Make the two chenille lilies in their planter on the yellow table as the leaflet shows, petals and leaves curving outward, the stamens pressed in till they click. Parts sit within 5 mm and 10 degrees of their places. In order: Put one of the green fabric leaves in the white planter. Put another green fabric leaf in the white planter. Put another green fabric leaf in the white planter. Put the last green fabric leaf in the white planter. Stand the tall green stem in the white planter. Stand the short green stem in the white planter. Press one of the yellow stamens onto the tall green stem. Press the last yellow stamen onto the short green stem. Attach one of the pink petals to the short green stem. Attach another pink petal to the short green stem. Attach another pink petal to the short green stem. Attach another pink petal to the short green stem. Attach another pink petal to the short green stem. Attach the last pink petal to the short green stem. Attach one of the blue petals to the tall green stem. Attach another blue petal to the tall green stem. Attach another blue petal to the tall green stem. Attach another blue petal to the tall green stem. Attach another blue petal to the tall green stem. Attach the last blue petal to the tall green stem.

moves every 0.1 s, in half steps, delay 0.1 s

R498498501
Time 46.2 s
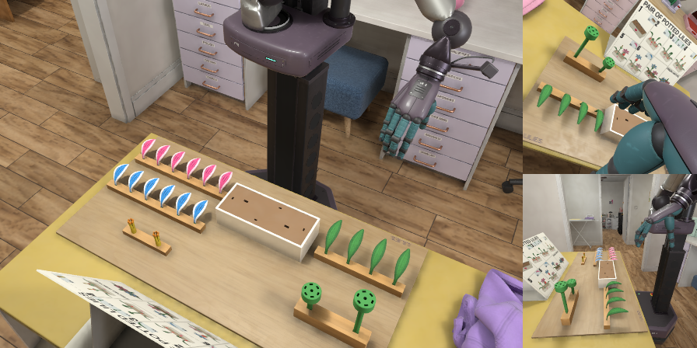C547 R582683449500600500438500422096t515488623i521606624m504606625r487607622l472604602e557581533

Re497500493
Re488496483
Re480494476
hold
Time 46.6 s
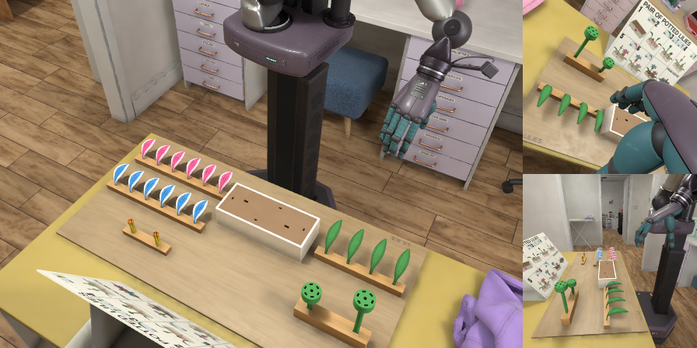C547 R582683449500600500438500422096t515488623i521606624m504606625r487607622l472604602e557580532

hold
R499500503
hold
hold
hold
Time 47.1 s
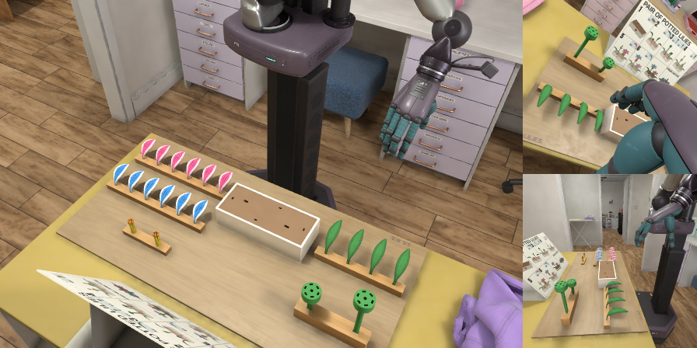C547 R582683449500600500438500422096t515488623i521606624m504606625r487607622l472604602e554579530

B500501500
B498507500
B495517500
B492528500
B489538500
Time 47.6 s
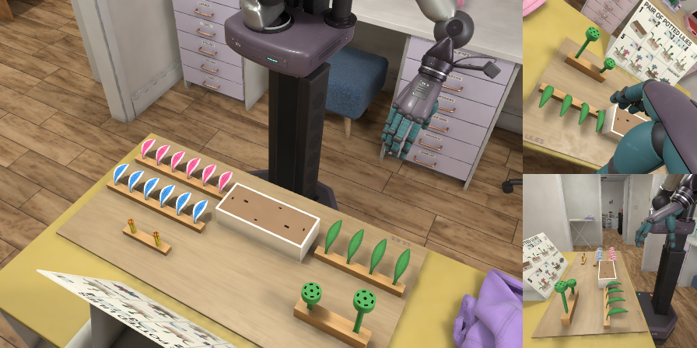C547 R584683448500600500438500422096t515488623i521606624m504606625r487607622l472604602e557580529

B486546500
B485552500
B484556500
B483559500
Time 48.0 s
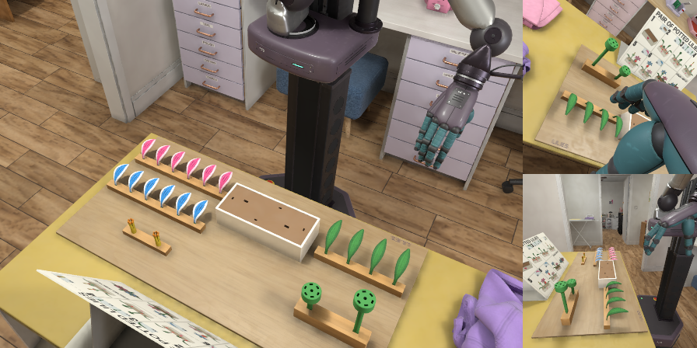C547 R605683439500600500438500422096t515488623i521606624m504606625r487607622l472604602e581580519

B482560500
B483559500
B484557500
B485552500
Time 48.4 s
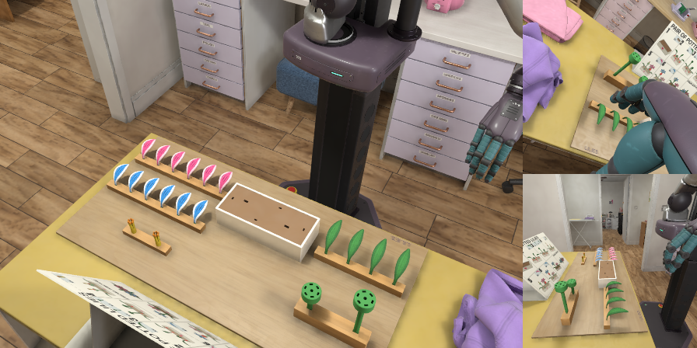C547 R626683431500600500438500422096t515488623i521606624m504606625r487607622l472604602e598580512

B486546500
B489538500
B492529500
B495518500
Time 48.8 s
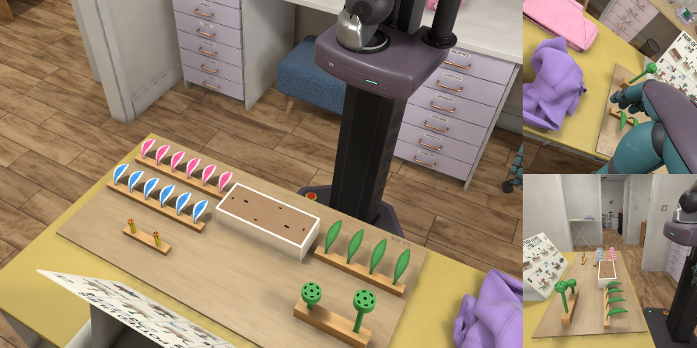C547 R645683423500600500438500422096t515488623i521606624m504606625r487607622l472604602e617579505

B497508500
hold
hold
hold
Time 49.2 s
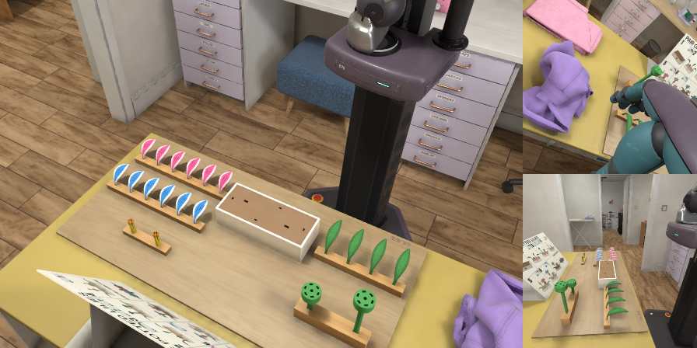C547 R650683421500600500438500422096t515488623i521606624m504606625r487607622l472604602e622579503

hold
hold
hold
hold
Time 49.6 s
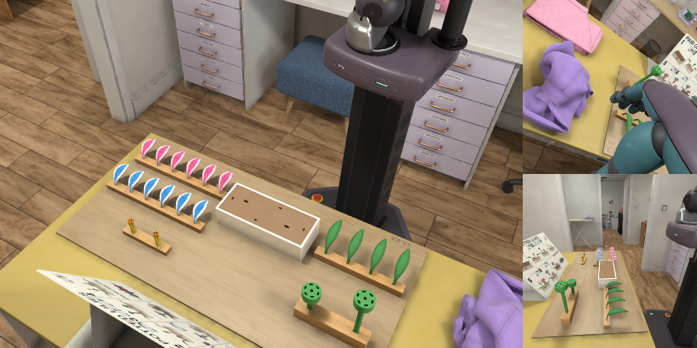C547 R650683421500600500438500422096t515488623i521606624m504606625r487607622l472604602e622580503

Rm500499500
Ri498500500m500488501r500494501l500499500
Ri496500500m500457488r500467498l502482507
Ri495500500m502442464r502439474l505451500
Rm502457455r502445453l507438474
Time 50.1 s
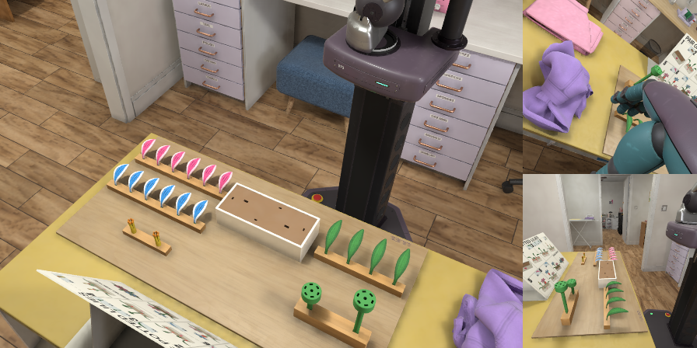C547 R650683421500600500438500422094t515488623i519606624m504588625r487595623l472599605e622579503

Ri498500500m502481466r504471452l505457454
Rr502493474l503486462
Rm500498493r500499492l501500481
Rm500500495r500500495l501501493
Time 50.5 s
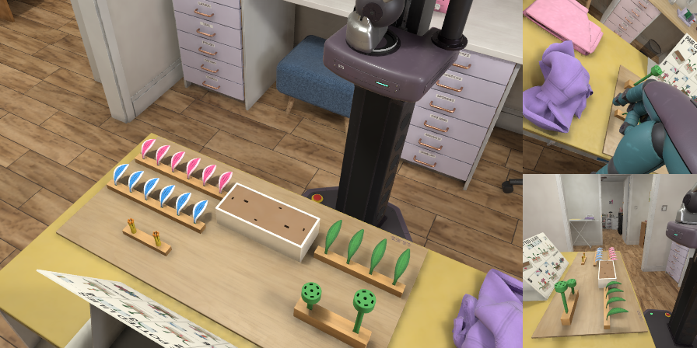C547 R650683421500600500438500422072t515488623i516605624m506544579r490540572l478538567e622579503

R492500501500502500500t500510501i500490501m500500497r500501495
R477500504500508500500t500512501i500489501e488496488
R448498506500520500500t500514501i500487501e478490486
R409498508500534500500t500512500i500487500e471484489
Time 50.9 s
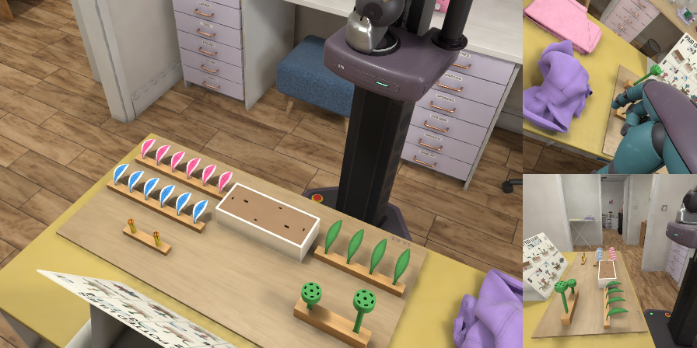C547 R648684421500600500436500423056t515498624i516595625m506543574r490540566l479539560e620579501

R375498511498548501500t500513500i500487500e470482496
R350500513498558501500t500513500i500488500
R337506515498562501500t500512500i500488500
R331516515500564500500t500509500i500495500
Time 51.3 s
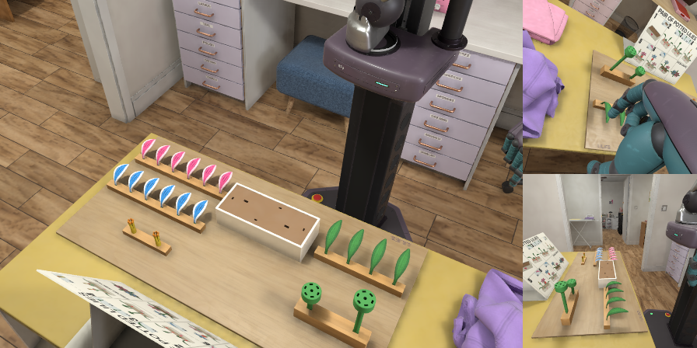C547 R631684422500600500420499440036t515512624i515581625m506543574r490540566l479539560e616576501

R331538515501564502500t500502500i500495500
R331564515501566502500t500502500
R331588515501566502500
R331604515501566502500t501511498i501489498m500500498r500500498l500500498
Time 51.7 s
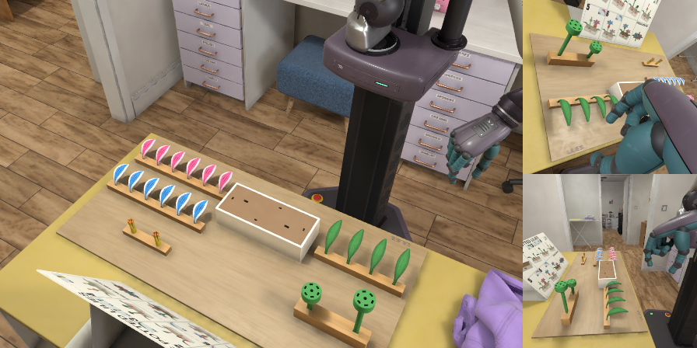C547 R599691425499600500402499479024t515519624i516573625m506543574r490540566l479539560e613578493

R329610516501564502500t500503500i500497500m500501500r499500500l500499500
R329612516499564503500t499499500i499502500m500500501r500500501l500500501
R334612516499564503500t499496501m500500501r500500501l500500501
R340612516499562503500
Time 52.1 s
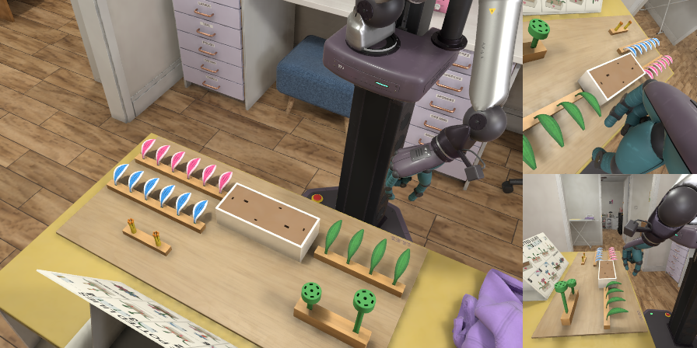C547 R570710427498600500402498517020t515522624i516571625m506543574r490540566l479539560e611590474

R359610514501554502500
R389604513500542500500
R426590512500528500500
R462566508498516501500
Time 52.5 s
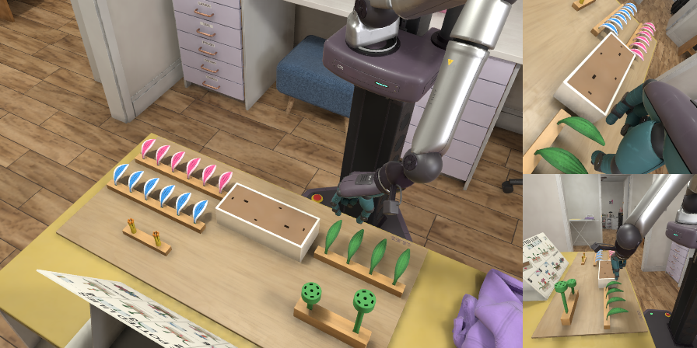C547 R547729429498600501411497546022t515521625i515572625m506543574r490540566l479539560e602606458

R485540505
R497518503
R499506503500500500500
hold
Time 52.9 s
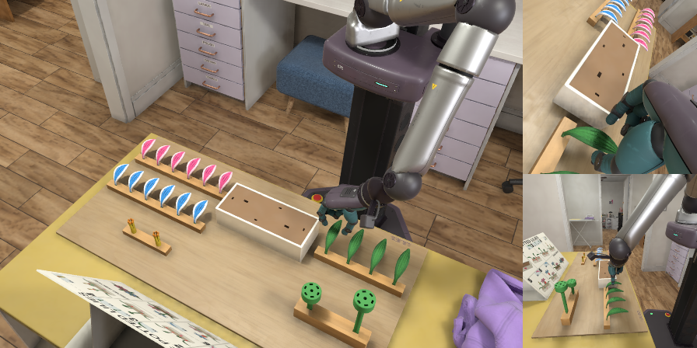C547 R544736429497600501414497551022t515521625i515572625m506543574r490540566l479539560e601611455

hold
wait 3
R500496504
hold
hold
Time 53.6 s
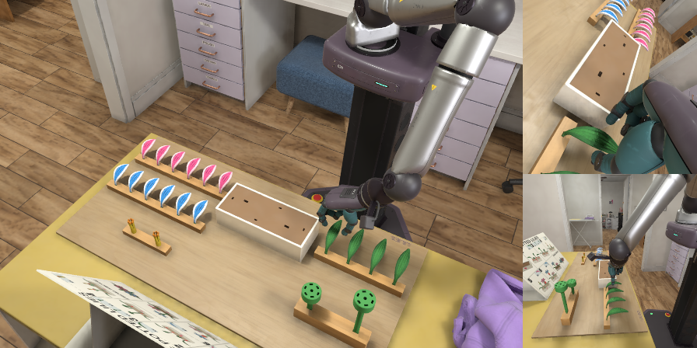C547 R544736429498600501414497550022t515521625i515572625m506543574r490540566l479539560e601611455

hold
R500510504t500507500i500496500
R498520505
R498524505t500506500i500496500
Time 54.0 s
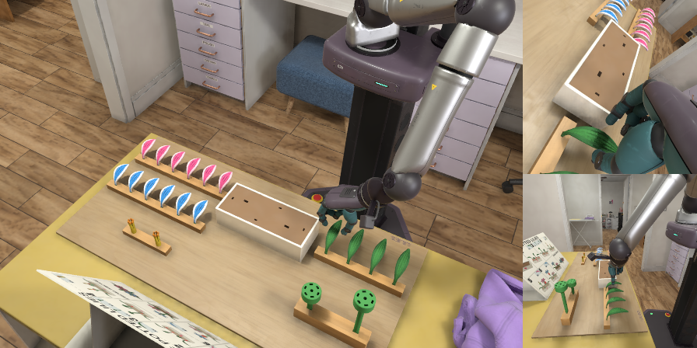C547 R544737430498600501414497550018t515524625i515571625m506543574r490540566l479539560e601611455

R499520503t500505500i500496500
R499512503t500505500i500496500
R501506502t500505500i500496500
Rt500502499i500498499
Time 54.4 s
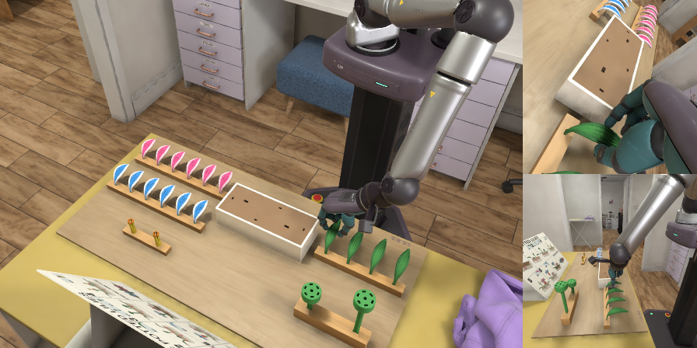C547 R544740430498600501414497550011t515530625i515567625m506543574r490540566l479539560e601614454

R499502503t501506498i501494498m500500499r500500498l500500499
R499502503t501510496i501490497m500500497r500500497l501500497
Rt501511497i501489498r500500497
Rm500500497r500500497l501501497
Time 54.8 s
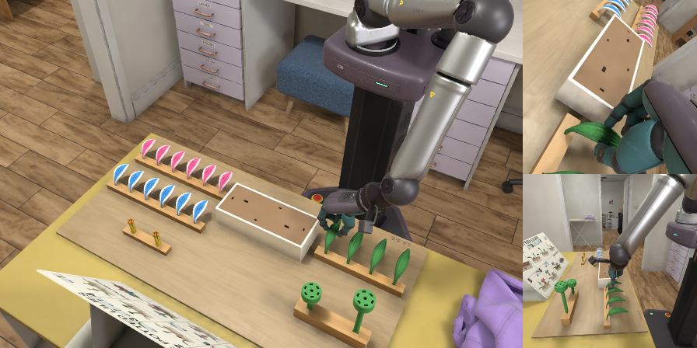C547 R544740430498600501414497550009t515531624i515567625m506543572r490540564l479539558e601614453

Rm500500497r500500497
Rm500500497r500500497l500500498
Rm500500497r500500497l500500498
Rl501498499
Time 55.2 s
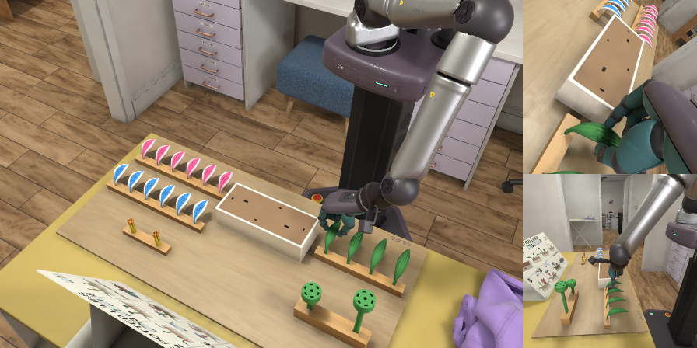C547 R544740430498600501414497550009t515531624i515566625m506543567r490540559l479539554e601615453

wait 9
R499490503
R499476503
R499448503
R497424503500498500500e493436527
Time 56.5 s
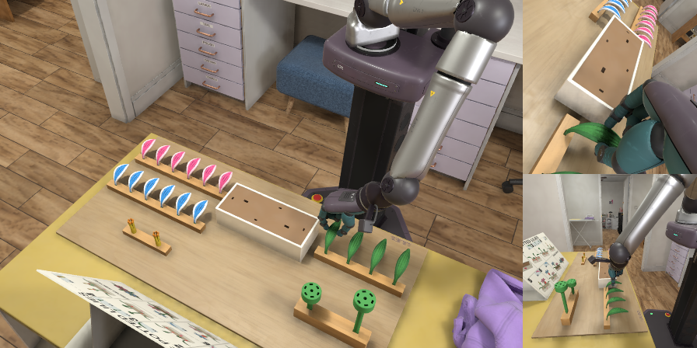C547 R544739430498600501414497550009t515531624i515566625m506543567r491540559l480538554e601614454

R483408510500488500500
R462408522500476500500
R429426537500456500500
R402448549502440499500
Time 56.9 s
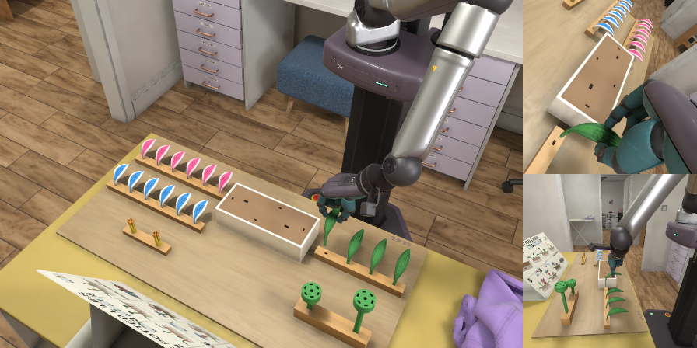C547 R540724431498600501410497543009t515531624i515566625m506543567r491540559l480538554e599598461

R381472558502426499500
R372488562502420499500
R370498566502416499500
R369500569503414501500
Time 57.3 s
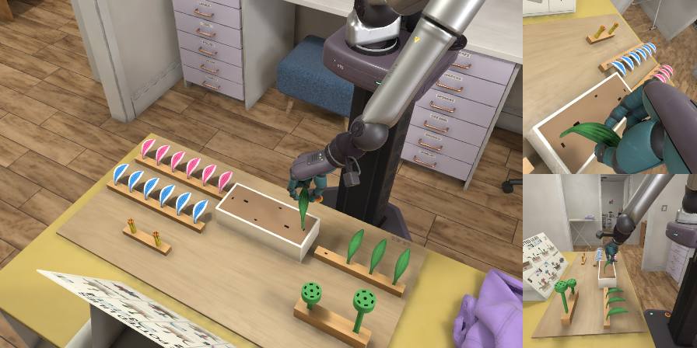C547 R523719439498600501400498508009t515531624i515566625m506543567r491540559l480538554e595595463

R369500569501414502500e473616427
R369498569501414502500e437632419
R368496567500414500500e383626426
R368496567501414502500e335608446
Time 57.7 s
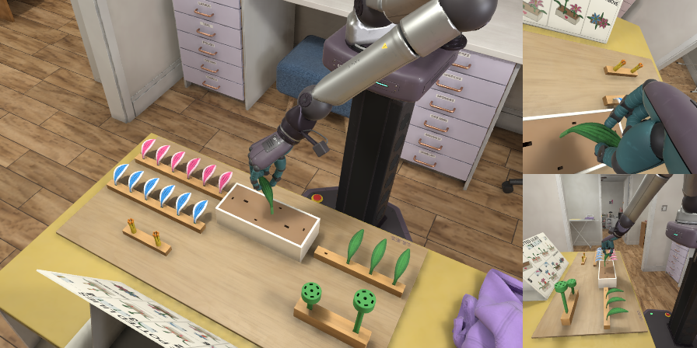C547 R500719450497600502409498459009t515531624i515566625m506543567r491540559l480538554e590609452

R377498563500420500500e318584471
R391500556498430501500e326562494
R422506542498450501500e368546505
R450512529498468501500
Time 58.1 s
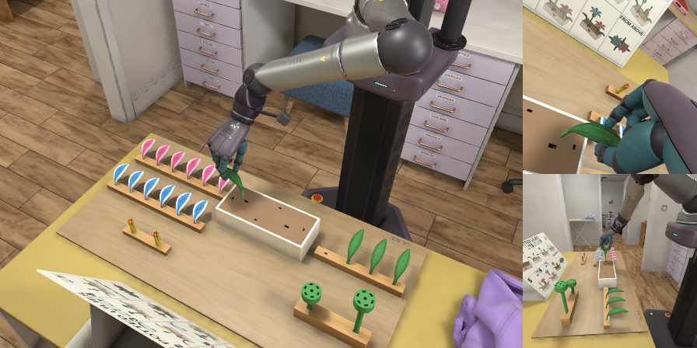C547 R479719460497600501437499422009t515531624i515566625m506543567r491540559l480538554e562625445

R476520515
R490524507
R497518503
hold
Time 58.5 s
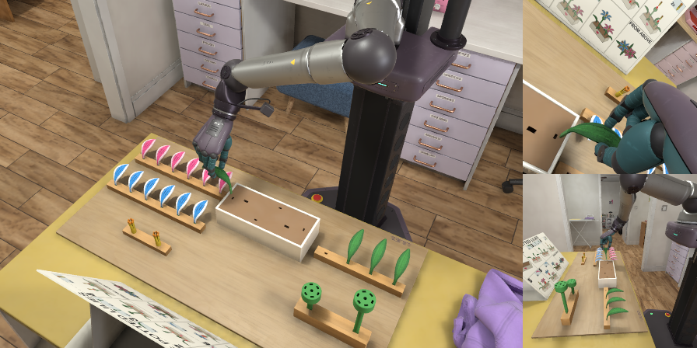C547 R473722463496600500449498414009t515531624i515566625m506543567r491540559l480538554e551629446

hold
hold
R501500502498500501500
R503502503496498502500
R506504504494498505500
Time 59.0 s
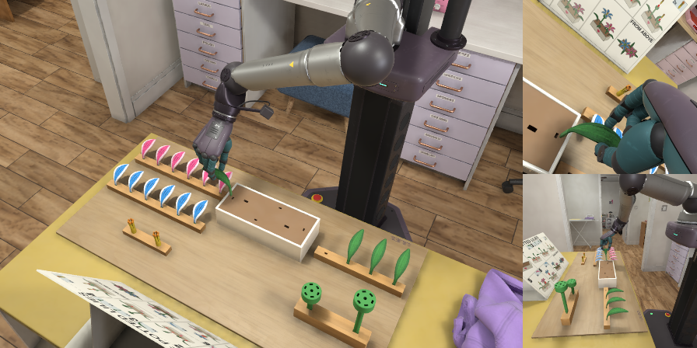C547 R473723463496600500449498414009t515531624i515566625m506543567r491540559l480538554e550630446

R507506506494500505500
R507508506494500505500
R504508505
R502508504
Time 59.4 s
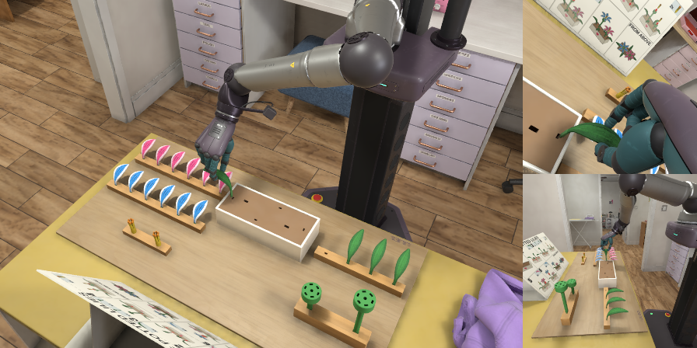C547 R474724463494600497449494414009t515531624i515566625m506543567r491540559l480538554e550631446

R501508502
R501508502
R501510502
R501510502
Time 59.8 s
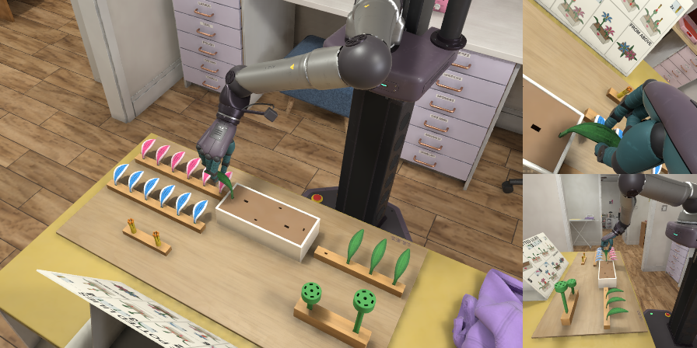C547 R474725463493600496450493414009t515531624i515566625m506543567r491540559l480538554e549632446

R501512502
R501512502
R501514502e499516498
R501512502
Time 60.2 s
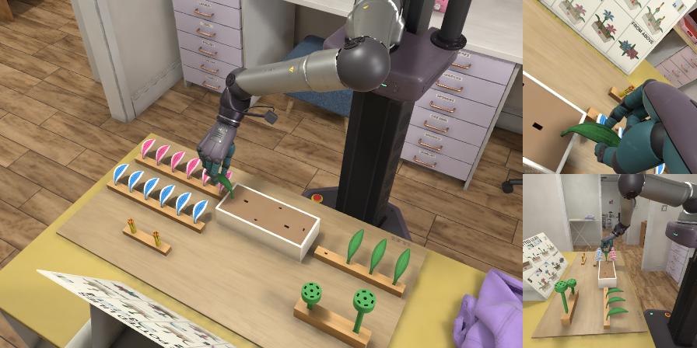C547 R474727463493600496450493414009t515531624i515566625m506543567r491540559l480538554e549633446

R501512502
R501510502
R499512503
R499512503
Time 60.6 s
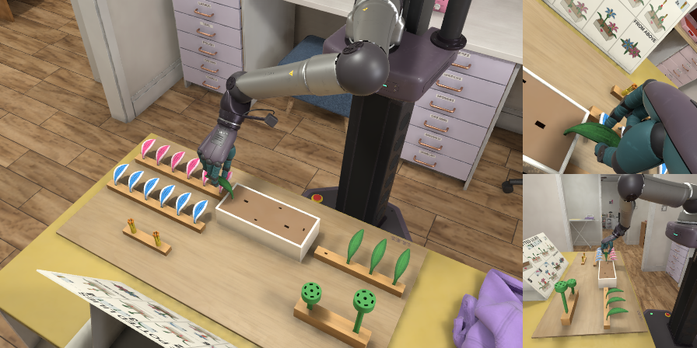C547 R474730463493600496450493414009t515531624i515566625m506543567r491540559l480538554e549636446

hold
hold
hold
hold
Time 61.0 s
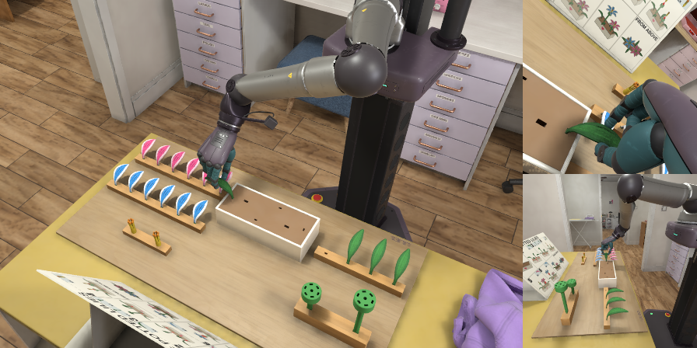C547 R474731463493600496450493414009t515531624i515566625m506543567r491540559l480538554e548637446

hold
Rt501505499i501495499
Rt500499500i500499500
Rt500498500i500502500
Rt500496500i500504500
Rt500492500i500507500m500500502r500500502l500500501
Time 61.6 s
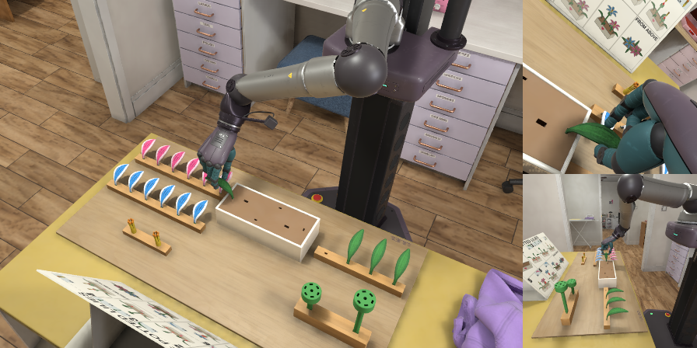C547 R474731463493600496450493414013t514528624i515569625m506543567r491540559l480538554e548637446

Ri500505500m500500504r500500503l500500502
Ri500502500m500500505r500500504l500501504
Rm500500504r499501503
Ri500499500r499501503l500501503
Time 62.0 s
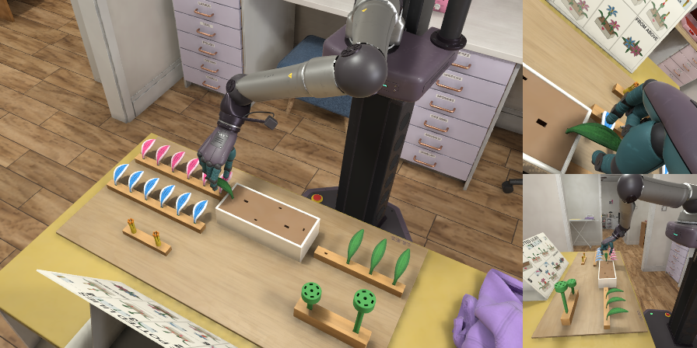C547 R474731463493600496450493414022t514521624i515573626m506543571r491540563l479538557e548637446

Rt501500500m500500502r500500502
R501494502r500500502
R501482502
R501470502
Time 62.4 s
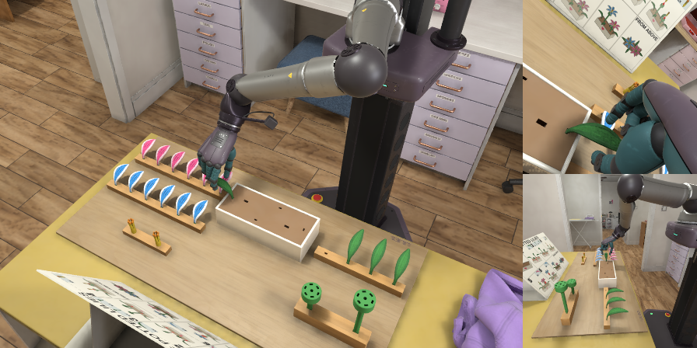C547 R474731463493600496450493414022t515521624i515573626m506543574r490540565l479539559e548636446

R503458501e513474500
R515462495500508500500e533470496
R535474484499520498500e560468492
R565488468499536498500e604458488
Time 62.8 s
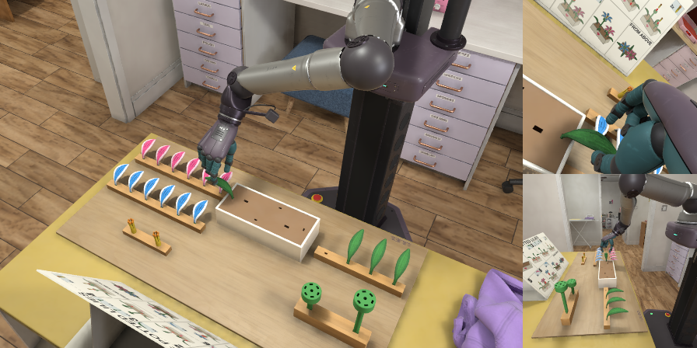C547 R475725463493600496448493415022t515521624i515573626m506543574r490540566l479539559e550632446

R597496452499554498500e653446494
R624498439501566497500e689430511
R639500434501576497500e703420535
R645500432501578497500e687412558
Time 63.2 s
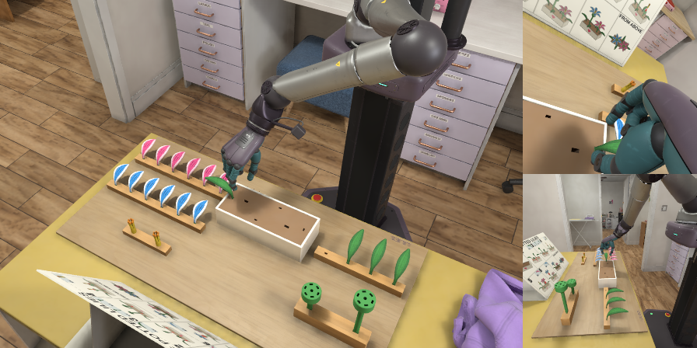C547 R494724453494600498420494440022t515521624i515573626m506543574r490540566l479539559e581620446

R647498431499580498500e658412573
R647498431499580498500
R648500430498582496500
R649500428500582496500e569460554
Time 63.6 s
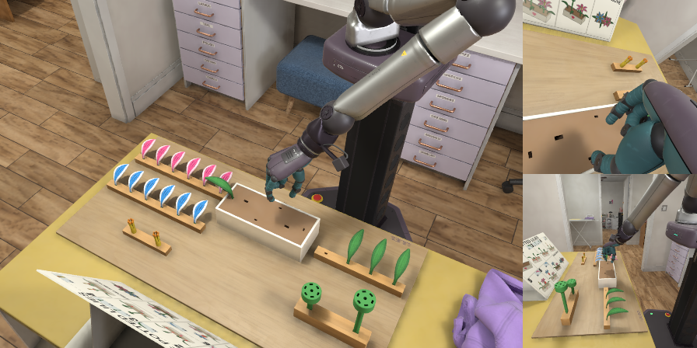C547 R516724442494600499403494476022t515521624i515573626m506543574r490540566l479539559e601610455

R649500428500580496500e550480539
R646508429500578496500e539506518
R639520434498574496500e530532499
R620540445499564498500e520554482
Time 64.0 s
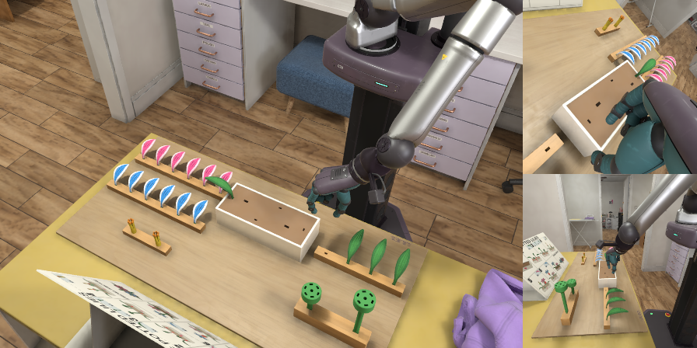C547 R540725430496600501403496523022t515521624i515573626m506543574r490540566l479539559e612605463

R593558458499550498500e512568473
R558564474499532498500
R527556488
R509536496499506498500
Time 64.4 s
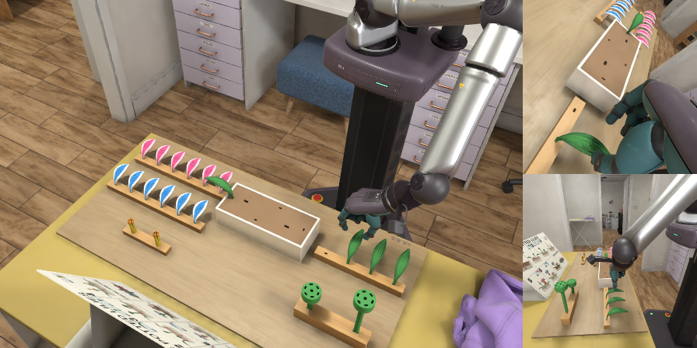C547 R556735423497600501413497549022t515521624i515573626m506543574r490540566l479539559e615617459

hold
hold
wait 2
R498508501t500505500i500494500
R499518498
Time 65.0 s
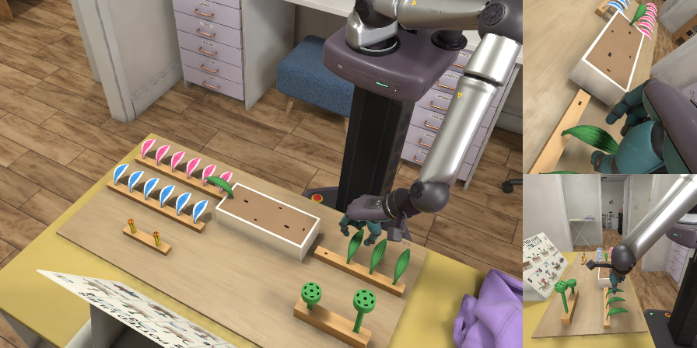C547 R556737423497600501413497550022t515521624i515573626m506543574r490540566l479539559e615619458

R500518500i500494500
R500512500t500504500i500494500
Rt500504500i500494500
Ri500494500
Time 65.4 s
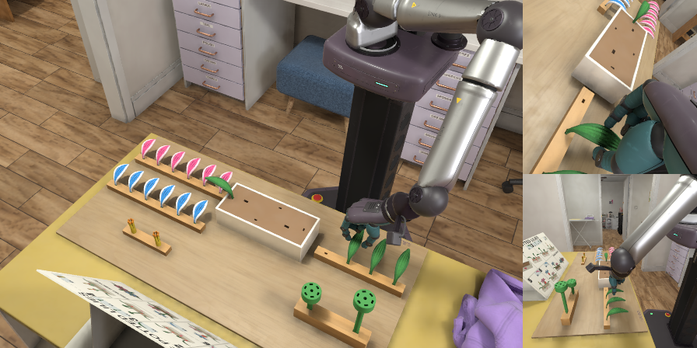C547 R556740422497600501413497550013t515526624i515566626m506543574r490540566l479539559e614621457

Ri500496498
Rt500507498i501492497m500500498r500500498l500500498
Rt501512497i502488496m500500497r500500497
Ri502489497m500500497l501500497
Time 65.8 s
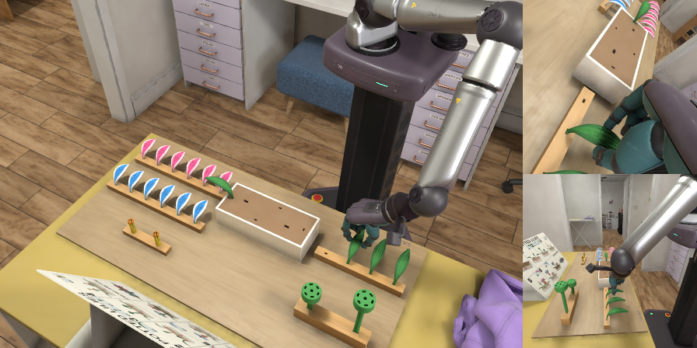C547 R556740422497600501413497550012t515527625i515563625m506543574r490540565l479539559e614621457

Rt501512497i502489497m500500497r500500497
Rm500500497r500500497l501501498
Rl501499499
Rl501499499
hold
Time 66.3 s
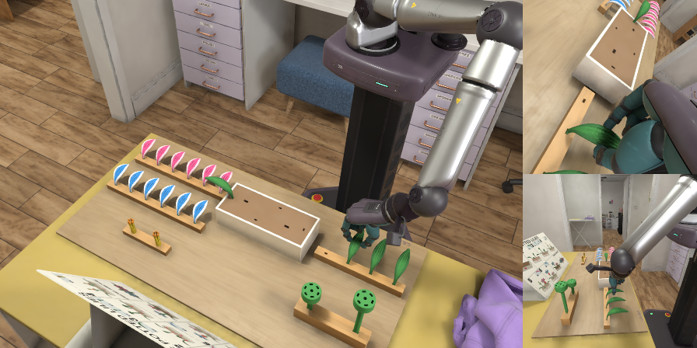C547 R556740422497600501413497550011t515528624i516563625m506543569r490540561l479539555e614621457

Rl501499499
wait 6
R499486503
R499468503
R497438503
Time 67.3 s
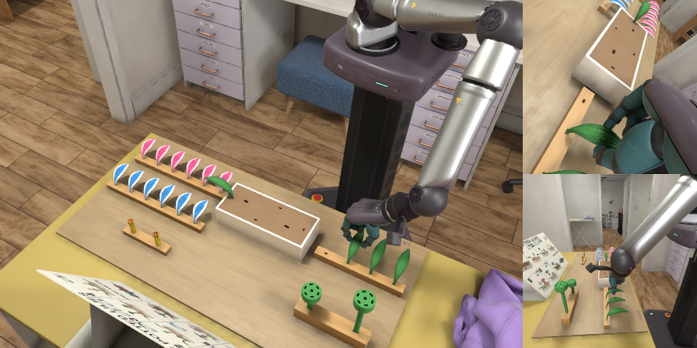C547 R556739422497600501413497550011t515528624i516563625m506543568r490540560l480538554e614621457

R493414510
R475402527
R451408547502500499500
R419434574
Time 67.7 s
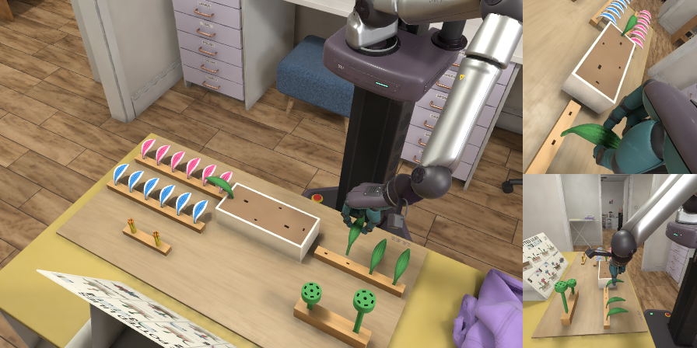C547 R554726424497600501413497550011t515528624i516563625m506543568r490540560l480538554e614611461

R394462596504500498500
R380484612
R373494617504500498500
R378496613
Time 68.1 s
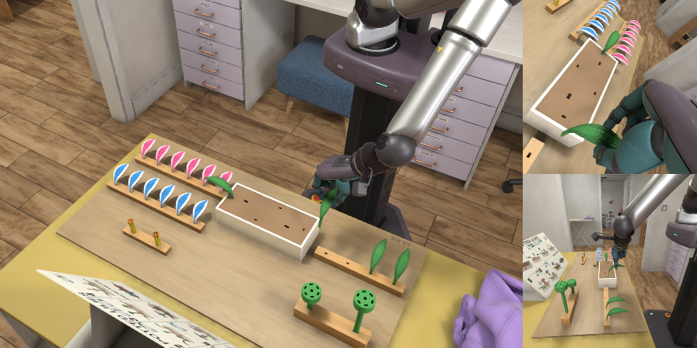C547 R536719440499600502413498550011t515528624i516563625m506543568r490540560l480538554e608601464

R389498603504500498500
R414502581
R442510555
R470518531
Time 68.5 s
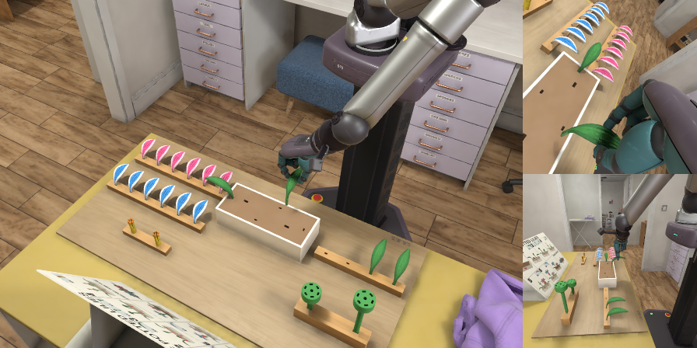C547 R519719456500600504413498550011t515528624i516563625m506543568r490540560l480538554e597599460

R487524515
hold
R499510503
R501502502
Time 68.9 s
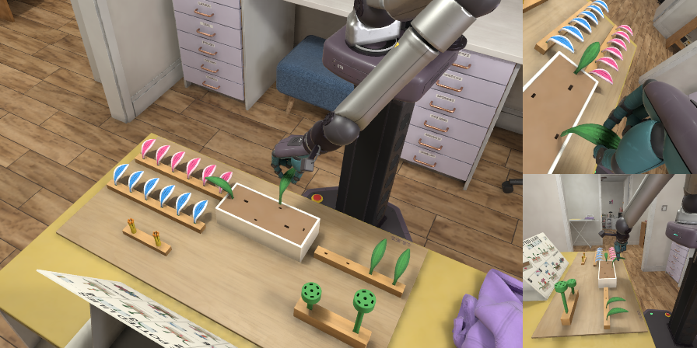C547 R516723458500600504413497550011t515528624i516563625m506543568r490540560l480538554e594602458

hold
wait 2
R498500501
R498502501498502496500
R497504499
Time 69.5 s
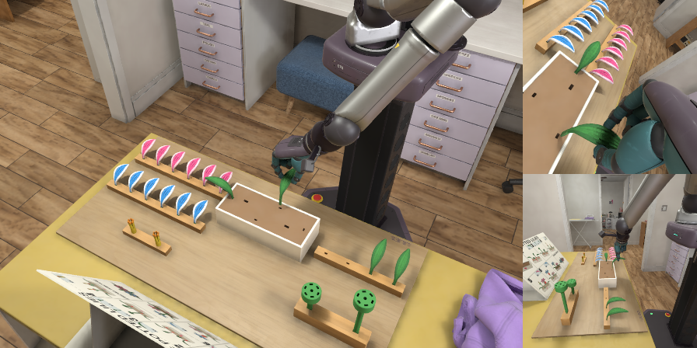C547 R516723458499600504413497550011t515528624i516563625m506543568r490540560l480538554e594602457

R499506498
R500506500
R501506502499500498500
R499508503
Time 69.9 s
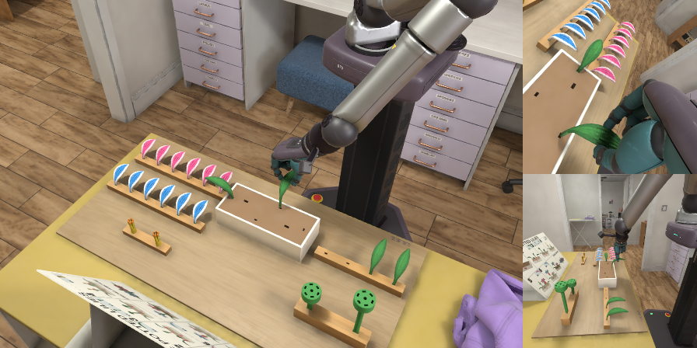C547 R516724457501600504414499550011t515528624i516563625m506543568r490540560l480538554e592602457

R499508503
R499510503
R501510502
R499512503
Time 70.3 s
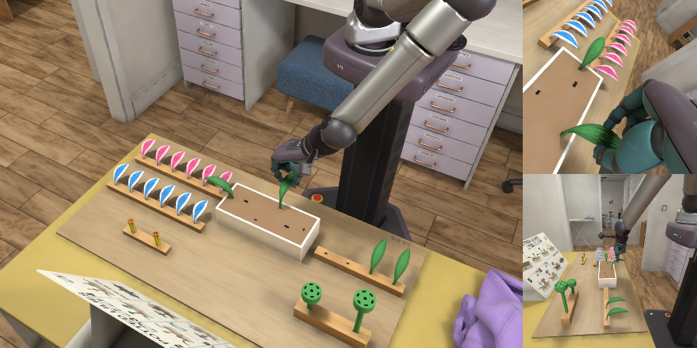C547 R516726457502600504414500550011t515528624i516563625m506543568r490540560l480538554e592603456

R499512503
R499512503
R499512503
R499512503
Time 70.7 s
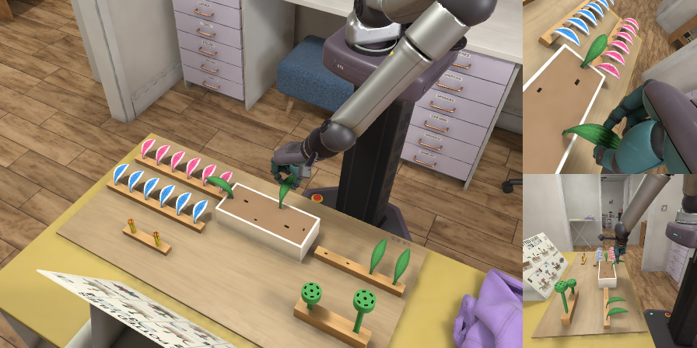C547 R516728457502600504414500550011t515528624i516563625m506543568r490540560l480538554e591605455

R499512503
R501512502
R501512502
hold
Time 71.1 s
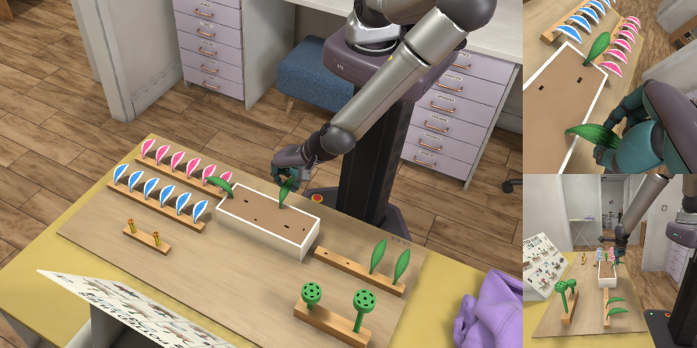C547 R516730457502600504414500550011t515528624i516563625m506543568r490540560l480538554e591607454

R499506503
hold
hold
hold
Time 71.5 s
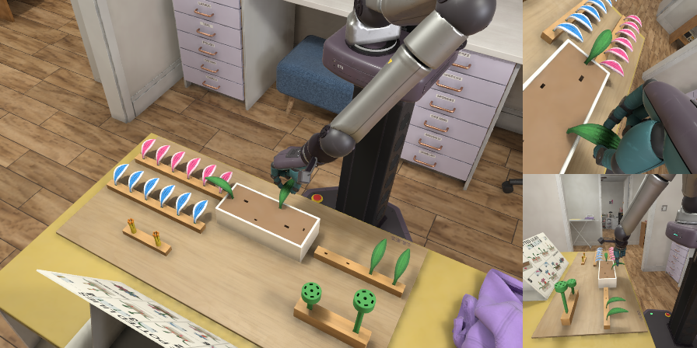C547 R516732457502600504414500550011t515528624i516563625m506543568r490540560l480538554e591608453

Rt501509498i501492498l499500500
Rt500503499i500497499l499500500
Rt500499500i500501500l501500500
Rt500497500i500503500l501500500
Rt500495500i500505500
Rt500493500i500508500m500500502r500500502l500500502
Rt500496500r500501503
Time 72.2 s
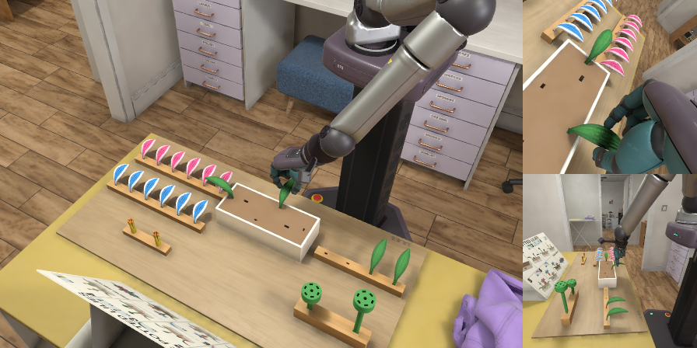C547 R516732457502600504414500550016t515525624i516567625m506543568r490540560l479538554e591608453

Rm500501503r500500504l500501504
Ri499501500m500500504r500500503
hold
R499496503r500500502
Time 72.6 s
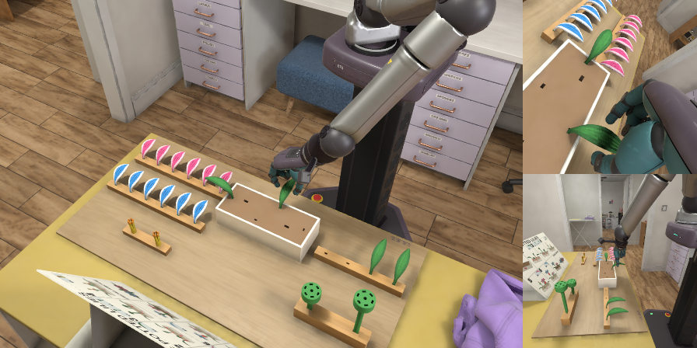C547 R516732457502600504414500550023t515520624i515573625m506544572r490540564l479538558e591608453

R499486503l500500501
R502474504
R503462501
R508458499e505464522
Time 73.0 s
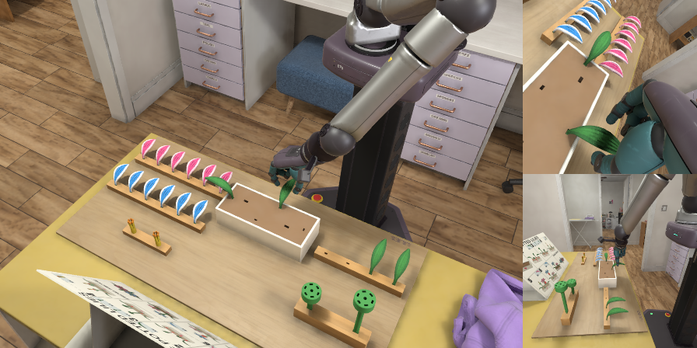C547 R516730457502600503414500550023t515520624i515573626m506543574r490540566l479539559e591607454

R523468483498500501500e518472520
R545482464e535486519
R577494438499500503500e559502519
R603498418499500503500
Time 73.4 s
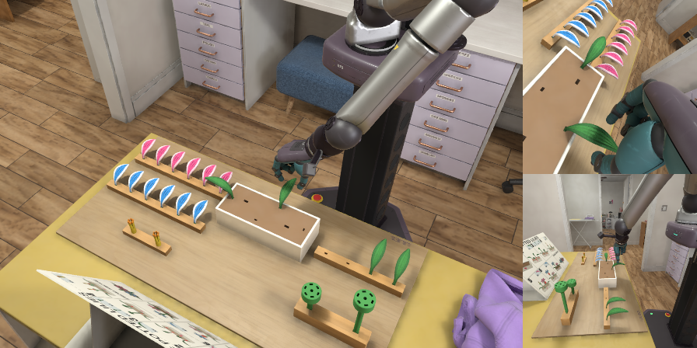C547 R519724455502600503414500551023t515520624i515573626m506543574r490540566l479539560e594602457

R622498405499500503500
R628500400499500503500
R630500399
R630502399498500501500
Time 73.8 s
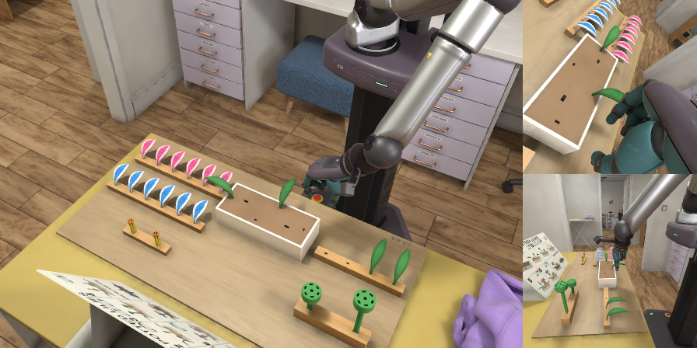C547 R538724439500600502414498551023t515520624i515573626m506543574r490540566l479539560e607604461

R625510403496500502500
R619524409
R597546427499500503500
R570562446
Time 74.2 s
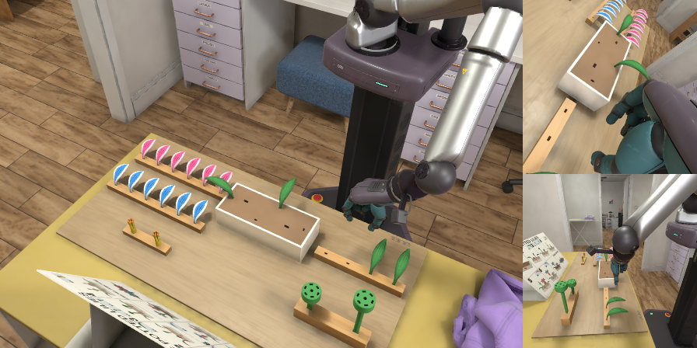C547 R559726422498600501414498551023t515520624i515573626m506543574r490540566l479539560e615610463

R538560472
R515546489
R504526498
hold
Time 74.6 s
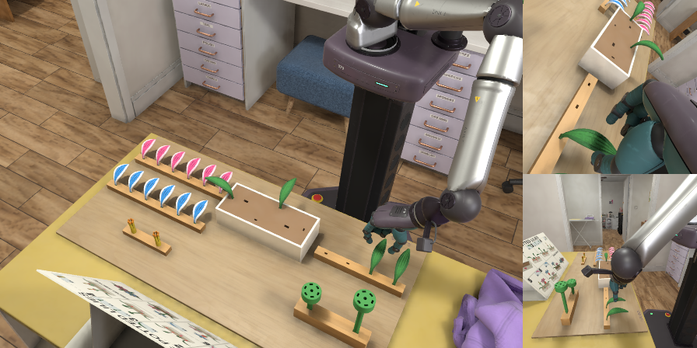C547 R569735415497600502414496551023t515520624i515573626m506543574r490540566l479539560e618621460

hold
R499498503
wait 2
R500510504t500505500i500494500
R500520504
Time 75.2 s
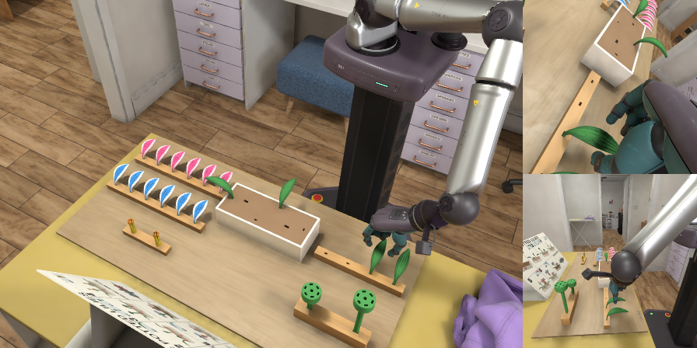C547 R569737415497600501414497551023t515520624i515573626m506543574r490540566l479539560e618622459

R500522504t500505500i500494500
Rt500504500i500494500
Rt500504500i500494500
Rt500504500i501494500
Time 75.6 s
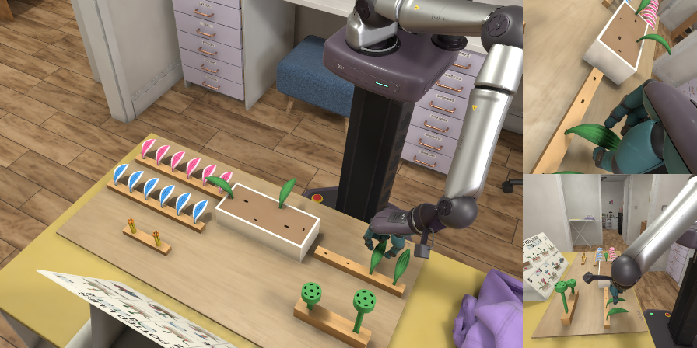C547 R569740415497600502414497551014t515526624i515566626m507543574r490540566l479539560e618624458

Rt500502499i500496499
Rt500506498i501493497m500500499r500500498l500501499
Rt501511497i502489496m500500497r500500497l501500497
Rt501512497l501500497
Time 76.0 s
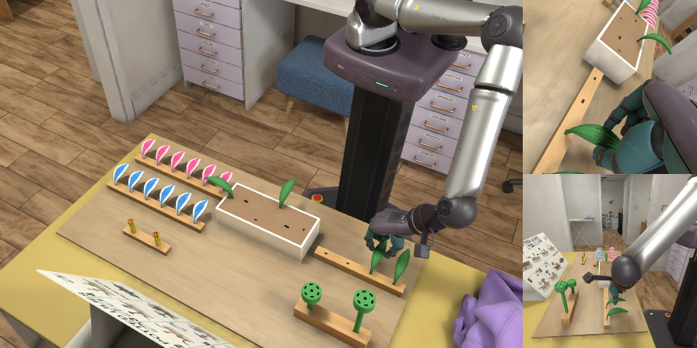C547 R569740415497600501414497551012t515527624i515563625m507543574r490540566l479539559e618624458

Rm500500497r500500497l501501497
Rm500500497r500500497l501500497
Rl501499499
Rl501499499
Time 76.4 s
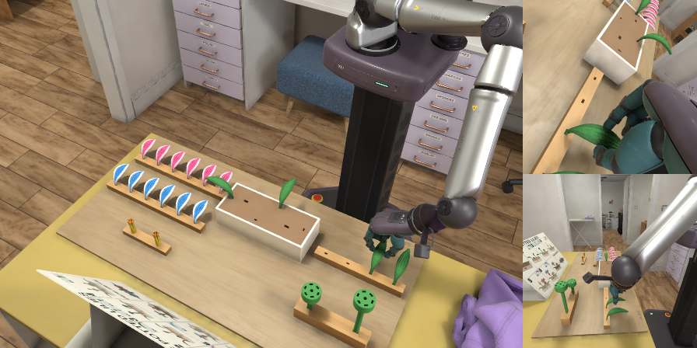C547 R569740415497600501414497551011t515527624i516563625m507543570r490540562l479540555e618624458

hold
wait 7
R499488503
R499474503
R499448503
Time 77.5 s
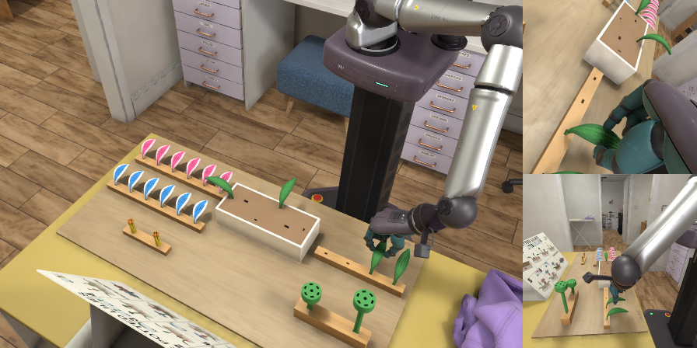C547 R569739415497600501414497551011t515527624i516563625m507543569r491540561l480539555e618624459

R497424503500502500500
R490410507500512500500
R481408511500524500500
R466426518500544500500
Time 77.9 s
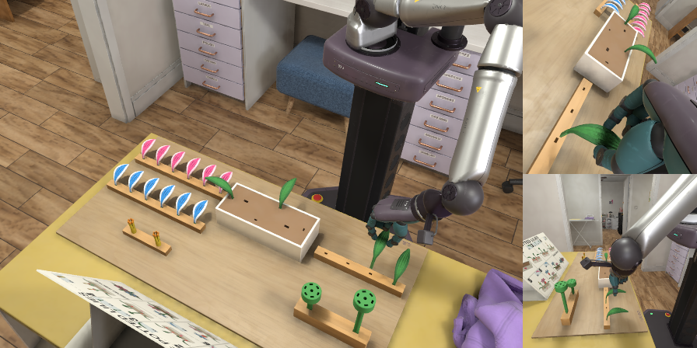C547 R567725416498600501417497556011t515527624i516563625m507543569r491540561l480539555e617614462

R452448520501560497500
R441474525501574497500
R435488525501582497500
R434496528501586497500
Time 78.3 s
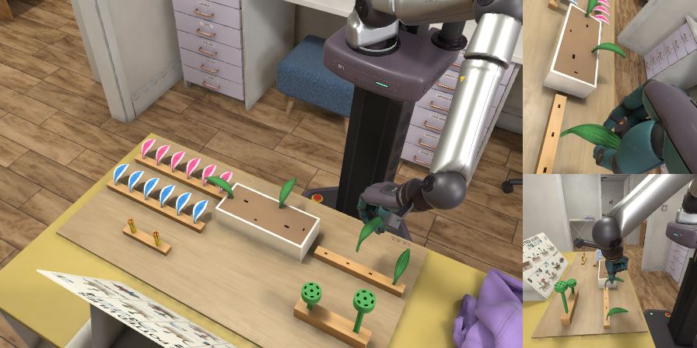C547 R560719418499600502439498580011t515527624i516563625m507543569r491540561l480539555e610611459

R434498528501586497500
R434500530501586497500
R433500531501586497500
R432498529500586496500
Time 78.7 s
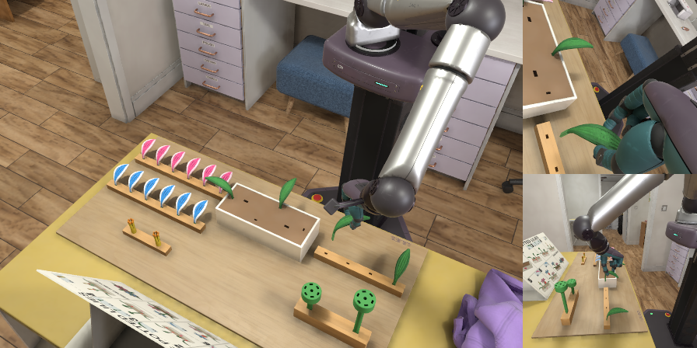C547 R549719423501600503486498599011t515527624i516563625m507543569r491540561l480539555e596613452

R434498528498584496500
R440498527498576496500
R447500524499566498500
R463504519499548498500
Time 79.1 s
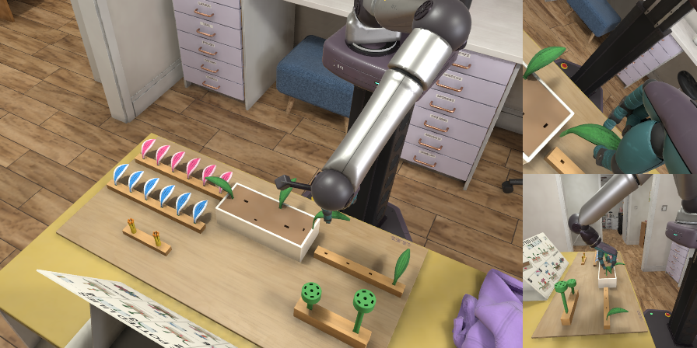C547 R538719427504600501534498594011t515527624i516563625m507543569r491540561l480539555e581614449

R475512513500532500500
R488518508
R495522504
R499516503
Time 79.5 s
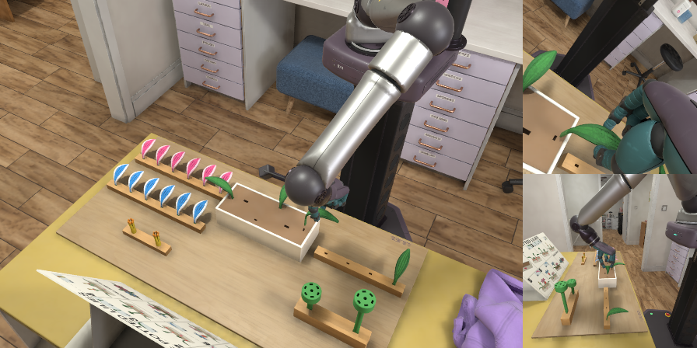C547 R534721429504600500550497586011t515527624i516563625m507543569r491540561l480539555e574616448

hold
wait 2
R499500503
R497502503497502499500
R496504502497504499500
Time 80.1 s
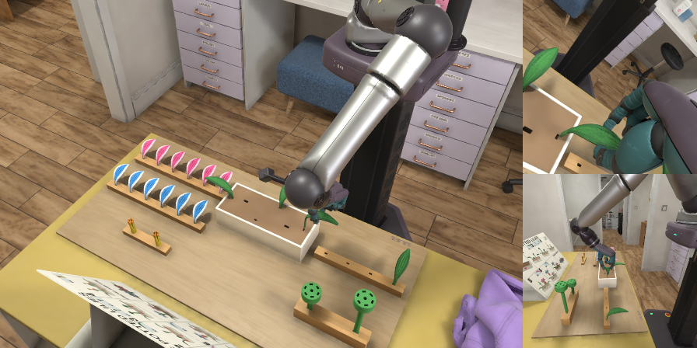C547 R534723429504600500550498586011t515527624i516563625m507543569r491540561l480539555e573617447

R497506503
R497506503
R497508503
R499508503
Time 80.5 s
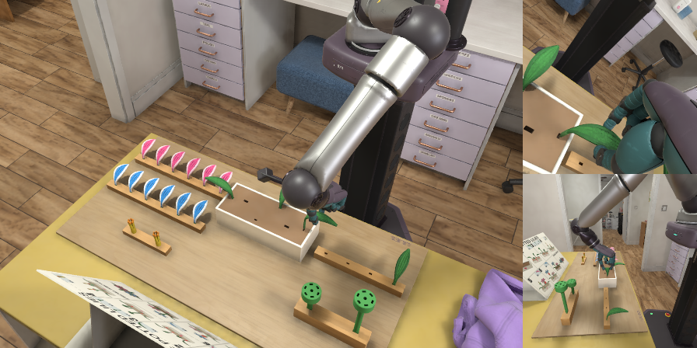C547 R533724429505600499552498586011t515527624i516563625m507543569r491540561l480539555e572618447

R499508503
R499508503
R499508503
R499510503
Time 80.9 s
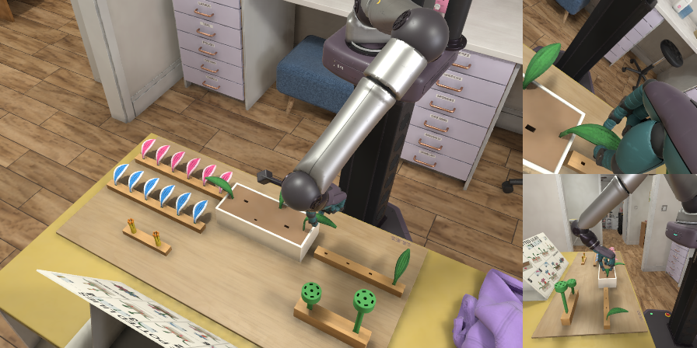C547 R533726429505600499552498585011t515527624i516563625m507543569r491540561l480539555e572619446

R499512503
R499512503
R499512503
R499510503
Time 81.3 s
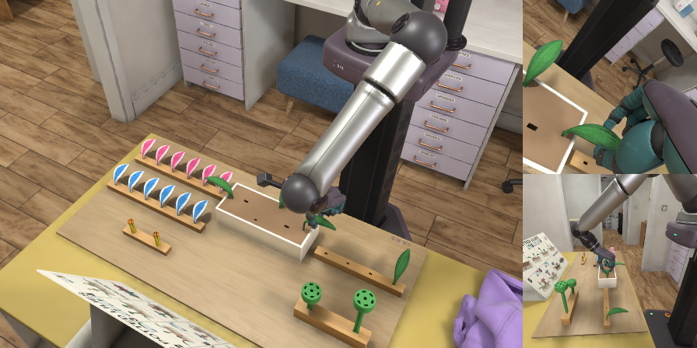C547 R533728429505600499552498585011t515527624i516563625m507543569r491540561l480539555e571620446

R500512504
R499512503
R501512502
R501510502
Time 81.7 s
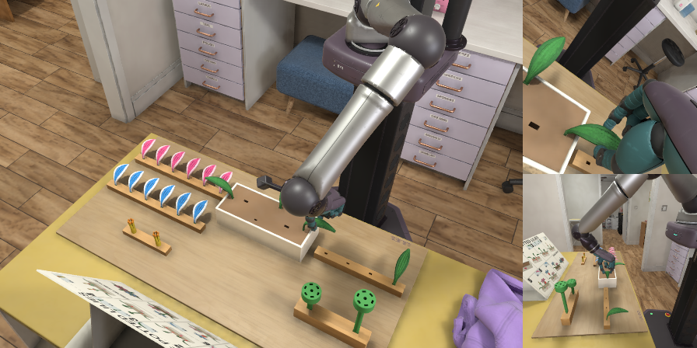C547 R533730429505600499552498585011t515527624i516563625m507543569r491540561l480539555e571622446

hold
hold
hold
Rt501508498i501493498l500499500
Rt500503499i500497499l500499500
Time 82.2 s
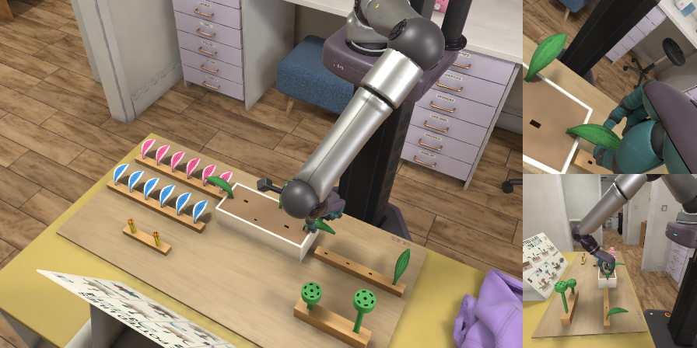C547 R533731429505600499552498585012t515527624i516564625m507543569r491540561l479538555e571623445

R499500503t500499500i500501500l500501500
Rt500497500i500503500l500501500
Rt500495500i500505500
Rt500494500i500508500m500500502r500500502l500500502
Rt500497500r500500503
Rm500500505r499501503
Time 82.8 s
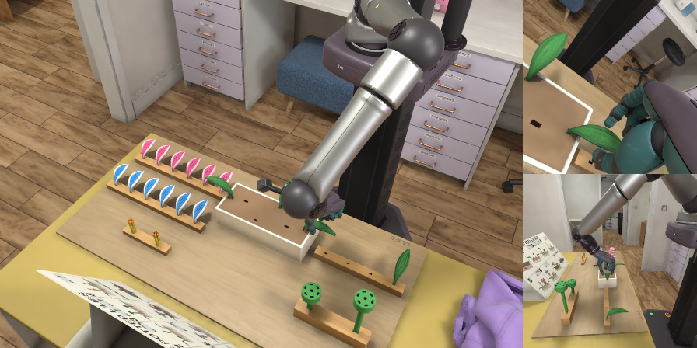C547 R533732429505600499552498585019t515522624i516569625m507543569r491540561l479539555e571623445

Rr500500502l500500502
Ri499500500r500500502
R499496503r500500502l500500502
R499486503
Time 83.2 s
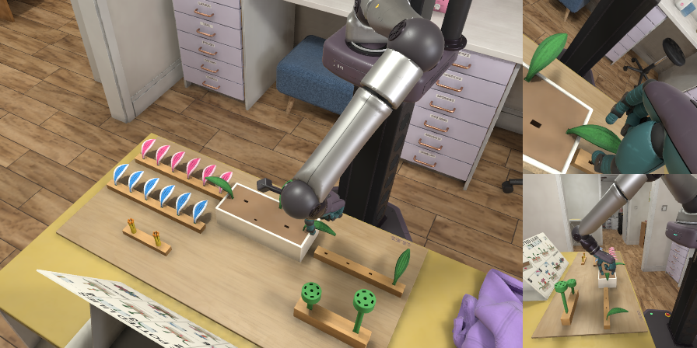C547 R533732429505600499552498585022t515521624i515573625m507543574r490540564l479539558e571623445

R501472502l500500501
R503462503
R506458499498496501500
R519468494500482500500
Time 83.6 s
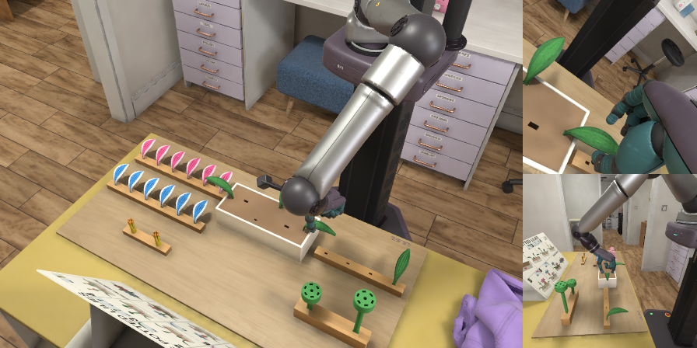C547 R533728429505600499552498585022t515521624i515573625m507543574r490541566l478539559e571620446

R535482486501464502500
R559492475501442502500
R580498468501426502500
R593498462501414502500
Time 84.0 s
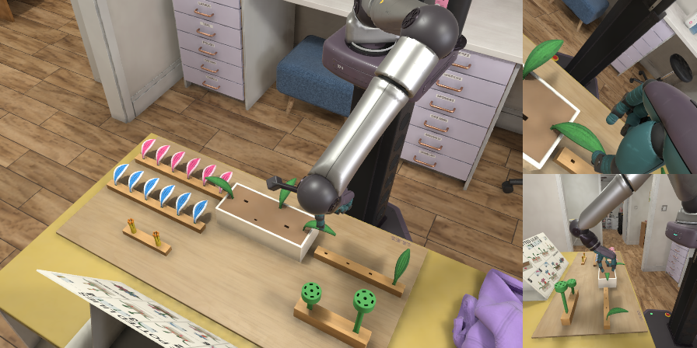C547 R538724426504600500536498593022t515521624i515573625m507543574r490541566l478539559e578618447

R596498461502410504500e610506520
R597498458500408504500e611506526
R596498459499408503500e607506533
R598498460499410503500e601502538
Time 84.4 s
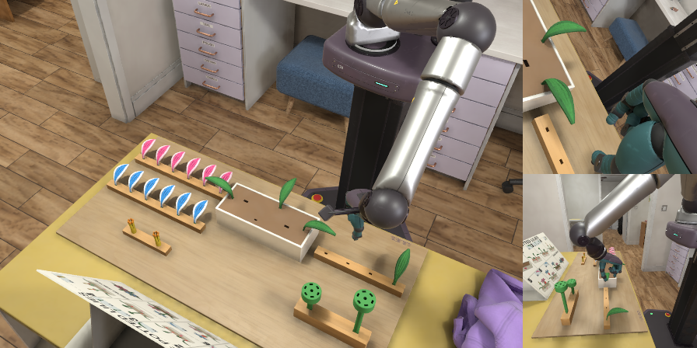C547 R556724418502600502479498598022t515521624i515573625m507543574r490541566l478539559e600618452

R596500461499410503500
R595510461499412503500
R587524465499416503500
R573546471499432503500
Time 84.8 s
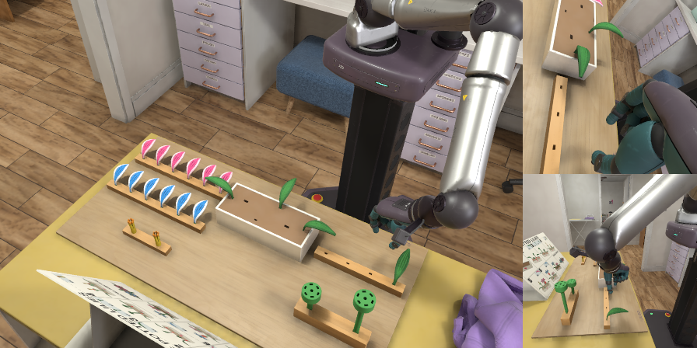C547 R571724412500600502437498578022t515521624i515573625m507543574r490541566l478539559e612618457

R554562480498450501500
R531562490498472501500
R514548496
R503526501498496501500
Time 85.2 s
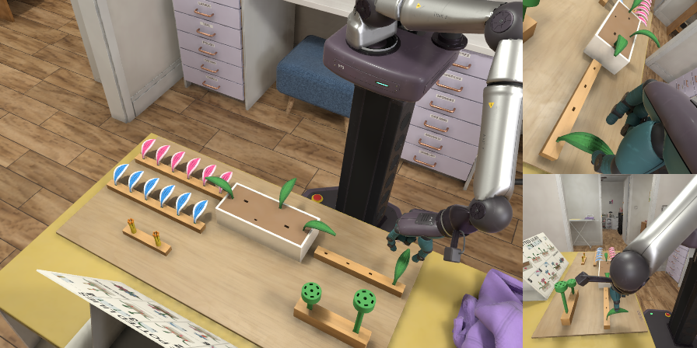C547 R581735408498600502414497552022t515521624i515573625m507543574r490541566l478539559e620625460

hold
hold
hold
R500508504t500504500i500495500
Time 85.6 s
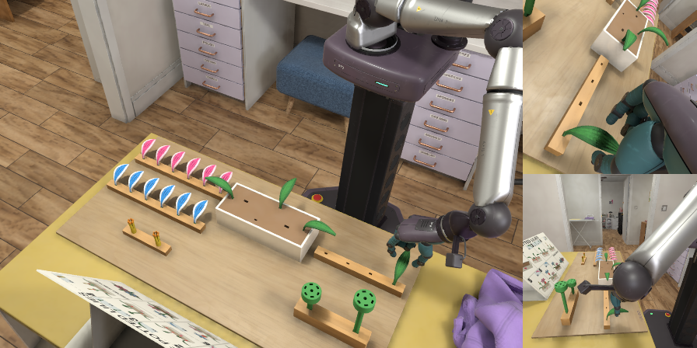C547 R581737407497600501414497551022t515521624i515573625m507543574r490541566l478539559e620627460

R500518504
R500520504t500504500i500495500
R499512503t500503500i500495500
R499504503t500503500i500495500
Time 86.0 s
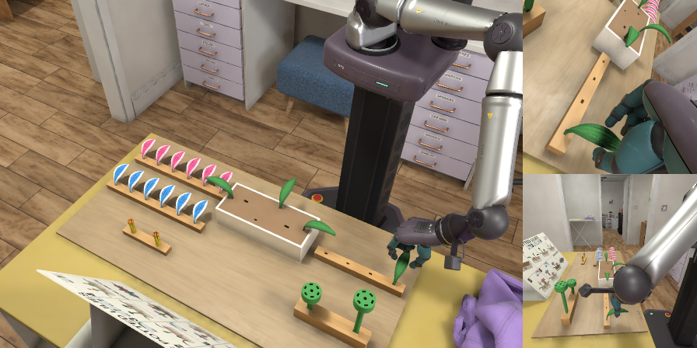C547 R581740408497600501414497551015t515525624i515568625m507543574r490541566l478539559e620628459

Rt500503500i500495500
Rt500503500i501495500
Ri500496499
Rt500507498i501493497m500500498r500500498l501501498
Rt501511497i502489496m500500497r500500497
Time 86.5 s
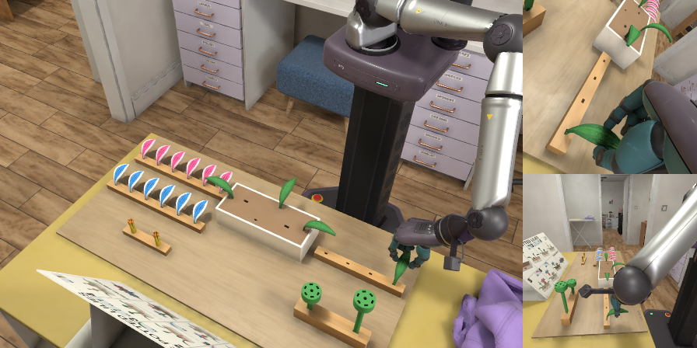C547 R581740408497600501414497551012t515527624i515564626m507543574r490541566l478539559e620629459

Ri502490497m500500497l501501497
Rt501511497m500500497r500500497
Rl501499499
Rl501499499
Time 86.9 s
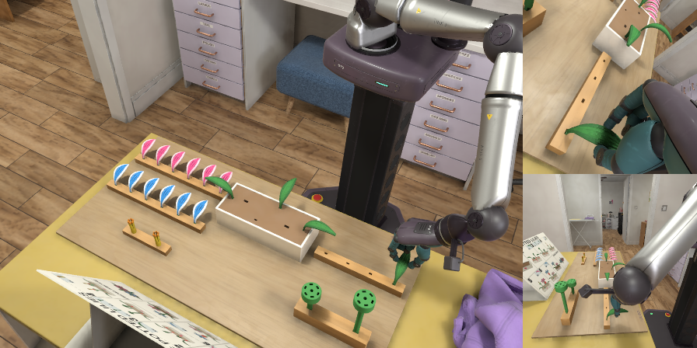C547 R581740408498600501414497551011t515528624i516563625m507544570r490541562l479540556e620629459

Rt501510498i501489497l501499499
Rl501499499
hold
hold
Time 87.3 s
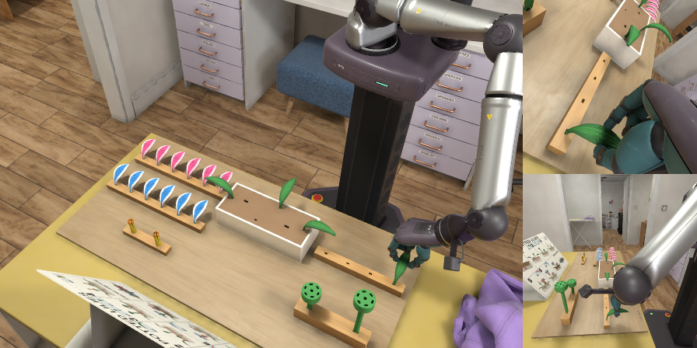C547 R581740408498600501414497551011t515528624i515563625m507543569r490540561l480539555e620629459

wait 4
R499486503
R499470503
R499440503
R495414504500496500500
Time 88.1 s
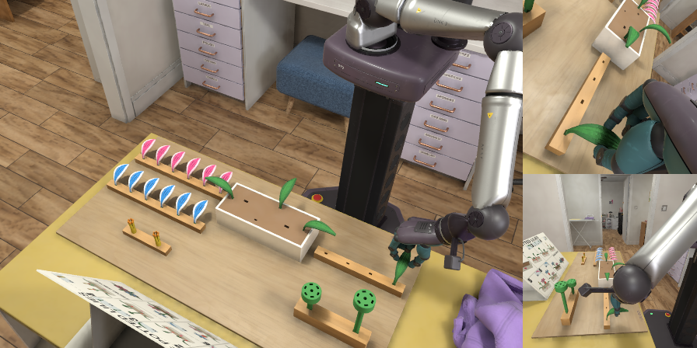C547 R581738408498600501414497551011t515528624i515563625m507543569r490540561l480538555e620627459

R484390507500484500500
R466380513500468500500
R446388520500446500500
R429404523500428500500
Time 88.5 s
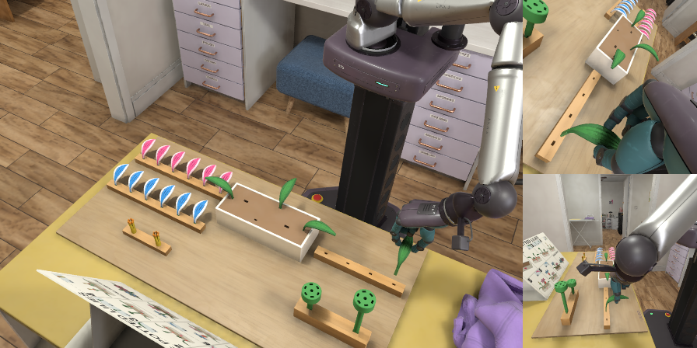C547 R579722408498600501410498544011t515528624i515563625m507543569r490540561l480538555e621614464

R416434527501416502500
R411462527501410502500
R409484528501408502500
R409494528501408502500
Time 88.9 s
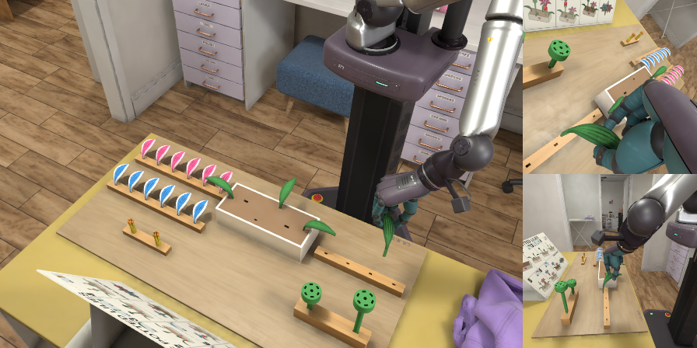C547 R564709412498600500400498493011t515528624i515563625m507543569r490540561l480538555e617594475

R410498530501408502500
R410500530500408500500
R410500530500408500500
R408500529500408500500
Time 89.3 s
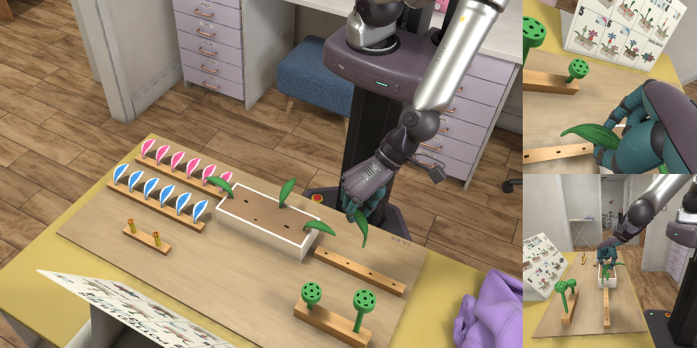C547 R551709416497600500414498449011t515528624i515563625m507543569r490540561l480538555e612590475

R408500529498408501500e414504451
R409500528498408501500e400514444
R410500530498408501500e388522441
R408500531500408500500e373526443
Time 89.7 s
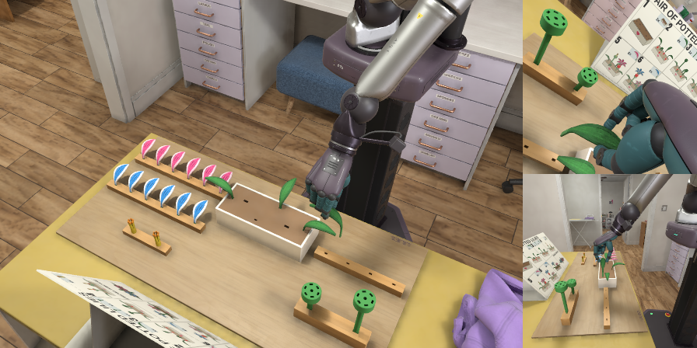C547 R535709420497600498453497412011t515528624i515563625m507543569r490540561l480538555e597589468

R407500531500408500500e367534449
R407500531500408500500e365544454
R407500531500408500500e366550462
R406500530500408500500e370556469
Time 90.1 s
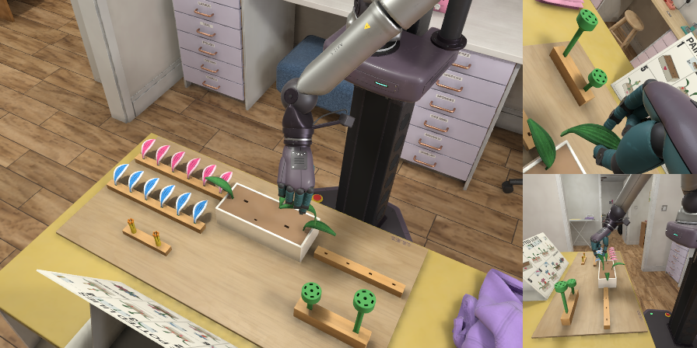C547 R520709425497600497505497400011t515528624i515563625m507543569r490540561l480538555e576594459

R406502530500408500500e373562477
R406504530500408500500e378568483
R411516532500412500500e385576489
R418530528500420500500
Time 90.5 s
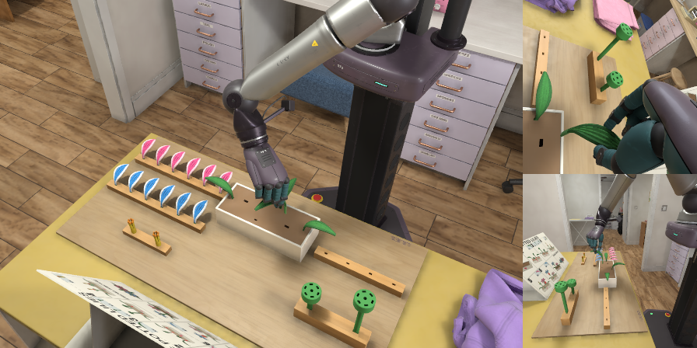C547 R505709429499600496556498417011t515528624i515563625m507543569r490540561l480538555e555603455

R437552522499440498500
R458568515499460498500
R480566509500478500500
R492550506
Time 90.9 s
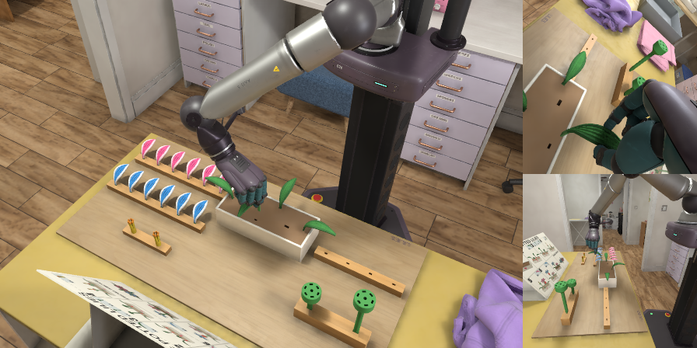C547 R493716432501600496584497446011t515528624i515563625m507543569r490540561l480538555e540617454

R499526503498498501500
hold
hold
hold
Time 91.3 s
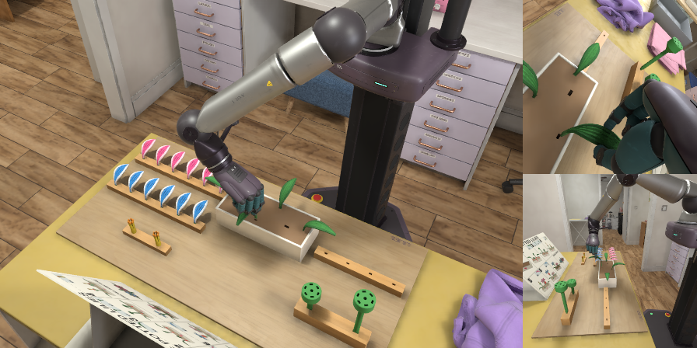C547 R492723433501600496586497449011t515528624i515563625m507543569r490540561l480538555e537622453

hold
R501500502501500502500
R501502502502500504500
R501506502502500505500
R502506504
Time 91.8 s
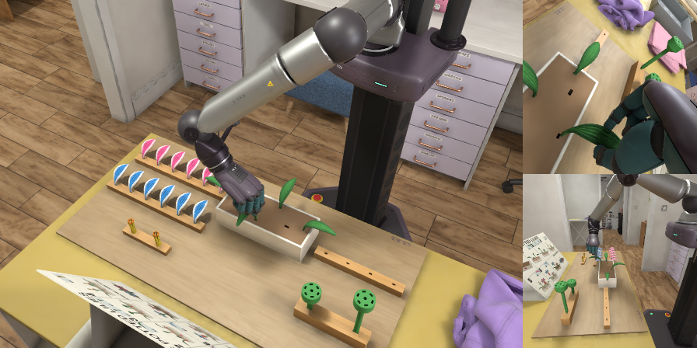C547 R492723433500600496586498449011t515528624i515563625m507543569r490540561l480538555e538622453

R502506504
R500506504
R499508503
R499510503
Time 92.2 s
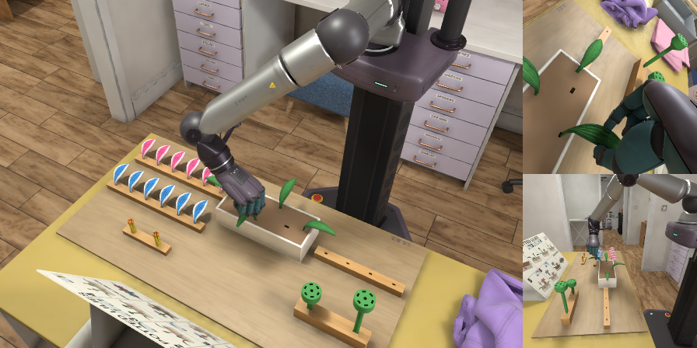C547 R492725433498600497586500449011t515528624i515563625m507543569r490540561l480538555e538622453

R501510502
R501510502
R501512502
R500512504
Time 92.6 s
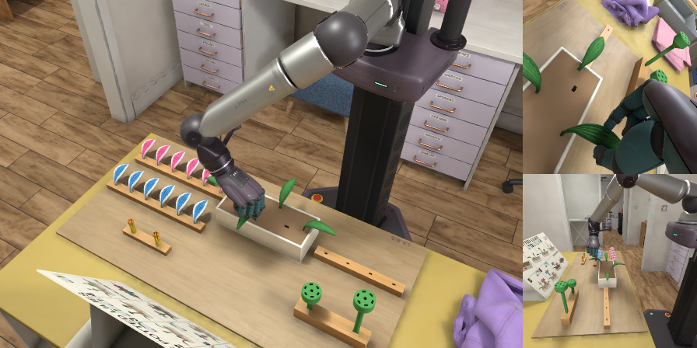C547 R492727433498600497586500449011t515528624i515563625m507543569r490540561l480538555e538623452

R500512504
R501510502
R501512502
R501512502
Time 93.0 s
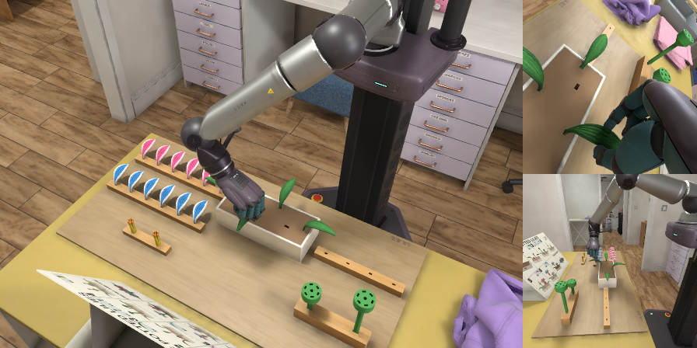C547 R492729433498600497586500449011t515528624i515563625m507543569r490540561l480538555e537625452

R501512502
R501510502
R501508502
hold
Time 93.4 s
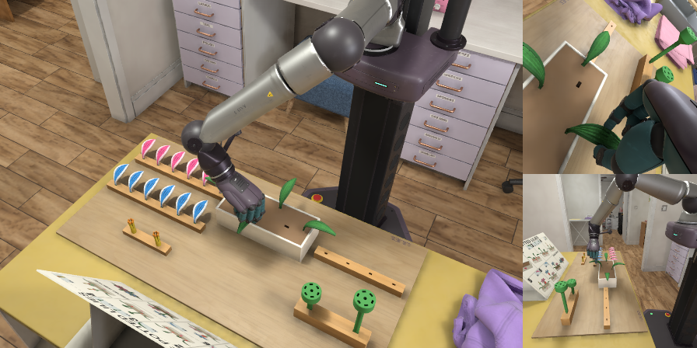C547 R492731433498600497586500449011t515528624i515563625m507543569r490540561l480538555e537626452

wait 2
Rt501508498i501492498l499500500
Rt500503499i500497499l499500500
Rt500499500i500501500l501500500
Rt500497500i500503500l501500500
Rt500495500i500505500
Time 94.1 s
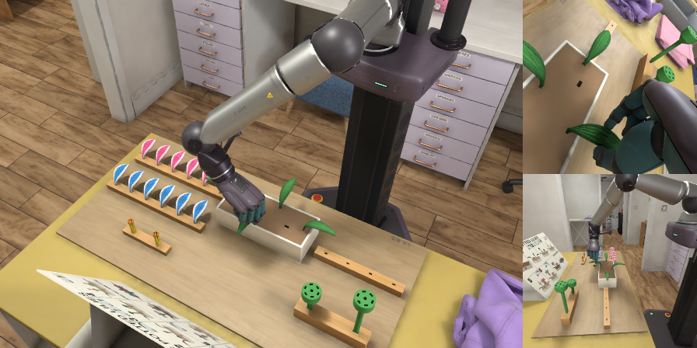C547 R492731433498600497586500449013t515526624i515564625m507543569r490541561l479538555e537627452

Rt500483500i500519500m500500502r500500502l500500502
Rl500500503
Rt500489500m499500504r500500502
Rr500500502l500501503
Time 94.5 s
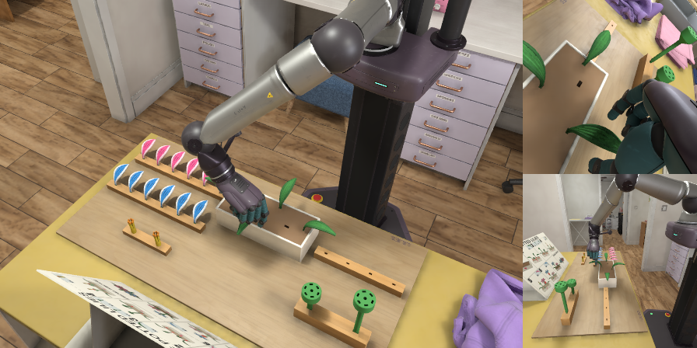C547 R492731433498600497586500449038t515510624i515583625m507543572r490541563l479538557e537627452

Rr500500502
Rm500500501r500500502
hold
Rt500501500
hold
R499496503
R501486502
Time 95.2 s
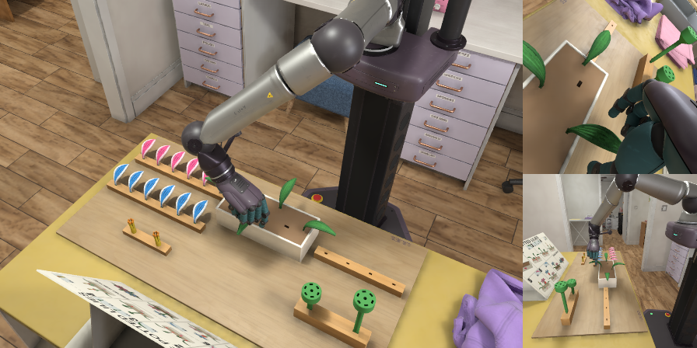C547 R492731433498600497586500449039t515510624i515584625m506543574r490541566l479539559e537627452

R501470502500502500500
R504442498500504500500
R511418491500508500500
R530400469500522500500
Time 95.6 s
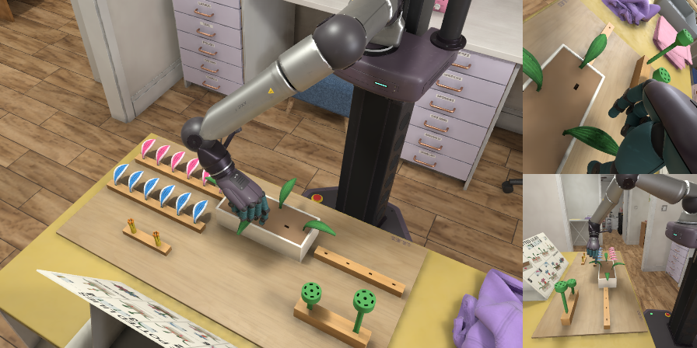C547 R493727433498600497586500448039t515510624i515584625m506543574r490541566l479539559e538624452

R552398446502540499500
R578416416501560497500e606424500
R597440394501576497500
R609468382499584498500
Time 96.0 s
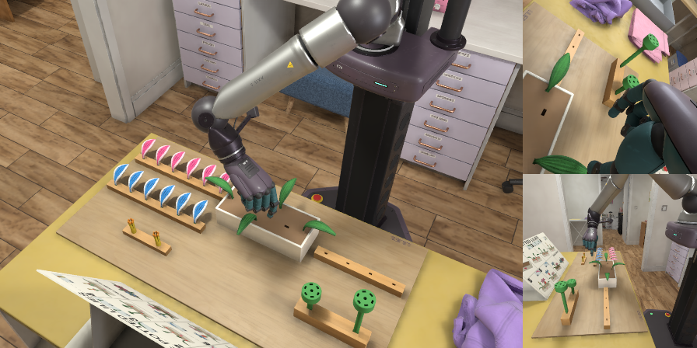C547 R500711425498600498574500433039t515510624i515584625m506543574r490541566l479539559e549610453

R614486378499588498500
R614496378497588497500
R614498378497588497500
R614498378497590499500e636500515
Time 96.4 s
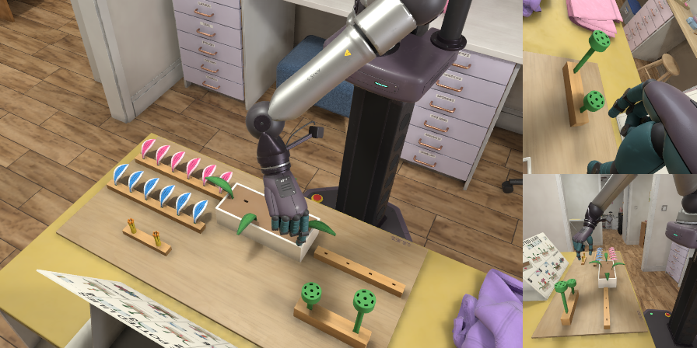C547 R518707404499600499532499405039t515510624i515584625m506543574r490541566l479539559e572602454

R612498379497588499500e632512515
R599500394498576501500e605518514
R580500411498564501500e579524510
R565500425496554502500e585550503
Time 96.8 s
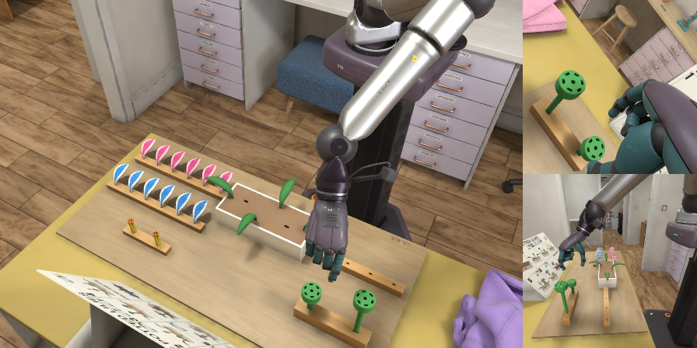C547 R539708382500600499478499403039t515510624i515584625m506543574r490541566l479539559e596604457

R556498435496546502500e594574499
R550500446496538502500
R536508464498526501500
R519516483
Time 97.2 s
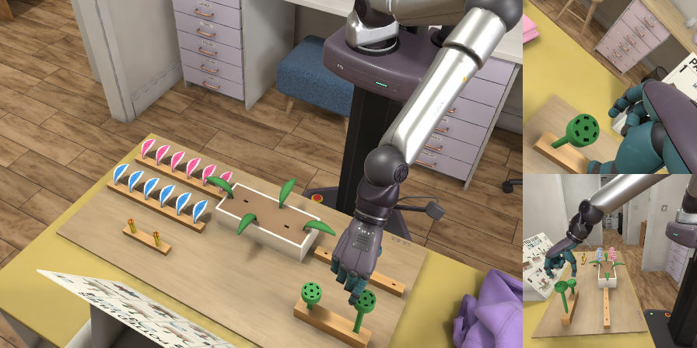C547 R549708371499600498453498412039t515510624i515584625m506543574r490541566l479539559e610616457

R505516496
R499510503
hold
hold
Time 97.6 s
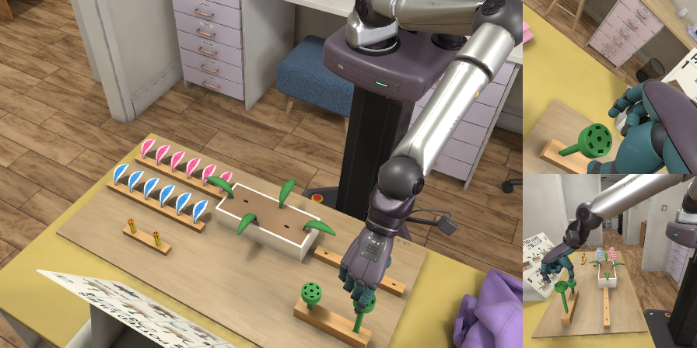C547 R550710369499600498450498414039t515510624i515584625m506543574r490541566l479539559e611618456

hold
R500510504t500503500i500496500
R500522504t500505500i500495500
R500528504i500495500
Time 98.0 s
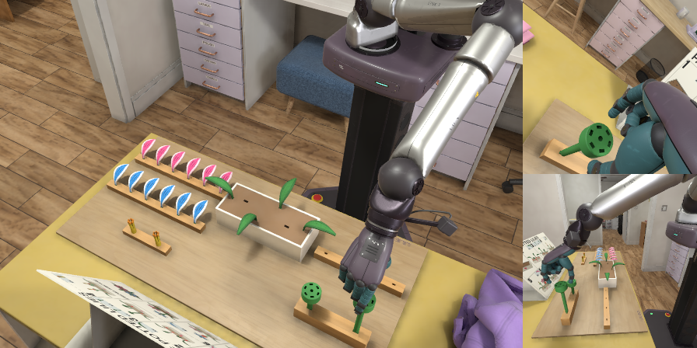C547 R550711369499600498450498414037t515511624i515582625m506543574r490541566l479539559e611618456

R499524503t500504500i500495500
R501516502t500503500i500495500
Rt500504500i500495500
Rt500504500i500495500
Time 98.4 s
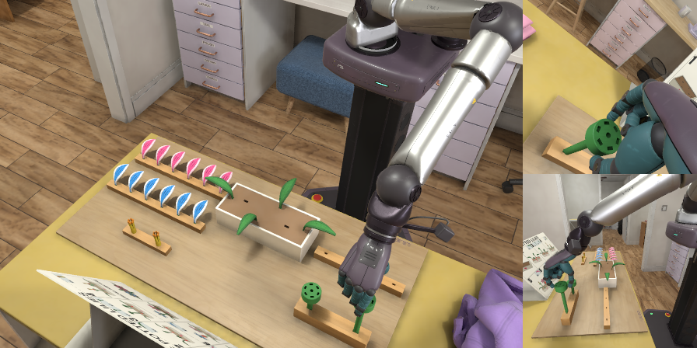C547 R550716369499600498450498414029t515516624i515575625m506543574r490541566l479539559e611621455

Rt500504500i500496500
Rt500504500i500496500
hold
Rt501509498i501491498m500500497r500500498l500500498
Rt501514497i502486497r500500497l501500497
Rm500500497
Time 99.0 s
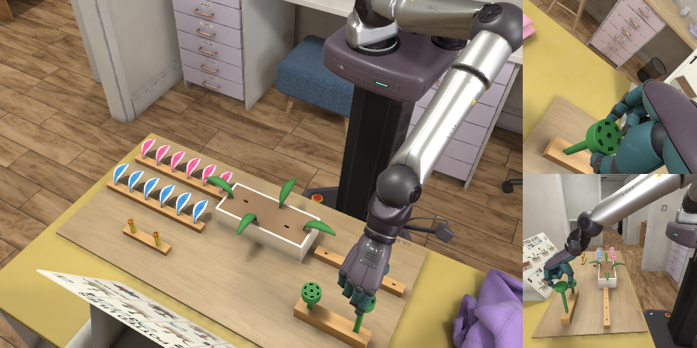C547 R550716369499600498450498414023t515519624i515572625m506543572r490541564l479539558e611621455

Rt501515498i501485497m500500497r500500497l501501497
Rl501499498
hold
Rl501499499
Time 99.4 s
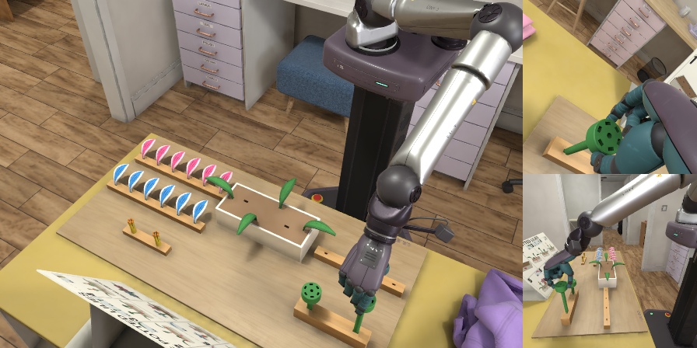C547 R550716369499600498450498414023t515520625i515571625m506543569r491540561l480539555e611621455

hold
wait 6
R499486503
R499470503
R500440504
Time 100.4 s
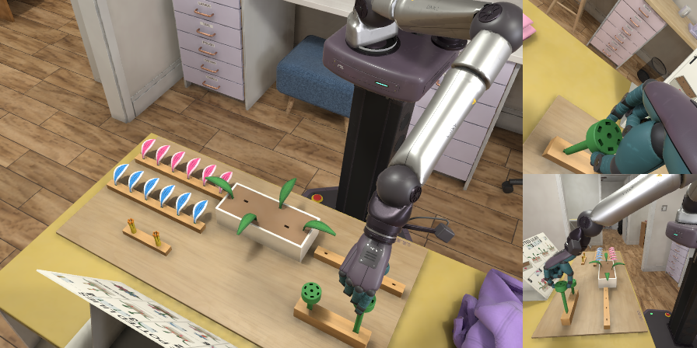C547 R550715369499600498450498414023t515520625i515572625m506543569r491540561l480538555e611621455

R499416507
R492402517
R481408535
R463432568
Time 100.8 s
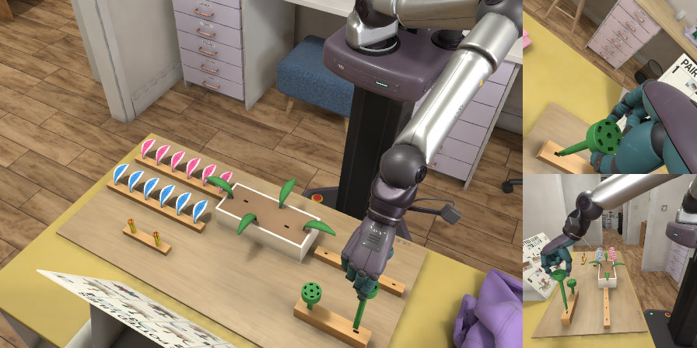C547 R549702370498600498450497414023t515520625i515572625m506543569r491540561l480538555e612615458

R446456599e471408537
R431480628e448396541
R422490643
R419498651
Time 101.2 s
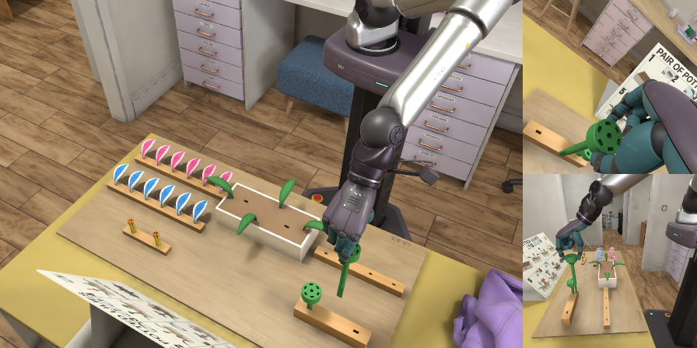C547 R539694390499600498450497414023t515520625i515572625m506543569r491540561l480538555e605595466

R418500654e440430532
R418500654e459458521
R419500651e471478509
R424498642e470488501
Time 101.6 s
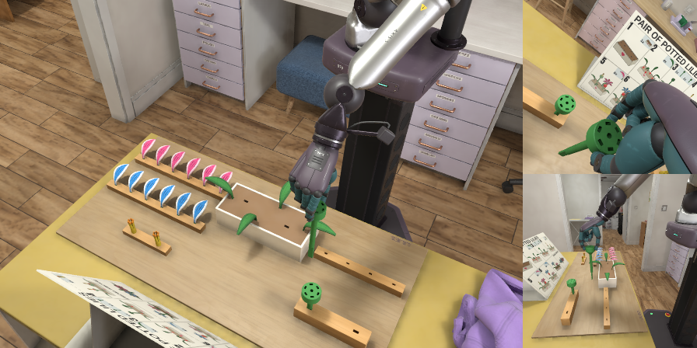C547 R525694415499600498450497414023t515520625i515572625m506543569r491540561l480538555e596586471

R431500628e466492493
R448504598
R464510567
R481518535
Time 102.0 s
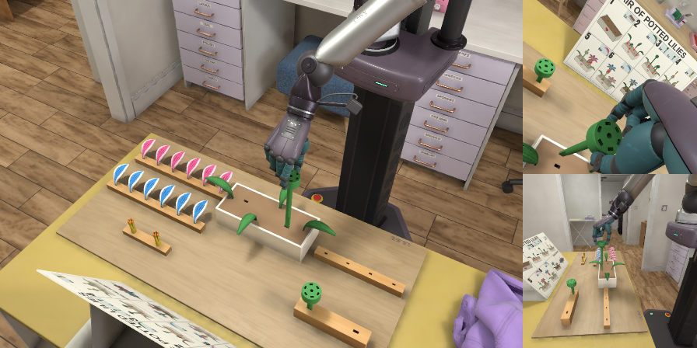C547 R515695432499600498450497414023t515520625i515572625m506543569r491540561l480538555e592585470

R492524517
R499518507
R500510504
R500502504500502500500
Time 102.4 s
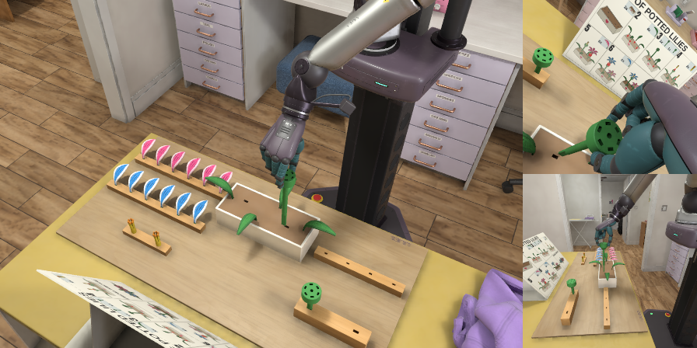C547 R514698435498600498450498413023t515520625i515572625m506543569r491540561l480538555e590588467

hold
hold
R499498503
R501500502500498500500
R505502502500496500500
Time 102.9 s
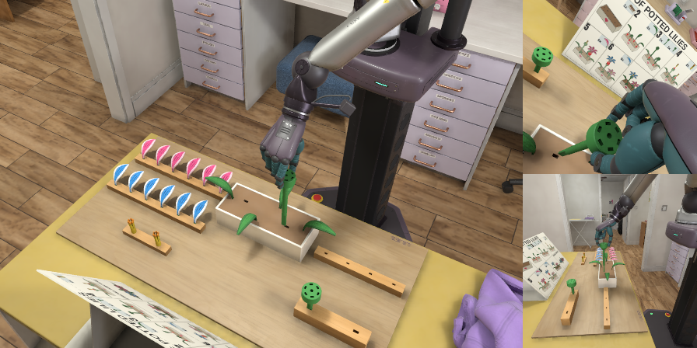C547 R514698435499600498449498414023t515520625i515572625m506543569r491540561l480538555e590588467

R508504503502494499500
R509506505
R506506504501496497500
R503506503
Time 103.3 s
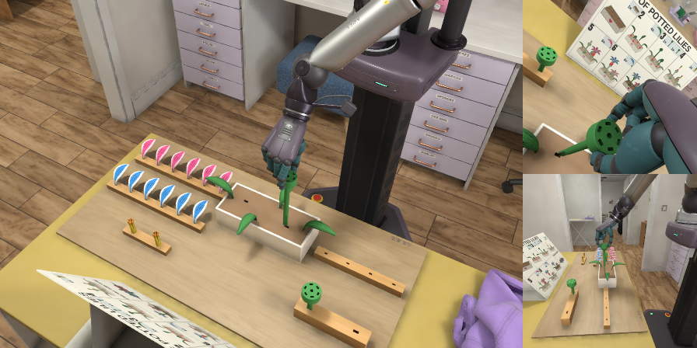C547 R515699435499600499451499413023t515520625i515572625m506543569r491540561l480538555e590588466

R501506502
R501508502
R500510504
R500512504
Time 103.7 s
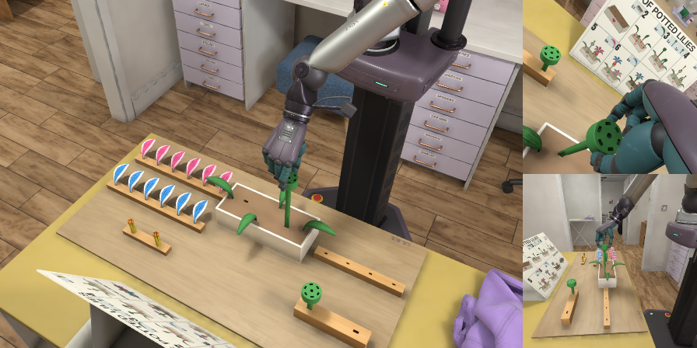C547 R515701435500600499452499412023t515520625i515572625m506543569r491540561l480538555e589589466

R500512504
R499512503e507518486
R499512503e507518486
R499512503e505518487
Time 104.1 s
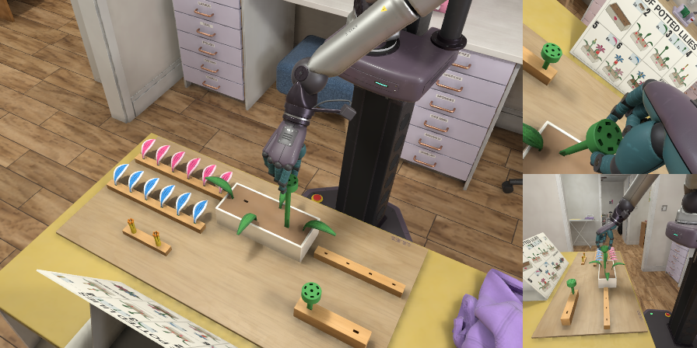C547 R515703435500600499452499412023t515520625i515572625m506543569r491540561l480538555e589591464

R501512502e502514490
R499512503e500512491
R500512504e500512491
R499512503e500512489
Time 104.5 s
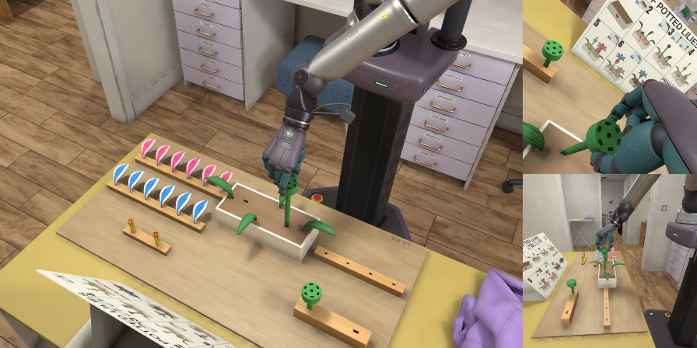C547 R515705435500600499452499412023t515520625i515572625m506543569r491540561l480538555e590594462

R499512503e500512489
R499512503e500512489
R499512503e500512491
R501512502e500512491
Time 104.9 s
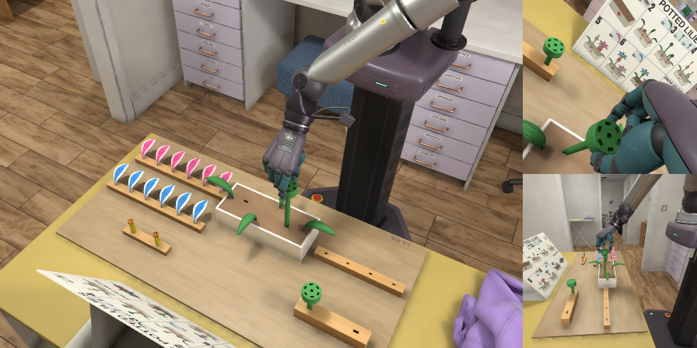C547 R515708435500600499452499412023t515520625i515572625m506543569r491540561l480538555e590597460

R501512502
R502512504
R500512504
hold
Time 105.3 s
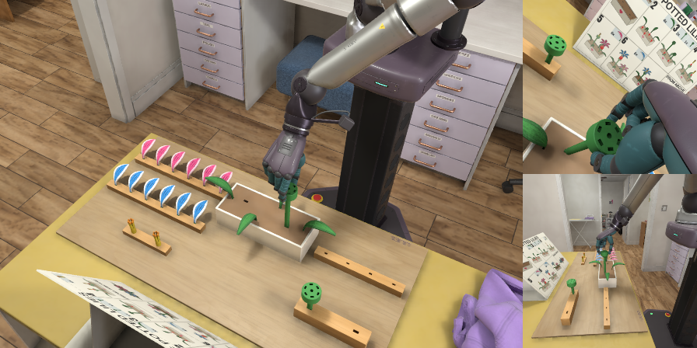C547 R516710435500600499452499412023t515520625i515572625m506543569r491540561l480538555e589599458

R499502503
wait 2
Rt500510498i501490498l499500500
Rt500502500i500498500l499500500
Rt500498500i500502500l501500500
Rt500497500i500504500l501500500
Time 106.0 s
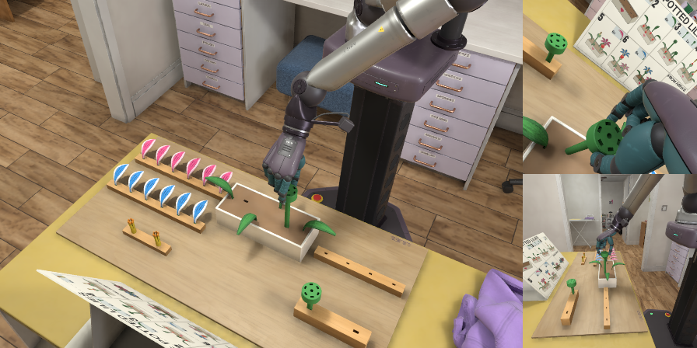C547 R515711435500600499452499412025t515518625i514573626m506543569r491540561l479538555e589599458

Rt500494500i500507500m500500501r500500501
Rt500490500i500511500m500500503r500500502l500500503
Rt500493500i500508500m500500504r500500503
Rm500500504l500500503
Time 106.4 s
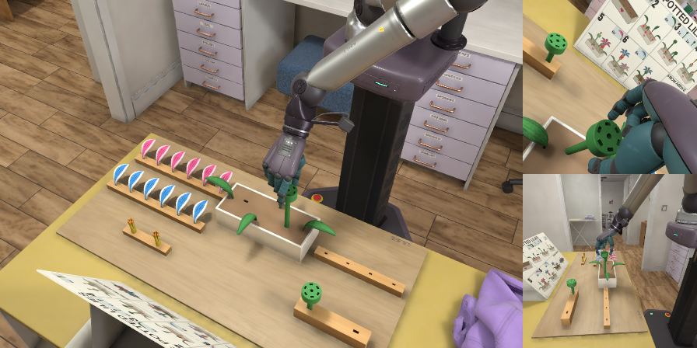C547 R515711435500600499452499412037t515511625i514582626m506543570r491540562l479538556e589599458

Rr500500502l500501502
Rr499500502
hold
Rm500500501r500500501l500500501
R499496503
R499484503
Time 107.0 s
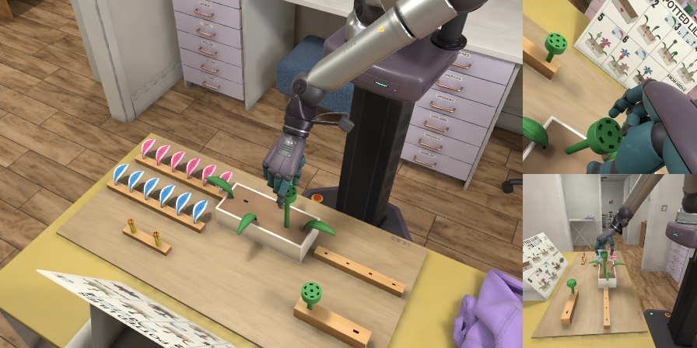C547 R515711435500600499452499412040t515509625i514584626m506543574r490540566l479539559e589599458

R499468503
R501446502
R504434494e511442548
R507442473e513452543
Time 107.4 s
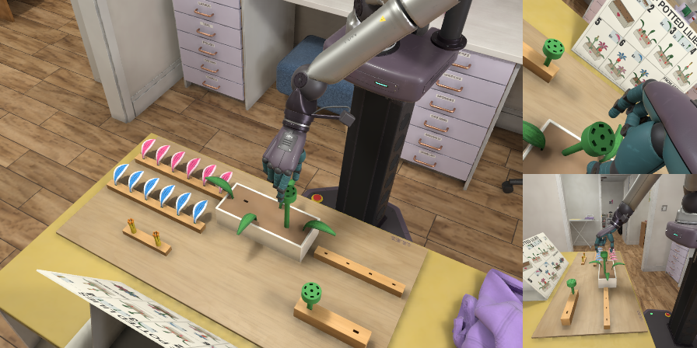C547 R516705435500600499452499412040t515509625i514584626m506543574r490540566l479539560e589595461

R513460441
R519484401499502503500
R524506370e514520487
R531532350e512548464
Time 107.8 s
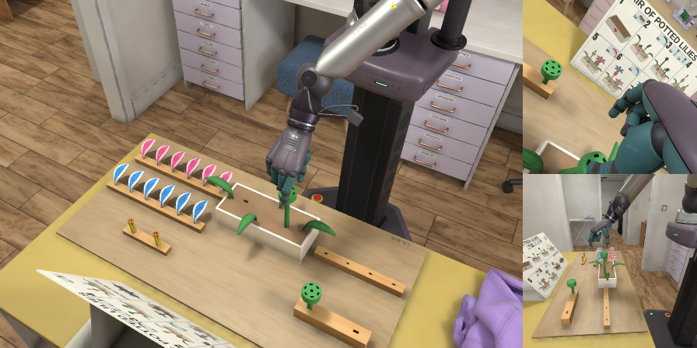C547 R518699423499600499452499412040t515509625i514584626m506543574r490540566l479539560e591588467

R534558342498502501500e504572446
R533584345498504501500e497592435
R530600359e492602433
R525604390e491602441
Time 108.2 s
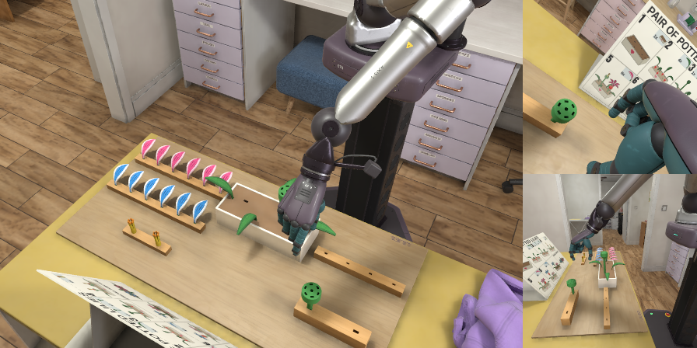C547 R523709397499600499451499413040t515509625i514584626m506543574r490540566l479539560e592598459

R518594424497502499500
R509572461
R503548483
R499524498498500501500
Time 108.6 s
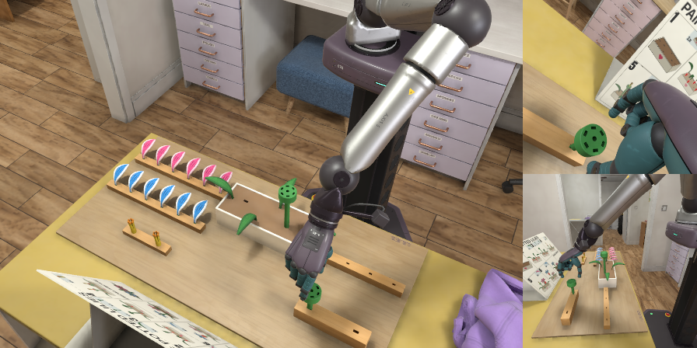C547 R526724383499600499450498414040t515509625i514584626m506543574r490540566l479539560e590613450

hold
hold
hold
hold
R500510504t500501500i501498500
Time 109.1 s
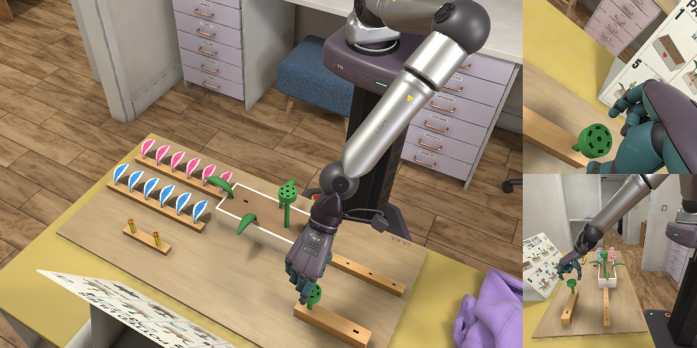C547 R526726383499600498450498414040t515509625i514584626m506543574r490540566l479539560e590616449

R500522504t500504500i501496500
R500530504i500495500
R499526503i500495500
R499516503t500503500i500495500
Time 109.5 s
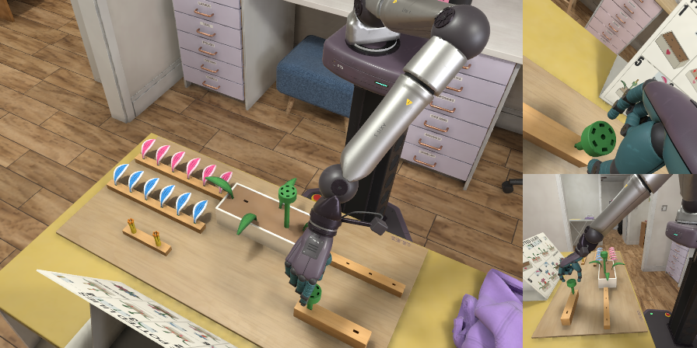C547 R526730383499600498450498414035t515512625i515580626m506543574r490540566l479539560e590619448

Rt500503500i500495500
Rt500504500i500495500
Rt500504500i500495500
Rt500504500i500494500
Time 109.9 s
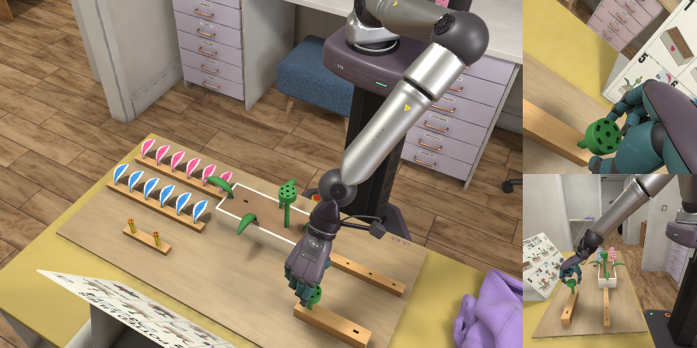C547 R526732383499600498450498414028t515516625i515574626m506543574r490540566l479539560e591621448

Rt500505500i500494500
Rt500502499i500497499
Rt500507499i500493499m500500498r500500499l500501499
Rt500512498i501489497m500500497r500500497l501500497
Rt501514498i502488497m500500497l501500497
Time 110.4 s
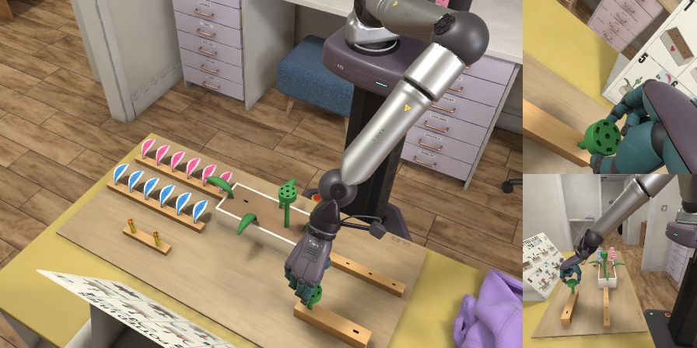C547 R526732383499600498450498414024t515518624i515570626m506543573r490540565l479539558e591621448

Rt501515497i502486496m500500497r500500497l501500497
Rm500500497r500500497l500500497
Rt501515497i501486497m500500497
Ri502485497m500500497r500500497l500500498
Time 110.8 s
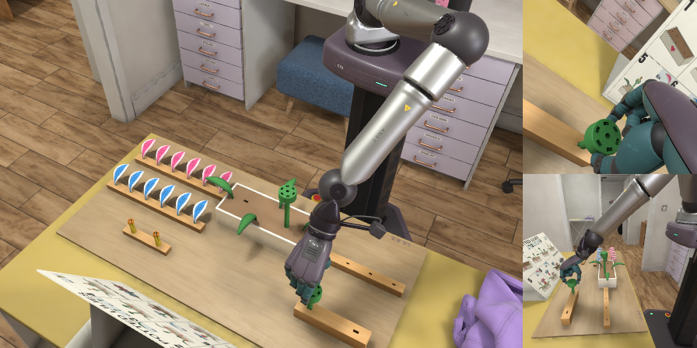C547 R526732383499600498450498414023t515519624i515570625m506543569r491540561l479539555e591621448

Rt501516497m500500497l500501498
Rm500500497r500501497
Rt501515497m500500497l500501498
hold
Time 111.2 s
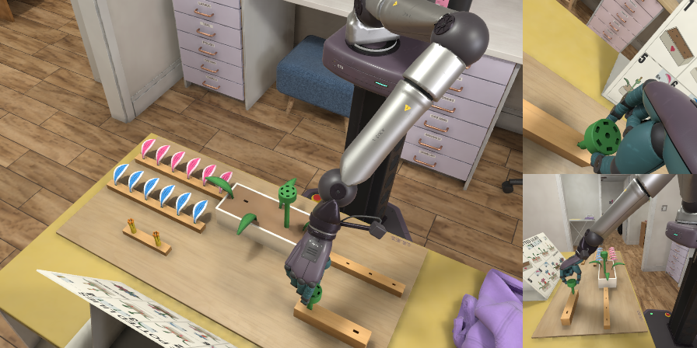C547 R526732383499600498450498414023t515519624i515570626m506543565r491541557l479540552e591621448

Rm500501498r499501499l501499501
hold
hold
Rl501499501
Rl501499501
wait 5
R501488502
R501474502e501482506
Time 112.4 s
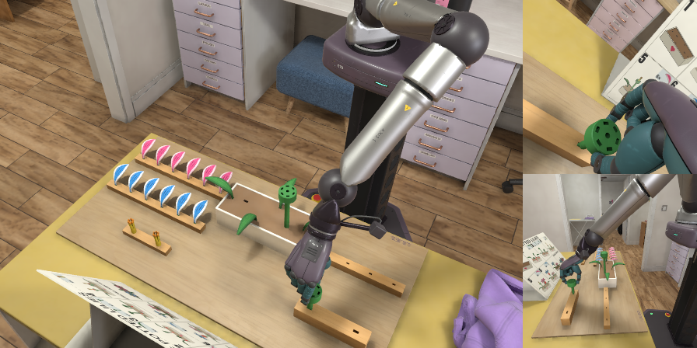C547 R526732383499600498450498414023t515519624i515570626m506544563r490542557l479538553e591621448

R500446504
R499422507
R493398514
R486386528e493408543
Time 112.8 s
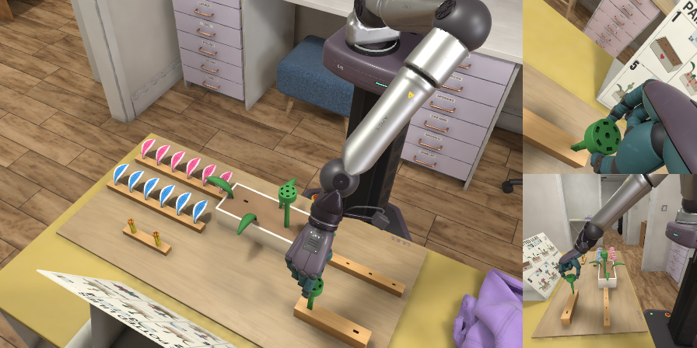C547 R526720383499600498450497414023t515519624i515570626m506544563r490542557l479538553e589611451

R471390557
R457402585
R442428614
R432452632e476444535
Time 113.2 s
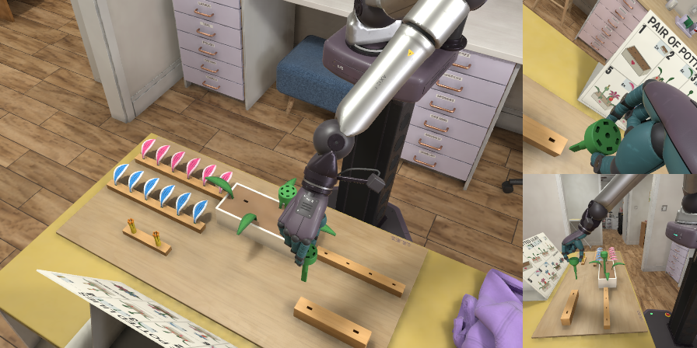C547 R521705393498600498450497414023t515519624i515570626m506544563r490542557l479538553e589599458

R427476643e474466521
R426490646e468482508
R426498646e459490501
R424500647e448494497
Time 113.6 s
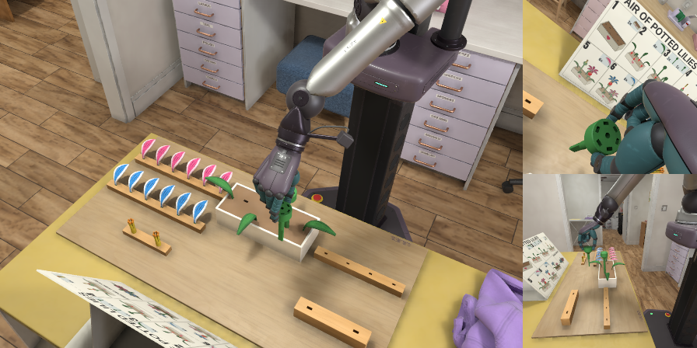C547 R509700416499600498450497414023t515519624i515570626m506544563r490542557l479538553e584591462

R424500647e437498496
R425502644e426502492
R431516634e416516485
R440534620e413534478
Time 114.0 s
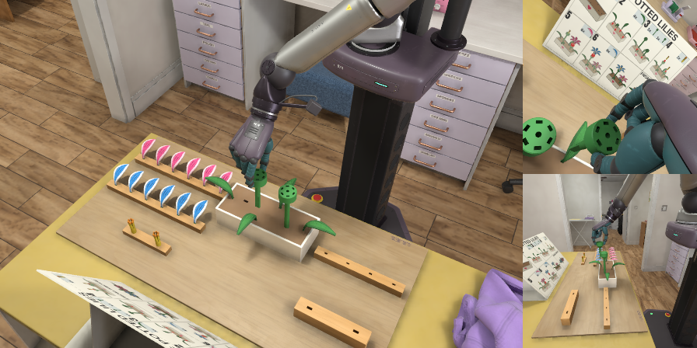C547 R496701440498600498450497414023t515519624i515570626m506544563r490542557l479538553e574591462

R455556591
R471566562
R484560533
R494546516
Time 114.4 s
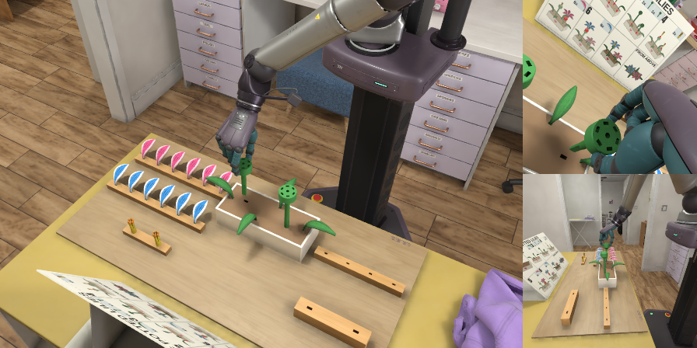C547 R489710455499600498450498414023t515519624i515570626m506544563r490542557l479538553e560598458

hold
R501510502
hold
hold
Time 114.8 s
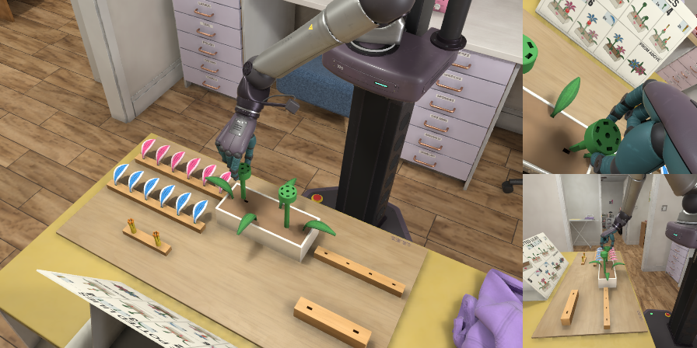C547 R488714456499600498450498414023t515519624i515570626m506544563r490542557l479538553e556603455

hold
R501500502500502500500
R503502503
R506504504502502499500
R508506503502502499500
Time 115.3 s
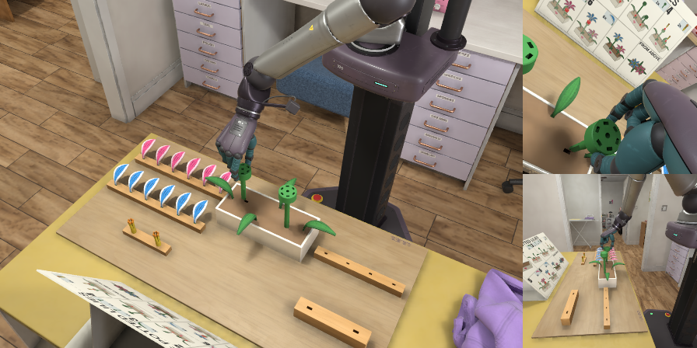C547 R488715456499600498449498414023t515519624i515570626m506544563r490542557l479538553e557603455

R505508502
R503508503500502500500
R502508504
R500508504
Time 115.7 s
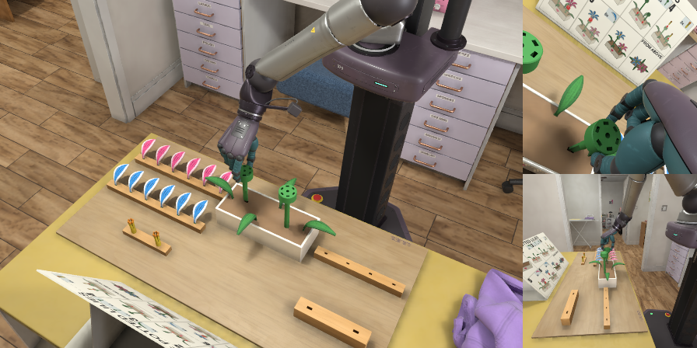C547 R489716456499600499448499415023t515519624i515570626m506544563r490542557l479538553e557603455

R499510503
R499510503
R501512502
R501512502e500514491
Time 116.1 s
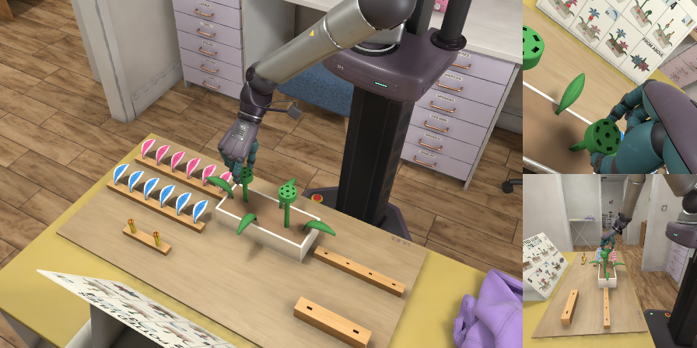C547 R489718456499600499448498415023t515519624i515570626m506544563r490542557l479538553e556605454

R501512502e499516492
R501512502e499516492
R499512503e497514493
R499512503
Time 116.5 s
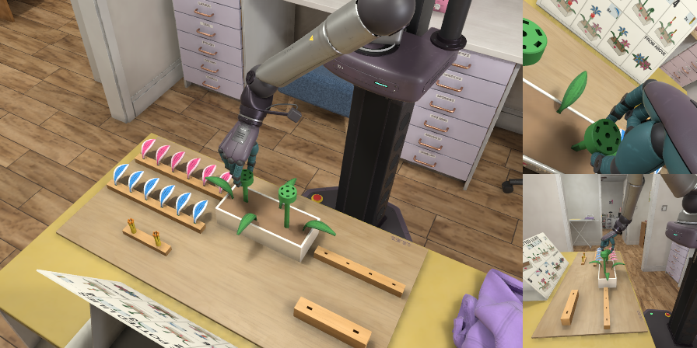C547 R489720456499600499448498415023t515519624i515570626m506544563r490542557l479538553e556607453

R499512503
R501512502
R501512502
R501512502
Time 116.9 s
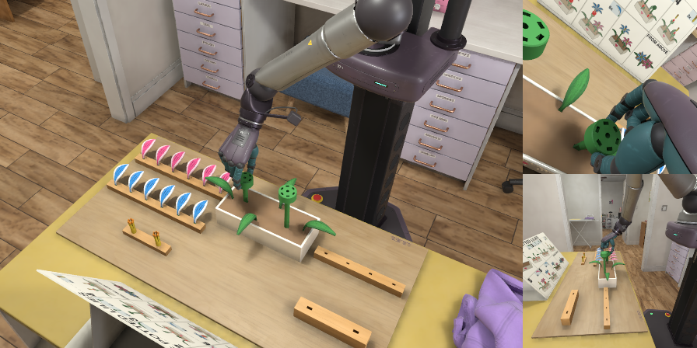C547 R489723456499600499448498415023t515519624i515570626m506544563r490542557l479538553e555609452

R499512503
R500514504
R500512504
R499512503
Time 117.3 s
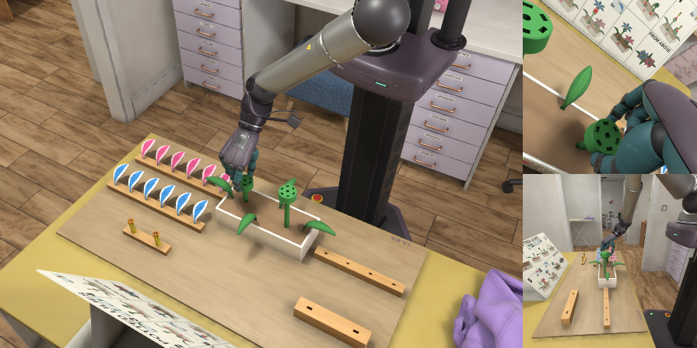C547 R489725456499600499448498415023t515519624i515570626m506544563r490542557l479538553e555611451

R499512503
hold
hold
hold
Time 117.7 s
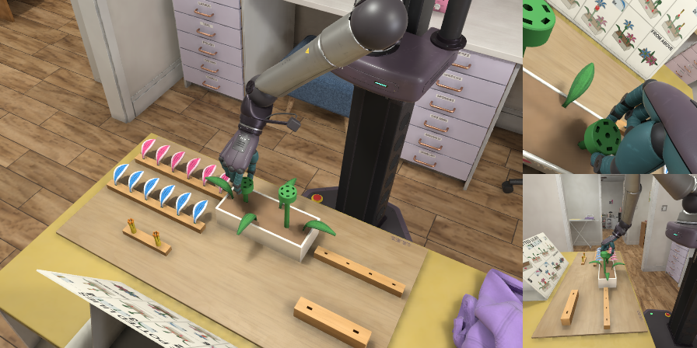C547 R489727456499600499448499415023t515519624i515570626m506544563r490542557l479538553e554613451

hold
Rt501508499i501492499l500500501
Rt500501500i500499500l500500501
Rt500498500i500502500l501500500
Rt500496500i500504500l501500500
Rt500491500i500511500m500499503r500500502l500500501
Ri500510499m500500506r500500504l500500503
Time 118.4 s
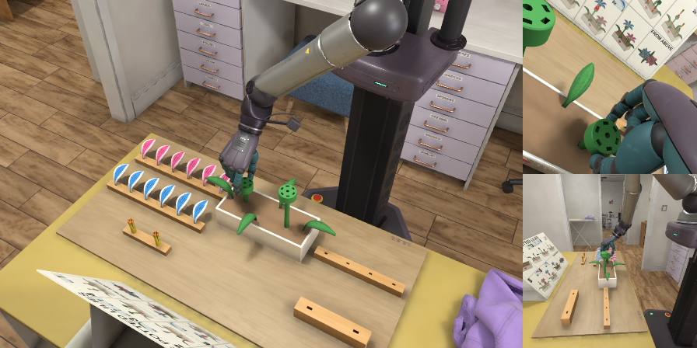C547 R489727456499600499448498415028t515516624i515574626m506544563r490542557l479538554e554613451

R501500502t500497500i500506499m500500506r500499503
Rm500500506r500497504
Rm500500505r500498504l501500502
Rm500500504
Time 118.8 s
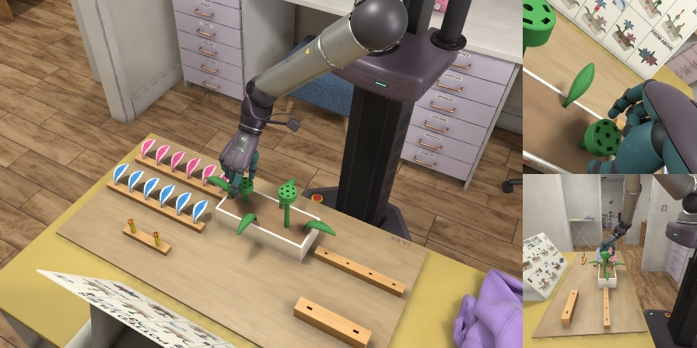C547 R489727456499600499448498415037t515511624i515582625m506544572r490539563l479538557e554613451

R499492503
R499482503r500500502l500501501
R499464503r500501502
R502446504l500501501e520456515
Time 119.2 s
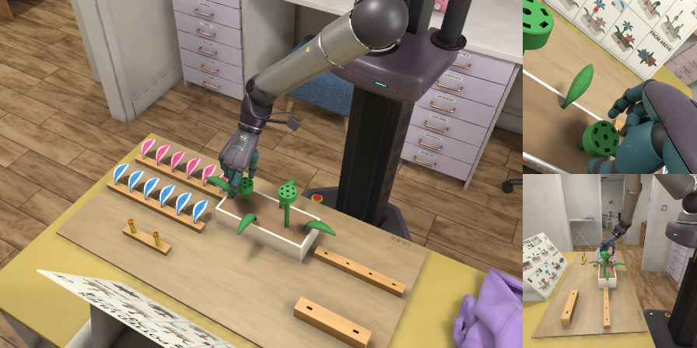C547 R489725456499600499448498415037t515511624i515582625m506544574r490539565l479539559e554612451

R491438500500502500500e520452520
R472444497501504502500
R442462489502508504500
R407478483503512507500
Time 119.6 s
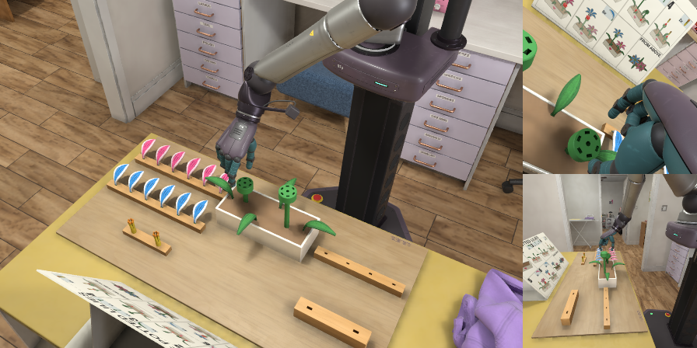C547 R485715455498600499446498416037t515511624i515582625m506544574r490540566l479539559e556604454

R379492476506516508500e457524498
R360496472507518510500e447538494
R350500469508520512500e440546494
R347502468508520512500e436550499
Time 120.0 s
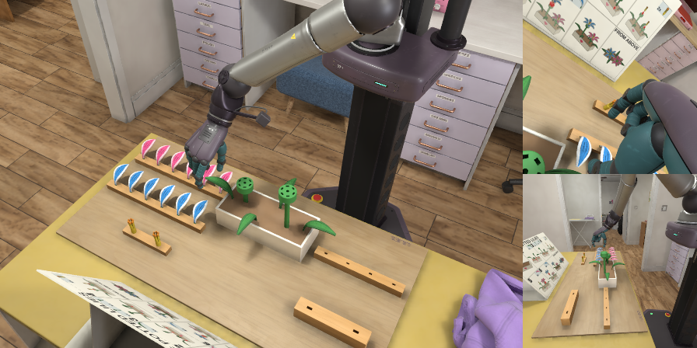C547 R466715451494600503439499420037t515511624i515582625m506544574r490540566l479539559e550607454

R345514469508522512500e428566500
R347530468508522512500e422580502
R351554471508522512500e415600506
R360576472507520510500e414614513
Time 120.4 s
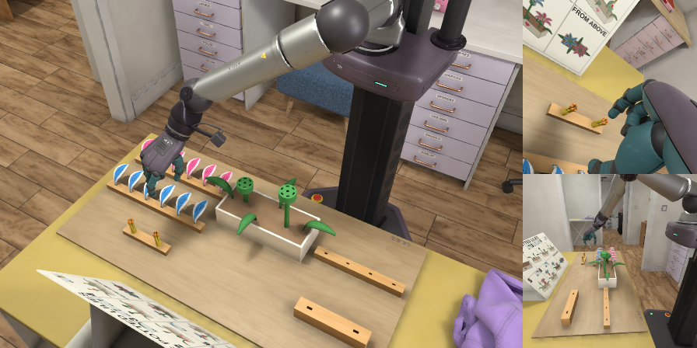C547 R440718445489599509430499429037t515511624i515582625m506544574r490540566l479539559e538617454

R381592475506516508500e422622518
R410594481503512507500
R444580488502508505500
R473558495
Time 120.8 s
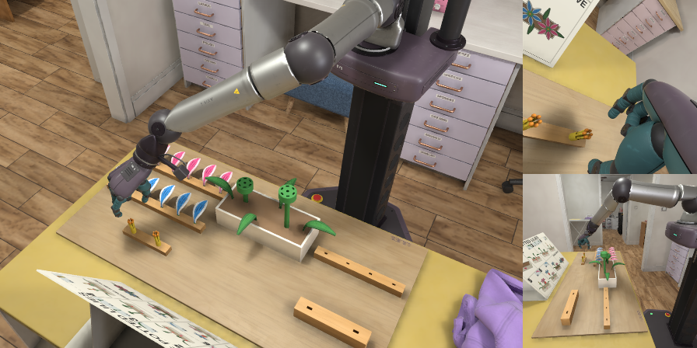C547 R420732441486598514424499435037t515511624i515582625m506544574r490540566l479539559e524636457

R493536499
hold
hold
hold
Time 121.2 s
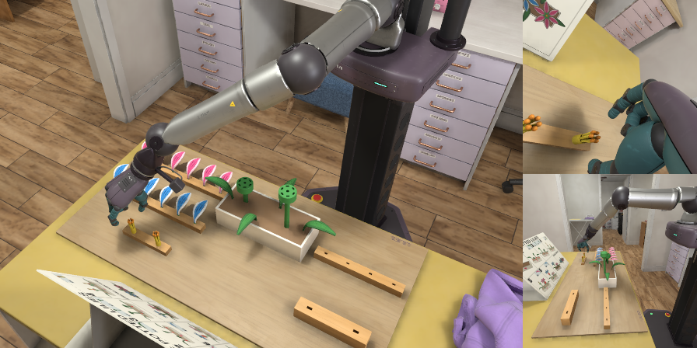C547 R418738441485598515423498436037t515511624i515582625m506544574r490540566l479539559e521644458

R501500502
hold
R501502502t500505500i500495500
R500514500
R502530499i500495500
R502538499t500504500i500495500
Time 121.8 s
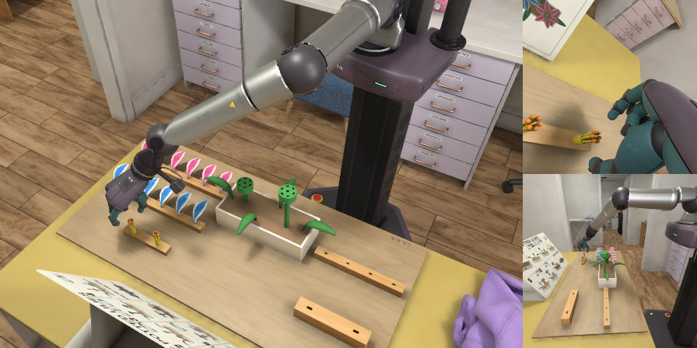C547 R418740441485598515423498436031t515515624i515578625m506544574r490540566l479539559e521645459

R501534502
R501520502t500504500i500496500
R502512504t500504500i500496500
Rt500504500i500496500
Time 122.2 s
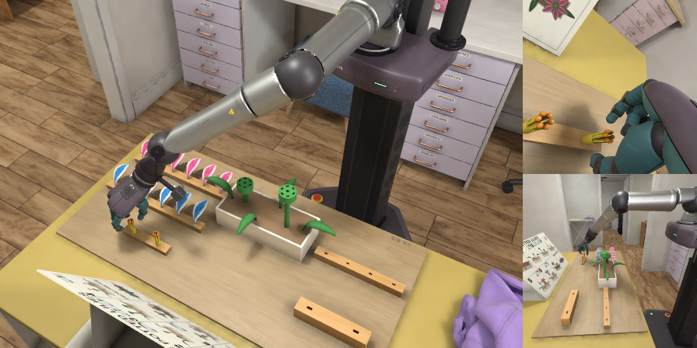C547 R418745441485598515423498436025t515519624i515574625m506544574r490540566l479539559e520648459

Rt500504500i500496500
Rt500504500i500496500
Rt500504500i500496500
Rt500504500i500496500
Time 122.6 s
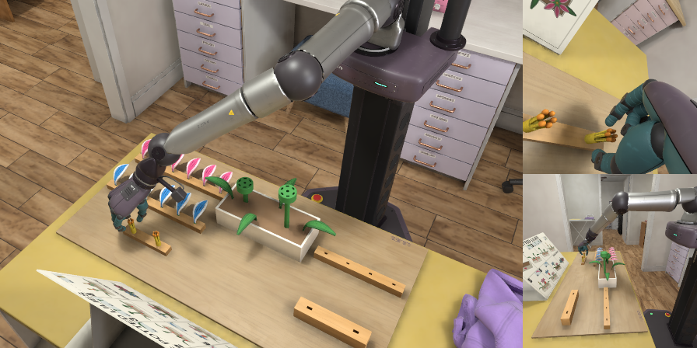C547 R418746441485598515423498436018t515523624i515569625m506544574r490540566l479539559e520649460

Rt500504500i500496500
Rt500505500i500496500
Rt500505500i500496500
Rt500504500i500496500
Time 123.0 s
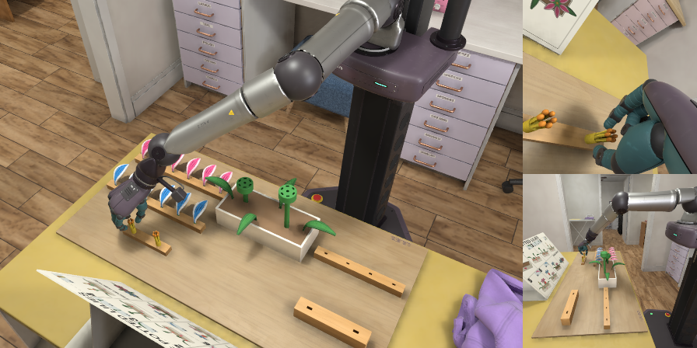C547 R418746441485598515423498436011t515528624i516564625m506544574r490540566l479539559e520649460

Rt500505500i500496500
Rt499505500i500496500
Rt499502500
Rt501505498i501495498r500500499
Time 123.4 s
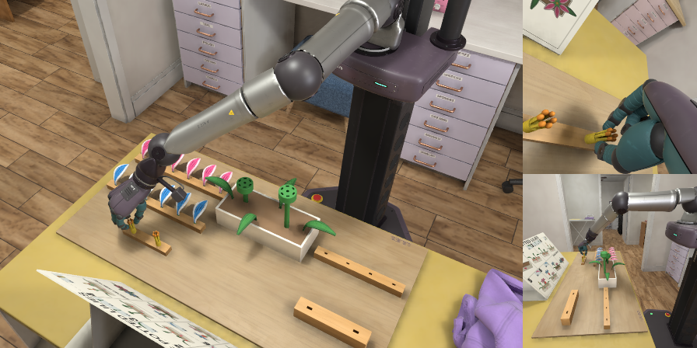C547 R418746441485598515423498436004t515533625i515561626m506544574r490540566l479539559e520649460

Rt502510496i502490496m500500497r500500497l500500498
Rt502514495i502487495l501500497
Rm500500497r500500497
Rm500500497r500500497l501501497
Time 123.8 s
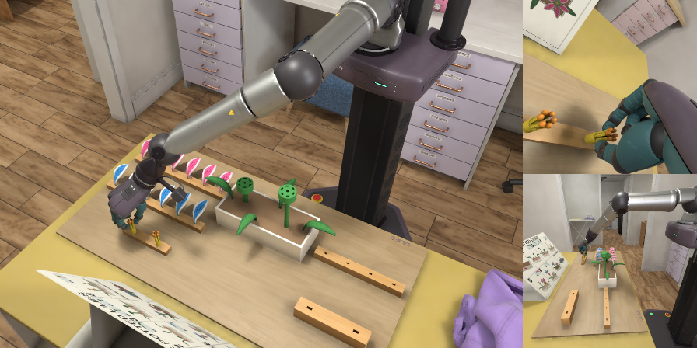C547 R418746441485598515423498436002t516534624i516559625m506544571r490540563l479539557e520649460

Rm500500497r500500497
Rm500500497r500500497l500500498
Rm500500497r500500497l500500498
Rl501498500
Rl501499500
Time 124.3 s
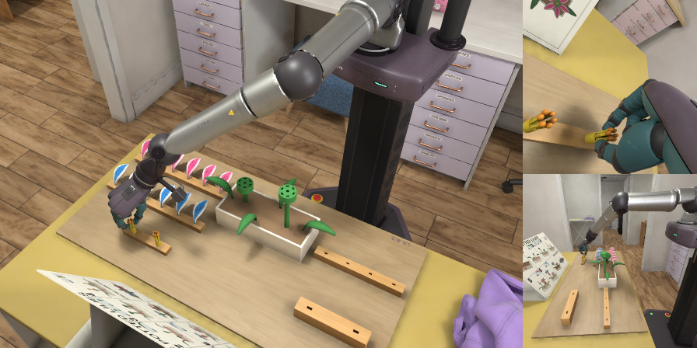C547 R418746441485598515423498436002t516534624i516559625m507544566r490540559l479539554e520649460

Rm500500499
Rr500501499l501499500
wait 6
R501486502
R503470501
R509442500
R521416502
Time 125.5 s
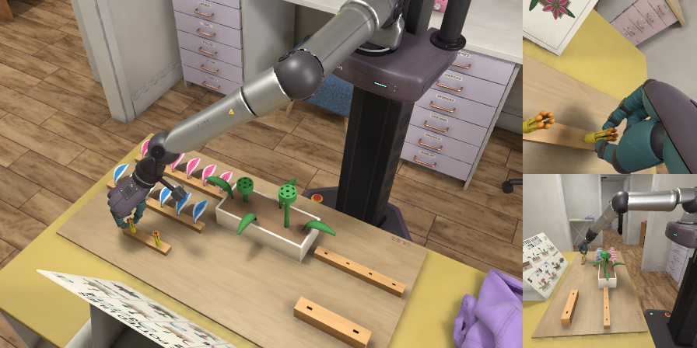C547 R418744440485598515423498436003t516534624i516559625m507544566r491541558l480538554e520648459

R548392500
R582380498e584396462
R621374496
R649372494
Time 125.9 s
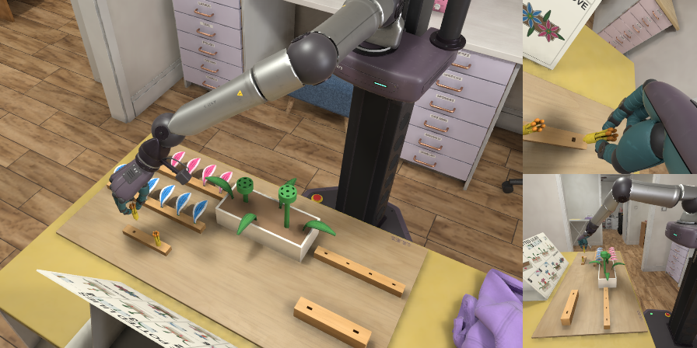C547 R424728440485598514423497436002t516534624i516559625m507544566r491541558l480538554e528634455

R666372493
R670374493502500499500e665372504
R671386495e668386521
R671402495e665402535
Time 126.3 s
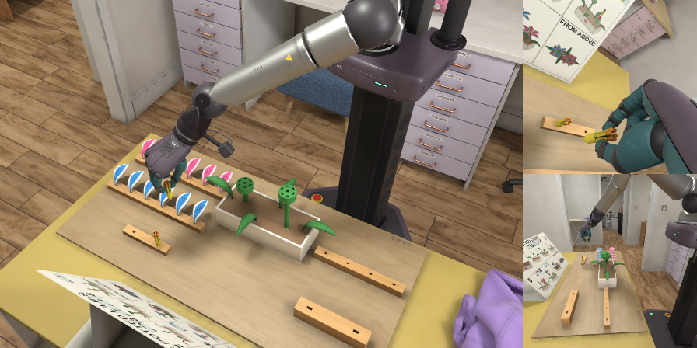C547 R450706438484598514423497436002t516534624i516559625m507544566r491541558l480538554e553611452

R671430495
R668456494
R667480495
R664492494
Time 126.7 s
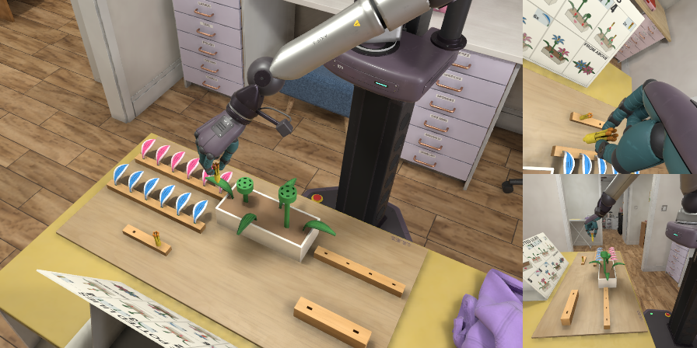C547 R479693437484598514423497436002t516534624i516559625m507544566r491541558l480538554e580595459

R656498495
R639500496
R604506497
R568512500
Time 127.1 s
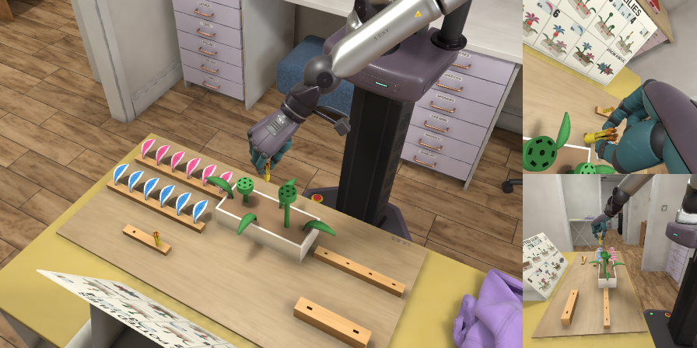C547 R506692436484598515423497436002t516534624i516559625m507544566r491541558l480538554e604592468

R533520500
R512524503
R502518504
R500510504
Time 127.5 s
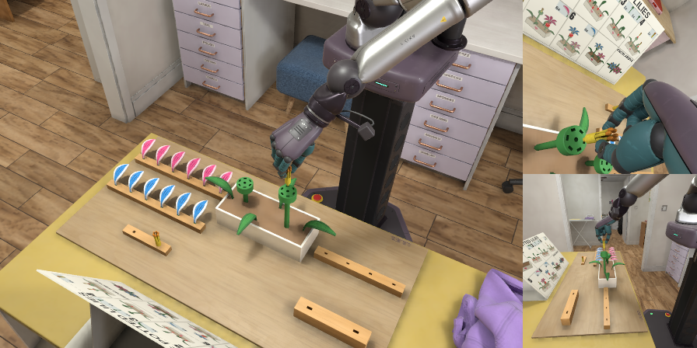C547 R515695435485598515423498436002t516534624i516559625m507544566r491541558l480538554e611595470

hold
hold
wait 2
R498500501
R499502498502498499500
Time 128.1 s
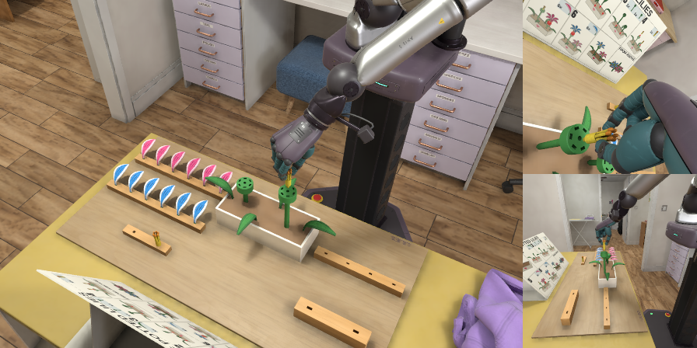C547 R515696435485598515423498436002t516534624i516559625m507544566r491541558l480538554e611595470

R501504497
R501506497
R500506500500498500500
R499506503
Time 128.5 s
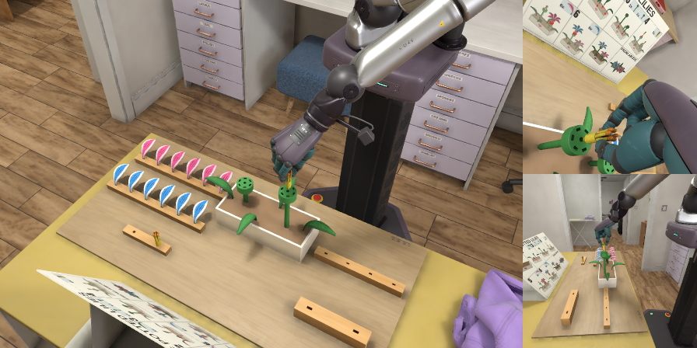C547 R515697434485598516424499435002t516534624i516559625m507544566r491541558l480538554e611596469

R499506503
R500508504
R501510502
R499510503
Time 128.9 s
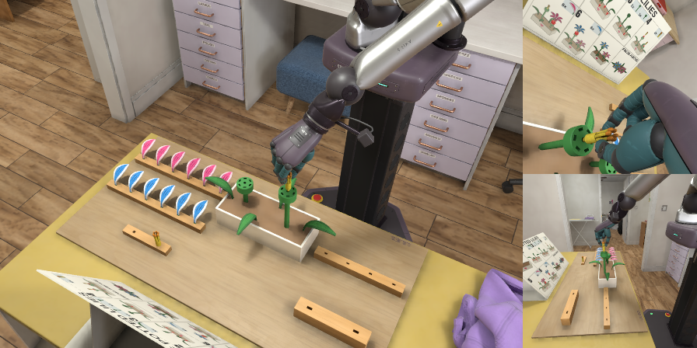C547 R515698434485598516424499435002t516534624i516559625m507544566r491541558l480538554e609595469

R499512503
R499512503
R500512504
R500512504
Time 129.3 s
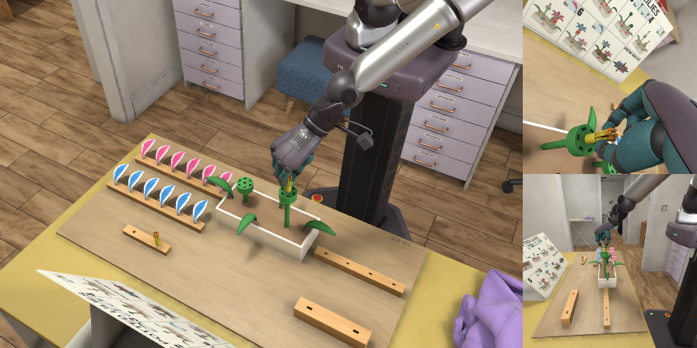C547 R515700434485598516424499435002t516534624i516559625m507544566r491541558l480538554e608596468

R500510504
hold
R499498503
R501498502
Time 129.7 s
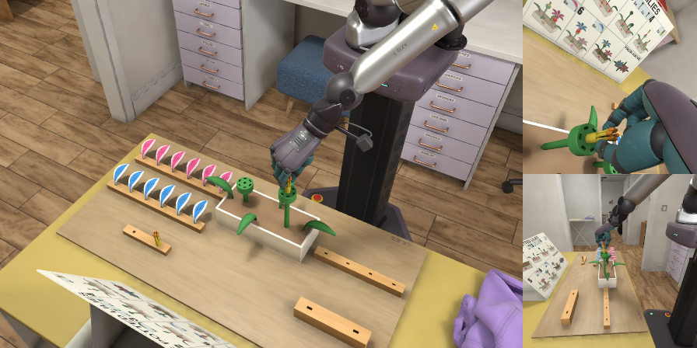C547 R515701434485598515424498435002t515535624i516559625m507544566r491541558l480538554e607596467

hold
hold
hold
hold
Rt501509497i502491497l500500501
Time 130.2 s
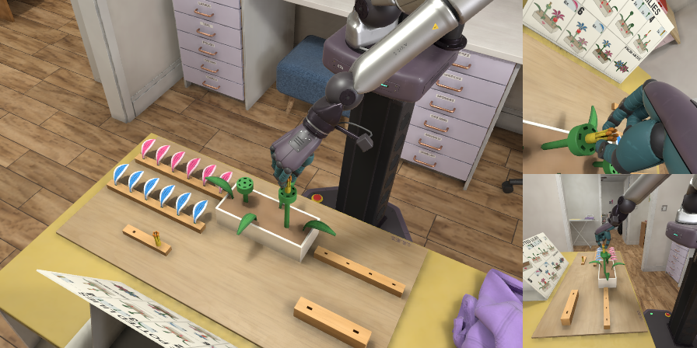C547 R515701434485598516424499435003t515534624i516559625m507544566r491541558l479538554e608596468

Rt500503499i500497499l500500501
Rt500499500i500501500l501500500
Rt500497500i499503500l500500499
Rt500495500i500505500r500500501l501500500
Rt500489500i500512500m500499503r500499503l500500502
Rt500491500i500509500m500499505r500498503l500501504
Rm500500504r500500505
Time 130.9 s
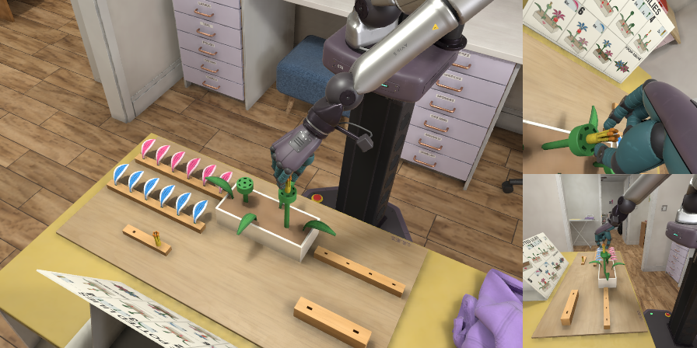C547 R515701434485598516424499435016t515526624i516568625m507544567r491540560l479538555e608596468

Rm500500505l500501503
Rr499501503
Rr499500502
Rm500500501r500500502l500500501
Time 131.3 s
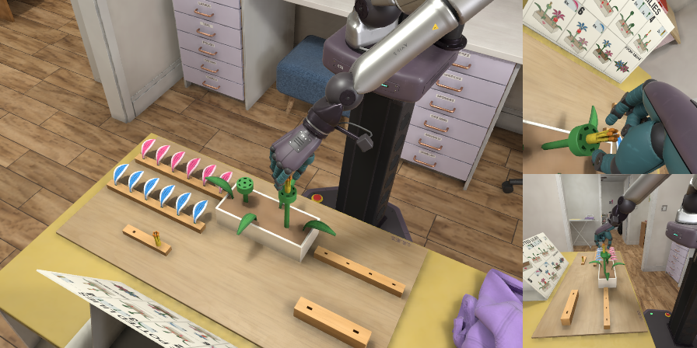C547 R515701434485598516424499435020t515522624i515571625m507543573r490540564l479539559e608596468

R499496503
R499486503r500500501
R499470503
R500446504
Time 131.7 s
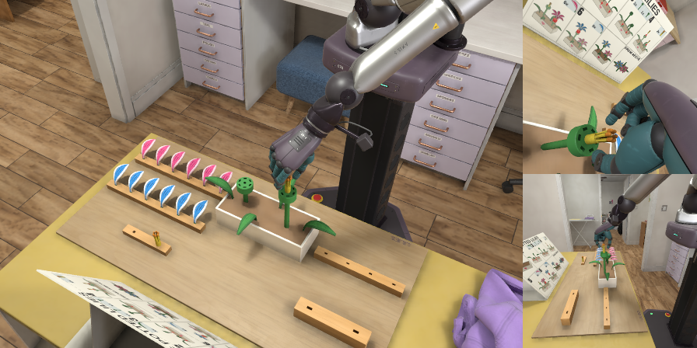C547 R515699434485598516424499435020t515522624i515571625m507543574r490540566l479539560e608595469

R495430504
R477432504
R452452500
R411484499
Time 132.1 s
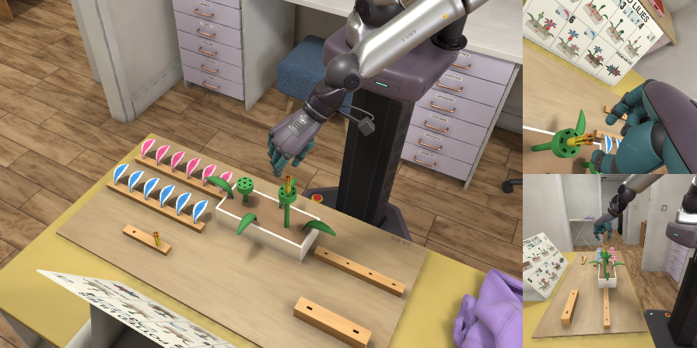C547 R513689434485598516424498435020t515522624i515571625m507543574r490540566l479539560e612594472

R376514497e371484449
R348548494e333498437
R335574496498500501500e319526431
R331596496e324566426
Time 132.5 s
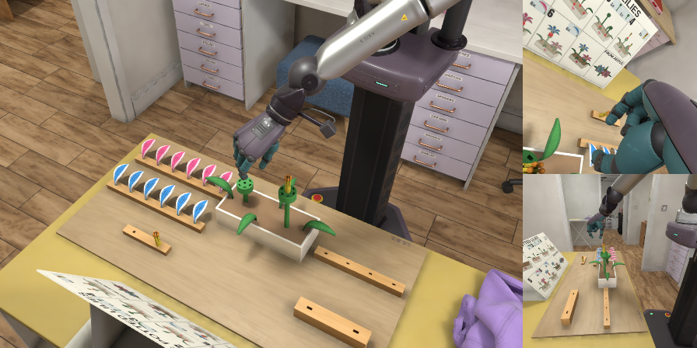C547 R493693433485598516424499435020t515522624i515571625m507543574r490540566l479539560e594592464

R331608496e333598429
R331614496496502502500e341620440
R333616495e345630458
R336616498e350632478
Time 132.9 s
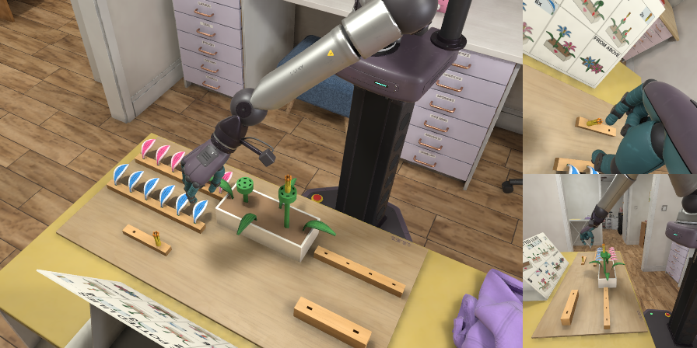C547 R464711432485598516424499435020t515522624i515571625m507543574r490540566l479539560e565606452

R349616496e360632496
R380610497e382620507
R415600497e409604513
R453576499e448572511
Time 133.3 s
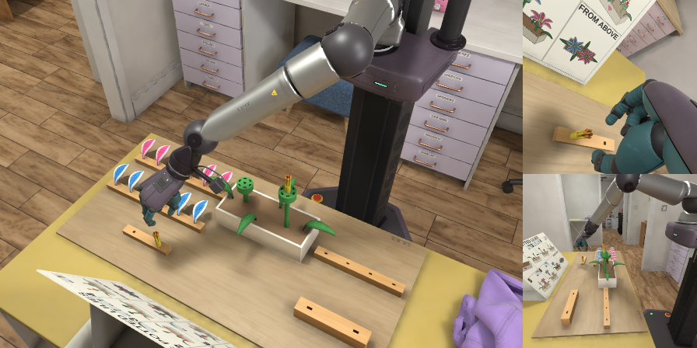C547 R440730431485598515423499436020t515522624i515571625m507543574r490540566l479539560e541628450

R479552498e472548506
R496528500e490524502
Re497516499
hold
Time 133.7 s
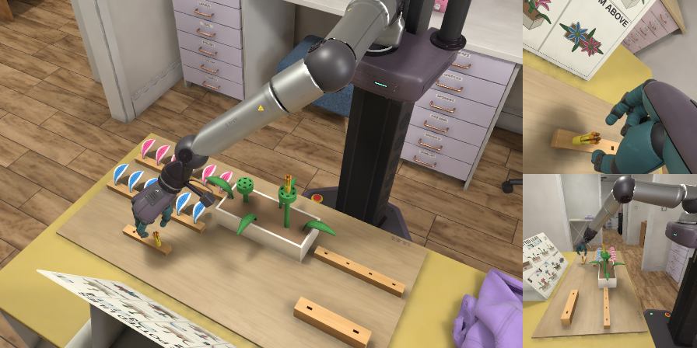C547 R435739430485598515423498436020t515522624i515571625m507543574r490540566l479539560e534637451

hold
hold
R501502502i500501501
R501514502t500504500i500497500
R501528502
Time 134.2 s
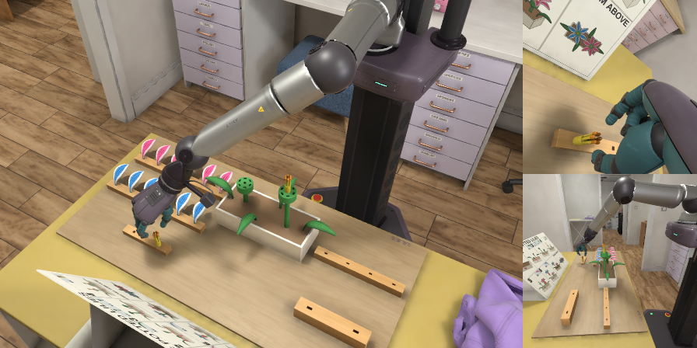C547 R435739430484598515424497436021t515522624i515572625m507543574r490540566l479539560e534638451

R501536502i500495500
R501532502t500503500i500496500
R501520502i500496500
R503512501t500503500i500495500
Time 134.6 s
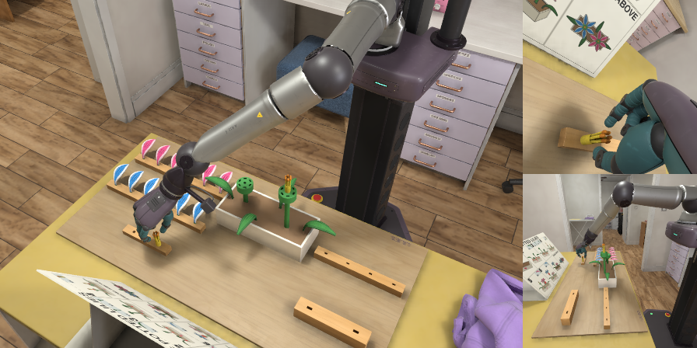C547 R435745430485598515423498436013t515527624i516567625m507543574r490540566l479539560e533642451

Rt500503500
Ri500496500
R501498502t499503500i500495500
Rt499503500i500495500
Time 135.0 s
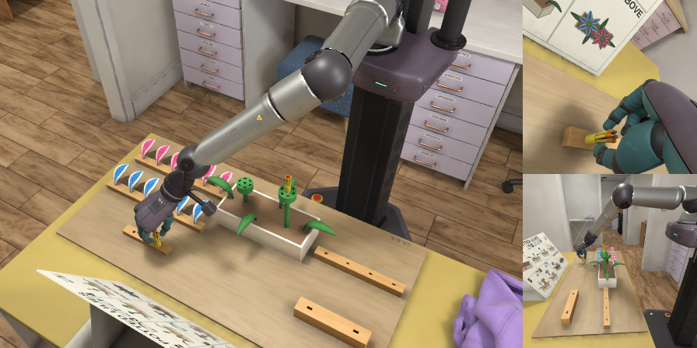C547 R435746430484598515423498436008t515530624i516562625m507543574r490540566l479539560e533643451

Rt500503500i501495500
Rt500499500i500498500
Rt501504499i501494498r500500499l500500499
Rt501510497i501490496m500500497r500500497l501500498
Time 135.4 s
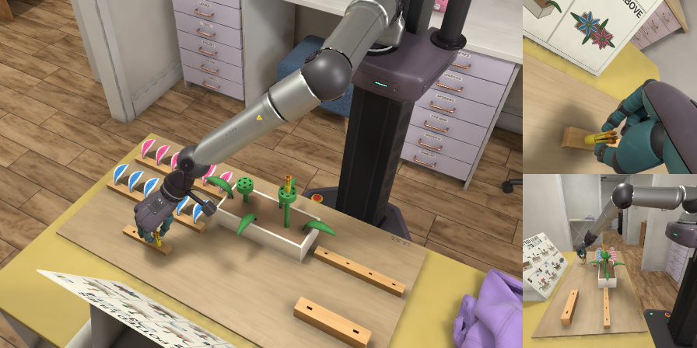C547 R435746430484598515423497436005t515531624i516558626m507543574r490540566l479539560e533643451

Rt501515496i502487495l501500497
Rm500500497r500500497
Rm500500497r500500497l501500497
Rt502514496m500500497r500500497
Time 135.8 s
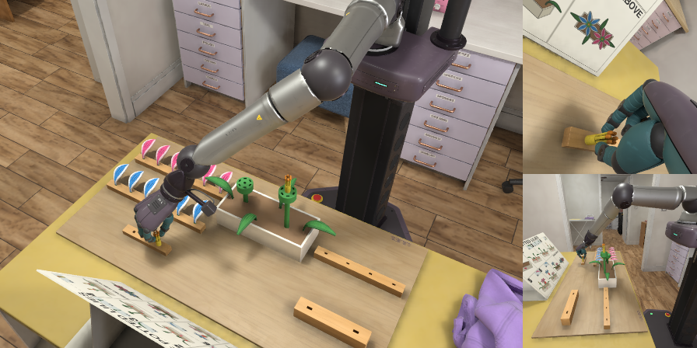C547 R435746430484598515423497436003t515532624i516557625m507543571r490540563l479539557e533643451

Rm500500497r500500497l500500498
Rm500500497r500501497l500500498
hold
Rm500500497r500501498l500501498
Rl501499501
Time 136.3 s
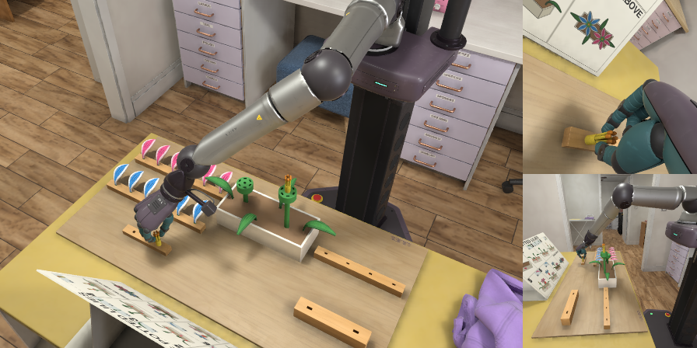C547 R435746430484598515423497436003t515532624i516557625m507544566r490541558l479539553e533643451

hold
Rl501499501
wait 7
R501488502
R502474504
R504448505
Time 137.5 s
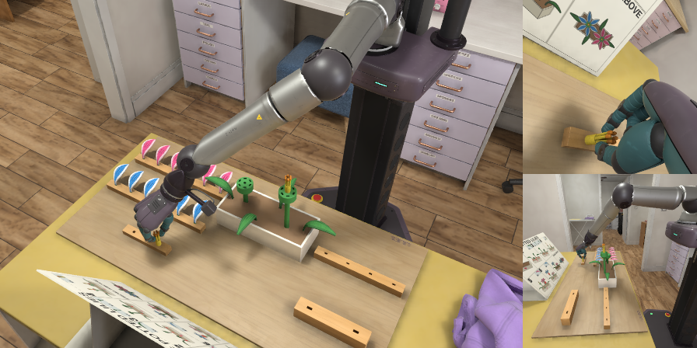C547 R435745430484598515423497436003t515532624i516557625m507544564r490541558l479538554e533642451

R512426508
R534404517e542422492
R560390530e566404490
R591384546e593388493
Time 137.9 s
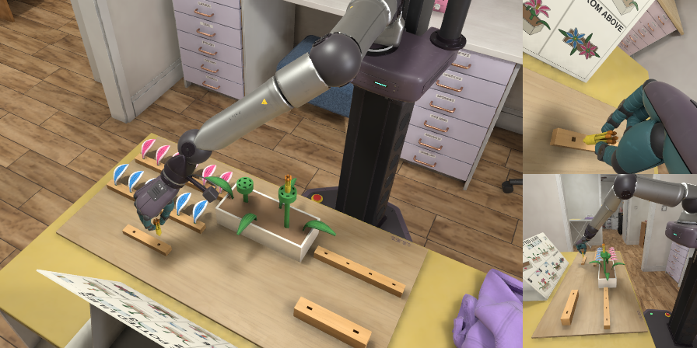C547 R438732431484598514424497436003t515532624i516557625m507544564r490541558l479538554e536633451

R617384559e610382500
R636398568e622390508
R644416571e627404515
R644444571e626428515
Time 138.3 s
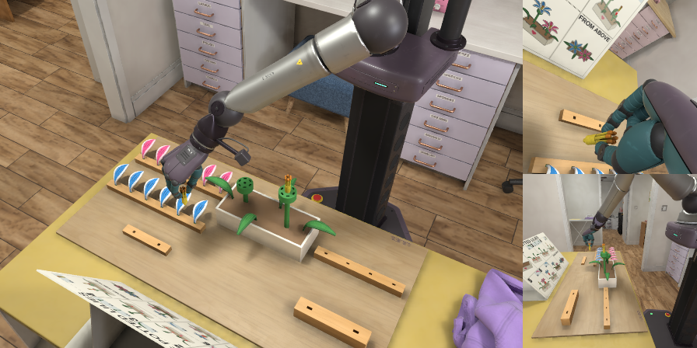C547 R458713440484598514424496436003t515532624i516557625m507544564r490541558l479538554e554615450

R642468570e621452515
R628486565e609474512
R611496555e595488512
R578506541e569502506
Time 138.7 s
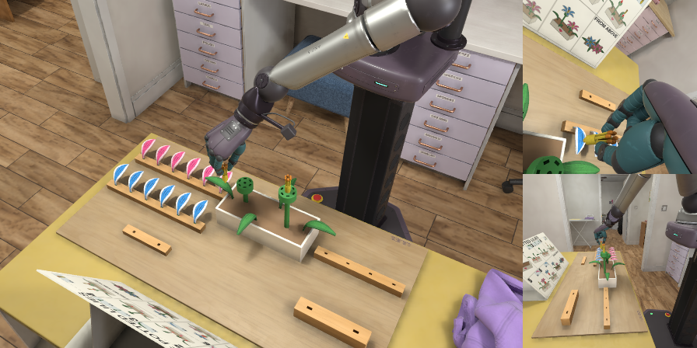C547 R481708451484598514424497436003t515532624i516557625m507544564r490541558l479538554e575605452

R550514528e542512501
R523520516e518520492
R509522509e506524489
R502518505e500520491
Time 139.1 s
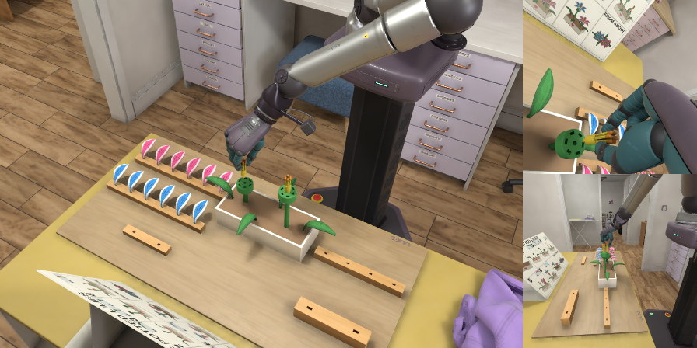C547 R489710456484598514423497436003t515532624i516557625m507544564r490541558l479538554e585607453

Re500510496
hold
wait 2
R498500501
R500502500502502499500
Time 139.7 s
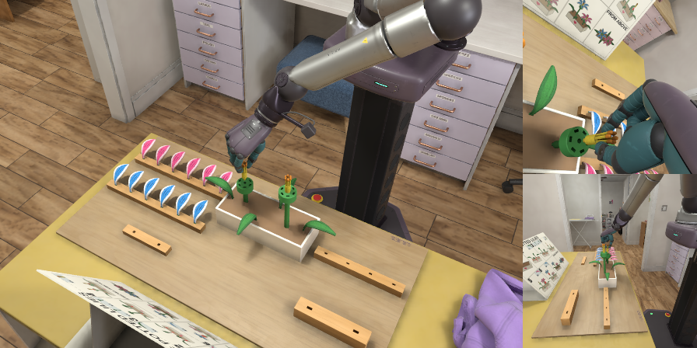C547 R490712456484598515423497436003t515532624i516557625m507544564r490541558l479538554e585609451

R500504500502504499500
R500506500
R501508502502502499500
R501508502
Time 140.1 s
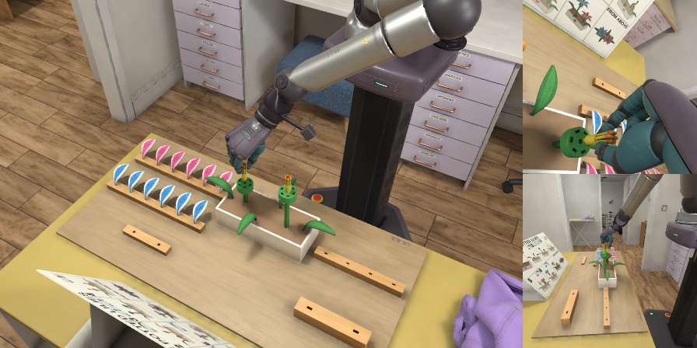C547 R490712455485598516423498437003t515532624i516557625m507544564r490541558l479538554e585609452

R500508504
R500508504
R499510503
R499510503
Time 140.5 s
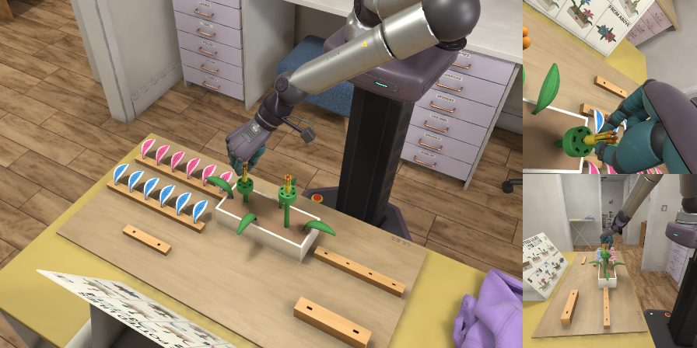C547 R490714455485598516422499437003t515532624i516557625m507544564r490541558l479538554e584610451

R499512503
R499512503e503520492
R501512502e503520492
R501512502e503520492
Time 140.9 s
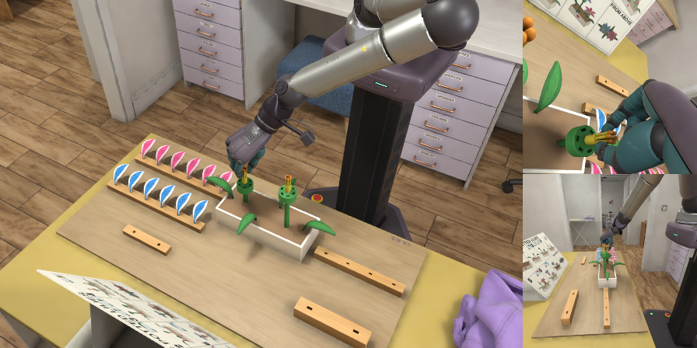C547 R490716455485598517422499437003t515532624i516557625m507544564r490541558l479538554e585613450

R501510502e498516495
Re500510496
R499498503
hold
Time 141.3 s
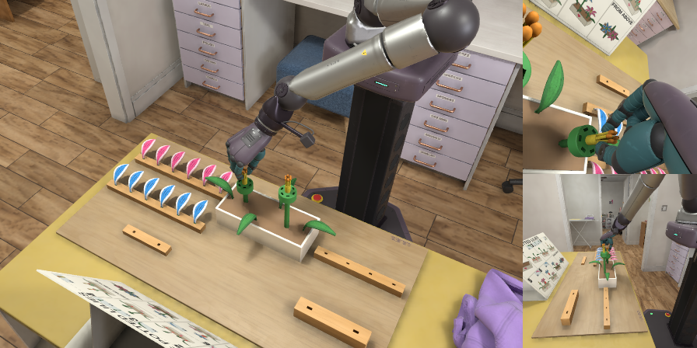C547 R490717455485598516422499437003t515532624i516557625m507544564r490541558l479538554e585614449

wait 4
Rt501510497i501491497
Rt500503499i500497499
Rt500499500i500501500
Rt500497500i500503500
Rt500495500i499506500m500500501r500500501
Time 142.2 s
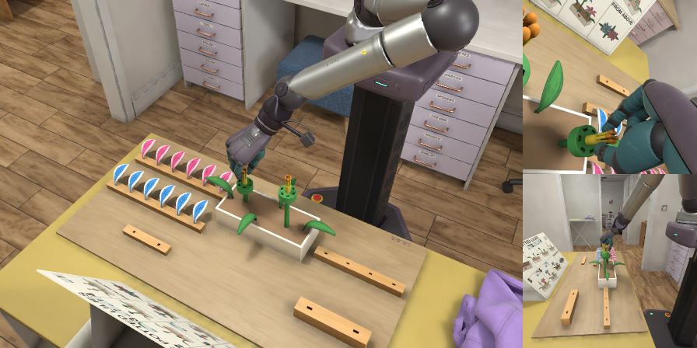C547 R490717455485598517422499437005t515531624i516558625m507544564r490541558l479538554e584613449

Rt500487500i499516500m500500505r500499504l500500502
Rt500491500i499513500m500500504l500501504
Ri500508500r500498503
Rt501500500i500501500m499500505r500500502l500500503
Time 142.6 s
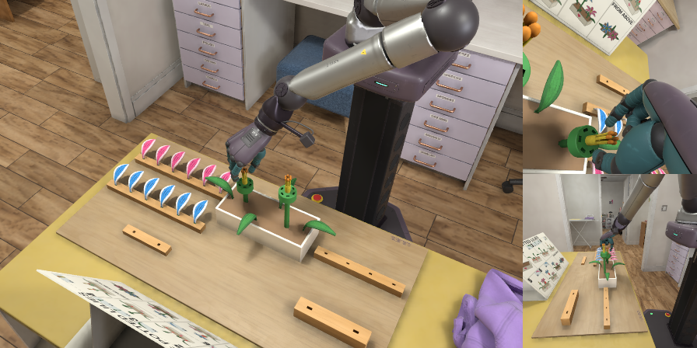C547 R490717455485598517422499437022t515521624i515571625m507543568r491540561l479538556e584614449

Rm499500506r500500502l500500502
hold
Rr500500502
R502496504l500500501
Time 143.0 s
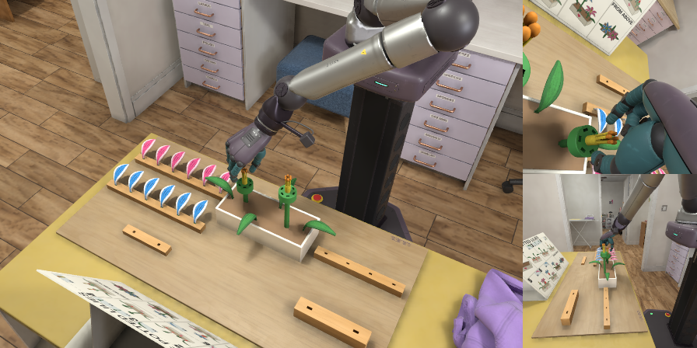C547 R490717455485598517422499437022t515521624i515573625m506543574r491539564l479539559e584614449

R502486504
R500470504r499501501
R499446503
R498430505499504498500e494414545
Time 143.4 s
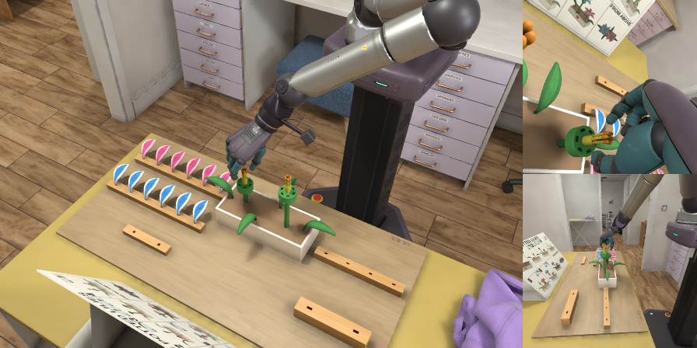C547 R490714455485598517422499437022t515521624i515573625m506543574r490540565l479539560e585611450

R494432511497512499500r500500501e487410550
R488450523495526498500e478420548
R480478538491546495500e458436539
R472504550489564494500
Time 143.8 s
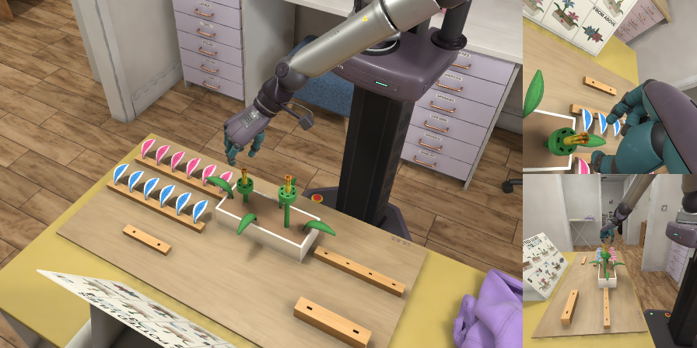C547 R489704457488598516417498444022t515521624i515573625m506543574r490540566l479539560e583597458

R466534561487578495500
R464560567486586498500
R466586570484590499500
R468602570483590501500
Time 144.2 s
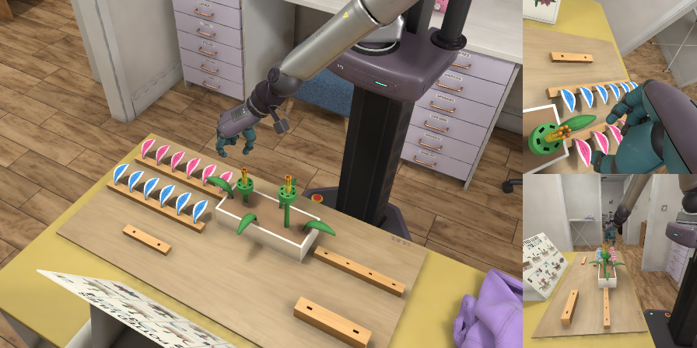C547 R483712468497599510400498493022t515521624i515573625m506543574r490540566l479539560e568595459

R470610569484588503500
R472612563486580504500
R477608552489564505500
R484598538493546503500
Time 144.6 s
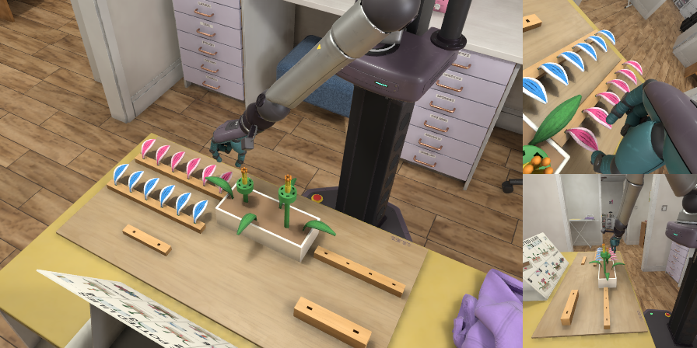C547 R478731478499600502409498540022t515521624i515573625m506543574r490540566l479539560e555610452

R492574521496526502500
R496548511
R500524504
R500510504
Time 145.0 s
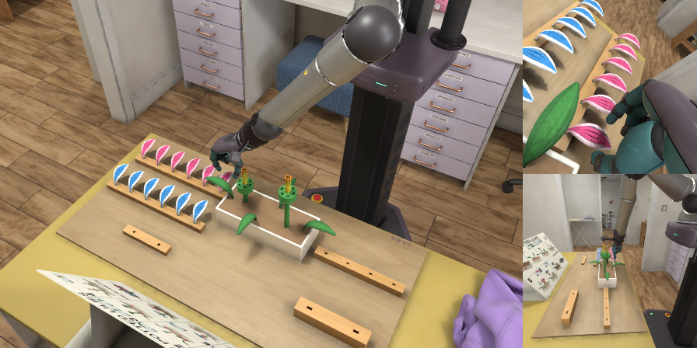C547 R477741481498600501414498551022t515521624i515573625m506543574r490540566l479539560e551619449

hold
hold
R498500501i500499500
R498508501t500504500i500495500
R498518501
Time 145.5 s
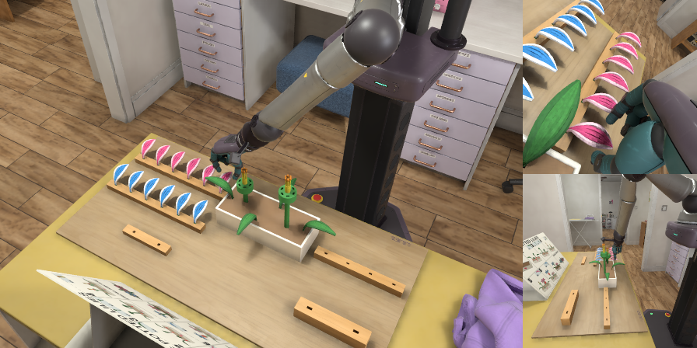C547 R477742481498600501414498551022t515521624i515573625m506543574r490540566l479539560e551620449

R498518501t500504500i500495500
R498512501t500503500i500494500
Rt499503500i500494500
Rt500499500i500498499
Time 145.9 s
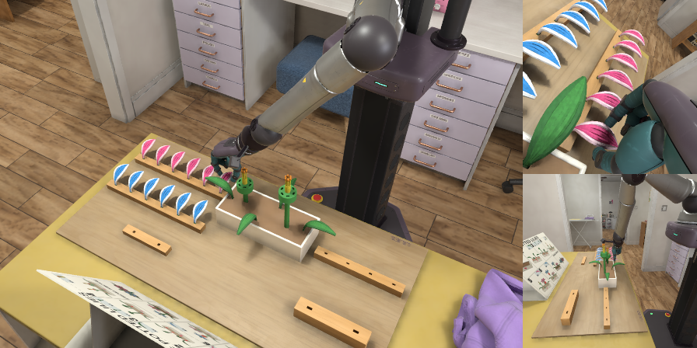C547 R476745481498600501414498551015t515525624i515567626m506543574r490540566l479539560e551623448

Rt500504499i500495498m500500499r500500499l500500499
Rt501509498i501491497m500500497r500500497l501500497
Rt501511498
Ri502491498m500500497r500500497l501501497
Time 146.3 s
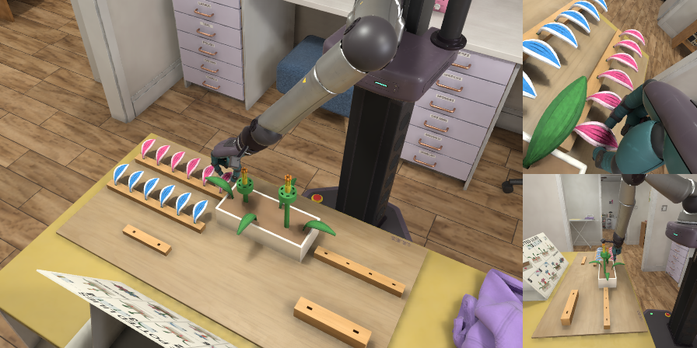C547 R476745481498600501414498551014t515526624i515565625m506544572r490540564l479539557e551623448

Rm500500497r500500497l501501497
Rt501510498m500500497r500500497
Ri501490498l501499499
hold
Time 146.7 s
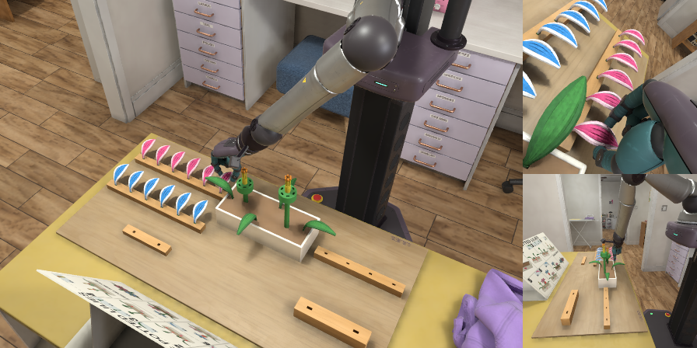C547 R476745481498600501414498551013t515527624i516566625m506544568r490540561l479540555e551623448

hold
hold
Ri501490497
hold
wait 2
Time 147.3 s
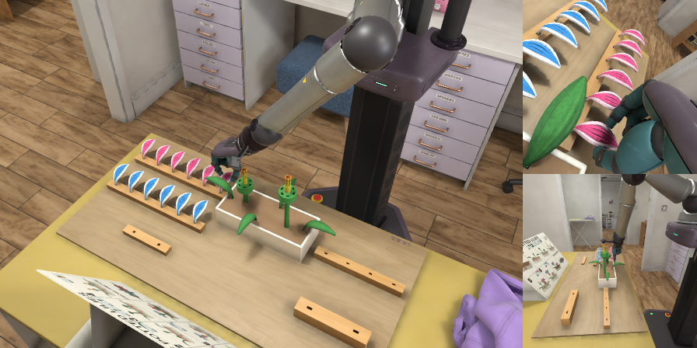C547 R476745481498600501414498551013t515526624i515565625m506544568r490540560l480539555e551623448

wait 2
R499488503
R501472502
R503442501500502500500e499434522
R508414499500504500500e500400539
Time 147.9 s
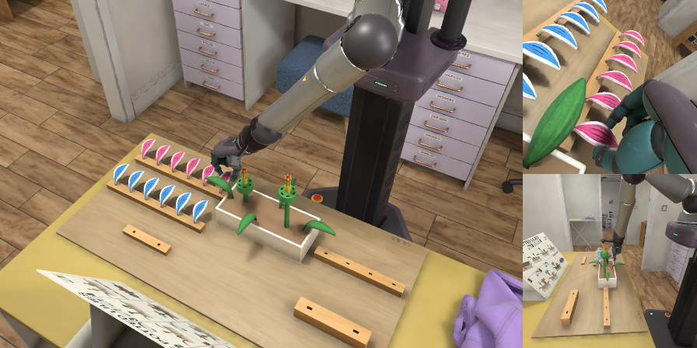C547 R476743480498600501414498551013t515526624i515565625m506544568r490540560l480539555e551621448

R525390487500516500500e508366560
R548378474502528499500e519354575
R578374454504542498500
R598378440505554496500
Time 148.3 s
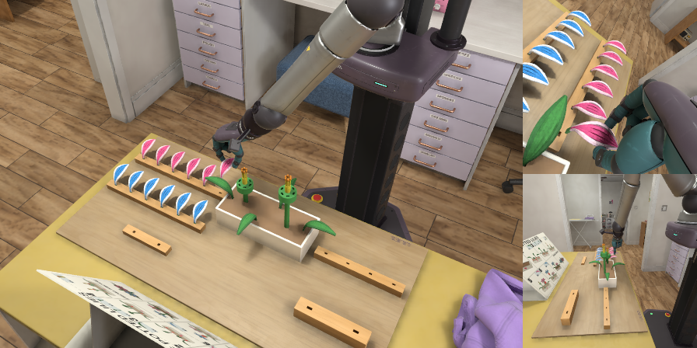C547 R481724478498600501419497559013t515526624i515565625m506544568r490540560l480539555e554596460

R608396433506558493500
R603420438506556493500
R580456453506544493500
R551488468502530495500
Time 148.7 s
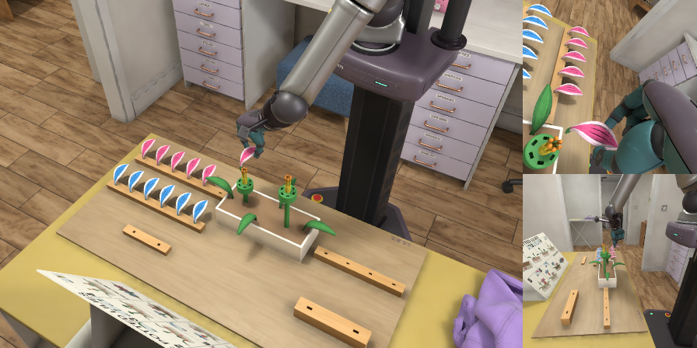C547 R496708468500600504439497579013t515526624i515565625m506544568r490540560l480539555e561585468

R521512479500516496500
R501524488
R493518494
R493510499
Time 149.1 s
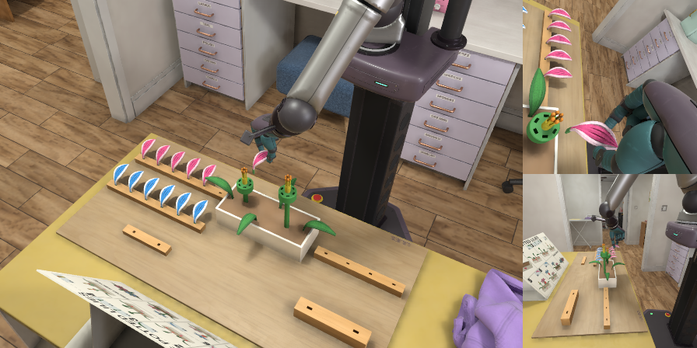C547 R502708463503600505450497587013t515526624i515565625m506544568r490540560l480539555e561586466

R498502501500500500500
hold
hold
hold
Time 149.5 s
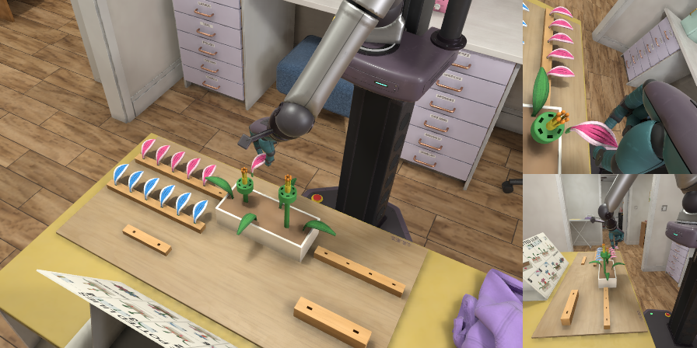C547 R502709463503600505451497587013t515526624i515565625m506544568r490540560l480539555e561587465

R497500503
R494504501497500499500
R491506500495500498500
R491508500
R494508501
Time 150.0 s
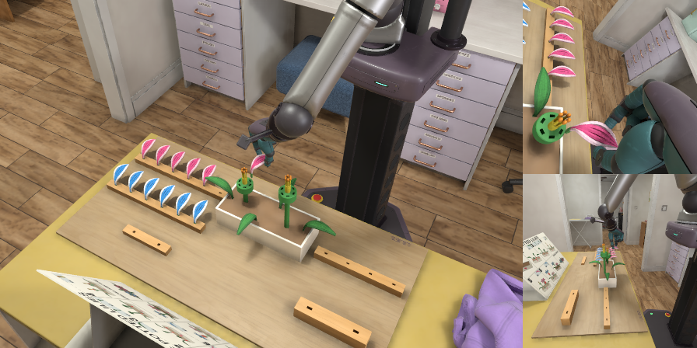C547 R501710462504600504451498587013t515526624i515565625m506544568r490540560l480539555e560588465

R496508502497500499500
R499508503
R500508504
R500510504
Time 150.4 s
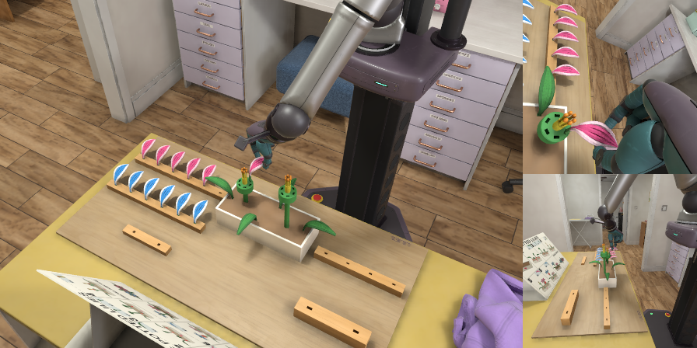C547 R500712462504600502451500587013t515526624i515565625m506544568r490540560l480539555e559588465

R499510503
R499512503
R499512503
R501512502
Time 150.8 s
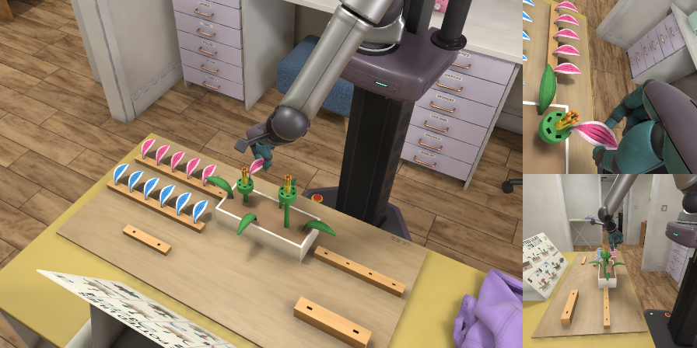C547 R500713462505600502451500587013t515526624i515565625m506544568r490540560l480539555e558590464

R500510500e489508496
R501510502
R499506503
hold
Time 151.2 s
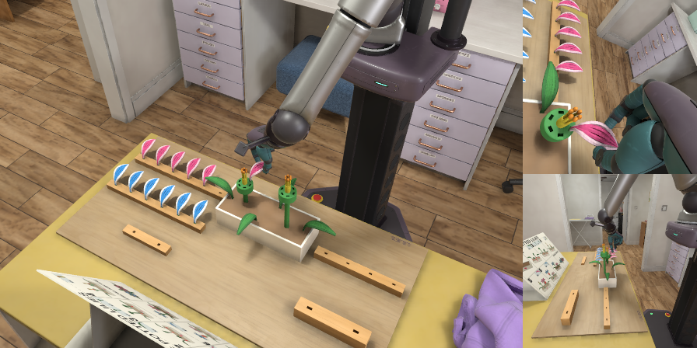C547 R500716462505600502451500587013t515526624i515565625m506544568r490540560l480539555e557591463

hold
hold
Rt501505499i501495499l500499500
Rt500501500i500499500l500499500
Rt500498500i500502500l500501500
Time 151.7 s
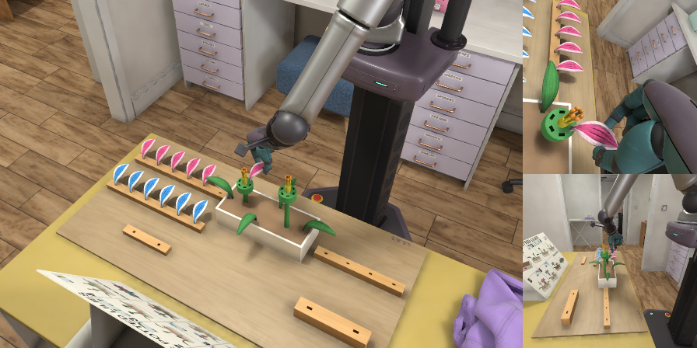C547 R500716462505600502451500587014t516526624i515566625m506544568r490540560l479538555e557591463

Rt500496500i500504500l500501500
Rt500495500i500504500
Rt500497500i500504500m500500501r500500501
Ri500503500m500500502r500500502l500500502
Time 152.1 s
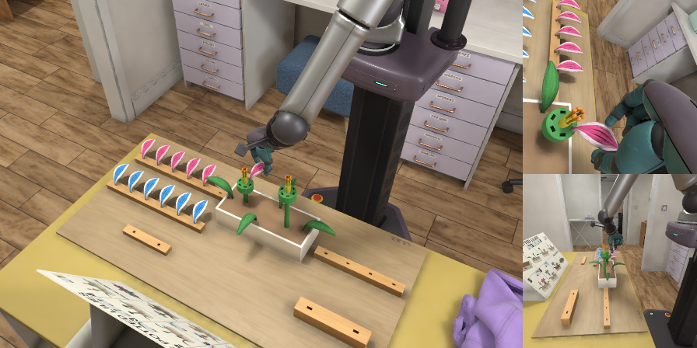C547 R500716462505600502451500587021t515521624i515570625m506544568r490540560l479539555e557591463

Rm500499503r500501503l500500503
Rm500499503r500501503l500500503
Rm500500502r500500503
R499492503m500500502l501500502
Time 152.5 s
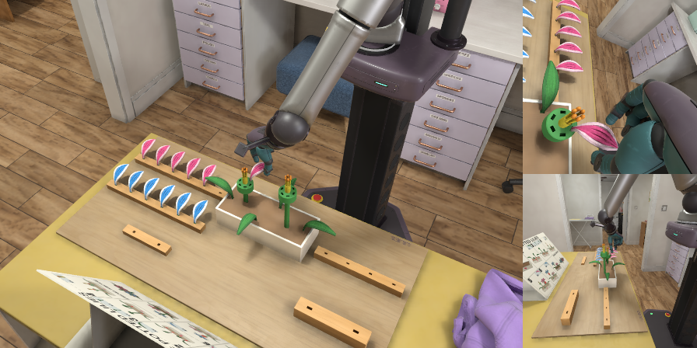C547 R500716462505600502451500587022t515521624i515572625m506543572r490541564l478539558e557591463

R499480503r500500502
R498468505m500501502l500500501
R496460506500498500500
R482466515500492500500
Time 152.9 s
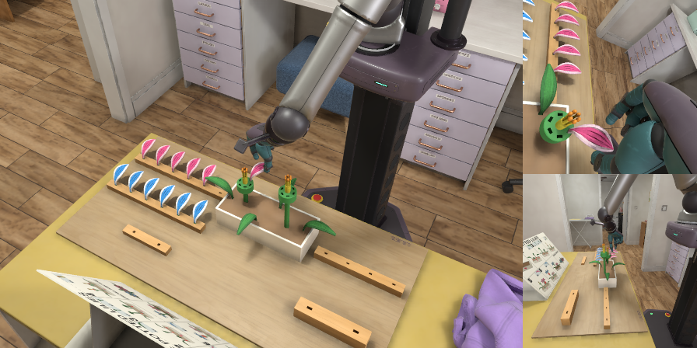C547 R500713462505600502451500587022t515521624i515572625m506543573r490540566l479539559e558589464

R459488532501482502500
R428520555500470504500
R397558578498456505500
R377584591499448507500
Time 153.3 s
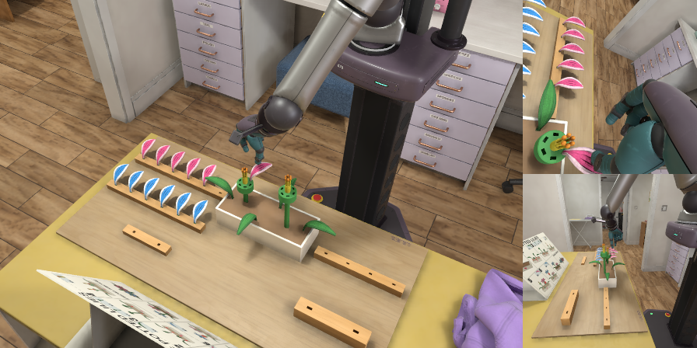C547 R490713469502600503438499578022t515521624i515572625m506544574r490540566l478539559e555589465

R369604599499444507500
R381610591499448507500
R405610576498458505500
R436596553497470503500
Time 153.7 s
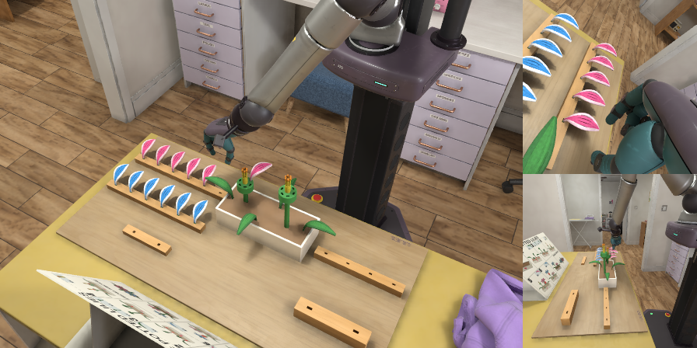C547 R471729483499600503419498559022t515521624i515573625m506544574r490540566l478539559e545602459

R466572531
R486546513
hold
hold
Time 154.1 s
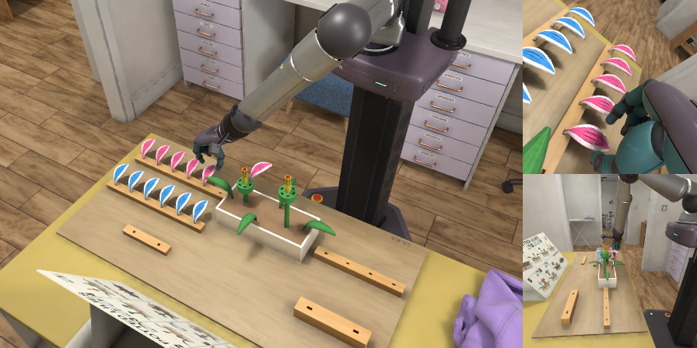C547 R465741488498600502414498551022t515521624i515573625m506544574r490540566l478539559e539619453

hold
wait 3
R500500500
hold
hold
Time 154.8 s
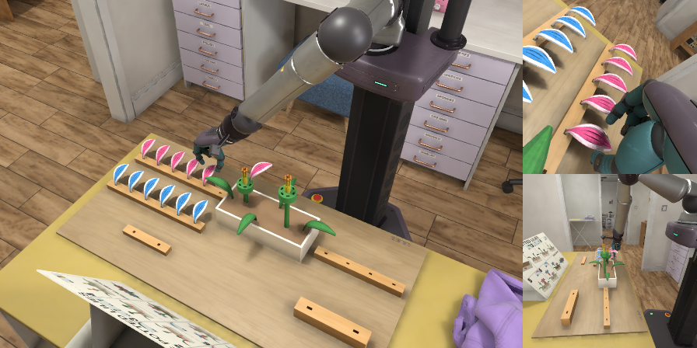C547 R465742488498600502414497551022t515521624i515573625m506544574r490540566l478539559e540621452

R501500502
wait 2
R501510502t500505500i500495500
R501520502
R501522502i500495500
R501514502t500504500i500495500
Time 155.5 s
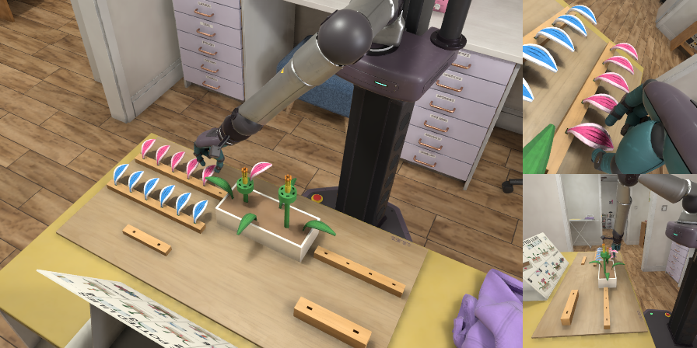C547 R465743488498600501414497551017t515524624i515569626m506544574r490540566l478539559e540623452

Ri500495500
Rt500501500i500498500
Rt500505499i501494498m500500499r500500499l501500499
Rt500510498i501490497m500500497r500500497l501500497
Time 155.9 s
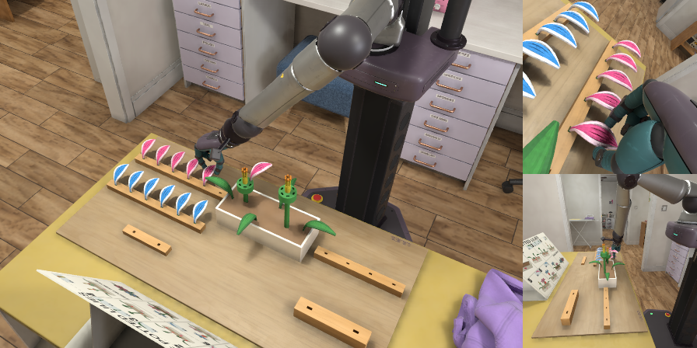C547 R465745488498600501414497551015t515526625i515567626m506544574r490540566l478539559e540624451

hold
Rt501511497i501489497m500500497r500500497l501500497
Rt501511497m500500497r500500497l501500497
Rt501511497m500500497
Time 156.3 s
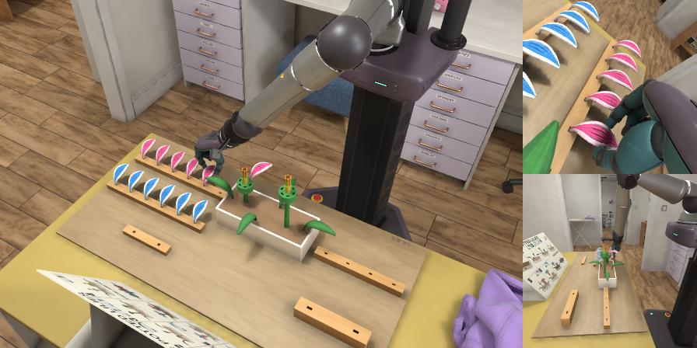C547 R465745487498600502414497551013t515527624i515566625m506544571r490540562l479539556e540625451

Rl501499499
hold
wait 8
R501488502
R501474502
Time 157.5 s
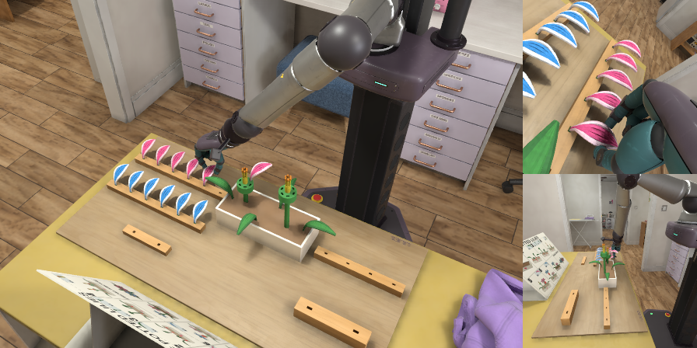C547 R465745487498600502414497551013t515527624i515566625m506544568r491540561l480538555e540625451

R503446501
R504420498500504500500
R514396487500516500500e505374555
R528382474500534500500
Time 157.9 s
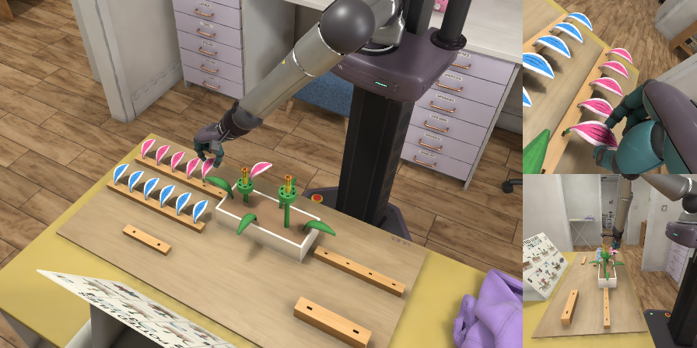C547 R465735487498600502414497552013t515527624i515566625m506544568r491540561l480538555e541617453

R544376456502554499500
R559374442501570497500
R570374431502582495500
R578376425502588495500
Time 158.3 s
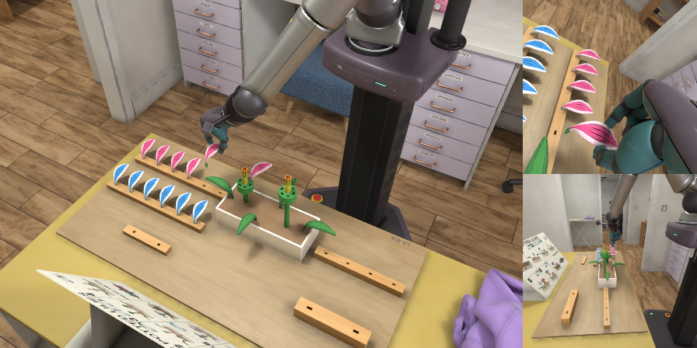C547 R472715480498600502435497576013t515527624i515566625m506544568r491540561l480538555e544594465

R579386422502590495500
R581400422499590494500e516480510
R579428422499590494500e501500497
R578454425499588494500
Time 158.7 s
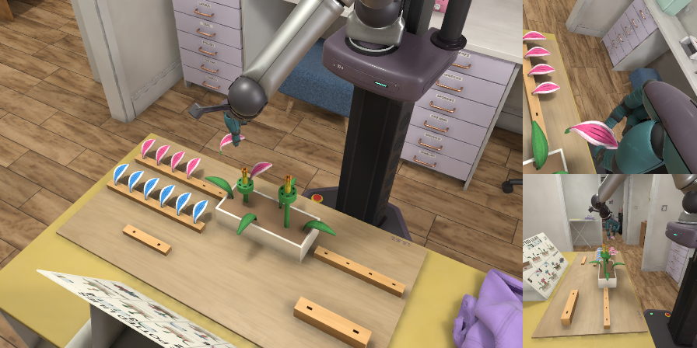C547 R486696466501600503481498598013t515527624i515566625m506544568r491540561l480538555e550586470

R576484426499588494500
R573504429499584494500
R560530440499574494500
R546552455498558496500
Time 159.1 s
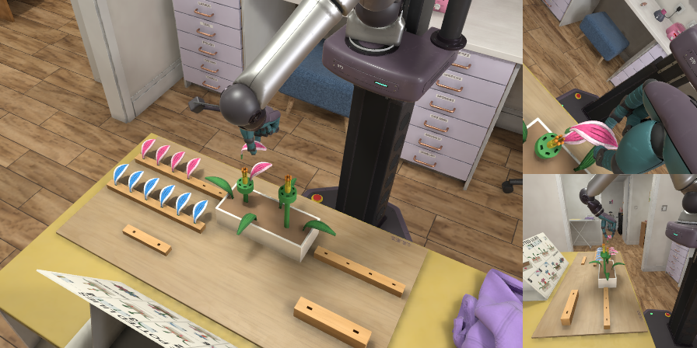C547 R500693453505600501535498594013t515527624i515566625m506544568r491540561l480538555e548591466

R524574476498538496500
R507582492499520498500
R496572502499508498500
R495550504
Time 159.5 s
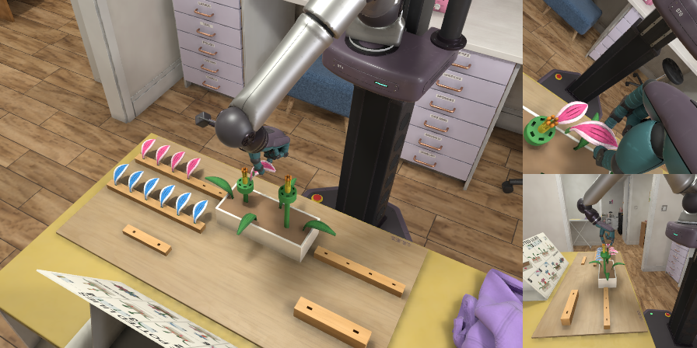C547 R503706449506600500550497586013t515527624i515566625m506544568r491540561l480538555e544599461

R495526504
hold
hold
hold
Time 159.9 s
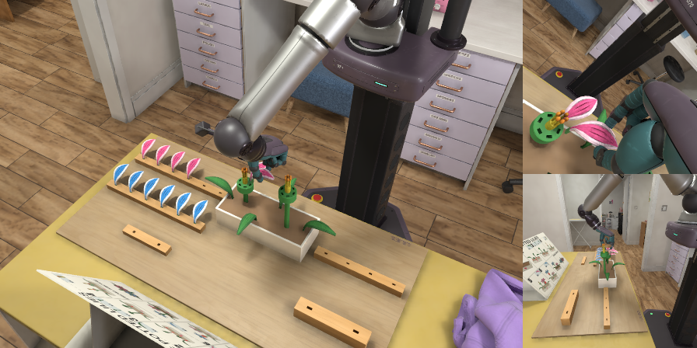C547 R502709449507600499551497586013t515527624i515566625m506544568r491540561l480538555e543601460

R500500504
R498502505498500501500
R494504507496500502500
R493506508
R493508508
R494508507498500501500
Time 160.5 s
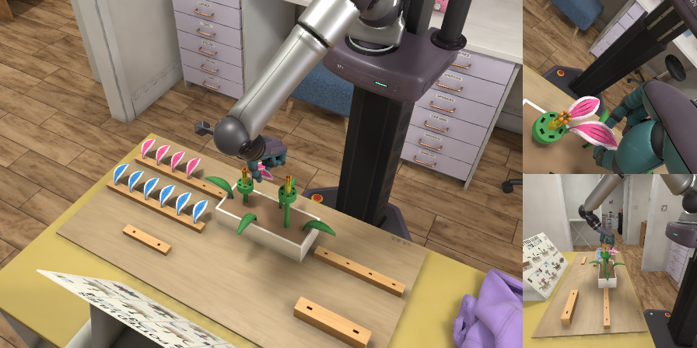C547 R501710450506600498551499586013t515527624i515566625m506544568r491540561l480538555e542601461

R498508505
R499508503
R499508503
R499510503
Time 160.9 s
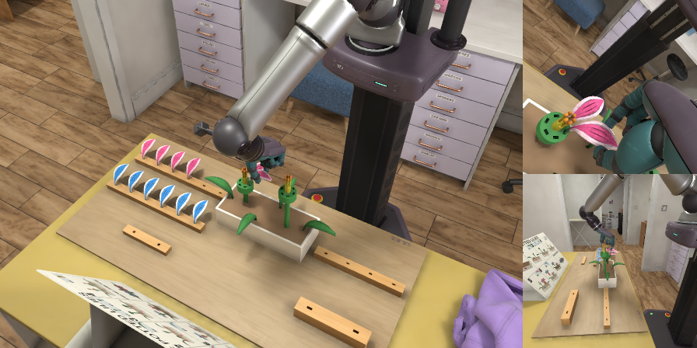C547 R501712450506600497551499586013t515527624i515566625m506544568r491540561l480538555e542602460

R499510503
R499512503
R499512503
R499512503
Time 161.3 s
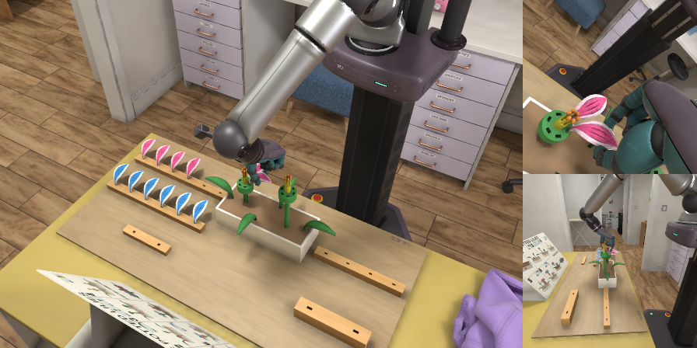C547 R500714450506600497551500586013t515527624i515566625m506544568r491540561l480538555e541603460

R499510503
R499508503
hold
hold
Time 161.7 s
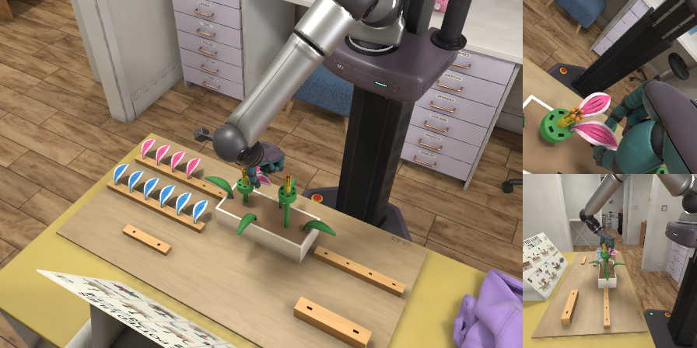C547 R500716450506600497551499586013t515527624i515566625m506544568r491540561l480538555e541604459

hold
hold
hold
R500498504
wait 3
Rt500508498i501492498l499500500
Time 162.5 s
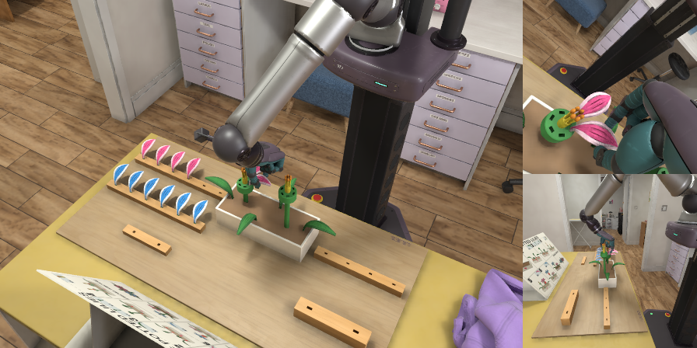C547 R500716451506600497551500586013t515527624i515566625m506544568r491540561l480538555e541604459

Rt500502500i500498500l499500500
Rt500499500i500501500l501500500
R502500504t500497500i500503500l501500500
Rt500495500i500506500
Rt500495500i500506500m500500502r500500502l500500503
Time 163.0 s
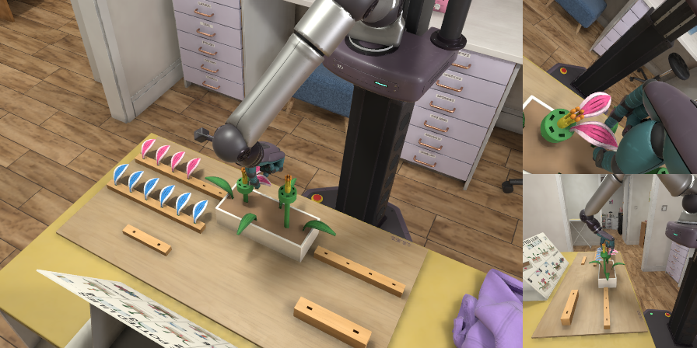C547 R500716451506600497551500586016t515525624i515568625m506544568r491540561l480538555e541604459

Rt500497500i500504500m500499503r500501503
Ri500501500m500499504r499501503
Rm500500504r500500502
R499498503r500500502l500500501
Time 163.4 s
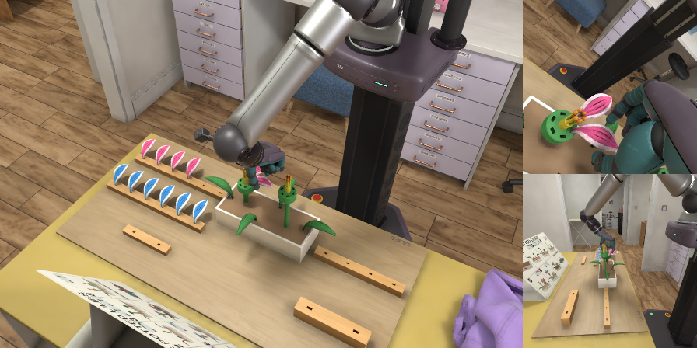C547 R500716451506600497551500586022t515521624i515573625m506543571r490541563l479538557e541604459

R499496503
R499486503r500500502l500501501
R499472503
R500460504l500501501
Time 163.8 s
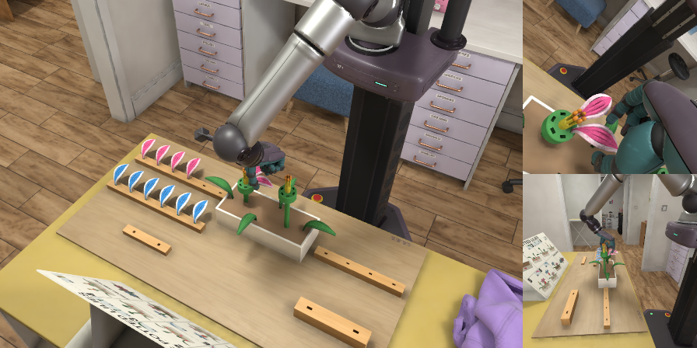C547 R500715451505600497551500586023t515521624i515573626m507543574r490541566l479538559e541603460

R495458509500494500500
R479470523500480500500
R462484537501464502500
R439496559503442501500
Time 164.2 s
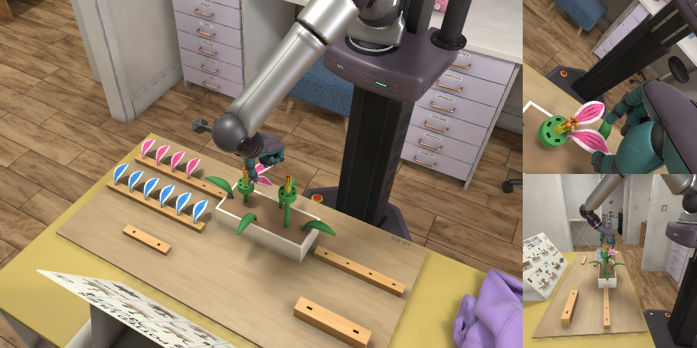C547 R499709452505600497547500588023t515521624i515573626m507543574r490541566l479539559e543600461

R422498575503426503500
R412498586502414504500
R407500591502410505500e499472522
R405512591501408506500
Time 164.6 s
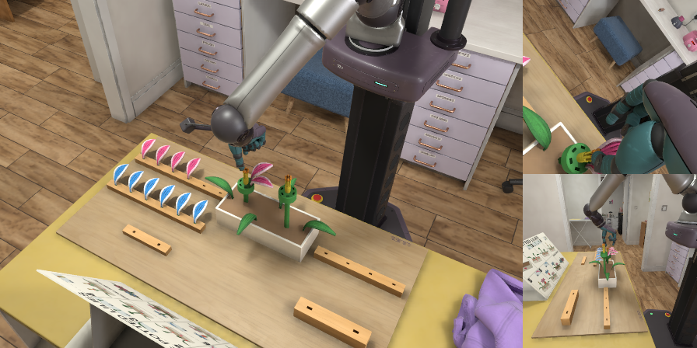C547 R485709464505600501504499600023t515521624i515573626m507543574r490541566l479539559e543596464

R405530591501408506500
R405556591500408504500
R407580591501408506500
R411600589500410504500
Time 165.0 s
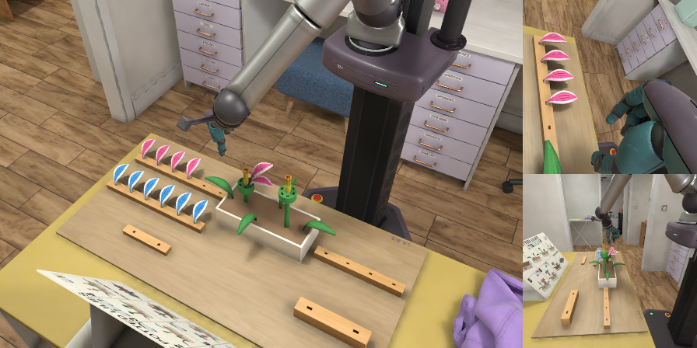C547 R471713478502600502458499591023t515521624i515573626m507543574r490541566l479539559e540595466

R419610583498418505500
R436608567497434503500
R454598549497452503500
R476576529499472503500
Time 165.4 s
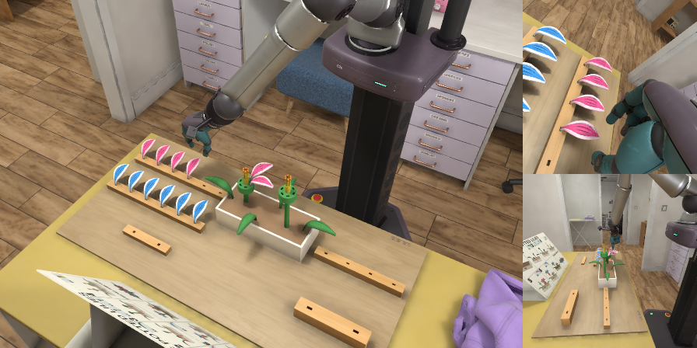C547 R455733492499600502419498558023t515521624i515573626m507543574r490541566l479539559e529613461

R489552514
R497528503
hold
R501502502498500501500
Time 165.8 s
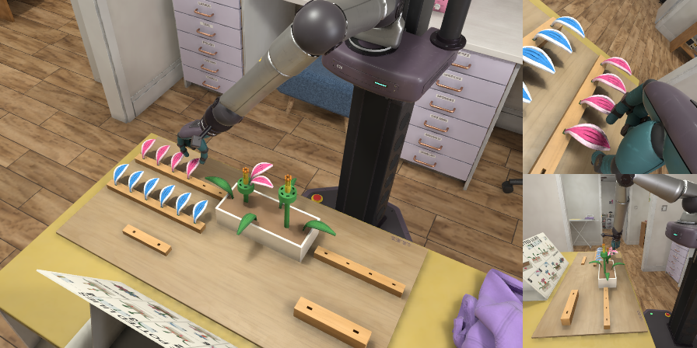C547 R453741495498600502414497551023t515521624i515573626m507543574r490541566l479539559e528621458

hold
hold
R501502502t500501500i500498500
R501510502t500505500i500494500
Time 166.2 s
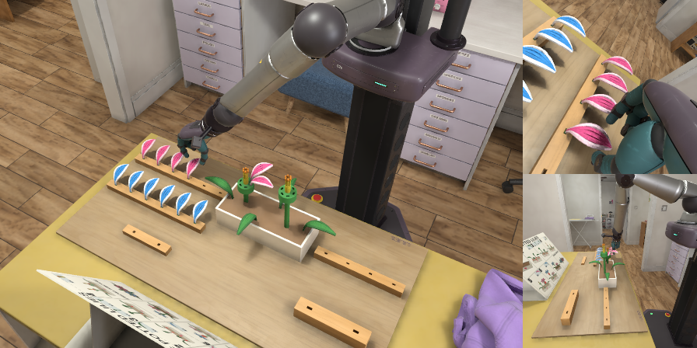C547 R453742495497600501414497551023t515521624i515573626m507543574r490541566l479539559e529622458

R500520500
R500520500t500504500i500494500
Rt500504500i500494500
Rt500504500i500494500
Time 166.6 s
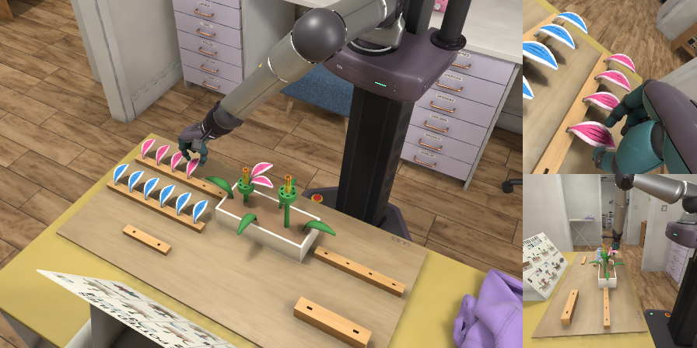C547 R453744495498600501414497551015t515525624i515567626m507543574r490541566l479539559e528624457

Rt501502500i501497499
Rt501506499i501493498m500500499r500500498l500500499
Rt502510497i502489496m500500497r500500497l501500497
Rt501510497i501490497
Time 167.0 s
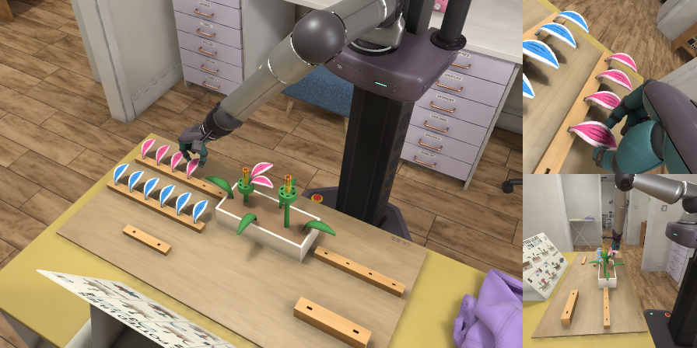C547 R453745495497600501414497551014t515526625i515565626m507543574r490541566l479539559e528625457

Rt501512497i501489497m500500497r500500497l501501497
Rm500500497r499500497
Ri502489497m500500497l500500498
Ri502488497m500500497r500500497l500500498
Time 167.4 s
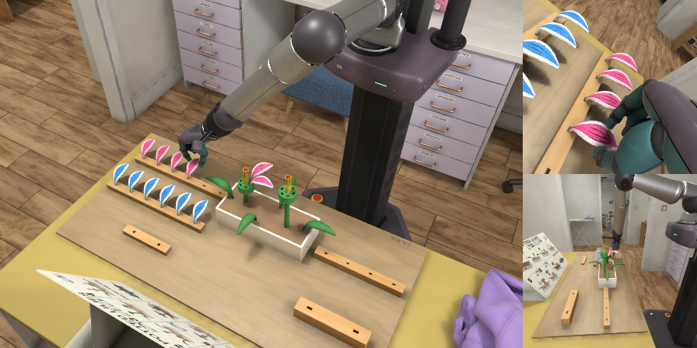C547 R453745495497600501414497551013t515527624i515565625m507544569r490541561l479540555e528625457

Rm500500497l500500498
R500502500m500500497r500501497l500501498
Rm500500497r500501497l500501498
hold
Rm500501498r500501498l500501499
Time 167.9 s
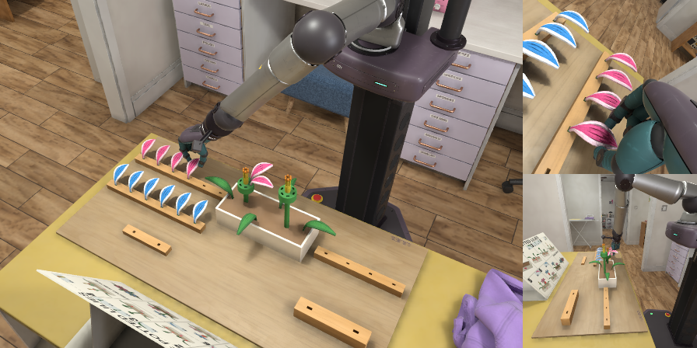C547 R453745494497600501414497551013t514527624i515564625m507544564r490541557l479541552e528625457

hold
hold
Rr499501499l501499501
hold
hold
Rl501499501
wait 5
R503488501
R502472499
R502442499500498500500
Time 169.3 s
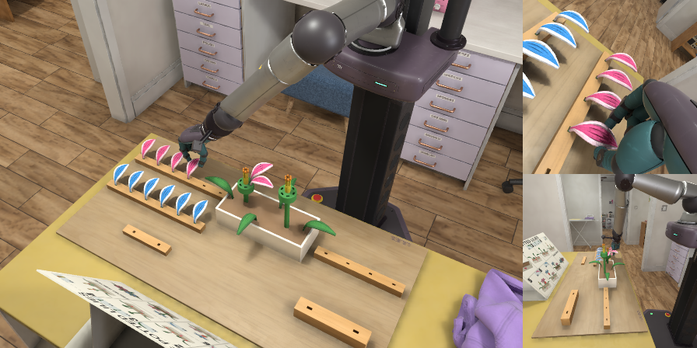C547 R453745494497600501414497551013t514527624i515564625m507545563r490543556l479540552e528625457

R502414499500494500500
R507390492500480500500
R513376481502462499500
R519372465502440499500
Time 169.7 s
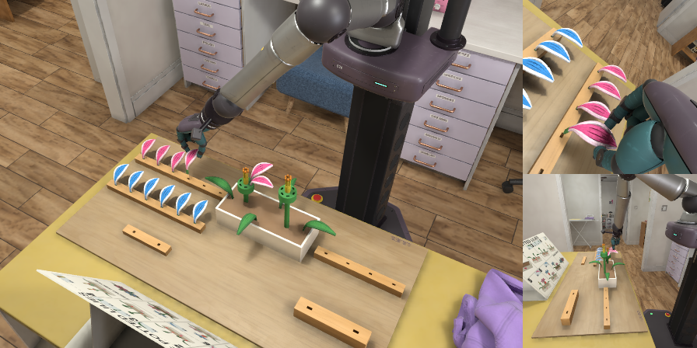C547 R453732494497600501412497548013t515527624i515564625m507545563r490543556l479540552e531612460

R524378456503424501500e563400533
R528398450503414501500e560424525
R531422447503410501500e547450516
R531452447502410499500e526474508
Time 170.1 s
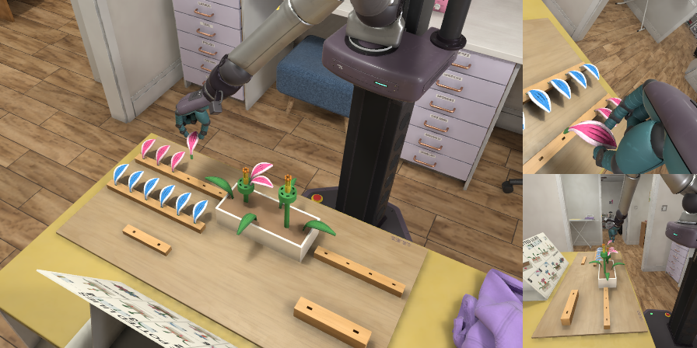C547 R457712487496600501401496509013t515527624i515564625m507545563r490543556l479540552e541595466

R529476447502410499500
R529492447500408500500
R529498447501408502500
R529498447499408503500e473512503
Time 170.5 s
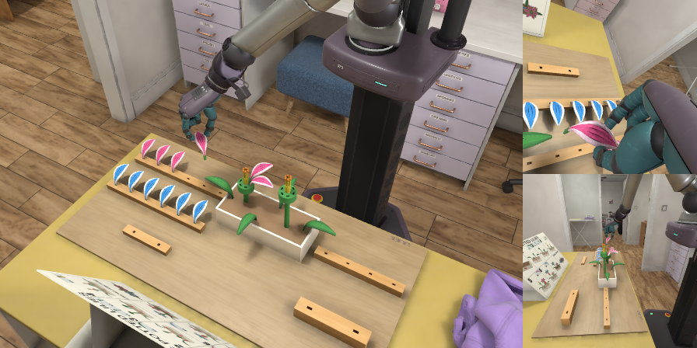C547 R462706477496600501410497457013t515527624i515564625m507545563r490543556l479540552e544592467

R528500446499408503500e470514502
R529500447500408500500e466518502
R528502446500408500500e466518502
R527500448500408500500e466522502
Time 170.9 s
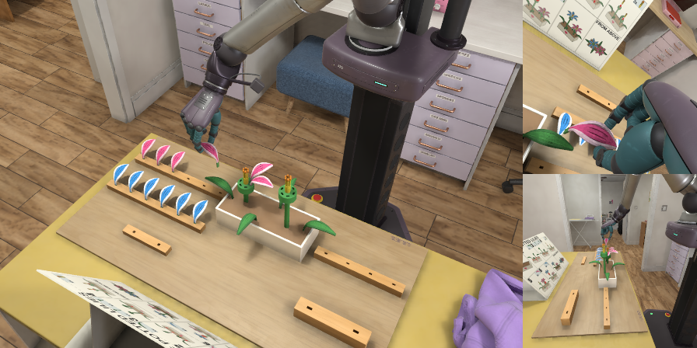C547 R467705467494600499445496417013t515527624i515564625m507545563r490543556l479540552e539594467

R527500448498408501500e469524499
R527500448498408501500
R529502447498410501500
R526502451498414501500
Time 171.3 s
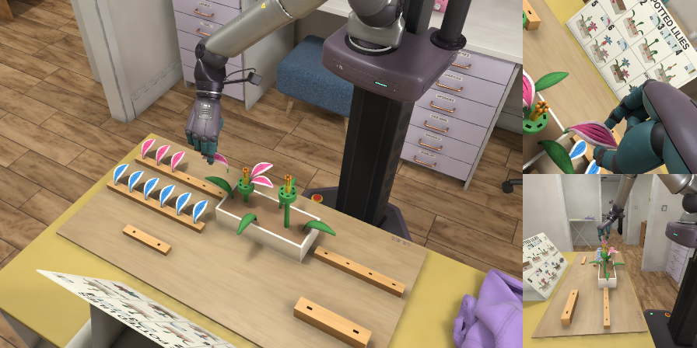C547 R472705458494600497496496400013t515527624i515564625m507545563r490543556l479540552e535597467

R524502456498424501500
R518504468498442501500
R515510480498460501500
R513518494
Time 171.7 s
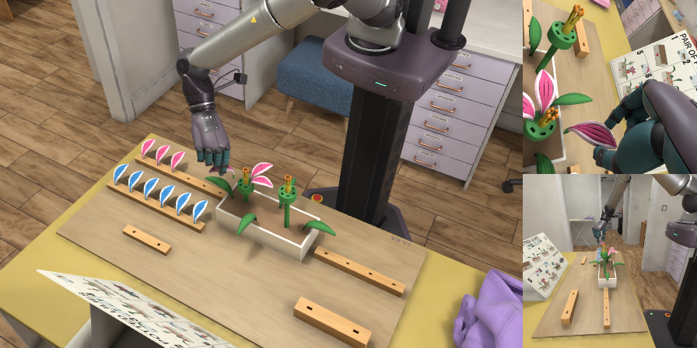C547 R476706450496600494541496409013t515527624i515564625m507545563r490543556l479540552e531601466

R514522502
R511518506499498498500
hold
hold
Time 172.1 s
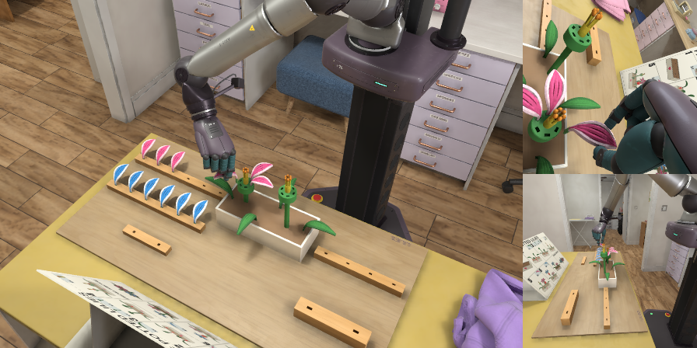C547 R478709449496600493550496413013t515527624i515564625m507545563r490543556l479540552e530604465

hold
R501500502
R505502502503500501500
R510504502504502505500
R512504503
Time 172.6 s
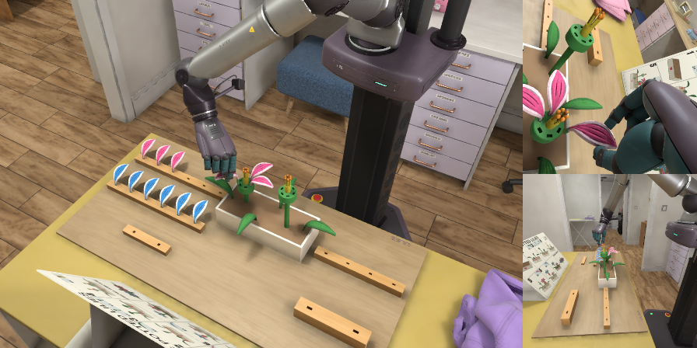C547 R478710449497600493550496413013t515527624i515564625m507545563r490543556l479540552e530604465

R510504502504502505500
R507506501
R504506500
R503508503
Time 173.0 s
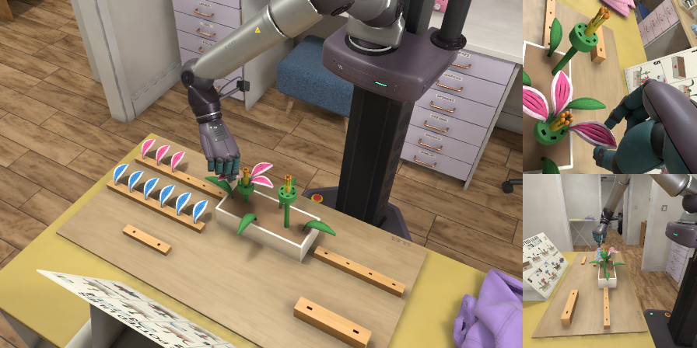C547 R480711449494600496549499413013t515527624i515564625m507545563r490543556l479540552e533603464

R502508504
R500510504
R499512503
R501512502
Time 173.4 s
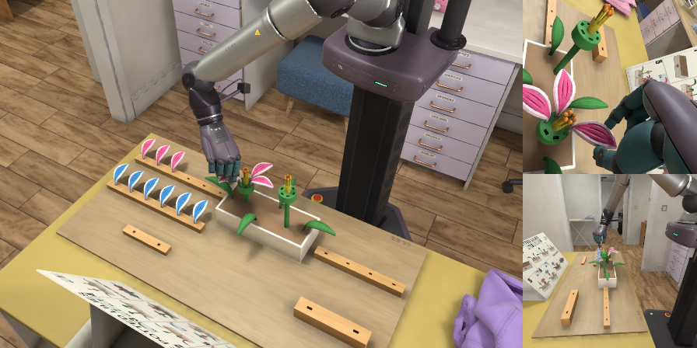C547 R480713450494600496549499413013t515527624i515564625m507545563r490543556l479540552e532604464

R501512502
R502512504
R502512504
R501508502
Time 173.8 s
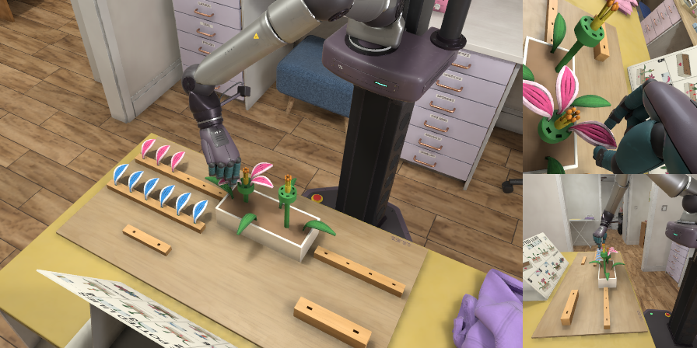C547 R480715450494600496549499413013t515527624i515564625m507545563r490543556l479540552e531606463

hold
hold
R501500502
hold
hold
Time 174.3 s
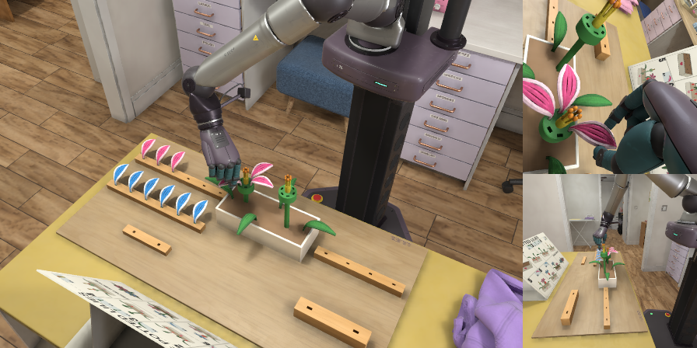C547 R480716450494600496549499413013t515527624i515564625m507545563r490543556l479540552e531606463

Rt501508498i501492498l500499501
Rt500502500i500498500l500500501
Rt500499500i500501500l500501500
Rt500497500i500503500l500501500
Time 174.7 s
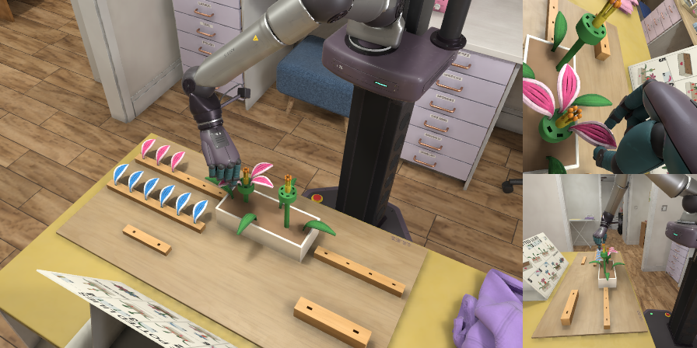C547 R480716450494600496549499413014t515526624i515565626m507545563r490543556l478539553e531606463

Rt500495500i500506500m500500501r500500501l501500500
Rt500494500i500508500m500499505l501500502
Rt500497500i500505500m500500506r500498506
Rm499500506r500499504l501499505
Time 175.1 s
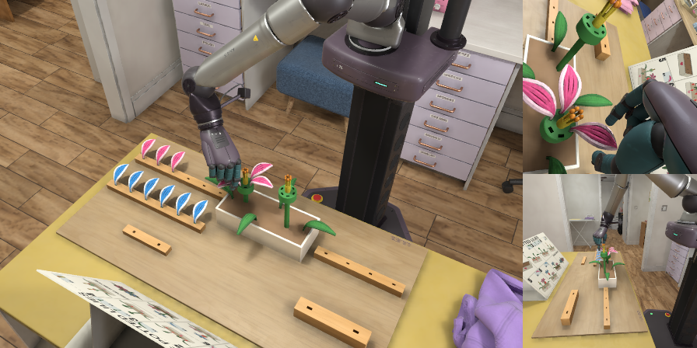C547 R480716450494600496549499413023t514520624i515572626m507544566r490543557l478540553e531606463

Rm499500506r500498506
Rm500499505r500499505l500499504
R501496502r500499503l500500502
R501486502i500499500r500500502
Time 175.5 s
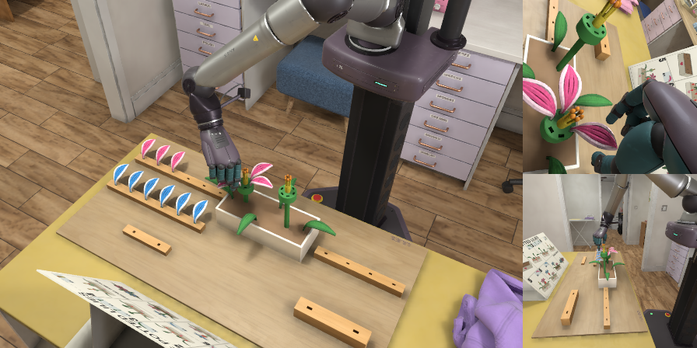C547 R480716450494600496549499413023t514520624i515573626m506543573r490540565l478539559e531606463

R501472502
R499460503r500500501
R499458507500506500500
R492470517500518500500
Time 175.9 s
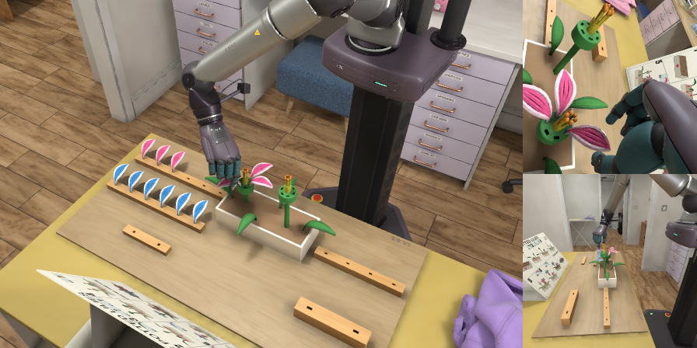C547 R480711450494600496549499413023t514520624i515573626m507543574r490540566l478539559e532604464

R483484525500536500500
R470494540501556497500e501490506
R462498552501574497500
R457498561499584498500
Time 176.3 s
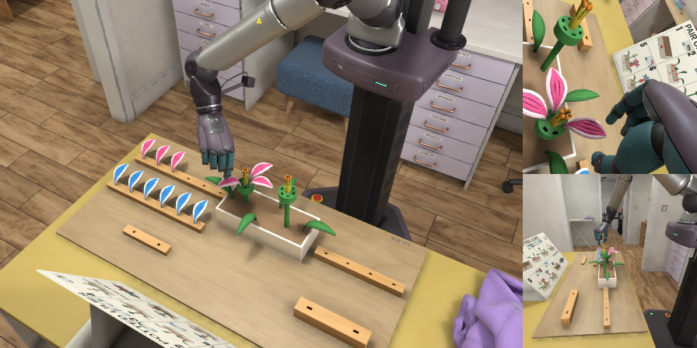C547 R477709454494600498528499404023t514520624i515573626m507543574r490540566l478539559e533601465

R456498562499588498500
R455498565499590498500
R454498563499590498500
R455498565498590501500e513492499
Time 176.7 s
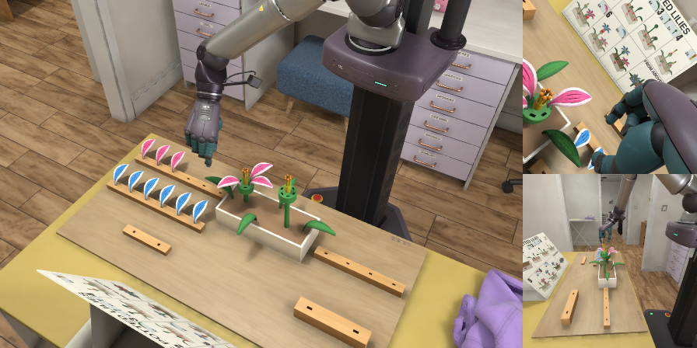C547 R469708464495600500476499403023t514520624i515573626m507543574r490540566l478539559e533598467

R454498563498590501500e514496496
R456498562498590501500e515498493
R454498563497590499500e513498494
R455498565497590499500
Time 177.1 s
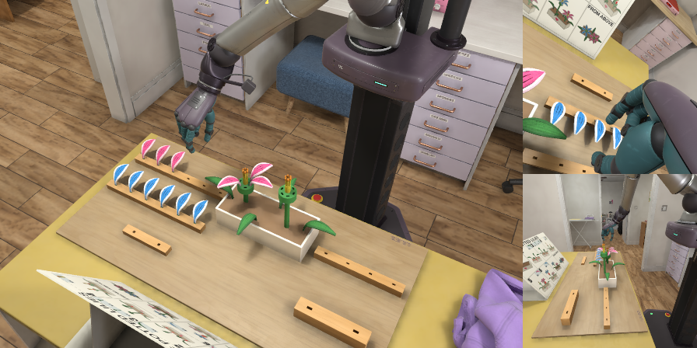C547 R461708475496600501430498428023t514520624i515573626m507543574r490540566l478539559e535596467

R455502565498590501500
R456514562498590501500
R456532562498590501500e485524491
R454560563498590501500e466546487
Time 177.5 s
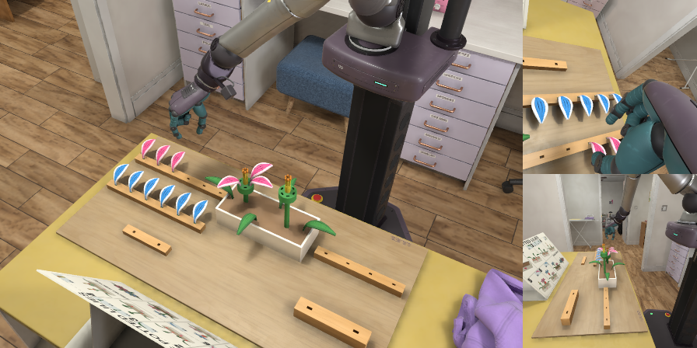C547 R453710486498600501403498474023t514520624i515573626m507543574r490540566l478539559e536596467

R454584563501590502500e449564488
R455602560501586502500e432574496
R459610554499580503500
R468608545498564501500
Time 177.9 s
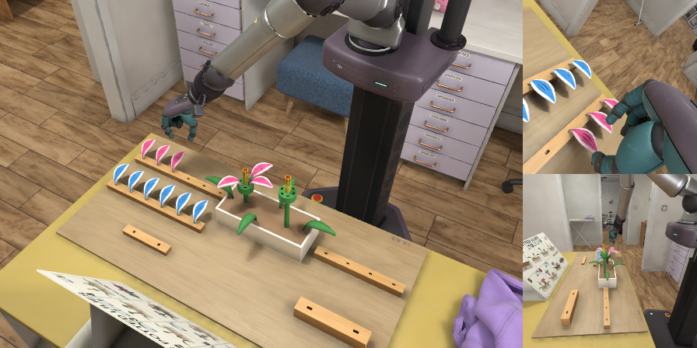C547 R444726497498600501405497531023t514520624i515573626m507543574r490540566l478539559e525608467

R477598532498546501500
R489574518500526500500
R497550508
R501524502
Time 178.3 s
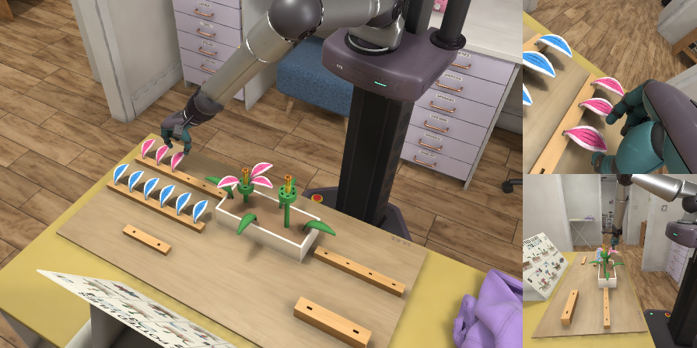C547 R441739501498600501413498550023t514520624i515573626m507543574r490540566l478539559e518618467

hold
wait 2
R501500502
R501502502t501505500i500494500
R501512502
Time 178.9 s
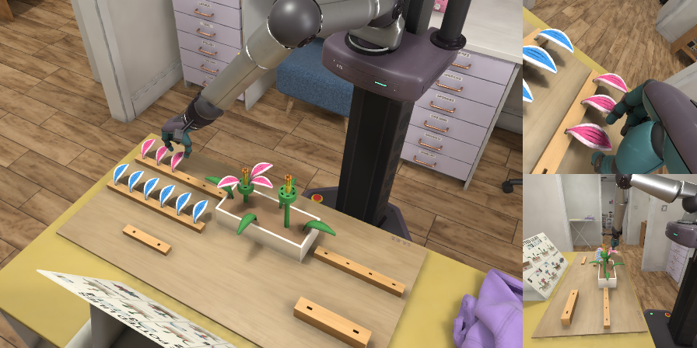C547 R441741501498600501414497550023t514520624i515573626m507543574r490540566l478539559e517621466

R500520500i500494500
R500520500t500504500i500494500
Rt500504500i500494500
R501504502t500501500i500496499
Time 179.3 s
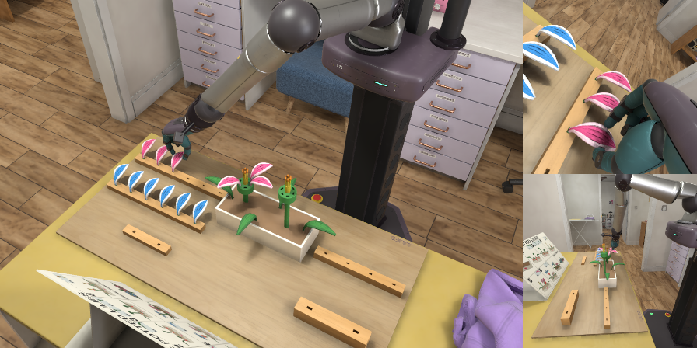C547 R441744501498600501414497550015t515525624i515566626m507543574r490540566l478539559e517624465

Rt501506499i501493498m500500499r500500499l501500499
Rt501510497i502489496m500500497r500500497l501500497
Rt501512497
Rt501513497i502488497m500500497r500500497l501500497
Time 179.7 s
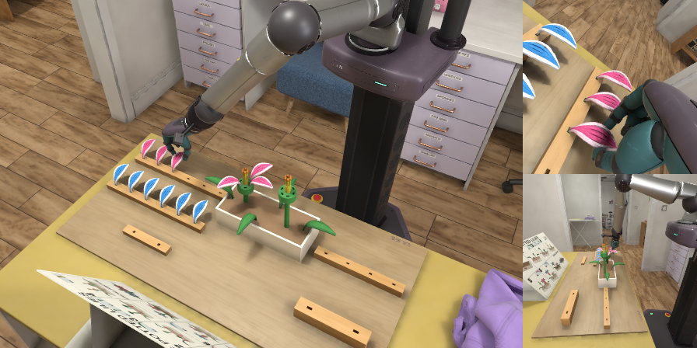C547 R441744501498600501414497550014t515525624i515564625m507543573r490540564l479539558e517625465

Rm500500497r500500497l501501498
Rm500500497l501501498
Rm500500497r500500497l501499499
hold
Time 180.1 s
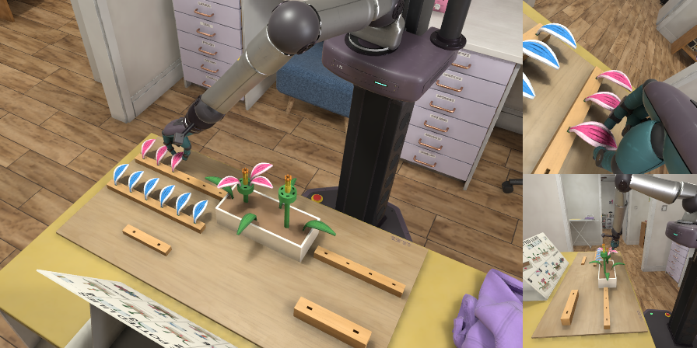C547 R441745501498600501414497550013t515526624i515565626m507543569r490540561l479540555e517625465

hold
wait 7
R502490499
R502474499
R502444499
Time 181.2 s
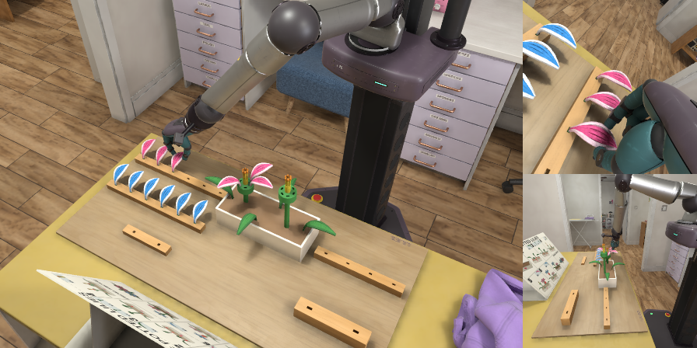C547 R441744501498600501414497550013t515526624i515565626m507543567r490540559l480538554e517623465

R504414500500494500500
R511390491500482500500
R519378483500464500500
R529372467502444499500e562390525
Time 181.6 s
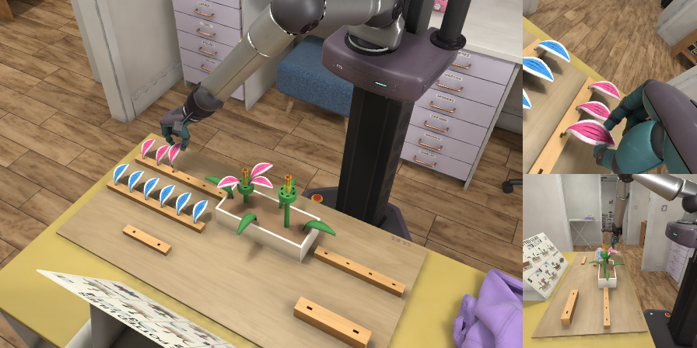C547 R442732501497600501412497547010t515528624i516562625m507543567r490540559l480538554e519612468

R536372459502426499500e570392528
R544372451502416499500e570390543
R546376451500410500500e561388567
R546388451500410500500e549398579
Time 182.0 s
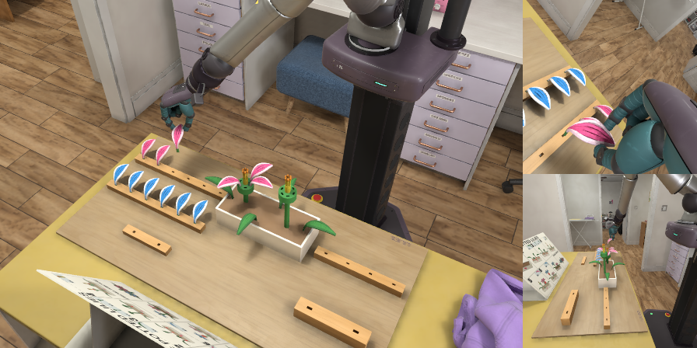C547 R447711494497600502401497511010t515528624i516562625m507543567r490540559l480538554e531594473

R544406451501408497500e537416577
R544434451501408497500
R543462450501408497500
R543484450500410500500
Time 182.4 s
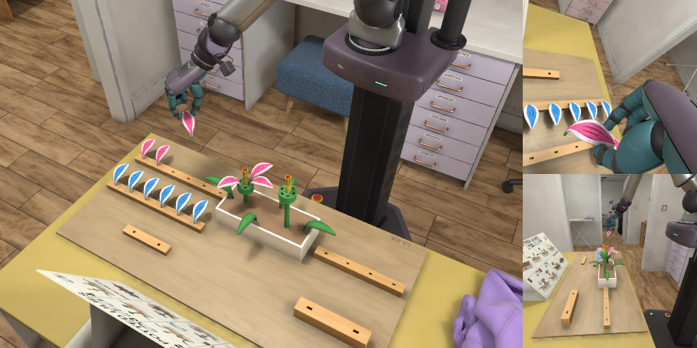C547 R455694485497600501409498458010t515528624i516562625m507543567r490540559l480538554e538579485

R543494450500410500500
R543498450500408500500
R543498450500408500500
R543500450500408500500
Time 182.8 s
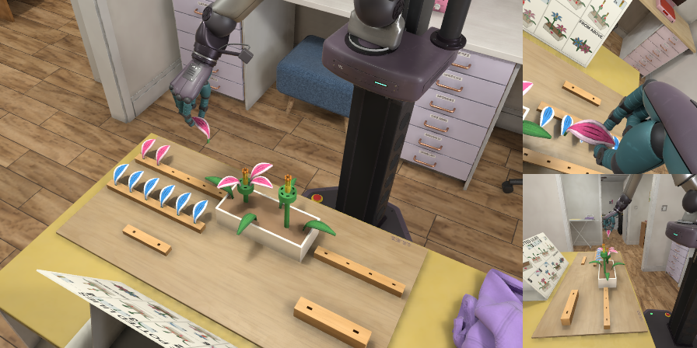C547 R463691475497600500449498414010t515528624i516562625m507543567r490540559l480538554e535578489

R541502451500410500500
R541502451500410500500
R542502448500408500500
R543500450500408500500
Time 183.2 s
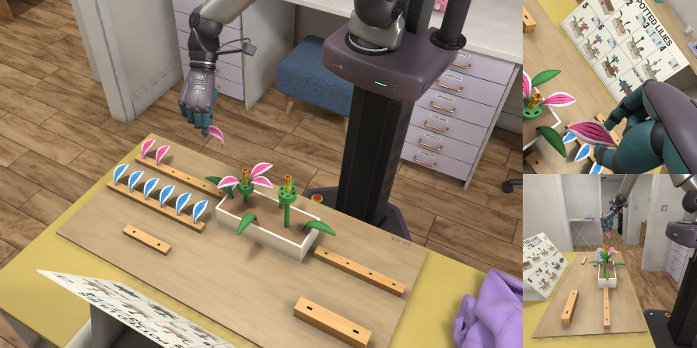C547 R469692467496600499493499400010t515528624i516562625m507543567r490540559l480538554e533580488

R543500450500408500500
R543500450500410500500
R543500450500410500500
R543500450500410500500
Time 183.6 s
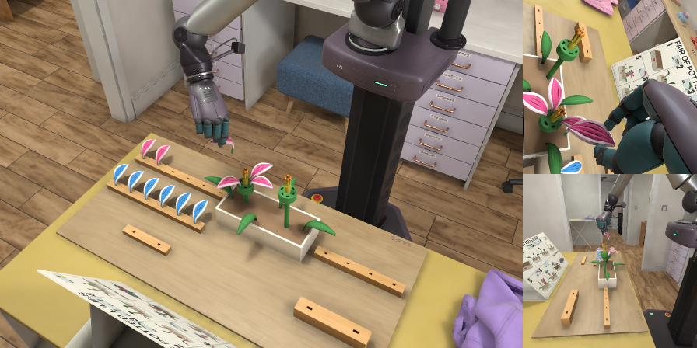C547 R476692458497600498546499411010t515528624i516562625m507543567r490540559l480538554e530584484

R543500450500410500500
R543502450500410500500
R543508450500410500500
R540528453499414498500
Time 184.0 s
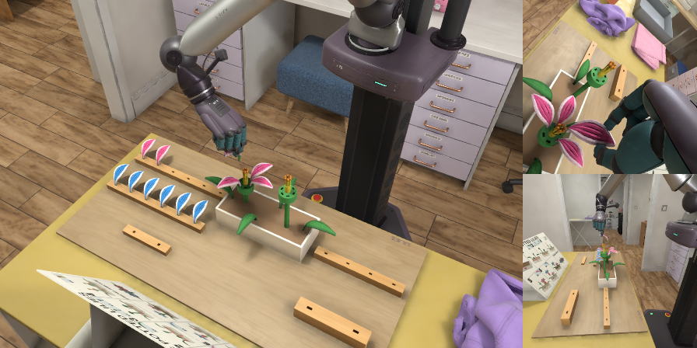C547 R484692449498600496585500447010t515528624i516562625m507543567r490540559l480538554e529589479

R536550459499424498500
R528572474500442500500
R519582489500460500500
R512570501500478500500
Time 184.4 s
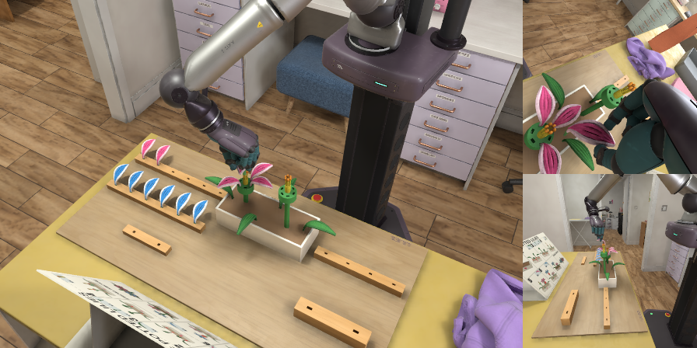C547 R490699442500600496600499490010t515528624i516562625m507543567r490540559l480538554e528598471

R505552506
hold
R501512506
hold
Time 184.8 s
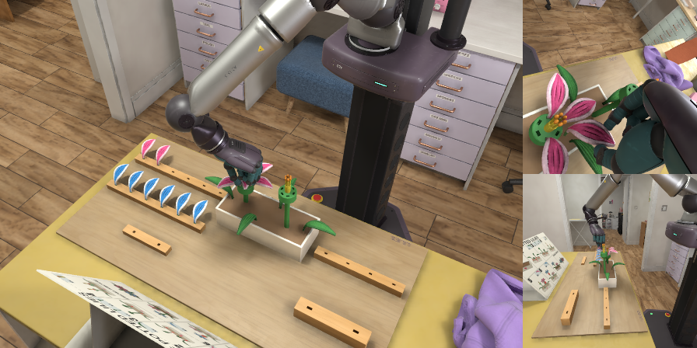C547 R491709442501600496600499500010t515528624i516562625m507543567r490540559l480538554e527604468

hold
hold
R501486502
R500476500
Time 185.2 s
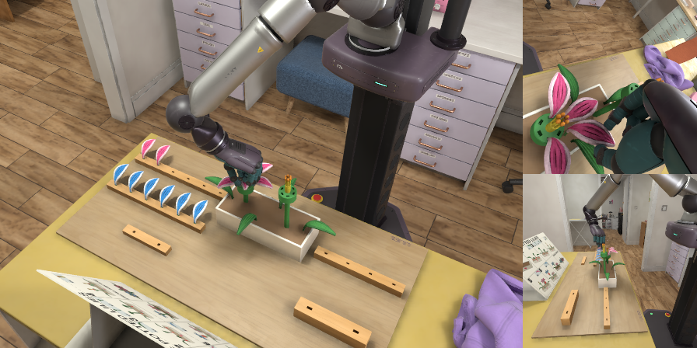C547 R491710442501600496600499500010t515528624i516562625m507543567r490540559l480538554e527604468

R500472496504500500500
R500480491512500501500
R501488482521500502500
R500496476525500502500
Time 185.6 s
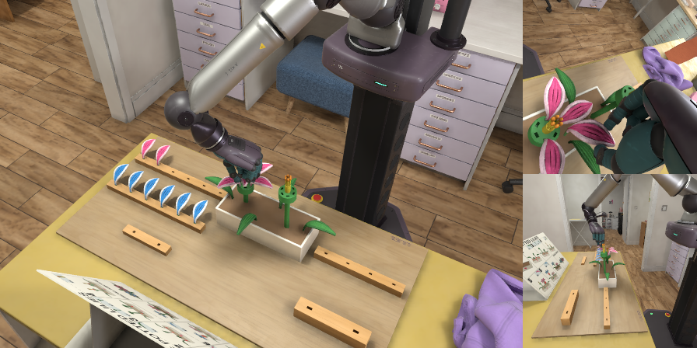C547 R491706441500600500600500500010t515528624i516562625m507543567r490540559l480538554e528603468

R501502478525500502500
R501510488518500501500
R501518502
R501524513504500500500
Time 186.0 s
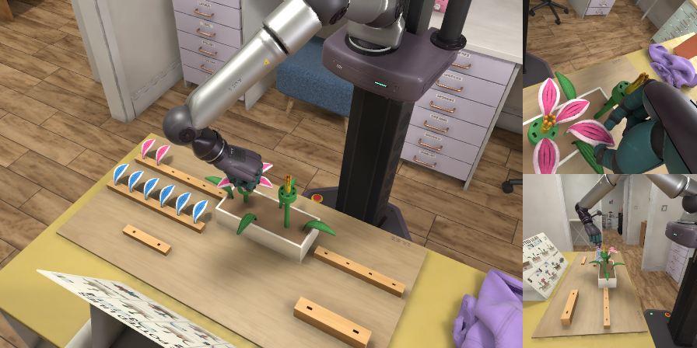C547 R491707438500599513600500500010t515528624i516562625m507543567r490540559l480538554e529608463

R500518513
R500510509
hold
hold
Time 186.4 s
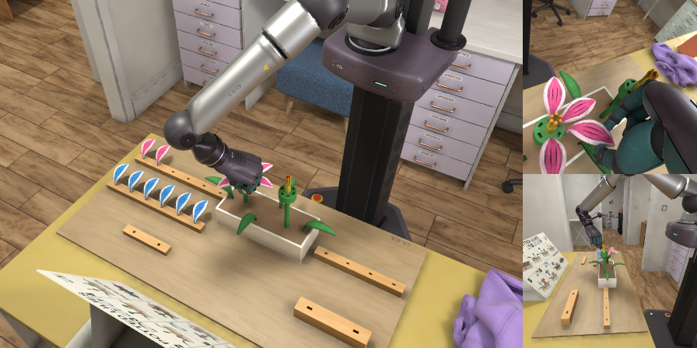C547 R491710440500599514600500500010t515528624i516562625m507543567r490540559l480538554e528610463

hold
R500500504
R500504509
R499506512502500499500
R498508510
R499506507
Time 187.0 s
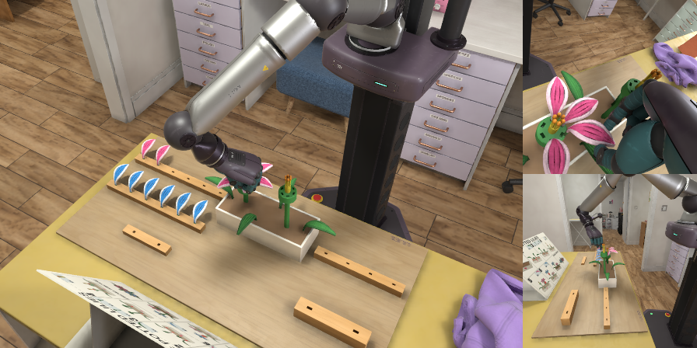C547 R491710441500599514600500500010t515528624i516562625m507543567r490540559l480538554e528611463

R500506504
R500506504
R499508503
R499510503
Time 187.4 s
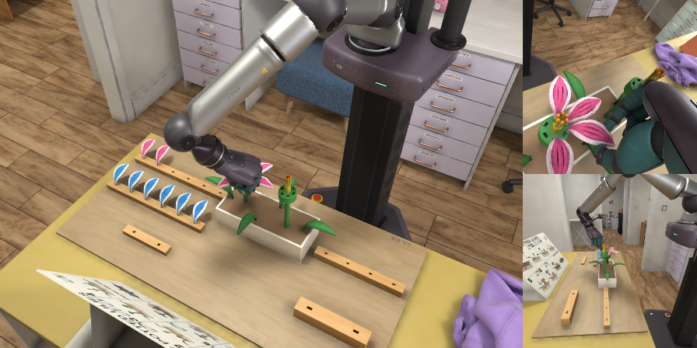C547 R491712441500599515600500500010t515528624i516562625m507543567r490540559l480538554e528612462

R501512502
R502512504
R502512504
R500512504
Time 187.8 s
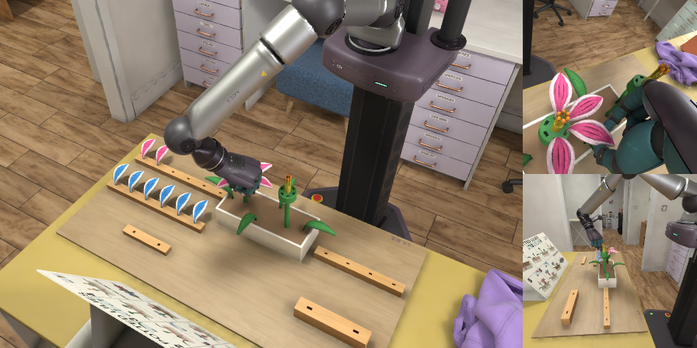C547 R491714441500599515600500500010t515528624i516562625m507543567r490540559l480538554e527613462

R499512503
R499508503
R501504502
hold
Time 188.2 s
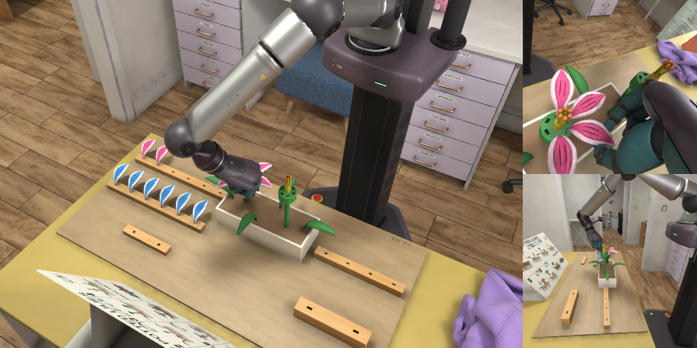C547 R490716441500599515600500500010t515528624i516562625m507543567r490540559l480538554e527614462

hold
hold
Rt501508498i501492498l500499500
Rt500503499i500497499l500499500
Rt500499500i500501500l500501500
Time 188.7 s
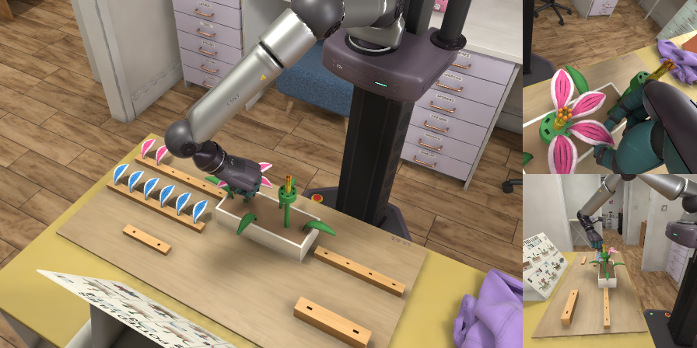C547 R491716441500599515600500500010t515528624i516563625m507543567r490540559l479538554e527614462

Rt500497500i500503500l500501500
Rt500495500i500505500
Rt500492500i500509500m500500502r500500502l500500502
Rt500496500m500499503l500500503
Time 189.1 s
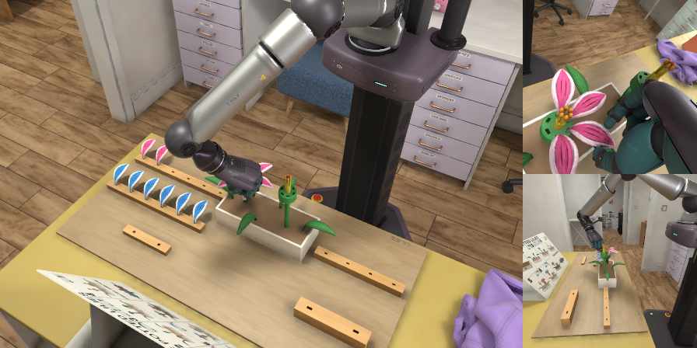C547 R491716441500599515600500500016t515524624i516567625m507543567r490540559l479539554e527614462

Ri500504500m499500506r500501504
Rr500500504
Rm500501504r500500504l501500502
Rr500500502
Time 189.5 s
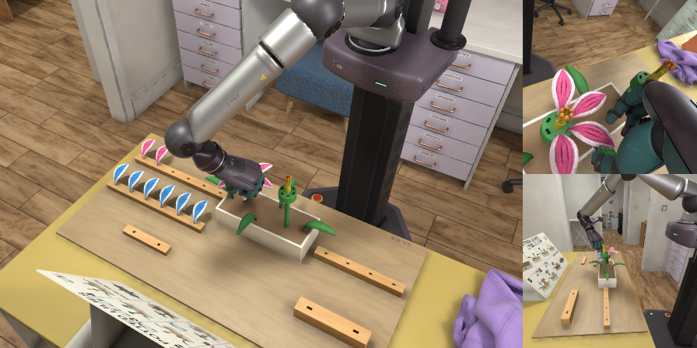C547 R491716441500599515600500500022t515521624i516573626m506543573r490540564l478538557e527614462

R501488502r500500502
R501476502l500500501
R499464503500502500500
R498458505500504500500l500501501
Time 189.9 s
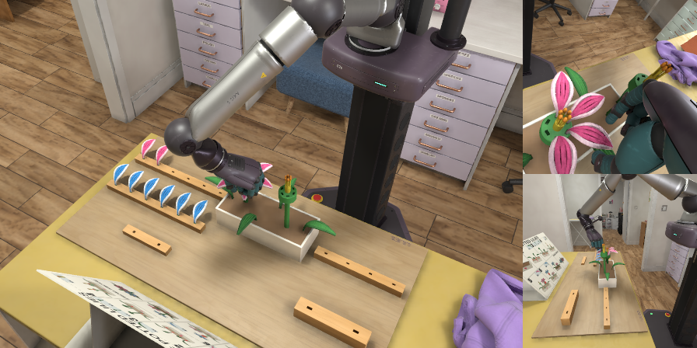C547 R491714441500599515600500500022t515521624i516573626m507544574r490540566l479538559e527614462

R491466513499516498500
R482480524499530498500
R468492536497552499500e466482535
R458498548498570501500
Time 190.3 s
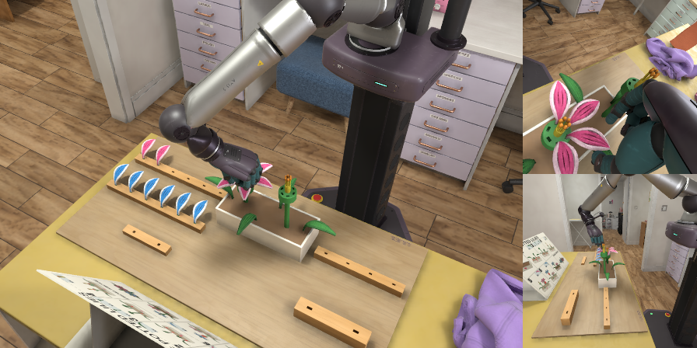C547 R489709443502599514599499489022t515521624i516573626m507544574r490540566l479539559e527610464

R451498555496582502500
R449498561496588502500
R447498562495590502500
R447498562495590502500
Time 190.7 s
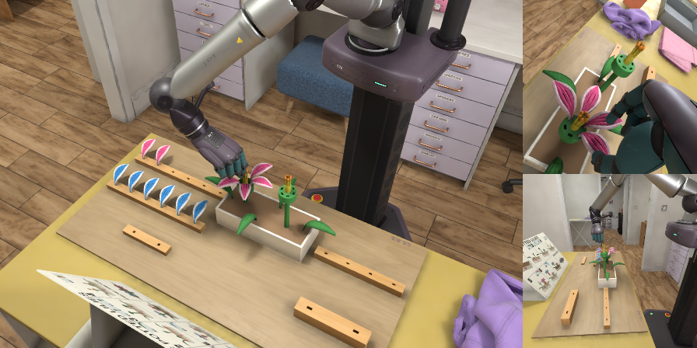C547 R481709452508599510583500445022t515521624i516573626m507544574r490540566l479539559e521605472

R449498561496590502500
R449498561497590503500
R450498560497590503500
R450498560498590505500
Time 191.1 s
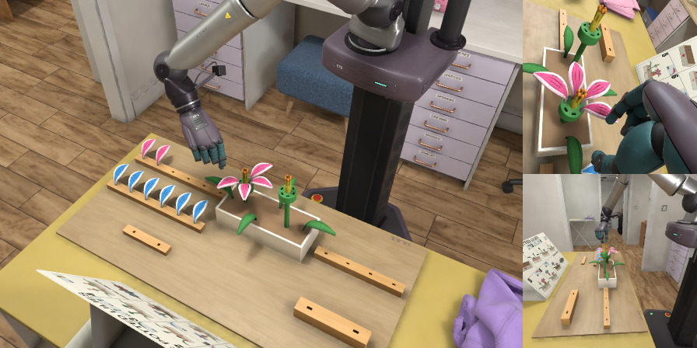C547 R472709462510599504543499410022t515521624i516573626m507544574r490540566l479539559e517600479

R451500562497590503500
R451500562500590504500
R450500560500590504500
R452498559500588504500
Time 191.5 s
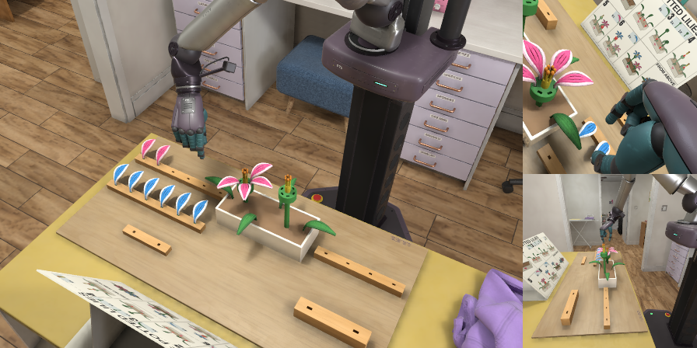C547 R463709471508600497491498400022t515521624i516573626m507544574r490540566l479539559e516596485

R452498559500588504500
R450498560502590504500
R450498560502590504500
R451498557504590505500
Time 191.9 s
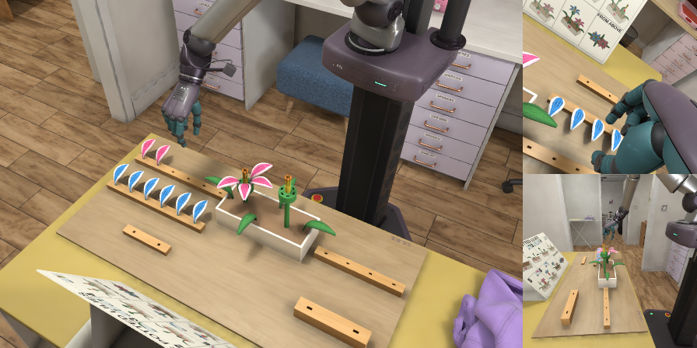C547 R454709481505600494442498419022t515521624i516573626m507544574r490540566l479539559e518592488

R453498556504590505500
R452500555503590503500
R451510555503590503500
R451528555503590503500
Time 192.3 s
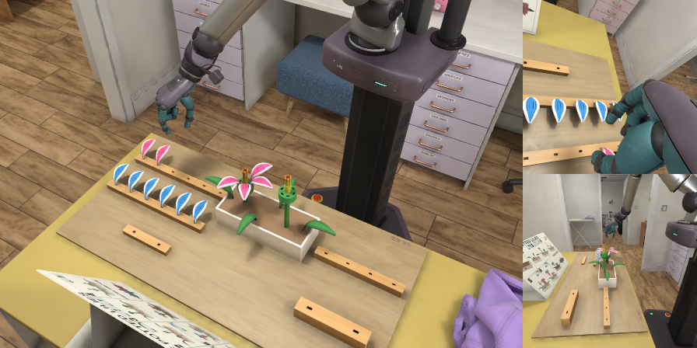C547 R445709491500600495409498460022t515521624i516573626m507544574r490540566l479539559e520590486

R451554555505588502500
R450578554505588502500
R452598553504586500500
R453608548504582500500
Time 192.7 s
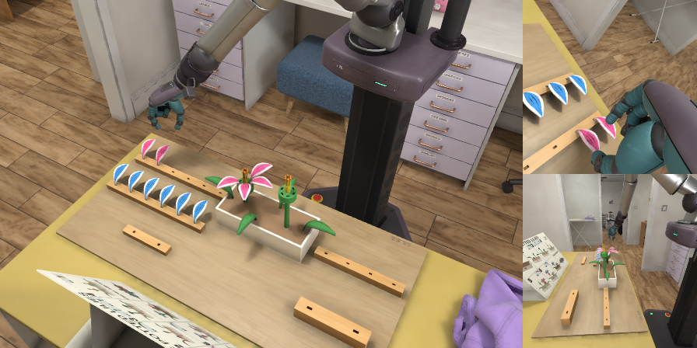C547 R435720502497600498402498517022t515521624i516573626m507544574r490540566l479539559e516601480

R462608542504568500500
R472602530504550500500
R485580516503528501500
R494556507
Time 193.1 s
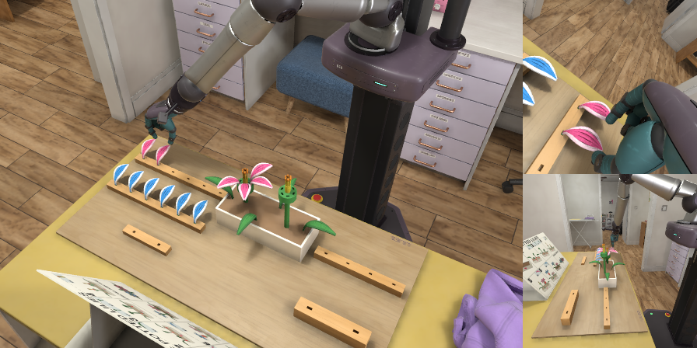C547 R430736508498600501412498547022t515521624i516573626m507544574r490540566l479539559e509614478

R498528501501504502500
R500512500
hold
hold
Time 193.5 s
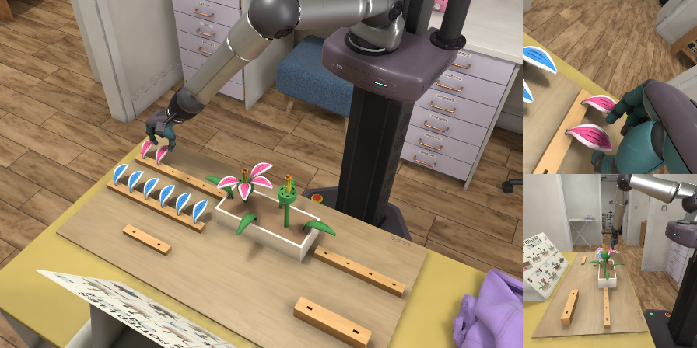C547 R430742508497600501414497551022t515521624i516573626m507544574r490540566l479539559e508622475

hold
R503510501t500504501i499495500
R503520501
R503520501t500504500i500495500
R501512502t500505500i500494500
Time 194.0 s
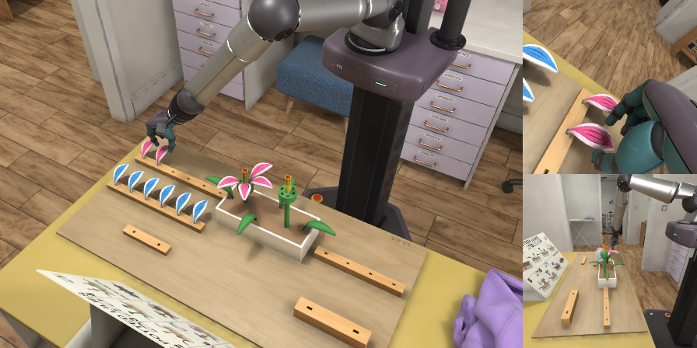C547 R430743508497600501414497551018t515524625i515569626m507544574r490540566l479539559e508624475

Rt500505500i500494500
Rt500501500i500498500
Rt501505498i501495498m500500499r500500499
Rt501509497i502490497m500500497r500500497l500500497
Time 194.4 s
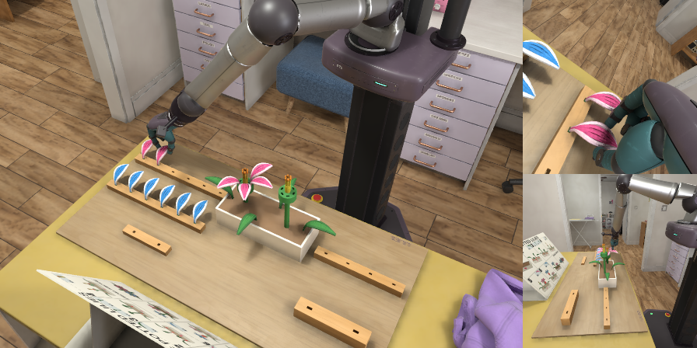C547 R430745508497600501414497550014t515526625i515566626m507544574r490540566l479539559e507625474

R502500499t501512497i502488497l501500497
R502500499m500500497r500500497
Rm500500497r500500497l501501498
Rm500500497r500500497l500500498
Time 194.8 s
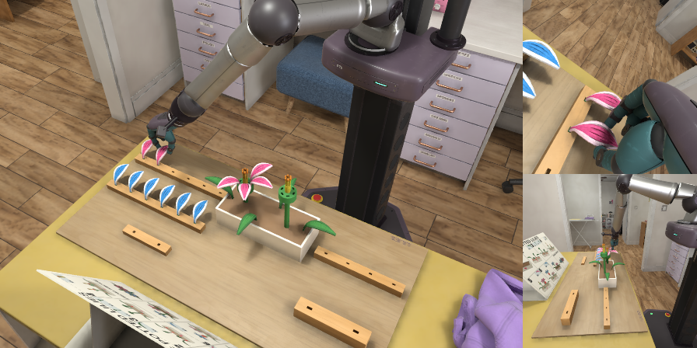C547 R430745508497600501414497551013t515527624i515565626m507544570r490540562l479540556e507625474

Rl501499499
hold
Rl501499499
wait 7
R501488502
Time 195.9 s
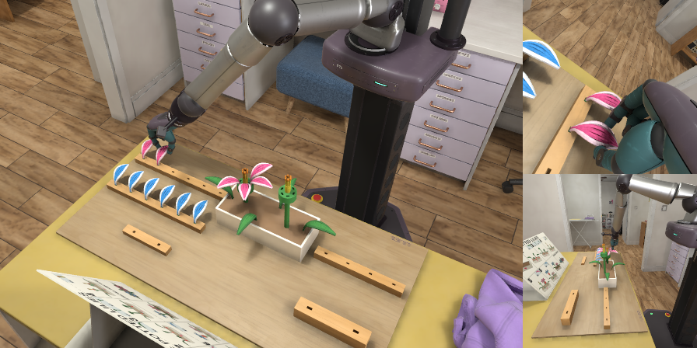C547 R430745508497600501414497551013t515527624i515565626m507544568r491540560l480538554e507625474

R503470501
R504438500500498500500
R509410496500494500500
R524386480500478500500
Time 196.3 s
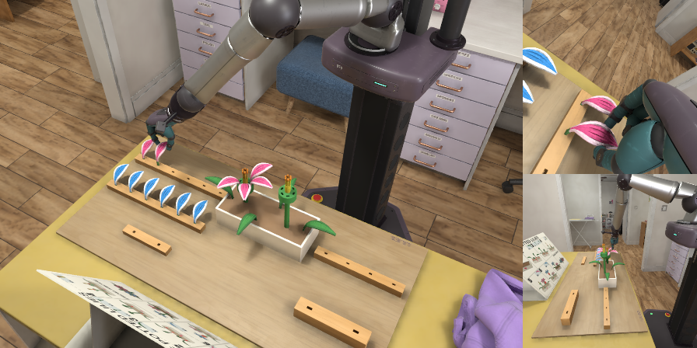C547 R430737508497600501413497550013t515527624i515565626m507544568r491540560l480538554e509617476

R543376463502460499500
R565372440504438498500
R582376425504422498500e595380510
R595396415504412498500e598400504
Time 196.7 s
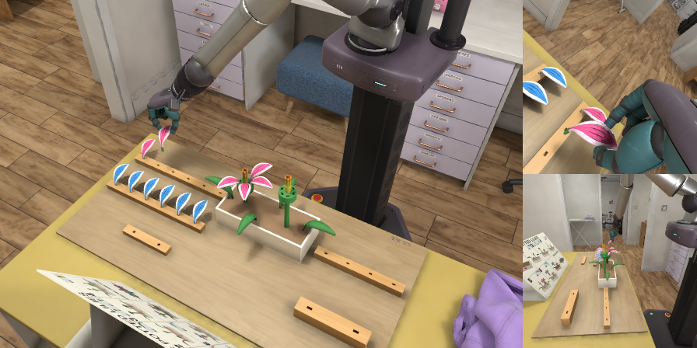C547 R437718501497600502404496527013t515527624i515565626m507544568r491540560l480538554e517602477

R602424410504408498500e591426498
R601456408504408498500e575454490
R599480409503406501500e558474487
R599494409503406501500e544486486
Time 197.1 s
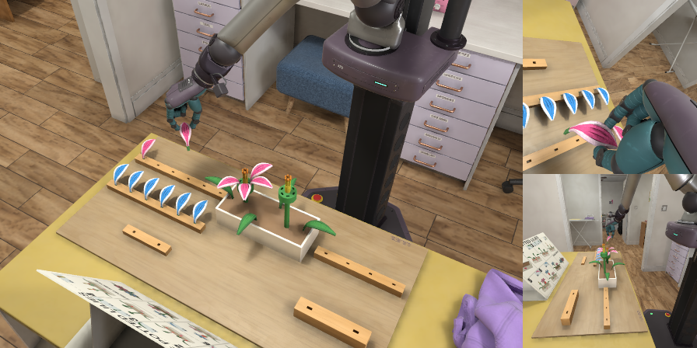C547 R454705485496600503403497474013t515527624i515565626m507544568r491540560l480538554e533588477

R598500411503408501500e533490491
R594500416501412502500e526490495
R584500424501420502500
R566504442501438502500
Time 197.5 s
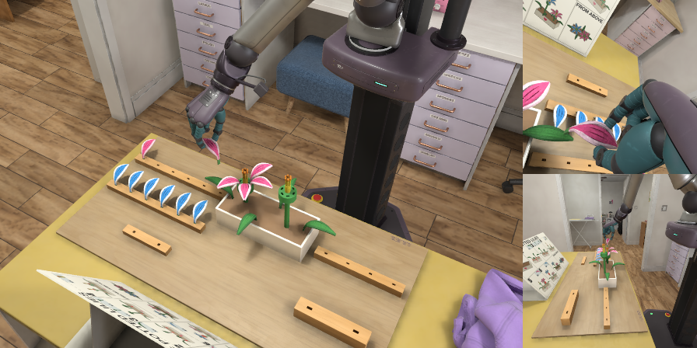C547 R470705470493600502430497429013t515527624i515565626m507544568r491540560l480538554e541585475

R545510460500458500500
R529520478500476500500
R520526486
R513520494
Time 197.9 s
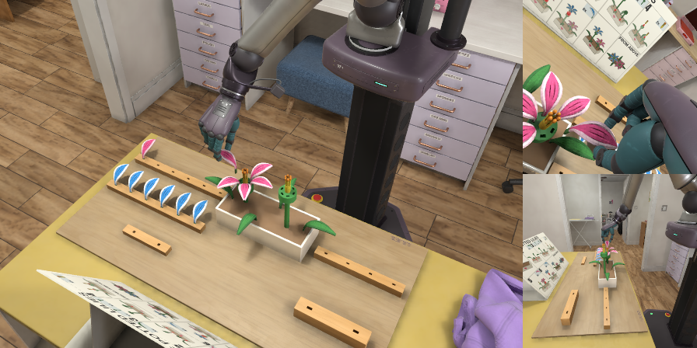C547 R478708463492600501450497413013t515527624i515565626m507544568r491540560l480538554e542586473

hold
R503502501
hold
hold
R503502501
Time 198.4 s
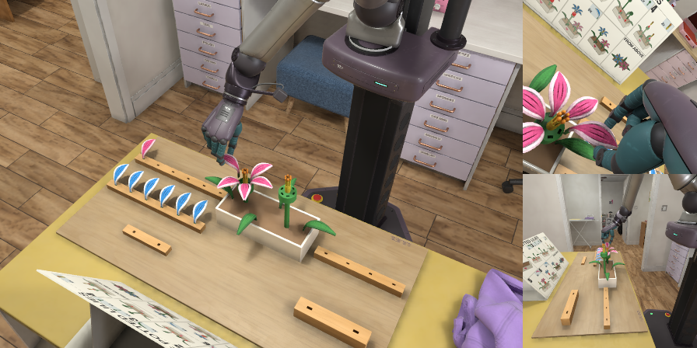C547 R479709462492600500450497413013t515527624i515565626m507544568r491540560l480538554e542587473

R504504500499500498500
R505508498
R504508498
R504508498
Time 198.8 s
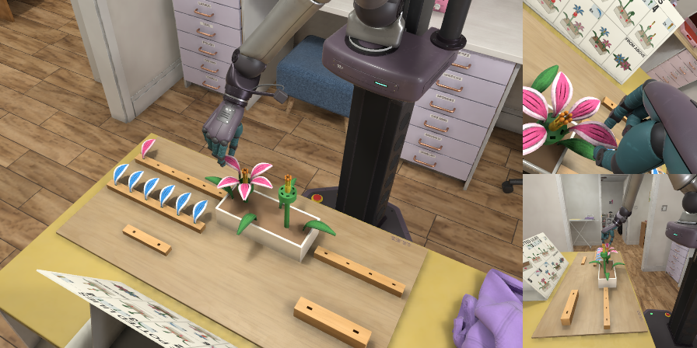C547 R479710462493600500450497413013t515527624i515565626m507544568r491540560l480538554e542587472

R503508501
R501508502
R502508504
R499510503
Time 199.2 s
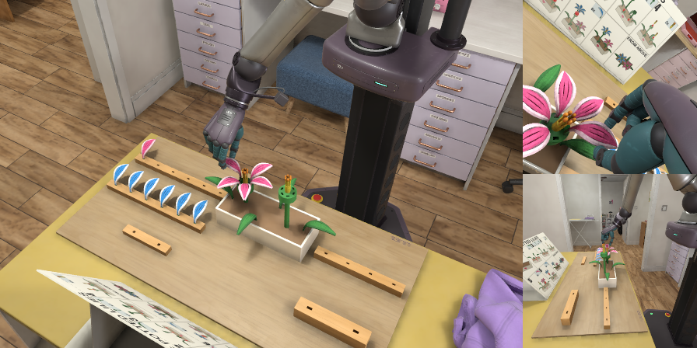C547 R480712461493600500450497413013t515527624i515565626m507544568r491540560l480538554e541588471

R501510502
R501512502
R501512502
R501512502
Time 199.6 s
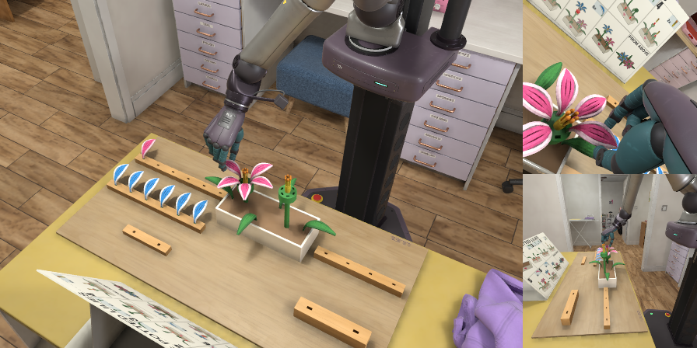C547 R480714462493600500450497413013t515527624i515565626m507544568r491540560l480538554e540590470

R501512502
R501510502
hold
hold
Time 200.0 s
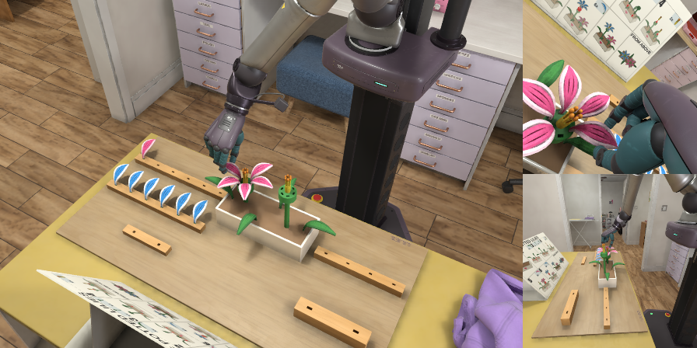C547 R480716462493600500450497413013t515527624i515565626m507544568r491540560l480538554e539592469

hold
Rt501508498i501492498l500499500
Rt500503499i500497499l500499500
Rt500499500i500501500l500501500
Rt500497500i500503500l500501500
Rt500495500i500505500
Rt500494500i500507500m500500502r500500502l500500502
Rt500497500i500505500r500501504
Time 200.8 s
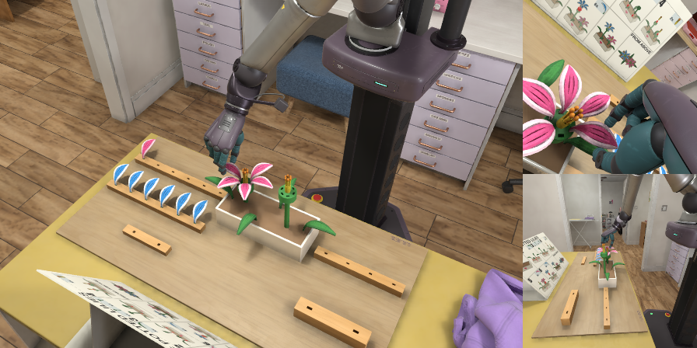C547 R480716462493600500450497413018t515524624i515569626m507544568r491540560l479539554e539592469

Ri500502500m500500505
Rr499500503l500500502
hold
R501496502m499500501r500500502l500500502
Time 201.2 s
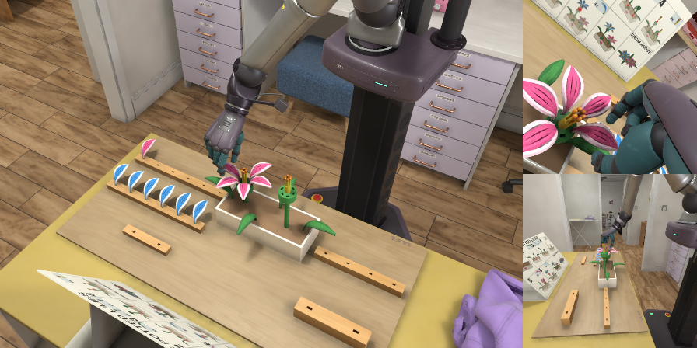C547 R480716462493600500450497413023t515520624i515573626m507544573r490540564l479538557e539592469

R501486502
R501474502m500500501r500500501l501500501e511482510
R498462505498502501500l500501501e516474515
R493458510497506499500e515470519
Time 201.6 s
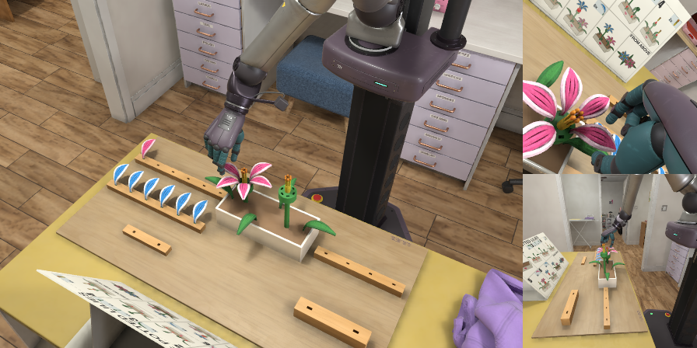C547 R480714461493600500450497413023t515520624i515573626m506543574r490540566l479538559e540591470

R476468524499518498500
R454482543499534498500
R421494569499556498500
R398498590499574498500
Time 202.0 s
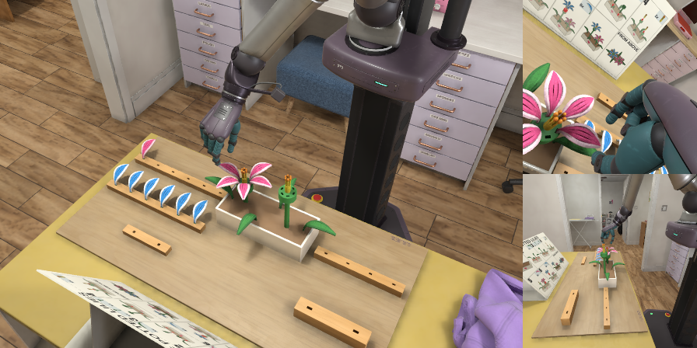C547 R477709464494600500443496418023t515520624i515573626m507543574r490540566l478539559e541587473

R384500603498586496500e454518510
R379502610497590499500
R376512609497592499500
R377528611497592499500
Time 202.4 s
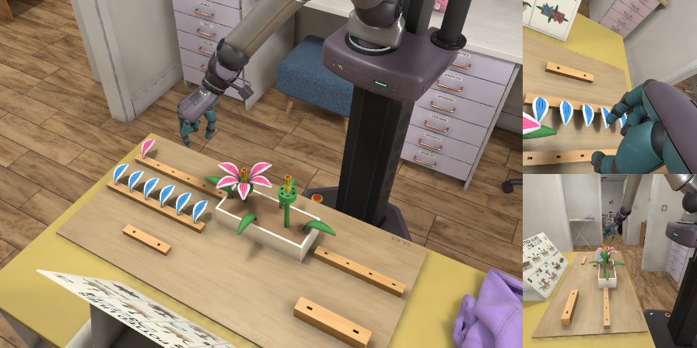C547 R458709480496600501412497452023t515520624i515573626m507543574r490540566l478539559e533589475

R376554609497592499500
R377580611498592501500
R380600607498590501500
R390610601498584501500
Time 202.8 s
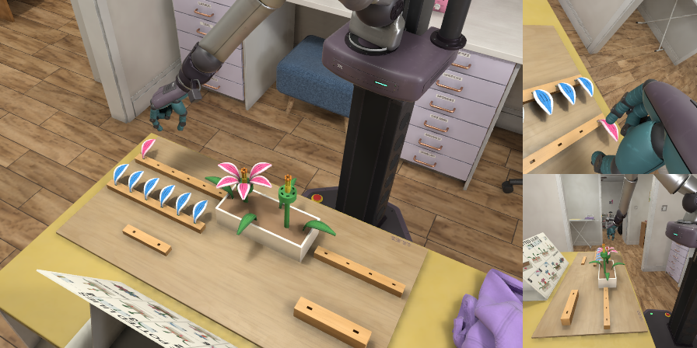C547 R434719501498600501401498510023t515520624i515573626m507543574r490540566l478539559e513601483

R410610583498570501500
R435602560499552503500e430608530
R465580534499530503500e457584513
R485554516e478560499
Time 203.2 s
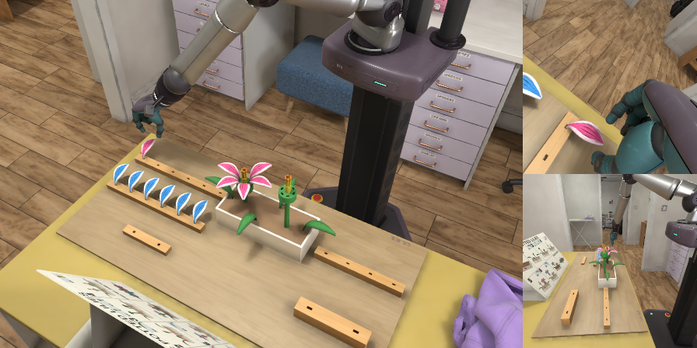C547 R419737514499600501412498548023t515521624i515573626m507544574r490540566l478539559e499618490

R497528503
hold
R502502499
hold
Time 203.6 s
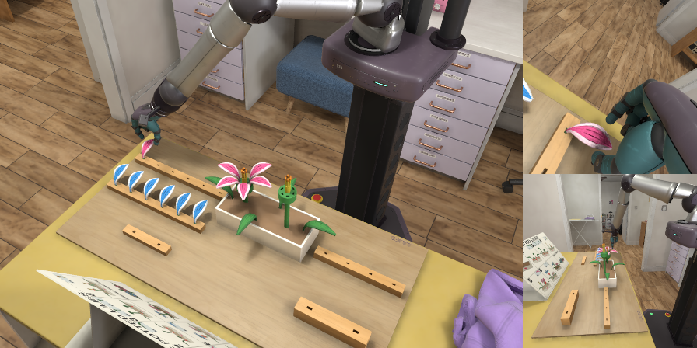C547 R418742515498600501414498550023t515520624i515573626m507543574r490540566l478539559e498622489

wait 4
R503498501
hold
hold
R502508499t501504500i500494500
R502516499
R502518499t500504500i500494500
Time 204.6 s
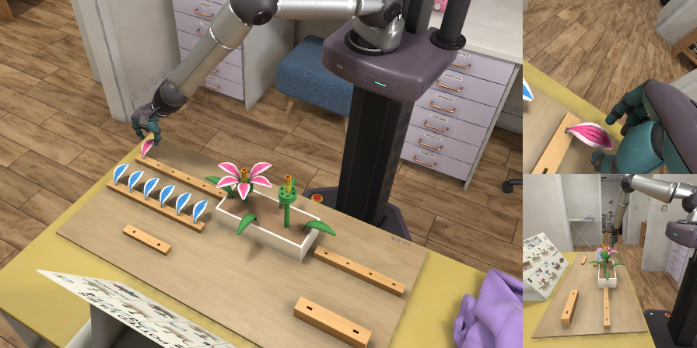C547 R418743515498600501414498550020t515522624i515570626m507543574r490540566l478539559e498622489

Rt500503500i500494499
Rt500503500i500494500
R503500501t500499500i500499500
Rt500504499i500495499m500500499r500500499
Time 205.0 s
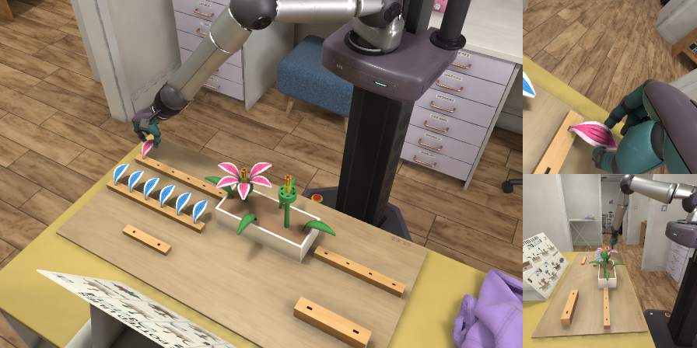C547 R418745515498600501414498550015t515525624i515565626m507544574r490540566l478539559e498625488

Rt500509498i501491497m500500497r500500497l501500497
Rt501510498i502490497
Rt501511498i502490497m500500497r500500497
Rm500500497r500500497l501501498
Ri501490497m500500497l501501498
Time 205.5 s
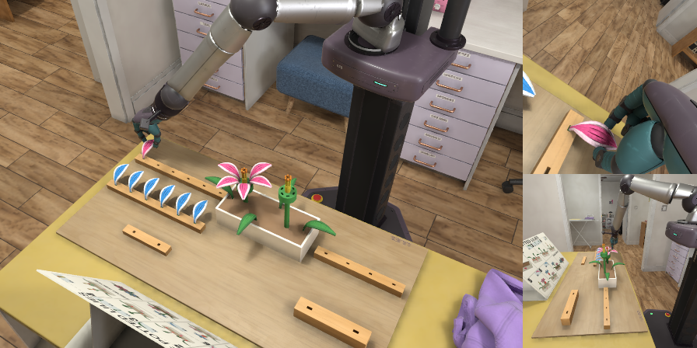C547 R418745515498600501414498550013t515526624i516564625m507544571r490540563l479539557e498625488

Rl501499499
Rr500500499
Rl501498499
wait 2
Rl501500500
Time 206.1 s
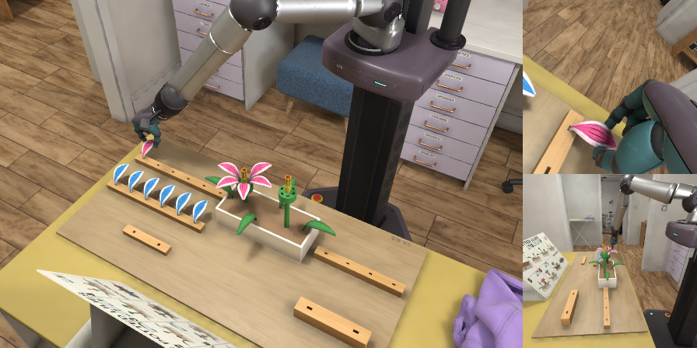C547 R418745515498600501414498550013t515526624i515564625m507544568r490540560l480538554e498625488

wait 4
R500486500
R502470499
R504438498
R514412496
R536388482502494499500
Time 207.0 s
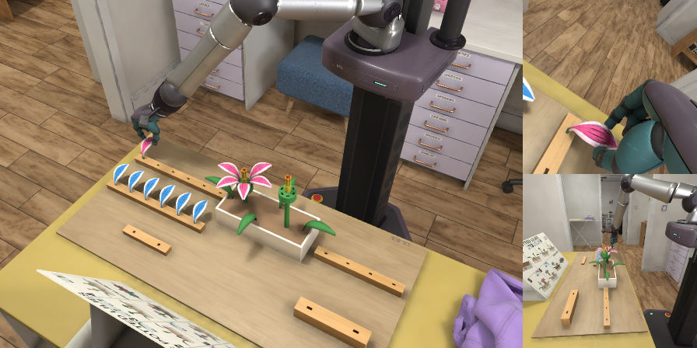C547 R418741515498600501414498550013t515526624i515564625m507544568r490540560l480538554e499621489

R564376462502486499500
R598370440504478498500
R626368425504474498500
R642372416504472498500
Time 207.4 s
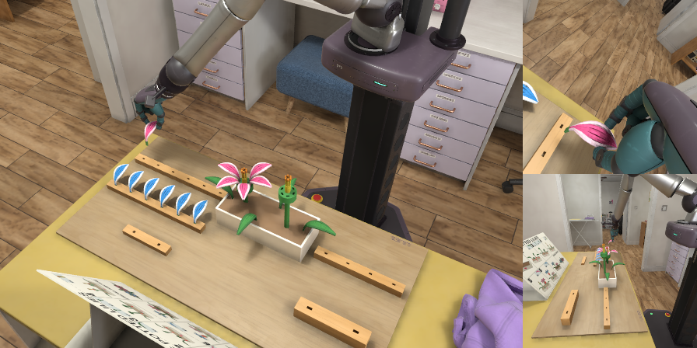C547 R427721509497600502411497545013t515526624i515564625m507544568r490540560l480538554e509602487

R649380412504470498500e658378490
R651402412504468498500e657400497
R651428412504468498500e652424497
R651460412504468500500e647454481
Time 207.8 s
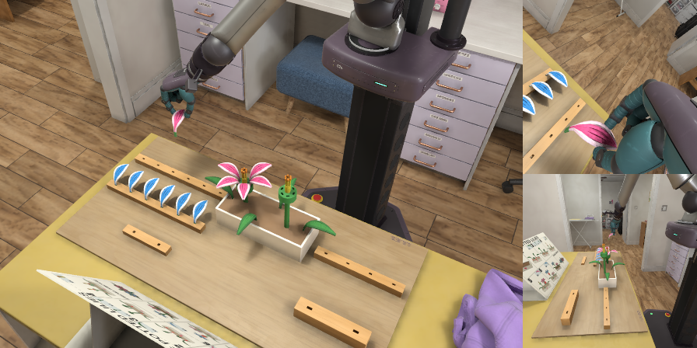C547 R454699493497600504404496526013t515526624i515564625m507544568r490540560l480538554e542579482

R649484412504470500500e643478470
R644508415506470499500e638504455
R630528423504472498500e627528442
R601554437504478498500e608560423
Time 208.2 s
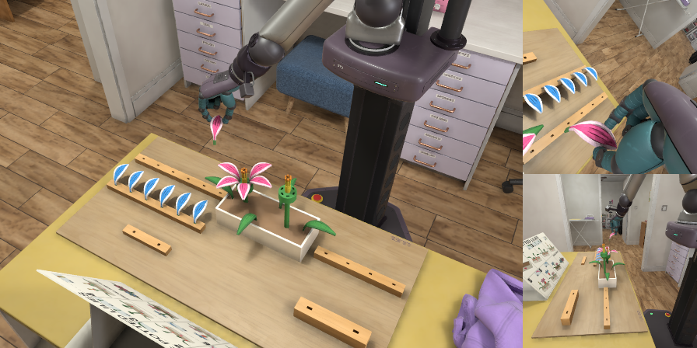C547 R476695479496600506401495511013t515526624i515564625m507544568r490540560l480538554e561576478

R569568453502486499500e582584414
R535566471e551582424
R515550484e526564446
R503528497e509536472
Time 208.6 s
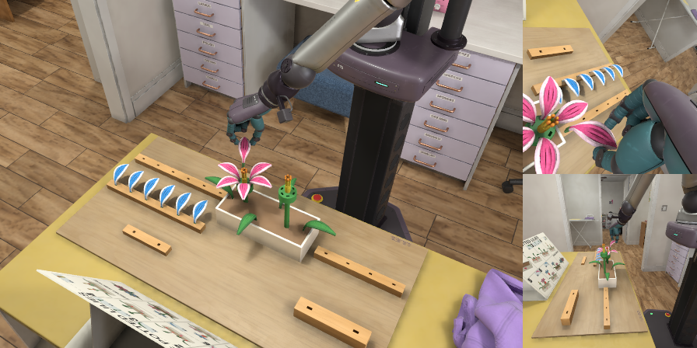C547 R490705470495600507400495500013t515526624i515564625m507544568r490540560l480538554e577588464

Re501516488
hold
hold
hold
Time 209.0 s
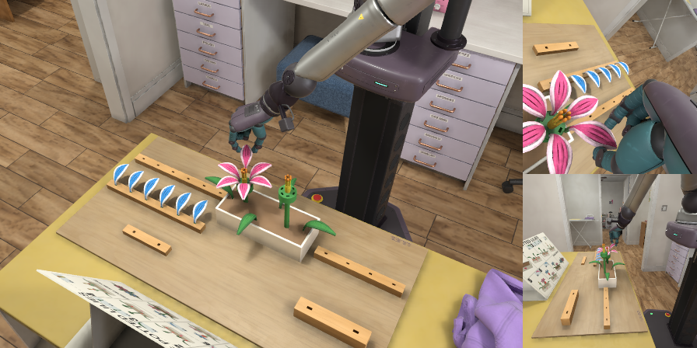C547 R491709469496600507400496500013t515526624i515564625m507544568r490540560l480538554e578593460

hold
hold
R497500503
hold
hold
R499498503
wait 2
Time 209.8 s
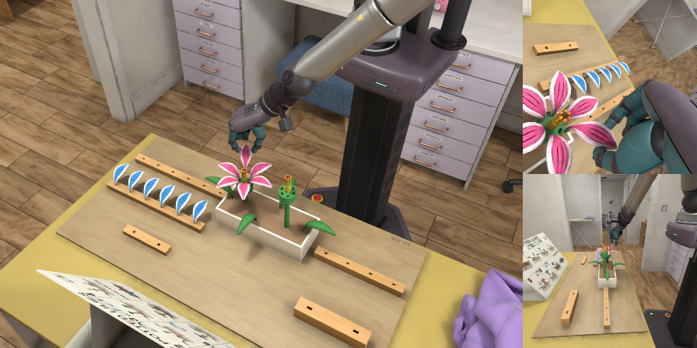C547 R490709469496600507400496500013t515526624i515564625m507544568r490540560l480538554e578593460

hold
R499502503499498498500
R494506501499496492500
R491508500497496488500
R490506498497496488500
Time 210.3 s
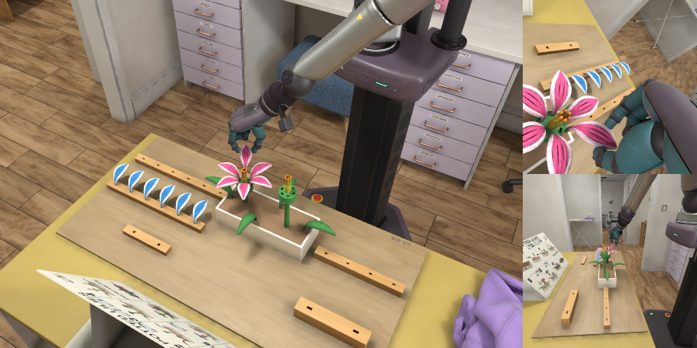C547 R490710469497600507400497499013t515526624i515564625m507544568r490540560l480538554e577592461

R493506499
R498506501
R499508503499500498500
R499510503
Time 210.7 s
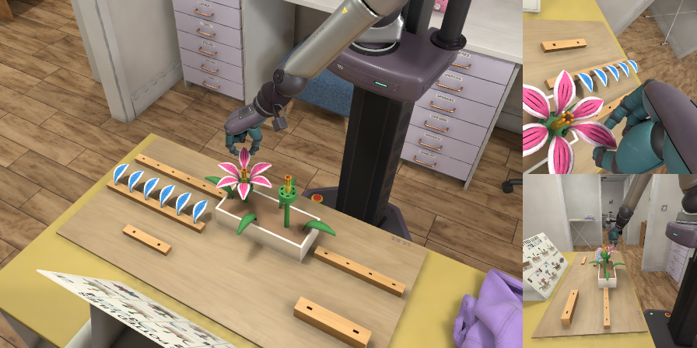C547 R489711468502600505400502498013t515526624i515564625m507544568r490540560l480538554e569589463

R499510503e491506495
R499510503e496510491
R501510502
R501512502
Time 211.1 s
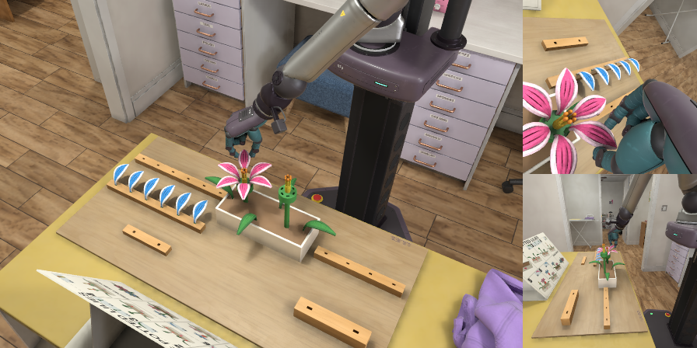C547 R489713468503600505400503498013t515526624i515564625m507544568r490540560l480538554e568590462

R501514502
R501512502
R500510504
hold
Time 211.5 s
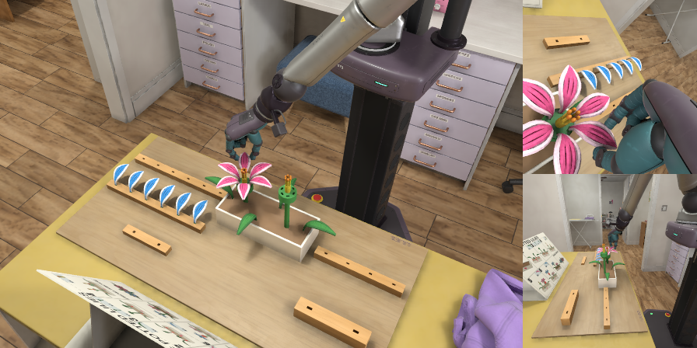C547 R489715468503600505400503498013t515526624i515564625m507544568r490540560l480538554e569594459

hold
R499500503
hold
hold
Rt501506499i501494499l500499500
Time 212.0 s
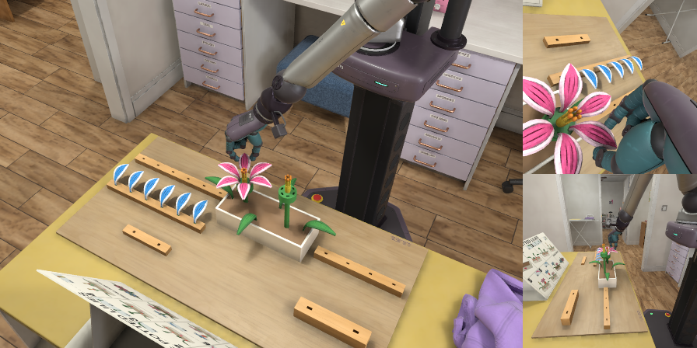C547 R489716468503600505400503498013t515526624i515564625m507544568r490540560l480538554e569595459

Rt500501500i500499500l500499500
Rt500498500i500502500l500501500
Rt500496500i500503500l500501500
Rt500495500i500507500m500500501r500500501l500501501
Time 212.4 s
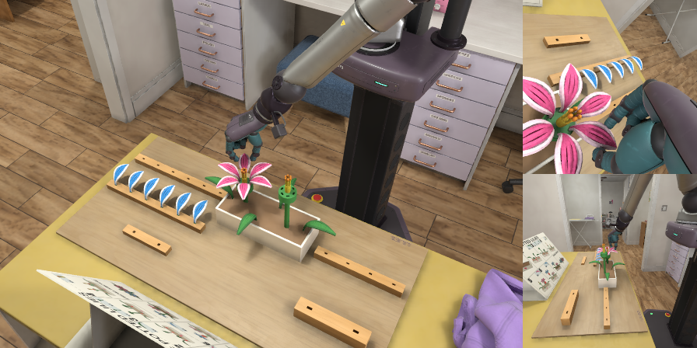C547 R489716468503600505400503498016t515524624i515566625m507544568r490540560l479538554e569595459

Rm500500502r500500502l500500502
Rt500499500
Rm499500504r500500502l500500502
Rr500500502
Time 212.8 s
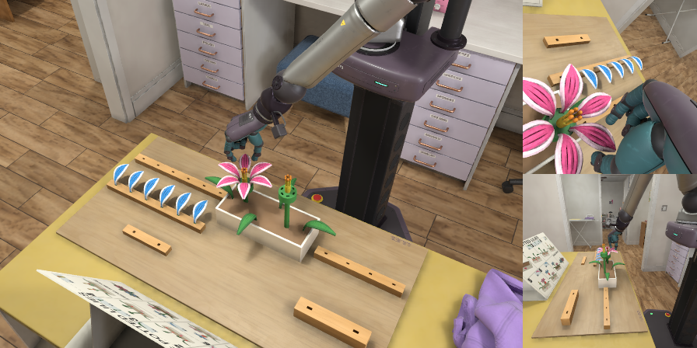C547 R489716468503600505400503498023t515521624i515572626m507544571r490540562l479538556e569595459

Rr500500502l500500502
R501494502m500500502r500500502
R501484502r500500502l500500502
R500472504
R496462506
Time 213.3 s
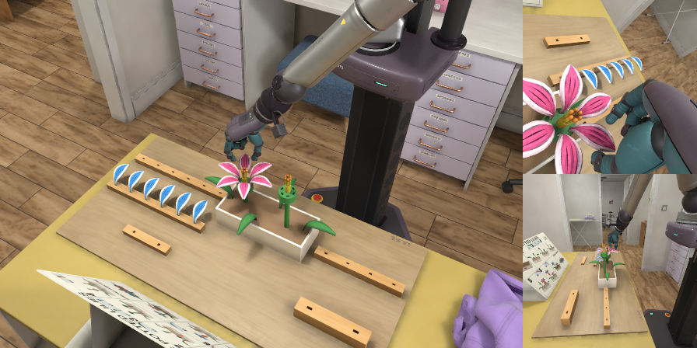C547 R489715468503600505400503498022t515521624i515573626m506543574r490540565l478538558e569594459

R488460512502502499500
R466472526506508499500
R437484544512516501500
R403496562516526501500
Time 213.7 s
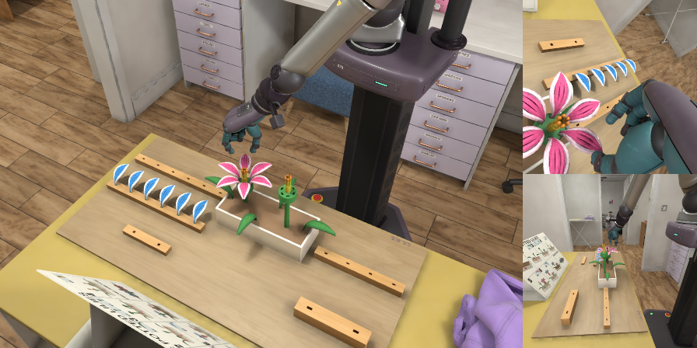C547 R487709470503600506400503499022t515521624i515573626m506543574r490540566l478538559e565585467

R385500561521534502500e371496545
R383500542522538501500e372510543
R399506504524540500500e392532523
R426522453523540498500e415562486
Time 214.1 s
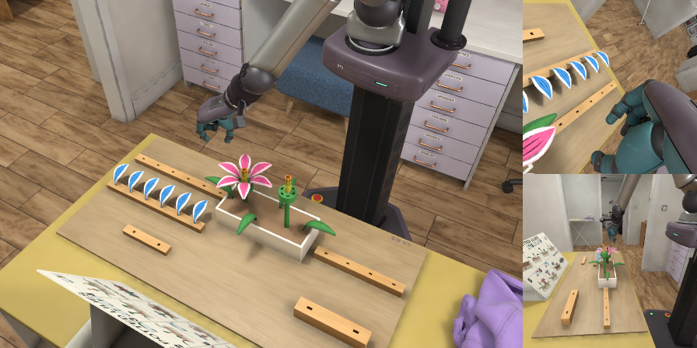C547 R467709479504598518402501520022t515521624i515573626m506543574r490540566l478538559e540585475

R453546407524540496500e432594452
R478572374523536496500e444626429
R494594371520532495500e455644426
R503606395514524496500
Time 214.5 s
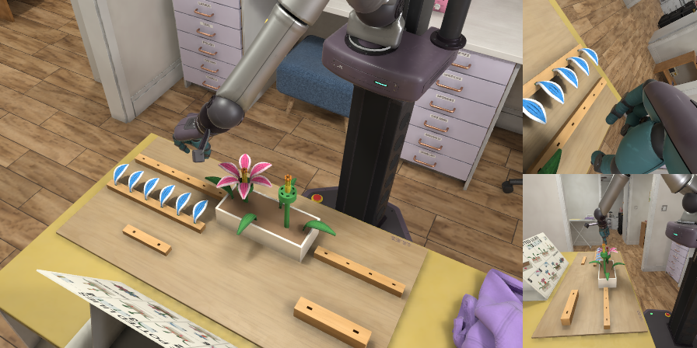C547 R459715467511595529408499539022t515521624i515573626m506543574r490540566l478538559e532597469

R504606432507516497500
R503600468
R500586489
R500564500
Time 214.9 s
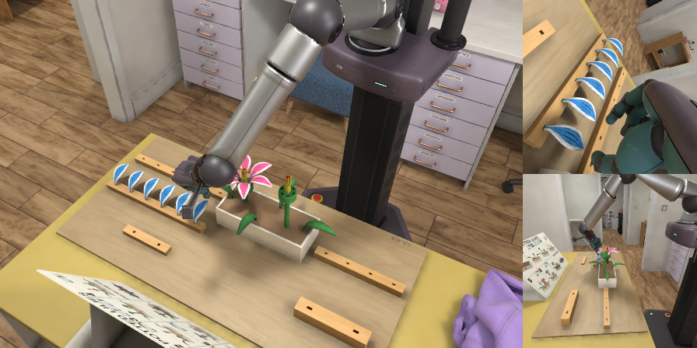C547 R460733453517593534413498550022t515521624i515573626m506543574r490540566l478538559e526620460

R499540503
hold
R501506502
hold
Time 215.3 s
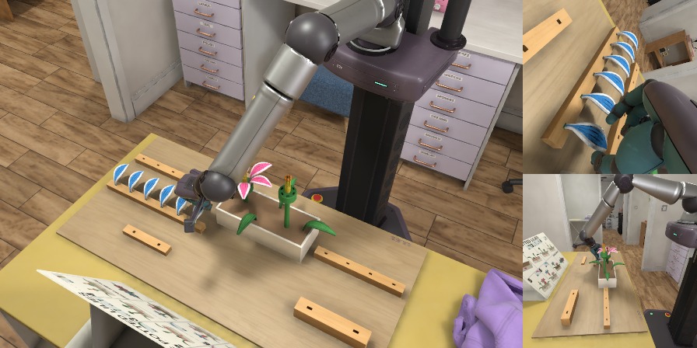C547 R460742453517593533413498550022t515521624i515573626m506543574r490540566l478538559e525627458

hold
hold
R500510500t500504500i500496500
R500520500t500505500i500495500
R500520500t500505500i500495500
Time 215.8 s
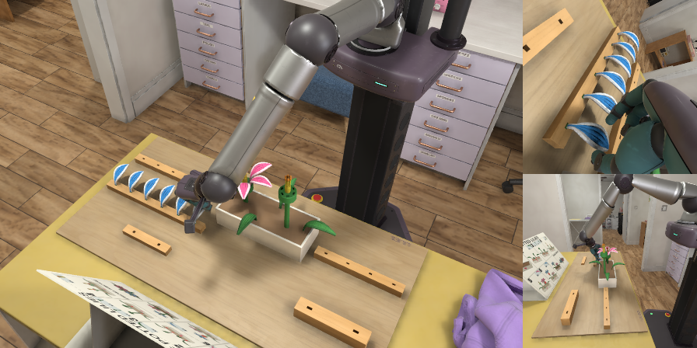C547 R460743452516593533413498549018t515524624i515570626m506543574r490540566l478538559e525628458

R501512502t500504500i500494500
Rt500499500i500499500
Rt500504499i500495499m500500499l501501500
Rt501509498i501491497m500500497r500500498l501501498
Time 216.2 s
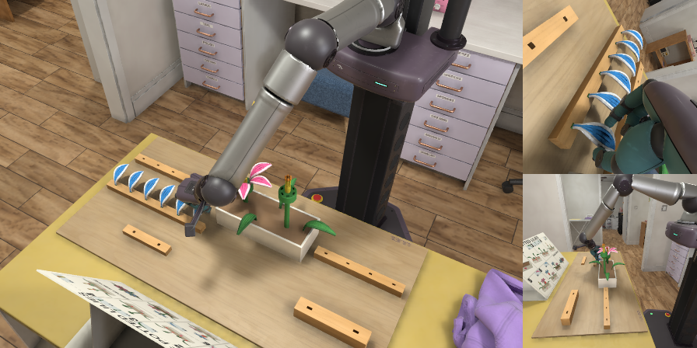C547 R460745452516593533413498550016t515525624i515568626m506543574r490540566l478538559e525630458

Rt501512497i501488497r500500497
Rm500500497l501500497
Rm500500497r500500497
R499500503m500500497r500500497l500500498
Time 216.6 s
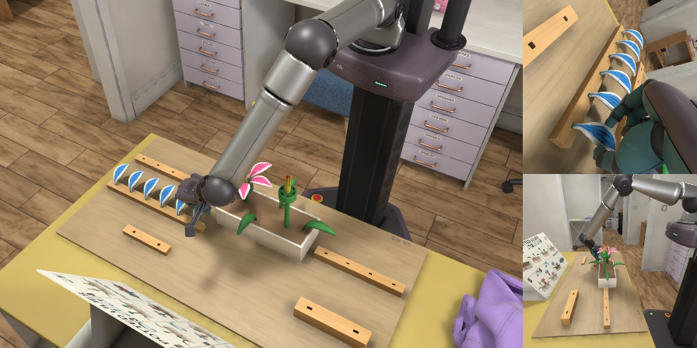C547 R460745452516593533413498550014t515526624i515567625m506543571r490540563l479539557e525630458

Rm500500497r500500497l500500498
Rl501499499
hold
hold
Rt502511498
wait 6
R501488502
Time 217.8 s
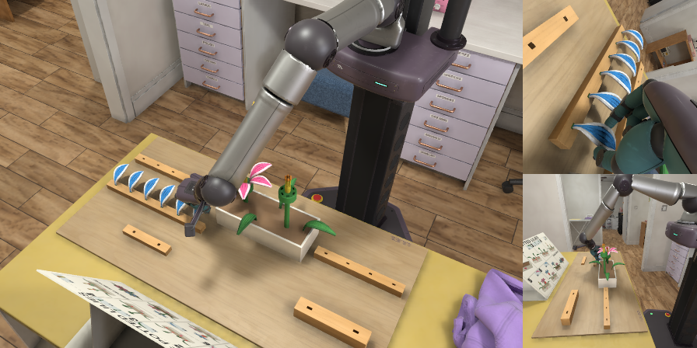C547 R460745452517593533413498550014t515526624i515567625m506543567r491540560l480538555e525630458

R501470502
R501438502
R502410504
R502386504e514416520
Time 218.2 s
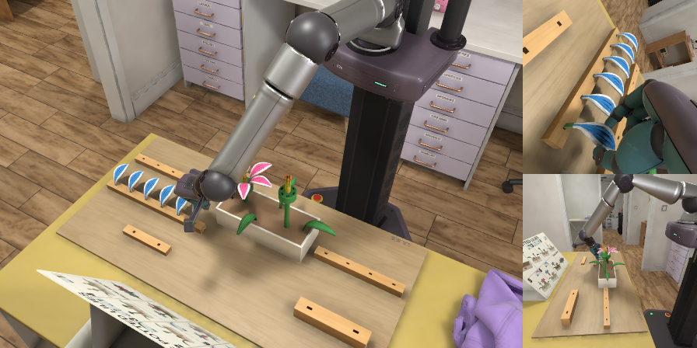C547 R460739452516593533413498549014t515526624i515567625m506543567r491540560l480538555e526626458

R502374504e516410526
R503368503e520408530
R513368500502496499500e529408531
R540368497502488499500e550398532
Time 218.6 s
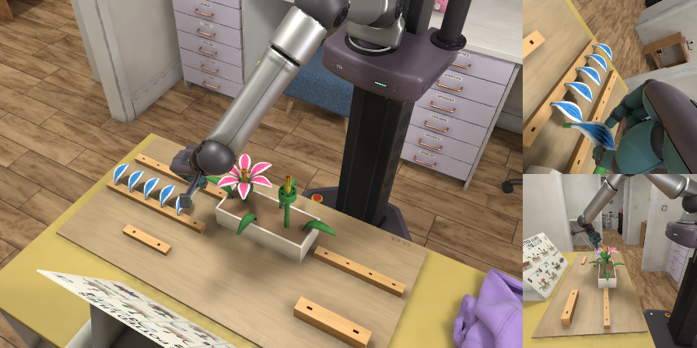C547 R460718452516593533413498549014t516527624i515567625m506543567r491540560l480538555e529611462

R574370493504480498500e572390538
R616382489503470497500
R648398488505462496500
R668430487505456496500
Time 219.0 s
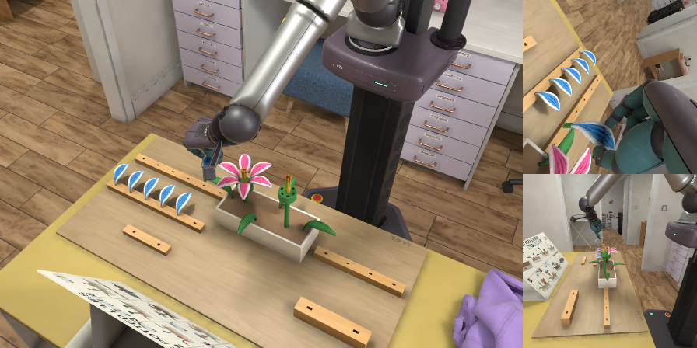C547 R473697451513592536408498538014t516527624i515567625m506543567r491540560l480538555e540592469

R674458487506454495500
R666482488507456497500
R650494487505460498500
R614504490504468498500
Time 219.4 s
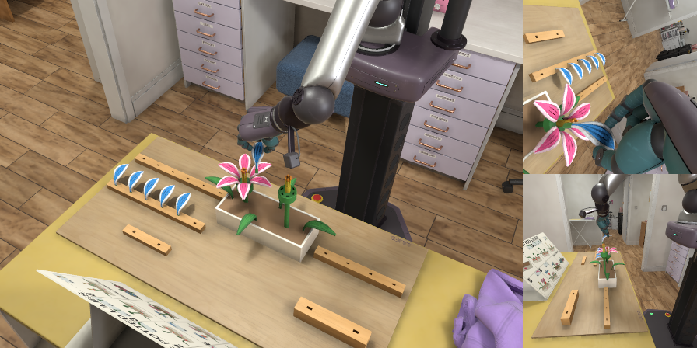C547 R502689448504591541401499512014t516527624i515567625m506543567r491540560l480538555e559577477

R578510493503478497500
R538518492
R515524489
R504520489
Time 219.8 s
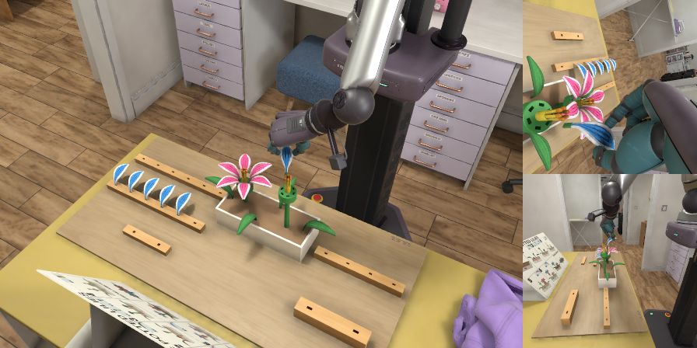C547 R515691447500590543400500500014t516527624i515567625m506543567r491540560l480538555e566575479

hold
hold
hold
hold
R499500503498498501500
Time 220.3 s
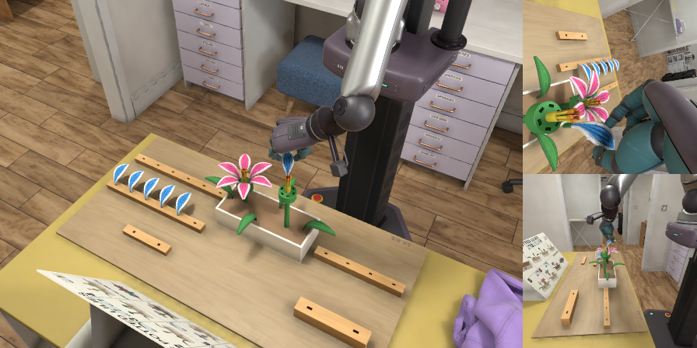C547 R515693445500590543400500500014t516527624i515567625m506543567r491540560l480538555e566577477

R500502500494494501500
R500504500493492499500
R500504500493492499500
R499506503496494500500
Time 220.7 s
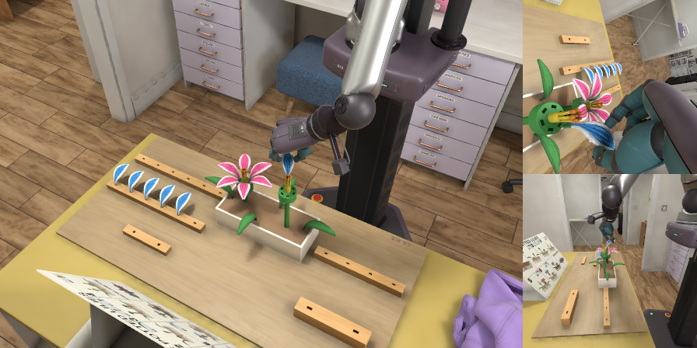C547 R515694445499591540400500497014t516527624i515567625m506543567r491540560l480538555e566576477

R499506503
R499508503
R499508503e493504494
R499510503
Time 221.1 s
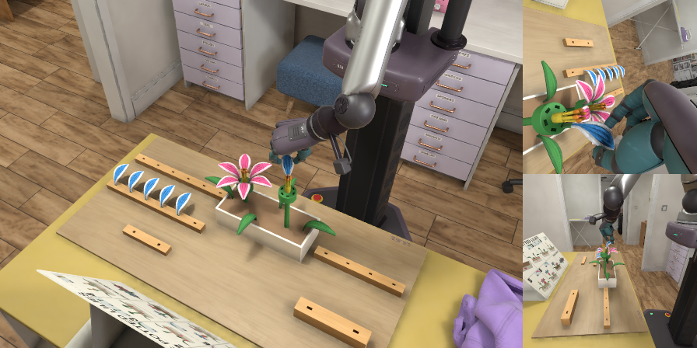C547 R515695445498592539400500495014t516527624i515567625m506543567r491540560l480538555e567576477

R499510503
R499512503
R501512502
R501512502
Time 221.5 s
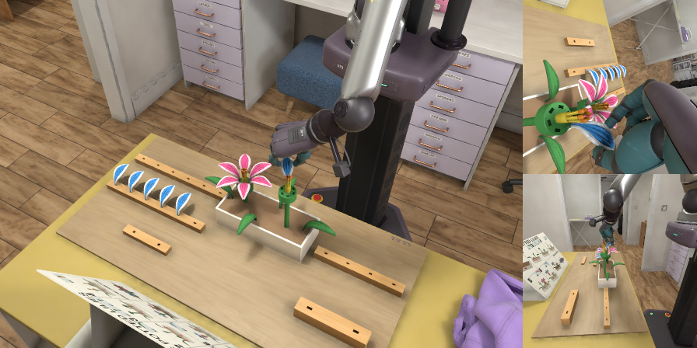C547 R515697445498592539400500495014t516527624i515567625m506543567r491540560l480538555e566577476

R501512502
R499508503
hold
hold
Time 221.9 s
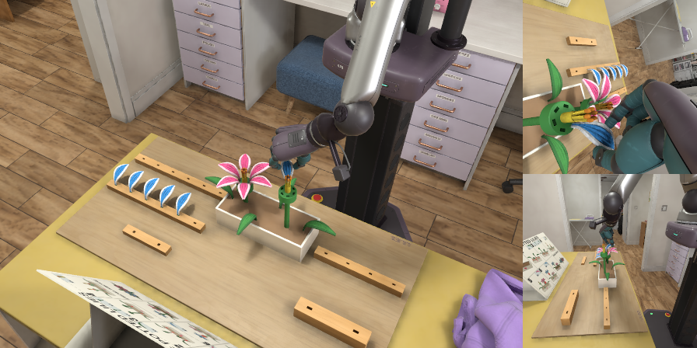C547 R515699444498592539400500495014t516527624i515567625m506543567r491540560l480538555e566578474

hold
Rt501506499i501495499l500499500
Rt499500500i500499500l500500501
Rt500498500i500502500l500501500
Rt500496500i500504500l500501500
Rt500495500i500505500m500500502r500500502l500500501
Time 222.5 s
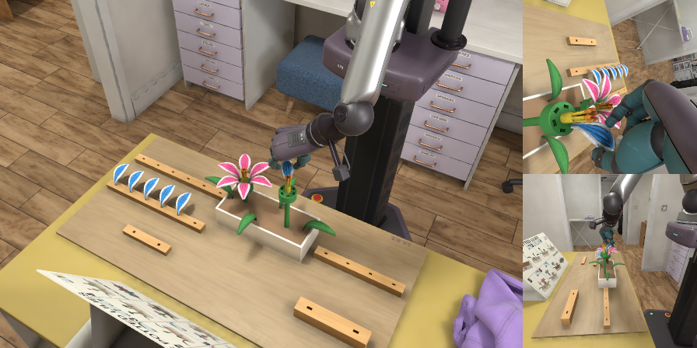C547 R515699444498592539400500495017t515524625i515569626m506543567r491540560l479539555e566578474

Rr500500503l500500503
Rt500498500m500500505r500501503
Rm500500505r499501503l500500503
Rm500499503r499500502
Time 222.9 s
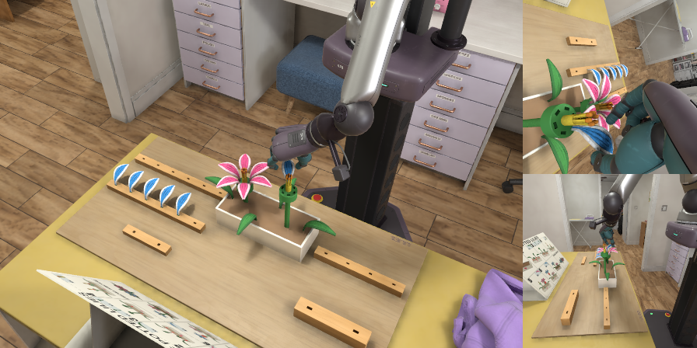C547 R515699444498592539400500495023t515521625i515573626m506543571r491540563l479539557e566578474

Rm500500502r500500502
R500494504r500500502
R500482504m500501501
R499468503l500501501
R497458503
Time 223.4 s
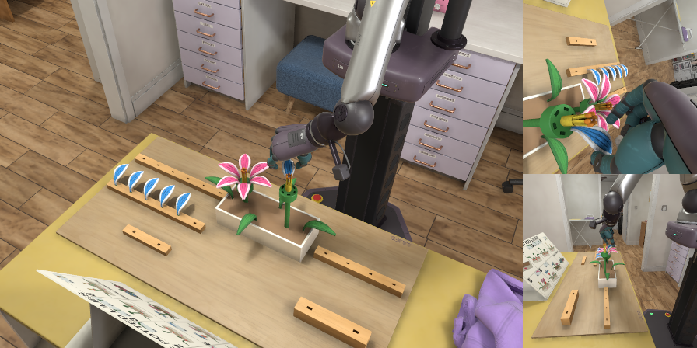C547 R515699445498592539400500495023t515520625i515573626m506543574r490540566l479539559e566578475

R479462507496504500500
R453474517491512500500
R416492527486522502500
R380504537479530503500
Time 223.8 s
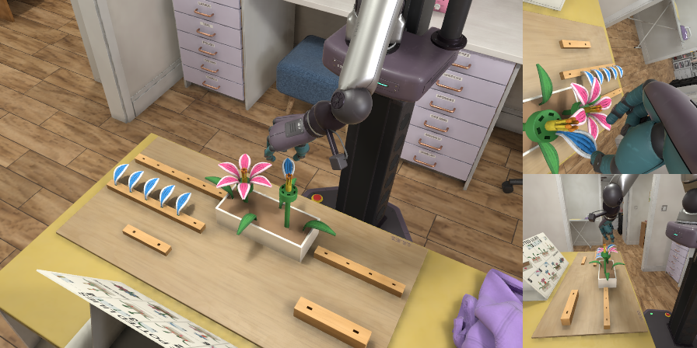C547 R512693445499593537400500497023t515520625i515573626m506543574r490540566l478539560e565575479

R355524544474536505500
R341546551472540506500
R337572552471542509500e407560459
R336594550472542511500
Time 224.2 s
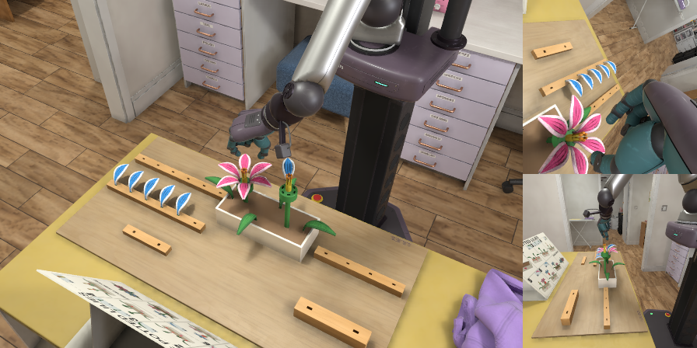C547 R490696451503597525401499517023t515520625i515573626m506543574r490540566l478539560e556578477

R341608551473540512500
R349614549475538512500
R373614540479532512500
R406614530483524510500
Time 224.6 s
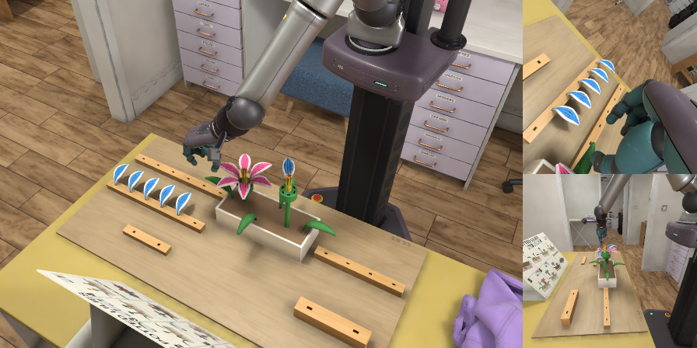C547 R463713458501600509408498540023t515520625i515573626m506543574r490540566l478539560e538593469

R443612519488514508500
R472606511e465596467
R493590503e479578474
R501566502
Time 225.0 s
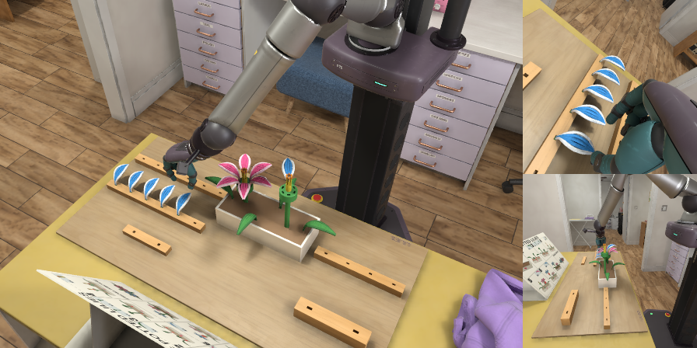C547 R449734462498600501414498550023t515520625i515573626m506543574r490540566l478539560e526614462

R503540501
R501518502
hold
hold
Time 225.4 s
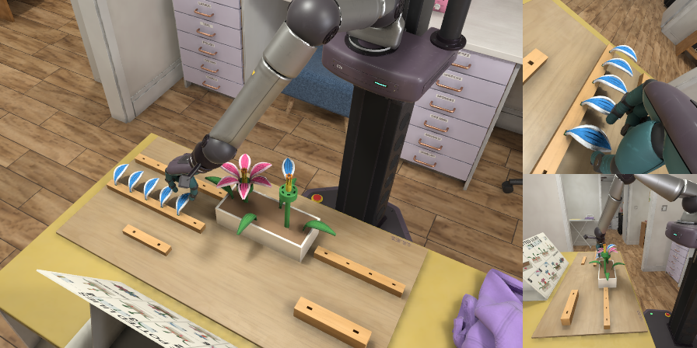C547 R449741462498600501414497550023t515520625i515573626m506543574r490540566l478539560e526618461

hold
R503510501t499505500i500494500
R503520501
R503522501t500505500i500493500
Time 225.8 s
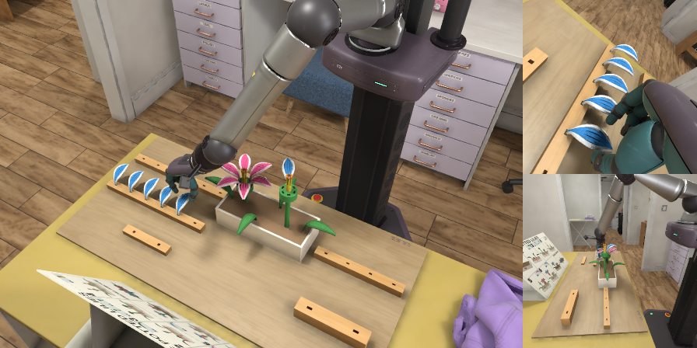C547 R449742462497600501414497550019t515523625i515571626m506543574r490540566l478539560e526618461

R501514502t500505500i500493500
Rt500505500i500493500
Rt500503499i500496499
Rt501507498i501492497m500500498r500500498l501500498
Rt501511497i502488496m500500497r500500497
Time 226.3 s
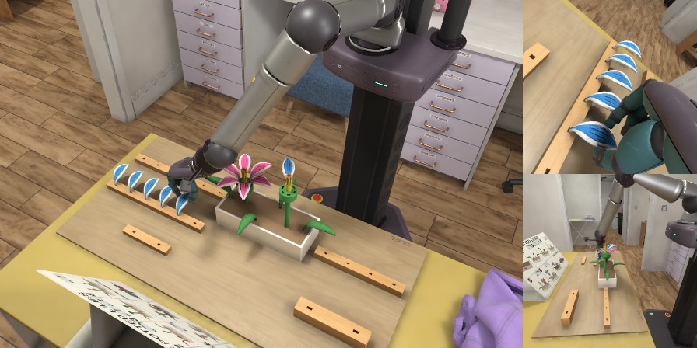C547 R449745462497600501414497550014t515526625i515566626m506543574r490540566l478539560e525621460

Rt501512497m500500497l501500497
Rt501512497m500500497r500500497
Rm500500497r500500497l501500497
Ri502488497m500500497r500500497
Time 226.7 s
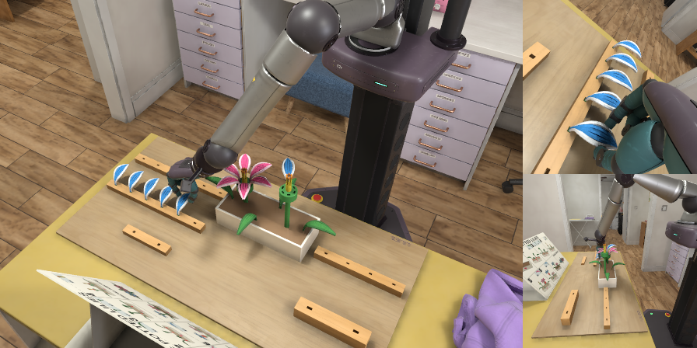C547 R449745462497600501414497550013t515527624i515565625m507544570r490540562l479540556e525621460

Rl501499499
Rl501499499
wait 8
R500488500
R500474500
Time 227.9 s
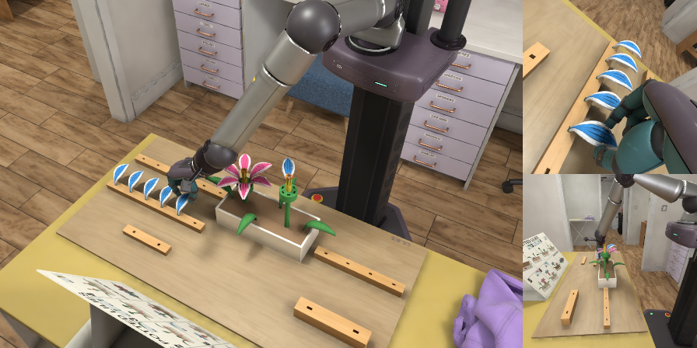C547 R449745462497600501414497550013t515527624i515565626m507544568r490540560l480539554e525621460

R501444502
R503420503
R503394503
R507382501502502499500
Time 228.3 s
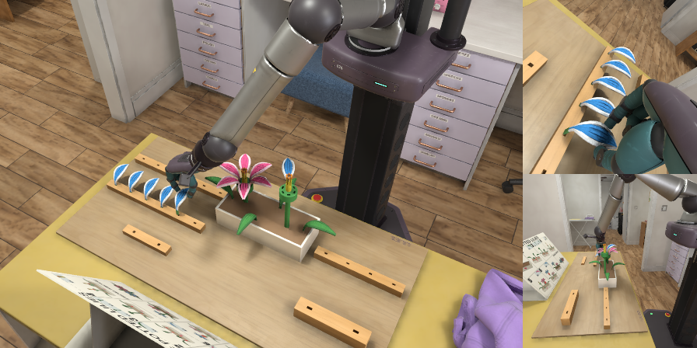C547 R449737462497600501413497550013t515527624i515565626m507544568r490540560l480539554e527615462

R523376496502506499500e529402544
R546376490502510499500e546400543
R585374479502516499500e570400538
R617374471504522498500e589402536
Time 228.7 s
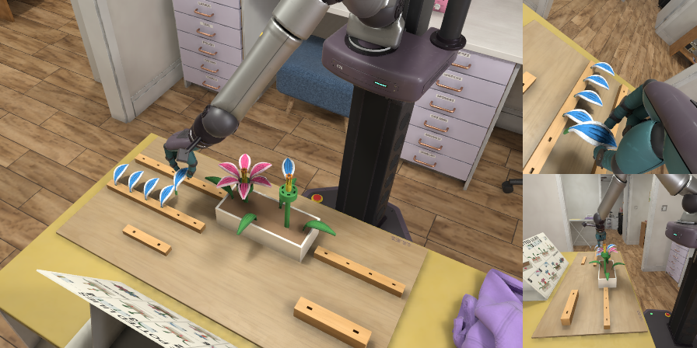C547 R453717461497600501415497552013t515527624i515565626m507544568r490540560l480539554e532598468

R643374466504526498500
R656378462505528496500
R661392462505530496500
R663410461505532496500
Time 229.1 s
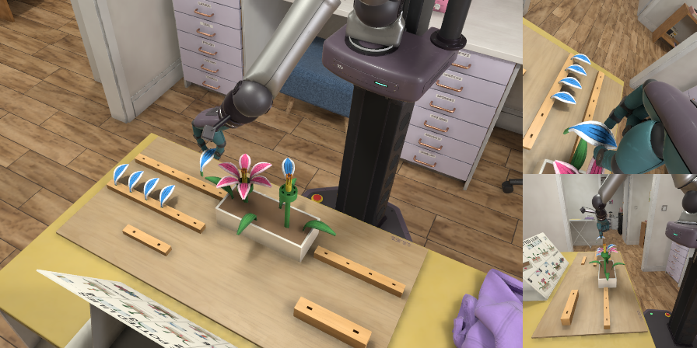C547 R474696455498600503423496563013t515527624i515565626m507544568r490540560l480539554e549582475

R661440462505532496500
R661464462505532496500
R659484463504530494500
R653494464502528495500e539502493
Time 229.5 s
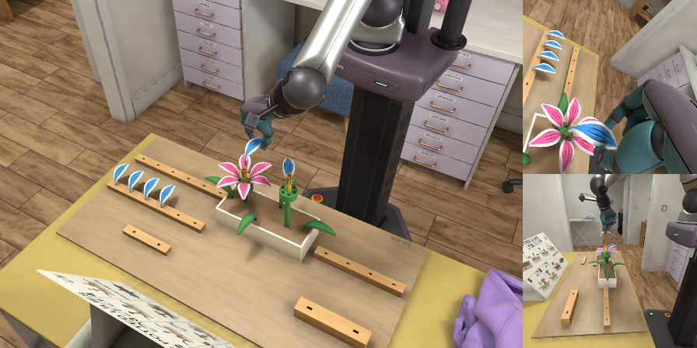C547 R502683449500600505435496576013t515527624i515565626m507544568r490540560l480539554e562575480

R629504470503524497500
R599516477503520497500
R557536485501514497500
R524552489
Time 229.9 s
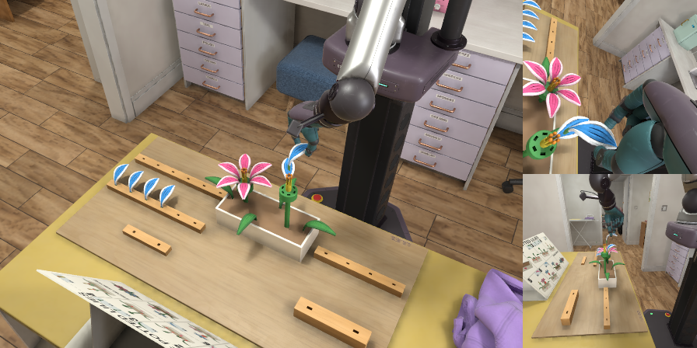C547 R525683443503600507447496585013t515527624i515565626m507544568r490540560l480539554e568575478

R500552496
R493542499
R494524501
R498510501500500500500
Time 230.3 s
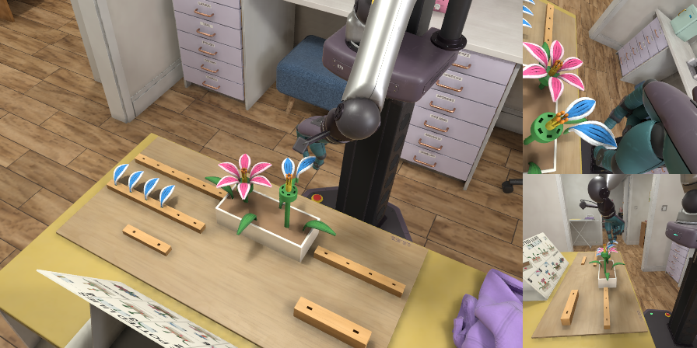C547 R527692441504600506450496586013t515527624i515565626m507544568r490540560l480539554e568580472

R499502503
hold
hold
R499498503
hold
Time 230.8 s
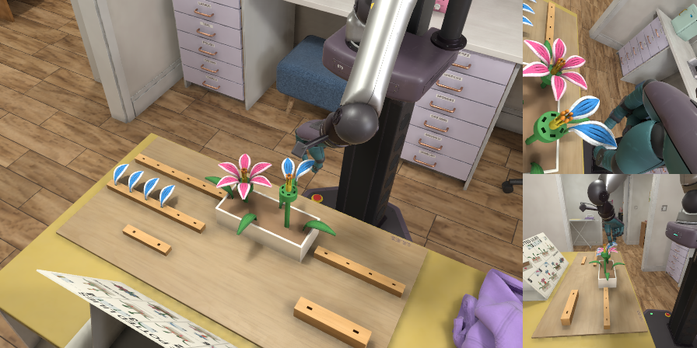C547 R527693441504600507450496586013t515527624i515565626m507544568r490540560l480539554e568580472

R498502505498502501500
R496506506496502502500
R497508508
R496508506
R498506505
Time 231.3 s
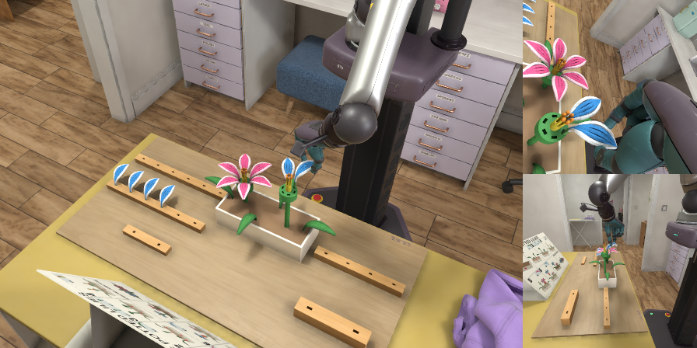C547 R527694441503600505451497587013t515527624i515565626m507544568r490540560l480539554e568580472

R498506505
R500508504
R499510503
R499510503
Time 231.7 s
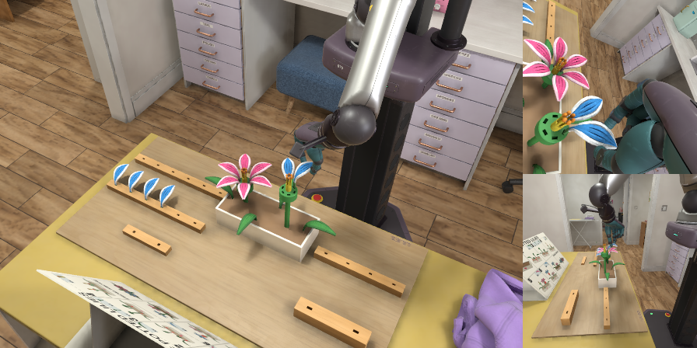C547 R526696442503600505451497587013t515527624i515565626m507544568r490540560l480539554e568581471

R498510501
R499512503
R499512503
R501512502
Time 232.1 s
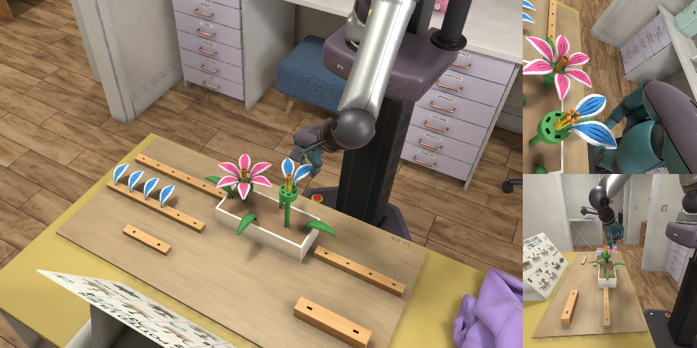C547 R526698442503600505451497587013t515527624i515565626m507544568r490540560l480539554e568582470

R501510502
hold
R499504503
hold
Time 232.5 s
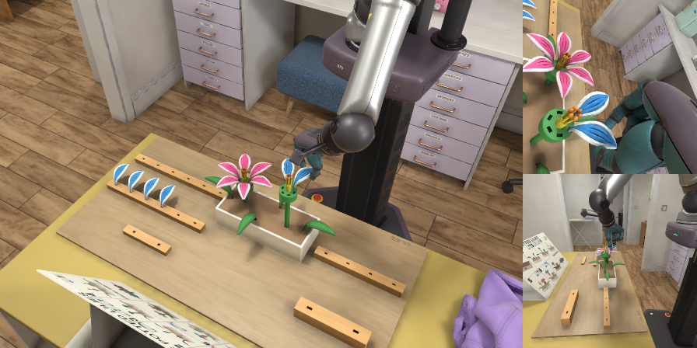C547 R526699441503600505451497587013t515527624i515565626m507544568r490540560l480539554e568583469

hold
hold
R500498504
Rt500509498i501491498l500499500
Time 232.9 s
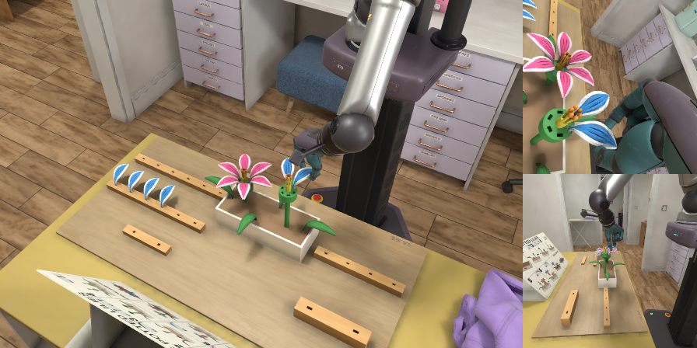C547 R526700441503600505451497587013t515527624i515565626m507544568r490540560l480539554e567583469

Rt500503499i500497499l500499500
Rt500499500i500501500l500501500
Rt500497500i500503500l500501500
Rt500495500i500505500
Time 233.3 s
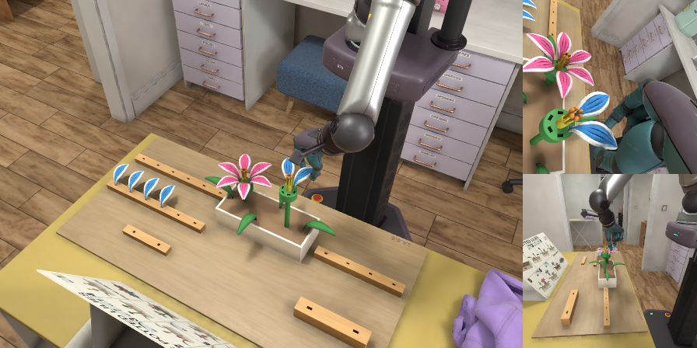C547 R526700442503600505451497587015t514525624i515567626m507544568r490540560l479539554e568583469

Rt500493500i500507500m500500502r500500502l500500502
Rt501497500i500505500m500500505r500499503l500500503
Rm500500505l500500503
Rm500500504r500500502l500501503
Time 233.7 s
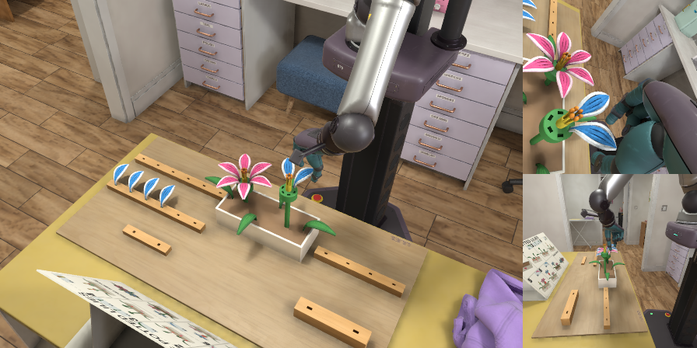C547 R526700442503600505451497587023t515520624i515573626m507544571r490540562l479539557e568583469

Rr500500502l500500502
R499496503r500500502
R499486503r500500502
R499474503l501500501
R497462503r500501501
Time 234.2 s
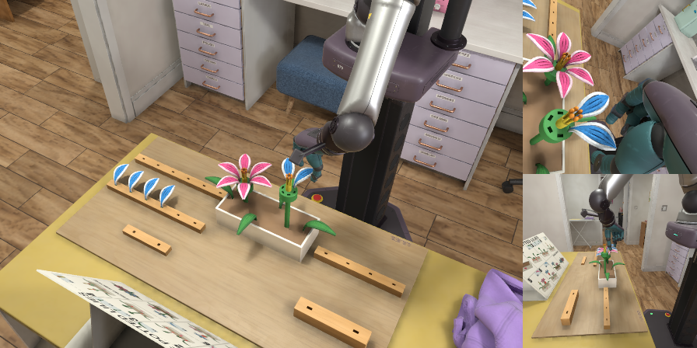C547 R526699442503600505451497587023t515521624i515573626m507543574r490540565l478539559e568582470

R490458507
R466468513499494503500
R436482523499490503500
R397494534499482503500
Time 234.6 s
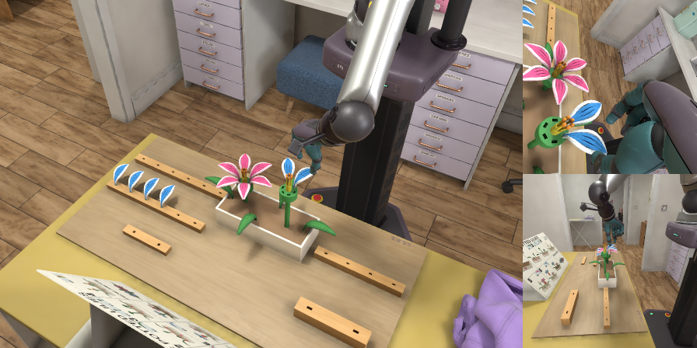C547 R524693442503600505450497587023t515521624i515573626m507543574r490540566l479539560e568580473

R366498543498478501500e450496512
R345504551498474501500e439500510
R338512554497472503500e433506506
R336532555497470503500
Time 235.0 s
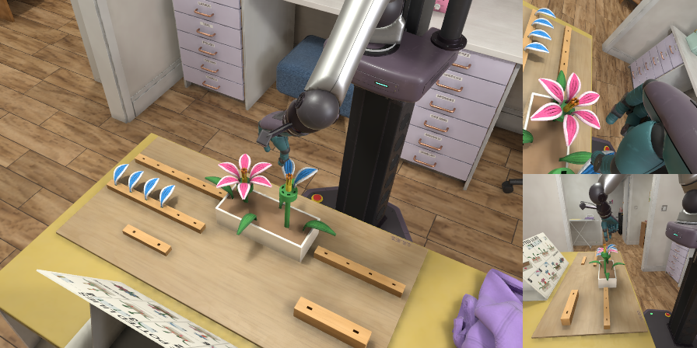C547 R504693448502600505440497580023t515521624i515573626m507543574r490540566l479539560e560579474

R336556555497470503500
R336582555497470503500
R336602555497472503500
R334612556497472503500
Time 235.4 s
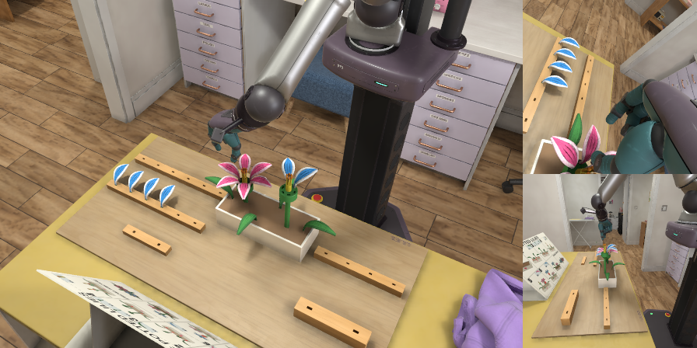C547 R473703458500600504426498567023t515521624i515573626m507543574r490540566l479539560e543588471

R340618553497472503500
R356618550497474503500e387610492
R380618541497478503500
R420612527496486502500
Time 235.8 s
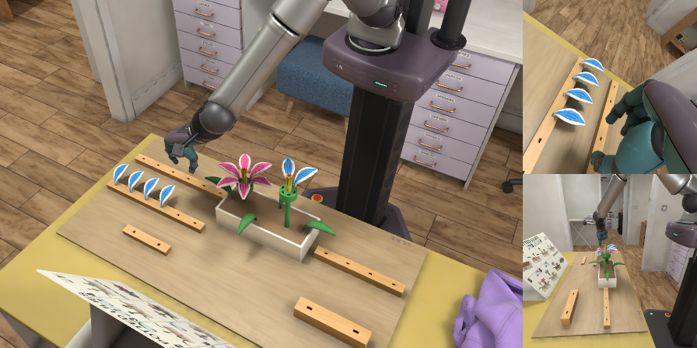C547 R446722466499600503417497555023t515521624i515573626m507543574r490540566l479539560e524605469

R455604516496492502500
R481580506
R495556502499498503500
R500528500
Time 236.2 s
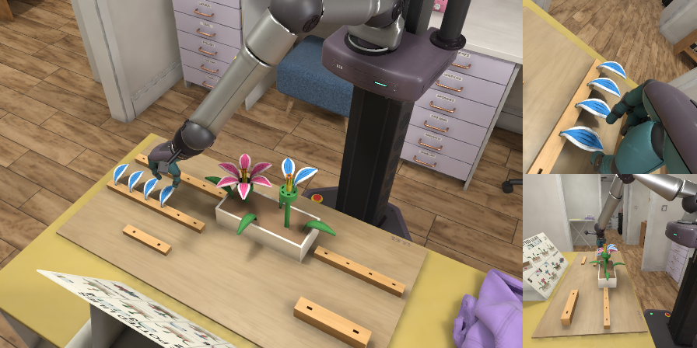C547 R438738469498600501414498551023t515521624i515573626m507543574r490540566l479539560e518617468

R503512501
hold
hold
hold
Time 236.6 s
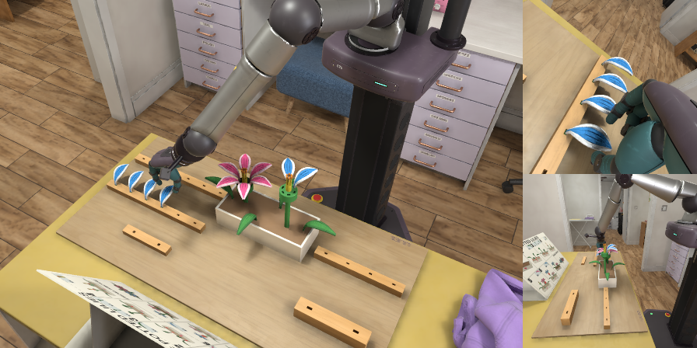C547 R438742469497600501414497551023t515521624i515573626m507543574r490540566l479539560e518620466

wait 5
R502510499t500504500i500494499
R502520499
R503520501t500504500i500494500
R501512502t500503500i500496500
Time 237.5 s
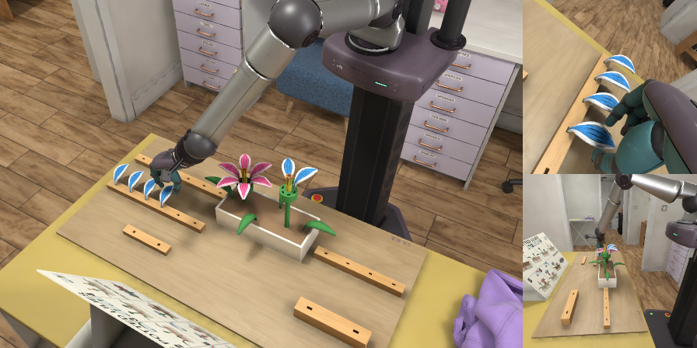C547 R438744468498600501414497551017t515524624i515568625m507543574r490540566l479539560e517623465

R501504502t500503500i500496500
Rt499500500i499500500
Rt500503499i500496499l500500499
Rt500507498i501492498m500500497r500500497l500500497
hold
Rt501507499i502492498m500500497r500500497l501500497
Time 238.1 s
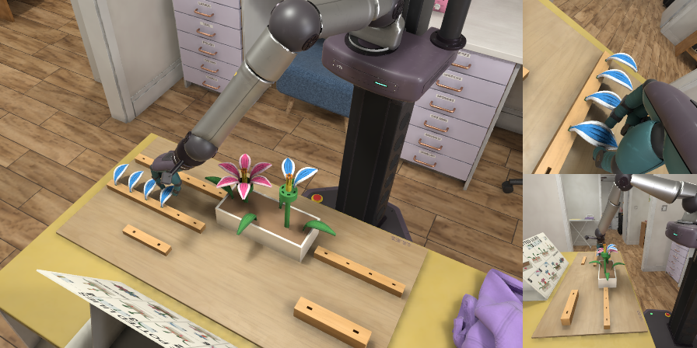C547 R438745468497600501414497551014t515526624i515566625m507544573r490540565l479539559e517623465

Rt501507499i501492498m500500497r500500497l501501497
Rt501508499m500500497
Ri501492498m500500497r500500497l500500498
Rm500500497r500500497l500500498
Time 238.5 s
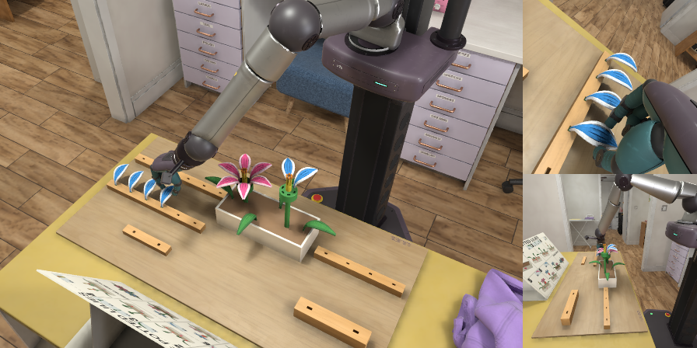C547 R438745468497600501414497551013t515526624i515565625m507544569r491540561l479540555e517623465

Rm500500497l500500498
Rt501509498i501491498m500500497r499501497l500501498
Rm500500497
Rm500501498l500501499
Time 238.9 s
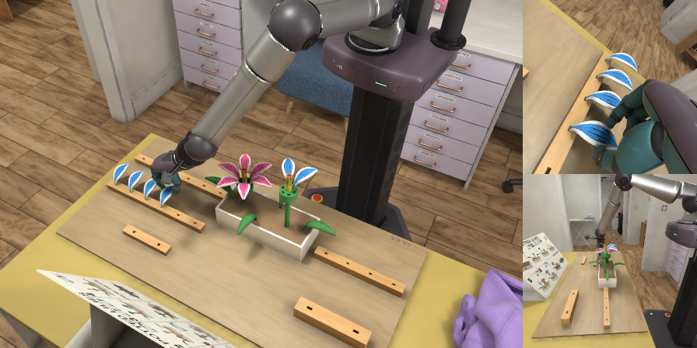C547 R438745468497600501414497551013t515526624i515565625m507544565r490541558l479540552e517623465

Ri502490498r500501499l500501499
Rt501510498
Rr500501499l501499501
Ri501490497l501499501
hold
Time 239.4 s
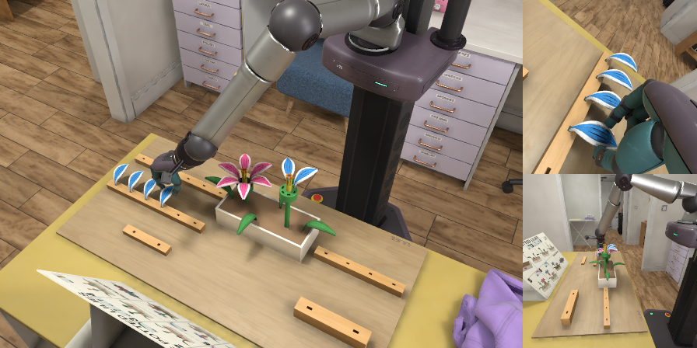C547 R438745468497600501414497551013t515527624i515565625m507545563r490542556l479541552e517623465

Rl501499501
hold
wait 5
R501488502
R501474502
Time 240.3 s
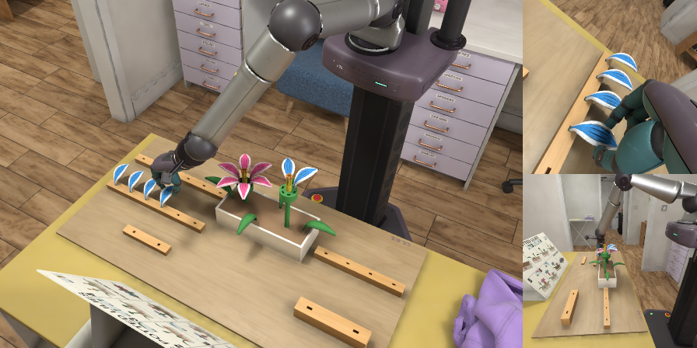C547 R438745468497600501414497551013t515526624i515565625m507545563r490542556l479539552e517623465

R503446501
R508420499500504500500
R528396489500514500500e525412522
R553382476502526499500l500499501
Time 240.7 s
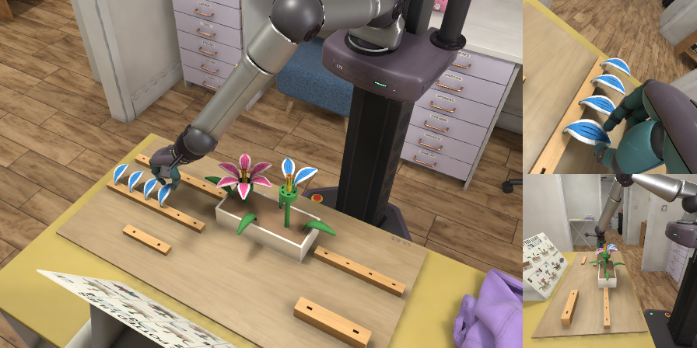C547 R438738468497600501414497551004t516533623i516559623m507545563r490542556l479539552e519617466

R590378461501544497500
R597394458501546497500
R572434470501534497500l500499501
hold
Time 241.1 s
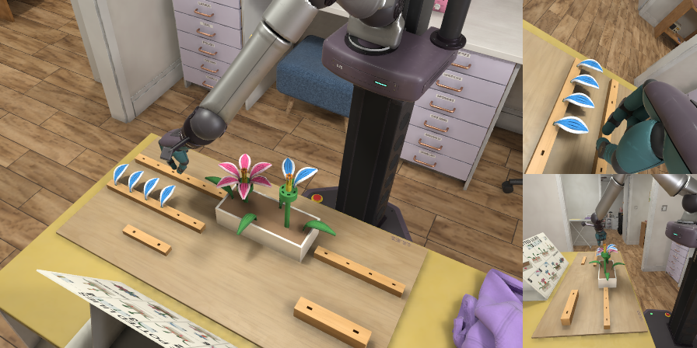C547 R450718463498600502426497567000t516536622i516556623m507545563r490542556l479539553e528601468

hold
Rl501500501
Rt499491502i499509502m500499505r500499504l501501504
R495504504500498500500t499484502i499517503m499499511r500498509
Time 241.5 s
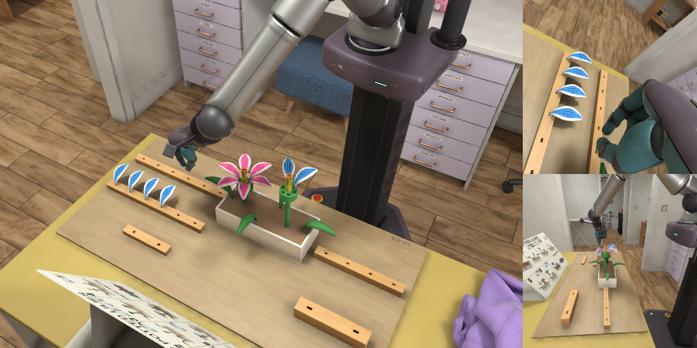C547 R454715461499600503431497572000t516537622i516556623m507545563r490542556l478538554e531599468

R488514508500494500500
R470534516498484501500l500500502
R452556526498476501500r500500502
R438576533498470501500
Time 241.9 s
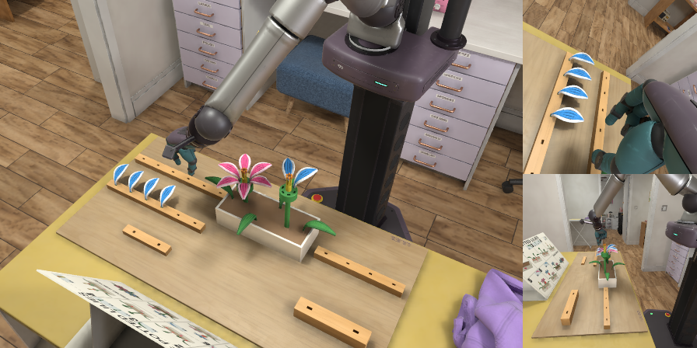C547 R452717462499600502428497570021t515522624i516572626m506544574r490540565l479539558e529601468

R432590535498466501500l500501501
R442592531498470501500
R456588524499476503500
R474570514499486503500
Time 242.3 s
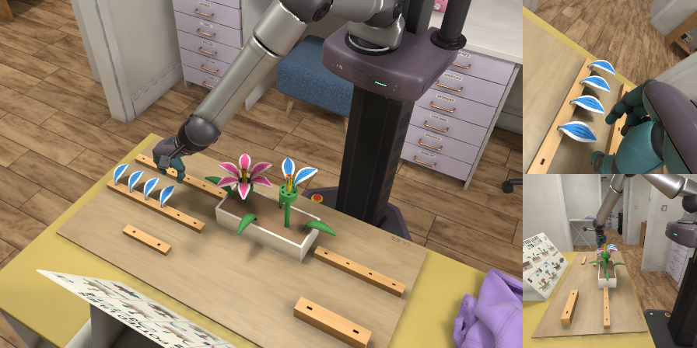C547 R441731467499600502417498556023t515520624i516572626m506544574r490540566l478539559e521611468

R488550508
R497528503
hold
hold
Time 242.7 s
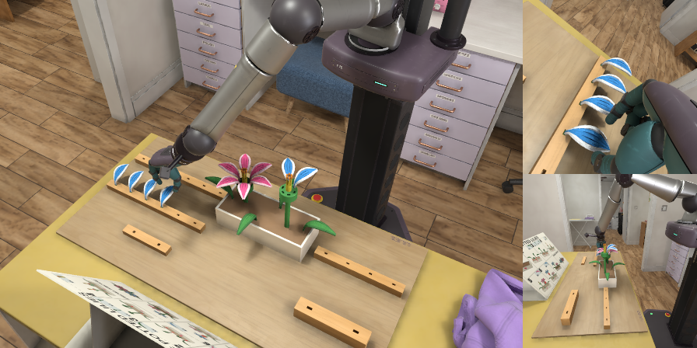C547 R438741469498600501414497551023t515520624i516572626m506544574r490540566l478539559e518620466

R501500502500500500500
hold
hold
R502510499t500505500i499495500
R504518498
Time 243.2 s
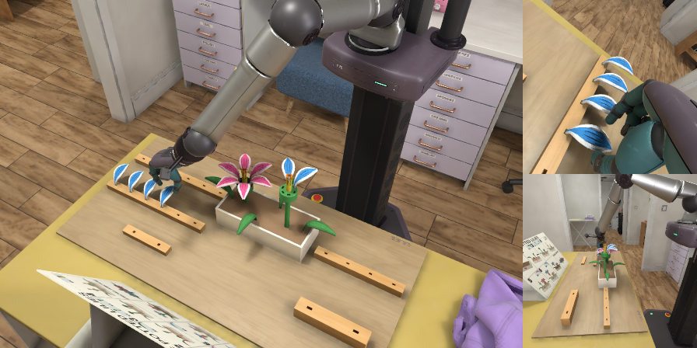C547 R438742469498600501414497551023t515521624i516572626m506544574r490540566l478539559e518621466

R504520498i500494500
R503512501t500504500i500494500
Ri500494500
Rt500499500i500497499
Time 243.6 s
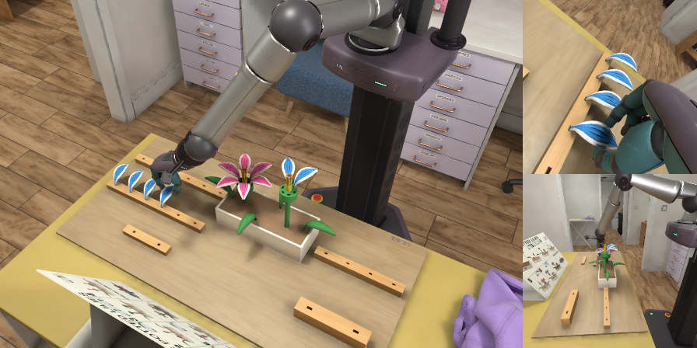C547 R438745468498600501414497551015t515526624i515567626m506544574r490540566l478539559e518623465

Rt500504499i501494498m500500499r500500499l501500499
Rt501509498i502490497m500500497r500500497l501500497
Rt501512497i502489497
Rm500500497r500500497l501500497
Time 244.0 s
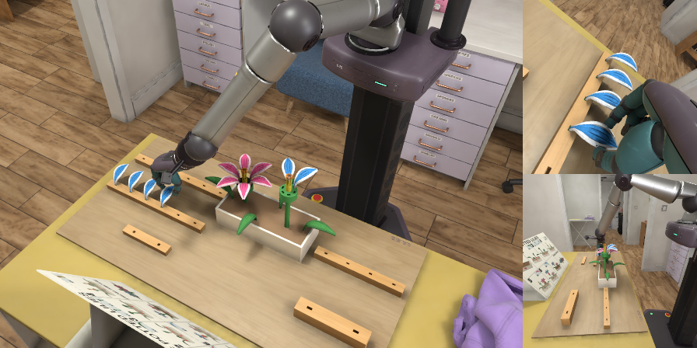C547 R438745468498600501414497551014t515526624i516565625m506544572r490540564l479539557e518623465

Ri501489497m500500497r500500497l501500498
Rm500500497l500500498
Rl501499499
hold
hold
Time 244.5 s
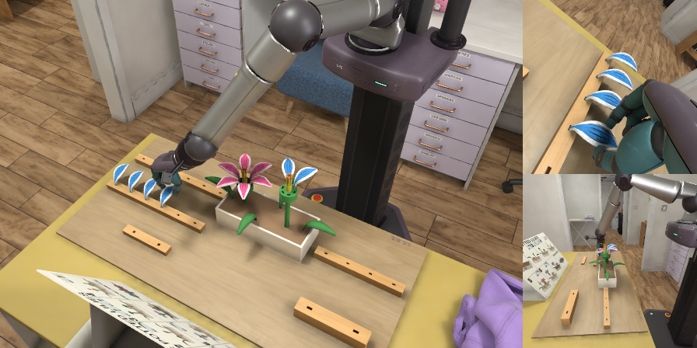C547 R438745468498600501414497551013t515526624i515565625m506544568r490540560l480539555e518623465

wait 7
R501488502
R501474502e498478510
R503446501e502450519
R508420499500504500500e510432522
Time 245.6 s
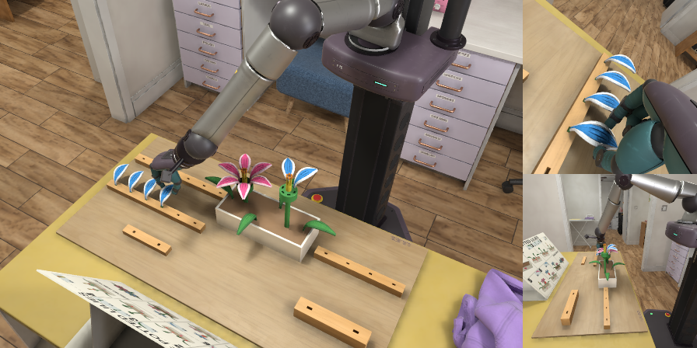C547 R438742468497600501414497551013t515526624i515565625m506544568r490540560l480539555e518622465

R528396489500514500500
R554384478501526497500
R590378461501542497500
R617376449501556497500
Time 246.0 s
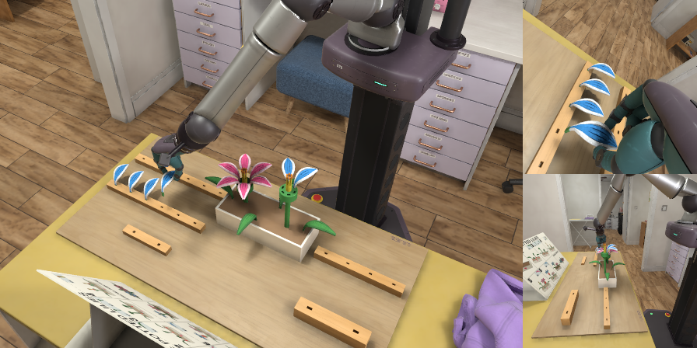C547 R445723465498600501421497561013t515526624i515565625m506544568r490540560l480539555e525605468

R639376439501568497500e584422501
R648376435502572495500
R650376434502574495500
R650376434502574495500
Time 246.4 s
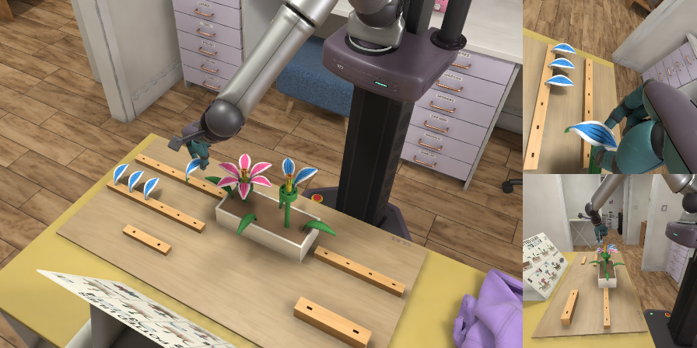C547 R466705456499600502446498584013t515526624i515565625m506544568r490540560l480539555e536594469

R650382434500576496500
R653392435499576494500
R651414436499574494500
R651438436499574494500e531490497
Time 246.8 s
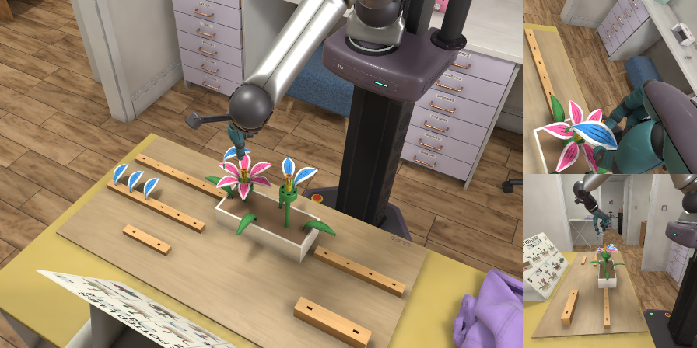C547 R491685445502600501487499599013t515526624i515565625m506544568r490540560l480539555e548587470

R649466437500574496500
R647484437498574496500
R631496445498566496500
R611502454498554496500e541512479
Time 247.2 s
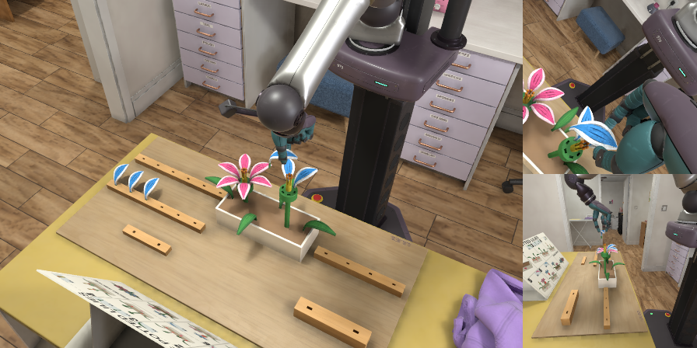C547 R516679433503600499529500596013t515526624i515565625m506544568r490540560l480539555e554585469

R574516471498538496500e542520472
R542534485498524496500e536526468
R514554498
R498568505
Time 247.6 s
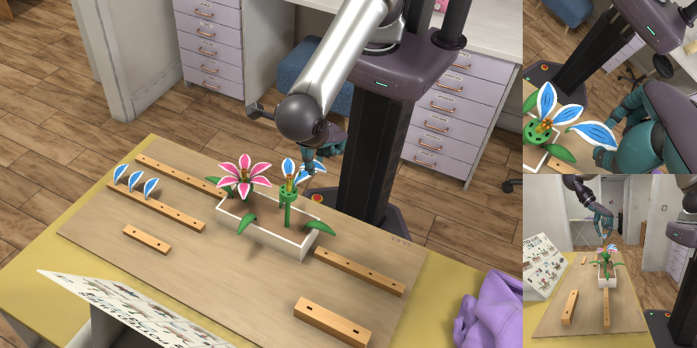C547 R529684428505600498550500587013t515526624i515565625m506544568r490540560l480539555e561588464

R493562508
R493546508
R496524506
hold
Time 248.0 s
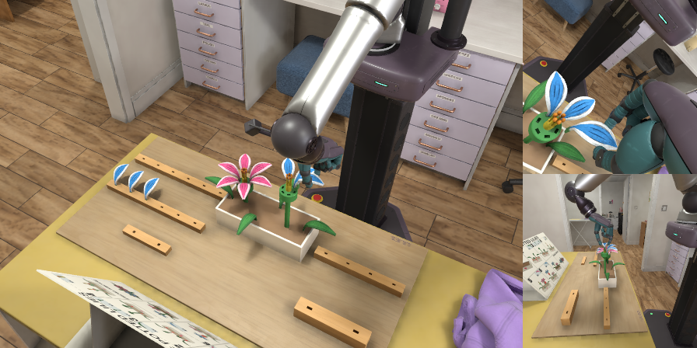C547 R528693429505600497550500586013t515526624i515565625m506544568r490540560l480539555e560592461

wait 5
R498498505
hold
hold
R497500503
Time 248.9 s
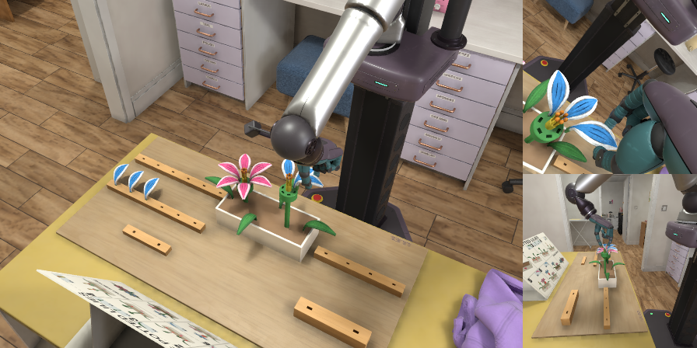C547 R528693429505600497550500587013t515526624i515565625m506544568r490540560l480539555e560592461

R494504507498498501500
R493506508
R491508509496498502500
R494506507
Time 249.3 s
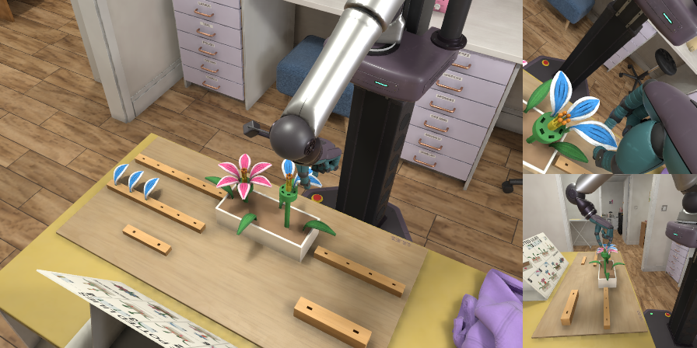C547 R527694429505600497550500587013t515526624i515565625m506544568r490540560l480539555e560592461

R495508504
R500506504
R499508503
R499510503
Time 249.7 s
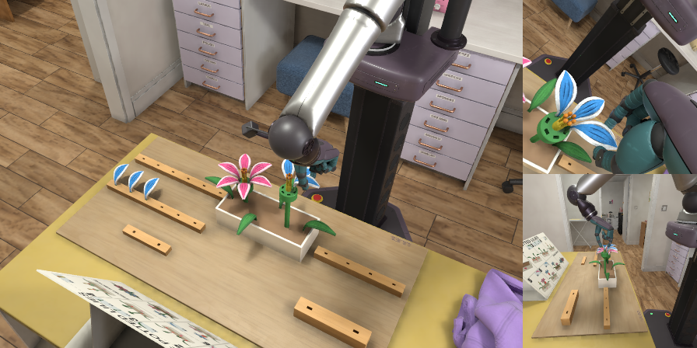C547 R526695430504600496549502587013t515526624i515565625m506544568r490540560l480539555e560593461

R499510503
R499512503
R500510504
R500512504
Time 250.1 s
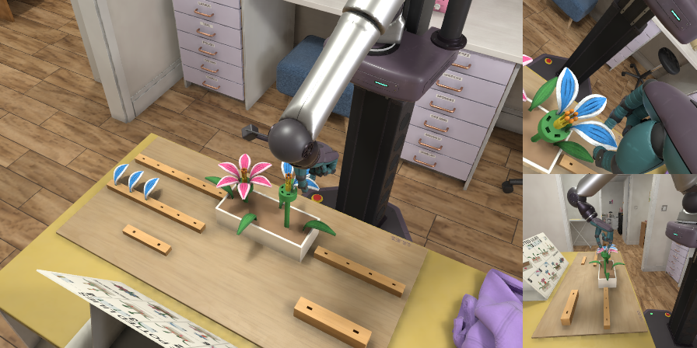C547 R526697430504600496549502587013t515526624i515565625m506544568r490540560l480539555e559594460

R500510504
R499510503
R499506503
hold
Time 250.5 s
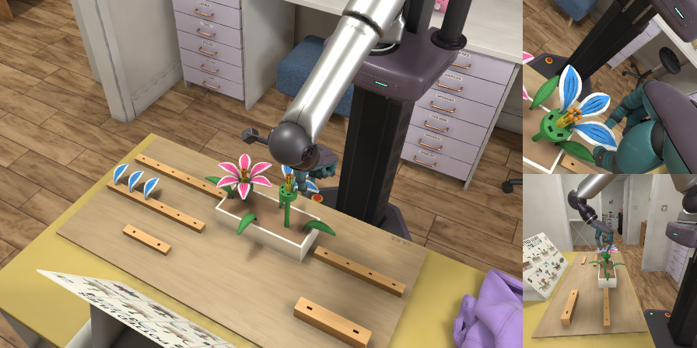C547 R526699430504600496549502587013t515526624i515565625m506544568r490540560l480539555e559595460

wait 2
Rt500507498i501493498l500499500
Rt500502500i500498500l500499500
Rt500499500i500502500l500501500
Rt500497500i500504500l500501500
Rt500495500i500505500
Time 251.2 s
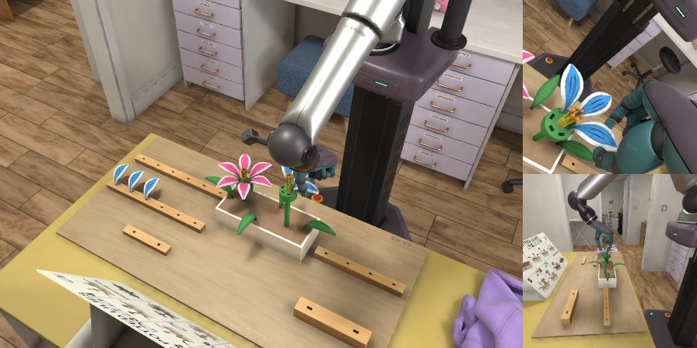C547 R526700430504600496549502587015t515525624i515566626m506544568r490540560l479538555e559595460

hold
Rt500499500i500504500m500500502r500500502l500500502
Rt500500501r500501503l500500503
Rm500500502r500501503
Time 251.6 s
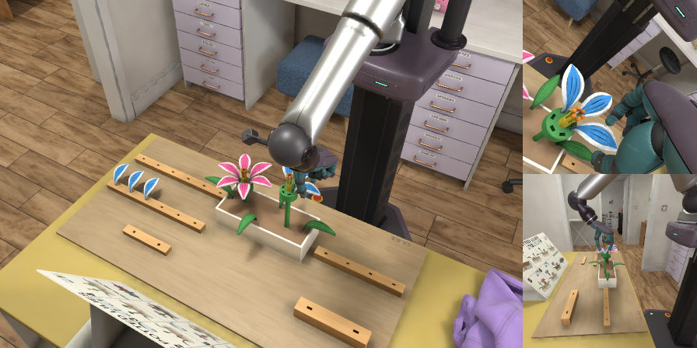C547 R526700430504600496549502587022t515521624i515571626m506544568r490540561l479539555e559595460

Rm500500502r500500503l500500503
R499496503m500500502
R499486503t500500499m500500502r500500502
R499472503m500500502
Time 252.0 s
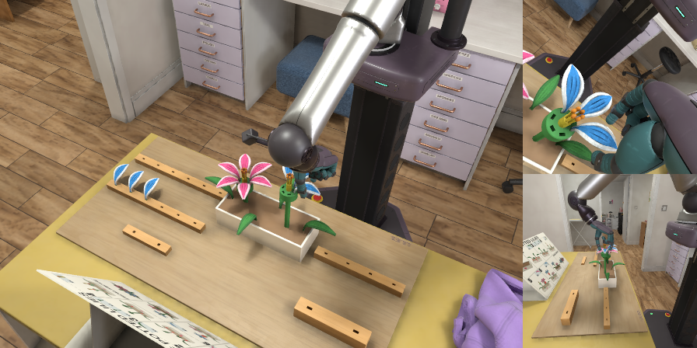C547 R526699430504600496549502587022t515521625i515573625m506544571r490540565l478539559e559595460

R498460505m500500502
R489458509500494500500m500500502
R467470519500484500500
R437484531500472500500
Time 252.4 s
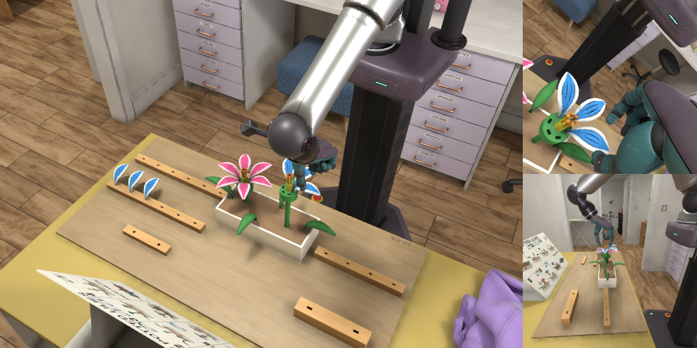C547 R524693431504600496546502589022t515521624i515573625m506543574r490540566l478539559e559592462

R402494545503458501500
R374498557503446501500
R359498566503436503500
R352500572502432504500
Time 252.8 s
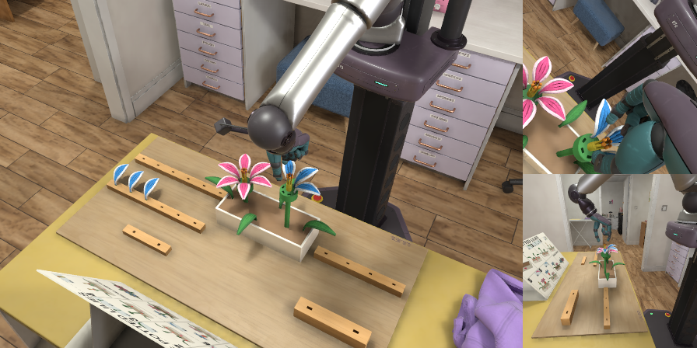C547 R508692438505600498524501597022t515521624i515573625m506543574r490540566l478539559e556592462

R349508573502432504500
R349520573502432504500
R346546572502432505500
R349570573502430505500
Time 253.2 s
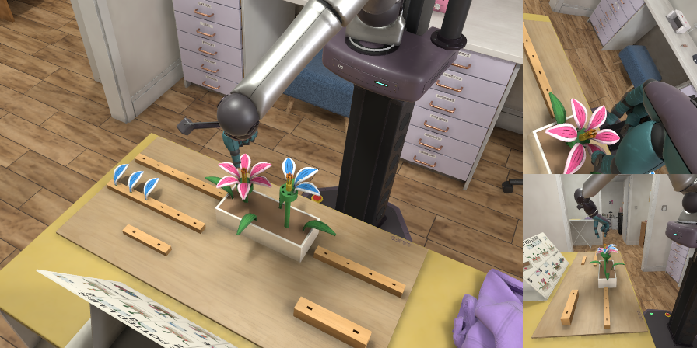C547 R483694449504600500485500599022t515521624i515573625m506543574r490540566l478539559e549593464

R349592573501430506500e428546500
R349604573500430504500e416556503
R349612573500432504500e408566506
R351614572500432504500e404576511
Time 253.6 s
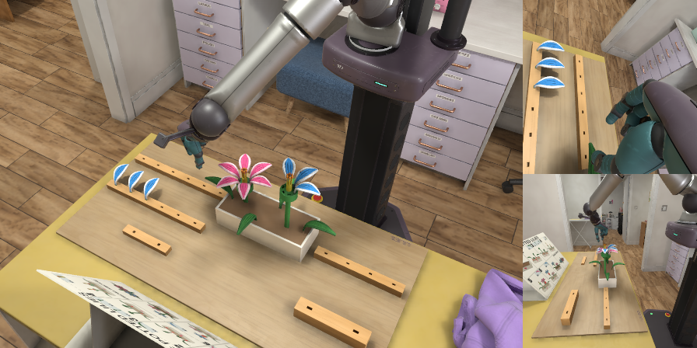C547 R457710461502600503447499585022t515521624i515573625m506543574r490540566l478539559e537599464

R356614570498434505500e401584519
R371612563498440505500e404590526
R398606551497452503500
R430594534497466503500
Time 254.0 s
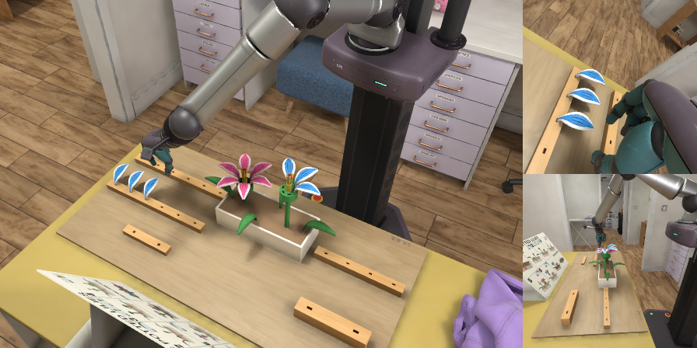C547 R433729472499600503420498560022t515521624i515573625m506543574r490540566l478539559e520612467

R463572519
R485548507497492503500
R496524502
R500510500
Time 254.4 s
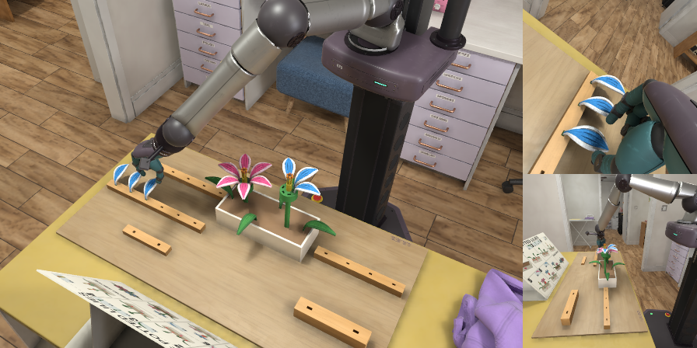C547 R426741476498600502414497551022t515521624i515573625m506543574r490540566l478539559e512624470

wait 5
R503498501
hold
hold
hold
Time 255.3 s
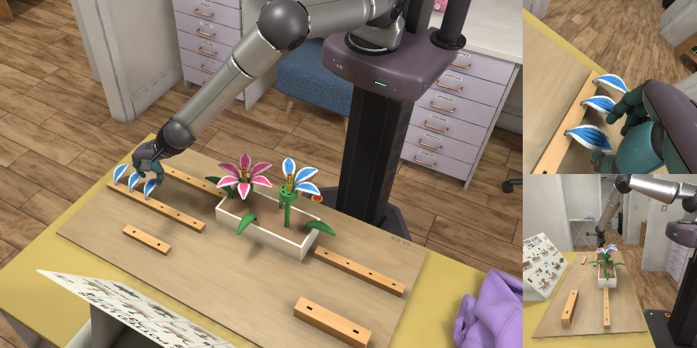C547 R426741475497600501414497551022t515521624i515573625m506543574r490540566l478539559e512625469

R503510501t500504500i500495500
R504522500
R504522500i500495500
R502514499t500503501i500495500
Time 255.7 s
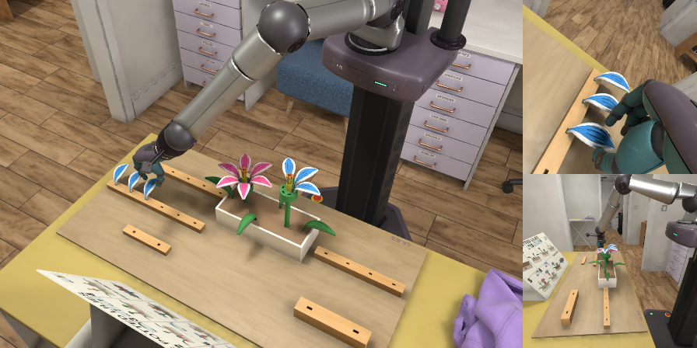C547 R426744475498600501414497551016t515525624i515569626m506543574r490540566l478539559e512628469

Rt500503501i500495500
Rt500504500i500497500
Ri500496499
Rt501507498i501492498m500500497r500500498l501501498
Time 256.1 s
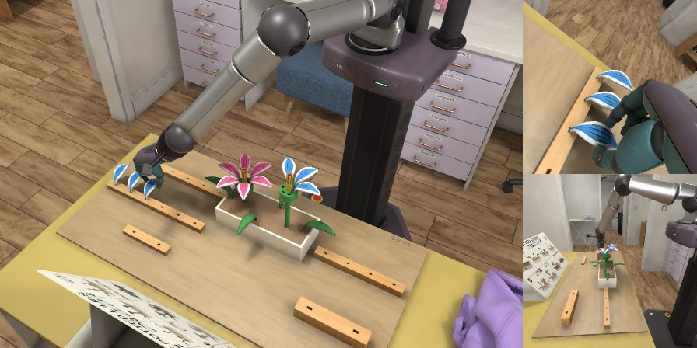C547 R426745475497600501414497551014t515526625i515567626m506543574r490540566l478539559e512628468

Rt501509497i501489497r500500497
Rt501510497m500500497l501501497
Rt501512497i502488497m500500497r500500497
Ri502488497m500500497r500500497l500500498
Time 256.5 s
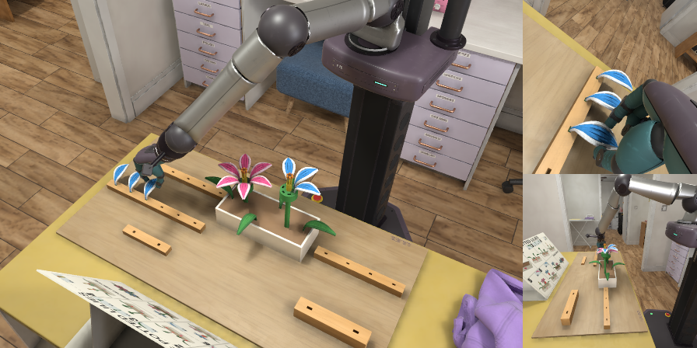C547 R426745475497600501414497551013t515527624i515565625m506544571r490541563l479540557e512628468

Rl501499499
hold
Rl501499499
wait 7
R503486501
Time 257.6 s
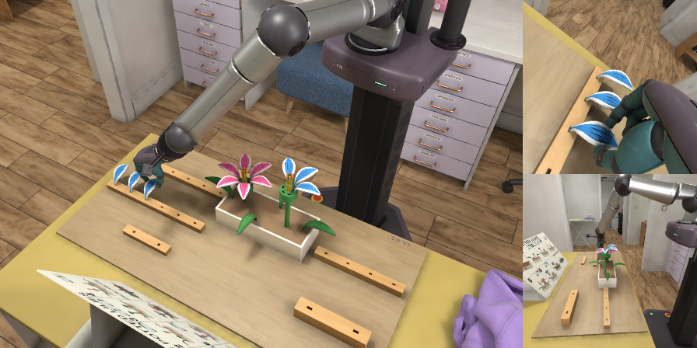C547 R426745475497600501414497551013t515527624i515565625m506544568r491540560l480539554e512628468

R503470501
R504438500500498500500
R512410497500492500500
R537386485500478500500
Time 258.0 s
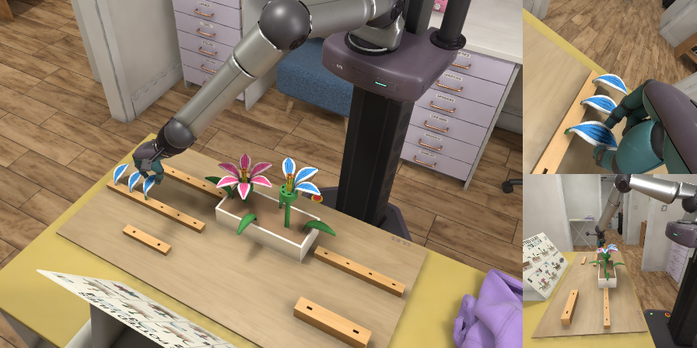C547 R426739475497600501414497550013t515527624i515565625m506544568r491540560l480539554e513625469

R567374474502462499500
R604370459502440499500
R632368447504424498500
R651368440504412498500
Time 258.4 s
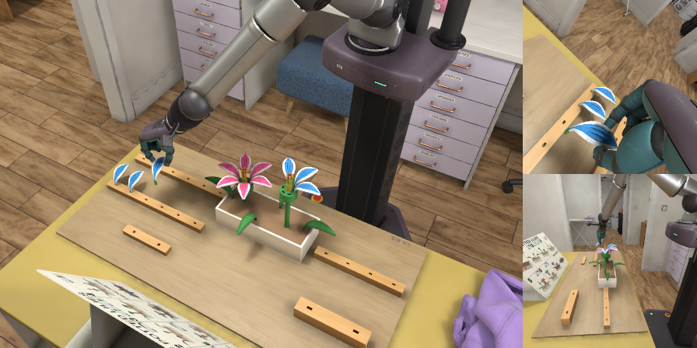C547 R441715469497600502402497521013t515527624i515565625m506544568r491540560l480539554e529598470

R658372437504408498500
R658384437502406499500
R658402437502406499500
R657430435503406501500e570416596
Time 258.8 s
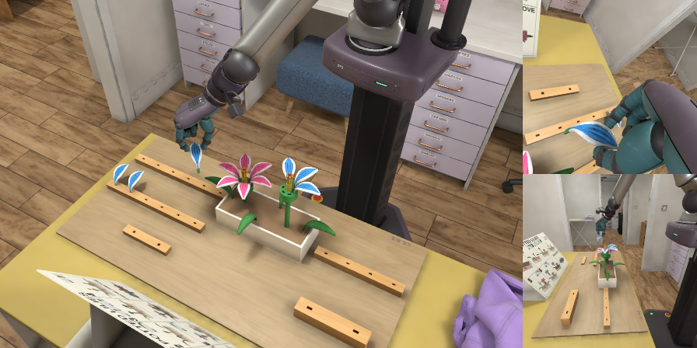C547 R465697459496600502403497475013t515527624i515565625m506543568r491540560l480539554e545580479

R655456436503408501500e556442575
R648482439503412501500
R634496446502420499500
R604504459500438500500
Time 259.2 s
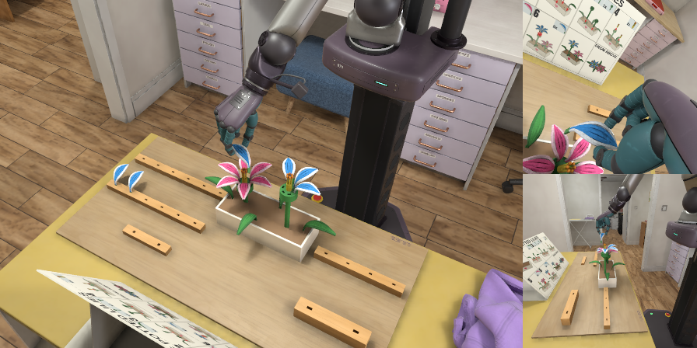C547 R493689447494600501434497425013t515527624i515565625m506543568r491540560l480539554e558567494

R571510472500458500500
R543520483500478500500
R525524488
R514520496
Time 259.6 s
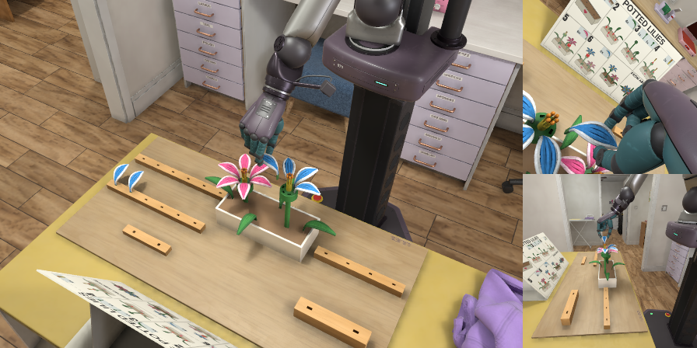C547 R503691443494600500449497414013t515527624i515565625m506543568r491540560l480539554e559567494

R506510499
hold
hold
R501500502
R505502502
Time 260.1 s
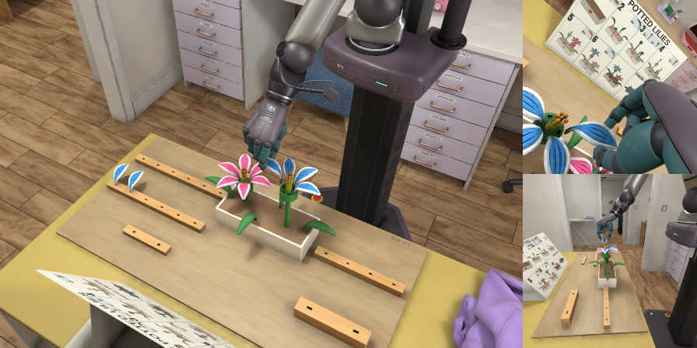C547 R504693442494600500449497414013t515527624i515565625m506543568r491540560l480539554e560568491

R509504500498498501500
R510506502
R507506501497498503500
R505508502
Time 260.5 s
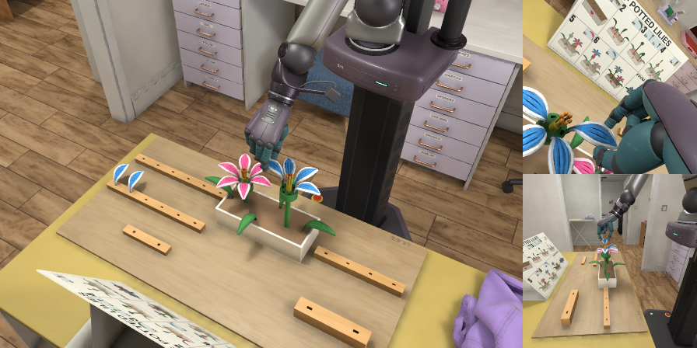C547 R505694442494600499450496414013t515527624i515565625m506543568r491540560l480539554e561569490

R503508501
R502508504
R500508504
R500510504
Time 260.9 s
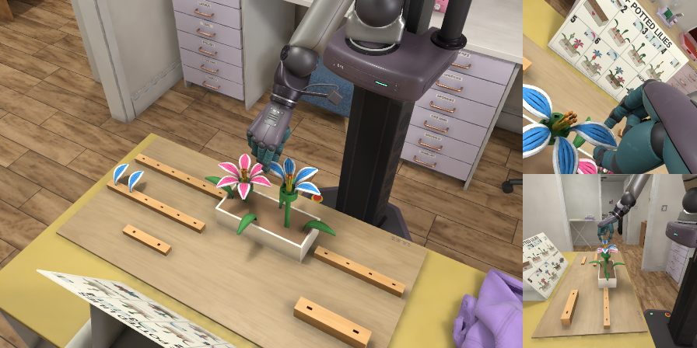C547 R506696442492600499450495413013t515527624i515565625m506543568r491540560l480539554e562570486

R501510502
R501512502
R501512502
R501512502
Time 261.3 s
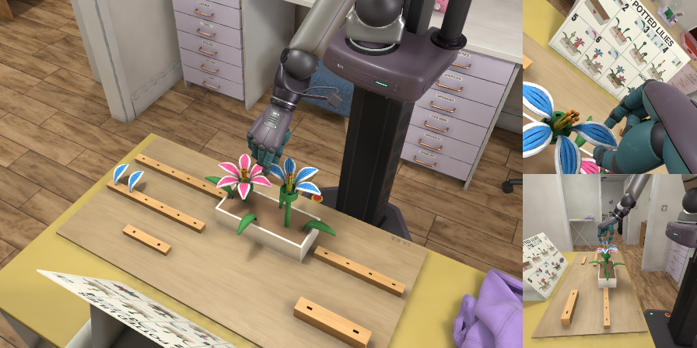C547 R506698442492600499450495413013t515527624i515565625m506543568r491540560l480539554e562572484

R501510502
R499508503
hold
hold
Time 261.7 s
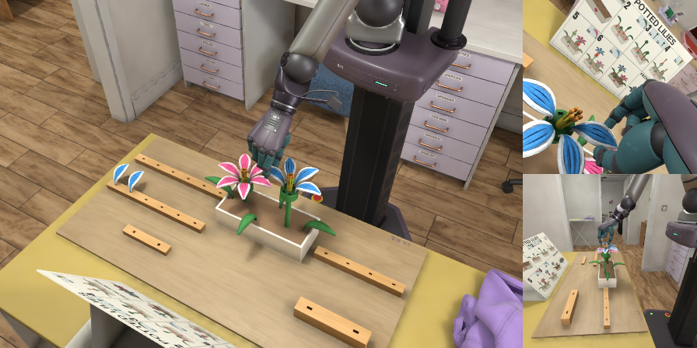C547 R506699442492600499450495413013t515527624i515565625m506543568r491540560l480539554e562573482

hold
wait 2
Rt500508498i501492498
Rt500502500i500498500
Rt500498500i500502500
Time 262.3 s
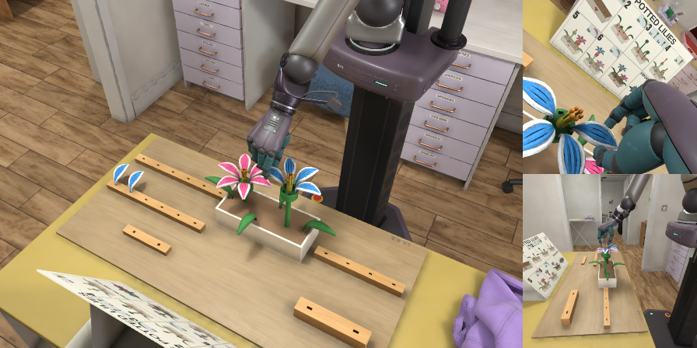C547 R506700442492600499450495413013t515527624i515565625m506543568r491540560l480539554e562573482

Rt500496500i500503500
Rt500494500i500507500m500500501r500500501l500500501
Ri500506500m500500502r500500502l500500503
Rt500498500r499501503
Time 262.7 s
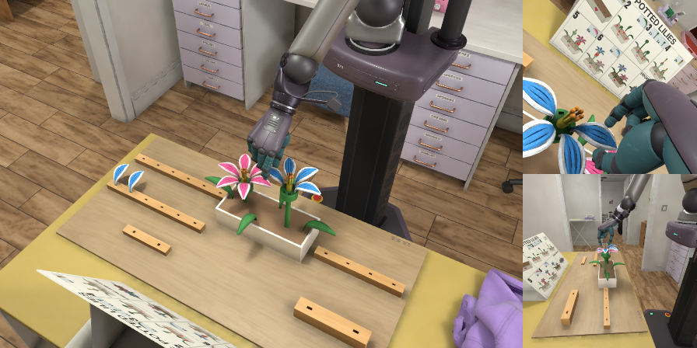C547 R506700442492600499450495413019t515523624i515569626m506543568r491540560l480539555e562573482

Ri500501500m500500504r499501503l500500503
Rm500500504r500500502l500500502
Rr500500502
R501496502l500500501
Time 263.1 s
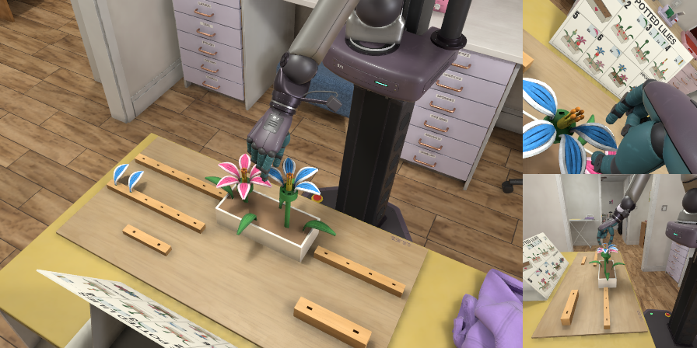C547 R506700442492600499450495413023t515521624i515573626m506543573r490541564l479538558e562573482

R501484502r500500502
R499472503
R496460506500502500500
R487460510499508498500
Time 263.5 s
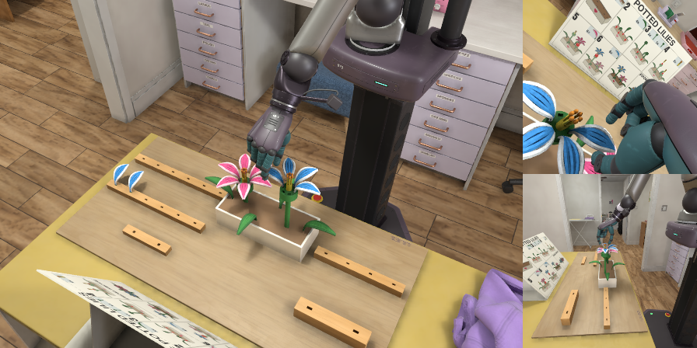C547 R506698442492600499450495413023t515521624i515573626m506543574r490541566l479538559e562571484

R463470519499520498500
R433486531499534498500e485500505
R394496548499550498500e473512488
R367500560499564498500e460520479
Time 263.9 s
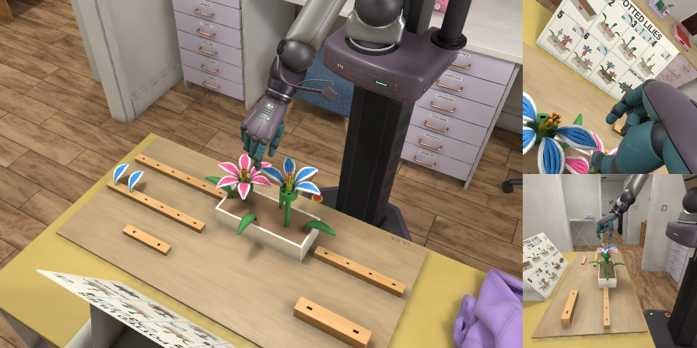C547 R501693444493600499442495419023t515521624i515573626m506543574r490541566l479538559e560568490

R351504568499574498500e445526477
R343516571499578498500e432536467
R343540571499578498500e421558448
R343564571497578499500e410580433
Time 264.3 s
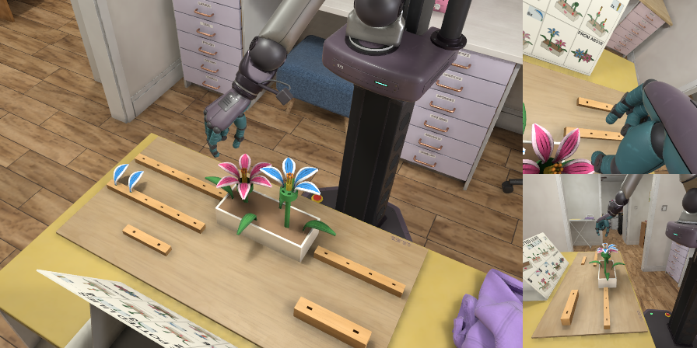C547 R477694454495600501415496448023t515521624i515573626m506543574r490541566l479538559e552572487

R343590571497578499500
R343604571497578499500
R344614573497578499500e381636451
R346618572498576501500e378644472
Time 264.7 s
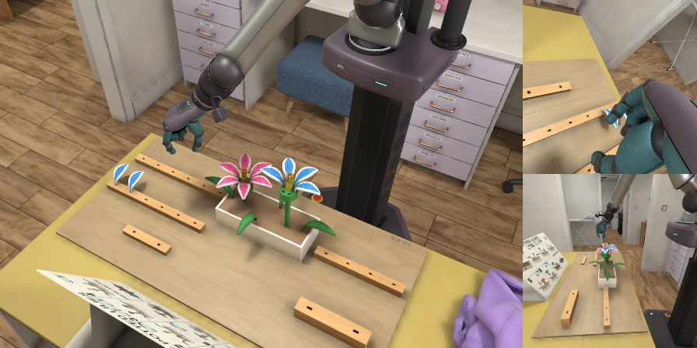C547 R447709467498600502400498496023t515521624i515573626m506543574r490541566l479538559e529593475

R350618571497576503500e378652492
R363616562497568503500e389654507
R391612550499556503500e413646511
R425600534498540501500e435628512
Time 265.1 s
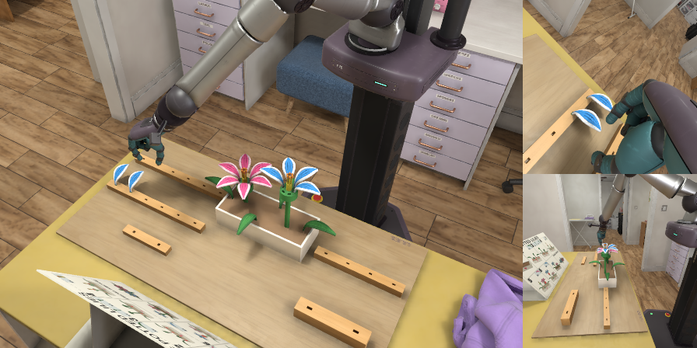C547 R422729479498600501408498538023t515521624i515573626m506543574r490541566l479538559e509617475

R460576518
R484550507
hold
R503510501
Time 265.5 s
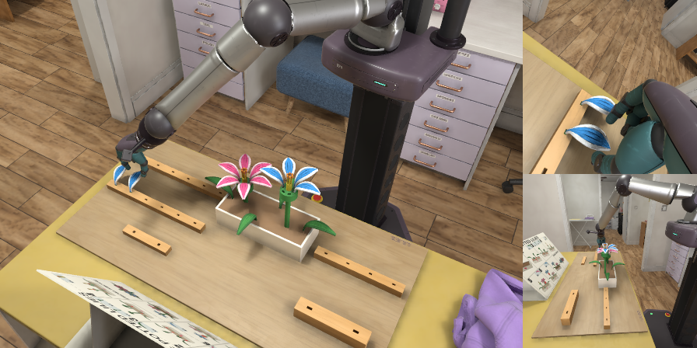C547 R414741482499600501413498550023t515521624i515573626m506543574r490541566l479538559e505628476

hold
hold
hold
R503508501t500502500i500496499
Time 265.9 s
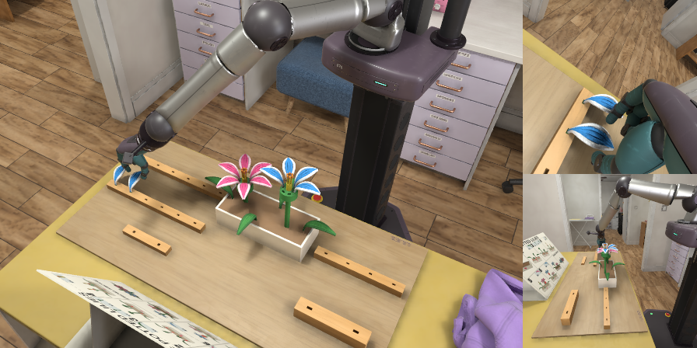C547 R414742482498600501413498550023t515521624i515573626m506543574r490541566l479538559e505630476

R503516501t500505500i500493499
R503516501i500494500
R500510500t500504500
Rt500504500i500496500
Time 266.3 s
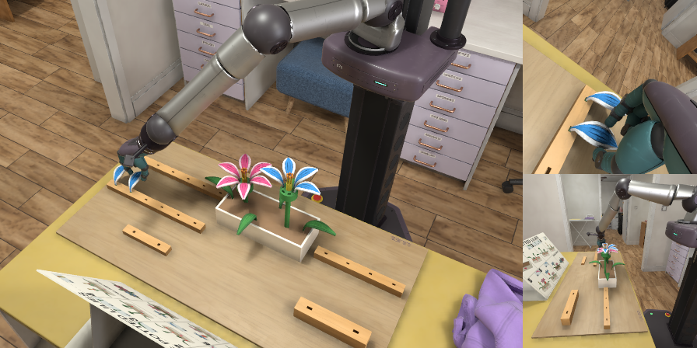C547 R415745482498600501413498550016t515525624i515568625m506543574r490541566l479538559e504632476

R501500502t500499500i500499500
Rt501503499i501495499r500500499l500501500
Rt501507498i501492498m500500497r500500497l501501498
Rt501508498i501492498
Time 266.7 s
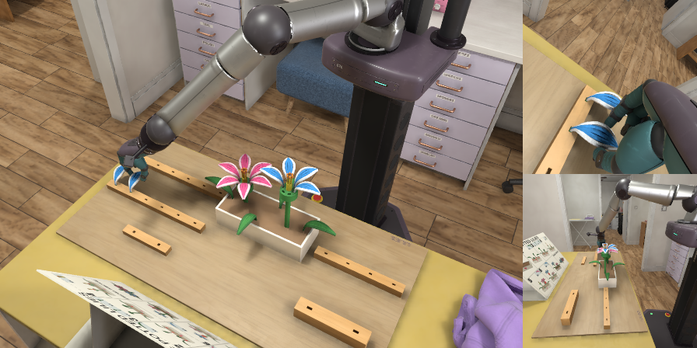C547 R414745482498600501413498550015t515525624i516566625m507543574r490541566l479539559e504632476

Rt501508499i501492498m500500497r500500497l501500497
Rm500500497r500500497
Ri501491498m500500497l500500498
Rt501508498l501499499
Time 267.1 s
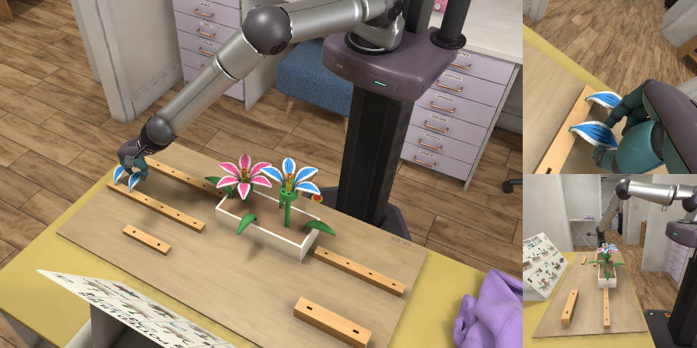C547 R414745482498600501413498550014t515526624i516566625m507544569r490541562l479539556e504632476

Rl501499499
Ri501492498
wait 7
R503486501
R503470501
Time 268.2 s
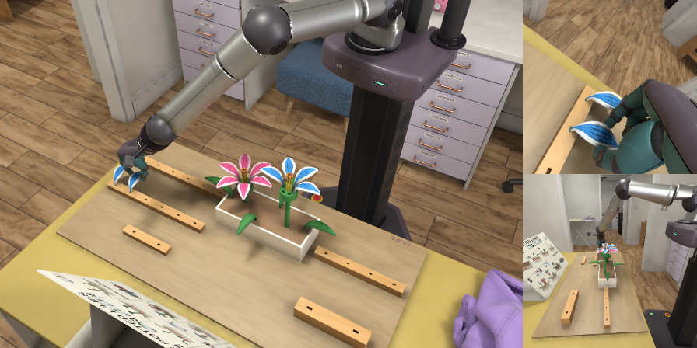C547 R414745482498600501413498550013t515526624i515566625m507543568r491540561l480538555e504632476

R504440498
R507414497500494500500
R525390487500480500500
R546376475502464499500
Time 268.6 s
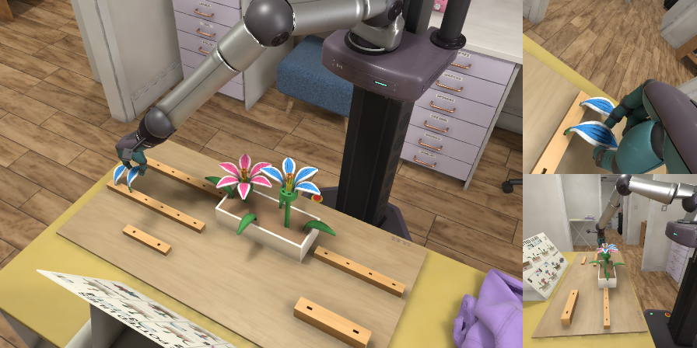C547 R415737482498600501413498549013t515526624i515565625m507543568r491540561l480538555e506625476

R571370459502442499500
R590368446502426499500
R602370440502414499500
R609372435502410499500
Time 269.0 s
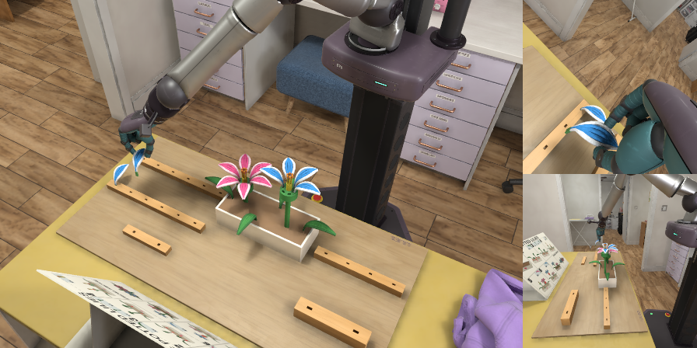C547 R424716476498600501403497523013t515526624i515565625m507543568r491540561l480538555e515602479

R609384435504410498500
R605398437502410499500
R605424437502410499500
R605448437502408499500
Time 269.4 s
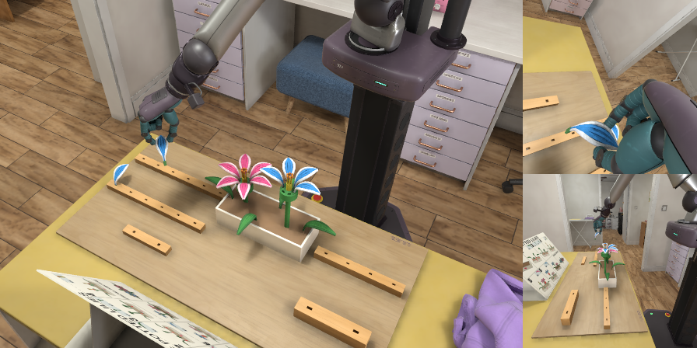C547 R445694463497600502406498465013t515526624i515565625m507543568r491540561l480538555e525576504

R607472436502408499500
R607486436500406500500
R607494436498408501500
R607496436498408501500
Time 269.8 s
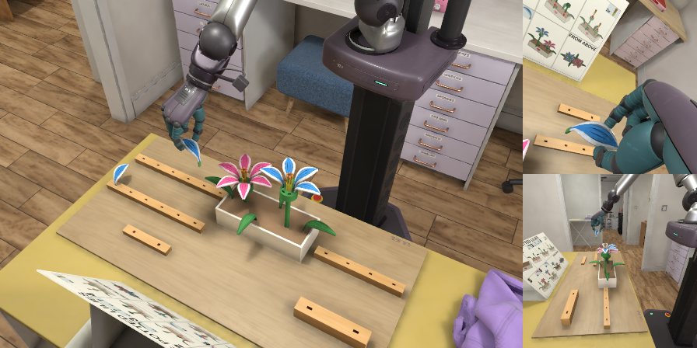C547 R461690453496600502433499426013t515526624i515565625m507543568r491540561l480538555e520576522

R606496434498408501500
R604494435498408501500
R604494435498408501500
R603494438498408501500
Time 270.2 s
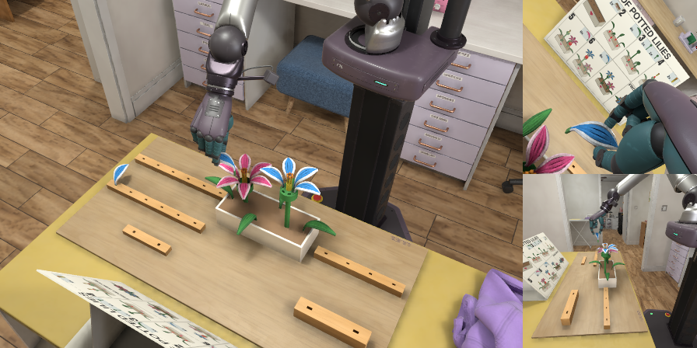C547 R479690442494600500481499402013t515526624i515565625m507543568r491540561l480538555e505589540

R600496439497414499500
R592498445497422499500
R573504458499440498500
R552510474500458500500
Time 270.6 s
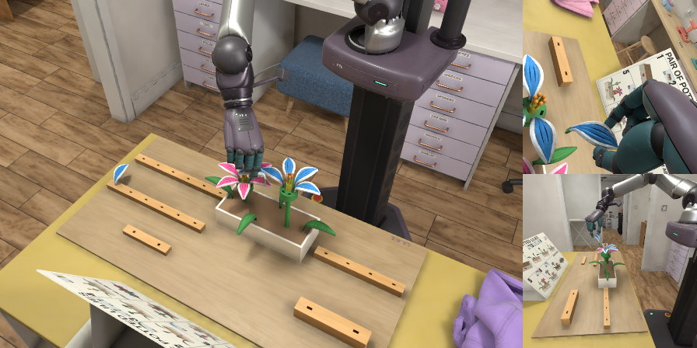C547 R496689432494600497532499405013t515526624i515565625m507543568r491540561l480538555e493608542

R535518491500478500500e484538483
R525522502e491524495
R516518506e496516500
R507510506e498506501
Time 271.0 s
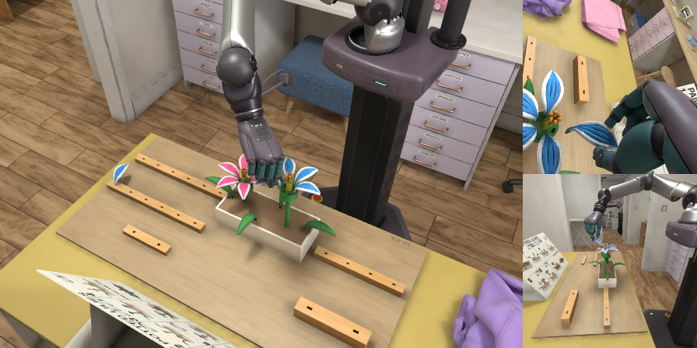C547 R504692428495600496549499413013t515526624i515565625m507543568r491540561l480538555e490616538

Re499502498
hold
hold
hold
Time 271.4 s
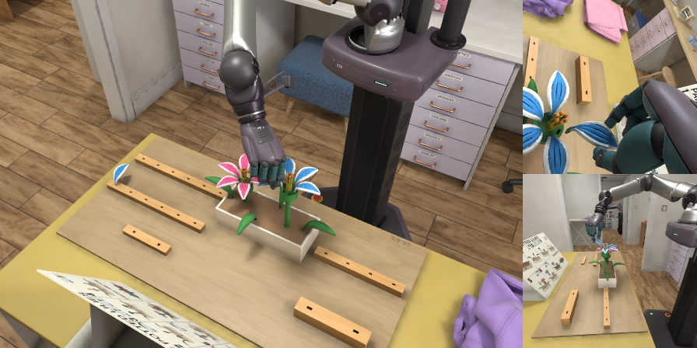C547 R504693429495600495549499413013t515526624i515565625m507543568r491540561l480538555e490616538

R503500503500498500500
R507502506
R508504507499496498500
R508506507
R505508506
R504508505
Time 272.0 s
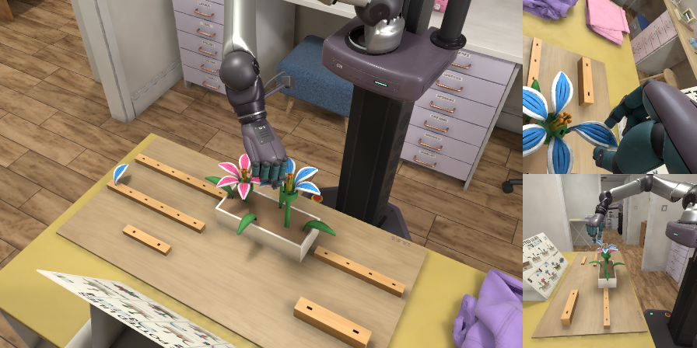C547 R505694429496600495550498414013t515526624i515565625m507543568r491540561l480538555e490617539

R503508503
R503508501
R503508501
R503510501
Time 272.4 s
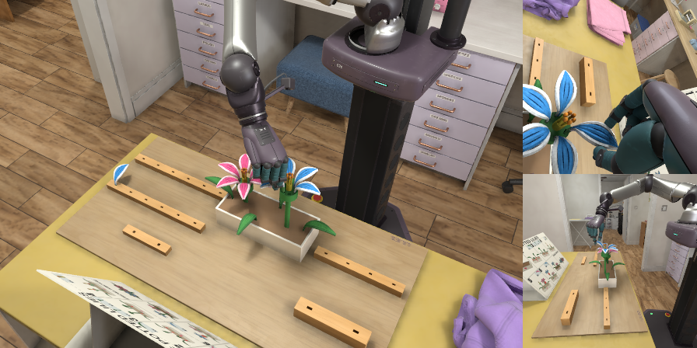C547 R506696430496600495551498414013t515526624i515565625m507543568r491540561l480538555e489618539

R501512502
R503512501
R503512501
R503510501
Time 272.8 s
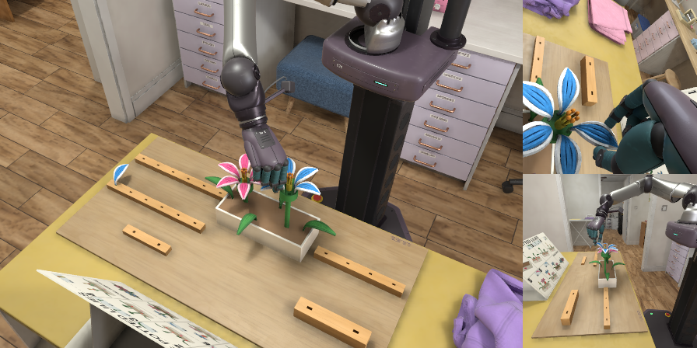C547 R506698430496600495551498414013t515526624i515565625m507543568r491540561l480538555e489619538

R503510501
R501506502
hold
hold
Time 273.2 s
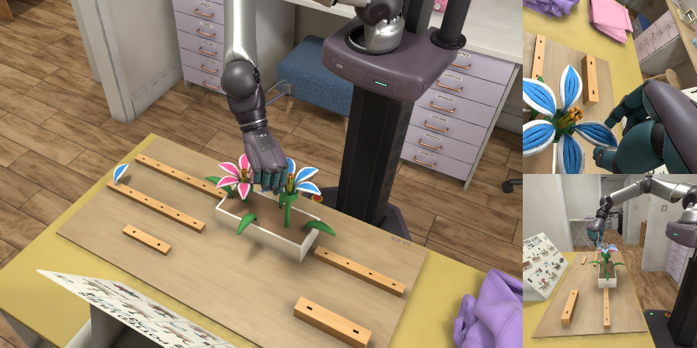C547 R506700430496600495551498414013t515526624i515565625m507543568r491540561l480538555e489620538

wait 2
R503490501
R503480501
R503470501
R501468502
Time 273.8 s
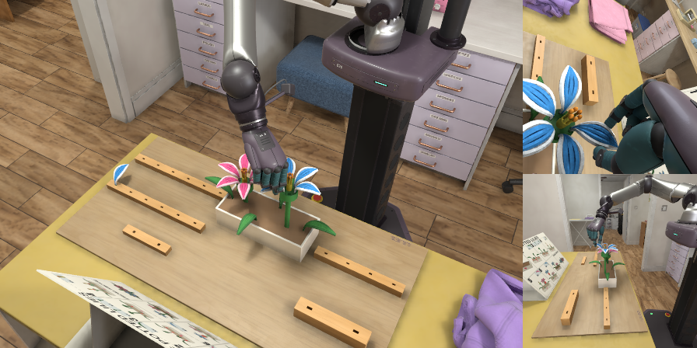C547 R506698430496600495551498414013t515526624i515565625m507543568r491540561l480538555e489619538

R497472497
R491480495
R493488494502500499500
hold
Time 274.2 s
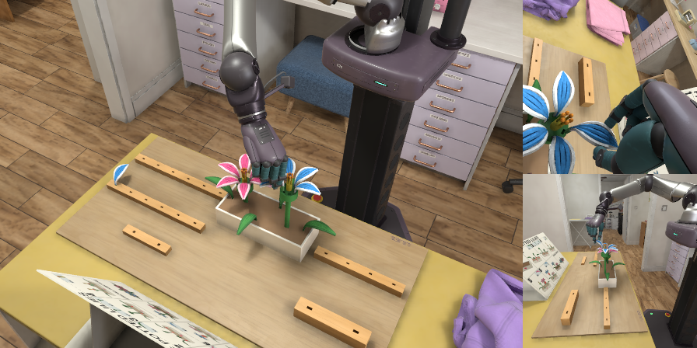C547 R505694429496600495551498414013t515526624i515565625m507543568r491540561l480538555e490617539

hold
hold
hold
R503502503500498500500
R507504506500496500500
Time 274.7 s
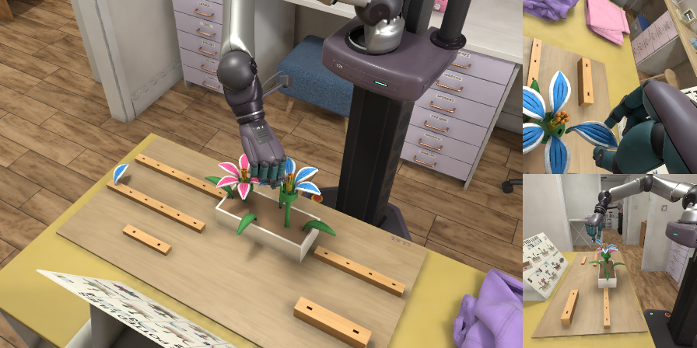C547 R504693429496600496551498414013t515526624i515565625m507543568r491540561l480538555e490617538

R509506505
R509508505
R505508502502498499500
R503508503
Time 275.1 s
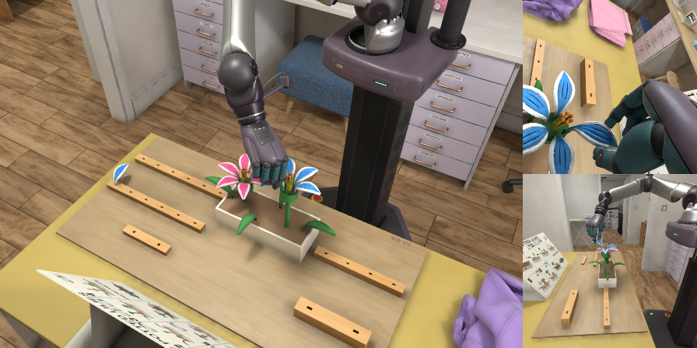C547 R505694429496600496552498415013t515526624i515565625m507543568r491540561l480538555e489618538

R503508501
R501508502
R501510502
R501510502
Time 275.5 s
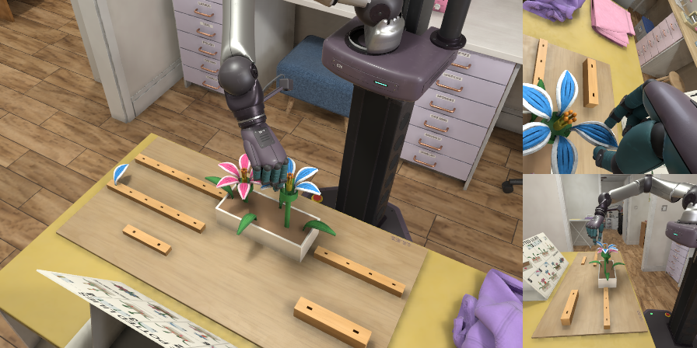C547 R506696430497600497553499415013t515526624i515565625m507543568r491540561l480538555e489619537

R503512501
R503512501
R503512501
R503510501
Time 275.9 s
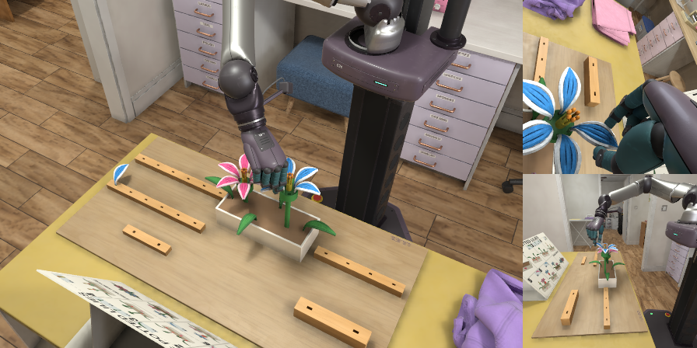C547 R506699430497600497553499415013t515526624i515565625m507543568r491540561l480538555e489620537

R503506501
hold
hold
hold
R501490502
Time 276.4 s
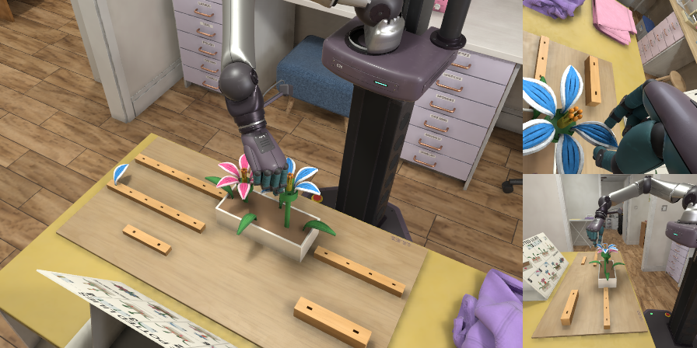C547 R506699430497600497553499415013t515526624i515565625m507543568r491540561l480538555e488620537

R501480502
R501470502
R503468501e502492505
R497472497
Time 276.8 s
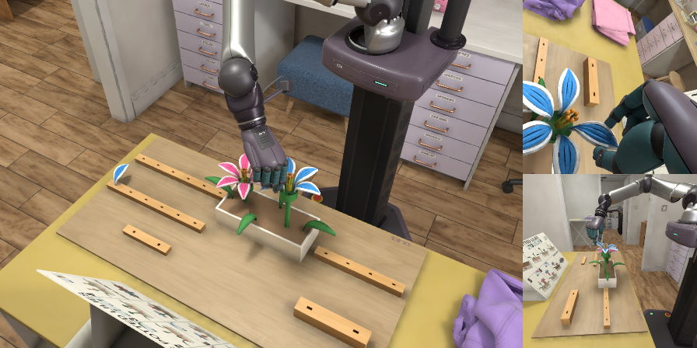C547 R506696430497600497553499415013t515526624i515565625m507543568r491540561l480538555e489619537

R493480494
R491488495
R497494497
hold
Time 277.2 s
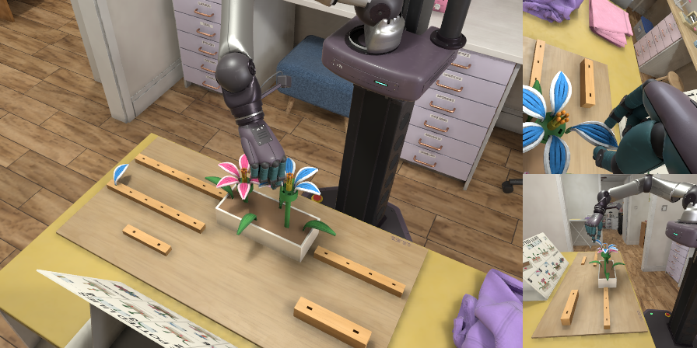C547 R504693429497600497553499415013t515526624i515565625m507543568r491540561l480538555e489618537

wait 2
R503500503
R507502506498500501500
R509506509
R509506509
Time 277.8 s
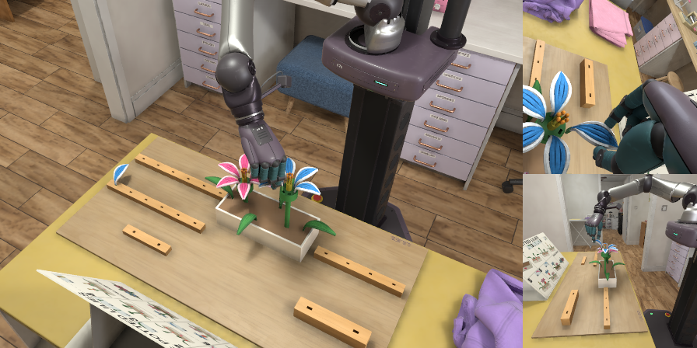C547 R505693429497600496553499415013t515526624i515565625m507543568r491540561l480538555e489618537

R505508506
R503506503
R503508501
R503508501
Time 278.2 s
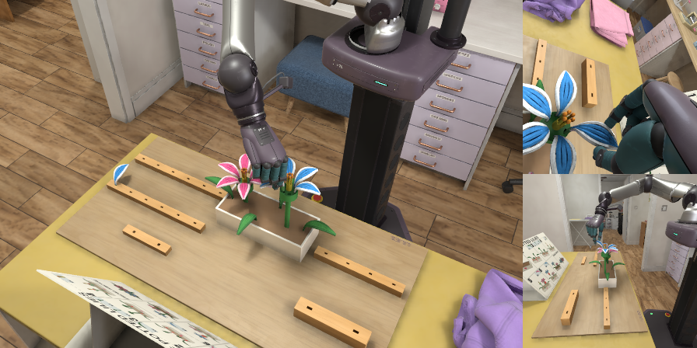C547 R505695430497600496553498415013t515526624i515565625m507543568r491540561l480538555e489619538

R503510501
R503510501
R503512501
R503512501
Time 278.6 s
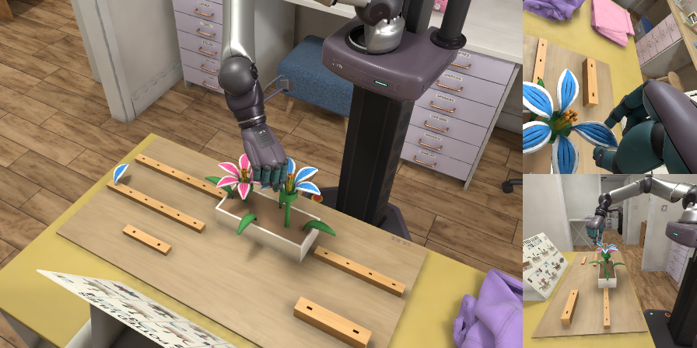C547 R506697430497600496553498415013t515526624i515565625m507543568r491540561l480538555e489619538

R503512501
R501510502
R501510502
hold
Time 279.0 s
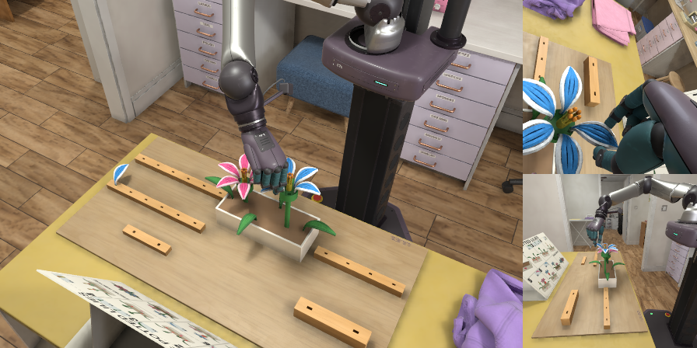C547 R506699430497600496553498415013t515526624i515565625m507543568r491540561l480538555e488620537

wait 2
Rt501507498i501493498l500499500
Rt500503499i500497499l500499500
Rt500499500i500501500l500501500
Rt500498500i500503500l500501500
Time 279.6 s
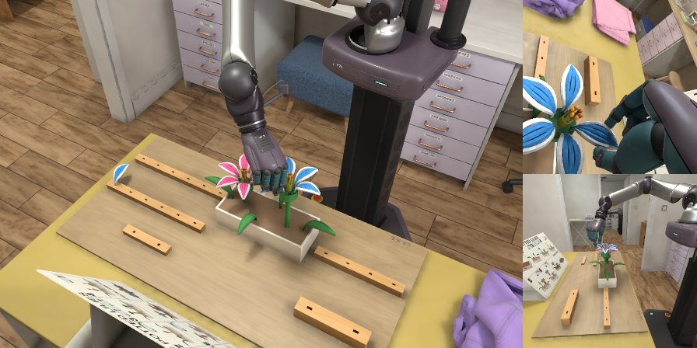C547 R506700430497600496553498415014t515526624i515566625m507543568r490540561l479538555e488621537

Rt500496500i500504500
Rt500496500i500504500
Rt500498500i500504500m500500502r500500502l500500501
Rt500499500m500500504l500500502
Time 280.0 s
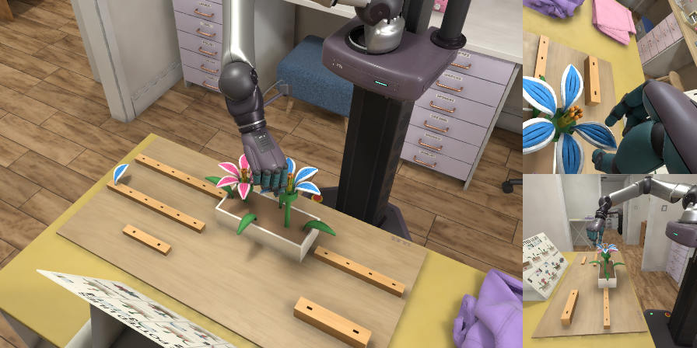C547 R506700430497600496553498415020t515522624i515571625m507543568r490541561l479539555e488621537

Rm500500505
Rr500500502l500500502
Rm500500502
R503490501r500500502l500500502
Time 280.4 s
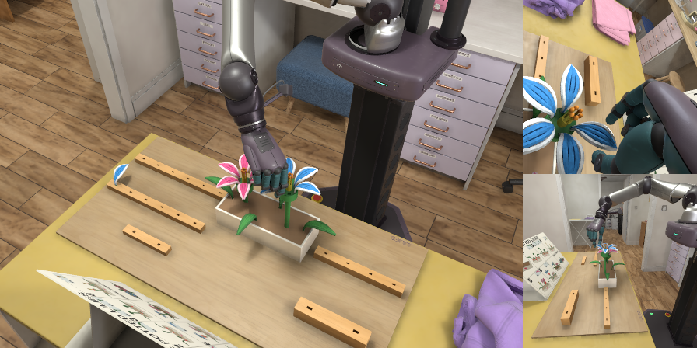C547 R506700430497600496553498415022t515521624i515573625m507543573r491541564l479538557e488621537

R503478501r500500502
R501464502
R497458503500502500500m500500501l500501501
R483464512500514500500
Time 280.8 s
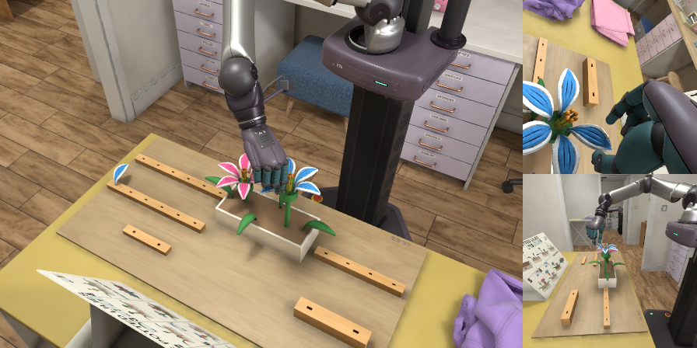C547 R506696430497600496553498415022t515521624i515573625m507543574r491540566l478539559e489619538

R462478524500530500500e516470530
R435490541500550500500
R409498557499568498500
R391498565499582498500
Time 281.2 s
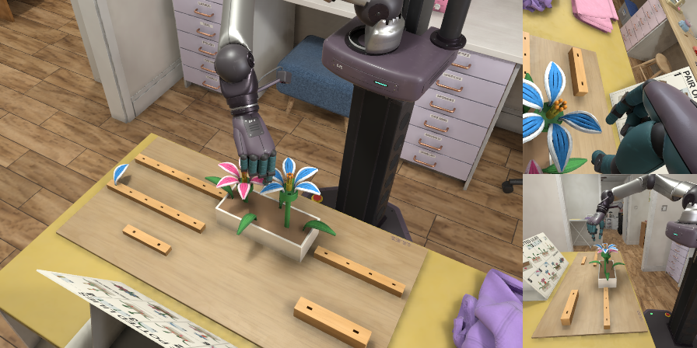C547 R496692435496600497530498405022t515521624i515573625m507543574r491541566l478539560e493611545

R383500571499588498500
R380498570499590498500
R381500572499592498500
R380498570500592500500
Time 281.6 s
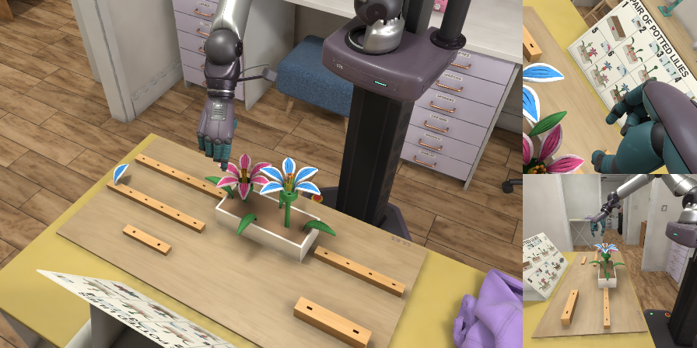C547 R478693445497600499485498401022t515521624i515573625m507543574r491541566l478539560e500598547

R378498571500592500500
R378500571500592500500
R377506573498592501500
R380522570499590503500
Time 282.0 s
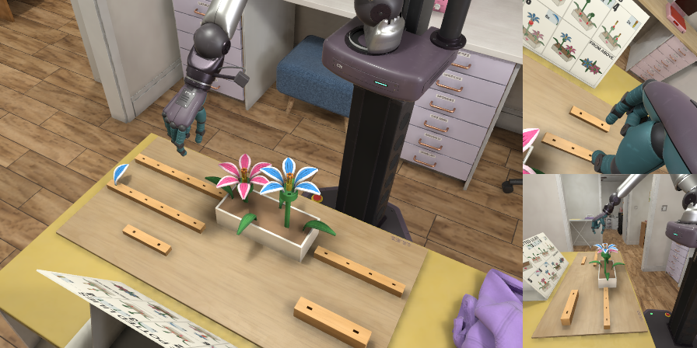C547 R457694457498600500436499423022t515521624i515573625m507543574r491541566l478539560e512582534

R384542568499586503500
R383566566501586502500
R382586569501588502500
R378602571502590504500
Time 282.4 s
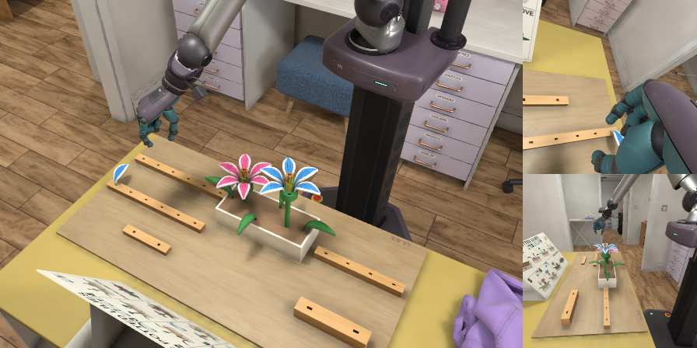C547 R437702469499600499406499465022t515521624i515573625m507543574r491541566l478539560e516582509

R378610569502590504500e459644362
R381614567502590504500e448664396
R385618566502586504500e441676432
R401616558502576504500
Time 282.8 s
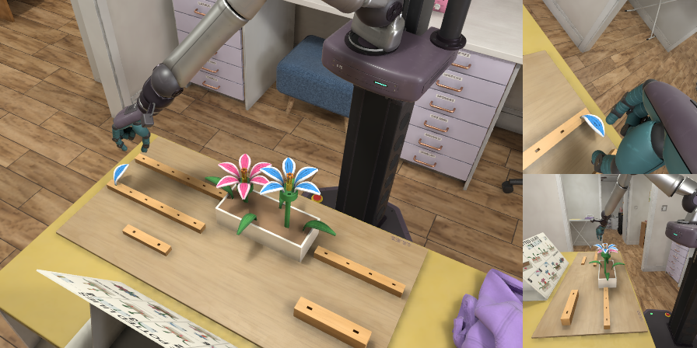C547 R416720481498600500402498518022t515521624i515573625m507543574r491541566l478539560e509603487

R426612545501560502500
R454596530501540502500
R481572515
R495544504
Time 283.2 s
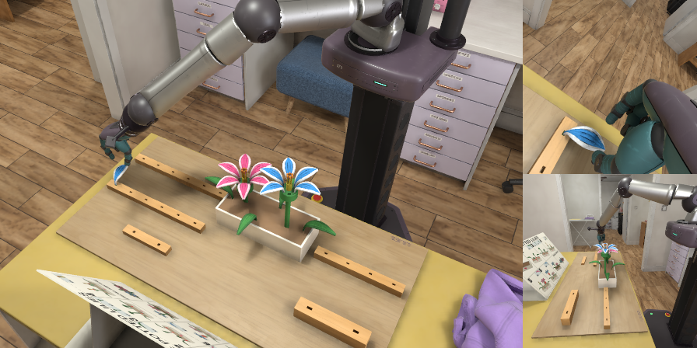C547 R403737488498600500413498549022t515521624i515573625m507543574r491541566l478539560e500629483

R503520501
R503508501
hold
hold
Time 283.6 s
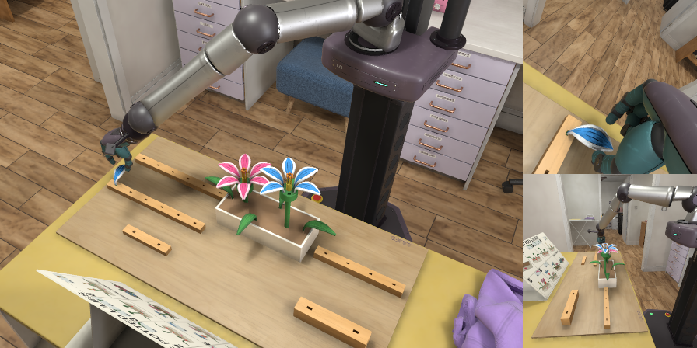C547 R403741489497600501414497550022t515521624i515573625m507543574r491541566l478539560e499635483

hold
R503510501t500504500i500496500
R505520502
R505522502i500496500
R503512501t500503500i500496500
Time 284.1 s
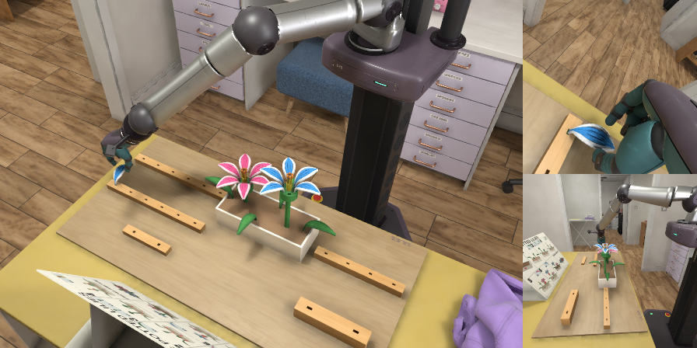C547 R403744489497600501414497550017t515525624i515569625m507543574r491541566l478539560e499638483

Ri500496500
Rt500503500i500496500
Rt500501500i500497499
Rt501506499i501494498m500500497r499500497l501500498
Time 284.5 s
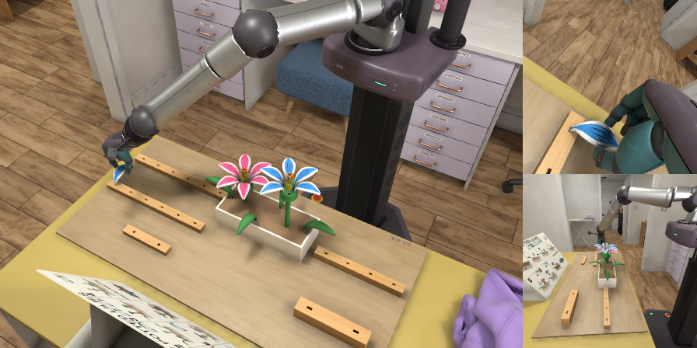C547 R403745489497600501414497550014t515526624i515567626m507543574r491541566l478539560e499638483

Rt501507498i501493498
Rt501509498i501493498m500500497r500500497l501500497
Rm500500497r500500497
Ri501492499m500500497l501500498
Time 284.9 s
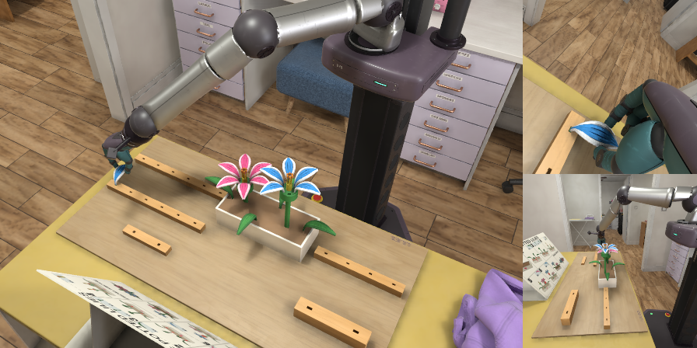C547 R403745489497600501414497550013t515527624i516566625m507543571r490540563l479539557e499638483

Rl501499499
Ri501492498l501499499
Rl501499499
hold
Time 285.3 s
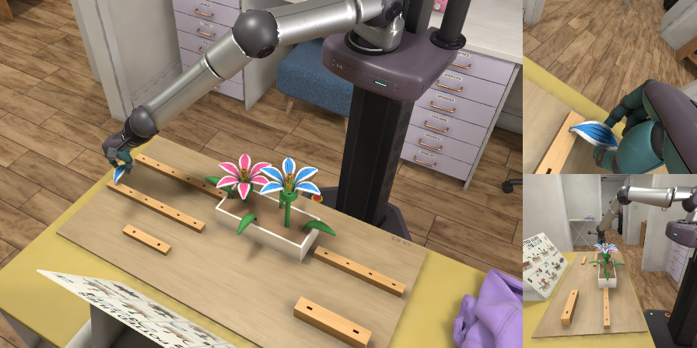C547 R403745489497600501414497550013t515527624i516566625m507543569r490540561l479539556e499638483

hold
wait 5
R503488501
R503472501
R504440500
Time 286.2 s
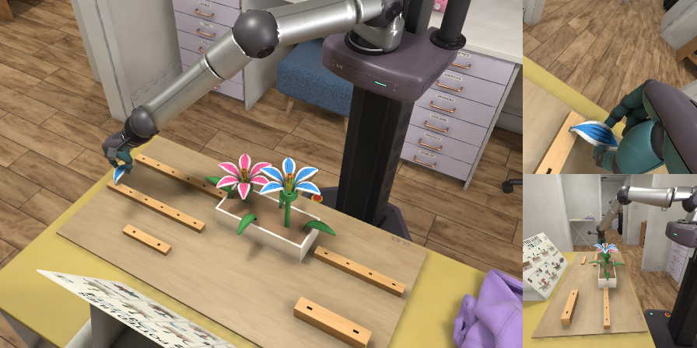C547 R403744489497600501414497550013t515527624i516566625m507543569r490540561l480538555e499637482

R507414497500496500500
R521390488502482499500
R540378477502464499500
R563370465502442499500
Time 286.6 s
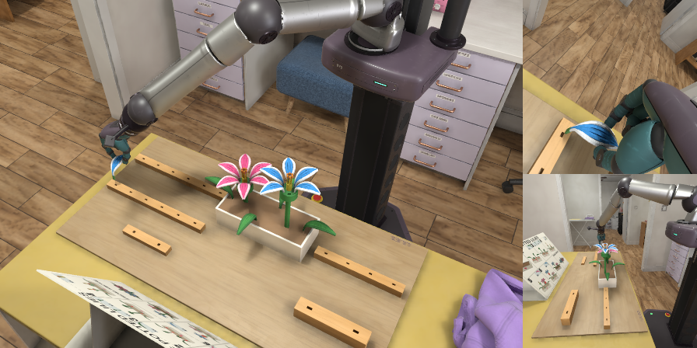C547 R404733488497600501412497548013t515527624i516566625m507543569r490540561l480538555e501627482

R582370454501426497500
R594370446501416497500
R599372442501410497500
R599372442499408498500
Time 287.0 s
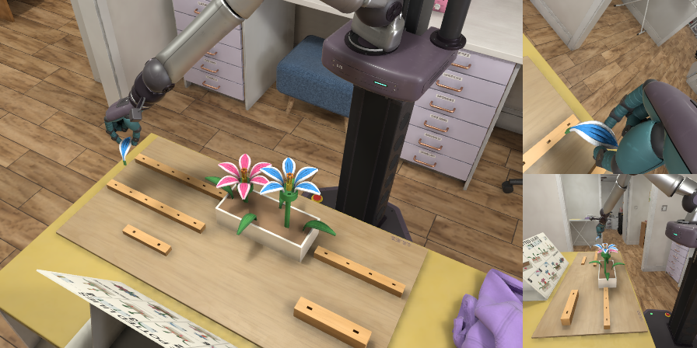C547 R418708480498600501400498505013t515527624i516566625m507543569r490540561l480538555e511593494

R598376440500408500500
R594390442500408500500
R594410442500410500500
R595440444500410500500
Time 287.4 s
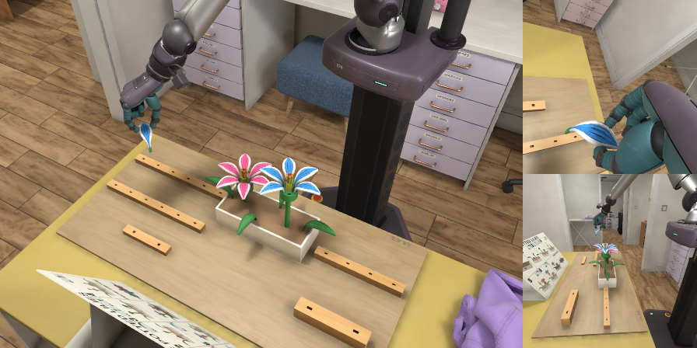C547 R433691471497600501409498459013t515527624i516566625m507543569r490540561l480538555e515580516

R595464444500410500500
R597484443500408500500
R595490444499408498500
R595494444497408499500
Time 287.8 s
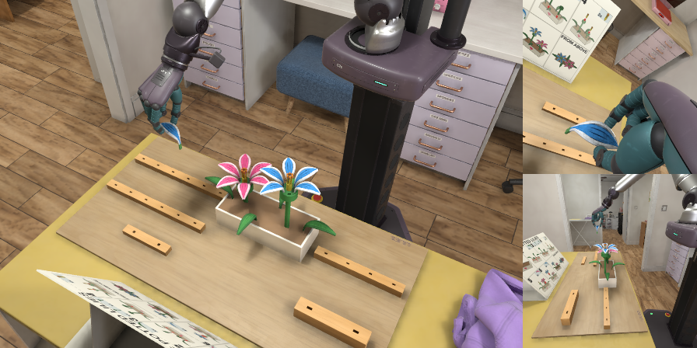C547 R449683461496600501442499419013t515527624i516566625m507543569r490540561l480538555e512583541

R595494444497410499500
R597496443497410499500
R597498443499408498500
R600500444499408498500
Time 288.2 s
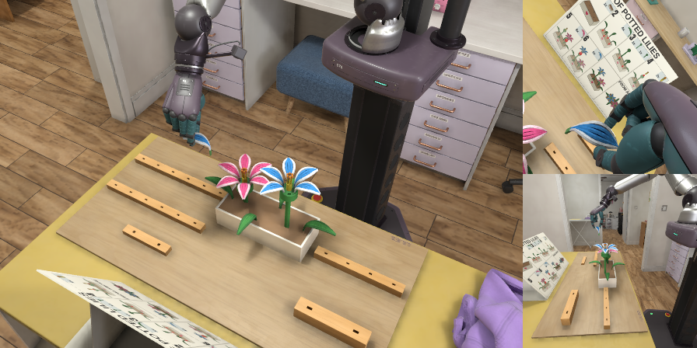C547 R465683451496600499491499400013t515527624i516566625m507543569r490540561l480538555e503597552

R599500442499408498500
R600498444497410499500
R599498442498410501500
R599498442498410501500
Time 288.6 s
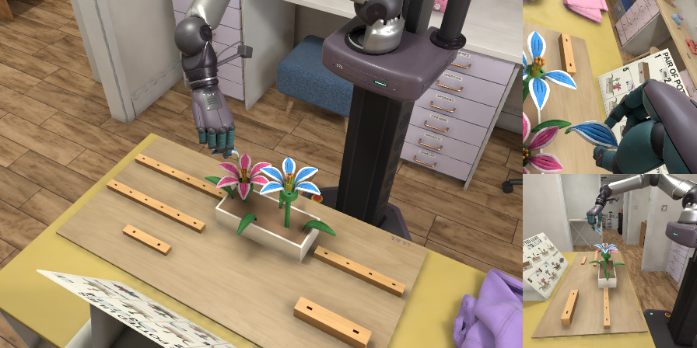C547 R482683441497600497544499410013t515527624i516566625m507543569r490540561l480538555e494610547

R599500442500410500500e471552397
R599500442500410500500e477552387
R598500445500410500500
R594504446498414501500
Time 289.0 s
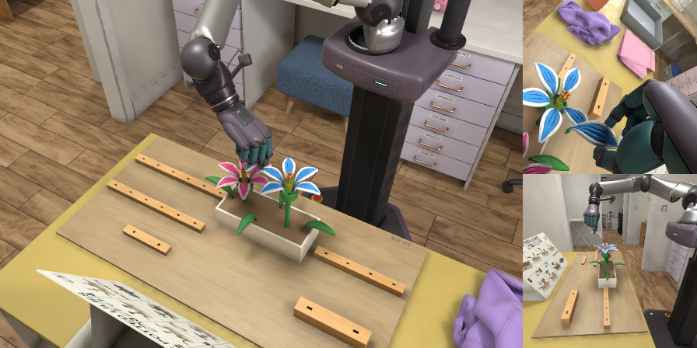C547 R498683431499600495584499445013t515527624i516566625m507543569r490540561l480538555e489619531

R586510452498420501500
R568530465500438500500
R546546481500458500500
R525552497500478500500
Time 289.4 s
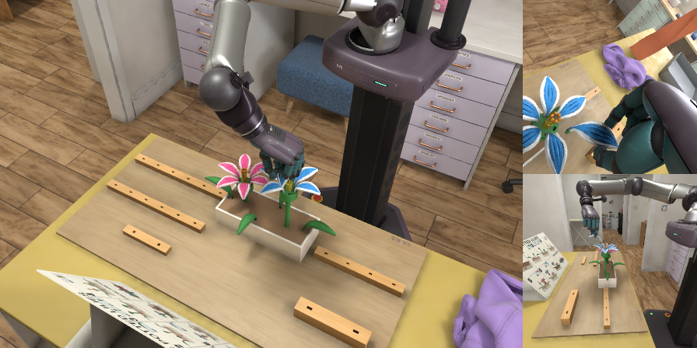C547 R513685422501600494599499490013t515527624i516566625m507543569r490540561l480538555e489625512

R512544508
R504526509
hold
hold
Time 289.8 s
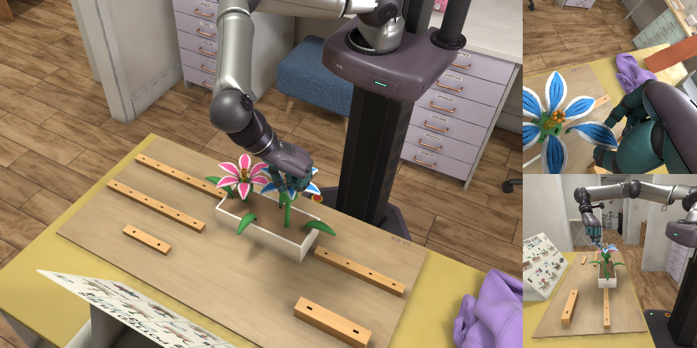C547 R516693422501600494600499500013t515527624i516566625m507543569r490540561l480538555e489628508

hold
hold
R501500506500498500500
R500504511
R501506513500496500500
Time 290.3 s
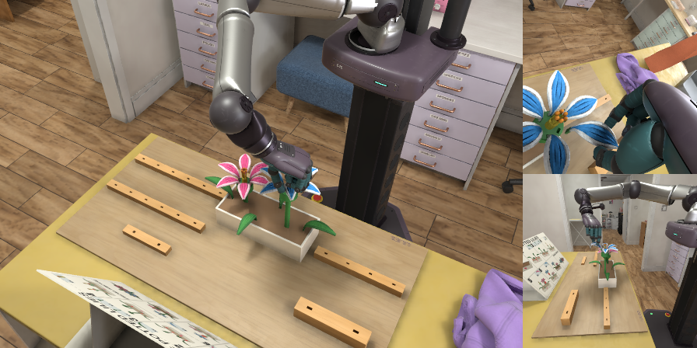C547 R516693422501600494600499500013t515527624i516566625m507543569r490540561l480538555e489629508

R501506513
R502506510
R501508506
R502508504
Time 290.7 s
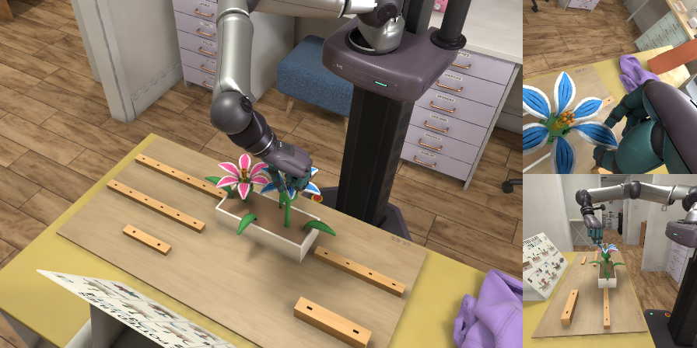C547 R516694424502600494600499502013t515527624i516566625m507543569r490540561l480538555e488629510

R501508502e497516499
R501508502e497516499
R500510500e498514496
R500512500
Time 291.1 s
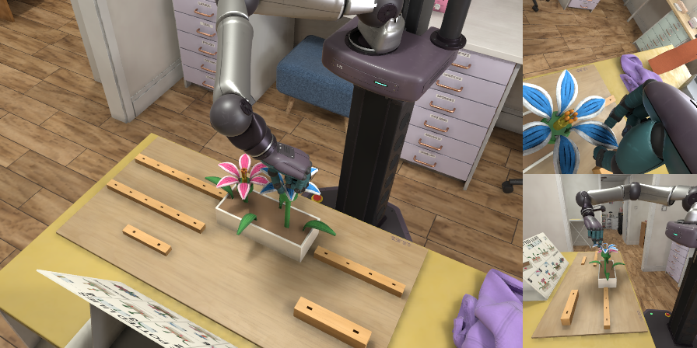C547 R516696424502600494600499502013t515527624i516566625m507543569r490540561l480538555e488631510

R499512498
R499512498
R499510498
R500510500
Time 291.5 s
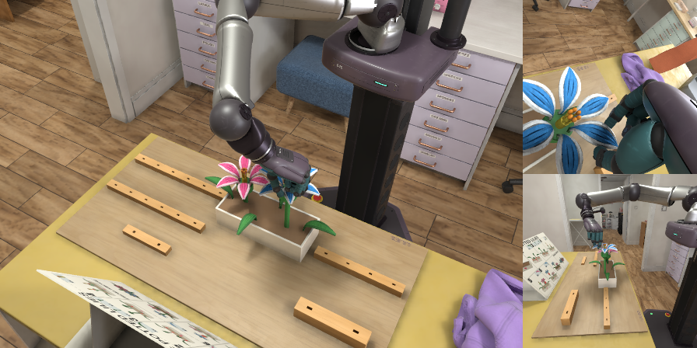C547 R516699423502600494600498502013t515527624i516566625m507543569r490540561l480538555e488632509

hold
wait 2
Rt501507498i501493498l500499500
Rt500503499i500497499l500499500
Rt500499500i500501500l500501500
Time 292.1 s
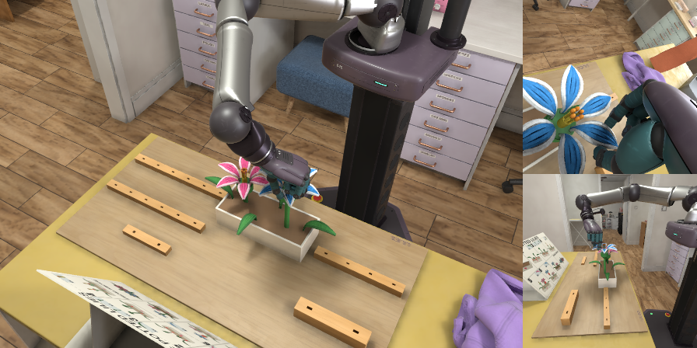C547 R516699423502600494600499502013t515526624i516566625m507543569r490540561l479538555e488633509

Rt500498500i500503500l500501500
Rt500496500i500504500
Rl501500500
Ri500503500m500500502r500500502l501500501
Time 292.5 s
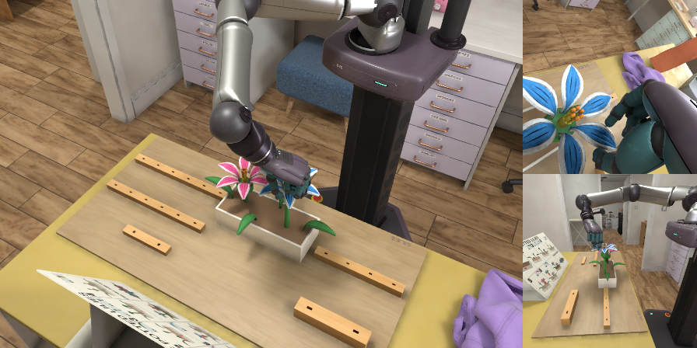C547 R516699423502600494600499502018t515523624i515569625m507543569r490540561l479539555e488633509

Rm500500504l500500503
Rt500499500i500502500r500500502
Rt500499501m499500503r500500502l500501503
Rr500500502l500500502
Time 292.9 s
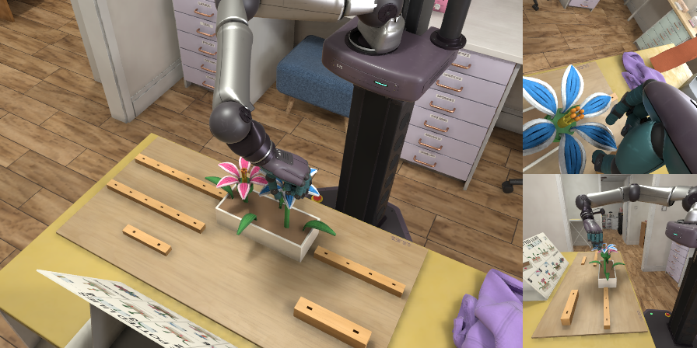C547 R516699423502600494600499502021t515521624i515572625m507543573r490540563l479539558e488633509

R501492502r500500502
R501480502m500500501r500500502l500500501
R501456502
R501430502
R496406506500506500500
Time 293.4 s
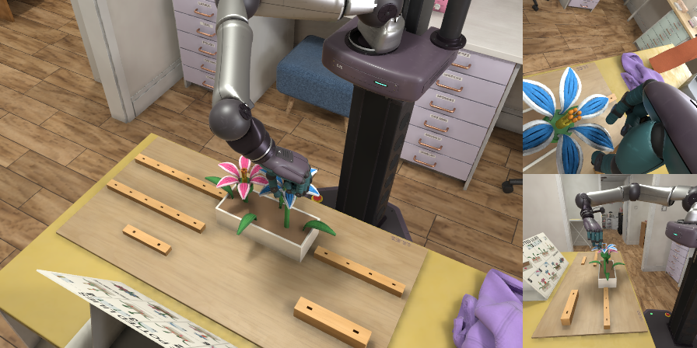C547 R515695423502600494600499502022t515521625i515573625m506543574r490540566l478539560e488629509

R488390512500516500500e506446528
R473384523500534500500e505440555
R458388532503552501500e507436578
R445406543504568500500
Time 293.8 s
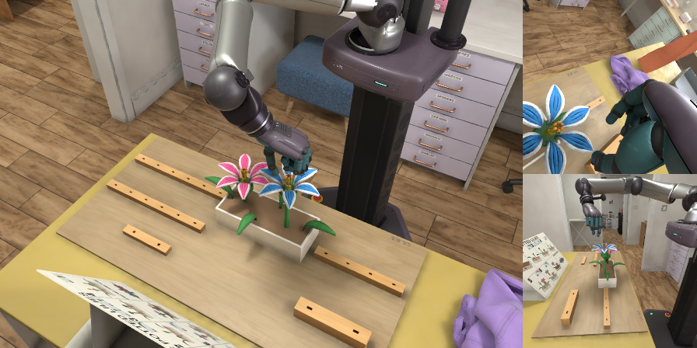C547 R513680425501600494600499493022t515521625i515573625m506543574r490540566l478539560e489622514

R437430546504578498500
R433458550504584498500
R431480551504586498500
R429492552504586498500
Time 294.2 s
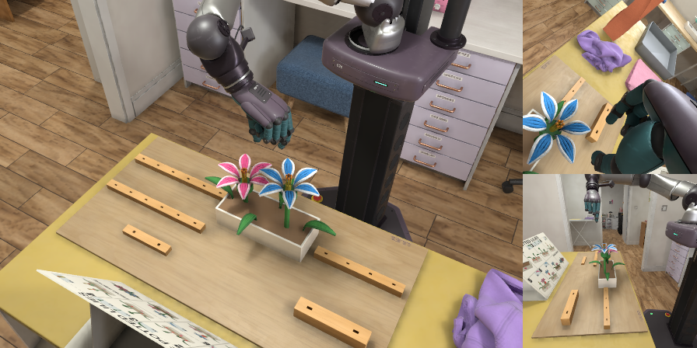C547 R502666433499600497585499447022t515521625i515573625m506543574r490540566l478539560e493609535

R429498552504584498500e536456589
R432498549501580497500
R439500545501576497500
R451500538501562497500
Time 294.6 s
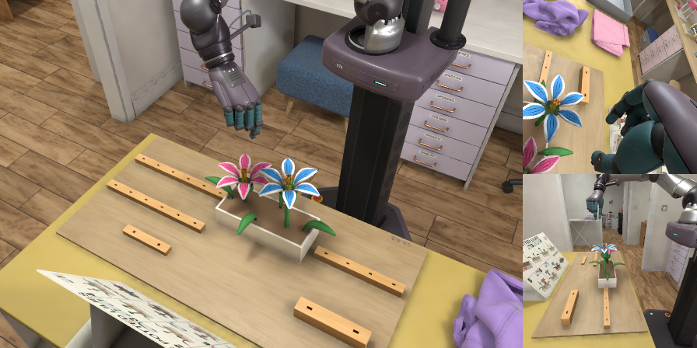C547 R491666440499600499554500416022t515521625i515573625m506543574r490540566l478539560e497603546

R466498526502544499500
R481498515500524500500
hold
R500500504500504500500
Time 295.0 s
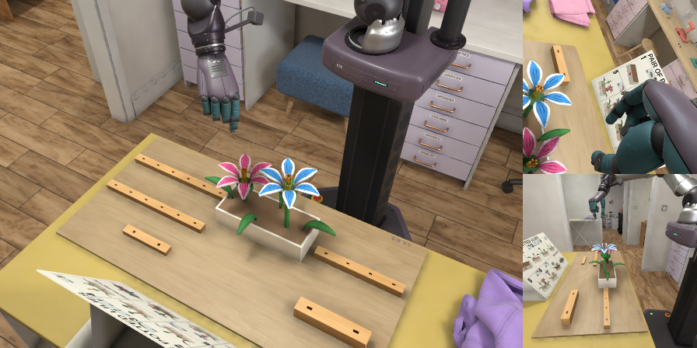C547 R483666446500600500526500403022t515521625i515573625m506543574r490540566l478539560e503597553

hold
hold
R503498501
hold
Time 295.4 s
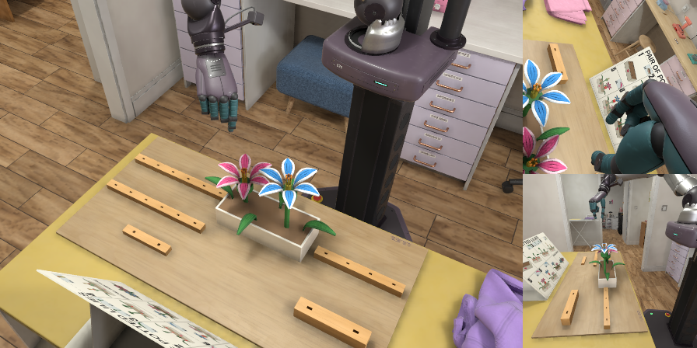C547 R483666446501600500525500403022t515521625i515573625m506543574r490540566l478539560e503596553

hold
hold
hold
hold
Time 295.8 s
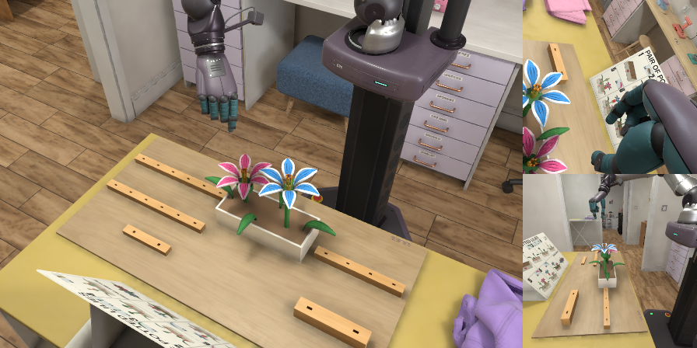C547 R483666446501600500525500403022t515521625i515573625m506543574r490540566l478539560e503596553

hold
hold
hold
hold
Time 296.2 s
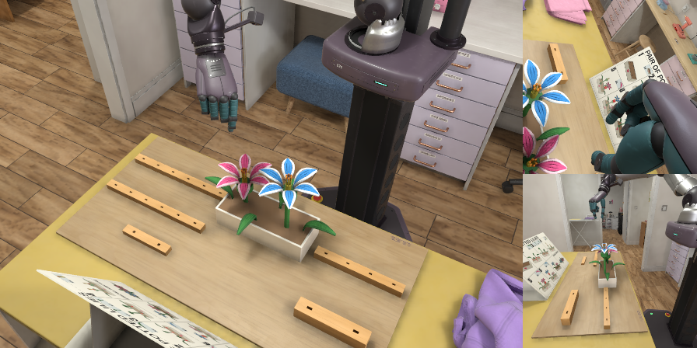C547 R483666446501600500525500403022t515521625i515573625m506543574r490540566l478539560e503596553

done
